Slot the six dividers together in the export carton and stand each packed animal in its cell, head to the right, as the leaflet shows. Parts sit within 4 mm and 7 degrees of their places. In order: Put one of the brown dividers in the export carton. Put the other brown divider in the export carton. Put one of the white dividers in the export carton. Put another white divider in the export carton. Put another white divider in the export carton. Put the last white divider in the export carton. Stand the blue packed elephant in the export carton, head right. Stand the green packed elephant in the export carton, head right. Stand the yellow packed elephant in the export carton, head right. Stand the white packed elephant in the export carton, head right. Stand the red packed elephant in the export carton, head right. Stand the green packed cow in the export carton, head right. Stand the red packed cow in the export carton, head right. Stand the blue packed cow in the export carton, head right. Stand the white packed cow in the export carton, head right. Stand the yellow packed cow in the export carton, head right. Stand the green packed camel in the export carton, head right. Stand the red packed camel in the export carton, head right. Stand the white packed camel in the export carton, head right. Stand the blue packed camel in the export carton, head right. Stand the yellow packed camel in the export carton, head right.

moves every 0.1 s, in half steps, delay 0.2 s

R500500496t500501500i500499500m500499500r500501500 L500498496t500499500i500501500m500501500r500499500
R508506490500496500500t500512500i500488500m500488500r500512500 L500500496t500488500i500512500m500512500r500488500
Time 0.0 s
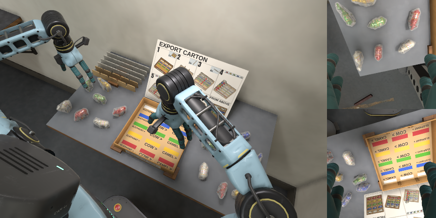C558 R510653323500600500423500564112t519434631i519566631m481566631r481434631e550610258 L421664386500600500577500436112t519566631i519434631m481434631r481566631e359616342

R522514479500492500500 L500504496i500512500m500512500
R546532458500482500500t500511499i500489499m500489499r500511499 Lt500489500i500511500m500511500r500489500
R572550437500472500500t500511499i500490499m500490499r500510499 Lt500489500i500511500m500511500r500489500
R590564419500462500500t500512500i500489500m500489500r500511500e562544404 Lt500489500i500511500m500511500r500489500
R601572408500458500500t500513500i500488500m500488500r500512500e559552390 Lt500489500i500511500m500511500r500489500
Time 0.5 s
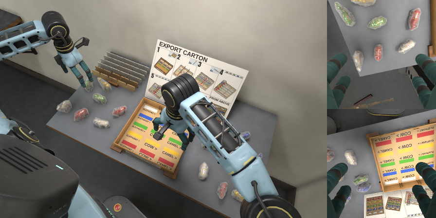C558 R516658317500600500418500557086t519450631i519552631m481552631r481448631e555614252 L421665386500600500577500436087t519551631i519448631m481448631r481552631e359617342

R605576405500456500500t500513500i500488500m500488500r500512500e549554382 Lt500489500i500511500m500511500r500489500
R605576405498456499500t500512500i500488500m500488500r500512500e537554379 Lt500489500i500511500m500511500r500489500
R605578405498456499500t500507500i500488500m500488500r500512500e524552380 Lt500489500i500511500m500511500r500489500
R605576405498456499500t500505500i500494500m500494500r500506500e512546377 Lt500488500i500512500m500512500r500488500
R605578403498456499500t500504500i500495500m500495500r500505500 Lt500489500i500512500m500512500r500488500
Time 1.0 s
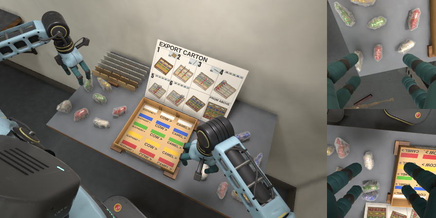C558 R538674298499600501404499528050t519468631i519534631m481534631r481466631e565625226 L421664386500600500577500436053t519533631i519464632m481464632r481536632e359617342

R607576404498456499500i500495499m500495499r500505499 L499500497t500494499i500506499m500506499r500494499
R607578406499456497500t500511498i500482496m500482496r500518496 Lt500497499i500506499m500506499r500494499
R607578406499456497500t500505499i500492499m500492499r500508499 Lt500496499i500506499m500506499r500494499
R604576407499456497500t500498501i500502501m500502501r500498501 Lt500491498i500514497m500514497r500486497
R604574407499458497500t500494501 Lt500497500i500506499m500506499r500494499
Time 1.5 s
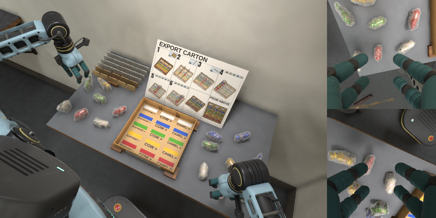C558 R561691278499600500400499496026t519478630i519521629m481521629r481479629e564634202 L421665386500600500577500436030t519522631i519476631m481476631r481524631e359617342

R590564419499464497500 Lt500503501i500498501m500498501r500502501
R569548438501472498500
R542530461501482498500
R521514481
hold
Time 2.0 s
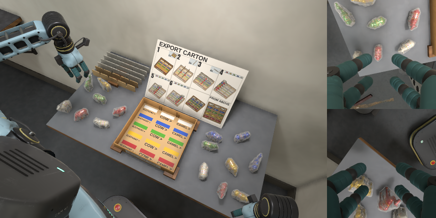C558 R578704263499600501404499471039t519472631i519527631m481527631r481473631e559638190 L421664386500600500577500436027t519522631i519478631m481478631r481522631e359617342

hold
hold
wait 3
L497498497
hold
hold
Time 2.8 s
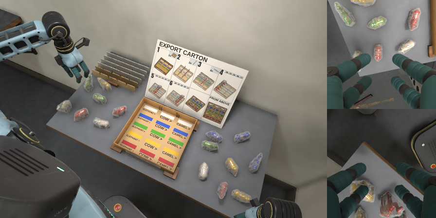C558 R580704262500600500405500470039t519472631i519528631m481528631r481472631e559638189 L421665386500600500577500436028t519522631i519478631m481478631r481522631e359617342

L497498497
hold
hold
hold
B504502501
B514509503
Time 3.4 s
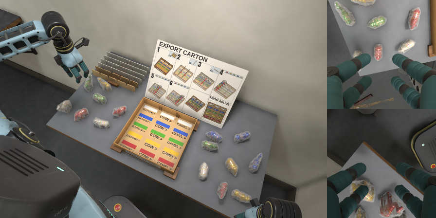C558 R579704262500600500405500470039t519472631i519528631m481528631r481472631e559638189 L421664386500600500577500436028t519522631i519478631m481478631r481522631e359617342

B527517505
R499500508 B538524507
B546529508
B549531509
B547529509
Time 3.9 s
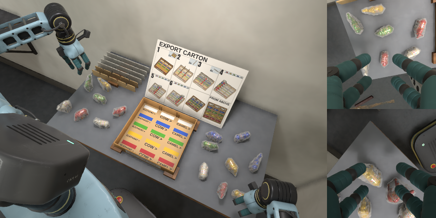C558 R581704279500600501405500468039t519472631i519528631m481528631r481472631e561638203 L420664399500600500578500437028t519522631i519478631m481478631r481522631e359617352

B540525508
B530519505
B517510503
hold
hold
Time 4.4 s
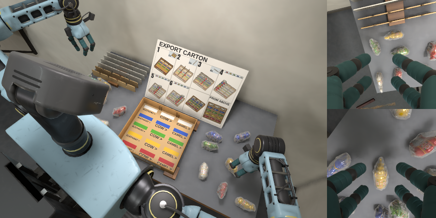C558 R583704309500600500406500466039t519472631i519528631m481528631r481472631e566638233 L419665426500600499579500439028t519522631i519478631m481478631r481522631e359617377

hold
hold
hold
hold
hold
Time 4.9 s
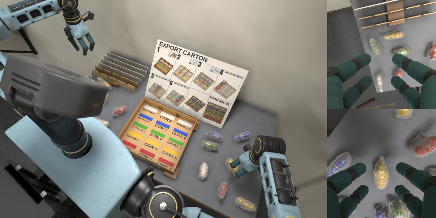C558 R583704307500600500406500466039t519472631i519528631m481528631r481472631e566638234 L419664424500600500579500439028t519522631i519478631m481478631r481522631e360617377

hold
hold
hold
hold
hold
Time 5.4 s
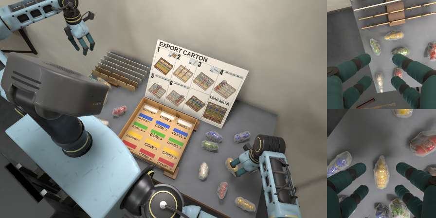C558 R583704308500600500406500466039t519472631i519528631m481528631r481472631e566638234 L419664424500600500579500439028t519522631i519478631m481478631r481522631e360617377

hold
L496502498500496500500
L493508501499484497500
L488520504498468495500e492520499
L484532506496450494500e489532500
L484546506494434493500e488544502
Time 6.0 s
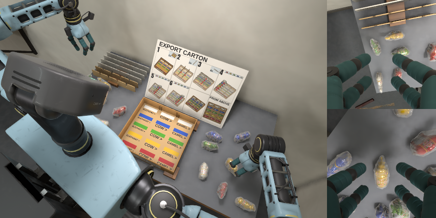C558 R584704308500600500406500466039t519472631i519528631m481528631r481472631e566638234 L419665424501600499582499443028t519522631i519478631m481478631r481522631e359618377

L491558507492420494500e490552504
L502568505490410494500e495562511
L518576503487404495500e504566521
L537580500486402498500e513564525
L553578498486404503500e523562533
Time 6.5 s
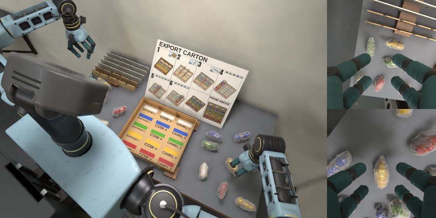C558 R583704308500600500406500466039t519472631i519528631m481528631r481472631e566638234 L418677426507600496600492494028t519522631i519478631m481478631r481522631e357629378

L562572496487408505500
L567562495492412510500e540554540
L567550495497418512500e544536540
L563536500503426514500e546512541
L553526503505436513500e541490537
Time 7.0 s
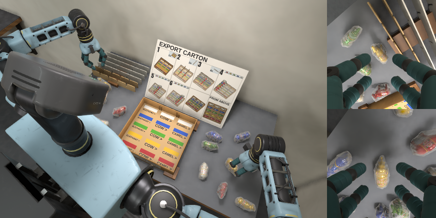C558 R583704308500600500406500466039t519472631i519528631m481528631r481472631e566637234 L429692426509599492580498560028t519522631i519478631m481478631r481522631e364641386

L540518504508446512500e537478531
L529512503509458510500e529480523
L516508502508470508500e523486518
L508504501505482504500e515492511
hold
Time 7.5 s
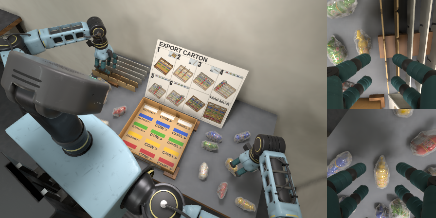C558 R584704308500600500406500466039t519472631i519528631m481528631r481472631e566637234 L439698427502600498548501588028t519522631i519478631m481478631r481522631e372639392

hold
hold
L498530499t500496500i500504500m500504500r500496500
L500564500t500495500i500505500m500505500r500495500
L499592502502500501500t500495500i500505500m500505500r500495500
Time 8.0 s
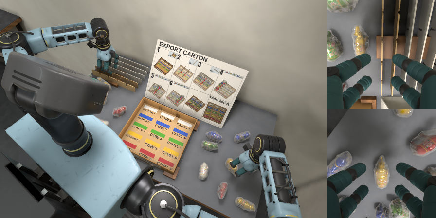C558 R583704308500600500406500466039t519472631i519528631m481528631r481472631e566638234 L440698428500600500543500590028t519522631i519478631m481478631r481522631e372638392

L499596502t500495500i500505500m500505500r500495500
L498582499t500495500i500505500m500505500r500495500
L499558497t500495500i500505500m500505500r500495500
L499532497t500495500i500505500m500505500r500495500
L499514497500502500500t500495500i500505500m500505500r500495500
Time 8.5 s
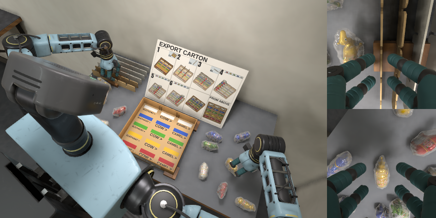C558 R584704308500600500406500466039t519472631i519528631m481528631r481472631e566638234 L440716428500600500543500590012t519514631i519485631m481485631r481515631e375642393

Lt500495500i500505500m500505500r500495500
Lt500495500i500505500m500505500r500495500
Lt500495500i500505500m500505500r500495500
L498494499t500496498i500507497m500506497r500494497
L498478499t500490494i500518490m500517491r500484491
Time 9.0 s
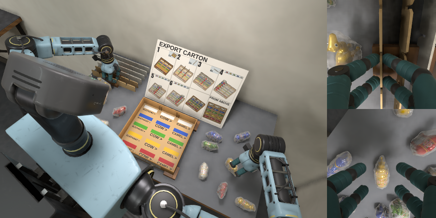C558 R584704308500600500406500466039t519472631i519528631m481528631r481472631e566638234 L440719428500600500544500590001t519508631i519491632m481491631r481509631e375643394

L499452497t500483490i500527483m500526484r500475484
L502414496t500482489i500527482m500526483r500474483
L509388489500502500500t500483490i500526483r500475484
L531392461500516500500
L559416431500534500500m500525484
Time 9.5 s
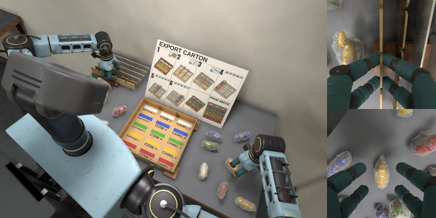C558 R583704308500600500406500466039t519472631i519528631m481528631r481472631e566638234 L441709428500600500544500590000t519506630i519493631m481493631r481506630e373640393

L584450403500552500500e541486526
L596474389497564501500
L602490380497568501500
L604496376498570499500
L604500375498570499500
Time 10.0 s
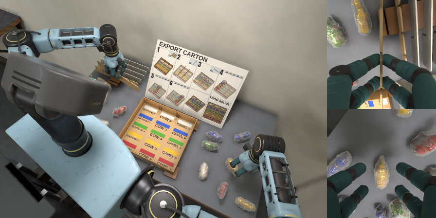C558 R584704308500600500406500466039t519472631i519528631m481528631r481472631e566638234 L455695411500600501569500572000t519506630i519493631m481493630r481506630e382638397

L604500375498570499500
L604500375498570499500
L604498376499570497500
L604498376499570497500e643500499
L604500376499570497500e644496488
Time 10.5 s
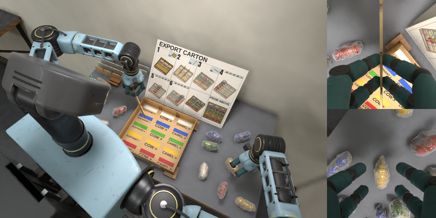C558 R584704308500600500406500466039t519472631i519528631m481528631r481472631e566638234 L478695386499600501596501529000t519506630i519493631m481493630r481506630e407639403

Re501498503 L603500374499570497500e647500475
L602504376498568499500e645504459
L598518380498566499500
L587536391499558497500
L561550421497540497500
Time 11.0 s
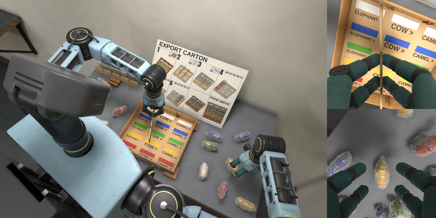C558 R584704308500600500406500466039t519472631i519528631m481528631r481472631e566637234 L500696360499600501598502479000t519506630i519493631m481493630r481506630e438639397

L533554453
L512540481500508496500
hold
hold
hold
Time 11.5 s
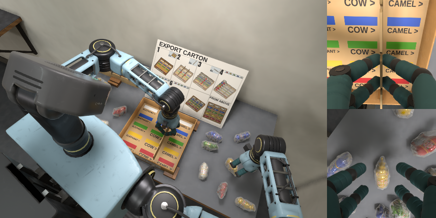C558 R584704308500600500406500466039t519472631i519528631m481528631r481472631e566637234 L511705347499600500590501457000t519506630i519493631m481493630r481506630e448644391

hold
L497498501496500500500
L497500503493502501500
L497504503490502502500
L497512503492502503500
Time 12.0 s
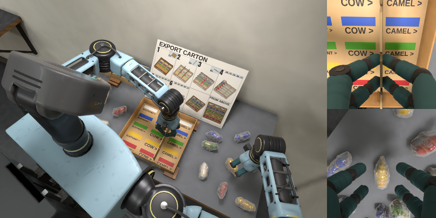C558 R584704307499600500406500466039t519472631i519528631m481528631r481472631e566637234 L511705347500600500590500457000t519506630i519493631m481493630r481506630e448644391

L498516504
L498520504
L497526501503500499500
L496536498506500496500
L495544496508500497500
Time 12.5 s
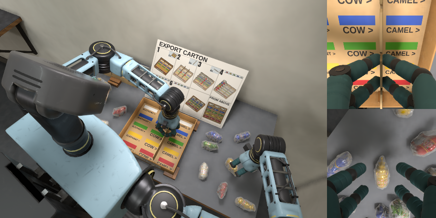C558 R584704308500600500406500466039t519472631i519528631m481528631r481472631e566637234 L511708348498600495590500456000t519506630i519493631m481493630r481506630e447646391

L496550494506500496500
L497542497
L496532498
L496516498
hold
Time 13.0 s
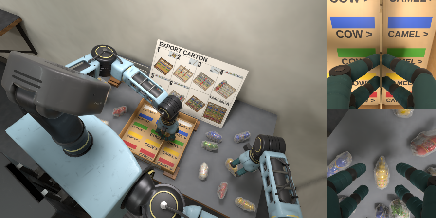C558 R584704308500600500406500466039t519472631i519528631m481528631r481472631e566637234 L511718347500600499590500456000t519506630i519493631m481493630r481506630e448650390

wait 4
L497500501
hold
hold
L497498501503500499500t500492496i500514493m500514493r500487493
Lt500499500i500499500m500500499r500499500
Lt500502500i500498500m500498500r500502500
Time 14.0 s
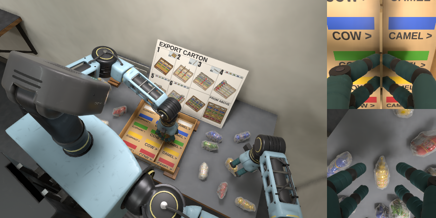C558 R584704307500600500406500466039t519472631i519528631m481528631r481472631e566637234 L510719348500600499590499456000t519506630i519493631m481493631r481507630e448651390

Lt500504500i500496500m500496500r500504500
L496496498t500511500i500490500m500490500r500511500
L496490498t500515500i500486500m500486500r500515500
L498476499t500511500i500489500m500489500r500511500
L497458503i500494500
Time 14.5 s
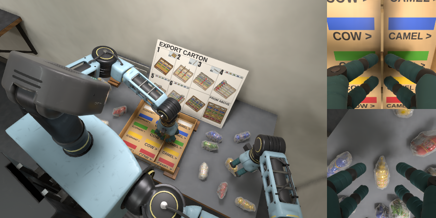C558 R584704308500600500406500466039t519472631i519528631m481528631r481472631e566637234 L510719348501600500590500456018t519517631i519483631m481484631r481517631e448650390

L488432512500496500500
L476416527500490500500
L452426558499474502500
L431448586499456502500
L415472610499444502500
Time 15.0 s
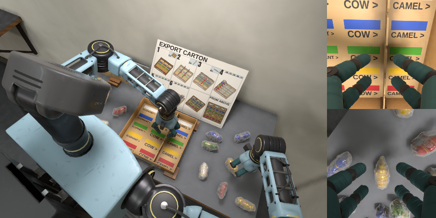C558 R584704307499600500406500466039t519472631i519528631m481528631r481472631e566637234 L507706352501600500592499461029t519523631i519477631m481477631r481522631e443644394

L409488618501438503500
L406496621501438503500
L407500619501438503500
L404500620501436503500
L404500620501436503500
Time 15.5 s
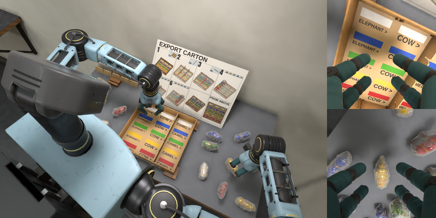C558 R584704308499600500406500466039t519472631i519528631m481528631r481472631e566637234 L489702376501600500600499503029t519523631i519477631m481477631r481522631e417642403

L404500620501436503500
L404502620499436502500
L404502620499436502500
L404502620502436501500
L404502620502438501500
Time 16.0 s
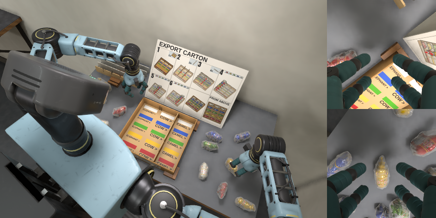C558 R584704308499600500406500466039t519472631i519528631m481528631r481472631e566637234 L469702402500600500587500549029t519523631i519477631m481477631r481522631e393641401

L405504619501438503500
L406504617501438503500
L413506611502442501500
L431508588502452501500
L450510562502466501500
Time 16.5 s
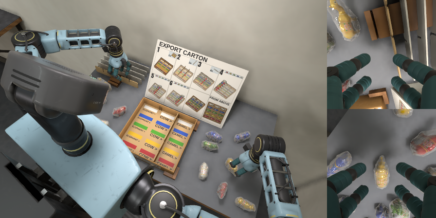C558 R584704308500600500406500466039t519472631i519528631m481528631r481472631e566637234 L450703427500600499557501582029t519523631i519477631m481477631r481522631e380640396

L471506533502480501500
hold
L495500502502498501500
hold
hold
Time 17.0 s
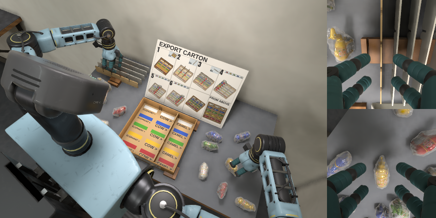C558 R584704308500600500406500466039t519472631i519528631m481528631r481472631e566637234 L443704435500600500543500590029t519523631i519477631m481477631r481522631e378640395

hold
hold
L501500498
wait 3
L499520497t500496500i500505500m500504500r500496500e507498505
L502542496
L502562496i500505500m500504500r500496500
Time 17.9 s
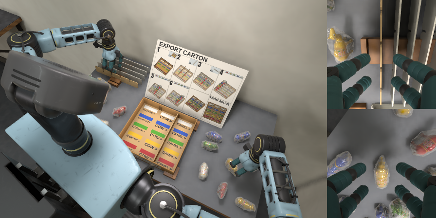C558 R583704308500600500406500466039t519472631i519528631m481528631r481472631e566637234 L444704435499600500544500590029t519523631i519477631m481477631r481522631e379640396

L499566497t500496500i500505500m500504500r500496500
L499556497501498498500i500505500m500504500r500496500
L499540497t500496500i500505500m500504500r500496500
L499522497t500496500i500505500m500504500r500496500
Li500505500m500504500r500496500
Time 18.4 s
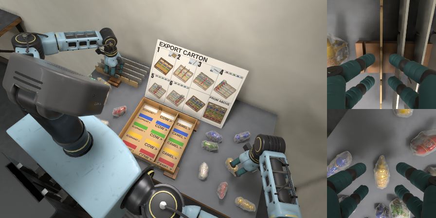C558 R584704308500600500406500466039t519472631i519528631m481528631r481472631e566638234 L444717435500600500543500590015t519516631i519485631m481484631r481516631e380643396

Lt500496500i500505500m500504500r500496500
Lt500496500i500505500m500504500r500496500
Li500505500m500504500r500496500
L498496499t500496500i500504500m500504500r500496500
L498478499t500500501i500500499m500504500r500496500
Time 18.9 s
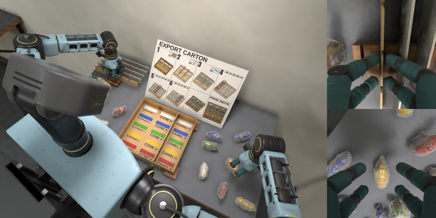C558 R584704308500600500406500466039t519472631i519528631m481528631r481472631e566638234 L444719435500600500543500590003t519511631i519492631m481489631r481511631e381643396

L498452499t500501500i500500499m500504500r500498500
L500414496t500497498i500507497m500504498r500495498
L505386487500504500500t500489495i500518492m500515492r500485492
L524390458500522500500t500483492i500526485m500524485r500475485
L545414423497542501500t500482491i500527483m500526484r500473483
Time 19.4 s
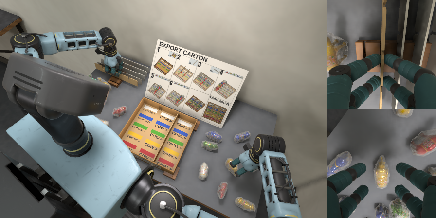C558 R583704308500600500406500466039t519472631i519528631m481528631r481472631e566638234 L444709434500600500543499590000t519509630i519494631m481493631r481508631e378641396

L563450392497562501500r500474484
L571476376499572502500e531494515
L574492369500578500500e538494518
L575498367498580499500
L576500365498582499500
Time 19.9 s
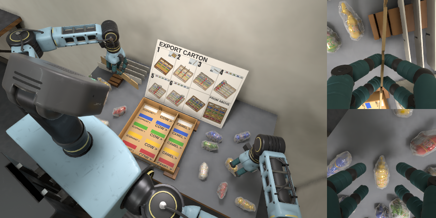C558 R584704308500600500406500466039t519472631i519528631m481528631r481472631e566638234 L455695416500600501572500569000t519508630i519495631m481494630r481507630e382638397

L576500365497582501500
L576500365498580499500
L576500365498580499500
L576500365496580498500e616502514
L574504364498580499500e628498506
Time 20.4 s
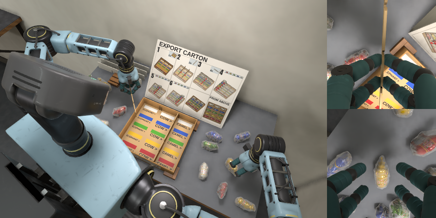C558 R584704308500600500406500466039t519472631i519528631m481528631r481472631e566637234 L470695391499600501597500523000t519508630i519495631m481494630r481507630e394638402

L572518370498576499500
L565534382498568499500
L547548413496548498500
L525554450
L507540477
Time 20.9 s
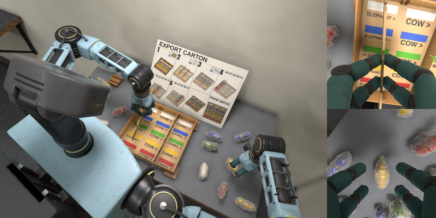C558 R584704307500600500406500466039t519472631i519528631m481528631r481472631e566638233 L487699362499600501593501464000t519508630i519495631m481494630r481507630e425641402

L499522491499502497500
hold
hold
L498500499
hold
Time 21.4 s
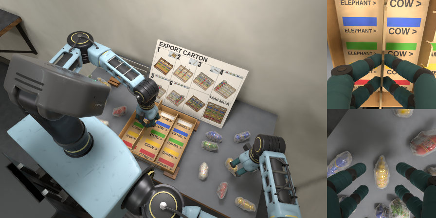C558 R584704308500600500406500466039t519472631i519528631m481528631r481472631e566638233 L489705357500600500590500457000t519508630i519495631m481494630r481507630e427643401

hold
Li500527482m500524485
L496500500
hold
hold
L497498501
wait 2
L496500500497498501500
L496500500497494501500
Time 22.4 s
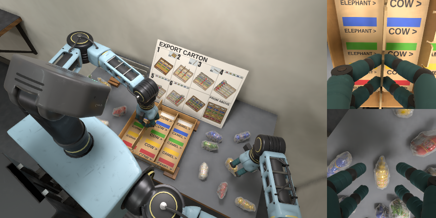C558 R584704308500600500406500466039t519472631i519528631m481528631r481472631e566638233 L489705358500600500590500457000t519508630i519495630m481494630r481507630e427643401

L496506500495494502500
L497512503492496503500
L497516503
L498520504497500501500
L497526501503500497500
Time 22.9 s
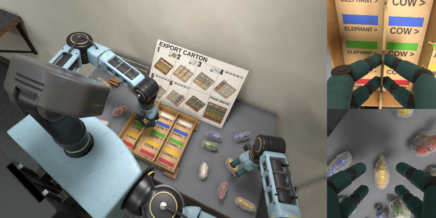C558 R584704308500600500406500466039t519472631i519528631m481528631r481472631e566638233 L489707358498600496592500460000t519508630i519495630m481494630r481507630e426645401

L496534498508500497500
L495544496509500495500
L495550496
L497544497503500497500
L497532497
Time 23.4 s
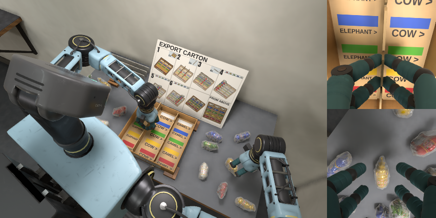C558 R584704307500600500406500466039t519472631i519528631m481528631r481472631e566638233 L489715358500600499592500460000t519508630i519495630m481494630r481507630e426648401

hold
hold
hold
hold
Lt500491496i500515492m500512494r500487494
Lt500501500i500501500m500499500r500499500
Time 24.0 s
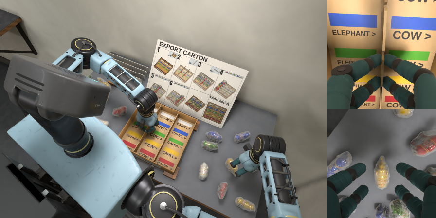C558 R584704308500600500406500466039t519472631i519528631m481528631r481472631e566638233 L489719357500600500592500460000t519509630i519495631m481493630r481507630e427650400

Lt500502500i500498500m500498500r500502500
Lt500504500i500496500m500496500r500504500
Lt500510500i500487500m500489500r500511500
Lt500514500i500483499m500486500r500514500
Lt500509500i500487500m500489500r500511500
Li500494500
Lr500502500
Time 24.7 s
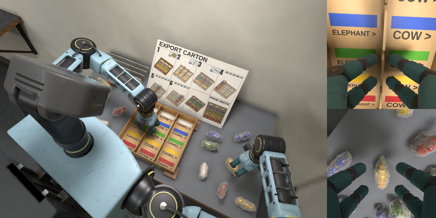C558 R584704308500600500406500466039t519472631i519528631m481528631r481472631e566638233 L489719357500600500592500460024t519521631i519481631m481481631r481519631e427650400

hold
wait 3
L497496501
L497482501
L497462501
L490442513500494500500
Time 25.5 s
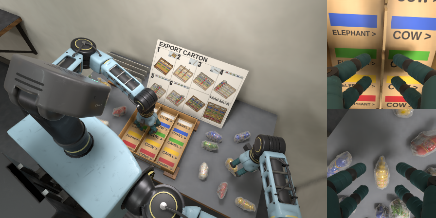C558 R584704308500600500406500466039t519472631i519528631m481528631r481472631e566638233 L489718358500600500592500460029t519523630i519478631m481478631r481523631e427650400

L477426540500482500500
L459432576500464500500
L444452609500446500500
L433474630501434503500
L429490639501426503500
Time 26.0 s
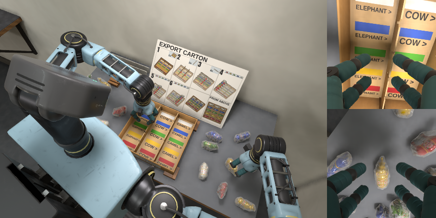C558 R584704307499600500406500466039t519472631i519528631m481528631r481472631e566638233 L485706366501600500596499472029t519523630i519478631m481477631r481523631e420644402

L428496641501424503500
L428500641501424503500e406488487
L425502642502424501500
L425502644502424501500
L425500644502424501500
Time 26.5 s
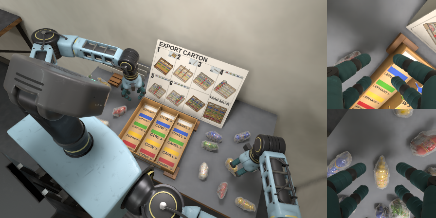C558 R584704308499600500406500466039t519472631i519528631m481528631r481472631e566638233 L471704395500600500597500525029t519523630i519478631m481477631r481523631e396642402

L425500642502424501500
L426500640502424501500
L427500639502424501500
L436500623502432501500
L448500598502448501500
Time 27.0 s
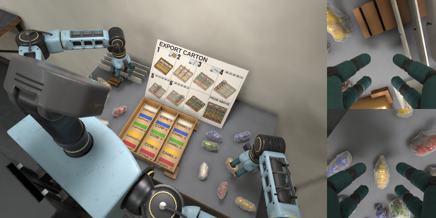C558 R584704308500600500406500466039t519472631i519528631m481528631r481472631e566639233 L454704428500600499565500576029t519523630i519478631m481477631r481523631e384641398

L466500562502466501500
L482500532
hold
L497500501502498501500
hold
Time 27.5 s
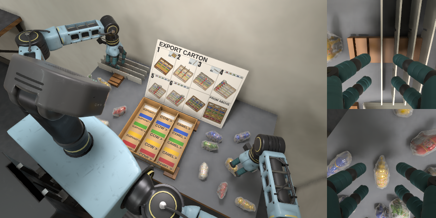C558 R583704308500600500406500466039t519472631i519528631m481528631r481472631e566639233 L447704442500600499544500590029t519523630i519478631m481477631r481523631e384641398

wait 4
L501498498
hold
hold
hold
L500522496t500496500i500505500m500504500r500495500e504496502
L500544496e509504504
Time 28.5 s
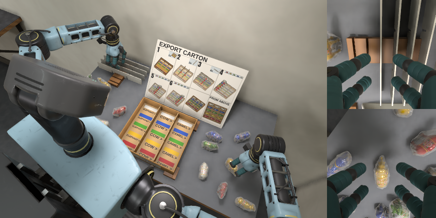C558 R584704308500600500406500466039t519472631i519528631m481528631r481472631e566639233 L447704442500600500543500590029t519523630i519478631m481477631r481523631e384641398

L502562496i500505500
L501566498t500496500i500505500m500504500r500495500
L499556497i500505500r500495500
L497540497t500497500i500505500m500504500
L497522497t500496500i500505500m500504500r500495500
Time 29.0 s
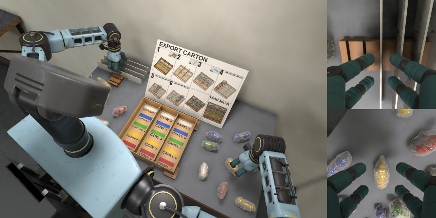C558 R584704308500600500406500466039t519472631i519528631m481528631r481472631e566639233 L448716441500600500543501590016t519517630i519485631m481483631r481516631e386644399

Li500505500r500495500
Lt500496500i500505500m500504500r500495500
Lt500496501i500505500m500504501r500495500
Li500505500r500495500
L498494499t500496500i500504500m500504500r500495500
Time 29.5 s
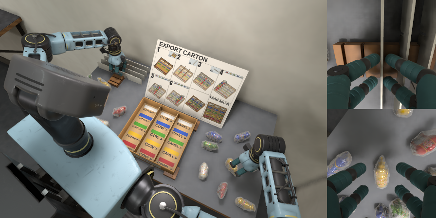C558 R584704308500600500406500466039t519472631i519528631m481528631r481472631e566639233 L447719441500600500543500590005t519512631i519491631m481487631r481510631e386644399

L498476499t500494500i500500499m500505500r500501500
L501450498i500500499m500505500r500501499
L502412494t500499499i500504498m500502499r500496498
L505386483t500493496i500517493m500511494r500485494
L520392448t500487492i500527486m500521488r500475487
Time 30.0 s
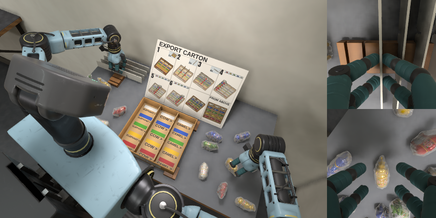C558 R583704308500600500406500466039t519472631i519528631m481528631r481472631e566639233 L448712441500600500543500590000t519507632i519491632m481492632r481509631e385642399

L537416407t500482489i500530481m500527483r500472483
L549452371i500529482
L558476351i500528482
L563492340t500483491
L564498336e539496516
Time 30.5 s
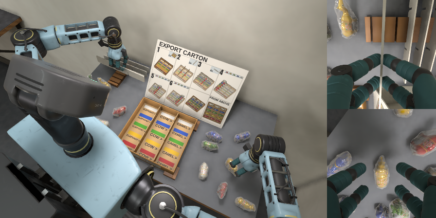C558 R583704308500600500406500466039t519472631i519528631m481528631r481472631e566639233 L455695422500600501543499590000t519507630i519494631m481493631r481506631e383639398

L564500336e557494519
L564500336
L564500336
L562500335
L562500335
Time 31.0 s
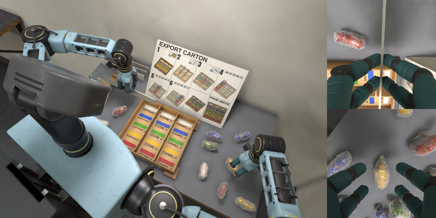C558 R584704308500600500406500466039t519472631i519528631m481528631r481472631e566638234 L469695388500600501543499590000t518507630i519494631m481493631r481506631e395638402

L562500335
L562500335e651500491
L561502337
L559518343
L553534357
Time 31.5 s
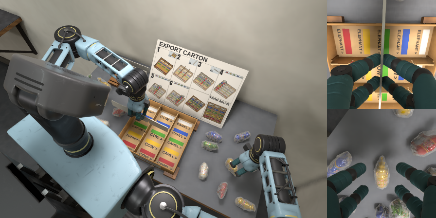C558 R584704308500600500406500466039t519472631i519528631m481528631r481472631e566639233 L483695354499600501543499590000t518507630i519494631m481493631r481506631e425639402

L534550397
L518554440
L504540474
hold
L497506497
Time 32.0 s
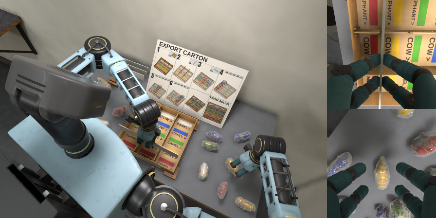C558 R584704307500600500406500466039t519472631i519528631m481528631r481472631e566639234 L491704334499600501543500590000t518507630i519494631m481493631r481506631e444644394

hold
hold
hold
L498500504501496503500
L500500504501494503500
L500506504502494505500
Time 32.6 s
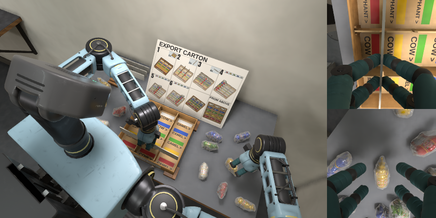C558 R584704307500600500406500466039t519472631i519528631m481528631r481472631e566639233 L491705334500600500543500590000t518507630i519494631m481493631r481506631e445644394

L502510501504496506500
L501516498
L501520498
L498528499499500497500m500527482r500474484
L496536500496500494500
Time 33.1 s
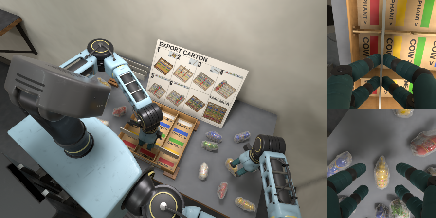C558 R584704307500600500406500466039t519472631i519528631m481528631r481472631e566639233 L492707334496600502540500592000t518507630i519494631m481493631r481506631e447645392

L493544501497500492500
L493550501497500492500
L493544501
L496532500
hold
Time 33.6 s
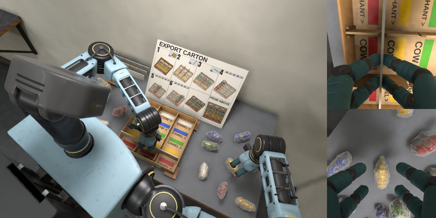C558 R584704308500600500406500466039t519472631i519528631m481528631r481472631e566639233 L491716334499600500540500592000t518507630i519494631m481493630r481506631e444650393

hold
hold
L497500501
hold
hold
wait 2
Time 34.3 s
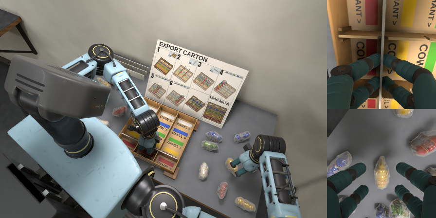C558 R584704308500600500406500466039t519472631i519528631m481528631r481472631e566639233 L491719335500600500540500592000t518507630i519494631m481493630r481506631e444651393

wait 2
Lt500491496i500515492m500515492r500486493
Lt500499500i500499500m500501500r500501500
Lt500502500i500498500m500498500r500502500
Lt500504500i500496500m500496500r500504500
L496496500t500511500i500489500m500490500r500511500
L496492500t500515500i500484499m500485500r500516500
L497476501t500510500i500488499m500489500r500512500
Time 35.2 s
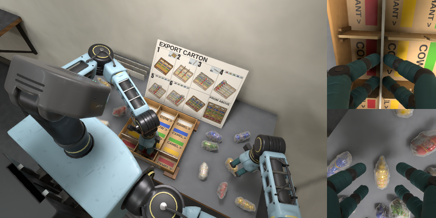C558 R584704308500600500406500466039t519472631i519528631m481528631r481472631e566639234 L491719335500600500540500592008t518513631i519488631m481488631r481511631e444651393

L497458503i500494500m500494500r500506500
L491436522
L480424548
L466436588
L454458622
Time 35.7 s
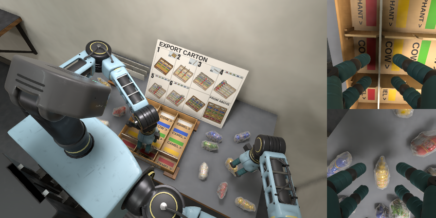C558 R584704307499600500406500466039t519472631i519528631m481528631r481472631e566639233 L490710338501600500540500592029t518522631i519477631m481477631r481522631e440646396

L447480643
L443492652501502503500
L443498652e370480515
L443500652
L442500654
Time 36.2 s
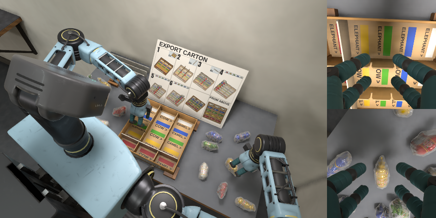C558 R584704308499600500406500466039t519472631i519528631m481528631r481472631e566639233 L480704366500600499541501591029t518522631i519477631m481477631r481522631e413641403

L441500653
L440500655503502499500
L441500653
L441502653
L443502652e465492490
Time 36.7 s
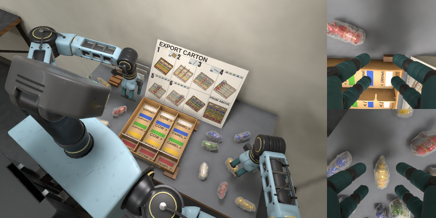C558 R584704308500600500406500466039t519472631i519528631m481528631r481472631e566639233 L468704399501600499542500591029t518522631i519477631m481477631r481522631e392640401

L442500654
L442500654
L442502649502502501500
L445500642
L454500615
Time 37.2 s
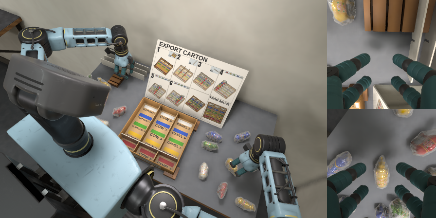C558 R584704308500600500406500466039t519472631i519528631m481528631r481472631e566638233 L457704431501600499542501591029t518522631i519477631m481477631r481522631e388639400

L466500581
L479500545
L490500520504500502500
hold
hold
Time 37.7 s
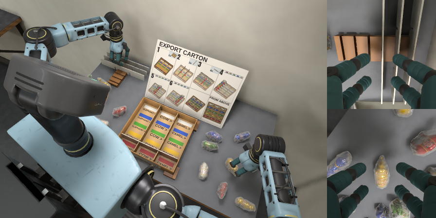C558 R583704308500600500406500466039t519472631i519528631m481528631r481472631e566638233 L450704448500600499543501590029t518522631i519477631m481477631r481522631e391640401

hold
L498522499t500496500i500506500m500505500r500495500
L499544497502500501500
L499564497t500496500i500506500m500505500r500495500
L499566497t500496500i500506500m500505500r500495500
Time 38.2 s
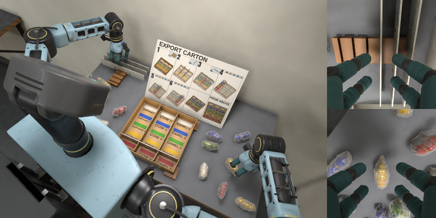C558 R583704308500600500406500466039t519472631i519528631m481528631r481472631e566638233 L450707448500600500543500590023t518520631i519481631m481480631r481519631e391641401

L499556497t500496500i500506500m500505500r500495500
L499540497t500496500i500506500m500505500r500495500
L499522497t500496500i500506500m500505500r500495500
Lt500496500i500506500m500505500r500495500
Lt500496500i500506500m500505500r500495500
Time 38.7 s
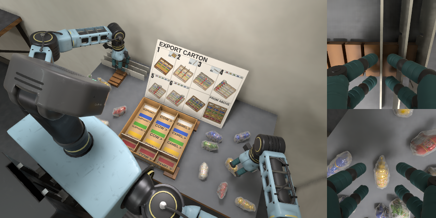C558 R584704308500600500406500466039t519472631i519528631m481528631r481472631e566638233 L451718448499600500543500590008t518514631i519489631m481487631r481512631e393644401

Lt500496500i500505500m500505500r500495500
Lt500496500i500501499m500505500r500494500
L498496499t500496500i500501499m500505500r500500499
L498478499t500495497i500513494m500510495r500489494
L498454499t500489494i500524487m500520488r500479488
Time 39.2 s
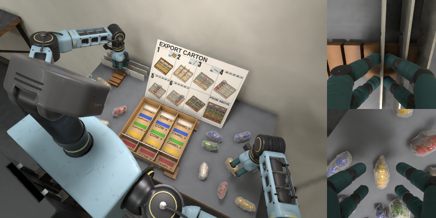C558 R584704308500600500406500466039t519472631i519528631m481528631r481472631e566638233 L451719448500600501543500590001t518509631i519492632m481492632r481508632e393644401

L502414496t500484491i500531481m500527482r500471482
L505388487t500483491i500528482m500526483
L519390454m500525484e482462497
L535414415i500527483e485470494
L553448379e491476496
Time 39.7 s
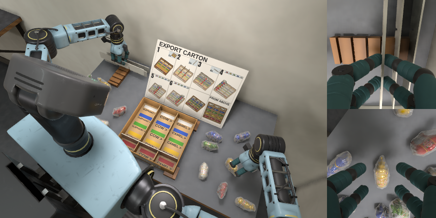C558 R583704308500600500406500466039t519472631i519528631m481528631r481472631e566638233 L452702446500600501543499590000t518508630i519495631m481494631r481507631e390639400

L564474358
L568490348
L569496345
L570500343
L568500342
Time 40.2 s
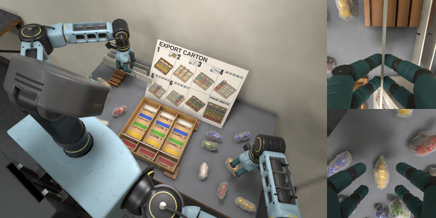C558 R584704308500600500406500466039t519472631i519528631m481528631r481472631e566639233 L465695418499600502543498590000t518508630i519495631m481494631r481507631e390636400

L568500342
L568500342e588498513
L568500342e600494509
L568500342
L568500342
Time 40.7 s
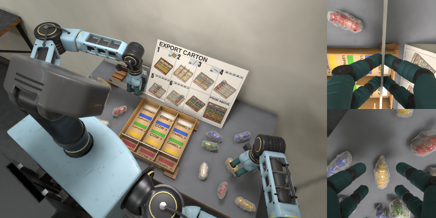C558 R584704308500600500406500466039t519472631i519528631m481528631r481472631e566638234 L480695385499600502543499590000t518508630i519495631m481494631r481507631e406636403

L567504344
L564518351
L556536365
L540550404
L521554444
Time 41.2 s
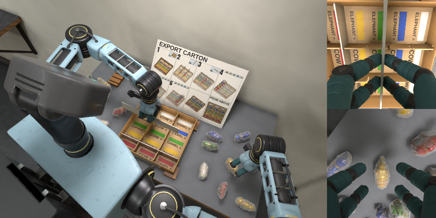C558 R584704307500600500406500466039t519472631i519528631m481528631r481472631e566638234 L493697356499600502543499590000t518508630i519495631m481494631r481507631e429636401

L506540476
hold
hold
hold
hold
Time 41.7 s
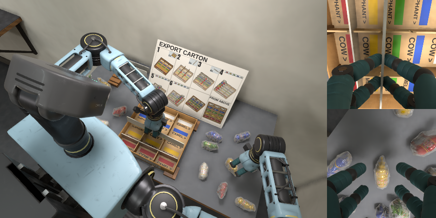C558 R584704308500600500406500466039t519472631i519528631m481528631r481472631e566638234 L497705347499600501543499590000t518508630i519495631m481494631r481507631e440641396

hold
L496500500498498495500
L496500500495496491500
L494504500493496491500
L493510501495498491500
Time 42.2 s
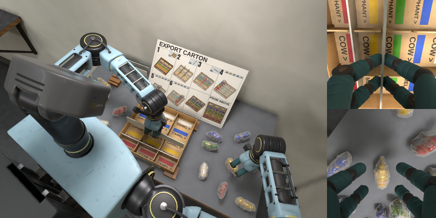C558 R584704307499600500406500466039t519472631i519528631m481528631r481472631e566638233 L497705346501600500542499591000t518508630i519495631m481494631r481507631e440641396

L493516501
L493520501
L496528498501500503500
L499536497504498506500
L501546498503500508500
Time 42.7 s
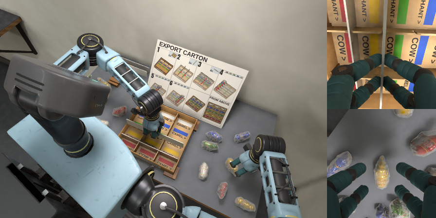C558 R584704308500600500406500466039t519472631i519528631m481528631r481472631e566638233 L496709347505600498541500591000t518508630i519495631m481494631r481507631e437643398

L503550499504500506500i500526483m500526483r500473483e520518489
L500542500e515514491
L498530499e509506495
Le503506497
hold
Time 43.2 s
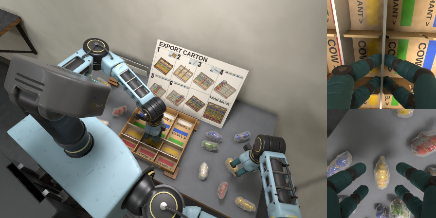C558 R584704308500600500406500466039t519472631i519528631m481528631r481472631e566638234 L497718347500600500541500591000t518508630i519495631m481494631r481507631e440647396

hold
L498500499
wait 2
Lt500491496i500514493m500514493r500485493
L496500498499500502500t500501500i500500501m500500499r500499500
Lt500502500i500498500m500498500r500502500
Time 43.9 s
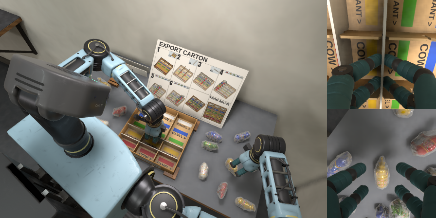C558 R584704308500600500406500466039t519472631i519528631m481528631r481472631e566638234 L497719347501600500541500591000t518508630i519495631m481494631r481507631e440647396

L498498499t500504500i500496500m500496500r500504500
L498496499t500510500i500487499m500489500r500511500
L497490501t500514501i500483499m500485500r500514500
L497472501t500509501i500487500m500489500r500511500
L496452505i500494500
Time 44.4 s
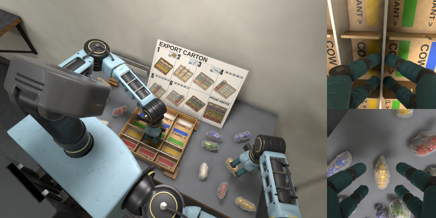C558 R584704308500600500406500466039t519472631i519528631m481528631r481472631e566638234 L497719346500600500541501591013t518516631i519487631m481486631r481514631e441647395

L486432529r500502500
L472424562
L457440603
L444462635
L438484654
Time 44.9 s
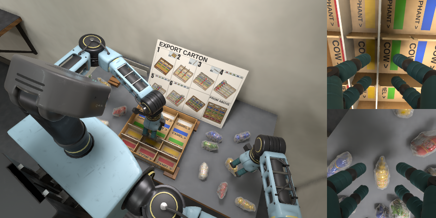C558 R584704307499600500406500466039t519472631i519528631m481528631r481472631e566638234 L494707353500600500541500591029t518523631i519478631m481478631r481523631e432641400

L433494661
L433500661502502501500
L432500662e400490500
L432500662
L432500662
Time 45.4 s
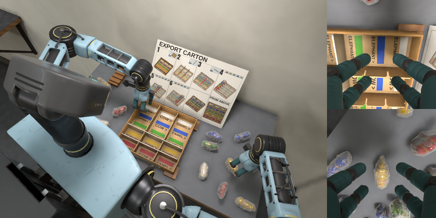C558 R584704308499600500406500466039t519472631i519528631m481528631r481472631e566638233 L482704385500600499542501591029t518523631i519478631m481478631r481523631e406639403

L432500662
L430500662
L430500662
L431502660
L434502659504502502500
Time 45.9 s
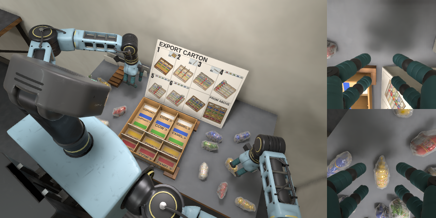C558 R584704308500600500406500466039t519472631i519528631m481528631r481472631e566638233 L468704419500600498542501591029t518523631i519478631m481478631r481523631e394638401

L437502651
L446500625
L460500592
L475500550
L488500523
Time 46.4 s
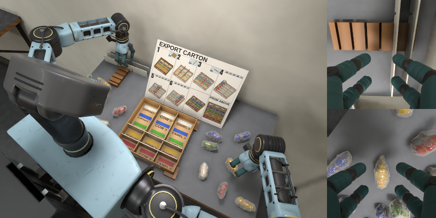C558 R584704308500600500406500466039t519472631i519528631m481528631r481472631e566638233 L456704450500600498543501590029t518523631i519478631m481478631r481523631e398640402

hold
hold
hold
hold
hold
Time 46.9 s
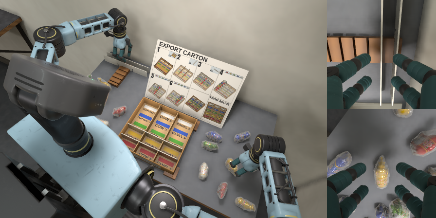C558 R584704308500600500406500466039t519472631i519528631m481528631r481472631e566638233 L454704455500600500543500590029t518523631i519478631m481478631r481523631e399640402

hold
L499498497
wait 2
L499522497t500494500i500506500m500505500r500494500e506502500
L500544496
L500564496t500494500m500505500r500494500
L499566497501500498500t500494500i500506500m500505500r500494500
L498556499t500494500i500505500m500505500r500494500
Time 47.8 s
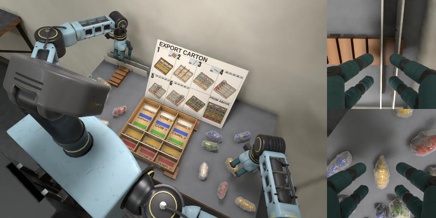C558 R584704308500600500406500466039t519472631i519528631m481528631r481472631e566638233 L454710455499600500543500590018t518517631i519483631m481482631r481517631e400641402

L498538499t500494500i500506500m500505500r500494500
L497520497t500494500i500506500m500505500r500494500
L497508497t500494500i500506500m500505500r500494500
Lt500494500i500506500m500505500r500494500
Lt500499500i500501500m500505500
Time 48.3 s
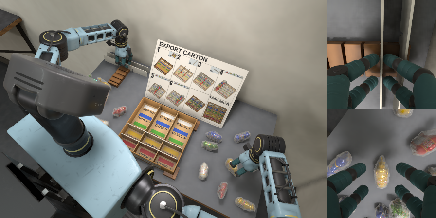C558 R584704308500600500406500466039t519472631i519528631m481528631r481472631e566638233 L454718455500600500543500590001t518508632i519491631m481489631r481509631e401644402

Lt500497499i500503499m500501500r500498499
L498498499t500491496i500514494m500511495r500488494
L498480499t500484491i500524487m500521488r500478487
L499456497t500480488i500530481m500528483r500472482
L502416496
L505388489r500474483
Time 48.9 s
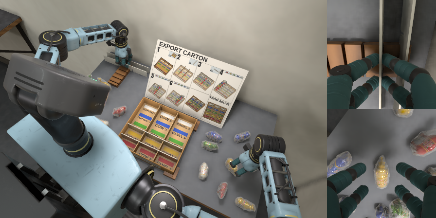C558 R584704308500600500406500466039t519472631i519528631m481528631r481472631e566638233 L454717455500600500543500590000t518505631i519492632m481492631r481505631e400643402

L520390458t500482490m500526484
L537412422
L555446389
L566472367e496486498
L571490356e508488501
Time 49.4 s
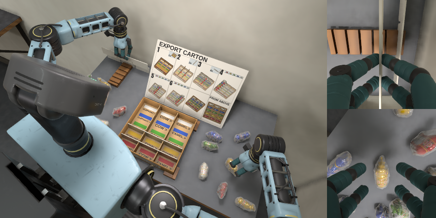C558 R583704308500600500406500466039t519472631i519528631m481528631r481472631e566638233 L457699449501600501543499590000t518505631i519492632m481492631r481505631e396637402

L573496351
L574498349496502500500
L574498349
L574500349
L573500351
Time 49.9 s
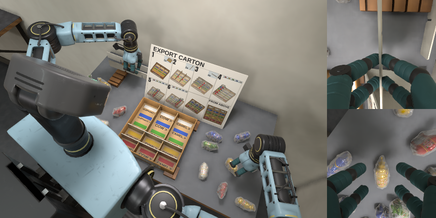C558 R584704308500600500406500466039t519472631i519528631m481528631r481472631e566638233 L473695417500600501543499590000t518505631i519492632m481493631r481506631e399635402

L573500351e581494503
L571498352e597492497
L571500350e603494491
L571502352e614500482
L566518358t500484492i500531480m500528482r500475484e610508476
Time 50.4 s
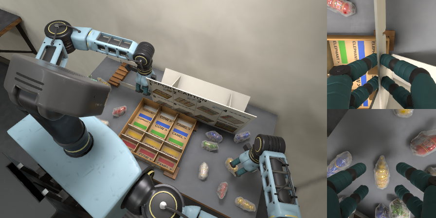C558 R584704308500600500406500466039t519472631i519528631m481528631r481472631e566639233 L489695386500600501543499590000t519504630i519491632m481492631r481505630e418634403

L558538372
L537554405t499486493i500536477m500529480r500472483
L518560440t499484491i500538477m500529481r500468482
L506542476i500530481m500522486r500473484
Lm500522486
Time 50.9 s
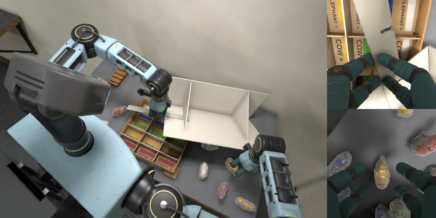C558 R584704307500600501406500466039t519472631i519528631m481528631r481472631e566638233 L502701360500600502542498591000t519500628i519491632m481496629r481506630e438637397

hold
Lt500488493m500523485
hold
hold
L497500501t500491495i500525485m500518489r500479488
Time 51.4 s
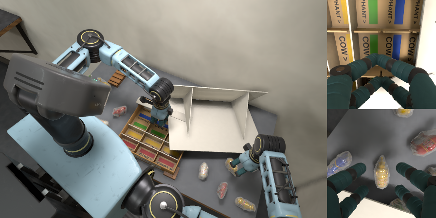C558 R584704308500600500406500466039t519472631i519528631m481528631r481472631e566638233 L503705358500600500543500590000t519500628i519491632m481495630r481505630e438638397

Lt500497499i500516492m500509495r500488494
Lt500504501i500505497m500499499r500498499
Lm500499499r500499499
Lt500503500i500505497
R496498498500502500500t500505500i500495500m500495500r500505500 L495498502t500503501i500503498m500500499r500500499
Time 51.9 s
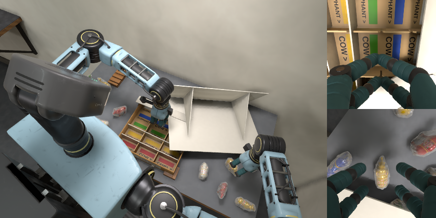C558 R584704308500600500406500466039t519472631i519528631m481528631r481472631e566638234 L503705359500600500543500590000t519503629i519491632m481492630r481505630e438638397

R494496500500510500500 L492492510t500512502i500493500m500491501r500510501
R489494500500520500500t500505500i500495500m500495500r500505500 L487486521t500525503i500477501m500477502r500525502
R483490499500536500500t500505500i500496500m500496500r500504500 L478474538t500529501i500470500m500472501r500531501
R478486500500548500500t500505499i500492498m500492498r500508498 L471470555t500523499
R475484498500558500500t500501500i500499500m500499500r500501500 L468474567497498503500t500512499i500487499
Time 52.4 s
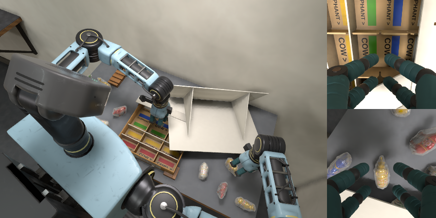C558 R583704307499600500404500473029t519477631i519523631m481523631r481477631e566638233 L502704361500600500543500590026t519522632i519479632m481479631r481520632e435637399

R474484500500560500500t500500501i500499500m500499500r500501500 L469486574491496507500t500504500m500495500
R474486500498560499500t500500501i500501501m500501501r500499501 L472496577487496510500i500499500r500501500
R475486498498560499500 L473500580486496512500
R475486498500560500500 L475500581486496512500t500499500
R475486498500562500500 L475500576486496512500i500501500m500501500
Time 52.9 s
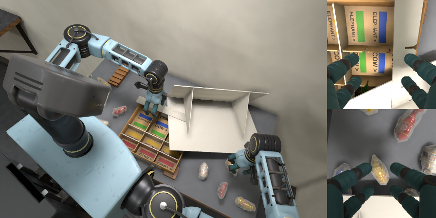C558 R578701307500600500401500515023t519480631i519520631m481520631r481480631e565638232 L496700375496600494541507591060t519538631i519462632m481462631r481538631e425637402

R475486498500562500500 L479500561490496509500
R474486500500560500500 L485502541493496506500
R474486500501560503500 L491500522
R476490501507556505500 L494500508
R481500505519548512500
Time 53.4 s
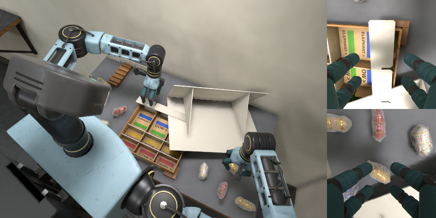C558 R573698307501600500418500557023t519480631i519520631m481520631r481480631e565638231 L492701389490598485538517591059t519538631i519462632m481463631r481538631e421638402

R485512509532540518500
R488518512541536521500
R488520512545534523500e460508446
R488522512546532524500e457510447
R488522512546532524500e456512449
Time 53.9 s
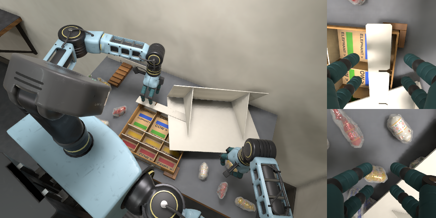C558 R570700309492598519442480579023t519480631i519520631m481520631r481480631e560638223 L491701389490598485538517591059t519538631i519462632m481463631r481538631e421638402

R488522512546532524500
R486522514547534522500
R486524514549534523500
R486524514549534523500
R488524514547534522500
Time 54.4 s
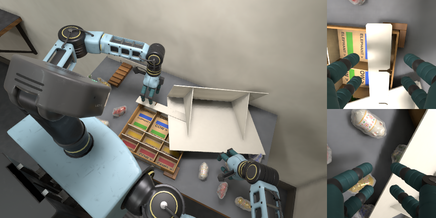C558 R567704313485584553469445578023t519480631i519520631m481520631r481480631e551640213 L491700389490598485538517591059t519538631i519462632m481463631r481538631e421638402

R488524512547534522500
R488524512545534521500e471536481
R489524511544532520500
R490518509534526516500
R491514507526518511500
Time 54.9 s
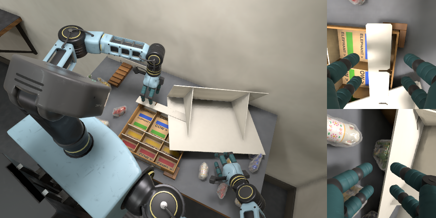C558 R565709317489558581498419558023t519480631i519520631m481520631r481480631e544645208 L492701389490598485538517591059t519538631i519462632m481463631r481538631e421638402

R494506504513510505500
hold
hold
hold
hold
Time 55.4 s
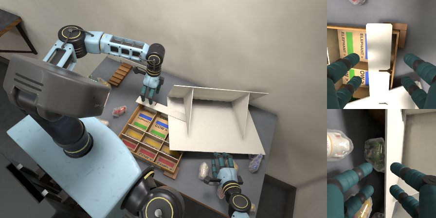C558 R564711319495546589509412546023t519480631i519520631m481520631r481480631e540652206 L491700389490598485538517591059t519538631i519462632m481463631r481538631e421638402

R499500502498500499500 L496502498
R500500506494500500500 L497508497
R499500513485498500500 L496516494499500502500
R499500519478496500500 L497522492
R498500525481496499500 L495524491
R496502531487498499500 L495526491
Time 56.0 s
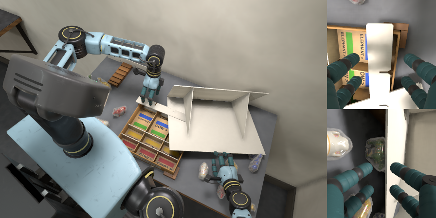C558 R564712320494552585509415552023t519480631i519520631m481520631r481480631e546646209 L491703388489598485538518591059t519538631i519462632m481463631r481538631e422639402

R495502533 L493526491
R496502531 L493526491
R497504529 L494526493
R498504530 L495526496
R498504525 L497522497
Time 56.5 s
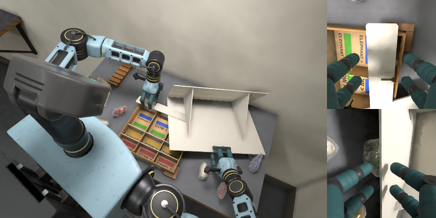C558 R564713327493557582508418557023t519480631i519520631m481520631r481480631e555642217 L491709387489598485538518591059t519538631i519462632m481463631r481538631e422642402

R497502518 L497516497
L496508498
hold
hold
R498498499
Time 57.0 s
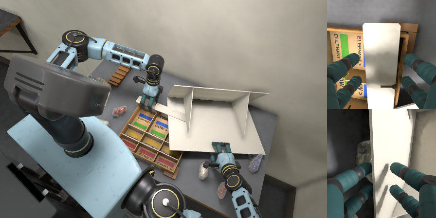C558 R564713330494557582508418557023t519480631i519520631m481520631r481480631e558641221 L490712386489598485537518591059t519538631i519462632m481463631r481538631e422643402

L498500499
hold
Rt500506500i500494500m500494500r500506500 Lt500495500i500505500m500505500r500495500
R498498499 L496500498498500499500
Rt500506500i500494500m500494500r500506500 Lt500495500i500505500m500505500r500495500
Rt500506500i500494500m500494500r500506500 Lt500495500i500505500m500505500r500495500
Rt500506500i500494500m500494500r500506500 Lt500495500i500505500m500505500r500495500
Rt500506500i500494500m500494500r500506500 Lt500495500i500506500m500505500r500495500
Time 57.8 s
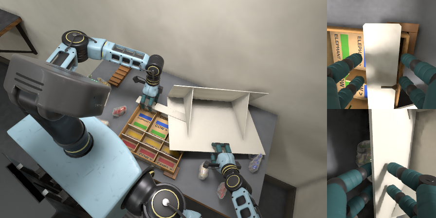C558 R564713330494557582508418557012t519486631i519514631m481514631r481486631e558641221 L490712386489598484538519591050t519533631i519467632m481467631r481533631e422643402

Rt500506500i500494500m500494500r500506500 Lt500495500i500506500m500505500r500495500
Rt500502499i500498499m500498499r500502499 Lt499500500i500501500m500501500r500495500
R497498501499500502500t500507496i500490495m500490495r500510495 Lt500495499i500509498m500508498r500492498
Rt500512493i500481490m500482490r500517490 Lt500489497i500518494m500518495r500483495
Rt500515492i500477487m500477487r500522488 Lt500484495i500526491m500525492r500476492
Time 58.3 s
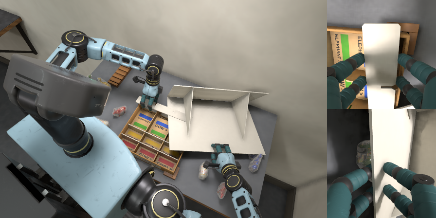C558 R564713330494557582508418557001t519492632i519509632m481509632r481492631e558641221 L490712386489598484538519591041t519528631i519471632m481471631r481528631e421643402

Li500524492
Rm500479488
Rm500481489 Lt500488497i500519493m500519493r500481493
Rr500522487 Li500515495m500516495
hold
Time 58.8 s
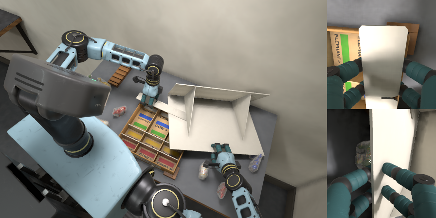C558 R564713331493557582509418557000t519493631i519508631m481506630r481492631e558641221 L490712386489598484537519591017t519518628i519484628m481483628r481518629e421643402

Lt500493499i500510497m500512496r500486496
Lt500494499i500508498m500510497r500489497
Rm500482491 Lt500494499m500510497r500489497
Lt500493498i500509497m500511496r500488496
Lt500493498i500510496m500512495r500488495
Lt500492497m500513494r500487494
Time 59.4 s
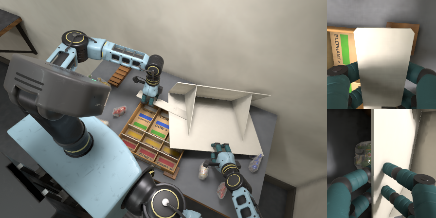C558 R564713331493556582510418557000t519493631i519508631m481506630r481491631e558641221 L490712386489598484537519591000t519508627i519496626m481494627r481506627e421643402

Li500511495r500487494
Lt500498500i500502500m500504499r500496499
Lt500504502i500493503m500495502r500504502
Lt500504502r500504502
Lt500503501m500497501
Lt500496498i500506497m500508497r500492497
Lt500489495i500516492m500517492r500483492
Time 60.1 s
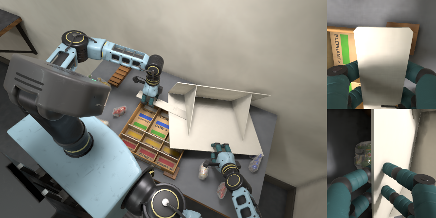C558 R564713331493556582510418557000t519493631i519508631m481506630r481491631e558641221 L490712386489598484537519591004t519511630i519491629m481489629r481511630e421643402

Lt500489495i500516492m500517492r500483491
Lr500485492
Rm500483491r500524486 Lt500499500i500503499m500504499r500495498
Lt500504502i500494503m500496502r500504502
Lt500504502i500494502
Lt500503501i500496501r500502501
Lt500496498i500507497m500508496r500491496
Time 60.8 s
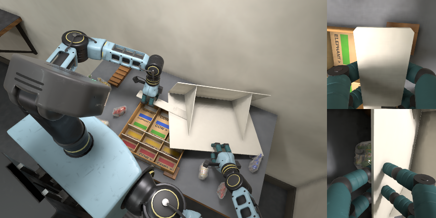C558 R564713331493556582510418557000t519493631i519508631m481506630r481492631e558641221 L490712386489598484538519591000t519509629i519493628m481492629r481509629e422643402

R502502496 Lt500489495i500516492m500517491r500483491
Lt500489495i500516492m500518491r500483491
Lt500495498i500508496m500510496r500490496
Lt500502501i500498501m500500501r500500501
Lt500504502i500495502m500496502r500503502
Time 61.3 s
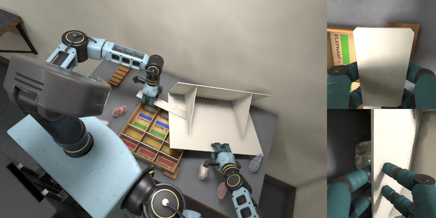C558 R564713331493556582510418557000t519493631i519508631m481506630r481492631e558641221 L490712386489598484538519591000t519507628i519496627m481494628r481506628e422643402

Li500495502m500497501
Lt500499499i500501499m500503498r500497498
Lt500492496i500511495m500513494r500487494
Lt500489494i500517491m500518490r500482490
Lt500492496i500513493m500515492r500485492
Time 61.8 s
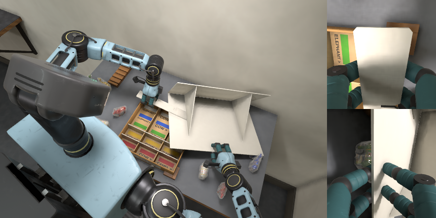C558 R564713331493556582510418557000t519493631i519508631m481506630r481492631e558641221 L490712386489598484538519591000t519508628i519494628m481493628r481507629e422643402

Lt500499500i500503499m500504498r500496498
Lt500504502i500495502m500497502r500504502
Lt500504502i500495502m500497502
Rm500484492r500524485 Li500497501m500499501r500501501
Lt500495498i500507497m500509496r500491496
Lt500489495i500516492m500517491r500482491
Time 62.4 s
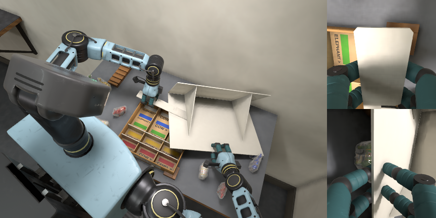C558 R564713331493556582510418557000t519493631i519508631m481506630r481492631e558641221 L490712386489598484538519591003t519511630i519492629m481490630r481510630e422643402

Lt500489495i500516492m500517491r500483491
Lt500494497i500509495m500511494r500489494
Lt500501501i500499501m500501500r500499500
Lt500504502i500495502m500497502r500503502
Lr500503501
Lt500500499i500500499m500502499r500498499
Lt500493496i500510495m500512494r500488494
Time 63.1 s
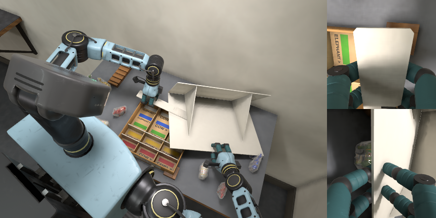C558 R564713331493556582510418557000t519493631i519508631m481506630r481492631e558641221 L490712386489598484538519591000t519510630i519493629m481491629r481509629e422643402

Lt500488494i500516491m500518490r500482490
Li500514493m500516492r500484492
Rr500525484 Lt500497499i500505498m500506497r500494497
Lt500504502i500495502m500497502r500503502
Lt500504502m500497502
Lm500498501r500502501
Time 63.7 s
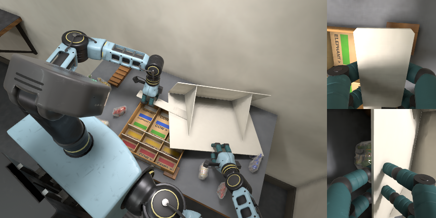C558 R564713331493556582510418557000t519493631i519508631m481506630r481492631e558641221 L490712386489598484538519591000t519507628i519495627m481494628r481506628e422643402

Lt500496499i500506498m500507497r500492497
Lt500490495i500515493m500516492r500484492
Lt500489495i500516492m500518491r500482491
Lt500494497i500510495m500512494r500488494
Lt500501500i500500501m500502499r500498499
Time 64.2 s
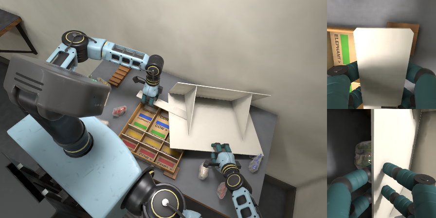C558 R564713331493556582510418557000t519493631i519508631m481506630r481492631e558641221 L490712386489598484538519591000t519507629i519495628m481494629r481506629e422643402

Lt500504502i500495502m500497501r500503501
Lt500505502i500494502m500496501r500504501
Lt500511502i500487502m500489502r500511502
Lt500521501i500477502m500479502r500521502
Lt500523500i500475501m500476501r500524501
Lt500516500m500479500r500520500
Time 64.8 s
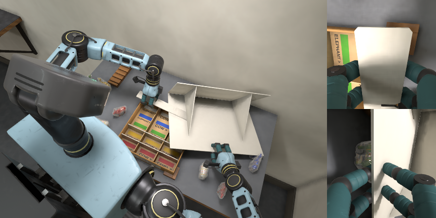C558 R564713331493556582510418557000t519493631i519508630m481506630r481492631e558641221 L490712386489598484538519591021t519520631i519483631m481482631r481518631e422643402

Lt500507500i500490500m500486499r500515499
R498500499500500500500i500480489m500483492 Lm500494500r500506500
Lt500499500i500499500m500501500r500499500
Lt500499500
hold
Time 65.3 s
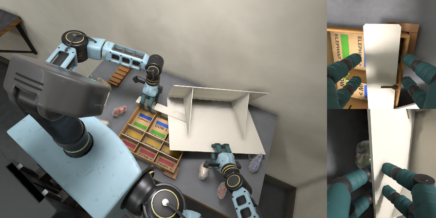C558 R564713330494556582509418557000t519493631i519507630m481507630r481493630e558641221 L490712386489598484538519591055t519536631i519465631m481462631r481538631e421643402

hold
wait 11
L497496503
L494494504
L494494504
hold
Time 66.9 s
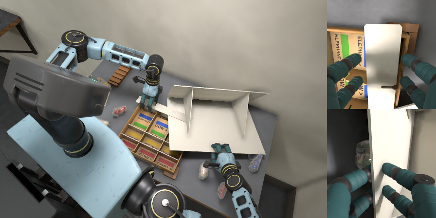C558 R564713330494556582509418557000t519493631i519507630m481507630r481493630e558642221 L490712386489598484538519591054t519535631i519465631m481465631r481535631e421643402

L497498501
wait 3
Lt500495500i500505500m500505500r500495500
hold
Lt500495500i500505500m500505500r500495500
Lt500495500i500505500m500505500r500495500
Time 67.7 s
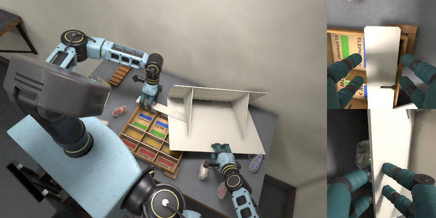C558 R564713330494556582509418557000t519493631i519507630m481507630r481493630e558642221 L490711387489598484538519591047t519531631i519468631m481468631r481532631e421643402

Lt500495500i500505500m500505500r500495500
Lt500498500i500505500m500505500r500495500
Lt500500499i500499500m500499500r500495500
Lt500496499i500505499m500505499r500496499
Lt500492498i500510498m500510498r500491498
Lt500491498i500514497m500514497r500489497
hold
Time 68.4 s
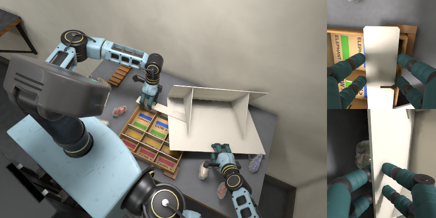C558 R564713330494556582509418557000t519493631i519507630m481507630r481493630e558642221 L490711387489598484538519591039t519527631i519471631m481471631r481527631e421643402

Lm500512497
Lt500495500i500507499m500507499r500493499
Lt500496500i500505499m500505499r500494499
L498502499502500501500i500506499m500506499r500493499
Lt500495499i500507498m500507498r500492498
hold
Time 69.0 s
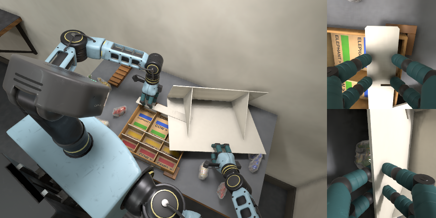C558 R564713330494556583509418556000t519493631i519507630m481508630r481493630e558641221 L490711387489598485538518591025t519521630i519479630m481479630r481520630e421643402

hold
Lt500497499i500506498m500506499r500495499
Lt500503500i500498500m500499500r500502500
Lt500510501i500490501m500491501r500510501
Lt500513501i500487501m500488501r500513501
Lm500486502r500514502
Lm500489501r500511501
Lm500495500r500504500
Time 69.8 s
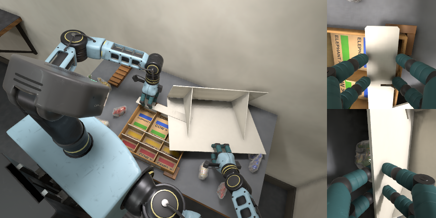C558 R564713330494556583509418557000t519493631i519508630m481508630r481493630e558642221 L490711387489598485538518591044t519531631i519470631m481471631r481529631e421643402

Lm500500499r500500499
Lm500502500r500498500
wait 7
L496500498
Rt500515492i500481490 L496504498
L496506498
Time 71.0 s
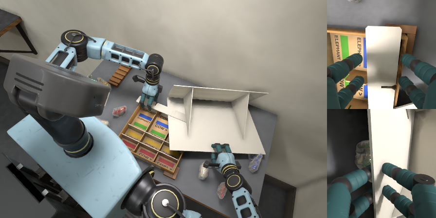C558 R564713330494556582509418557000t519493631i519507630m481508630r481493630e558642221 L490711387489598485538518591051t519534631i519467631m481466631r481534631e421643402

hold
hold
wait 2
L497500501t500495500i500505500m500505500r500495500
L498498504499502497500
Lt500495500i500505500m500505500r500495500
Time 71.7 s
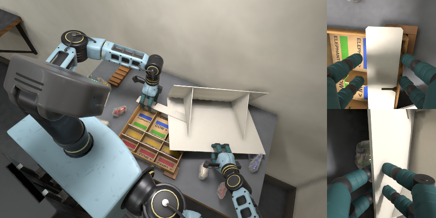C558 R564713330494556582509418557000t519493631i519508630m481508630r481493630e558642221 L490712387489598485538518591051t519534631i519467631m481466631r481534631e421643402

L499498502t500495500i500505500m500505500r500495500
Lt500499500i500505500m500505500r500495500
Lt500499500i500502500m500503500r500498500
Lt500495498i500507498m500508498r500493498
Lt500492498i500510497m500511497r500489497
hold
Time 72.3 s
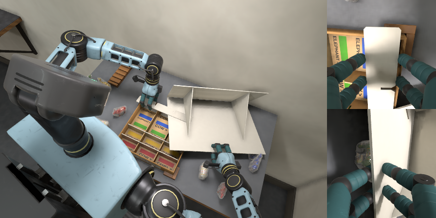C558 R564713330494556582509418557000t519493631i519508630m481508630r481493630e558642221 L490712387490598485538518590040t519528631i519472631m481472631r481528631e421643402

Li500510498
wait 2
L493500501
L490500504
L480500507
L472500510
L467498512
L466498514
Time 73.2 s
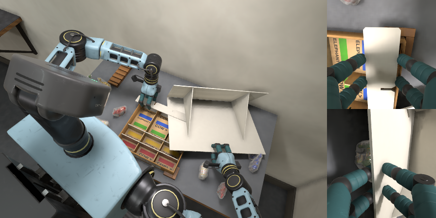C558 R564713330494556582509418557000t519493631i519508630m481508630r481493630e558642221 L488712388490598485539518590039t519528631i519472631m481472631r481527631e418643403

L466498514e475492503
L466498514e475488503
L467498512e478492502
L467498512
L466498514
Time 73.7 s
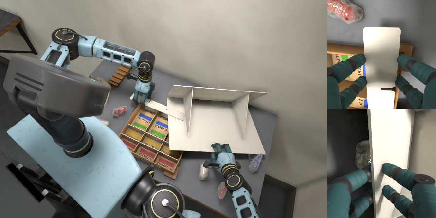C558 R564713331494556582509418557000t519493631i519508630m481508630r481493630e558642221 L481712391490598485539518591039t519528631i519472631m481472631r481528631e412642403

L468496515
L474498511
L480498507
hold
hold
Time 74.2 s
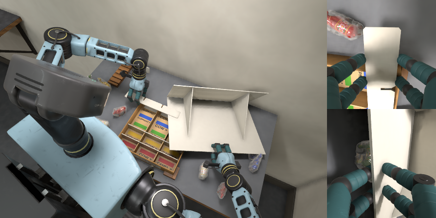C558 R564713331494556582509418557000t519493631i519508630m481508630r481493630e558642221 L475712394490598485538518590039t519528631i519472631m481472631r481528631e406641403

hold
hold
L496492500
L492486503
L485474505
L477468508
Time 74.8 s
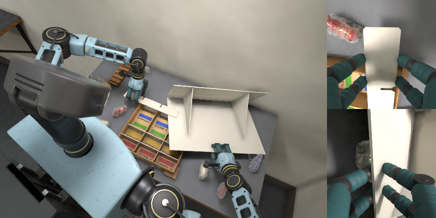C558 R564713331494556582509418557000t519493631i519508630m481508630r481493630e558642221 L474711394490598485539518590039t519528631i519472631m481472631r481528631e405641403

L466466508
L458470506
L455474505502500501500
L451478503502502501500
L450484501505502498500
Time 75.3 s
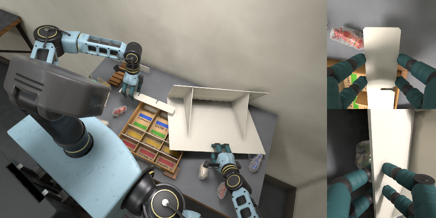C558 R564713331494556582509418557000t519493631i519508630m481508630r481493630e558642221 L467704396490598485538518591039t519528631i519472631m481472631r481528631e397638402

L447492497507502494500
L446496495509502493500
L444498494511502494500
L446498495511504494500
L447498493511504494500
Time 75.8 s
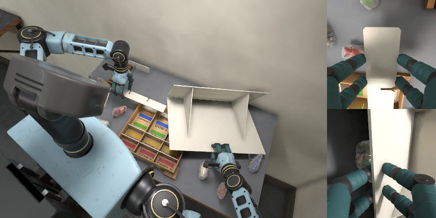C558 R564713331494556582509418557000t519493631i519508630m481508630r481493630e558642221 L457702396494599491540511591039t519528631i519472631m481472631r481527631e384638398

L446498495509504493500
L448498494509502493500
L457500495509502495500
L467500495
hold
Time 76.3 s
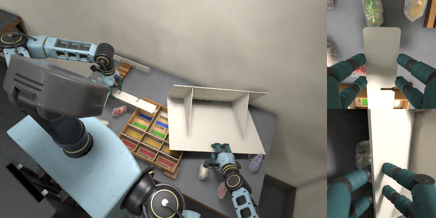C558 R564713331494556582509418557000t519493631i519508630m481508630r481493630e558642221 L446702395499600499543501590039t519528631i519472631m481472631r481527631e371638391

hold
L496500498500500500500
hold
hold
L498498499
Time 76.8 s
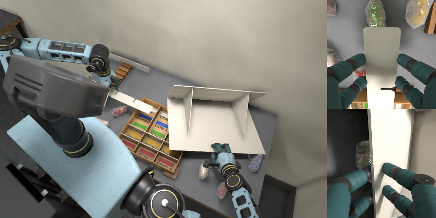C558 R564713331494556582509418557000t519493631i519508630m481508630r481493630e558642221 L444702394499600500543500590039t519528631i519472631m481472631r481527631e368639389

hold
hold
L497498501
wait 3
Rt500518489i500477487m500479489r500527482
Rt500524484i500468479m500470481r500535473
R496496500497498501500t500525484i500467478m500469480r500535472
R491490501496498500500i500467477m500469480r500535471
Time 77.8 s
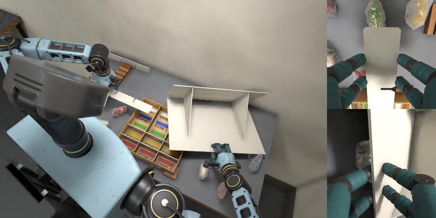C558 R564713331494556582509418557000t519493630i519507630m481507630r481493630e558642221 L443702395499600500543500590039t519528631i519472631m481472631r481527631e368639389

R483482504491500501500
R478474506487500499500
R479466509485500500500
R483462510485502500500
R482462512485502500500
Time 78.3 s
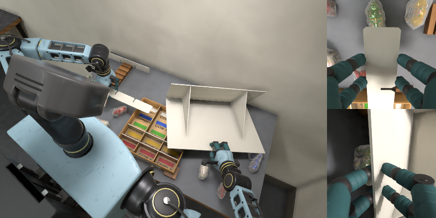C558 R561709331494561579508421561000t519493630i519507630m481507630r481494630e558640220 L443702395499600500543500590039t519528631i519472631m481472631r481527631e368639389

R482462512485502500500
R482462512485502500500
R484460513485502500500
R484460513485502500500
R484460513485500500500
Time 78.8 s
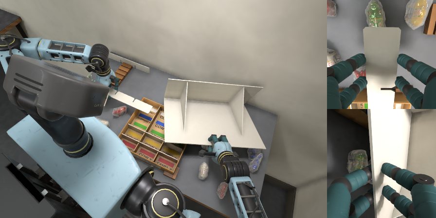C558 R558701334497569572509428569000t518493630i519507630m481507630r481494630e558640221 L443702395499600500543500590039t519528631i519472631m481472631r481527631e368639389

R486462514487500501500
R486462514487502501500
R483462515487502501500
R484462517485502500500
R485464520485502500500
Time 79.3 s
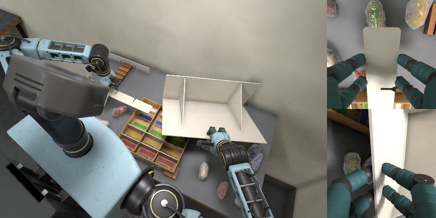C558 R555693337498576565509436576000t518493630i519507630m481507630r481494630e561639226 L443702395499600500543500590039t519528631i519472631m481472631r481527631e368639389

R485464520484502502500
R485464520486502503500
R483466519487502501500
R487472516488502502500
R491480511
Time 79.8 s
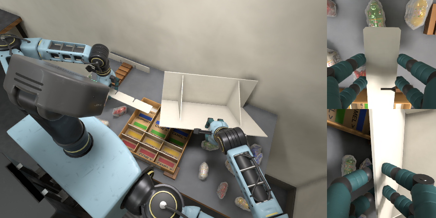C558 R552686341500583556510444582000t518494630i519507630m481507630r481494630e567638235 L443702395499600500543500590039t519528631i519472631m481472631r481527631e368639389

R496488505495500502500
R496494500t500525484i500468478r500534473
hold
hold
hold
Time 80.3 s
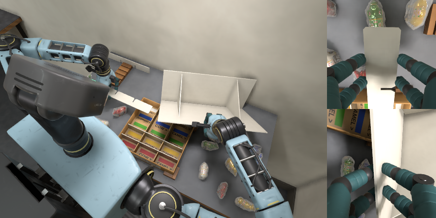C558 R551683343500585553510447584000t518494630i519507630m481507630r481494630e568637239 L443702395499600500543500590039t519528631i519472631m481472631r481527631e368639389

R496494500499500502500
R490488504497502501500
R479478513495504502500
R472470521493508501500
R468464526491508501500
R465462527491508501500
R465462527490508502500
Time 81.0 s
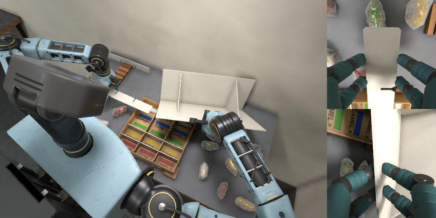C558 R548680345502586551513449585000t518494630i519507630m481507630r481494629e570635246 L443702395499600500543500590039t519528631i519472631m481472631r481527631e368639389

R465464527490508502500
R468466530488508502500i500467476r500533474
R469468533489508500500
R469468537491508501500
R469466537491508501500m500468479
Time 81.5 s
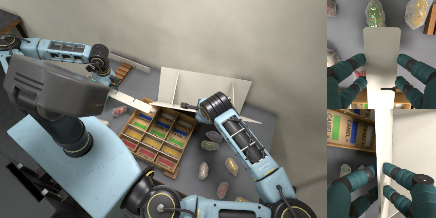C558 R541672352505590543518456588000t518494630i519507631m481507630r481495629e572630261 L443702395499600500543500590039t519528631i519472631m481472631r481527631e368639389

R469468537490508502500
R473470539490510502500e486470570
R474472541492510503500 Lt500495500
R476474542493510501500
R478474543493510501500
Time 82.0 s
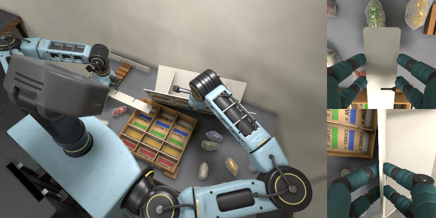C558 R535666360508593536525463590000t518495630i519507631m481508631r481495629e570624277 L443702395499600500543500590039t519528631i519472631m481472631r481527631e368638389

R480476544492510503500t500523485i500466475m500467478r500532476
R481478546492510503500
R483480547492510503500
R484480548492510503500
R488480549492510503500
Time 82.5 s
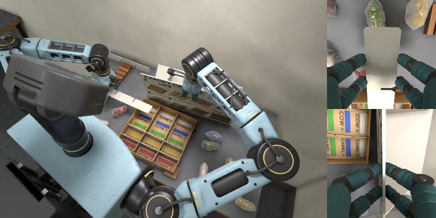C558 R531661370509595529532470590000t518495629i519508631m481508631r481496629e564620291 L443702395499600500543500590040t519528631i519472631m481472631r481528631e368638389

R494484550492508503500
R501488550491506505500t500521487i500465474m500466477
R509490551490506504500
R513492553489504506500
R513496553489504506500i500464473m500465475r500530477
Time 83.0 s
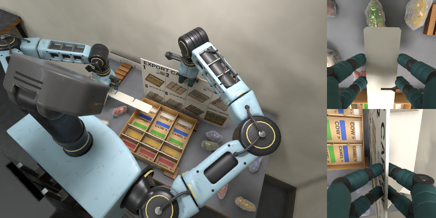C558 R529658381508598520539478590000t518496629i519508631m481508631r481496629e556619303 L443702395499600500543500590040t519528631i519472631m481472631r481528631e368638389

R514498549490504504500
R512498540492504503500
R508498527495502502500
hold
R503498503500500500500 L502498496
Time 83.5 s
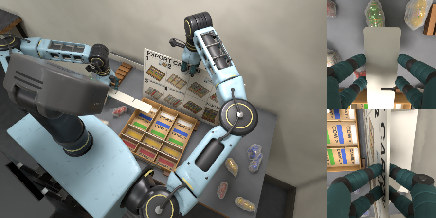C558 R532658392504599511543489590000t518496629i519508631m481508631r481496629e547619314 L443702395499600500543500590040t519528631i519472631m481472631r481528631e368638389

hold
R502498496i500464472m500465474r500530478 Lt500494499
hold
hold
hold
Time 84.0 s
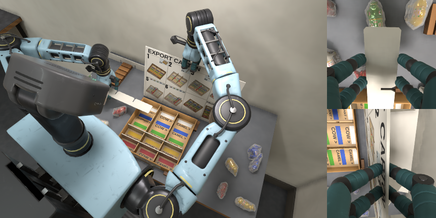C558 R532658394504599510543490590000t518496629i519508631m481508631r481496629e546619314 L443702395499600500543500590039t519528631i519472631m481472631r481528631e368638389

R502498494
R505502493t500520488m500464474r500529479
R507504494
R507504494
hold
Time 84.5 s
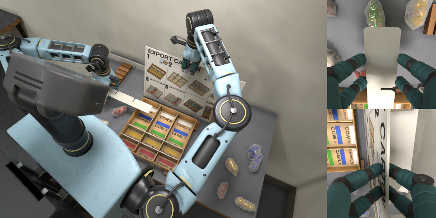C558 R533658393504599510543489590000t518496629i519508631m481508631r481496629e546620314 L443702395499600500543500590039t519528631i519472631m481472631r481528631e368638389

Ri500463471m500464473
hold
R500498496
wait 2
R502498496501500498500t500510495i500479488m500480489r500516492
R502500496t500501500i500501500m500499500r500499500
R501502498t500498500i500502500m500502500r500498500
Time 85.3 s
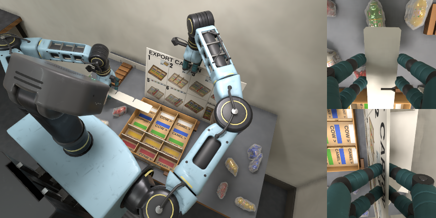C558 R533659393504599510543489590000t518496629i519508631m481508631r481496629e547620314 L443702395499600500543500590039t519528631i519472631m481472631r481528631e368638389

R501502498t500496500i500503500m500504500r500496500
R501502498t500488500i500510499m500510499r500489500
R501502498t500476501i500522498m500521498r500476501
R501502498t500480501i500523498m500517499r500480501
R501502498499500497500t500488501i500512499r500486501
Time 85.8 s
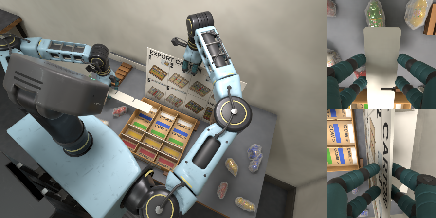C558 R534660394505599510543489590022t518482630i519520631m481520631r481484630e546620314 L443702395499600500543500590039t519528631i519472631m481472631r481528631e368638389

R501502498i500502500m500504500
R501502498
R501504498
hold
R503504499m500499500
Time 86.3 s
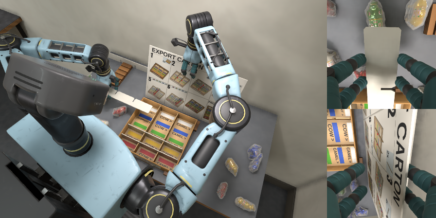C558 R534661394506599509543489590045t518470631i519531631m481531631r481471631e546621315 L443702395499600500543500590039t519528631i519472631m481472631r481528631e368638389

R505504504503500499500i500498500e496496500
R509506510507500499500
R510506517510500496500m500499500
R511508520510500496500
R511510520511500494500
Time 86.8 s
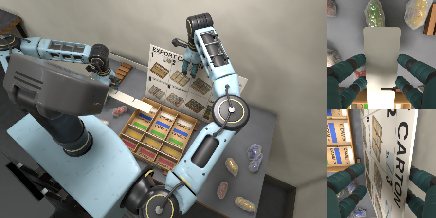C558 R535662396507599512543486589044t518470631i519530631m481531631r481470631e546620315 L443702395499600500543500590039t519528631i519472631m481472631r481528631e368638389

R511510520511500494500
R513510521511500494500
R512510522510500496500i500499501
R512510522510500496500
R513510521510500496500
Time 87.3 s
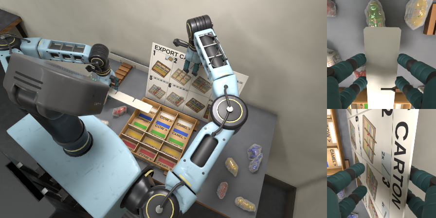C558 R538664402510598519542478588043t518470631i519530631m481531631r481470631e545622316 L443702395499600500543500590039t519528631i519472631m481472631r481528631e368638389

R513512521510500496500i500499500
R513512521510500496500
R511512520509500495500
R511512520509500495500 Lt500493498
R511512520509500495500
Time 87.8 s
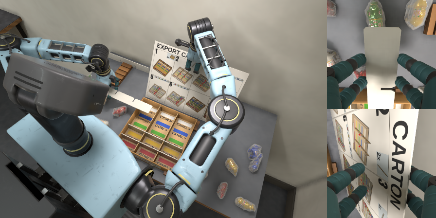C558 R540667407513596526541471586043t518470631i519530632m481531631r481470631e544624317 L443702395499600500543500590039t519528631i519472631m481472631r481528631e368638389

R511512520510500498500i500500499
R511512520510500496500
R511512520510500496500
R511512520510500496500
R508508516
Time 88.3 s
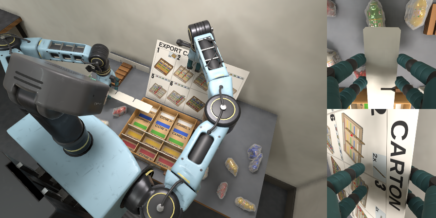C558 R543670413516593532540464584043t518470631i519530631m481531631r481470631e542626319 L443702395499600500543500590039t519528631i519472631m481472631r481528631e368638389

R506504511
R503500503
hold
hold
hold
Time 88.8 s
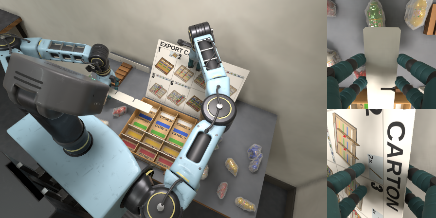C558 R544671416517592534540461583043t518470631i519530631m481531631r481470631e541627320 L443702395499600500543500590039t519528631i519472631m481472631r481528631e368638389

hold
hold
R502498494
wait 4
R499494497
R501488498
R501478498
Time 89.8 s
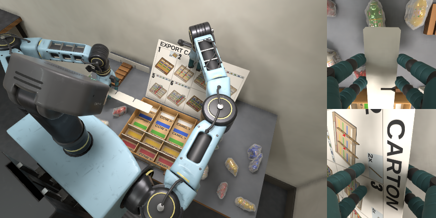C558 R545671415517592535540461583043t518470631i519530631m481531631r481470631e541627320 L443702395499600500543500590039t519528631i519472631m481472631r481528631e368638389

R503470499
R503464499
R501462498
R499462497
R500464496
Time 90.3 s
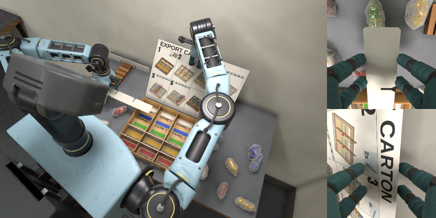C558 R545666416517592534540462583043t518470631i519530631m481531631r481470631e539625321 L443702395499600500543500590039t519528631i519472631m481472631r481528631e368638389

R502470496
R502476496
hold
hold
R500498496
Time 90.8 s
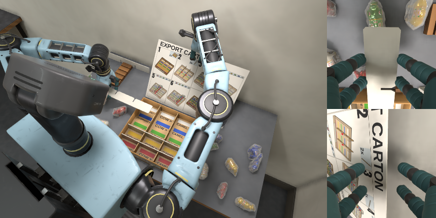C558 R545660416517592534540461583043t518470631i519530631m481531631r481470631e537622321 L443702395499600500543500590039t519528631i519472631m481472631r481528631e368638389

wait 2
R498498484t500505500i500495500m500495500r500504500 L506498492496496498500
R497496471e532488476 L515496485492490499500
R494492446t500505500m500495500r500504500 L531492472484480498500
R492490425t500504500i500496500m500495500r500504500 L544488462477474499500
R489488411i500496499m500495499r500504499 L553486455471470497500
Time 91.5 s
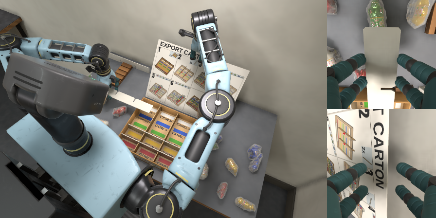C558 R544659414518592535540461583035t518474631i519526631m481527631r481473631e542621318 L445702394500600497540503592039t519528631i519472631m481472631r481528631e370638390

R487488406t500511497i500483495m500483495r500516495 L556486454468468498500
R484490409499496502500t500504499i500495499m500494499r500505499 L554486453469466496500
R481496412502492501500t500498501i500503502m500503501r500498502 L552488452468466498500
R475508420504480502500i500507503e548502431 L552488452469466496500e534498516
R467520430508468501500 L554488453469466496500
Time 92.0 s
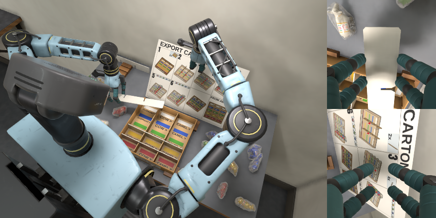C558 R542657396517592536539460583017t518483629i519516629m481515629r481483629e557619302 L456699384504597477518522596039t519528631i519472631m481472631r481528631e378638395

R462530436510458502500 L553486455469466496500
R459532437512454503500r500499500 L553486455469466496500
R458534439512452503500 L553488455469466496500
R458532439512452503500 L554488453469466496500
R459534442512454503500 L552488452468466498500
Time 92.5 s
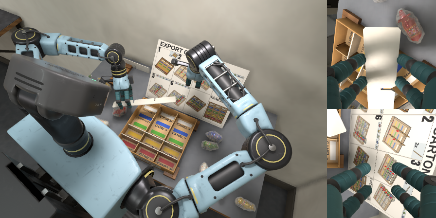C558 R535661383509589545520454587028t518478631i519522631m481522631r481478631e565622290 L467697375513590459497541591039t519528631i519472631m481472631r481528631e383639398

R459532442512454503500 L552488452467466495500
R457534441512454503500 L552490452467466495500
R457532441512452503500e515526437 L552488454469466496500
R457534441514452504500 L552488454469466496500
R459532442514452502500 L549488455469468496500
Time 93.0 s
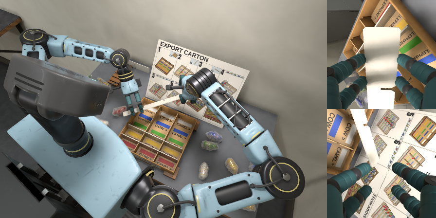C558 R525669370489584554488445583028t518478631i519522631m481522631r481477631e571630274 L480694364529577443476563574039t519528631i519472631m481472631r481528631e389642400

R459534442514454502500 L540492462476472496500
R460532444513456501500 L528494470482480497500
R467526454510464502500 L514496482490488498500
R475518466506472502500 L506498492
R484510480504484502500
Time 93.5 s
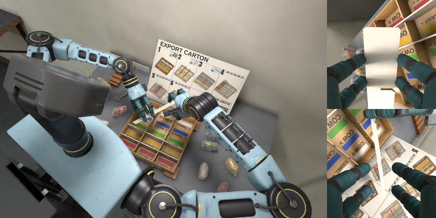C558 R516676358469578555463437568028t518478631i519522631m481523631r481477631e573636261 L489692356542566437464575555039t519528631i519472631m481472631r481528631e391644400

hold
hold
hold
hold
hold
R498500499
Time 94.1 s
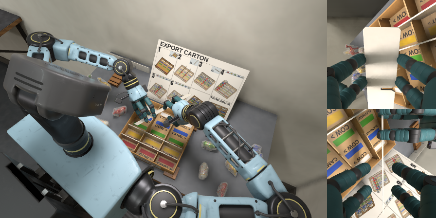C558 R514678355464576553457435563028t518478631i519522631m481523631r481477631e572637259 L490692356543565437463576553039t519528631i519472631m481472631r481528631e391644400

L499500497
hold
R498500499
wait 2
R497504503
R493508506
R490518513
R485526520500498500500
R484530524
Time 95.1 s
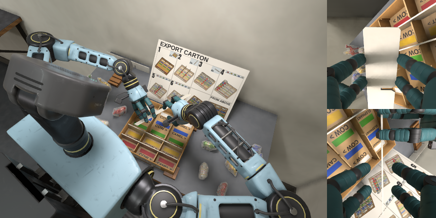C558 R513680356464576553457435563028t518478631i519522631m481523631r481477631e573638261 L490692356543565437463576553039t519528631i519472631m481472631r481528631e391644400

R482532523
R482534523
R483532521
R484526517
R488520512
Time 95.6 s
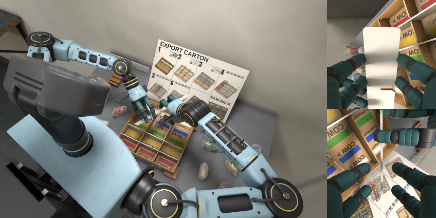C558 R509687362463576553456435563028t518478631i519522631m481523631r481477631e572641269 L490692356543565437463576553039t519528631i519472631m481472631r481528631e391644400

hold
hold
hold
hold
Rt500505500i500494500m500495500r500505500
R499498497502500501500
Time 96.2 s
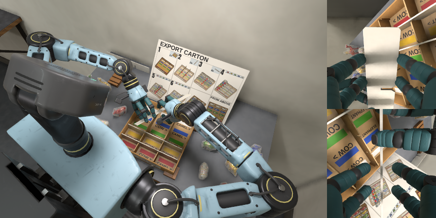C558 R508689363463576553456435563028t518478631i519522631m481523631r481477631e572642271 L490692356543565437463576553039t519528631i519472631m481472631r481528631e391644400

Rt500506500r500505500
Rt500506500i500494500m500495500r500505500
Rt500506500i500494500m500495500r500505500
R499500497t500506500i500494500r500505500
Rt500506500i500494500m500495500r500505500
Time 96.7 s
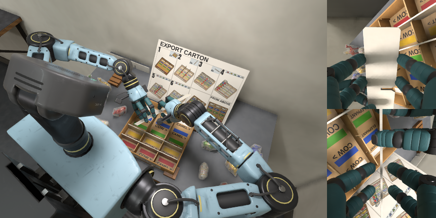C558 R508689363463576554457435562011t518487631i519514631m481516631r481484631e572642271 L490692356543565437463576553039t519528631i519472631m481472631r481528631e391644400

Rt500506500i500494500m500495500r500505500
Rt500506500i500494500m500495500r500505500
Rt500501500i500499500m500495500r500505500
Rt500500499m500495500r500505500
Rt500503498i500496498m500499499r500501499
Rt500511495i500485493m500490495r500511494
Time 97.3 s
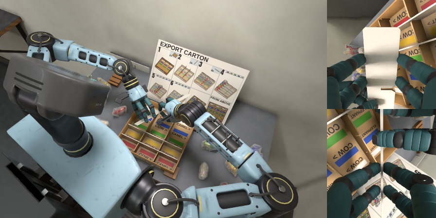C558 R508689363463576554457435562001t518492632i519509632m481509631r481492632e572642271 L490692356543565437463576553039t519528631i519472631m481472631r481528631e391644400

Rt500517492i500476487m500480489r500521488
Rt500521489i500470481m500473484r500527483
Rt500520489m500474484r500525484
Lt500497499i500505499m500505499r500495499
Lt500501500i500501500m500501500r500501500
Lt500502500i500498500m500498500r500502500
Lt500504500i500496500m500496500r500504500
Lt500509500i500490500m500490500r500509500
hold
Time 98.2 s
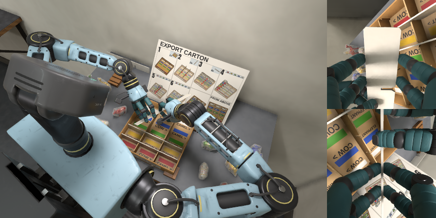C558 R508689363463576554457435562000t518495631i519507631m481507630r481494630e572642271 L490692356543565437463576553043t519530631i519471631m481470631r481530631e391644400

Li500494500m500494500
Lm500498500
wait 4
L497494503
L489486511
L478474528503502499500
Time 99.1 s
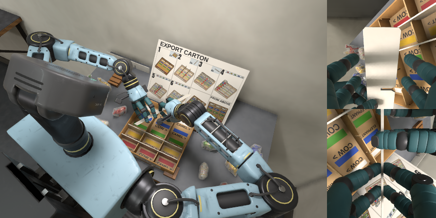C558 R508689363463576554457435562000t518495631i519507631m481507630r481494630e572642271 L490692356543565437463576553060t519538631i519462631m481462631r481538631e391644400

L465466548508508501500
L454470563518518503500
L448486574529530503500
L447502575537540505500
L446510577543544505500e501476503
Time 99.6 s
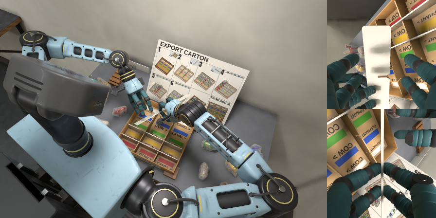C558 R508689363463576554457435562000t518495631i519507631m481507630r481494630e572642271 L484687363541568438465574558060t519538631i519462631m481462631r481538631e386642399

L444514576545546506500
L442514576547546507500
R497500497496502498500 L442514576546546508500
R497500497492508499500 L442514576546546508500
R496500498483516495500e498482530 L444514576546544508500
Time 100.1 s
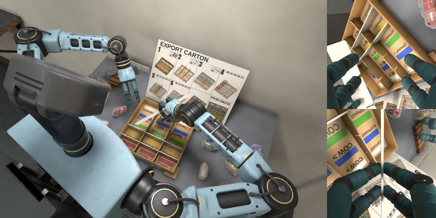C558 R508689363463576554457435562000t518495631i519507631m481507630r481494630e572642271 L471690382520587454488549587060t519538631i519462631m481462631r481538631e384637398

R494502498473526493500t500518490m500474483r500524485 L444516576547544507500
R493504497465534490500 L442516576547544507500
R492504494462538488500 L442514578547546507500e477490488
R492504494460540488500 L448514567541542506500
R492504494459540489500 L459510552533532505500
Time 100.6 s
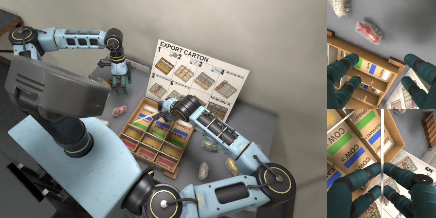C558 R507690363472584546464446576000t518495631i519507631m481507630r481494630e571639278 L460693397506597478514521597060t519538631i519462631m481462631r481538631e381637397

R492506494459540489500 L474506532522520505500
R493506497459540489500
R493506495460540488500 L496500505506504502500
R493506495459538489500
R492510494464540492500
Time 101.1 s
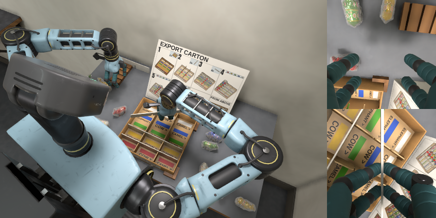C558 R506692362492597521489478597000t518495631i519507631m481507630r481494630e563633297 L452695408500600499535501594060t519538631i519462631m481462631r481538631e377636395

R490520492473544493500
R488532488483550495500
R486544486492554499500
R489544485498550499500
R490536487500538500500e498514504
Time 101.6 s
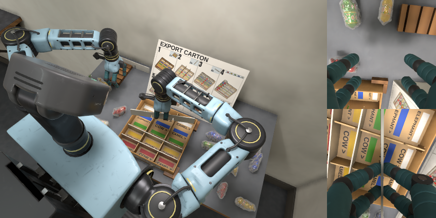C558 R504696360500600500521500598000t518495631i519507631m481507630r481494630e557634306 L452695409500600499535501594060t519538631i519462631m481462631r481538631e377636395

R495522491500524500500e499506502
R496512494502512501500e500500500
hold
hold
R501498498500500500500
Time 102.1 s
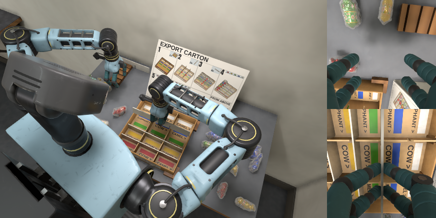C558 R503703358500600500543500590000t518495631i519507631m481507630r481494630e557636306 L452696409500600499535501594060t519538631i519462631m481462631r481538631e377636395

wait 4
R502498496
L502498496
hold
hold
hold
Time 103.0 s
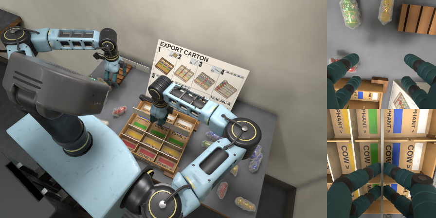C558 R503703358500600500543500590000t518495631i519507631m481507630r481494630e557636306 L452695409500600499535501594060t519538631i519462631m481462631r481538631e377636395

R499510497501500503500
R497522497504498506500
R500526496505498509500
R502524494505498509500
R504520495
R504520495
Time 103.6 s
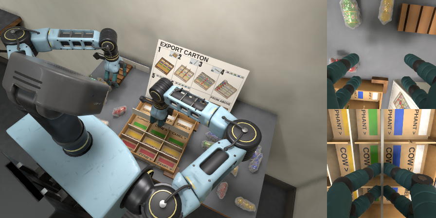C558 R502706358497600501542500591000t518495631i519507631m481507630r481494630e559638305 L452695408500600499535501594060t519538631i519462631m481462631r481538631e377636395

R501526498499500497500t500518491i500470481
R498534499496500494500
R496544498497500492500
R496550498499500493500
R497542497500500496500
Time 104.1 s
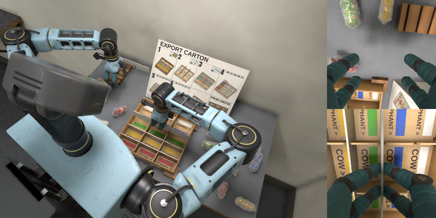C558 R503711358497600501542500591000t518495631i519507631m481507630r481494630e558640305 L452695408500600499535501594060t519538631i519462631m481462631r481538631e377636395

R499532497
hold
hold
hold
Rt500514493i500476487m500479488r500519490 L501502518500502500500t500494500i500506500m500506500r500494500
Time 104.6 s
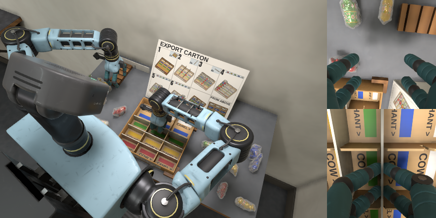C558 R502719358500600500542500591000t518495631i519507631m481507630r481494630e556644307 L452695408500600499535501594060t519538631i519462631m481462631r481538631e377636395

Rt500505498i500492496m500493497r500507497 L503506545t500488500i500512500m500512500r500488500
Rt500499500i500501500m500501500r500499500 L509510588501504498500t500488500i500512500m500512500r500488500
Rt500497500i500503500m500503500r500497500 L511514624503506499500i500508500m500508500r500492500
R501500498t500495500i500504500m500505500r500495500 L514518649503508499500i500506499m500506499r500494499
R501494498t500482499i500516499m500517500r500482500 L514522658503508499500t500496500i500504500m500504500r500496500
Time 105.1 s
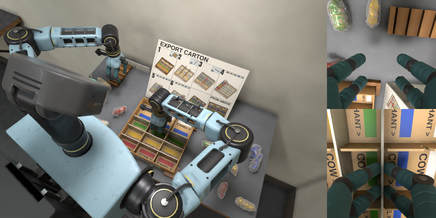C558 R502719358500600500542500591001t518493631i519510632m481509631r481492631e556644307 L453697421500600499537501593037t519526631i519473631m481473631r481527631e381636397

R501478498t500479499i500519499m500520500r500480500 L514522660503508499500i500504499m500505499r500495499
R502460496t500485499i500515499m500514500r500485500 L512522652504508500500t500498500i500502500m500502500r500498500
R507434488t500494500i500507500m500506500e510460491 L510522621t500497499i500505499m500505499r500495499
R519418475i500502500e521456476 L506522585506504500500t500500501i500500501m500500501r500500501
R543420449498502499500e541456443 L503514545t500500501
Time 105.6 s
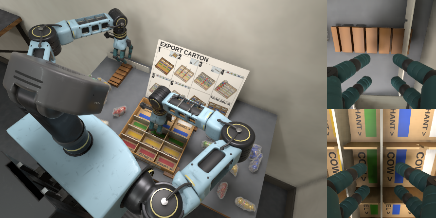C558 R503714358500600500542500591039t518472631i519528631m481528631r481473631e557641306 L456702454500600498542502591028t519522631i519478630m481478631r481522631e400639403

R569436423498504499500e557466409
R589460401e562478383 L501500503m500499500r500501500
R597474391498504499500e556484365
R597486391 Le504496500
R593490398498504499500
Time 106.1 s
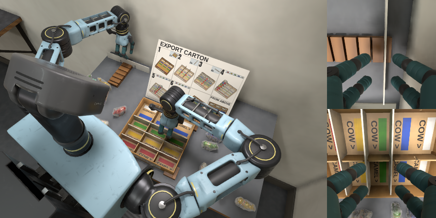C558 R517701343500600501544499590040t518472631i519528631m481528631r481472631e568634287 L456704460500600500543500590029t519522632i519477631m481478631r481522631e405640403

R573492418
R551496439
R527498466
hold
hold
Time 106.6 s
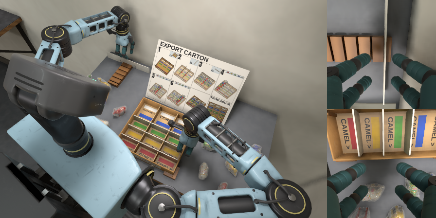C558 R531700327500600501545499589040t518472631i519528631m481528631r481472631e572634263 L456704460500600500543500590029t519522632i519477631m481478631r481522631e405640403

hold
hold
hold
L501520503t500494500i500506500m500505500r500495500
L502542505
R501500498 L503562508t500493500i500506500m500505500r500495500
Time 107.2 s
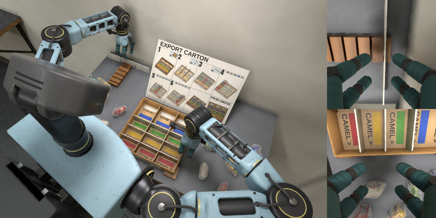C558 R532700327500600500545500589040t518472631i519528631m481528631r481472631e572634263 L456704460500600500543500590028t519522632i519477631m481478631r481522631e406640403

L502566505t500493500i500506500m500505500r500495500
L502556501500500500500t500493500i500506500m500505500r500495500
L499540497t500493500i500506500m500505500r500495500
L499520497t500493500i500506500m500505500r500495500
Li500506500m500505500r500495500
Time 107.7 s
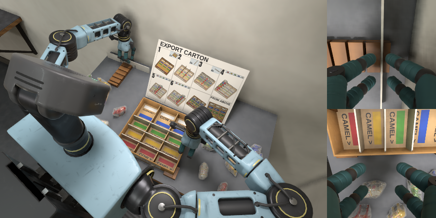C558 R532700327500600500545500589040t518472631i519528631m481528631r481472631e572634263 L457717462500600499543500590008t519511632i519487632m481485631r481515631e411646403

Lt500497499i500506500m500505500r500495500
Lt500499499i500501499m500505500r500495500
Lm500501500r500495500
L499496497t500493497i500509496m500506497r500494497
L499480497t500486493i500521490m500517491r500485491
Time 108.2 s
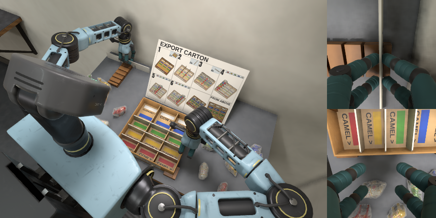C558 R532700326500600500545500589040t518472631i519528631m481528631r481472631e572634263 L457718462500600500543500590000t519507632i519490632m481491632r481508631e411646403

L499456497t500481489i500529483m500527484r500477485
L497420492t500480489i500530482m500527483r500476484
L492398482m500526484r500476485
L476402449
L458424413
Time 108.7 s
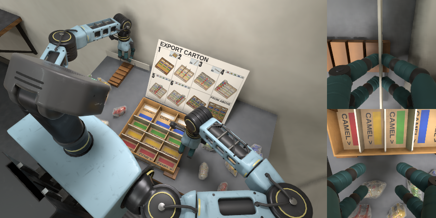C558 R532700327500600500545500589040t518472631i519528631m481528631r481472631e572634263 L457710461500600500543500590000t519505631i519492631m481493631r481506630e407641403

L440454380
L437476361
R499498497 L453490348
L481498343
L519500345
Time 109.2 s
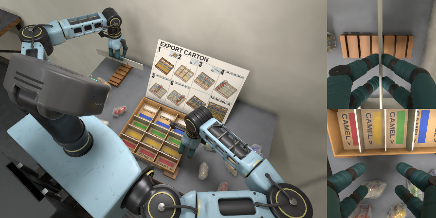C558 R532700327500600500545500589040t518472631i519528631m481528631r481472631e572634262 L447698441500600502543498590000t519505631i519492631m481493631r481506630e381637397

Re498500504 L553500353e507494503
L583500363
L603500374
L618500384
L625500392
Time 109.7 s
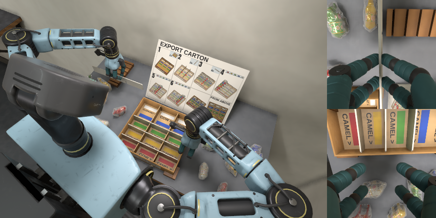C558 R532699326500600500545500589040t518472631i519528631m481528631r481472631e572634263 L455698410500600501543499590000t519505631i519492631m481493631r481506630e382636397

L629500398e639494530
L632498401
L635498405
L635500405
L630512407
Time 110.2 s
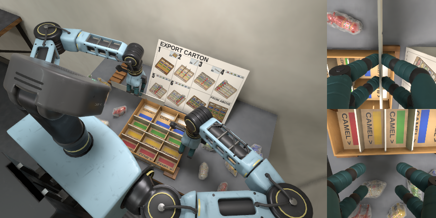C558 R532699327500600500545500589040t518472631i519528631m481528631r481472631e572634263 L479698390499600500543500590000t519505631i519492631m481493631r481506630e404636403

L621524414
L589538433
L554542458
L524532480
hold
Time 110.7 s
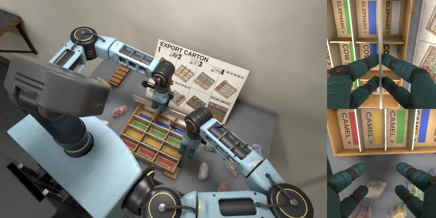C558 R532700326500600500545500589040t518472631i519528631m481528631r481472631e572634263 L507702372499600500543501590000t519505631i519492631m481493631r481506630e437639398

hold
hold
hold
hold
hold
L496500500
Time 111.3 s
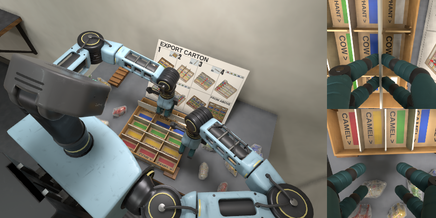C558 R532700326500600500545500589040t518472631i519528631m481528631r481472631e572634262 L509705370500600500543500590000t519505631i519492631m481493631r481506630e438640397

hold
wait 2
L497498503499502497500
L498500506498504495500
L496504505497504492500
L495512502497502492500
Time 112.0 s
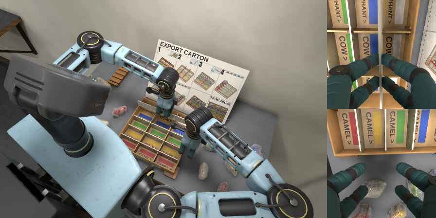C558 R532700326500600500545500589040t518472631i519528631m481528631r481472631e572634262 L509705371501600500543500590000t519505631i519492631m481493631r481506630e437640398

L493516501
L495520502
L497526501501500503500
L500536500502500505500t500482490m500527483
L499548497504500506500
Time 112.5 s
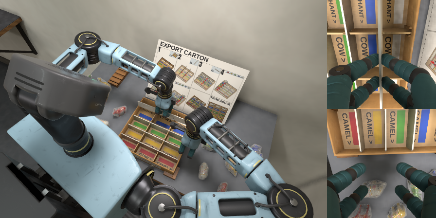C558 R532700326500600500545500589040t518472631i519528631m481528631r481472631e572634262 L508708371504600498545500590000t519505631i519492631m481493631r481506630e435642398

L499554497502500505500
L496550498
L496534500
hold
L498506499
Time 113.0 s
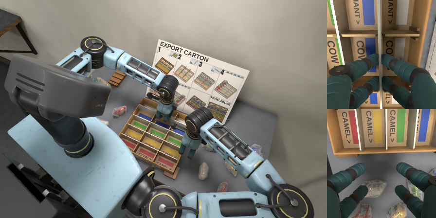C558 R532700326500600500545500589040t518472631i519528631m481528631r481472631e572634263 L509718371499600500545501589000t519505631i519492631m481493631r481506630e439646396

hold
hold
hold
hold
R514502514 L498500499502500501500t500490496i500516493m500514493r500488494
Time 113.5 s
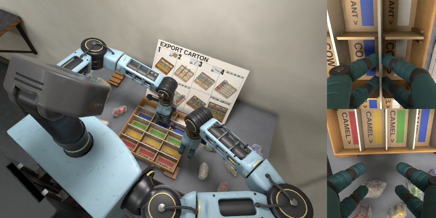C558 R532700326500600500545500589040t518472631i519528631m481528631r481472631e572634263 L509719371500600499545500589000t519505631i519492631m481493631r481506630e438647397

R532506533 Lt500501500i500501500m500499500r500499500
R563510563 Lt500502500i500498500m500498500r500502500
R589514589 Lt500504500i500496500m500496500r500504500
R606516605500500500500 L498496499t500511500i500490499m500490500r500511500
R607518607 L498490499t500521499i500480498m500479499r500523500e504488500
R589514589 L498474499t500517500i500484499m500484500r500517501
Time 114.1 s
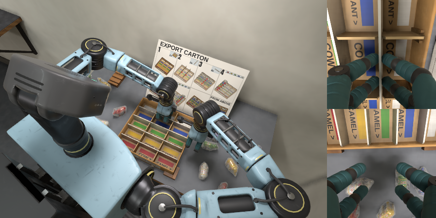C558 R541701335500600499545501589040t518472631i519528631m481528631r481472631e572635267 L509719371500600500545500589002t519508631i519489632m481490631r481508630e439647396

R564510564 L494454500i500490500
R536504534 L479428504i500497500m500497500
R515500515 L455412514
L414424529500498500500
L378450542499496502500
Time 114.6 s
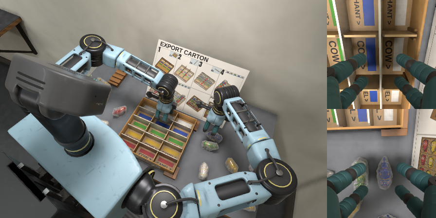C558 R559704353499600499545501589040t518472631i519528631m481528631r481472631e571637279 L507711372500600500545500589039t519528631i519472631m481472631r481527631e435641399

L353476551499494502500
L343492554499494502500
L341498555501494503500
L339500554501494503500
L339500554500494504500
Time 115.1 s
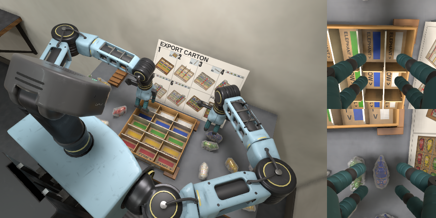C558 R559704354500600500545500589040t518472631i519528631m481528631r481472631e571637279 L481702381501600500542499591039t519528631i519472631m481472631r481527631e404637403

L339500554498494504500
L339502554498494504500
L340502552501494503500
L342504551501494503500
L349506550501494503500
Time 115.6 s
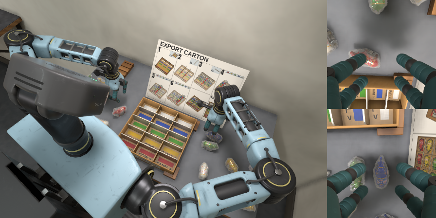C558 R559704354500600500545500589040t518472631i519528631m481528631r481472631e571637279 L447702393501600500538500593039t519528631i519472631m481472631r481527631e367639388

Re501500503 L375508539e425508406
L410510528500496504500e454508433
L448508515
hold
hold
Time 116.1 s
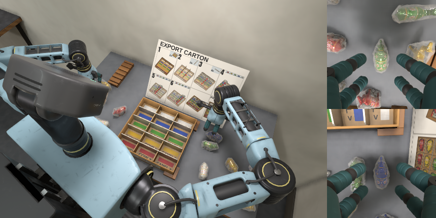C558 R559704353500600500545500589040t518472631i519528631m481528631r481472631e571637279 L420704402501600500534500594039t519528631i519472631m481472631r481527631e351640370

hold
R499498497
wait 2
L501498498
hold
L502498496
L502498496
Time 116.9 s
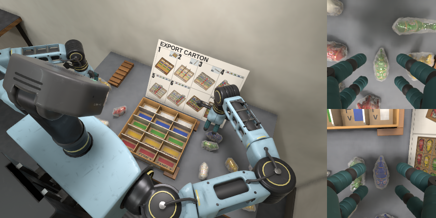C558 R559704354500600500545500589040t518472631i519528631m481528631r481472631e571636279 L419704402499600500534500594039t519528631i519472631m481472631r481527631e351640369

hold
hold
R502524496
R502548496502498501500
R500570494
R500572496502498501500e498526506
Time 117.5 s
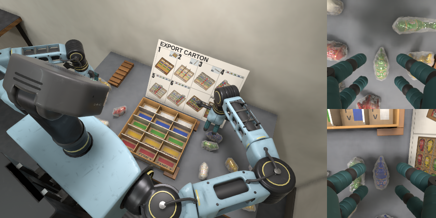C558 R559708353500600500545500589040t518472631i519528631m481528631r481472631e571638279 L419704402499600500534500594039t519528631i519472631m481472631r481527631e351640369

R500560496e497520507
R500544496e498514506
Re499506502
R499510497
hold
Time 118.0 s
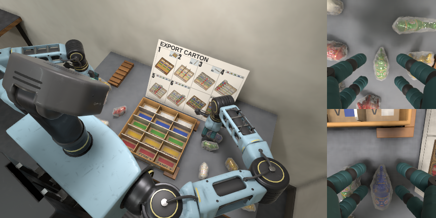C558 R559720353500600500544500590040t518472631i519528631m481528631r481472631e570642280 L419704402499600500534500594039t519528631i519472631m481472631r481527631e351640369

hold
hold
Rt500514500i500492500m500493501r500507501
Rm500488498r500512498
Ri500491500m500488498r500512498
Ri500491500m500487497r500513497
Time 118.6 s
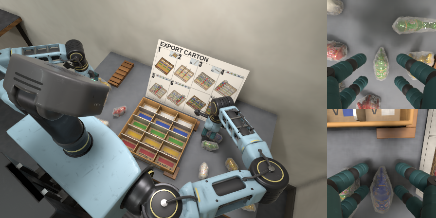C558 R559720353500600500544500590025t518482631i519523631m481523631r481477631e570642280 L419704402499600500534500594039t519528631i519472631m481472631r481527631e351640369

Rm500486496r500514496
hold
hold
hold
hold
R501476498
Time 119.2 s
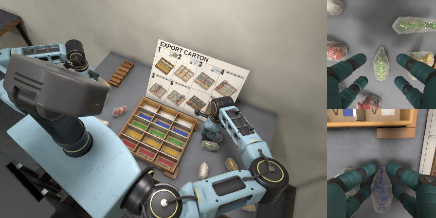C558 R559720353500600500544500590012t518486631i519514631m481522631r481478631e570642280 L419704402499600500534500594039t519528631i519472631m481472631r481527631e351640369

R499452497499498497500
R494414500499496497500
R481394503500490500500
R461402510500464500500
R443430513500434500500e493468521
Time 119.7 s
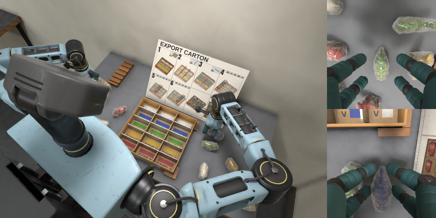C558 R559711353501600500543499590012t518486631i519514631m481522631r481478631e571640279 L419704402499600500534500594039t519528631i519472631m481472631r481527631e351640369

R430462516498410499500
R425480519498400499500
R422490520497398501500
R423496518499398502500
R423498518499398502500e484502543
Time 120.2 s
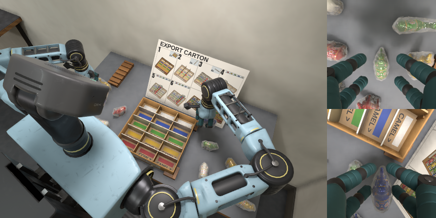C558 R544699357501600500483500599012t518486631i519514631m481522631r481478631e569634285 L419704402499600500534500594039t519528631i519472631m481472631r481527631e351640369

R423500518502396501500e481498546 Le501500503
R422498520502396501500e478496547
R422500520500396500500e476500548
R423498518500398500500e473502549
R423498518500398500500e471500549
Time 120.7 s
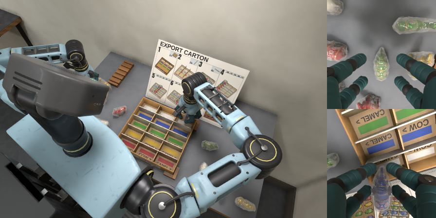C558 R528699362500600500419500559012t518486631i519514631m481522631r481478631e564634295 L419704402499600500534500594039t519528631i519472631m481472631r481527631e351640369

R423498518500398500500
R425498519499398502500
R425498519501398503500
R423500518501396503500
R423502518502396501500e459502546
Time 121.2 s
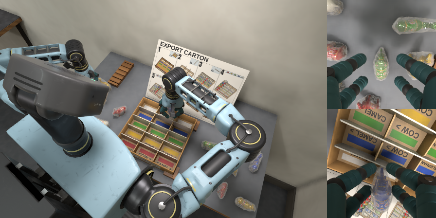C558 R511699366500600499401500486012t518486631i519514631m481522631r481478631e557635306 L419704402499600500534500594039t519528631i519472631m481472631r481527631e351640369

R423504518502398501500
R426510517502398501500
R430518516502404501500
R445528512502424501500
R460534507502450501500
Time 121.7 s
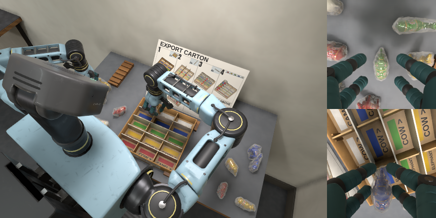C558 R497700370500600499433499426012t518486631i519514631m481522631r481478631e550636314 L419704402499600500534500594039t519528631i519472631m481472631r481527631e351640369

R479526504
R490514498502490501500
R499502497
hold
hold
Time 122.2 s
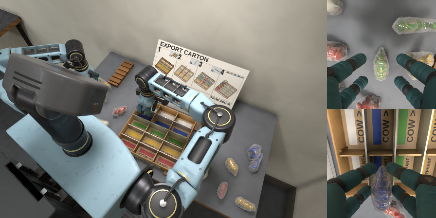C558 R490705372500600500457500410012t518486631i519514631m481522631r481478631e544639319 L419704402499600500534500594039t519528631i519472631m481472631r481527631e351640369

hold
R500514500501502498500
R500530500
R500542500e491514505
R499544497500500500500
R499536497
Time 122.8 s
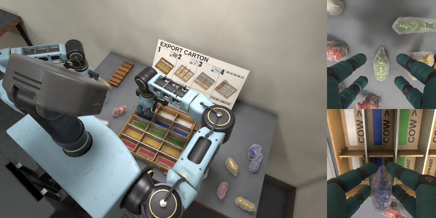C558 R490707372500600500457500410012t518486631i519514631m481522631r481478631e544640319 L419704402499600500534500594039t519528631i519472631m481472631r481527631e351640369

R499524497
R502512496
hold
hold
R499500497
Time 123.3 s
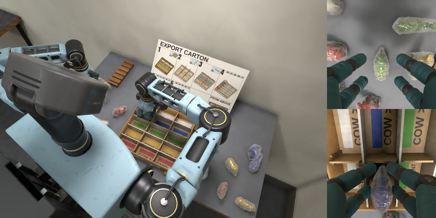C558 R490715372500600500457500410012t518486631i519514631m481522631r481478631e543643319 L419704402499600500534500594039t519528631i519472631m481472631r481527631e351639370

hold
hold
R501498498
hold
Rm500488496r500512496
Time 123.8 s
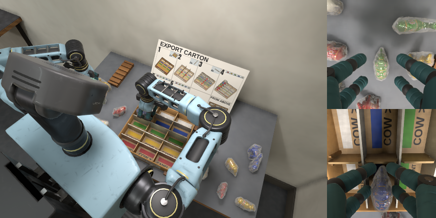C558 R490715372500600500457500410012t518486631i519514631m481522631r481478631e543643320 L419704402499600500534500594039t519528631i519472631m481472631r481527631e351639369

Rm500495499r500506499
Rm500501500r500499500
Rt500497500i500503500m500503500r500497500
Rt500495500i500505500m500504500r500496500
Rt500487500i500514500m500509500r500491500
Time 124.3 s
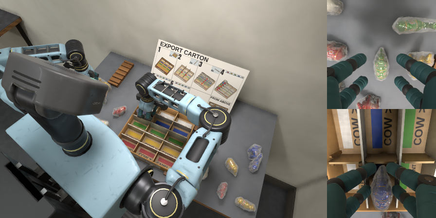C558 R490715372500600500457500410013t518485631i519514631m481523631r481477631e543643319 L419704402499600500534500594039t519528631i519472631m481472631r481527631e351639370

Ri500512500m500505500r500495500
Rm500502500r500499500
R499498497m500499500r500501500
R499496497
R501494498
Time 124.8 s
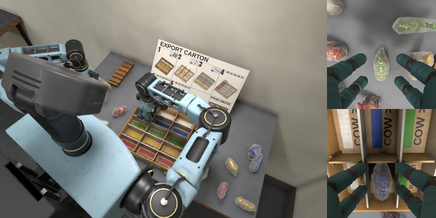C558 R490715372500600500457500410039t518472631i519528631m481529631r481471631e543643319 L419704402499600500534500594039t519528631i519472631m481472631r481527631e351639370

hold
R502498496
hold
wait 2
R490498502t500505500i500495500m500494500r500505500
R481498505
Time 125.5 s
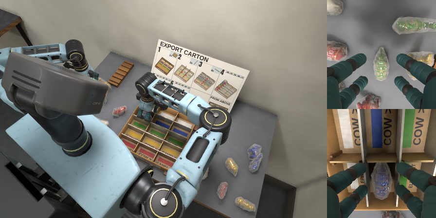C558 R490714372500600500457500410040t518472631i519528631m481528631r481472631e543643319 L419704402499600500534500594039t519528631i519472631m481472631r481527631e351639370

R475498507499502502500t500505500i500495500m500494500r500505500
R477500508t500505500i500495500m500494500r500505500
R482502506t500505500i500495500m500494500r500505500
R490504502t500505500i500495500m500494500r500505500
R496506500t500505500i500495500m500494500r500505500
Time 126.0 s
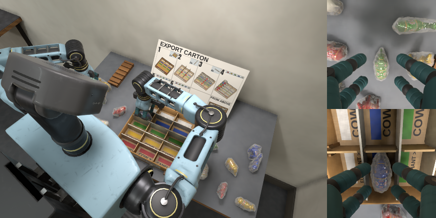C558 R485714374500600499456499410024t518480631i519521631m481520631r481479631e539644322 L419704402499600500534500594039t519528631i519472631m481472631r481527631e351639370

R499506497t500505500i500495500m500494500r500505500
R499504497t500505500i500495500m500494500r500505500
Rt500505500i500495500m500494500r500505500
R498500499t500499500i500499500m500494500r500505500
R496500500t500499500m500494500r500505500
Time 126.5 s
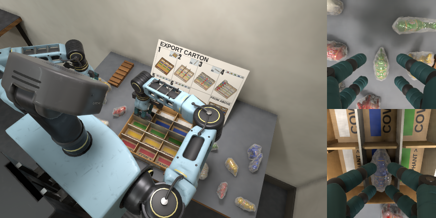C558 R485715375500600499456499410012t518487631i519515632m481511631r481486631e538644322 L419704402499600500534500594039t519528631i519472631m481472631r481527631e351639370

R491500501m500495500r500505500
R491500501500502500500t500502500i500496499m500497499r500503499
R491500501t500504499i500493498m500495497r500504498
hold
hold
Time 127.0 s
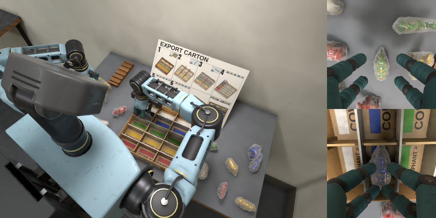C558 R483715375500600499455499411012t519486631i519514631m481506631r481491631e537644323 L419704402499600500534500594039t519528631i519472631m481472631r481527631e351639370

R499502497502500501500
hold
hold
hold
R496502498
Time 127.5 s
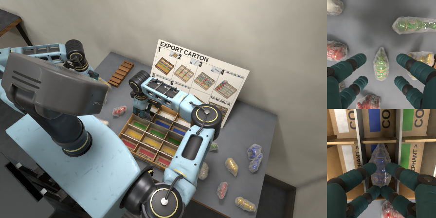C558 R483715375500600500455500411010t519486631i519513631m481505630r481491630e537644323 L419704402499600500534500594039t519528631i519472631m481472631r481527631e351639370

R494502500501498498500
R494502500
R494502500
R496502498502498501500
hold
hold
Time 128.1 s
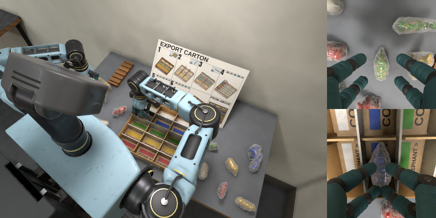C558 R482715376501600500456500410010t519486631i519513631m481505630r481491630e536644323 L419704402499600500534500594039t519528631i519472631m481472631r481527631e351639370

hold
L501524498501498498500
L503548497
L503568497499498497500
L502572496500498500500
L502560496500498500500
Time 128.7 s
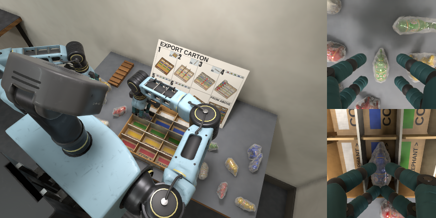C558 R482715376501600500456501410010t519486631i519513631m481505630r481491630e536644323 L419709402500600500533500594040t519528631i519472631m481472631r481527631e352639371

L502542496
L502520496
L499508497
hold
hold
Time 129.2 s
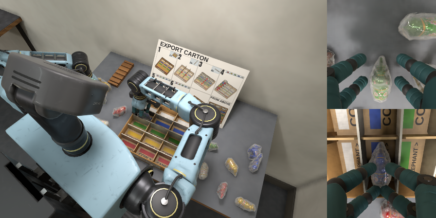C558 R482715376500600500456501410010t519486631i519513631m481505630r481491630e536644323 L420720402500600500532500595040t519528631i519472631m481472631r481527631e353639373

hold
Lt500491500i500508500m500508500r500492500
Lt500486500i500508501m500511500r500488499
Li500508501m500512499r500487498
Li500509500m500513497r500486496
Lm500514496r500486496
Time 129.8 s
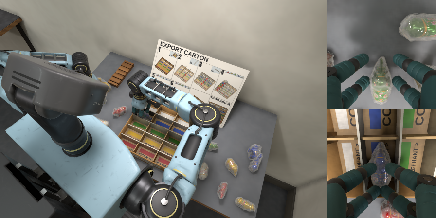C558 R482715376500600500456501410010t519486631i519513631m481505630r481491630e536644323 L420720402500600500532500595023t519518631i519478632m481477631r481522631e353639373

hold
hold
hold
hold
R499498497t500502499i500497499m500500499r500500499 L501478498
R499494497t500496500i500505500m500509501r500492501 L502450496e493506486
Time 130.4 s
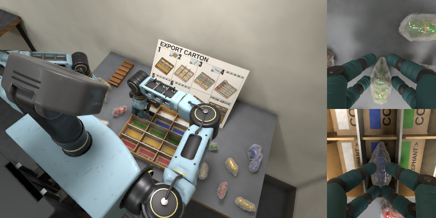C558 R482715376500600500456501410010t519486631i519513631m481505630r481491630e536644323 L420720402500600500532500595012t519514631i519486631m481478632r481521631e353639373

R501478498t500489500i500513500m500519501r500484501e502488501 L503408497
R507458494t500486500i500515500m500521501r500482501e510474498 L510380496500504500500
R529440477499504502500 L531386493500526500500
R559434457499510502500i500506500 L553412492499554502500
R592448436499518502500 L574446490499580502500
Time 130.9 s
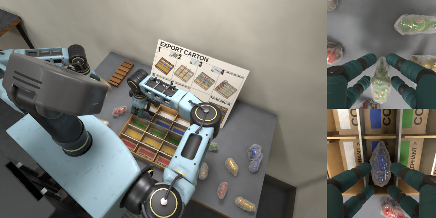C558 R482712376500600500457501410029t519477631i519522631m481520631r481479631e537643323 L420707402500600500533500595012t519514631i519486631m481477632r481521631e351640370

R617468423500524500500 L583470489499594502500
R628488412498528499500e601486399 L585486488498600499500
R631496409498530499500e593488387 L584494485498602499500
R632498408497530501500e581490378 L581498477499602497500
R632500408497530501500e573494368 L580498470501602498500e569494553
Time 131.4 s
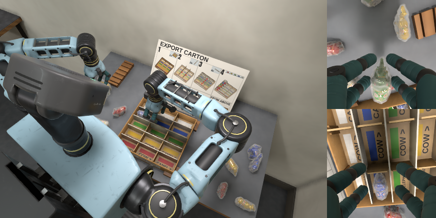C558 R504703361500600501444501417039t519472631i519528631m481528631r481472631e559636304 L436695401499600500582501558012t519514631i519486631m481477632r481521631e363637385

R634500407496530500500 L578496463501600498500e571488549
R634500407496530498500 L575498455501600498500e575484544
R633500406496530498500 L571500449501602498500
R633500406498530499500 L568498446499602497500
R632500408498528499500 L563498442499602497500
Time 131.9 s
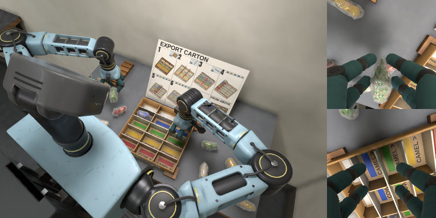C558 R532702343499600501427500432040t519472631i519528631m481528631r481472631e572635274 L453695394499600500599501486012t519514631i519486631m481477632r481521631e378635396

R632502408498528499500 L560498438498600499500
R632502408498530499500 L557498437500600500500
R632504408498530499500 L555500436500602500500e576492521
R631504409499530497500 L554500434499602497500
R623506413497528497500 L552500433498602499500
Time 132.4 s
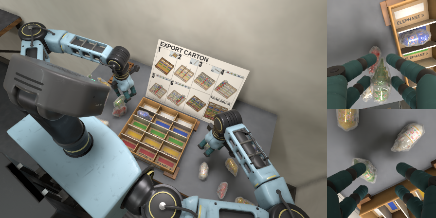C558 R557702325499600501415499447040t519472631i519528631m481528631r481472631e571637250 L465695383499600500568501426012t519514631i519486631m481477632r481521631e392635401

R599508429497522497500 L550502432498602499500
R571510449498516499500 L550508432498600499500
R539508473 L549520434499598497500
R516502487 L547532439499588497500
R502500494499502497500 L534544454499562497500e561518495
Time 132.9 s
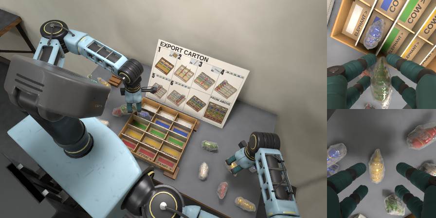C558 R582704309499600501407499464040t519472631i519528631m481528631r481472631e566639234 L478696367499600500490500400012t519514631i519486631m481477632r481521631e413635403

L519550471498532499500e541518495
L505538487
hold
L498504499501500498500
L498500499
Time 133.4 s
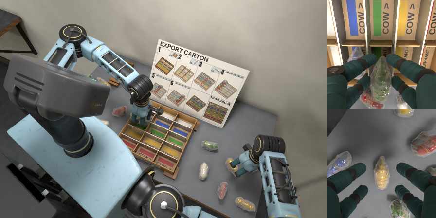C558 R584705308500600500406500465040t519472631i519528631m481528631r481472631e566638234 L484705360499600500457499410012t519514631i519486631m481477632r481521631e422638402

hold
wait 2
R497498501
R495498502 L495500502
hold
R495498502
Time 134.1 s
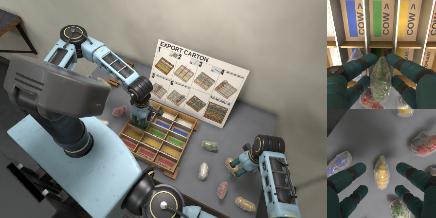C558 R584705308500600500406500465040t519472631i519528631m481528631r481472631e566638234 L484705360500600500457500410012t519514631i519486631m481477632r481521631e422638402

hold
hold
hold
L495514502500498500500
L492530503500496500500
L492542503
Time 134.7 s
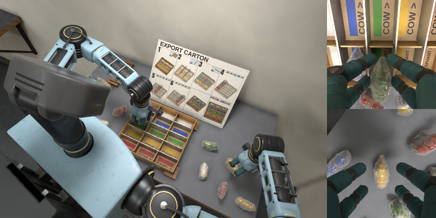C558 R583705308500600500406500465040t519472631i519528631m481528631r481472631e566638234 L484705360500600500457500410012t519514631i519486631m481477632r481521631e422638402

L493544501501496498500
L496536500
L496526498
L498512499500500500500
hold
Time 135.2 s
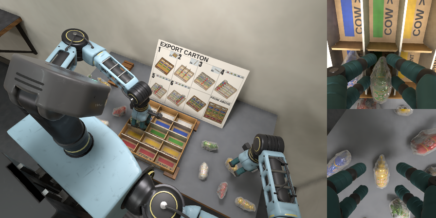C558 R583705308500600500406500465040t519472631i519528631m481528631r481472631e566638234 L483714360500600500459500409012t519514631i519486631m481477632r481521631e422642402

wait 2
Lm500507498r500493498
L498500499498500499500m500499500r500499500
Lt500502500i500498500m500498500r500502500
Lt500505500i500495500m500496500r500504500
Lt500513500i500487500m500491500r500510500
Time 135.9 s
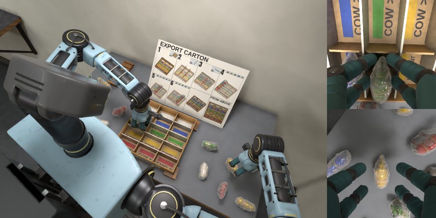C558 R583705308500600500406500465040t519472631i519528631m481528631r481472631e566638234 L483714360500600500459500409012t519514631i519486631m481477632r481521632e422643402

Lt500513500i500488500m500491500r500507500
L496498500t500509500m500494500r500503500
L496496500m500501500
Lm500504500
L498496499
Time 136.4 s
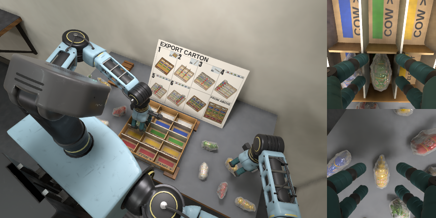C558 R583705308500600500406500465040t519472631i519528631m481528631r481472631e566638234 L483714360500600499459499409039t519528631i519473631m481468632r481529632e421643402

hold
hold
hold
L488498504t500494500i500506500m500506500r500494500
L479498509
L474498511501500498500t500494500i500506500m500507500r500494500
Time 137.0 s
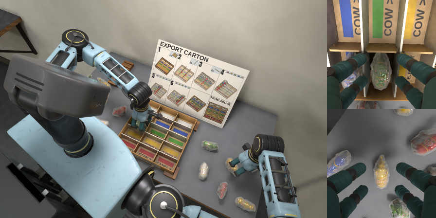C558 R583705308500600500406500465040t519472631i519528631m481528631r481472631e566638234 L483714360500600499459499409040t519528631i519472631m481472632r481528632e421642402

L475500509t500494500i500506500m500507500r500494500
L480504507t500494500i500506500m500507500r500494500
L487506505502502501500t500494500i500506500m500507500r500494500
R498498499 L492506503t500494500i500506500m500507500r500494500
L496506500t500494500i500506500m500507500r500494500
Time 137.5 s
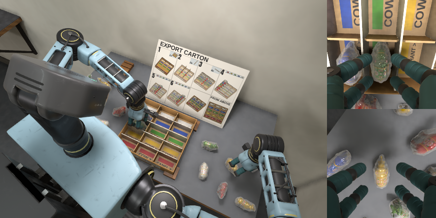C558 R583705308500600500406500465040t519472631i519528631m481528631r481472631e566638234 L479714362501600500459500409022t519519631i519481631m481481632r481520632e416642403

Lt500494500i500506500m500507500r500494500
Lt500500499i500506500m500507500r500494500
L496502500t500500499i500501499m500502499r500494499
L493502501500502500500r500494499
L490502502500504500500t500498500i500505499m500504499r500497499
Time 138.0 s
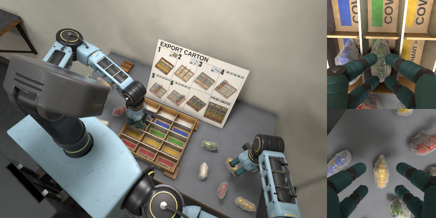C558 R583705308500600500406500465040t519472631i519528631m481528631r481472631e566638234 L479715362500600500458501409010t519513631i519487632m481491632r481510632e416642403

L488502504500504500500t500496499i500508498m500508498r500496498
L488502504500504500500r500496498
Li500508497
hold
hold
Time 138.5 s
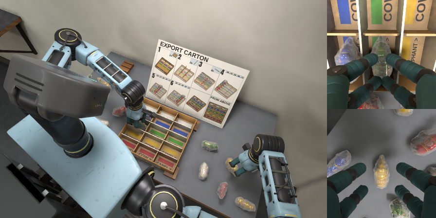C558 R583705308500600500406500465040t519472631i519528631m481528631r481472631e566638234 L477715363501600500456501410009t519513631i519488632m481494631r481508631e414642403

R498522499
R496546498
R496566498
R496570498
R496558498
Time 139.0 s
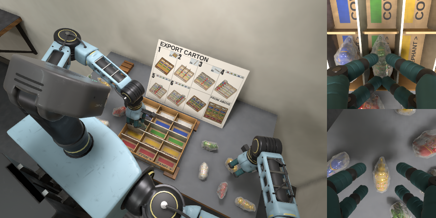C558 R583711308499600500406499466040t519472631i519528631m481528631r481472631e567639235 L477715363501600500456500410009t519513631i519488632m481494631r481508631e414642403

R496540498
R498522499
hold
hold
hold
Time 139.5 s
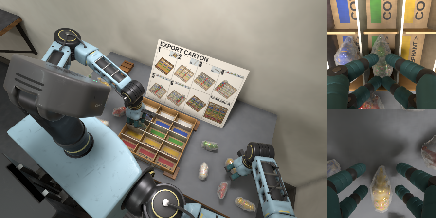C558 R583720308500600500406500466040t519472631i519528631m481528631r481472631e567641237 L477715363501600500456500410009t519513631i519488632m481494631r481508631e414642403

hold
Rt500514500i500492501m500493501r500508501
Rm500488498r500513498
Ri500492501m500487498r500513498
R496498500498500499500i500491500m500487497r500514496
Ri500493499m500486495r500514495
hold
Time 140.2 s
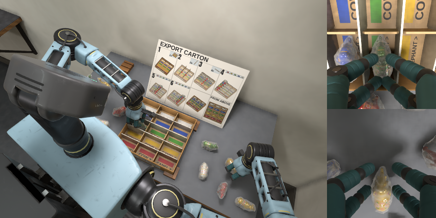C558 R583720308500600500406500466018t519485631i519520632m481522631r481478631e567641237 L477715363501600500456500410009t519513631i519488632m481494631r481508631e414642403

R498498499
Rm500486496r500514496
hold
hold
R497478501 L496500500m500504498
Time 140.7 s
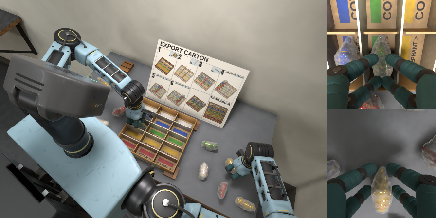C558 R583720308500600500406500465012t519486631i519514631m481522631r481478631e567641237 L477715363501600500456500410009t519513631i519488632m481494631r481508631e414642403

R496456500 L496494500t500501499i500502498m500498499r500502499
R490422502 L496478500t500509500i500492499m500487500r500513500
R478402506503498499500 L493460506t500515500i500483500m500479500r500519500
R444408520501490498500 L480442528m500481501r500517501
R405430536500480500500e509482519 L459434557500498500500t500507500m500488500e462482502
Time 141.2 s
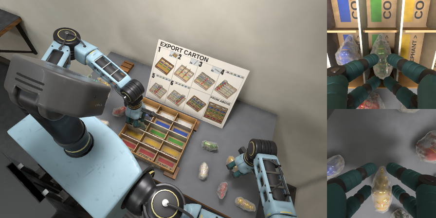C558 R582709308500600500406500465012t519486631i519514631m481522631r481478631e566639235 L477712363501600500456500410022t519521631i519482631m481484631r481517631e413641403

R373458549499472502500 L439444589499496502500
R356480555499470502500 L421464612i500498500e371478481
R349492556499468502500 L402480620500494500500
R347498555500468500500 L391488615500494500500r500501500
R347500555499468502500 L381492602502492501500
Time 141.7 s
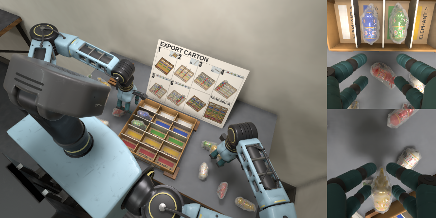C558 R558700318501600500414501449012t519486631i519514631m481522631r481478631e570637243 L464701381500600500458500409039t519528631i519472631m481472631r481527631e391636401

R347500555501468503500e516490628 L373494592501494503500
R347500555501468503500e503490644 L367494581501494503500
R348500553501466503500e490490654 L368494568501494503500e397514416
R348502553499466502500 L390494551
R347500555501468503500 L420494536501496503500
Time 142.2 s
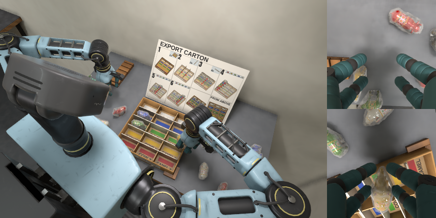C558 R526700330501600500429501430012t519486631i519514631m481522631r481478631e572635271 L438700401501600499462500407039t519528631i519472631m481472631r481528631e363639385

R347504555501468503500 L456498518
R350506554503468503500 L482500508
R352510553501468503500e410508638
R360514550503470503500
R387518537503476503500
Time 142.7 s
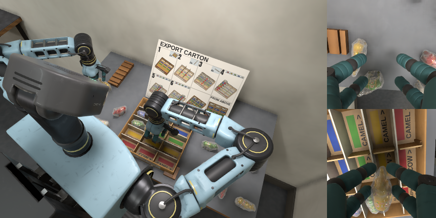C558 R494701342501600499447500415012t519486631i519514631m481522631r481478631e559636304 L428700406500600500464500407039t519528631i519472631m481472631r481528631e357639378

R421522523503484503500
R459516511
hold
R496502500
hold
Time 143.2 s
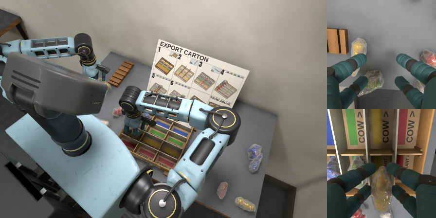C558 R478705348500600500457500410012t519486631i519514631m481522631r481478631e547638317 L428700406500600500464500407039t519528631i519472631m481472631r481528631e357638378

hold
R499500497
hold
hold
R502500494 L502498494
R502500494
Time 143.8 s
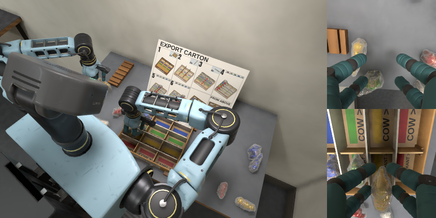C558 R478705348500600500457500410012t519486631i519514631m481522631r481478631e547638317 L428700406500600500464500407039t519528631i519472631m481472631r481528631e357638378

hold
R502500496 L502498496
hold
L501498498
hold
R501504498
R503518499
R503534499
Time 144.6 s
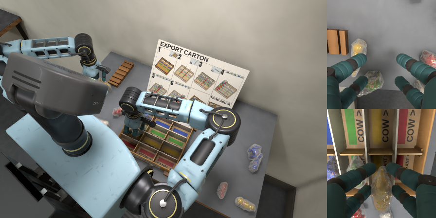C558 R478705348500600500457500410012t519486631i519514631m481522631r481478631e547639316 L428700405500600500464500407039t519528631i519472631m481472631r481528631e357638379

R503544499
R501542498
R501534498
R499520497500500500500
hold
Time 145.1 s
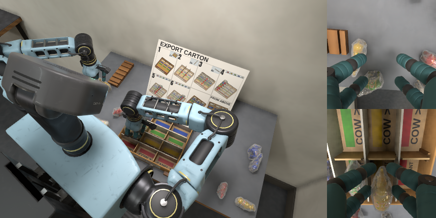C558 R478713348500600500457500410012t519486631i519514631m481522631r481478631e546643317 L428700406500600500464500407039t519528631i519472631m481472631r481528631e357638379

hold
R501500498
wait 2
Rm500488497r500512497
R502498496501500498500m500495499r500505499
Rt500499500i500501500m500501500r500499500
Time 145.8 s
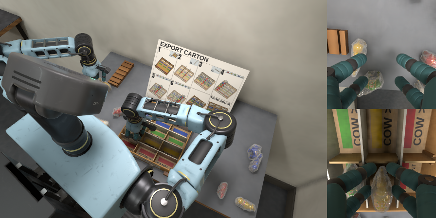C558 R478715348500600500457500410012t519486631i519514631m481522631r481478631e546643317 L428700406500600500464500407039t519528631i519472631m481472631r481528631e357638379

Rt500497500i500503500m500503500r500497500
R499500497t500495500i500505500m500505500r500495500
Rt500487500i500513500m500510500r500490500
R499498497t500489500m500506500r500495500
Rm500502500r500499500
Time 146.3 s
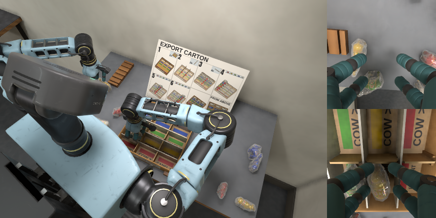C558 R478715348501600500457500410024t519479631i519520631m481527631r481473632e546643317 L428700405500600500464500407039t519528631i519472631m481472631r481528631e357638379

R501496498m500498500
R501496498
hold
hold
hold
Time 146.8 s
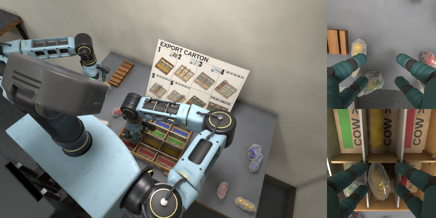C558 R478714348501600500457500410039t519472631i519528631m481529631r481471632e546643317 L428700406500600500464500407039t519528631i519472631m481472631r481528631e357638379

R490498502501496503500t500505500i500495500m500494500r500506500
R482498508501494503500
R475498509501494503500t500505500i500495500m500494500r500506500
R476500510500494500500t500505500i500495500m500494500r500507500
R482502506t500505500i500495500m500494500r500507500
R490506504500496500500t500505500i500495500m500494500r500506500
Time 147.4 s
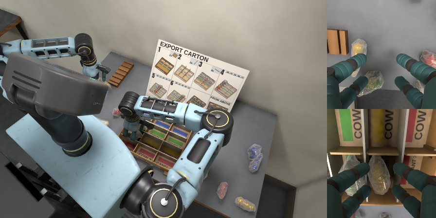C558 R475714350500600500460500408028t519478631i519522631m481522631r481478632e543644319 L428700406500600500464500407039t519528631i519472631m481472631r481528631e357638379

R496506500t500505500i500495500m500494500r500507500
R498506499t500505500i500495500m500494500r500507500
Rt500505500i500495500m500494500r500507500
R499502497500502500500t500505500i500495500m500494500r500507499
R497500497500510500500t500499500i500495500m500494500r500507499
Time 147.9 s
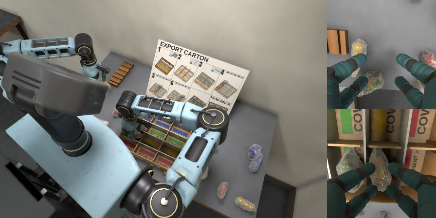C558 R473715351500600500462500408013t519486631i519515631m481513631r481488632e542644320 L428700405500600500464500407039t519528631i519472631m481472631r481528631e357638379

R493500495500518500500i500499500m500494500
R492502494500528500500t500504499i500496499m500495498r500504499e493496506
R490502494500532500500i500496498m500495497r500505498e493498506
R492502494500528500500
R493502495500522500500
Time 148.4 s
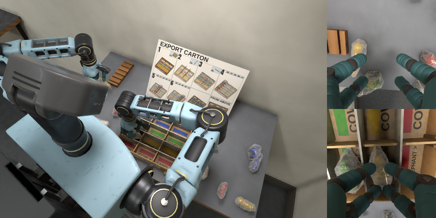C558 R472715350500600500449500414008t519486631i519511631m481509632r481493631e541644321 L428700405500600500464500407039t519528631i519472631m481472631r481528631e357639379

R495502496t500505498r500503498
hold
hold
R499502497502502501500
hold
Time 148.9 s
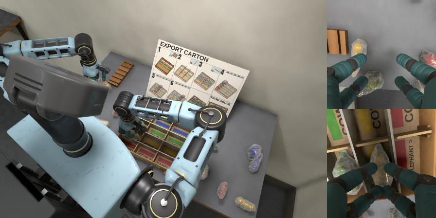C558 R471715350500600500442500419008t519487631i519511630m481508631r481494630e540644321 L428700405500600500464500407039t519528631i519472631m481472631r481528631e357639379

hold
hold
R502502501499498502500
R501502503497496501500
R502502505
R502502505500496500500
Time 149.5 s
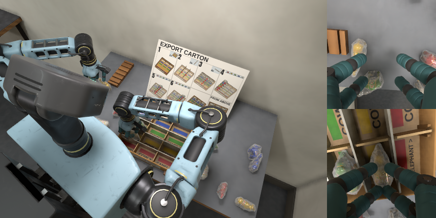C558 R471715350500600500442500419008t519488631i519512630m481508631r481494630e540644321 L428700405500600500464500407039t519528631i519472631m481472631r481528631e357639379

hold
hold
hold
R501500498t500501500r500502499
R501496498t500497500i500501499m500502499r500496500
R503478497t500489501i500509500m500512501r500486501
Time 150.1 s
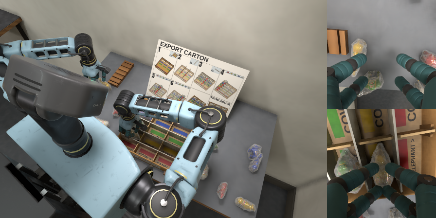C558 R471715351500600499443499418007t519489630i519513631m481508630r481494630e540644321 L428700405500600500464500407039t519528631i519472631m481472631r481528631e357639379

R509458495t500484501i500515501m500519501r500479501
R536442487502510501500t500486501i500514501m500517501r500482501
R570436477500522500500m500511500
R610452466500538500500
R634470459501548498500
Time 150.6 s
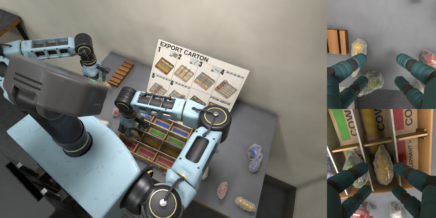C558 R476706350499600500439500421037t519473631i519526631m481526631r481474631e546640318 L428700406500600500464500407039t519528631i519472631m481472631r481528631e357639379

R647488453501554498500
R650496452499554497500e587490374
R651500450498554499500e574490364
R652500448498556499500e559490360
R649500443498556499500
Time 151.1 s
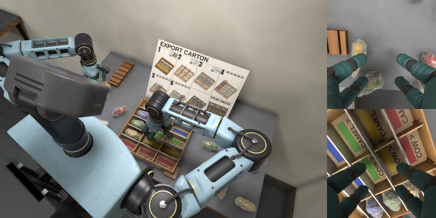C558 R506703341499600501415500448040t519472631i519528631m481528631r481472631e566637293 L428699405500600500464500407039t519528631i519472631m481472631r481528631e357639378

R648500436498556499500
R642500425498556499500
R632500412499556497500
R609502394499556497500
R582504382497552497500
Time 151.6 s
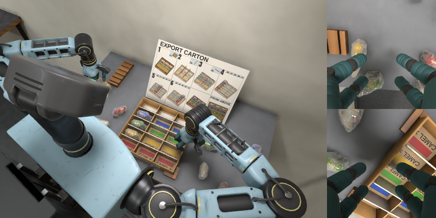C558 R537703328499600501401499487040t519472631i519528631m481528631r481472631e572637259 L428700405500600500464500407039t519528631i519472631m481472631r481528631e357639378

R553510394496542498500
R531514422498532499500
R516512457498518499500
hold
hold
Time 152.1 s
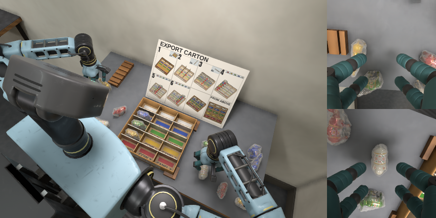C558 R549704309500600501401500516040t519472631i519528631m481528631r481472631e566639234 L428699405500600500464500407039t519528631i519472631m481472631r481528631e357639379

R499500497
hold
hold
hold
hold
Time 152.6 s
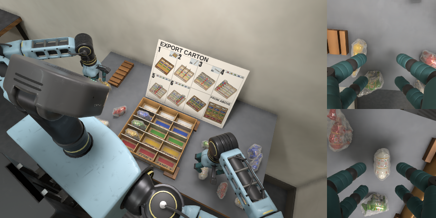C558 R549705308500600500401500517040t519472631i519528631m481528631r481472631e566639234 L428699405500600500464500407039t519528631i519472631m481472631r481528631e357639379

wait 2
R498522499500502500500
R497546501500504500500
R497566501
R500570500500502500500
R501558498
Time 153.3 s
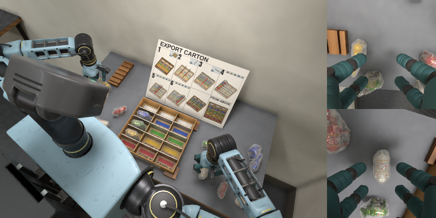C558 R549711308500600500402500518040t519472631i519528631m481528631r481472631e567640236 L428699405500600500464500407039t519528631i519472631m481472631r481528631e357639379

R499542497
R499522497
hold
hold
hold
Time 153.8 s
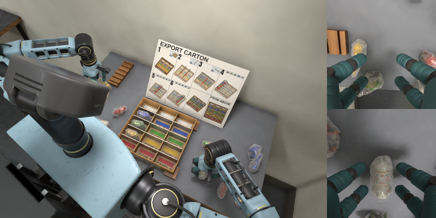C558 R549720308500600500402500518040t519472631i519528631m481528631r481472631e568642238 L428699405500600500464500407039t519528631i519472631m481472631r481528631e357639379

Rm500492500r500508500
R498500499m500489499r500512499
Rm500488498r500513498
Rm500487497r500514496
Rm500486496r500514496
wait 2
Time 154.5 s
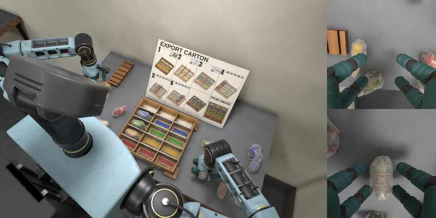C558 R549720308500600500402500519040t519472631i519528631m481522631r481479631e568642238 L428699405500600500464500407039t519528631i519472631m481472631r481528631e357639379

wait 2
R499480497
R498458499
R496424505500502500500
R487404516500506500500e504474506 Le501500498
R465410542500524500500
R442432571500544500500
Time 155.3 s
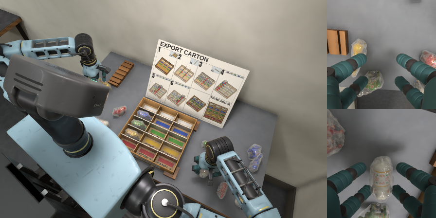C558 R549709309500600500402500520040t519472631i519528631m481522631r481479631e567640236 L428700405500600500464499407039t519528631i519472631m481472631r481528631e357639379

R426462595499562502500
R416482608499572502500
R411494610501576503500e508490662
R408498611502576501500
R411498610502576501500
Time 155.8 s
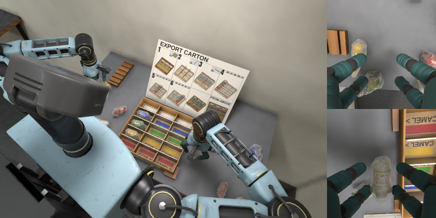C558 R536701326500600499416501554040t519472631i519528631m481522631r481479631e572637256 L428700406499600500464499407039t519528631i519472631m481472631r481528631e357639379

R411498610502576501500
R411498610504576502500
R411500610504576500500e438504632
R411502610504576500500e429504622
R411502610504576500500e420500614
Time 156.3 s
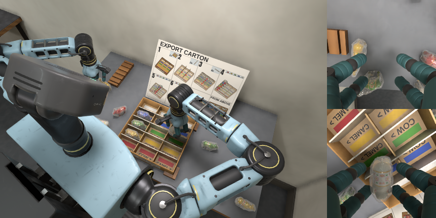C558 R515700352500600499463501593040t519472631i519528631m481522631r481479631e565637295 L428700406500600500464500407039t519528631i519472631m481472631r481528631e357639379

R411504610504576502500
R413504611504576502500
R413508609504574500500
R418512602504570500500
R434520581504554500500
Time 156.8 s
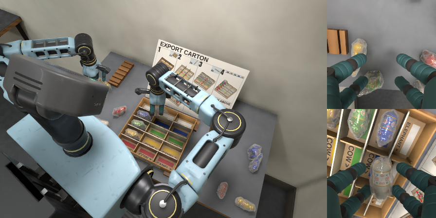C558 R496701376500600499518501598040t519472631i519528631m481522631r481479631e545638318 L428700406500600500464500407039t519528631i519472631m481472631r481528631e357639378

R455522555504536500500
R477516529504518500500
hold
hold
hold
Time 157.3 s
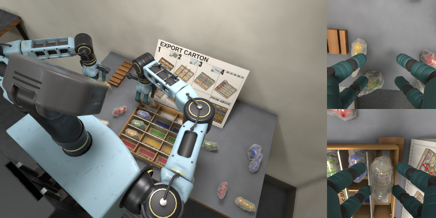C558 R486705388500600499543500590040t519472631i519528631m481522631r481479631e531642326 L428700406500600500464500407039t519528631i519472631m481472631r481528631e357639379

hold
R503514497
R503528497502496501500
R503542497
R503542497e496516500
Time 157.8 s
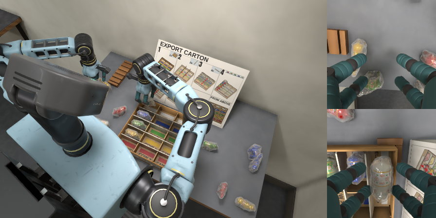C558 R487707389500600500543500590040t519472631i519528631m481522631r481479631e531643326 L428700406500600500464500407039t519528631i519472631m481472631r481528631e357639378

R502534496
R502522496500500500500
R500512496
hold
hold
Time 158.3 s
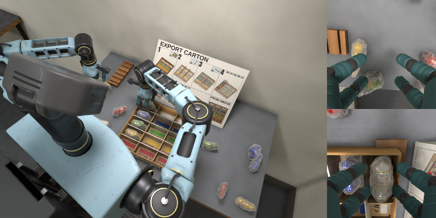C558 R487714389500600500542500591040t519472631i519528631m481522631r481479631e530645326 L428700406500600500464500407039t519528631i519472631m481472631r481528631e357639379

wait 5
R502496496
hold
hold
hold
Rm500490497r500510497
Rm500497499r500503499
R501500498498500499500t500499500i500501500m500501500r500499500
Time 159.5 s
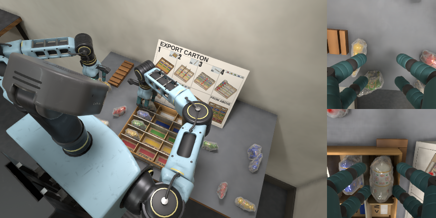C558 R487714388500600500542500591040t519472631i519528631m481522631r481479631e530645326 L428700406500600500464500407039t519528631i519472631m481472631r481528631e357639379

Rm500502500r500498500
Ri500501500
Ri500499500m500505500r500494500
R500498496t500501500i500499500
R500496496
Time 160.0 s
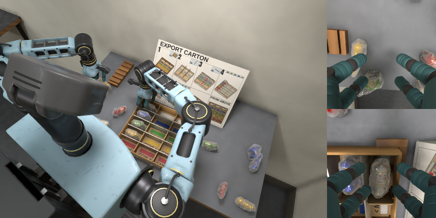C558 R487714389500600499542500591041t519471631i519528631m481524631r481477632e530646326 L428700406500600500464500407039t519528631i519472631m481472631r481528631e357639379

R499494497
R501494498
hold
hold
hold
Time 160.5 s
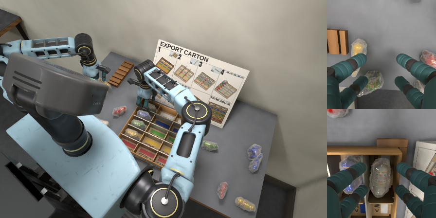C558 R487714388500600499542500591040t519472631i519528631m481528631r481472632e530645326 L428700405500600500464500407039t519528631i519472631m481472631r481528631e357639379

R506498492502504501500t500506500i500495500m500495500r500506500
R512498488502510501500
R515498485502512501500t500506500i500495500m500495500r500506500
R516500487502512501500t500506500i500495500m500495500r500506500
R511504489500510500500t500506500i500495500m500495500r500506500
R508508492t500506500i500495500m500495500r500506500
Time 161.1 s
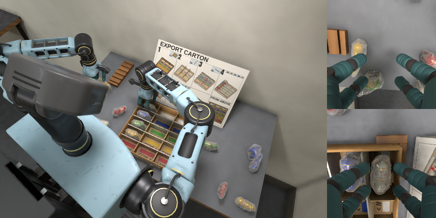C558 R489713387500600500546500589028t519478631i519523631m481523631r481477632e533645325 L428700405500600500464500407039t519528631i519472631m481472631r481528631e357639379

R502510494t500506500i500495500m500495500r500506500
R502508496t500506500i500495500m500495500r500506500
Rt500506500i500495500m500495500r500506500
Rt500506500i500495500m500495500r500501500
R498500499500498500500t500506500i500495500m500495500
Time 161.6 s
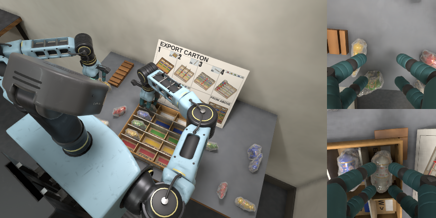C558 R490715386500600500549500587011t519488632i519516631m481516631r481486632e534646324 L428700406500600500464500407039t519528631i519472631m481472631r481528631e357639379

R496500500500494500500t500505499i500495500m500494499r500499499
R492500503500492500500t500501499i500495500m500499499
R491502505502490501500i500495500
R494502504502490501500t500502499i500499499m500497499r500502499
R495502502t500504499i500496498m500494498r500506498
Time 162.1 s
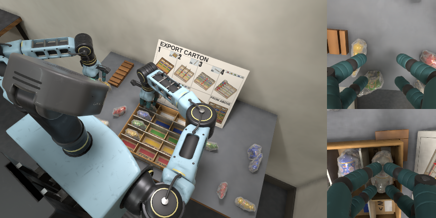C558 R490715387500600500547500588000t519494631i519509631m481513631r481485631e533646325 L428700405500600500464500407039t519528631i519472631m481472631r481528631e357639379

R497502501500496500500
R498502499
hold
hold
R501500498t500501499i500498499m500496499r500504499 L496500500500488500500
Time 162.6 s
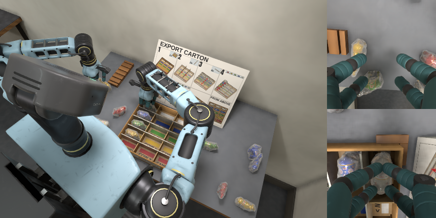C558 R489715387500600500543500590000t519495631i519509631m481512631r481486631e532646325 L428700405500600500464500407039t519528631i519472631m481472631r481528631e357639379

R501494498t500492500i500506500m500503500r500497500 L487500505500474500500
R504476495t500483500i500514500m500511500r500491500 L476502512501450498500
R513456490t500481500i500517500m500514500r500488500 L464504518501430498500
R548444472500498500500t500487500e551468476 L458506522502416501500
R589446453i500507500m500506500e581466456 L454508522502410501500
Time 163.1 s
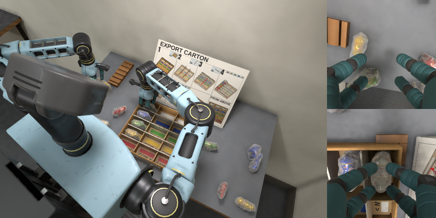C558 R489712387500600500543500590023t519480631i519519631m481520631r481479631e533645325 L425700408501600500488500401039t519528631i519472631m481472631r481528631e355639376

R625462435e604468433 L456510523502408501500
R644480426497498501500 L459512520502412501500
R650492422497496501500 L470514514500428500500
R652498421 L481512509500448500500
R651500418e580492392 L490510502499472502500
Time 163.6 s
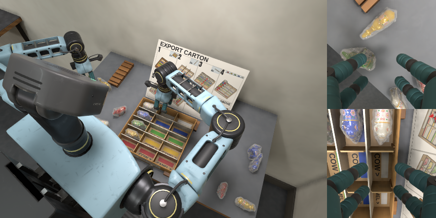C558 R514704375500600501541499591035t519474631i519526631m481526631r481474631e554639310 L416703413501600500550500413039t519528631i519472631m481472631r481528631e352640371

R653500419498498499500 L496504500501488503500
R651500420498496499500
R645500424
R618500436
R586500454498498499500 L499498497500500500500
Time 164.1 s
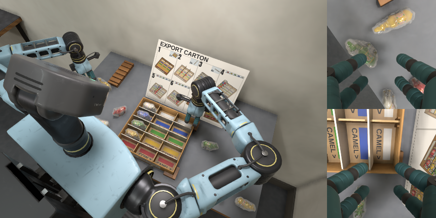C558 R546704359499600501539500592035t519474631i519526631m481526631r481474631e569638286 L415704413500600500561500421039t519528631i519472631m481472631r481528631e352640371

R548500472
R523500486
hold
hold
hold
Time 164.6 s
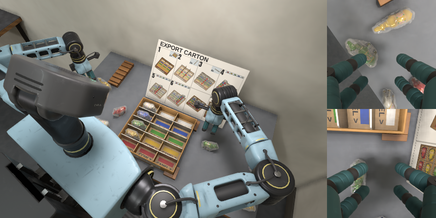C558 R557704353499600500538500592035t519474631i519526631m481526631r481474631e571639278 L415704413500600500561500421039t519528631i519472631m481472631r481528631e351640371

B499499501
B495493505
B487481514
B478467523
R503498488 B472458530
B470455532
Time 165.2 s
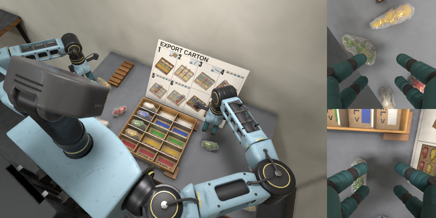C558 R557705351500600499536501593035t519474631i519526631m481526631r481474631e574639274 L413705408500600499563500422039t519528631i519472631m481472631r481528631e351640358

B471457530
B476465525
B484477517
L498504506
hold
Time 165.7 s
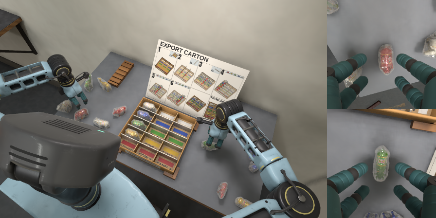C558 R559704337499600500526500597035t519474631i519526631m481526631r481474631e582639265 L410703378500600500571501429039t519528631i519472631m481472631r481528631e353640327

hold
hold
hold
hold
hold
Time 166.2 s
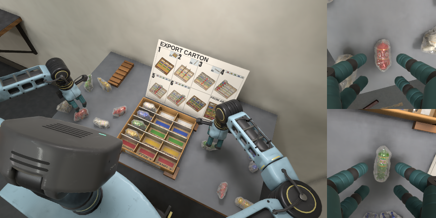C558 R558705337500600500525500597035t519474631i519526631m481526631r481474631e582639265 L409704378500600500571500429039t519528631i519472631m481472631r481528631e353640326

hold
L500504500
L501524498500496500500
L501546498500492500500
L501566498500492500500
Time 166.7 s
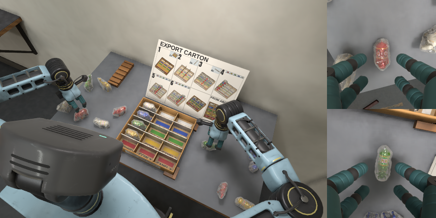C558 R558705337500600500525500597035t519474631i519526631m481526631r481474631e582639265 L409705377500600500571500430039t519528631i519472631m481472631r481528631e353640327

L501572498500494500500
L498560499
L499544497501498498500
L499522497
hold
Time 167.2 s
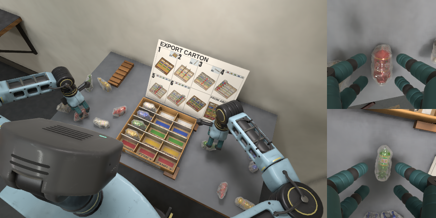C558 R559705337500600500525500597035t519474631i519526631m481526631r481474631e582639265 L409718378500600499574500433039t519528631i519472631m481472631r481528631e354640330

hold
hold
Lm500507501r500493501
Lm500513498r500487498
Lm500513498r500487498
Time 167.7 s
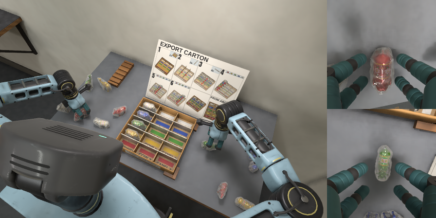C558 R559705337500600500525500597035t519474631i519526631m481526631r481474631e582639265 L409720377500600500574499433039t519528631i519472631m481473631r481527631e354640330

Lm500514496r500486496
Lm500514495r500486495
hold
Lm500514496r500486496
hold
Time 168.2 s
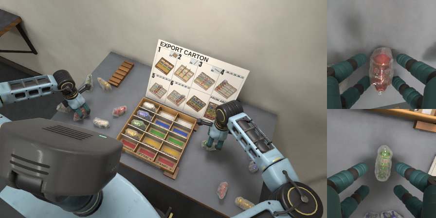C558 R558705337500600500525500597035t519474631i519526631m481526631r481474631e582639265 L409720377500600500574499433039t519528631i519472631m481478631r481522631e354640330

hold
L501480498502500501500
L501458498
L506426496
L516404492499494502500
L544410484499472502500
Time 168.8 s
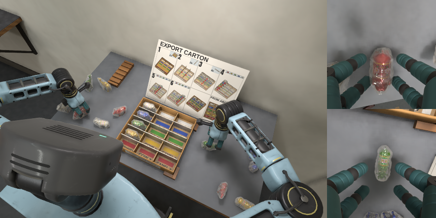C558 R558705337500600500525500597035t519474631i519526631m481526631r481474631e582639265 L410714377500600500574500433039t519528631i519472631m481479631r481522631e353640328

L574430474499448502500
L596460468500428500500
L606478464500418500500
L609492461500414500500
L609496461500412500500
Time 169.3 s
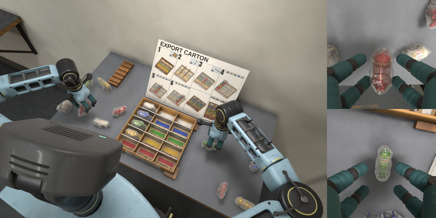C558 R559705337500600500525500597035t519474631i519526631m481526631r481474631e582639265 L424701373499600500594501465039t519528631i519472631m481479631r481522631e358639336

Re501500503 L608498459501412498500e570488577
L606498453501412498500e577488571
L602498447501412498500e580486568
L597498439499412497500e583490561
L585498425499412497500
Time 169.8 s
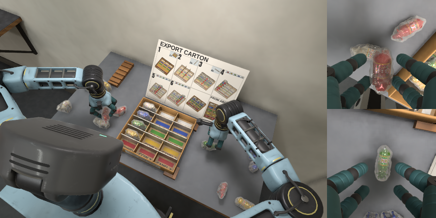C558 R559705337500600500525500597035t519474631i519526631m481526631r481474631e582639265 L447700364499600500596501529039t519528631i519472631m481479631r481522631e373637353

L571500413499412497500
L552504402498414499500
L532512403498420499500
L517522423498436499500
L508528449498456499500
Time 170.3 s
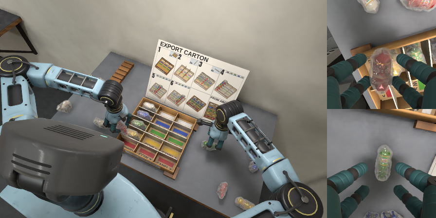C558 R559705337500600500525500597035t519474631i519526631m481526631r481474631e582639265 L461701348499600500564500576039t519528631i519472631m481479631r481522631e386636361

L504522474498476499500
hold
hold
hold
hold
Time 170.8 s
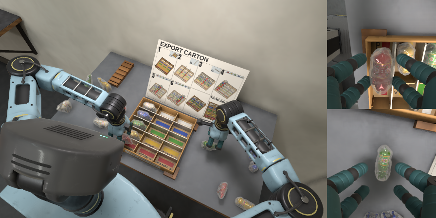C558 R559705337499600500525500597035t519474631i519526631m481526631r481474631e582639265 L463705340500600499543501590039t519528631i519472631m481479631r481522631e392639363

hold
L498498499
L496500500
hold
hold
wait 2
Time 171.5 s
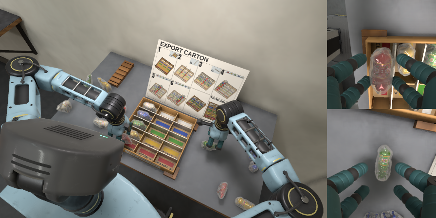C558 R559705337499600500525500597035t519474631i519526631m481526631r481474631e582639265 L463705340500600499543501590039t519528631i519472631m481479631r481522631e391639363

L502512496503498499500
L502528496
L502540496503496499500
L500542496
L499534497e506508502
L499522497
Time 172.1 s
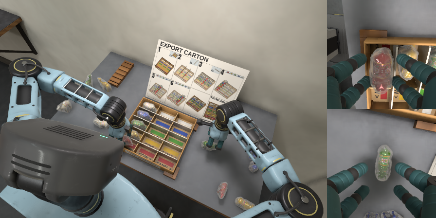C558 R559705337499600500525500597035t519474631i519526631m481526631r481474631e582639265 L463711340500600500541500591039t519528631i519472631m481479631r481522631e392641363

L498510499
L499504497
hold
hold
hold
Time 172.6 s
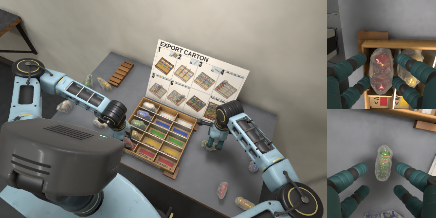C558 R559705337499600500525500597035t519474631i519526631m481526631r481474631e582639265 L463714340500600500541500591039t519528631i519472631m481479631r481522631e393642363

Lm500507498r500493498
Lm500499500r500499500
Lt500502500i500498500m500498500r500502500
Lt500501500i500499500r500502500
Lt500499500i500501500m500498500r500503500
Lt500499500i500501500m500495500r500505500
L500498500
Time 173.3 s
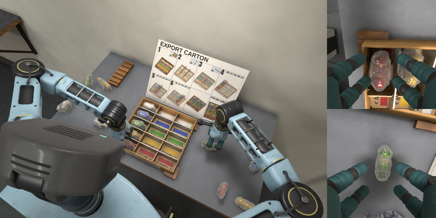C558 R559705337499600500525500597035t519474631i519526631m481526631r481474631e582639265 L463714340500600500541500591041t519529631i519471631m481477631r481524632e393642363

hold
L498496499
L499496497
L499496497
hold
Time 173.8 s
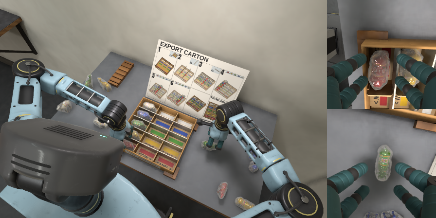C558 R559705337499600500525500597035t519474631i519526631m481526631r481474631e582639265 L463714340500600500541500591039t519528631i519472631m481472631r481528632e393642363

hold
hold
L507500494500502500500t500495500i500505500m500506499r500494499
L513500490
L516500487500504500500t500495500i500505500m500505500r500494500
L516500487t500495500i500505500m500504500r500495500
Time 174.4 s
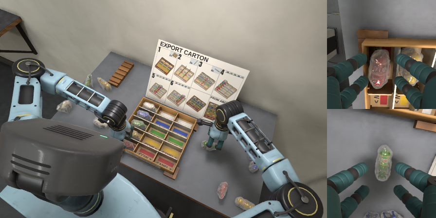C558 R559705337499600500525500597035t519474631i519526631m481526631r481474631e582639265 L464713339500600500542500591033t519524631i519475631m481475631r481525631e394642364

L513502490t500495500i500505500m500504500r500495500
L508506492500502500500t500495500i500505500m500505500r500495500
L502510494t500495500i500505500m500504500r500495500
L500510496t500495500i500505500m500504500r500495500
Lt500495500i500505500m500504500r500495500
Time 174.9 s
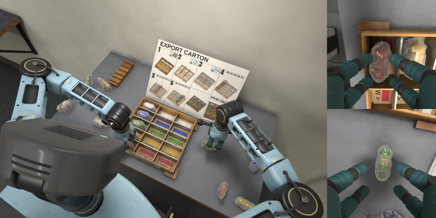C558 R559705337499600500525500597035t519474631i519526631m481526631r481474631e582639265 L467714337500600500543500590018t519517631i519482631m481482631r481518631e398643365

L498502499t500495500i500505500m500504500r500495500
L497500503500496500500t500495500i500505500m500499500r500495500
L496500505500494500500t500499500i500505500r500495500
L492500508500490500500t500501500i500505500r500495500
L491502507500490500500i500505500r500495500
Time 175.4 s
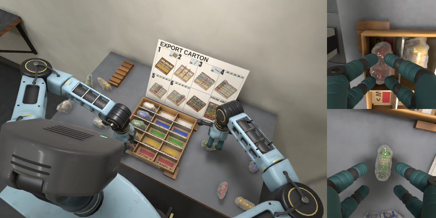C558 R559705337499600500525500597035t519474631i519526631m481526631r481474631e582639265 L467715338500600500542500591005t519510631i519489631m481483631r481511631e397643365

L491502507500490500500t500498499i500502499m500502499r500498499
L493502506500492500500t500496498i500505497m500506498r500495497
Lt500496499i500504498
hold
hold
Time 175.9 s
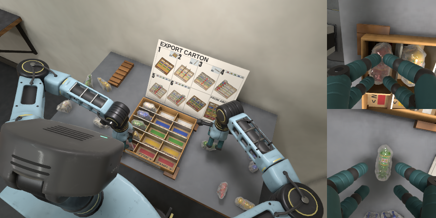C558 R559705337499600500525500597035t519474631i519526631m481526631r481474631e582639265 L465715339500600500536500593000t519509630i519493630m481482631r481510631e395643364

hold
R499516497510502498500 L498502499m500505499
R499534497518502492500
R498550495525504491500
R497554497527502492500
R497544497519502495500
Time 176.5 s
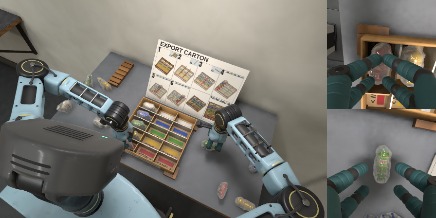C558 R559709337503600508526492596035t519474631i519526631m481526631r481474631e583641262 L465715339500600500536500593000t519508630i519493630m481482631r481509630e395643364

R499532497
R498516499504500500500
hold
hold
hold
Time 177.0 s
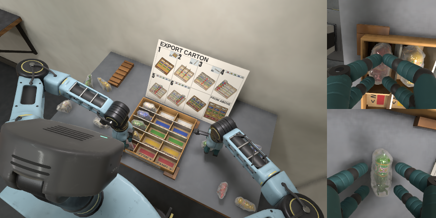C558 R559716337505598517527483595035t519474631i519526631m481526631r481474631e584644259 L465715339500600500536500593000t519508630i519493630m481482631r481509630e395643364

hold
hold
R498498499
R497498501
hold
hold
R498500499
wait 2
Rt500512501i500492501m500494502r500506502
Rt500512500m500488498r500512498
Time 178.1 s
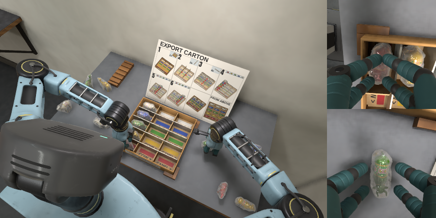C558 R559716337505598517527483595035t519474631i519526631m481526631r481474631e584644259 L465715339500600500536500593000t519508630i519493630m481482631r481509630e395643364

Ri500492501m500487498r500512498
Ri500493499m500486496r500513496
Ri500495499m500487495r500512496
Rm500486494r500513495
Rm500487495
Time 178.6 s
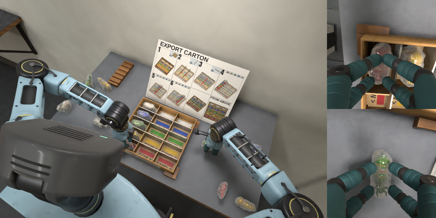C558 R559716337505598517527483595013t519486631i519516631m481516630r481483630e584644259 L465715339500600500536500593000t519508630i519493630m481482631r481509630e395643364

hold
hold
R498480499 L498500499t500501500i500500499m500504499r500498499
R496456498e501476503 L498494499502500501500t500507501i500492501m500499500r500506501
R484428502 L497474503t500515501i500484501m500493500r500514501
R466412508 L495456511502506501500t500516501i500482502m500491501r500517501e492476499
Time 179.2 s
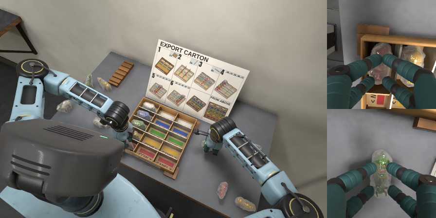C558 R559715337505598517527482595012t519486631i519514631m481516630r481483630e584643258 L465715339500600500536500593000t519509630i519493630m481483631r481509630e395643364

R426420517 L489448532500534500500i500487500
R387442527 L483452551500564500500i500493500m500496500
R359470532498502499500 L479466567500588500500
R346488537 L476478572500598500500
R344498537 L475490574500602500500
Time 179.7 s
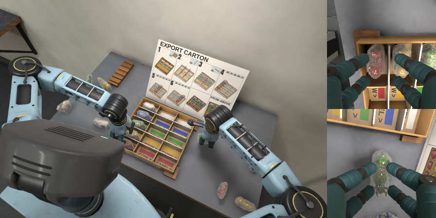C558 R545700340505598517527482595012t519486631i519514631m481516630r481483630e581637268 L464706345500600500556500583035t519526632i519475631m481474631r481526631e389638362

R344500537501502503500e422502608 L477496575502604501500
R346502536e414504603 L478498573503606499500
R354504532502502501500e405500593 L478498573503606499500
R383510525 L478498573501606498500
R419512518 L478498573500604500500
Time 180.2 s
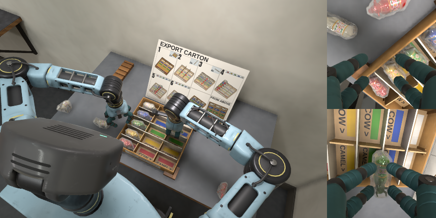C558 R512699349505599516529483594012t519486631i519514631m481516630r481483630e564637292 L459704362500600500598500521036t519526632i519474631m481474631r481526631e383637359

R458508508 L479498571502604501500
R484504502 L480498568503600499500e497496497
L485498557503582499500e496496498
L488498540503560499500e498496499
L492500520502534501500e500500500
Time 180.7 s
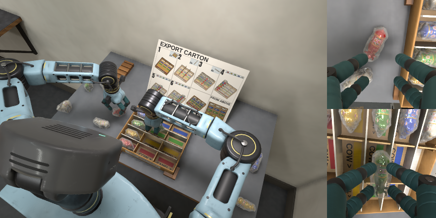C558 R498701352506599516529483594012t519486631i519514631m481516630r481483630e556638298 L454704378501600499585499448036t519526632i519474631m481474631r481526631e381637358

L496500509502516501500e502498501
hold
hold
hold
hold
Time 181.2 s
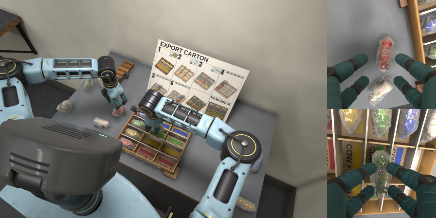C558 R498701352506598516529483594012t519486631i519514631m481516630r481483630e556638298 L453705382501600500572500431036t519526632i519474631m481474631r481526631e381637358

hold
L502498496
R502500496 L502496494
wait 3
R502520496499502502500
R503542497
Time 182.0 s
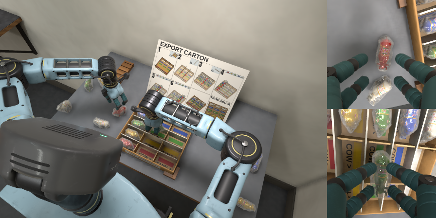C558 R498701352506598516529483594012t519486631i519514631m481516630r481483630e556638297 L453704382500600500572500431036t519526632i519474631m481474631r481526631e381637358

R503562497
R503564499502500501500
R501552498
R502536496
R502518496
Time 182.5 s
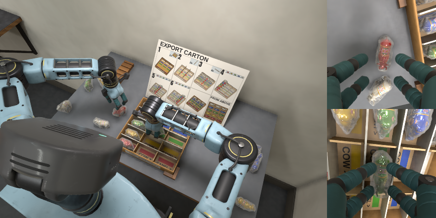C558 R499713352505599516530483594012t519486631i519514631m481516630r481483630e556644297 L453704382500600500572500431036t519526632i519474631m481474631r481526631e381637358

hold
hold
hold
L501518498492500492500
L501536498486500488500
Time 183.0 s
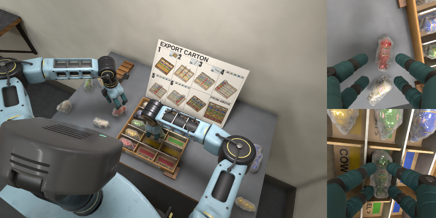C558 R499715352505599516530483594012t519486631i519514631m481516630r481483630e556646297 L453704382501600500572500431036t519526632i519474631m481474631r481526631e381637358

L501552498482500482500
L501554498482500482500
L501544498486500486500
L501532498
hold
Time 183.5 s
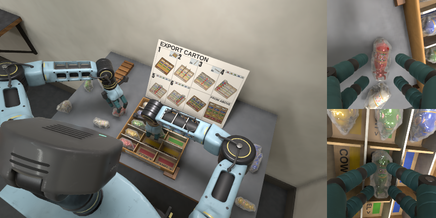C558 R499715352505599516530483594012t519486631i519514631m481516630r481483630e556646297 L453714381511599488571484432036t519526632i519474631m481474631r481526631e380640357

hold
L500500496
hold
hold
L501498498
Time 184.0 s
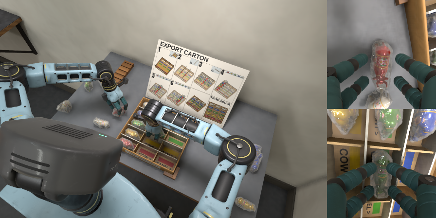C558 R499715352505599516530483594012t519486631i519514631m481516630r481483630e556646297 L453716381512598487571482432036t519526632i519474631m481474631r481526631e380641357

Lt500488500i500508501m500506502r500493501
Lm500512498r500487497
Li500509500m500513497r500487497
Li500507499m500514496r500487496
Lm500513496r500488496
Lm500513496r500487496
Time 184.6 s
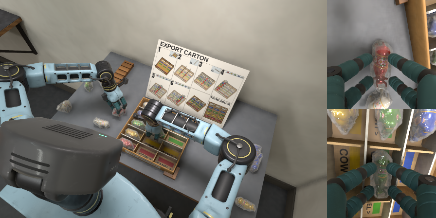C558 R499715352505599516530483594012t519486631i519514631m481516630r481483630e556646297 L453716381512598487571482432016t519515632i519482632m481482630r481517630e380641357

Lm500513495
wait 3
Rm500494498r500506498 L501480498
Rm500499500r500499500 L502460496503498499500
R499496497t500498500i500502500m500502500r500498500 L507430488503494499500
R501490498t500495500i500505500m500504500r500496500 L513414473502486501500
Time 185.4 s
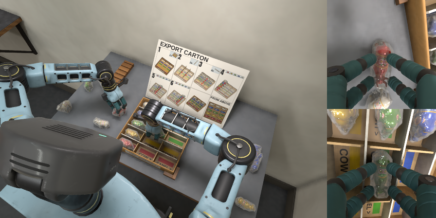C558 R499715352505599516530483594012t519486631i519514631m481516630r481483630e556646297 L453716381512598487571482432012t519514632i519486631m481483630r481517631e380641357

R503474497t500489500i500511500m500510500r500491500 L526420452500462500500
R514458497498498499500t500490500 L538442434500438500500
R550448495494492500500m500505500r500496500 L548468422500420500500e506488502
R591446495488484502500 L551484415498412499500e518490510
R630460496483478504500 L553494414498408499500e532490518
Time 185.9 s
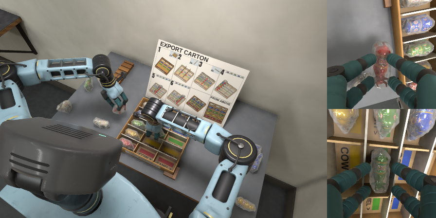C558 R500710352505599516529483594032t519476631i519524631m481525631r481474631e558643296 L458700374515599493586483452012t519514632i519486631m481484630r481517631e377637356

R649478495481472505500i500501500 L554496412498408499500
R658492495481470503500e553492446 L551498413498408499500
R661498493481468503500e545490449 L551498413498408499500
R662500492487468501500 L551500413498408499500
R662500492494468500500 L552500411498408499500
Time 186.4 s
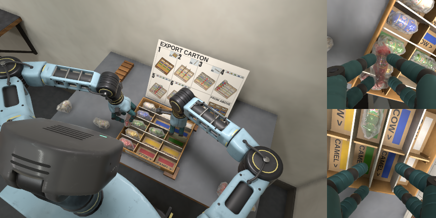C558 R528704351500600504512496599035t519474631i519526631m481526631r481473631e571640284 L469699356517599504597483516012t519514632i519486631m481484630r481517631e386635361

R662498492499470497500 L552500411498408499500
R660498491499470497500 L552502411498408499500
R660498491499470497500 L551504415500410500500e635498515
R660500491501468498500 L548506420500414500500
R657500492501468498500 L537508437500430500500
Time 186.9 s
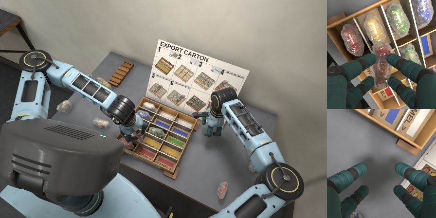C558 R563704350499600500489500599035t519474631i519526631m481526631r481473631e578640275 L481699338511599513566483573012t519514632i519486631m481484630r481517631e411635367

R649500491501470498500 L526510454498450499500
R620498494502476496500 L513506475499472497500
R584498496502484496500
R544498499
R518498499
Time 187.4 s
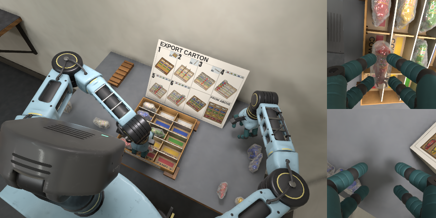C558 R594704348499600500468500595035t519474631i519526631m481526631r481473631e578641274 L488701327505598517530483594012t519514632i519486631m481484630r481517631e427637366

R503498499499498497500
hold
hold
hold
hold
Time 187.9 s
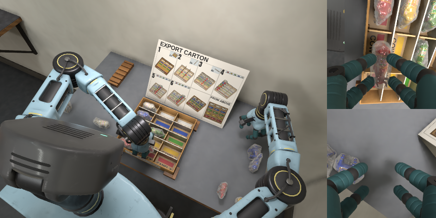C558 R598704348500600500465500594035t519474631i519526631m481526631r481473631e577641275 L487701327505598517530483594012t519514632i519486631m481484630r481517631e427637366

L496500498
R494498500 L496500500
R493498501
L496500500
hold
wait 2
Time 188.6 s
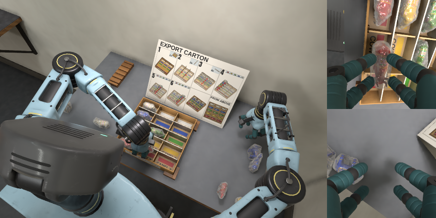C558 R598704349500600500465500594035t519474631i519526631m481526631r481473631e577641275 L487701327505598517530483594012t519514632i519486631m481484630r481517631e426637366

L498520499500496500500
L498542499500494500500
L496560498500494500500
L496564498500496500500
L496552498
L498536499
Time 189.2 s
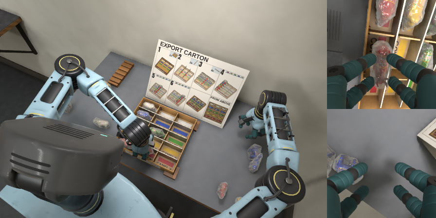C558 R598704349500600500465500594035t519474631i519526631m481526631r481473631e577641275 L487707328504599517527483595012t519514632i519486631m481484630r481517631e427640366

hold
L498506499
hold
hold
R500494496500512500500t500493500i500507500m500507500r500494500 Lm500510497r500490497
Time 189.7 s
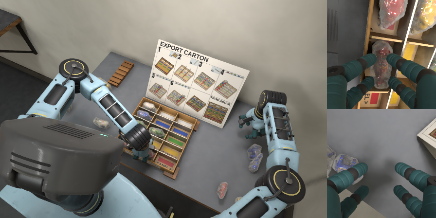C558 R598704349500600500465500594035t519474631i519526631m481526631r481473631e577641275 L487715328504599517526483595012t519514632i519486631m481484630r481517631e427644366

R500492494501528498500t500481500i500518500m500519500r500482500 Lm500503499r500497499
R505488487501556498500t500477500i500523500m500523500r500477500 L498496499t500501500i500499500m500499500r500501500
R510488482502578501500m500518500r500482500 L498490499t500504500i500496500m500497500r500503500
R514490476502594501500 L496476500t500506500i500494500m500495500r500505500
R518494473500600500500 L491460507498504499500t500511500i500489500m500489500r500510500
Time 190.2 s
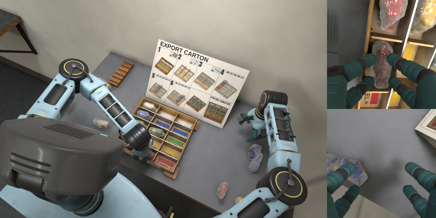C558 R599703347500600500492500600077t519452631i519546631m481546631r481454631e578641273 L487714328504599517526483595014t519516632i519485631m481482631r481519631e427644366

R518496473500600500500e508494480 L478452521493526501500m500492500r500506500
R518496473500602500500 L463454537488554504500m500497500
R515496474500602500500 L453464550486576507500
R515498474500602500500 L449478555485588511500m500501500
R518498473500602500500 L449488555486594514500
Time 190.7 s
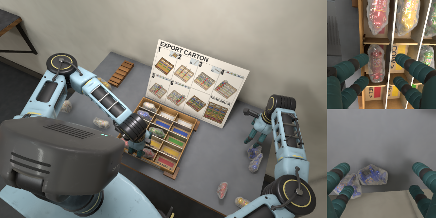C558 R603702342500600500556500583083t519450631i519550631m481550631r481450631e580640269 L483706331506599511544488589035t519526632i519475631m481474631r481526631e420639367

R520498474500602500500 L449494555488596514500
R518498473500600500500e507494483 L450496553494596510500
R517498475500596500500 L448498552498596506500
R513498479501578498500 L446500551501596503500
R509498484500558500500 L444500550502596501500
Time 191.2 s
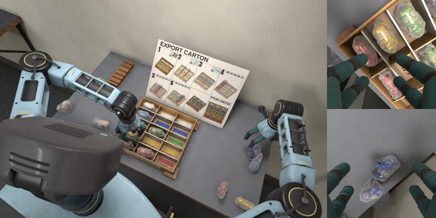C558 R607702337500600500598500522084t519450631i519550631m481550631r481450631e582640265 L472704343501600500591500541036t519527632i519474631m481474631r481526631e401636366

R504498491500532500500e500504500 L444500550502596501500e438492476
Re499500502 L443498548500596500500
L440498544500596500500
L438498539500596500500
L435500536502596501500
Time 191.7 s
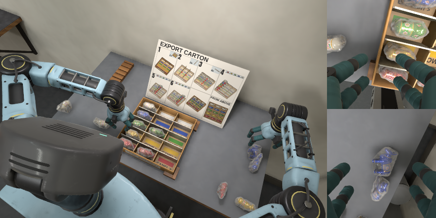C558 R609702335500600500599500489084t519450631i519550631m481550631r481450631e583640263 L461704354500600499596500471036t519527632i519474631m481474631r481526631e387635361

L432500532502596501500
L430500527502596501500
L430500523502596501500
L430500518502596501500
L433500515500590500500
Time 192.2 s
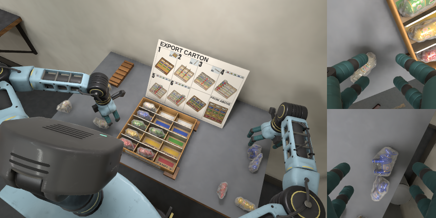C558 R609702335500600500599500489084t519450631i519550631m481550631r481450631e583640263 L445704362500600500547500412036t519527632i519474631m481474631r481526631e370637350

L445500512499572502500
R499500497 L460500507499552502500
R499500497 L479498504501530503500
hold
hold
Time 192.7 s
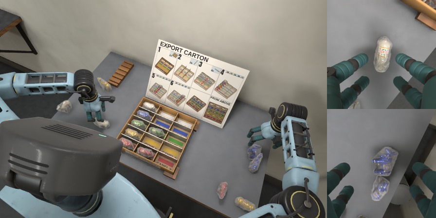C558 R609702335500600500599500489084t519450631i519550631m481550631r481450631e583640263 L435704365500600500499500400036t519527632i519474631m481474631r481526631e362638342

L498498499500500500500
hold
hold
L499500497
hold
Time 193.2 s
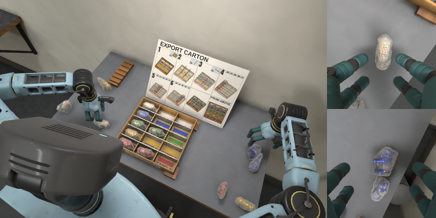C558 R609702335500600500599500489084t519450631i519550631m481550631r481450631e583640263 L434704365500600500497500400036t519527632i519474631m481474631r481526631e362638342

hold
R502500496 L502500496
hold
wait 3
R499508497499502497500
R499518497
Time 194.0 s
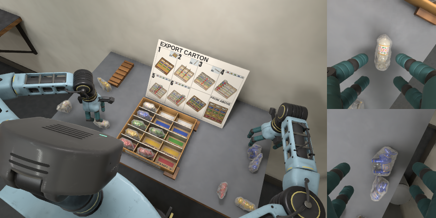C558 R609702335500600500599500489084t519450631i519550631m481550631r481450631e583640263 L435704365500600500497500400036t519527632i519474631m481474631r481526631e362638342

R498538499499502497500
R498556499500502496500
R498568499500502496500
R499570497500502494500
R499570497
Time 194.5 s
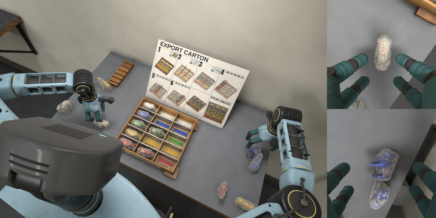C558 R609711335502600499599497487084t519450631i519550631m481550631r481450631e582643264 L435704365500600500497500400036t519527632i519474631m481474631r481526631e362638342

R497568497
R499554497
R499538497
R499520497
R499508497
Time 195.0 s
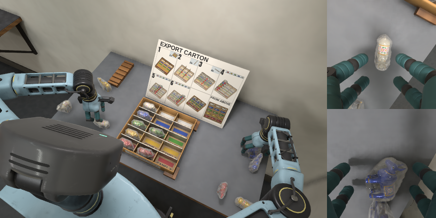C558 R609724335504600499599496487084t519450631i519550631m481550631r481450631e581648265 L435704365500600500497500400036t519527632i519474631m481474631r481526631e362638342

hold
hold
Rm500493500r500508500
Rm500491501r500509501
Rm500491501r500509501
Rm500491500r500509500
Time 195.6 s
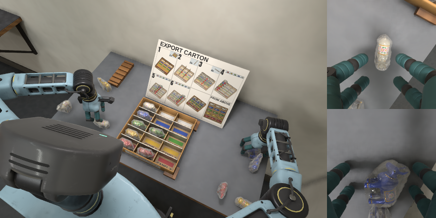C558 R609725335504600499599496487084t519450631i519550631m481545631r481455631e581649266 L435704365500600500497500400036t519527632i519474631m481474631r481526631e362638342

Rm500491500r500509500
Rm500492500r500508500
Rm500493500r500506500
Rm500494500r500506500
Rm500494500r500506500
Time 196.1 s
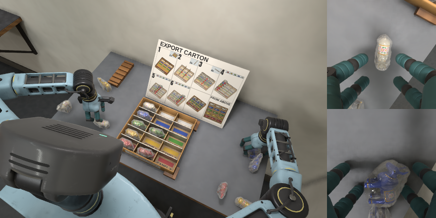C558 R609725335504600499599496487084t519450631i519550631m481534632r481467632e581649266 L435704365500600500497500400036t519527632i519474631m481474631r481526631e362638342

Rm500494500r500506500
hold
Rm500494500r500505500
hold
Rr500506500
R498500504
R495500511500498500500
R491500522500490500500
R485498537502482501500
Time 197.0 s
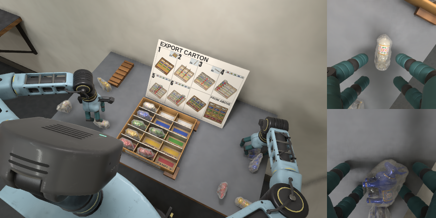C558 R609725335504600499599496487084t519450631i519550631m481531632r481469632e581649266 L435704365500600500497500400036t519527632i519474631m481474631r481526631e362638342

R472498540502470501500
R458498534502458501500e489496526
R446498525500446500500
R440498520500442500500
R439498511500440500500
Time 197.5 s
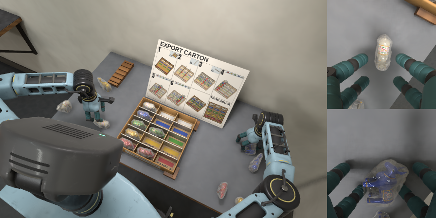C558 R604725342504600500600496507084t519450631i519550631m481531633r481470633e578649272 L435704365500600500497500400036t519527632i519474631m481474631r481526631e362638342

R439500501500440500500
R442500489500440500500
R442500482499442502500
R443500481499440502500
R443502481499440502500
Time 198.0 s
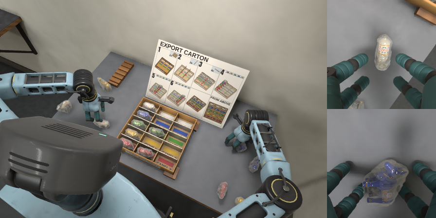C558 R591725344504600502587496549084t519450631i519550631m481531633r481470633e580649269 L434704365500600500497500400036t519527632i519474631m481474631r481526631e362638342

R450502484499448502500e506496485
R460502486499460502500e505494489
R473500491499474502500e502494494
hold
hold
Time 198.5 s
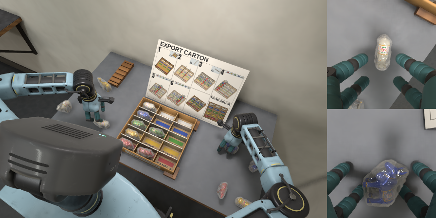C558 R580725340503600503562496578084t519450631i519550631m481531633r481470633e581648265 L434704365500600500497500400036t519527632i519474631m481474631r481526631e362638342

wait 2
Rm500497500r500503500
R499498497m500501500r500501500
R499490497t500498500i500502500m500502500r500498500
R499478497t500495500i500505500m500504500r500495500
R501454498t500494500i500507500m500512499r500487499
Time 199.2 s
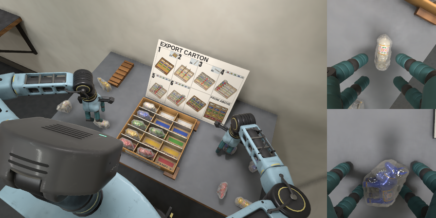C558 R579725340502600502559497581084t519449631i519550631m481533633r481469633e581648265 L434704365500600500497500400036t519527632i519474631m481474631r481526631e362638342

R501438498500504500500t500498500i500502500m500519498r500480498
R504442502500526500500t500504500i500497500m500515499r500484499
R505458504499550502500i500495500m500508499r500491499
R508470506501570503500
R510476506501578503500e497492512
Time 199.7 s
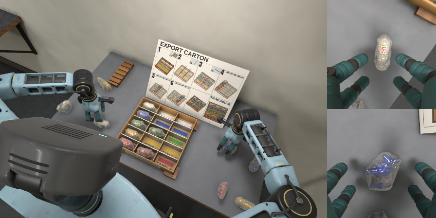C558 R580715340502600503569497572087t519448631i519552631m481550632r481450632e582644264 L434704364500600500497500400036t519527632i519474631m481474631r481526631e362638342

R510478506499582502500e496488509
R510478506499582502500e496488516
R510478506499582502500
R510480508502580501500
R510480506500580500500
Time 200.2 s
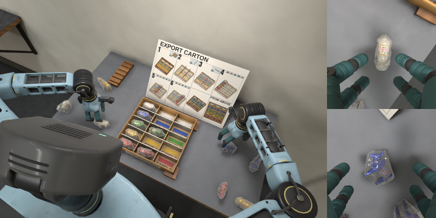C558 R582710342501600501598498521085t519449631i519550631m481550631r481450631e582642266 L434704365500600500497500400036t519527632i519474631m481474631r481526631e362638342

R510478506499580502500
R510478506499582502500
R508480506501578503500
R507484505502564501500e497492512
R505488504500548500500
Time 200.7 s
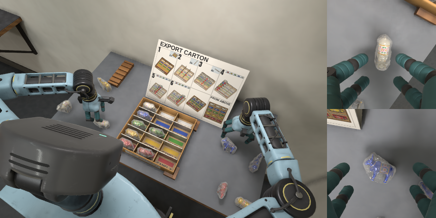C558 R584706344501600500594499467085t519449631i519550631m481550631r481450631e581642267 L434704365500600500497500400036t519527632i519474631m481474631r481526631e362638342

R504492502500526500500
R503496499500512500500
hold
hold
hold
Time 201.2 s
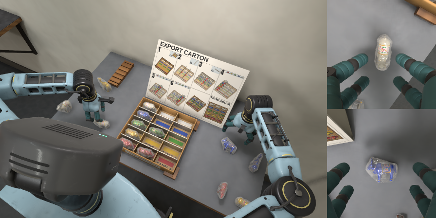C558 R585704345500600500582500443085t519449631i519550631m481550631r481450631e581641268 L434704365500600500497500400036t519527632i519474631m481474631r481526631e362638342

R499510497499500502500
R497524497496500505500
R497550497492500510500
R497570497490500513500
R496584498490500513500
R499584497
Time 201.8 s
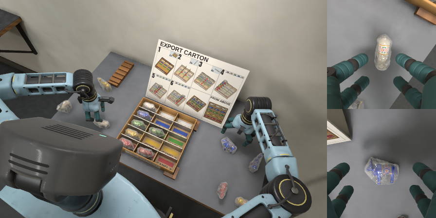C558 R585712345495600496582502442085t519449631i519550631m481550631r481450631e579644271 L434704365500600500497500400036t519527632i519474631m481474631r481526631e362638342

R499570497
R500550496500500500500
R499526497
hold
hold
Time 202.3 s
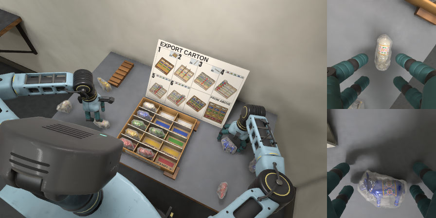C558 R584726344491599493582503442085t519449631i519550631m481550631r481450631e576651275 L434704365500600500497500400036t519527632i519474631m481474631r481526631e362638342

hold
Rm500493500r500508500
Rm500484501r500516501
R499500497m500487501r500513501
Rm500486500r500514500
Rm500485499r500515499
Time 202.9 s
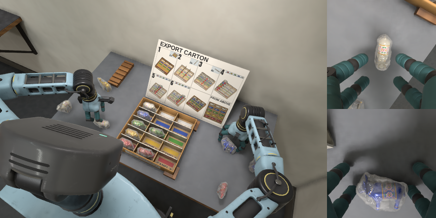C558 R584726344492599493582503442085t519449631i519550631m481544632r481456632e576651275 L434704365500600500497500400036t519527632i519474631m481474631r481526631e362638342

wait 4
R501488498m500485500
R501472498
R501448498e508472497
R499428497
R499414497
R499414497499500502500
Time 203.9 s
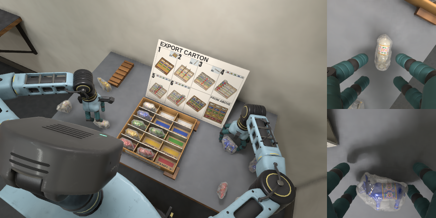C558 R585721344492599493582503442085t519449631i519550631m481543632r481457632e577647274 L435704365500600500497500400036t519527632i519474631m481474631r481526631e362638342

R501428498
R500448500
R500470500
hold
R499496497
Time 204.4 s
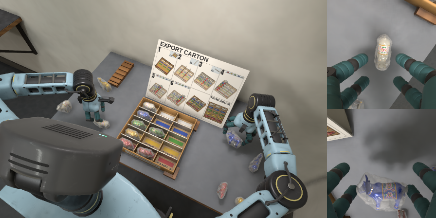C558 R585705345491599494582503442085t519449631i519550631m481543632r481457632e579642273 L434704365500600500497500400036t519527632i519474631m481474631r481526631e362638342

hold
hold
R499496497507502494500
R499494497514506486500
R500492496527510472500
R498488495538514462500
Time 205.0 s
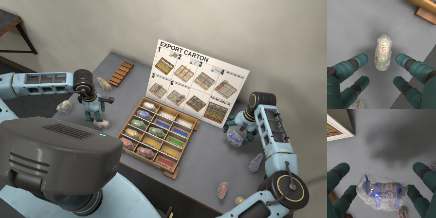C558 R585704345494600496581502441085t519449631i519550631m481543632r481457632e580642271 L434704365500600500497500400036t519527632i519474631m481474631r481526631e362638342

R496486494546516456500e528484423
R493486495549516455500
R493488495550514454500
R494488498550514454500
R494490498546514456500e505524467
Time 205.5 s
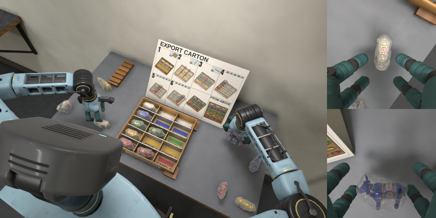C558 R585702345527593526574498433084t519449631i519550631m481543632r481457632e585639256 L434704364500600500497500400036t519527632i519474631m481474631r481526631e362638342

R492490499542512461500e497572471
R493490501542512461500e483626467
R498490499544514458500e463662463
R504490495547518455500e444668464
R505492493550520452500e426660465
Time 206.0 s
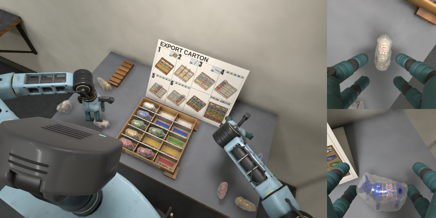C558 R584699346554568550567500426084t519449631i519550631m481543632r481457632e584656248 L434704365500600500497500400036t519527632i519474631m481474631r481526631e362638342

R505498493550520454500e410648467
R502510494544518456500e392638468
R503536493534516464500e380626470
R501574492e377606473
R501594492507506488500e386582476
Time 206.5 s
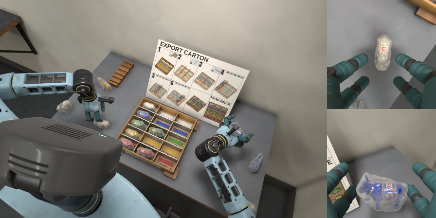C558 R585698347576529558559507420084t519449631i519550631m481543632r481457632e565687241 L434704365500600500497500400036t519527632i519474631m481474631r481526631e362638342

R501588492e407556483
R501562492e435536490
R500536494
hold
hold
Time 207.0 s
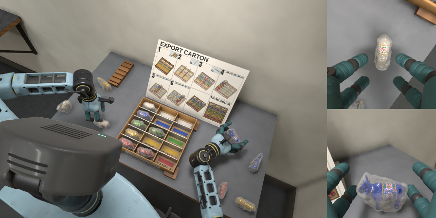C558 R585713346579523557557507418084t519449631i519550631m481543632r481457632e548699238 L434704365500600500497500400036t519527632i519474631m481474631r481526631e362638342

hold
hold
R501502498
R501506498
R501510498e487506501
R501514498e480508500
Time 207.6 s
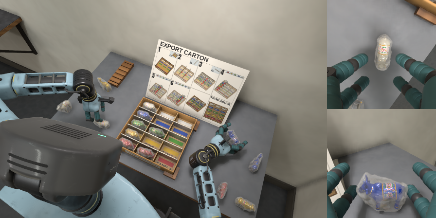C558 R585714346579523557557507418084t519449631i519550631m481543632r481457632e547699238 L434704365500600500497500400036t519527632i519474631m481474631r481526631e362638342

R501514498e480508500
R501510498e486506503
hold
R499502497
hold
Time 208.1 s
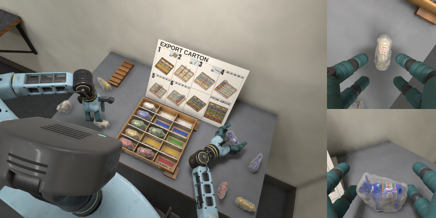C558 R585716346579523557557507418084t519449631i519550631m481543632r481457632e544701238 L434704365500600500497500400036t519527632i519474631m481474631r481526631e362638342

hold
Rm500508500r500491500
Rm500510499r500489499
Rm500513498r500486498
Rm500510499r500490499
hold
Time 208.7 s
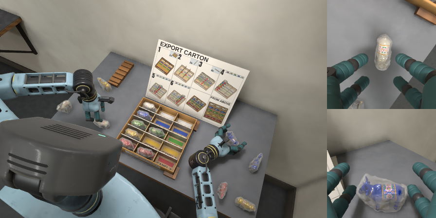C558 R585716346579523557557507418084t519449631i519550631m481550632r481450632e544701238 L434704365500600500497500400036t519527632i519474631m481474631r481526631e362638342

R501500498
hold
hold
Rm500499500
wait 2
R499484497e493504501
R499466497e493504501
R501436498e498500504
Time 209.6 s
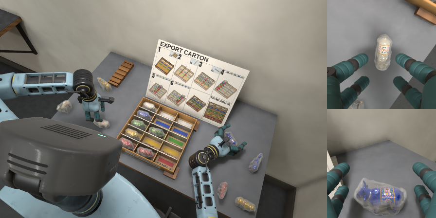C558 R585717346579523557557507418084t519449631i519550631m481557631r481442631e543701238 L434704365500600500497500400036t519527632i519474631m481474631r481526631e362638342

R501414498498500499500e510496506
R501414498491492501500e524490504
R502430496481484503500e538484496
R503456497468472504500
R503476497459462505500
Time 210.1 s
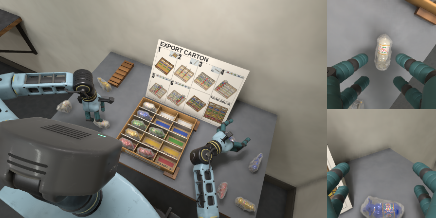C558 R585703346578525558559504419084t519449631i519550631m481557631r481442631e546700238 L434704365500600500497500400036t519527632i519474631m481474631r481526631e362638342

R503488497454456507500
R502492496451454508500
R502494496451454508500e577442497
R501494498451454508500
R502496496451454508500
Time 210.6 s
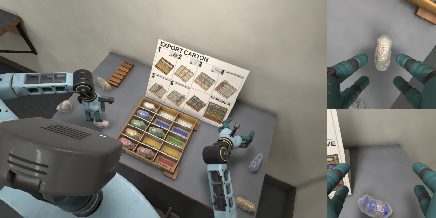C558 R585699346561545566577487438084t519449631i519550631m481557631r481442631e557693236 L434704365500600500497500400036t519527632i519474631m481474631r481526631e362638342

R503496497449454507500
R503494497449452509500
R503494499450454510500
R502494501450454510500
R502494501451454508500
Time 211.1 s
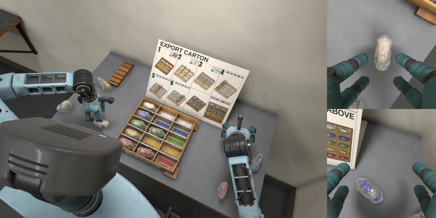C558 R585699345534573559594474479084t519449631i519550631m481557631r481442631e572680241 L434704365500600500497500400036t519527632i519474631m481474631r481526631e362638342

R502494501451454508500
R500494500451454508500
R500494500449454507500
R499494502449454507500
R499494502451454508500
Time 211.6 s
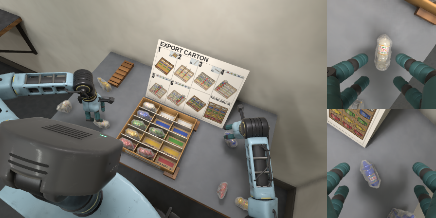C558 R585698345512592536595479521084t519449631i519550631m481557631r481442631e575672255 L435704365500600500497500400036t519527632i519474631m481474631r481526631e362638342

R499494502454456507500
R498496499461464505500
R498496499471474503500
hold
hold
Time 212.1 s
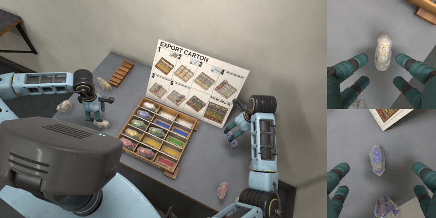C558 R585698345500600505584497554084t519449631i519550631m481557631r481442631e573664271 L434704365500600500497500400036t519527632i519474631m481474631r481526631e362638342

hold
hold
R497504501500498500500t500512500i500488500m500488500r500513500
R495508507500496500500
R492510510500494500500t500512500i500489500m500488500r500512500
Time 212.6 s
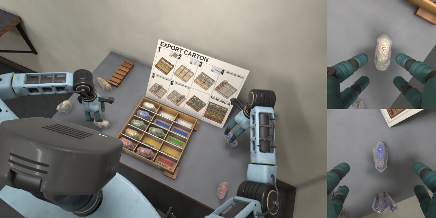C558 R584698345500600500582500558079t519452631i519548631m481555631r481445631e573663272 L434704365500600500497500400036t519527632i519474631m481474631r481526631e362638342

R492510510500494500500t500512500i500489500m500489500r500512500
R490510509500494500500t500512500i500488500m500488500r500512500
R490510509501492498500t500505500i500489500m500488500r500512500
R490508509501492498500t500505500i500495500m500488500r500512500
R492508510500494500500i500496499m500497499r500503499
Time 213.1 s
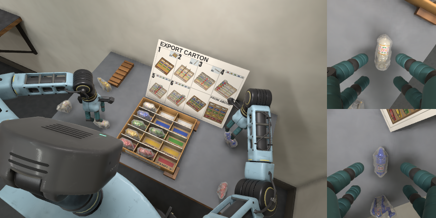C558 R583700348500600500579500562043t519471631i519530631m481536631r481464631e572664274 L434704365500600500497500400036t519527632i519474631m481474631r481526631e362638342

R492510510502494501500t500513497i500483495m500485497r500515497
R491510511502494501500t500503499i500495499m500495499r500505499
R489510511502492501500t500510497i500483496m500481496r500519496
R490510509500494500500t500495501i500507502m500501501r500498501
R490510509500494500500r500496502
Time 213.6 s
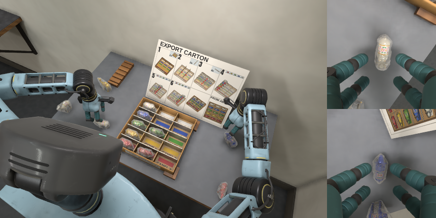C558 R581703351500600500575500566022t519480629i519518629m481522630r481478629e570664276 L434704365500600500497500400036t519527632i519474631m481474631r481526631e362638342

R492508508500494500500t500493502
R493506506m500504501
hold
hold
hold
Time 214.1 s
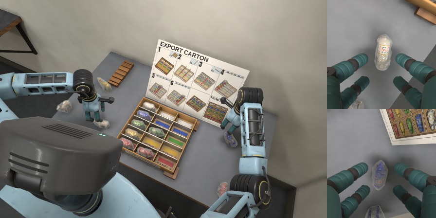C558 R579704353500600500573500568035t519474631i519525631m481525631r481474631e569664278 L434704365500600500497500400036t519527632i519474631m481474631r481526631e362638342

R498516499495498507500
R497536501488496514500
R497552503482496518500
R495554502481498520500
R496544498
R497530497495500507500
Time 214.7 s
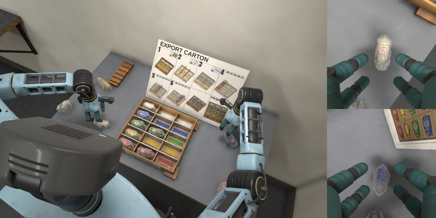C558 R578711353492599492571511569035t519474631i519526631m481526631r481474631e565663284 L434704365500600500497500400036t519527632i519474631m481474631r481526631e362638342

R500516496
hold
hold
hold
R499500497
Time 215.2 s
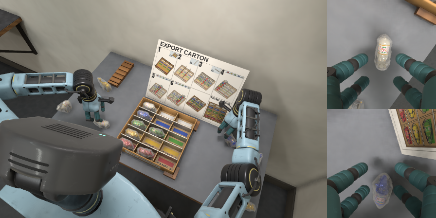C558 R578716353488599488571517569035t519474631i519526631m481526631r481474631e563663286 L434704365500600500497500400036t519527632i519474631m481474631r481526631e362638342

hold
Rt500514500i500494501m500494501r500507501
Ri500494502m500488498r500513498
Rt500513500i500493501m500487498r500513497
Ri500491500m500487497r500514496
Ri500490499m500487496r500514495
Ri500491499m500486495
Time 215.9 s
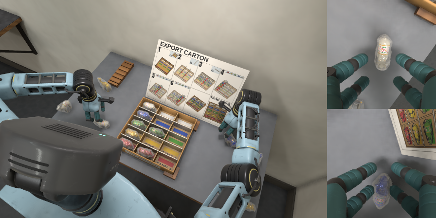C558 R578716353488599488571517569017t519487631i519520632m481518631r481483631e563663286 L434704365500600500497500400036t519527632i519474631m481474631r481526631e362638342

hold
hold
hold
hold
R501478498
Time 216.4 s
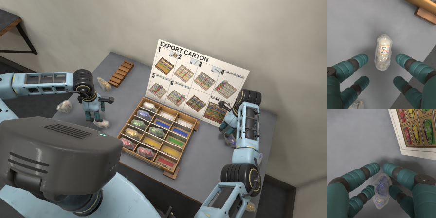C558 R578716353488599488571517569003t519490631i519509631m481517631r481484631e563663286 L434704365500600500497500400036t519527632i519474631m481474631r481526631e362638342

R499454497499500502500
R496414498499498502500
R488390497497494501500
R471398501498468499500
R455426503500440500500e501464513
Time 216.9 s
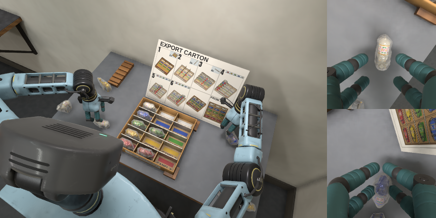C558 R577705353487598488570518570003t519490631i519509631m481517631r481484631e564659286 L434704365500600500497500400036t519527632i519474631m481474631r481526631e362638342

R443458507500416500500e504460512
R439476505500406500500e507458509
R439486505497400501500e502456512
R438492502497398501500e498468510
R440496503499398502500e497470512
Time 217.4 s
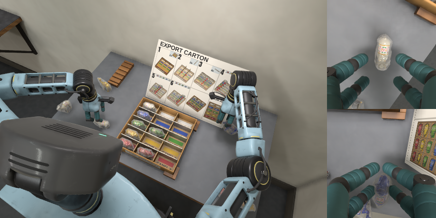C558 R566694355497599483522517596003t519490631i519509631m481517631r481484631e566651288 L434704365500600500497500400036t519527632i519474631m481474631r481526631e362638342

R438498504499398502500e495474511
R439498505499400502500
R439498505499400502500
R440500503499400502500
R438498502500400500500
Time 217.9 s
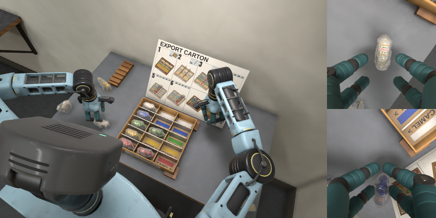C558 R554694356509598485450518584003t519490631i519509631m481517631r481484631e565647290 L434704365500600500497500400036t519527632i519474631m481474631r481526631e362638342

R440498503500400500500
R440498503500400500500
R440500503499400502500e496490505
R440500503499398502500
R440498503499398502500
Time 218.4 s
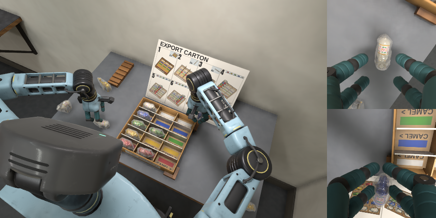C558 R542694358517598494408518534003t519490631i519509631m481517631r481484631e564647291 L434704365500600500497500400036t519527632i519474631m481474631r481526631e362638342

R440498503500400500500
R442500504500400500500
R442502504500400500500
R442504504501400503500
R443506502501400503500
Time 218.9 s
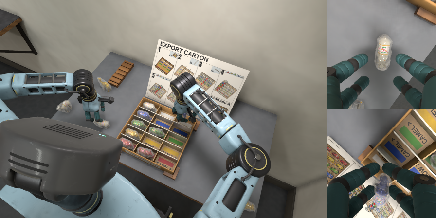C558 R528694359516598508413518455003t519490631i519509631m481517631r481484631e562645292 L434704365500600500497500400036t519527632i519474631m481474631r481526631e362638342

R445512503500400500500
R449520503500406500500
R458530502500430500500
R469536502501456503500
R483528499
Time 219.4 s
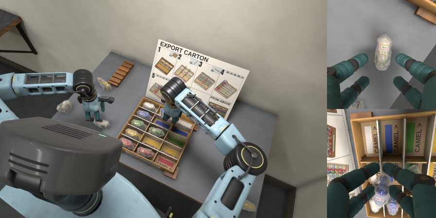C558 R516698361507598516462517409003t519490631i519509631m481517631r481484631e561647293 L434704365500600500497500400036t519527632i519474631m481474631r481526631e362638342

R493516497502492501500
hold
hold
hold
R501498498
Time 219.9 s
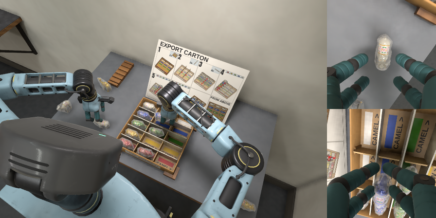C558 R513702361505598517471518406003t519490631i519509631m481517631r481484631e560649293 L434704365500600500497500400036t519527632i519474631m481474631r481526631e362638342

hold
hold
R503498499
hold
hold
R502498496
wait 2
R502520496500496500500
R501542498499494502500
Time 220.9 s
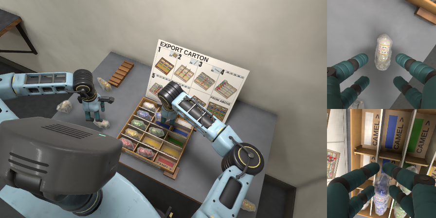C558 R514701361505598517471518406003t519490631i519509631m481517631r481484631e560649293 L434704365500600500497500400036t519527632i519474631m481474631r481526631e362638342

R501562498499494502500
R499564497
R500552496
R500534496
R500518496
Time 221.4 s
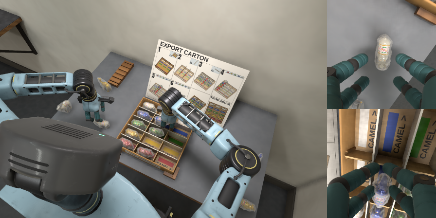C558 R514713361504599516473517405003t519490631i519509631m481517631r481484631e560654293 L434704365500600500497500400036t519527632i519474631m481474631r481526631e362638342

hold
hold
R501498498
hold
R501498498
L501508498496500500500
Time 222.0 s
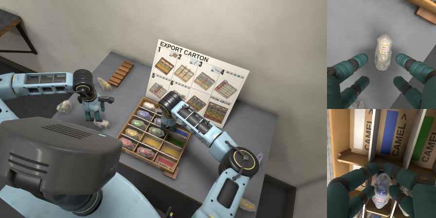C558 R514715361504599517473517405003t519490631i519509631m481517631r481484631e559655292 L434704365500600500497500400036t519527632i519474631m481474631r481526631e362638342

L503526499486498498500
L504544500477498499500
L504554500472498499500e526500530
L503550499478498502500e525500528
L503538499e516500518
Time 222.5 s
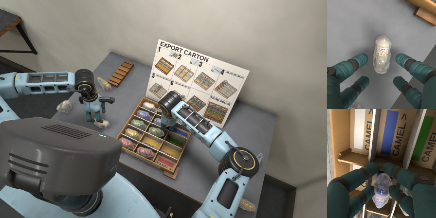C558 R514715361504599517473517405003t519490631i519509631m481517631r481484631e559655292 L435709365500600491498491400036t519527632i519474631m481474631r481526631e365639345

L501522498e509502510
L501510498
L499502497500500500500
hold
hold
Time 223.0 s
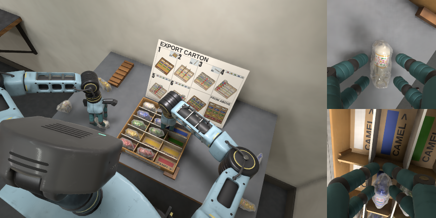C558 R514715361504599517473517405003t519490631i519509631m481517631r481484631e559655292 L435716365500599483499483401036t519527632i519474631m481474631r481526631e367639348

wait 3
L503498497
hold
hold
L501498498
hold
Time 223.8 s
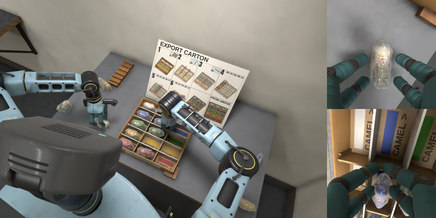C558 R514715361504599517473517405003t519490631i519509631m481517631r481484631e559655292 L435716365500598483499483402036t519527632i519474631m481474631r481526631e367639348

hold
Lt500487500i500508501m500506502r500494502
Lm500511499r500488498
Lt500490499i500508500m500512497r500487497
Li500507499m500513496r500486496
Lm500513496r500487496
Lm500513495r500487495
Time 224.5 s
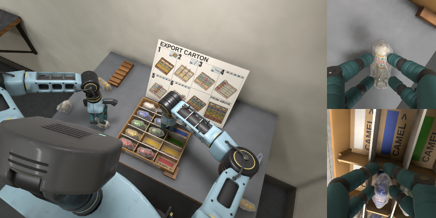C558 R514715361504599517473517405003t519490631i519509631m481517631r481484631e559655292 L435716365500598483499483402016t519514631i519482632m481483630r481517630e367639348

Lm500514495r500487495
Li500501500
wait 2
Rm500493498r500507498 L501478498
Rm500501500r500501500 L502454496501500498500
R501496498t500498500i500502500m500502500r500498500 L503418497
R502490496t500495500i500505500m500504500r500496500 L512394498500496500500
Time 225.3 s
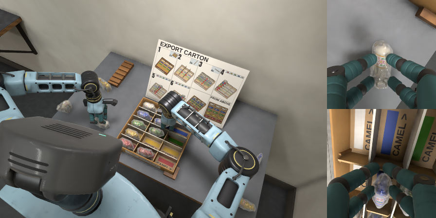C558 R514715361504599517473517405003t519490631i519509631m481517631r481483631e559655292 L435714365500598483499483402011t519514631i519486631m481483630r481516630e367638347

R502474496501498498500t500487500i500514500m500510500r500489500 L533398503500474500500
R505458493498502499500t500486500i500515500m500511500r500488500 L556422506497446501500
R521442476495520502500m500506500r500494500 L574454509498424499500
R537438457489540506500m500500499r500499500 L580474510498410499500e546480536
R555450436484564506500m500498500r500502500 L583486509500406500500
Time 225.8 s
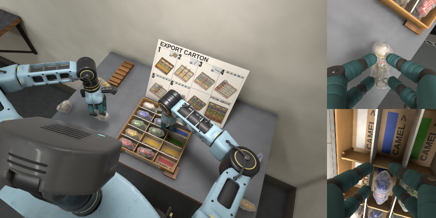C558 R514710361505599516473517405029t519477631i519522631m481527631r481473631e561652292 L441696366504599483517483403011t519514631i519486631m481483630r481516630e369635349

R564468425483580510500 L586492508500404500500
R569486418482590512500r500501500 L586496508500404500500
R571494417486594514500 L586498508501402498500
R571498417489594511500 L585498509501402498500
R572500415493594506500 L585498509503402499500
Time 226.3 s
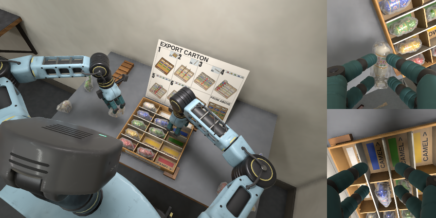C558 R526702347503600504429505430035t519474631i519526631m481526631r481474631e571652281 L459694369513599489576483437011t519514631i519486631m481483630r481516630e380632357

R570500415497594503500e548496412 L586498508503404499500
R570502415497594501500 L588500508503404499500
R570500415497594501500 L588500508501404498500
R570500415497596501500 L587500510501402498500
R570500415498596499500 L585498509501402498500
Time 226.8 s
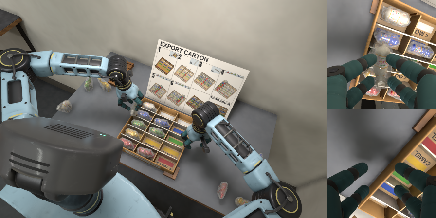C558 R541702330500600501400500491035t519474631i519526631m481526631r481474631e582652262 L478694371516599501599484502011t519514631i519486631m481483630r481516630e395629364

R570500415498596499500 L586500508503404499500e605486513
R570500415498594499500 L586502508503404499500e605486507
R570500416497594501500 L585506509503404499500e610490501
R568500416497594501500 L584514511503404499500
R567500417498594499500 L579522509501410498500
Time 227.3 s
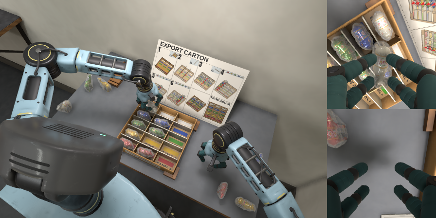C558 R556702312500600501419500558035t519474631i519526631m481526631r481474631e586649239 L496694374512599511573484567011t519514631i519486631m481483630r481516630e416627367

R567500417498592499500 L560534506501434498500
R567500417500592500500 L540538504501462498500
R567500417500592500500 L518530503503484499500
R565500417500592500500
R566502419498592499500
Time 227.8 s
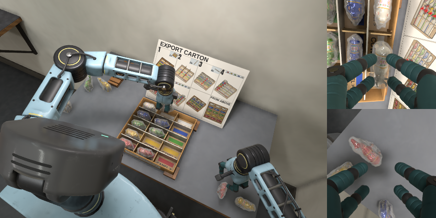C558 R572703294500600500475500597035t519474631i519526631m481526631r481474631e583640217 L510700376505599516531484594011t519514631i519486631m481483630r481516630e433630365

R562504424498588499500
R551506439498570499500
R534508456498550499500
R517506475500528500500
hold
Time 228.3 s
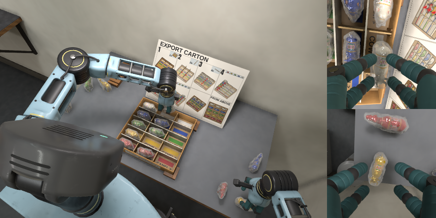C558 R585704279500600500537500593035t519474631i519526631m481526631r481474631e576632204 L511701376505598517530483594011t519514631i519486631m481483630r481516630e433630365

hold
R498498499
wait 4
R494498500 L494500500
hold
hold
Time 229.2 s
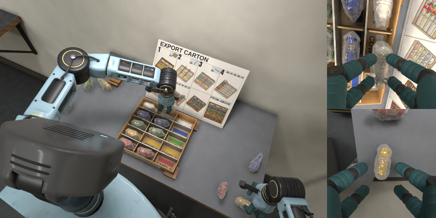C558 R587704277500600500544500590035t519474631i519526631m481526631r481474631e575632203 L511701376505598517530483594011t519514631i519486631m481483630r481516630e433630365

hold
hold
L497520501500498500500
L497544501
L498562499498498499500
L498564499
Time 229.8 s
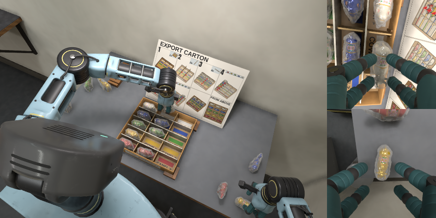C558 R586704277500600500544500590035t519474631i519526631m481526631r481474631e575632203 L510703376505598517529483594011t519514631i519486631m481483630r481516630e433632365

L496552498
L496536498
hold
hold
hold
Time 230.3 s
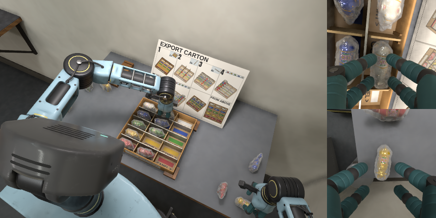C558 R586704277500600500544500590035t519474631i519526631m481526631r481474631e575632203 L510714376505599516529483594011t519514631i519486631m481483630r481516630e435637365

hold
R496516498507504494500
R496536498515506489500
R495552496523506486500
R493554495525504487500
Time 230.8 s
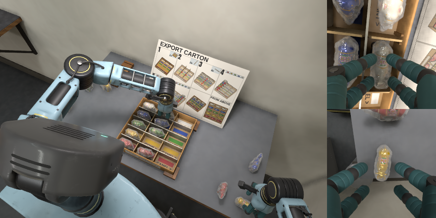C558 R586707277502600503546496589035t519474631i519526631m481526631r481474631e575631202 L510715376505599516529483594011t519514631i519486631m481483630r481516630e435637365

R495544496519502491500e488498482 L498500499
R496530498e497508497
R496516500e502506501
hold
hold
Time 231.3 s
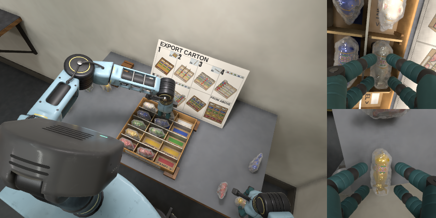C558 R586716277508599515547483587035t519474631i519526631m481526631r481474631e573630199 L510715376505599516529483594011t519514631i519486631m481483630r481516630e435637365

R498498499
hold
hold
hold
Rt500509500i500492500m500492500r500508500
Rt500512500i500491500m500488498r500512498
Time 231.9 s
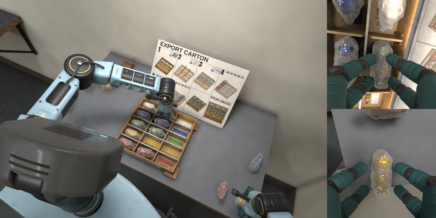C558 R586716277508599515547483587035t519474631i519526631m481526631r481474631e573630199 L510715376505599516529483594011t519514631i519486631m481483630r481516630e435637365

Ri500491500m500488498r500512498
Ri500493500m500488497r500512497
Rm500488497r500512497
Rm500487496r500513496
hold
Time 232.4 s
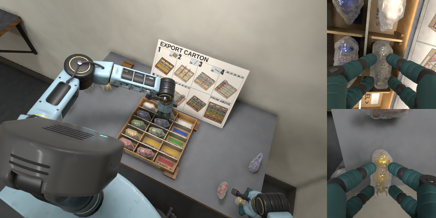C558 R586716277508599515547483587013t519486631i519515631m481517630r481483630e573630199 L510715376505599516529483594011t519514631i519486631m481483630r481516630e435637365

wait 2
R498480499 Lm500507498r500493498
R498454499 Lm500499500r500499500
R495416502 L496496500t500502500i500498500m500498500r500502500
R484392508 L496490500t500505500i500495500m500496500r500504500
R454396528500498500500 L496474500t500510500i500490500m500492500r500510500
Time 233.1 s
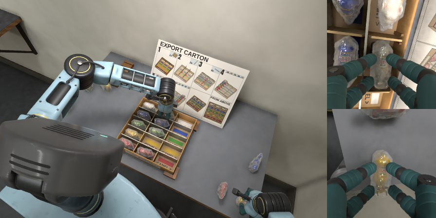C558 R586712277508599515547483587011t519486631i519514631m481517631r481484631e571628197 L510715376505599516529483594011t519514631i519486631m481482631r481517631e435637365

R420420551500496500500 L490456502500496500500t500509500i500491500m500492500r500508500
R389454573499494502500 L462440514496486500500m500497500r500504500
R373476586499492502500 L428436528488472502500
R365492591499492502500 L390450545483456504500i500498500
R362496592500492500500 L367470555481444503500e392486509
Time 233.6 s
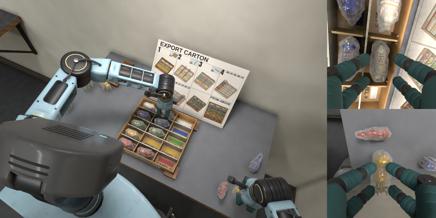C558 R573695286508599515545483588011t519486631i519514631m481517631r481484631e576632204 L507707378504599515525484596032t519524631i519476631m481474631r481525631e429632366

R360498591502492501500e549582674 L354488560480436500500e386490504
R360498591502492501500e527574691 L350496559480434500500e382500496
R361498589502490501500 L348498558485434500500e384504486
R363498590500490500500 L346500557491434501500e387508479
R360498591502490501500 L346500557497434501500e393502471
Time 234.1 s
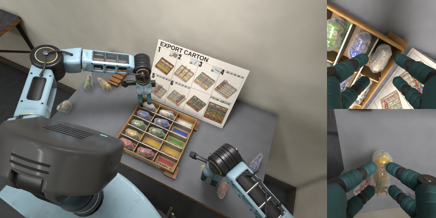C558 R544694306507599515540483590011t519486631i519514631m481517631r481484631e586649241 L479702389501600503483497599034t519525631i519475631m481475631r481525631e404631366

R360498591502492501500 L346500557499434502500
R361498589502492501500e418514665 L349500556501434503500
R363500588502492501500e410486649 L349498556499432502500
R367510585502490501500e404482627 L349500556499432502500
R375524580e403494603 L351500557499434502500
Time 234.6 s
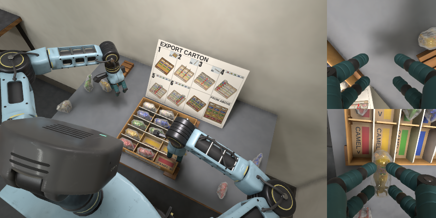C558 R517694324506599515535484592011t519486631i519514631m481517631r481484631e576655274 L450702400501600500443500582034t519525631i519475631m481475631r481525631e386632360

R408536559504494502500 L353498556501436503500
R444542535 L359498552501438503500
R477532514 L385498541501448503500
L417498528501462503500
L454498516501478503500
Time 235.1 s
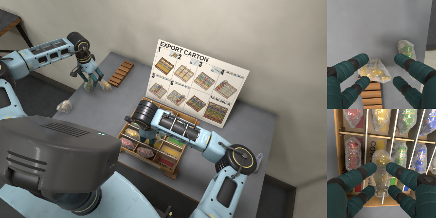C558 R493700339507599515530483594011t519486631i519514631m481517631r481484631e556655295 L416702414501600500409501542034t519525631i519475631m481475631r481525631e371634351

hold
L494498500
L499498497
hold
hold
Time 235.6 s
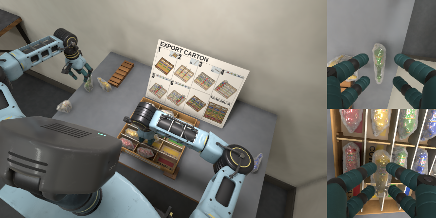C558 R493701340506598516530483594011t519486631i519514631m481517631r481484631e556655294 L407702417500600500405500530034t519525631i519475631m481475631r481525631e370635351

hold
hold
R503500497 L504498495
R504500495
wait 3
R501520498500496500500
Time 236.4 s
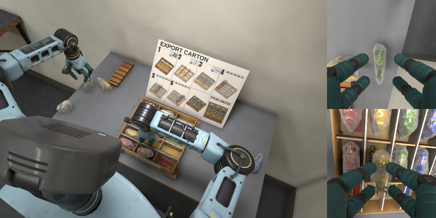C558 R493702340506598516530483594011t519486631i519514631m481517631r481484631e557655294 L408702417500600500405499530034t519525631i519475631m481475631r481525631e370635351

R501542498
R501560498500494500500
R502562496
R502552496
R502536496502500501500
hold
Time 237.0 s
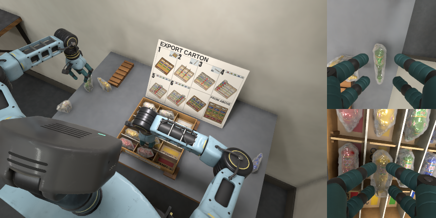C558 R493711340505599516527483595011t519486631i519514631m481517631r481484631e557660292 L408702417500600500405500530034t519525631i519475631m481475631r481525631e371635351

R499506497
hold
hold
hold
L503518497
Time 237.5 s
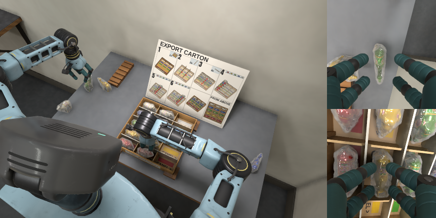C558 R493715340505598517527483595011t519486631i519514631m481517631r481484631e557661292 L408702417500600500405500530034t519525631i519475631m481475631r481525631e370635351

L505540498
L507560499
L505564498
L503554497
L502538496
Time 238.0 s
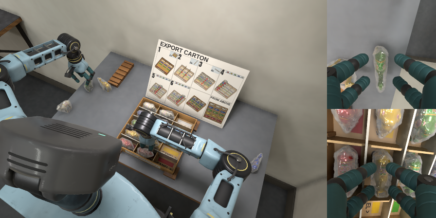C558 R493715340505598517527483595011t519486631i519514631m481517631r481484631e557661292 L409711417500600500405500530034t519525631i519475631m481475631r481525631e372636352

hold
L500506496
hold
hold
hold
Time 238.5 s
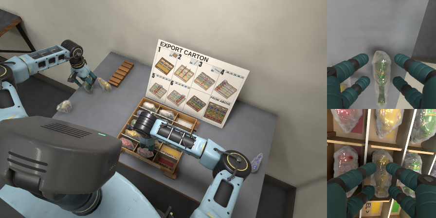C558 R493715340505598517527483595011t519486631i519514631m481517631r481484631e557661292 L409716417500600500405500530034t519525631i519475631m481475631r481525631e373638353

Lt500492501i500504501m500503501r500497501
Lm500507499r500493499
Lt500492500i500504501m500508499r500492499
Lt500495499i500505500m500508498r500492498
Li500506499m500507498r500493498
Lt500498500i500506499m500507498r500493498
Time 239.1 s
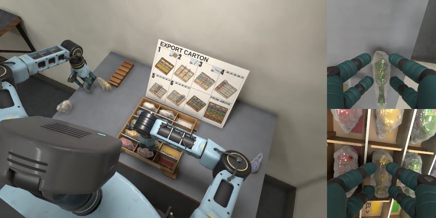C558 R493715340505598517527483595011t519486631i519514631m481517631r481484631e557661292 L409716417500600500405500530020t519516631i519479632m481482630r481518630e373637353

Li500505499m500508498r500492498
Li500503500
hold
hold
Rm500491497r500509497 L501478498
Rm500497499r500503499 L502454496499498497500
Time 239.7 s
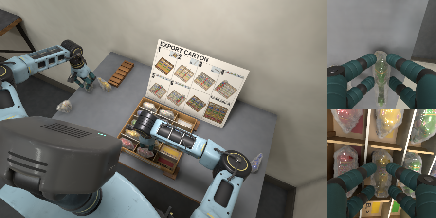C558 R493715340505598517527483595011t519486631i519514631m481517631r481484631e557661292 L409716417500600500405500530012t519514631i519486631m481484630r481516630e373637353

R501496498t500499500i500501500m500501500r500499500 L502414496
R502490496t500496500i500504500m500503500r500497500 L508386492498502499500
R503472497t500494500i500506500m500505500r500495500 L532386476500512500500
R509454493499502502500t500490500i500511500m500509500r500490500 L563404457500526500500
R534440480494518504500m500505500r500494500 L597440434500540500500e510478506
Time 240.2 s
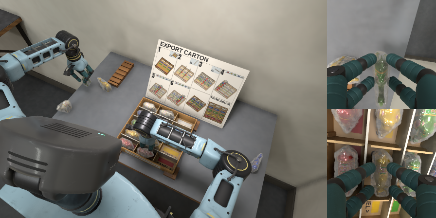C558 R493713340505598517527483595018t519483631i519517631m481520631r481481631e557661292 L410699416501600500405501531012t519514631i519486631m481484630r481516630e370635350

R564438460489538506500i500506500m500503500r500497500 L616466420499552502500e518482514
R594452442484560506500 L628486411497558501500e526484520
R611472431483574510500e575494423 L632494408497562501500
R620490426483582510500e579498403 L633498406498562499500
R623496423485586511500 L632498408498562499500
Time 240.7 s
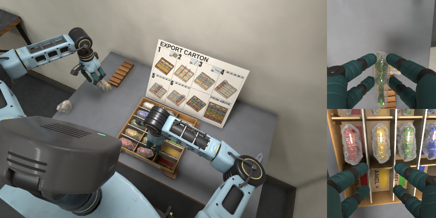C558 R507703331504600508554491584034t519475631i519525631m481525631r481475631e567658284 L433691400500600500422500563012t519514631i519486631m481484630r481516630e374631353

R624500422488586508500 L632500408499562497500
R624500422493586506500 L632500408499562497500
R624502422497586501500 L633500406499562497500
R625502420498586499500 L634498407498562499500
R625500420498586499500 L634498407498562499500e616484533
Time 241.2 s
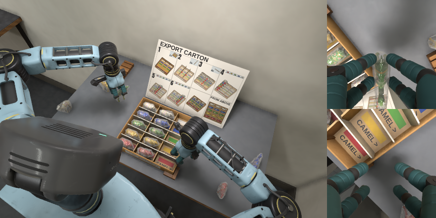C558 R533702316499600501593500536034t519475631i519525631m481525631r481475631e582656257 L461691382499600500457499591012t519514631i519486631m481484630r481516630e388628361

R624500422498586499500 L633500406498564499500e624486526
R621500423498584499500 L633500406499564497500e628490516
R613500426498580499500 L630500407499562497500e634496506
R593498439498566499500 L630500407499562497500
R568498457499548497500 L629504409499562497500
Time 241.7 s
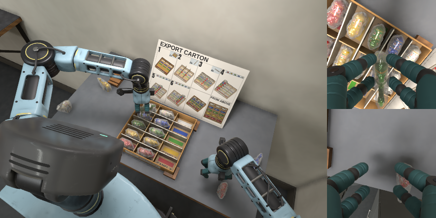C558 R559702299499600501597501474034t519475631i519525631m481525631r481475631e585646227 L490691363499600500502500600012t519514631i519486631m481484630r481516630e415625366

R536498476499526497500 L623520413497558497500
L609538422497550497500
R502498496 L576552443499534497500
L541552465
R496498498500500500500 L515538485
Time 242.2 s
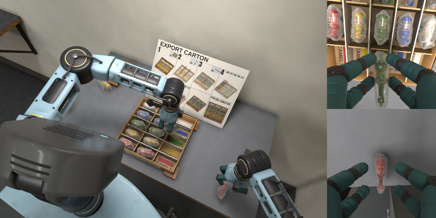C558 R568702294500600500589500454034t519475631i519525631m481525631r481475631e583642219 L514696346498600499540501592012t519514631i519486631m481484630r481516630e441629362

R496498500
hold
hold
hold
hold
hold
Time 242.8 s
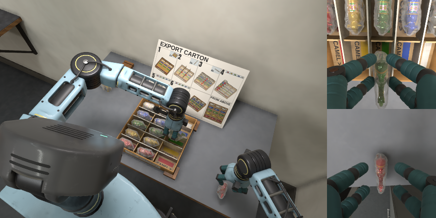C558 R568702294500600500589500454034t519475631i519525631m481525631r481475631e583642219 L517701344499600500542501591012t519514631i519486631m481484630r481516630e444631361

R496498500 L496500500
R493498501 L493500501
hold
hold
hold
hold
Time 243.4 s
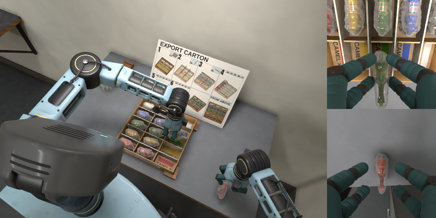C558 R568702294500600500589500454034t519475631i519525631m481525631r481475631e583642219 L516702345499600500542501591012t519514631i519486631m481484630r481516630e443631361

L499520497501500498500
L499542497
L499560497499502497500
L498562499
L498550499
L498534499
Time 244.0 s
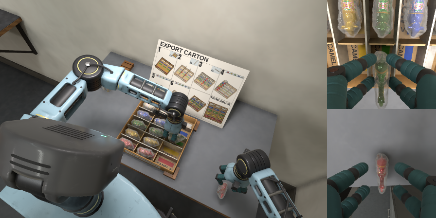C558 R568702294500600500589500454034t519475631i519525631m481525631r481475631e583642219 L516710344500600499543501590012t519514631i519486631m481484630r481516630e444636361

L496518498
hold
hold
hold
L498498499502500501500m500505498r500495498
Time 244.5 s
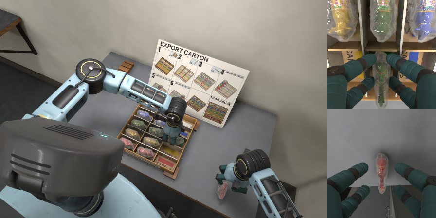C558 R568702294500600500589500454034t519475631i519525631m481525631r481475631e583642219 L516715344500600499543500590012t519514631i519486631m481484630r481516630e444638361

Lm500502500r500498500
Lt500501500i500499500m500499500r500501500
Lt500504500i500496500m500497500r500503500
L498496499t500506500i500494500m500495500r500505500
L498494499t500508500i500492500m500492500r500508500
Lm500495501r500504501
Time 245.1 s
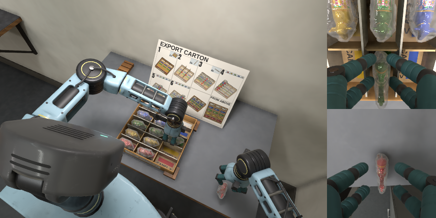C558 R568702294500600500589500454034t519475631i519525631m481525631r481475631e583642219 L516715344500600500543500590016t519516631i519484631m481482630r481518630e445638361

Lm500499501
hold
Lm500501500
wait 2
R497520497500502500500
R498542495
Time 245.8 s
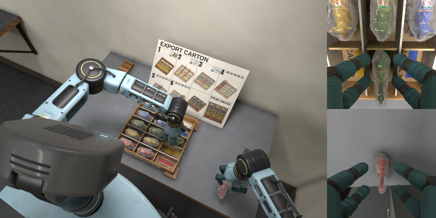C558 R568702294500600500589500454034t519475631i519525631m481525631r481475631e583642219 L516714344500600500543500590030t519523631i519477631m481477631r481523631e445638361

R498562495
R497566497500502500500
R496554498
R496538498
R498520499
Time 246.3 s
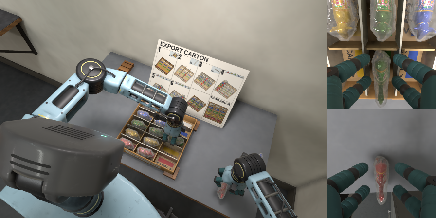C558 R568713293500600500588500453034t519475631i519525631m481525631r481475631e583645220 L516714344500600500543500590030t519523631i519477631m481477631r481523631e445638361

hold
hold
hold
Rt500509500i500494500m500495501r500504501
Ri500495500m500492498r500508498
Rt500509500i500495500m500492498r500508498
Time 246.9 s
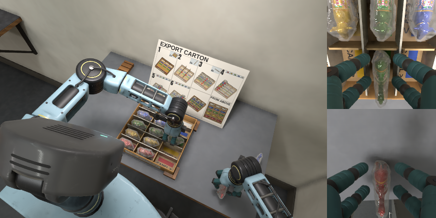C558 R568716294500600500588500452034t519475631i519525631m481525631r481475631e583645220 L516714344500600500543500590030t519523631i519477631m481477631r481523631e445638361

Ri500495500m500492498r500508498
Ri500495500m500493499r500506499
Ri500494500m500494499r500506499
Rm500493499r500506499
Rm500493498
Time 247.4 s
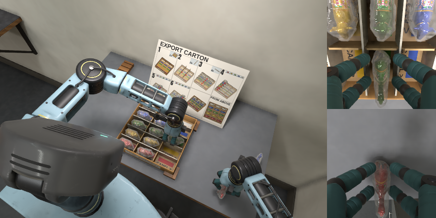C558 R568716294500600500588500452015t519486631i519517631m481516630r481483630e583645220 L516714344500600500543500590030t519523631i519477631m481477631r481523631e445638361

hold
Rm500494498r500506498
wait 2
R496480498 L496496498t500502500i500498500m500498500r500502500
R496458498 L496490500
R498418499 L496474500m500498500
R493390501498498499500 L491456501501502498500
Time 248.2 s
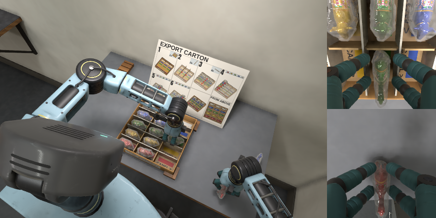C558 R568715294500600500588500452012t519486631i519514631m481516630r481483630e583645220 L516714344500600500543500590032t519524631i519476631m481476631r481524631e445637361

R472388510498484499500 L466440510501510498500
R446406521498468499500 L434434522500520500500
R417438533500446500500e515516567 L396446537500534500500
R398462542500428500500e515524593 L370468546499546502500
R388482546500418500500e511534609 L354486549499554502500e358484519
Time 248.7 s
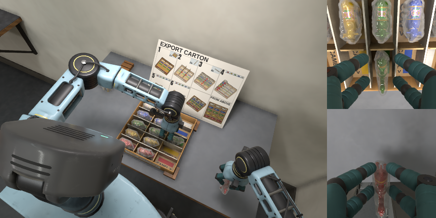C558 R563695296500600500593500462012t519486631i519514631m481516630r481483630e585643224 L510704347501600501550499587034t519525631i519475631m481475631r481525631e434631365

R386492545497414501500e505538619 L348496552499558502500e350490507
R388498546499414502500 L348498552499558502500
R388498546500414500500 L347500549499558502500
R386500544500414500500 L347500549501558503500
R386498545500414500500e466510629 L347502551501558503500
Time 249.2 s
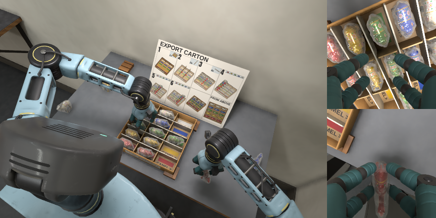C558 R540692306500600500598500522012t519486631i519514631m481516630r481483630e585651249 L480701358502600500579499561034t519525631i519475631m481475631r481525631e401629365

R388500544501414503500e458494621 L347502551501558503500
R390506545501416503500e453492613 L348500552499558502500
R396522541501422503500 L349500550499558502500
R405538536502430501500 L349500550500558504500
R434550524502454501500 L349500550500558504500
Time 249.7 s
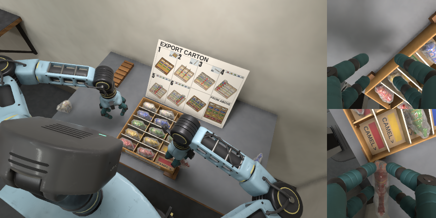C558 R515692316500600500565500576012t519486631i519514631m481516630r481483630e576652275 L448701369502600500597498522034t519525631i519475631m481475631r481525631e370634350

R462550512502476501500 L349500550501558503500
R488536504 L350500548501556503500
L351500546501556503500e457526421
L351502546501556503500
L358504545501554503500
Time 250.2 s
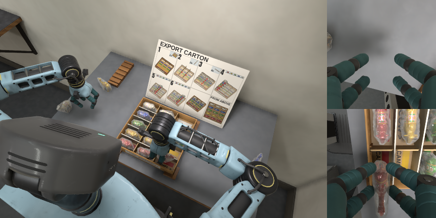C558 R504701320501600500543500591012t519486631i519514631m481516630r481483630e570656282 L416701380502600500598498480034t519525631i519475631m481475631r481525631e355640330

L383506536501544503500
L416504525501532503500
L453502513501518503500
hold
hold
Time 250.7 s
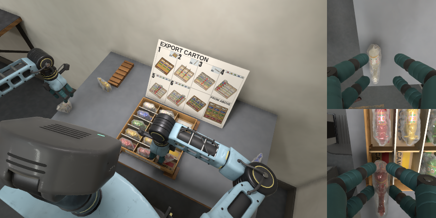C558 R504702320500600500543500590012t519486631i519514631m481516630r481483630e570656282 L391702388502600499586498449034t519525631i519475631m481475631r481525631e351642322

L498498499
hold
hold
hold
L502498496
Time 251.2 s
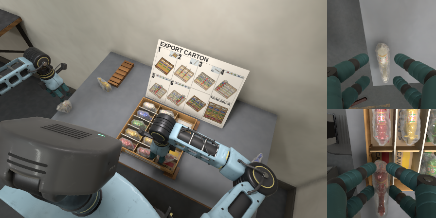C558 R504702320500600500543500590012t519486631i519514631m481516630r481483630e570656282 L389702389501600499585499448034t519525631i519475631m481475631r481525631e351642322

R503500497 L504498495
R504500495
L503498497
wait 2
R501520498
R501542498499498502500
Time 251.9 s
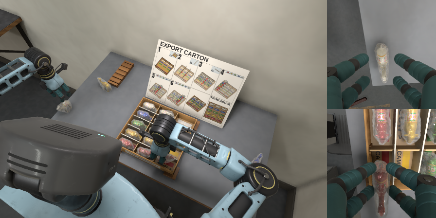C558 R505702320500600500543500590012t519486631i519514631m481516630r481483630e570656281 L390702388501600500585499448034t519525631i519475631m481475631r481525631e351642322

R501558498
R501560498
R501550498
R501534498
R501518498
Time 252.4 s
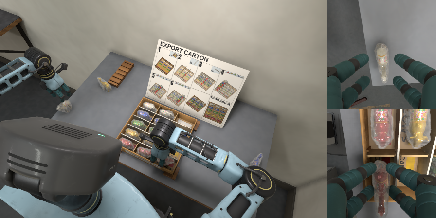C558 R505712320500600499542501591012t519486631i519514631m481516630r481483630e569660280 L390702388501600500585499448034t519525631i519475631m481475631r481525631e351642322

hold
hold
hold
Rm500495499r500504499
Rm500498500r500502500
Rt500499500i500501500m500501500r500499500
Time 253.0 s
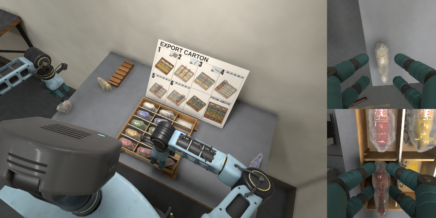C558 R505715320500600500542500591012t519486631i519514631m481516630r481483630e569661279 L390702388501600500585499448034t519525631i519475631m481475631r481525631e351642322

R502498496t500496500i500504500m500503500r500497500
R502496496t500494500i500506500m500505500r500495500
Rt500492500i500509500m500508500r500492500
R501496498m500504500r500496500
Rr500499500
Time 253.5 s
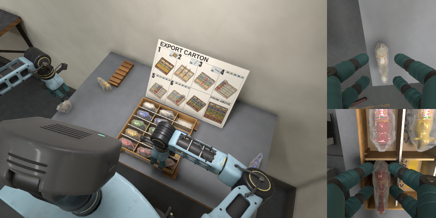C558 R505714320500600500542500591023t519480631i519519632m481521631r481478631e570661279 L390702388501600500585499448034t519525631i519475631m481475631r481525631e351642322

hold
hold
L503520497500492500500
L503542497502482501500
Ri500499500 L503562497501480503500
L503564497502484501500e506506511
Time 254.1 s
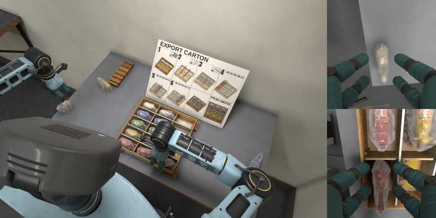C558 R505714320500600500542500591031t519476631i519524632m481523631r481477631e569661279 L390703389501600500586499449034t519525631i519475631m481475631r481525631e351642323

L502554496502490501500
L502538496
L500520496
hold
hold
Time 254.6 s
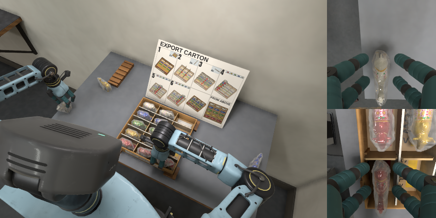C558 R505714320500600500542500591030t519476631i519523631m481523631r481477631e569661279 L390716388500600500591500458034t519525631i519475631m481475631r481525631e352642325

L501498498
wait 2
Lt500491500i500505500m500503501r500497501
Lm500508498r500491498
Lt500491500m500509498
Li500505500m500509498r500491498
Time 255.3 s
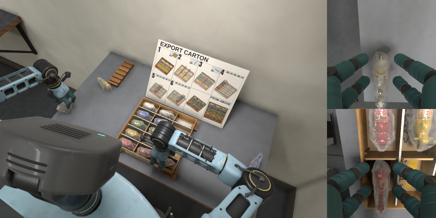C558 R505714320500600500542500591030t519476631i519523631m481523631r481477631e569661279 L390716388500600500591500458027t519520631i519477631m481476632r481524632e352642324

Li500505500m500507498r500493498
Li500505500m500507498r500493498
Li500504500m500508498r500492498
hold
hold
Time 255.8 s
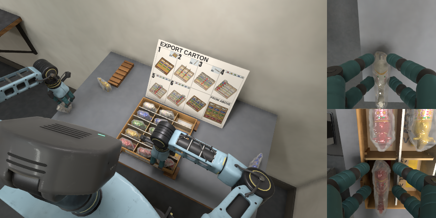C558 R505714320500600500542500591030t519476631i519523631m481523631r481477631e569661279 L390716388500600500591500458014t519514631i519484631m481483630r481516630e352642324

hold
R501496498501500498500t500499500i500502500m500502501r500498501 L501478498r500493497
R501490498 L501450498
R502472496m500502500 L503410497
R509454495500498500500 L510382496498498499500
R542438494500486500500 L545384491498488499500
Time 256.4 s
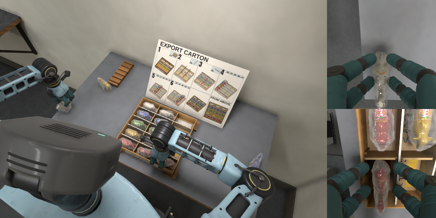C558 R505713320500600500542500591032t519476631i519524632m481524632r481475631e569660280 L390711389500600500591500458012t519514631i519486631m481484630r481516630e351642323

R581436493500470500500 L586408486497476501500
R620452492500452500500 L628444480499462502500
R645472489500440500500e565454397 L653470477499452502500
R659488488500434500500 L662488475500448500500
R661496487501430498500 L666496472499446497500
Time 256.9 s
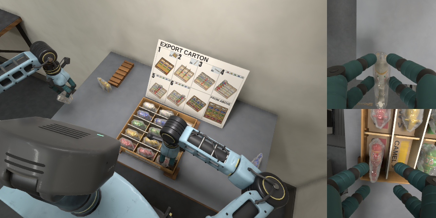C558 R519702319500600500524500597033t519475631i519525632m481525631r481475631e579653268 L405692387499600500596501473012t519514631i519486631m481484630r481516630e355639332

R661498489501430498500 L666498472499446497500e585462598
R661500487501430498500 L668500472499444497500
R663500488501430498500 L667498474501444498500
R663500488501430498500 L666500472501444498500
R663500488501430498500 L666500472501444498500
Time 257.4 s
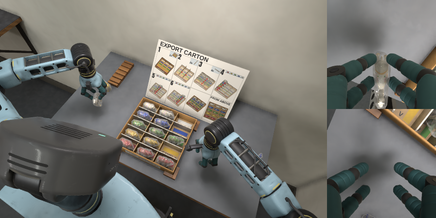C558 R553701318499600501473499596033t519475631i519525632m481525631r481475632e586646246 L440691382499600500599501513012t519514631i519486631m481484630r481516630e374631353

R661500487499432497500 L666500472501444498500e644474560
R659502488499432497500 L668500472499446497500e654478547
R652502490499434497500 L668498472502446496500e656480531
R623504491501446498500 L668500472502446496500
R590504492501460498500 L665500473502444496500
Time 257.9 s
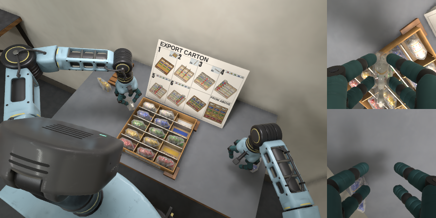C558 R588701316498600500429499571033t519475631i519525632m481525631r481475632e586644239 L476691377498600499586502551012t519514631i519486631m481484630r481516630e405626366

R550502495502478496500 L663500473502444496500
L663502473502446496500
L654518473502448496500
L640536476502454496500
L598550483502468496500
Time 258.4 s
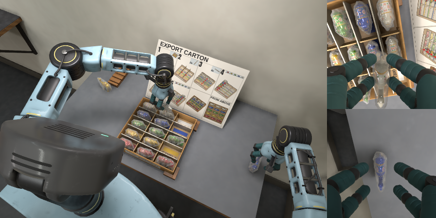C558 R604702315499600501415499553033t519475631i519525632m481525631r481475632e586644239 L511692371499600499559501581012t519514631i519486631m481484630r481516630e439627362

L556554491
L520540498
hold
hold
hold
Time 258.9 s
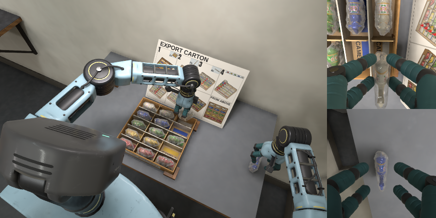C558 R604702315499600501415499553033t519475631i519525632m481525631r481475632e586644239 L528701369499600499543501590012t519514631i519486631m481484630r481516630e453634356

hold
hold
hold
R495498502 L494498500
R493498501 L492500499
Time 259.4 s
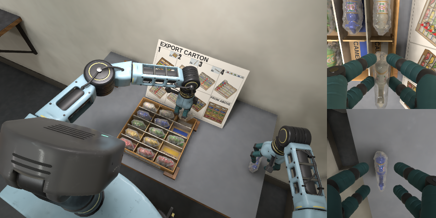C558 R604702315499600501415499553033t519475631i519525632m481525631r481475632e586644239 L528701369500600500543500590012t519514631i519486631m481484630r481516630e453634356

L494500500
hold
hold
hold
L496518498500498500500
L498540499500496500500
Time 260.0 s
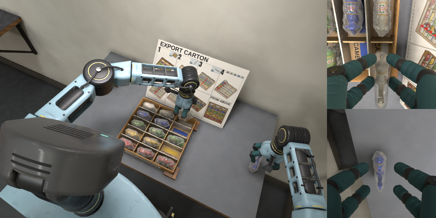C558 R603702315499600501415499553033t519475631i519525632m481525631r481475632e586644239 L528702369500600500543500590012t519514631i519486631m481484630r481516630e453634356

L498558499
R498498499 L499560497
L496550498
L496534498
hold
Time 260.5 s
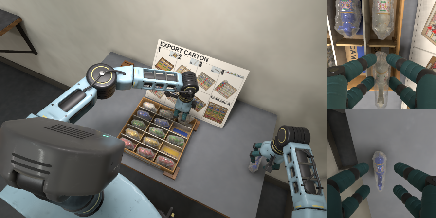C558 R603702315499600501415499553033t519475631i519525632m481525631r481475632e586644239 L528711369500600500542500591012t519514631i519486631m481484630r481516630e454640355

L496506498
hold
hold
hold
Lm500506498r500495498
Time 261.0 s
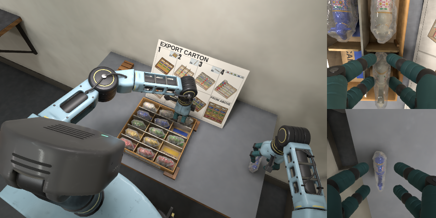C558 R603702315499600501415499553033t519475631i519525632m481525631r481475632e586644239 L528715369500600500542500591012t519514631i519486631m481484630r481516630e454641355

Lm500502499r500498499
Lt500501500i500499500m500499500r500501500
L498496499t500504500i500496500m500497500r500503500
L498494499t500506500i500494500m500495500r500505500
Lt500508500i500492500m500492501r500508501
L496496498m500496501r500504501
Lr500501501
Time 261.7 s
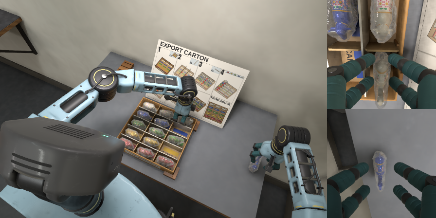C558 R603702315499600501415499553033t519475631i519525632m481525631r481475632e586644239 L528714369500600500542500591018t519517631i519483631m481481630r481519630e454641355

hold
hold
R497520497500498500500
R498542495498498499500
R499562493 Lr500501500
R500566494e499512508
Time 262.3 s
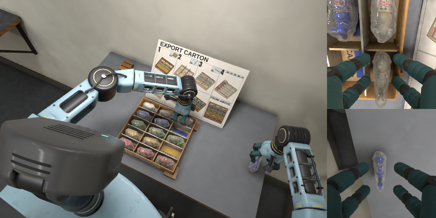C558 R603704315499600501415499553033t519475631i519525632m481525631r481475632e586645239 L528714369500600500542500591030t519523631i519477631m481477631r481523631e454640355

R498554495
R497536497
R496518498
R498508499
hold
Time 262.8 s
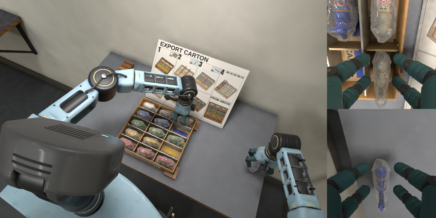C558 R603716314500600500415500552033t519475631i519525632m481525631r481475632e586647240 L528714369500600500542500591030t519523631i519477631m481477631r481523631e454640355

hold
hold
Rt500509500i500494500m500495501r500506500
Ri500495500m500492498r500509498
Rt500509500i500495500m500492498r500509498
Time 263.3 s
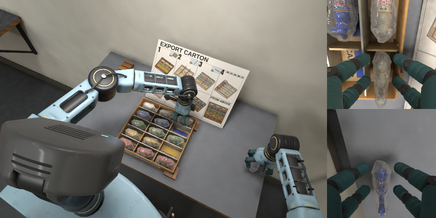C558 R603716314500600500415500552030t519477632i519524632m481524631r481476632e586647240 L528714369500600500542500591030t519523631i519477631m481477631r481523631e454640355

Ri500495500m500491498r500509498
Ri500494500r500507498
Rm500493499r500508498
Rm500493498r500508497
Rr500508497
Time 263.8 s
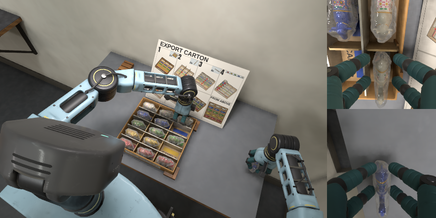C558 R603716314500600500415500552013t519486632i519515632m481517630r481484630e586647240 L528714369500600500542500591030t519523631i519477631m481477631r481523631e454640355

hold
hold
R496480498 L496496498t500502500i500498500m500498500r500502500
R496456498 L496490498
R498416499 L496472500
R493386501 L490452502
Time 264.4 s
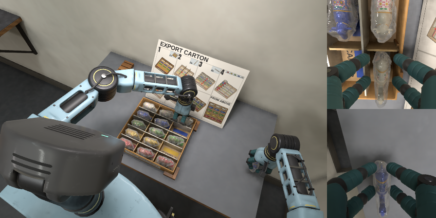C558 R603714314500600500415500552012t519486632i519514631m481517630r481484630e586647240 L528714369500600500542500591033t519525631i519476631m481476631r481525631e454640355

R473382513501508498500 L463436517
R445398527498522499500 L429434535502502501500
R412430545498540499500 L390450556
R387458559498554499500 L366470567500504500500e381466546
R374480564500564500500 L352488575497506501500
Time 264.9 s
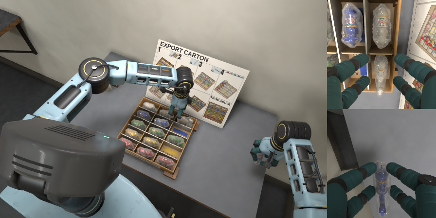C558 R596693318500600500421500561012t519486632i519514631m481517630r481485630e587642242 L518702374500600501542499591034t519525631i519475631m481475631r481525631e443633361

R370492567500568500500e491500574 L349496576497506501500
R368498566501570503500 L349498576499506502500
R368498566501570503500 L347500575
R368500566501570503500 L347500577499506502500
R368500566500568500500 L347500577
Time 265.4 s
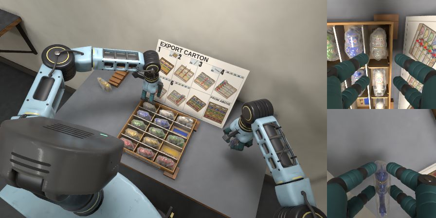C558 R569690332501600499460501591011t519486632i519514631m481517630r481485630e584643258 L487701390501600501546499589034t519525631i519475631m481475631r481525631e415630367

R368500566500568500500 L347500577499506502500
R369500565502568501500 L347500575
R371500565502570501500e441500595 L350500574501506503500
R374506564502568501500 L350500574e432508476
R382524559502562501500 L353502573501506503500e445504477
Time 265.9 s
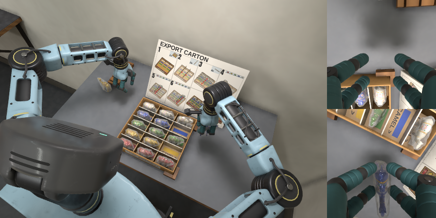C558 R544691345501600499504501600011t519486632i519514631m481517630r481485630e577645275 L458701405501600500549500587034t519525631i519475631m481475631r481525631e396631364

R399542551502552501500 L358502571
R432556532502534501500 L386504556501504503500
R465554516 L418502540
R490538502 L455500520502502501500
R501518498
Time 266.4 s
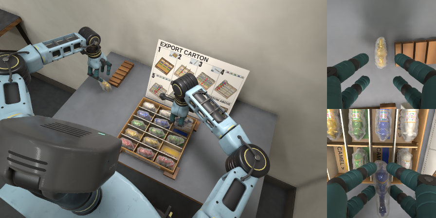C558 R522698357500600498542502591011t519486632i519514631m481517630r481485630e563646292 L429702420500600500552500586034t519525631i519475631m481475631r481525631e384633360

hold
hold
R501500498502500501500
hold
hold
R502498496 L502498496
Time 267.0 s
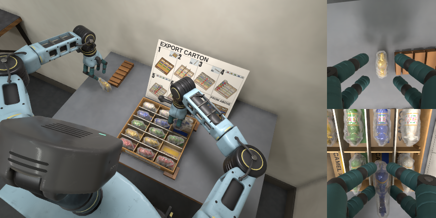C558 R521702357500600499543501591011t519486632i519514631m481517630r481485630e562649292 L425702422500600500552499585034t519525631i519475631m481475631r481525631e383633359

L502498496
R504498495 L504498495
hold
R504498495 L504498495
hold
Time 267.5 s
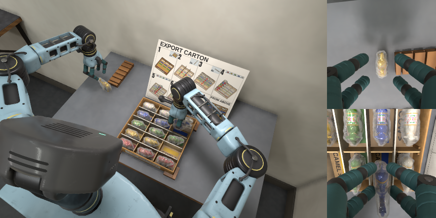C558 R522702357500600500543500590011t519486632i519514631m481517630r481485630e562649292 L425702422500600501552499585034t519525631i519475631m481475631r481525631e383633359

hold
hold
R500520496
R500544494501502498500
R500562494
R500564494
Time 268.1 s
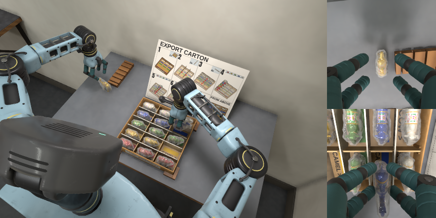C558 R522704357500600499543500590011t519486632i519514631m481517630r481485630e562650291 L426702422500600501552499585034t519525631i519475631m481475631r481525631e383633359

R500552496
R500536496
R502518496
hold
hold
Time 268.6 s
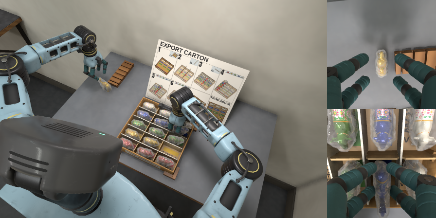C558 R522715356501600500543500590011t519486632i519514631m481517630r481485630e561655291 L426702422500600501552499585034t519525631i519475631m481475631r481525631e383633359

hold
R499498497502500501500m500495498r500506498
R499498497501500503500m500498500r500502500
Rt500499500i500501500m500501500r500499500
Rt500496500i500504500m500503500r500497500
R501496498t500494500i500506500m500505500r500495500
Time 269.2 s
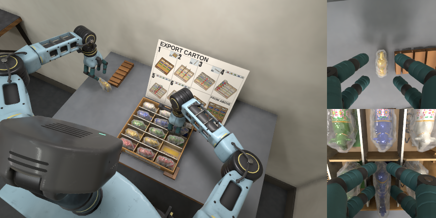C558 R522715356500600500543500590012t519486632i519514631m481518631r481484630e562655290 L426702422500600501552499585034t519525631i519475631m481475631r481525631e383633359

Rt500491500i500508500m500508500r500491500
R501496498t500494500m500504501
Rm500501500r500497500
R502498496r500501500
Rr500502501
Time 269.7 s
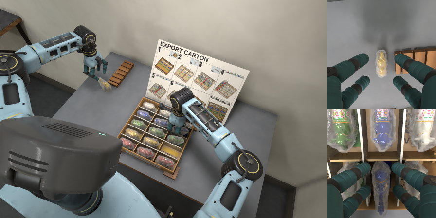C558 R522715356499600500543500590030t519477632i519523632m481524631r481476630e562655290 L426702422500600501552499585034t519525631i519475631m481475631r481525631e383633359

Rm500499500
hold
R507498494
R517498490501502498500
R526498485
R529500482
R524500484500502500500
hold
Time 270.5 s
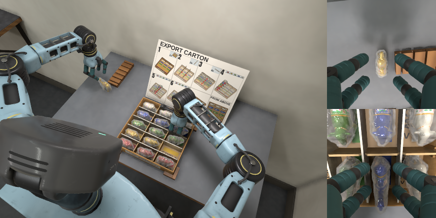C558 R525714355500600500544500590030t519477632i519523632m481523631r481477631e564655288 L426702422500600501552499585034t519525631i519475631m481475631r481525631e383633359

hold
hold
hold
hold
Rt500506499i500494499m500495500r500506499
R502500496r500506499
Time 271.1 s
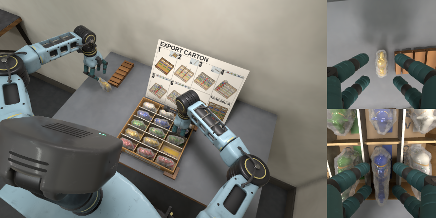C558 R527715353500600500545500589030t519477632i519523632m481523631r481477631e565655287 L426702422500600501552499585034t519525631i519475631m481475631r481525631e383633359

Rt500506500i500494500r500505500
R501502498t500505500i500495500m500495500r500504500
Rt500505500i500495500r500504500
Rt500499500i500500499m500495500r500505500
Ri500500499m500495500r500504500
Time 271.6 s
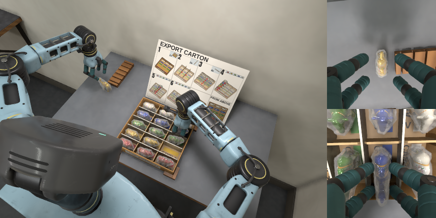C558 R527715353500600500545500589017t519484631i519517631m481516631r481484631e565655287 L426702422500600501552499585034t519525631i519475631m481475631r481525631e383633359

Rm500501500r500502500
Rt500506498i500494498m500497498r500504498
R501500498m500496498
R501500498500498500500i500494499
R502498501t500504499
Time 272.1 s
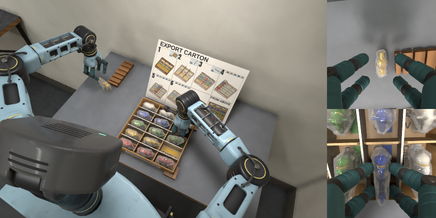C558 R527715354500600500545500589016t519484631i519517631m481515631r481487631e565655287 L426702422500600501552499585034t519525631i519475631m481475631r481525631e383633359

R502498501500496500500
hold
hold
R501500498
hold
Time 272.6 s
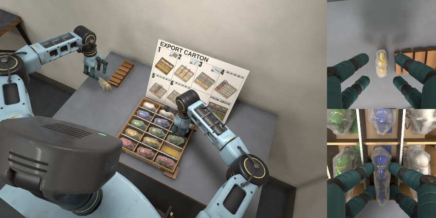C558 R527715354500600500543500590016t519484631i519517631m481515631r481487630e565655287 L426702422500600501552499585034t519525631i519475631m481475631r481525631e383633359

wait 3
R501502498
hold
hold
L503520497500496500500
L504542495499494502500
L504562495499494502500
L504564495499496502500
L503554497500496500500
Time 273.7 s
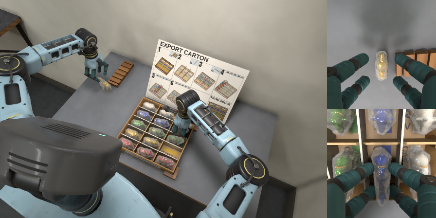C558 R527715354500600500543500590016t519484631i519516631m481515631r481486630e565655287 L426708421500600500550500587034t519525631i519475631m481475631r481525631e384635360

L502538496
L502520496
hold
Ri500493498
hold
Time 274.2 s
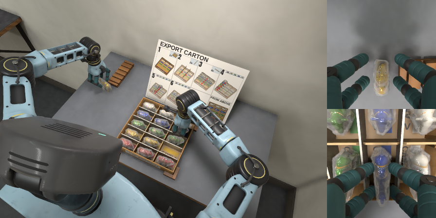C558 R527715354500600500543500590016t519484631i519516631m481515631r481486630e565655287 L427716421500600500549500587034t519525631i519475631m481475631r481525631e386638361

hold
Lt500491500i500505500m500503501r500497501
Lm500509498r500492498
Lt500491500r500491498
Li500505500m500509498r500491498
Li500505500m500508498r500493498
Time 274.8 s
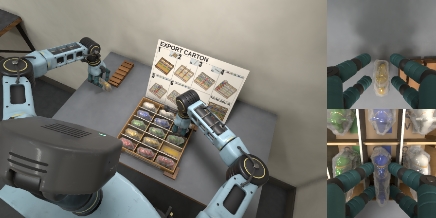C558 R527715354500600500543500590016t519484631i519516631m481515631r481486630e565655287 L427716421500600500549500587021t519517632i519479631m481481630r481519630e386638361

Li500505499m500507498r500493498
Li500504500m500508498r500492498
hold
Lm500508497
hold
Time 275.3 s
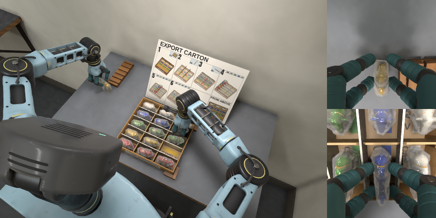C558 R527715354500600500543500590016t519484631i519516631m481515631r481486630e565655287 L427716421500600500549500587012t519514632i519486631m481484630r481517630e386638361

hold
Rt500502500i500497499m500498500r500501500 L499478497
Rt500501500i500501500m500501500r500499500 L499452497
Rt500498500i500502500m500502500r500498500 L501410498501500498500
Rt500496500i500504500m500504500r500496500 L507382494501504498500
R501498498t500489500i500510500m500511500r500489500 L526380474500520500500e489460491
R501490498t500486499i500513500m500513500r500486500 L548402448500540500500
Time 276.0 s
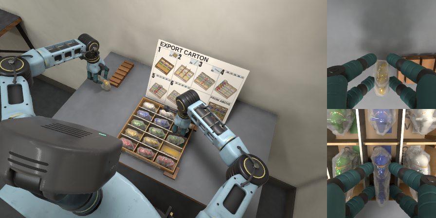C558 R527715354500600500543500590019t519482631i519518631m481517631r481485631e565655287 L426707421500600500549500587012t519514632i519486631m481485630r481517630e383634359

R502470496t500491499i500510500 L569436427499562502500
R508450492t500495500m500506500r500493500 L584466414497578501500
R535432478e531464478 L591486408497586501500
R572428458 L594494405498590499500
R612442439t500501500 L595496403498592499500
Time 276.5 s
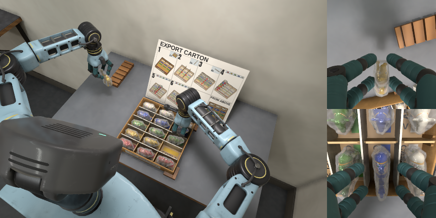C558 R528710354500600500543500590045t519469631i519530631m481530631r481471631e567652286 L438691409500600501577500563012t519514632i519486631m481485630r481517630e382630358

R638464423 L595498401498592499500
R649482417497500501500 L594498400498592499500e544486518
R647490418 L595498401498592499500
R622492432 L593498402498592499500
R589496448 L593500402499592497500
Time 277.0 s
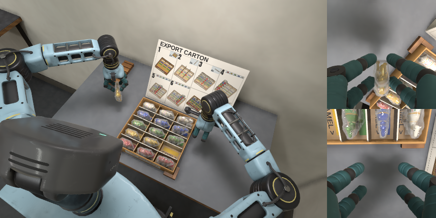C558 R550700342500600501543499590045t519470631i519531631m481530631r481470631e579648271 L456690392499600500600501508012t519514632i519486631m481485630r481517630e387628360

R550498469 L592500404499592497500
R521498485 L592500404499592497500
L592500404498592499500
L593500402498592499500
L593500402498592499500e602492506
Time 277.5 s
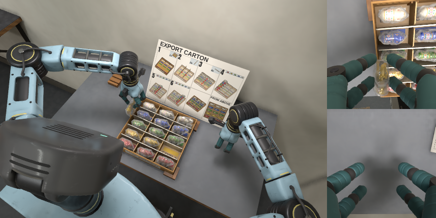C558 R568700332500600500543500590044t519470631i519531631m481530631r481470631e584647258 L478690370500600501579501438012t519514632i519486631m481485630r481517630e404626366

L591500401498592499500
L591500401499590497500
L590500403499590497500
L592500404499592497500
L591506406498590499500
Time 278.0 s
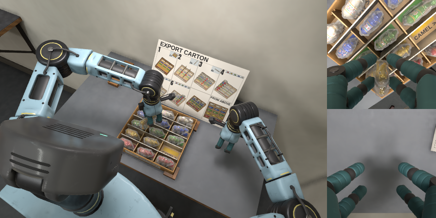C558 R568700332500600500543501590044t519470631i519531631m481530631r481470631e584647258 L498690349499600501523501403012t519514632i519486631m481485630r481517630e427625365

L586522408499584497500
L576542417499574497500
L553554440499550497500
L529556467
L510540487
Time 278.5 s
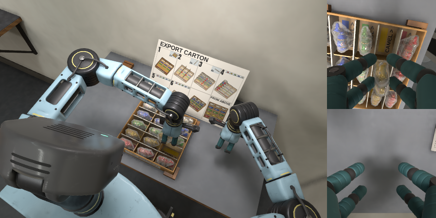C558 R568700332500600500543501590044t519470631i519531631m481530631r481470631e584647258 L517695331499600500463500407012t519514632i519486631m481485630r481517630e448630359

L500522496
hold
hold
hold
hold
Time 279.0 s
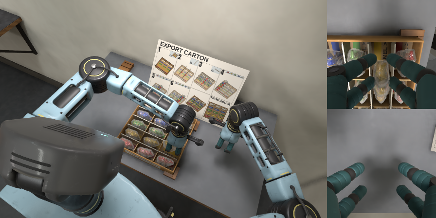C558 R568700332500600500543500590044t519470631i519531631m481530631r481470631e584647258 L519702328500600500457500410012t519514632i519486631m481485630r481517630e450632358

hold
L496498500
R496498500 L493498501
hold
R496498500
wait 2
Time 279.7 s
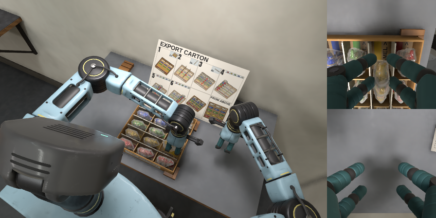C558 R568700332500600500543501590044t519470631i519531631m481530631r481470631e584647258 L519701329500600500457500410012t519514632i519486631m481485630r481517630e449632358

L496522500
L496544500500498500500
L496560500
L497562501
L496550500
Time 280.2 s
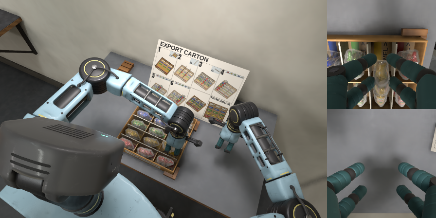C558 R568699332500600500543500590044t519470631i519531631m481530631r481470631e584647258 L518706329499600500457500410012t519514632i519486631m481485630r481517630e450634358

L498536499
L496518498
hold
hold
hold
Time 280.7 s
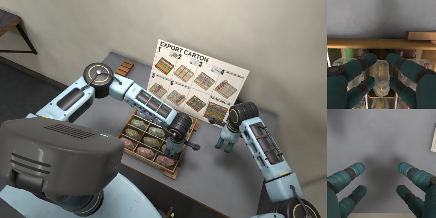C558 R568699333500600500543500590044t519470631i519531631m481530631r481470631e584647258 L518715329499600500458500409012t519514632i519486631m481485630r481517630e451639357

Lm500506498r500494498
L498498499499500497500m500502499r500498499
Lt500501500i500499500m500499500r500501500
Lt500504500i500496500m500497500r500503500
L496496498t500506500i500494500m500495500r500505500
Lt500508500i500492500m500491501r500508501
L498496499m500493501r500504501
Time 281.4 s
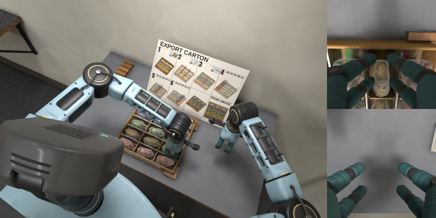C558 R568699333500600500543501590044t519470631i519531631m481530631r481470631e584647258 L518715329501600500458500409016t519517632i519484631m481482630r481519630e450639358

Lm500498501r500501501
Lr500499500
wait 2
L490498502502500501500
L482498506502502501500
L477498508
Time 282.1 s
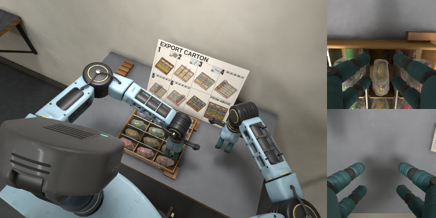C558 R568700333500600500543501590044t519470631i519531631m481530631r481470631e584647258 L518714329501600499458500409030t519524632i519477631m481477631r481523631e450639358

L479498509500504500500
L484500506
hold
hold
hold
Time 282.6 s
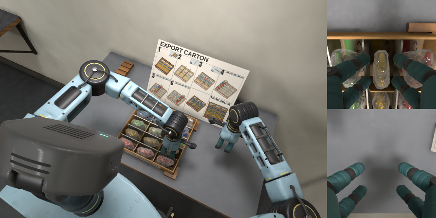C558 R568699333500600500543501590044t519470631i519531631m481530631r481470631e584647258 L515714331500600500456500410030t519524632i519477631m481477631r481523631e447638359

Lt500494500i500506500m500505500r500495500
hold
L499500497t500494500i500506500m500505500r500495500
Lt500494500i500506500m500505500r500495500
Lt500494500i500506500m500505500r500495500
Lt500494500i500506500m500505500r500495500
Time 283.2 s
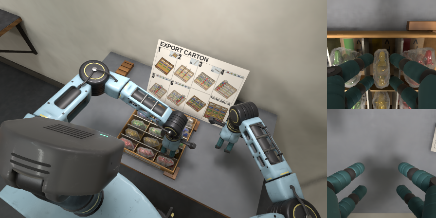C558 R568699333500600500543501590044t519470631i519531631m481530631r481470631e584647258 L515714330500600500456500410018t519517632i519483631m481482631r481518631e447638359

Lt500497499i500504499m500503499r500497499
Lt500496498i500506497m500506498r500494498
hold
L499500497
L499500497500498500500
L500500496
L499500497500498500500
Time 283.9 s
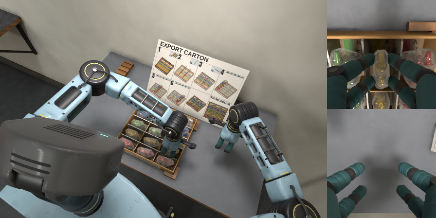C558 R568700333500600500543501590044t519470631i519531631m481530631r481470631e584647258 L515715330500600500456500410012t519514631i519485631m481484631r481516631e448638359

L499500497
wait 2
Lt500498499i500503499m500503499r500497499
Lt500501500i500501500m500501500r500501500
Lt500502500i500498500m500498500r500502500
Lt500504500i500496500m500496500r500504500
L498496499t500511500i500489500m500489500r500510500
L498490499t500515500i500486500m500485500r500514500
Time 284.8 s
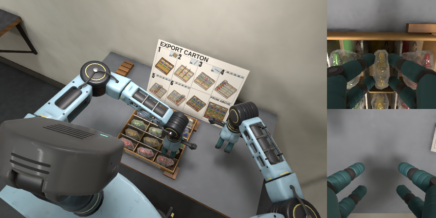C558 R568700333500600500543501590044t519470631i519531631m481530631r481470631e584647258 L516715330500600500457500410015t519515632i519484632m481482632r481518632e448638359

L498474499m500490499r500510499
L496454500e495472502
L483420499
L466390499
L442374498
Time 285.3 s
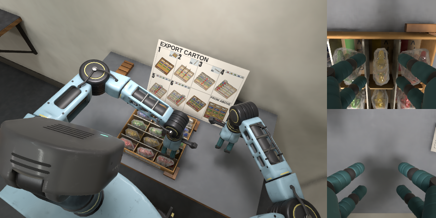C558 R568700333500600500543501590044t519470631i519531631m481530631r481470631e584647258 L515710330500600500457500410044t519531632i519470632m481470631r481530631e447634360

L427378498
L429402499
L444430498
L468462500
hold
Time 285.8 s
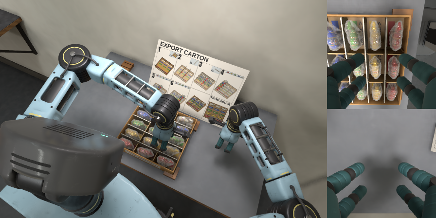C558 R568699333500600500543500590044t519470631i519531631m481530631r481470631e584647258 L504686330501600500457501410045t519531631i519469632m481469631r481531631e434623363

hold
L496498498
hold
hold
hold
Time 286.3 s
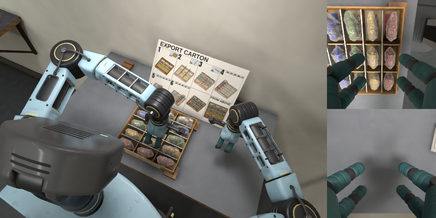C558 R568700333500600500543501590044t519470631i519531631m481530631r481470631e584647258 L501683330500600500457500410045t519531631i519469632m481469631r481531631e433622363

hold
hold
hold
hold
hold
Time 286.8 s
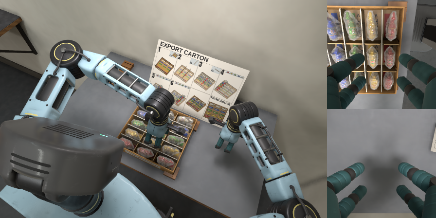C558 R568700333500600500543501590044t519470631i519531631m481530631r481470631e584647258 L501683330500600500457500410045t519531631i519469632m481469631r481531631e433622363

hold
hold
hold
hold
hold
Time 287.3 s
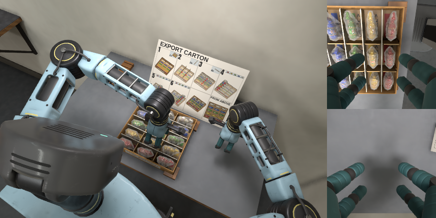C558 R568700333500600500543501590044t519470631i519531631m481530631r481470631e584647258 L501683330500600500457500410045t519531631i519469632m481469631r481531631e433622363

done
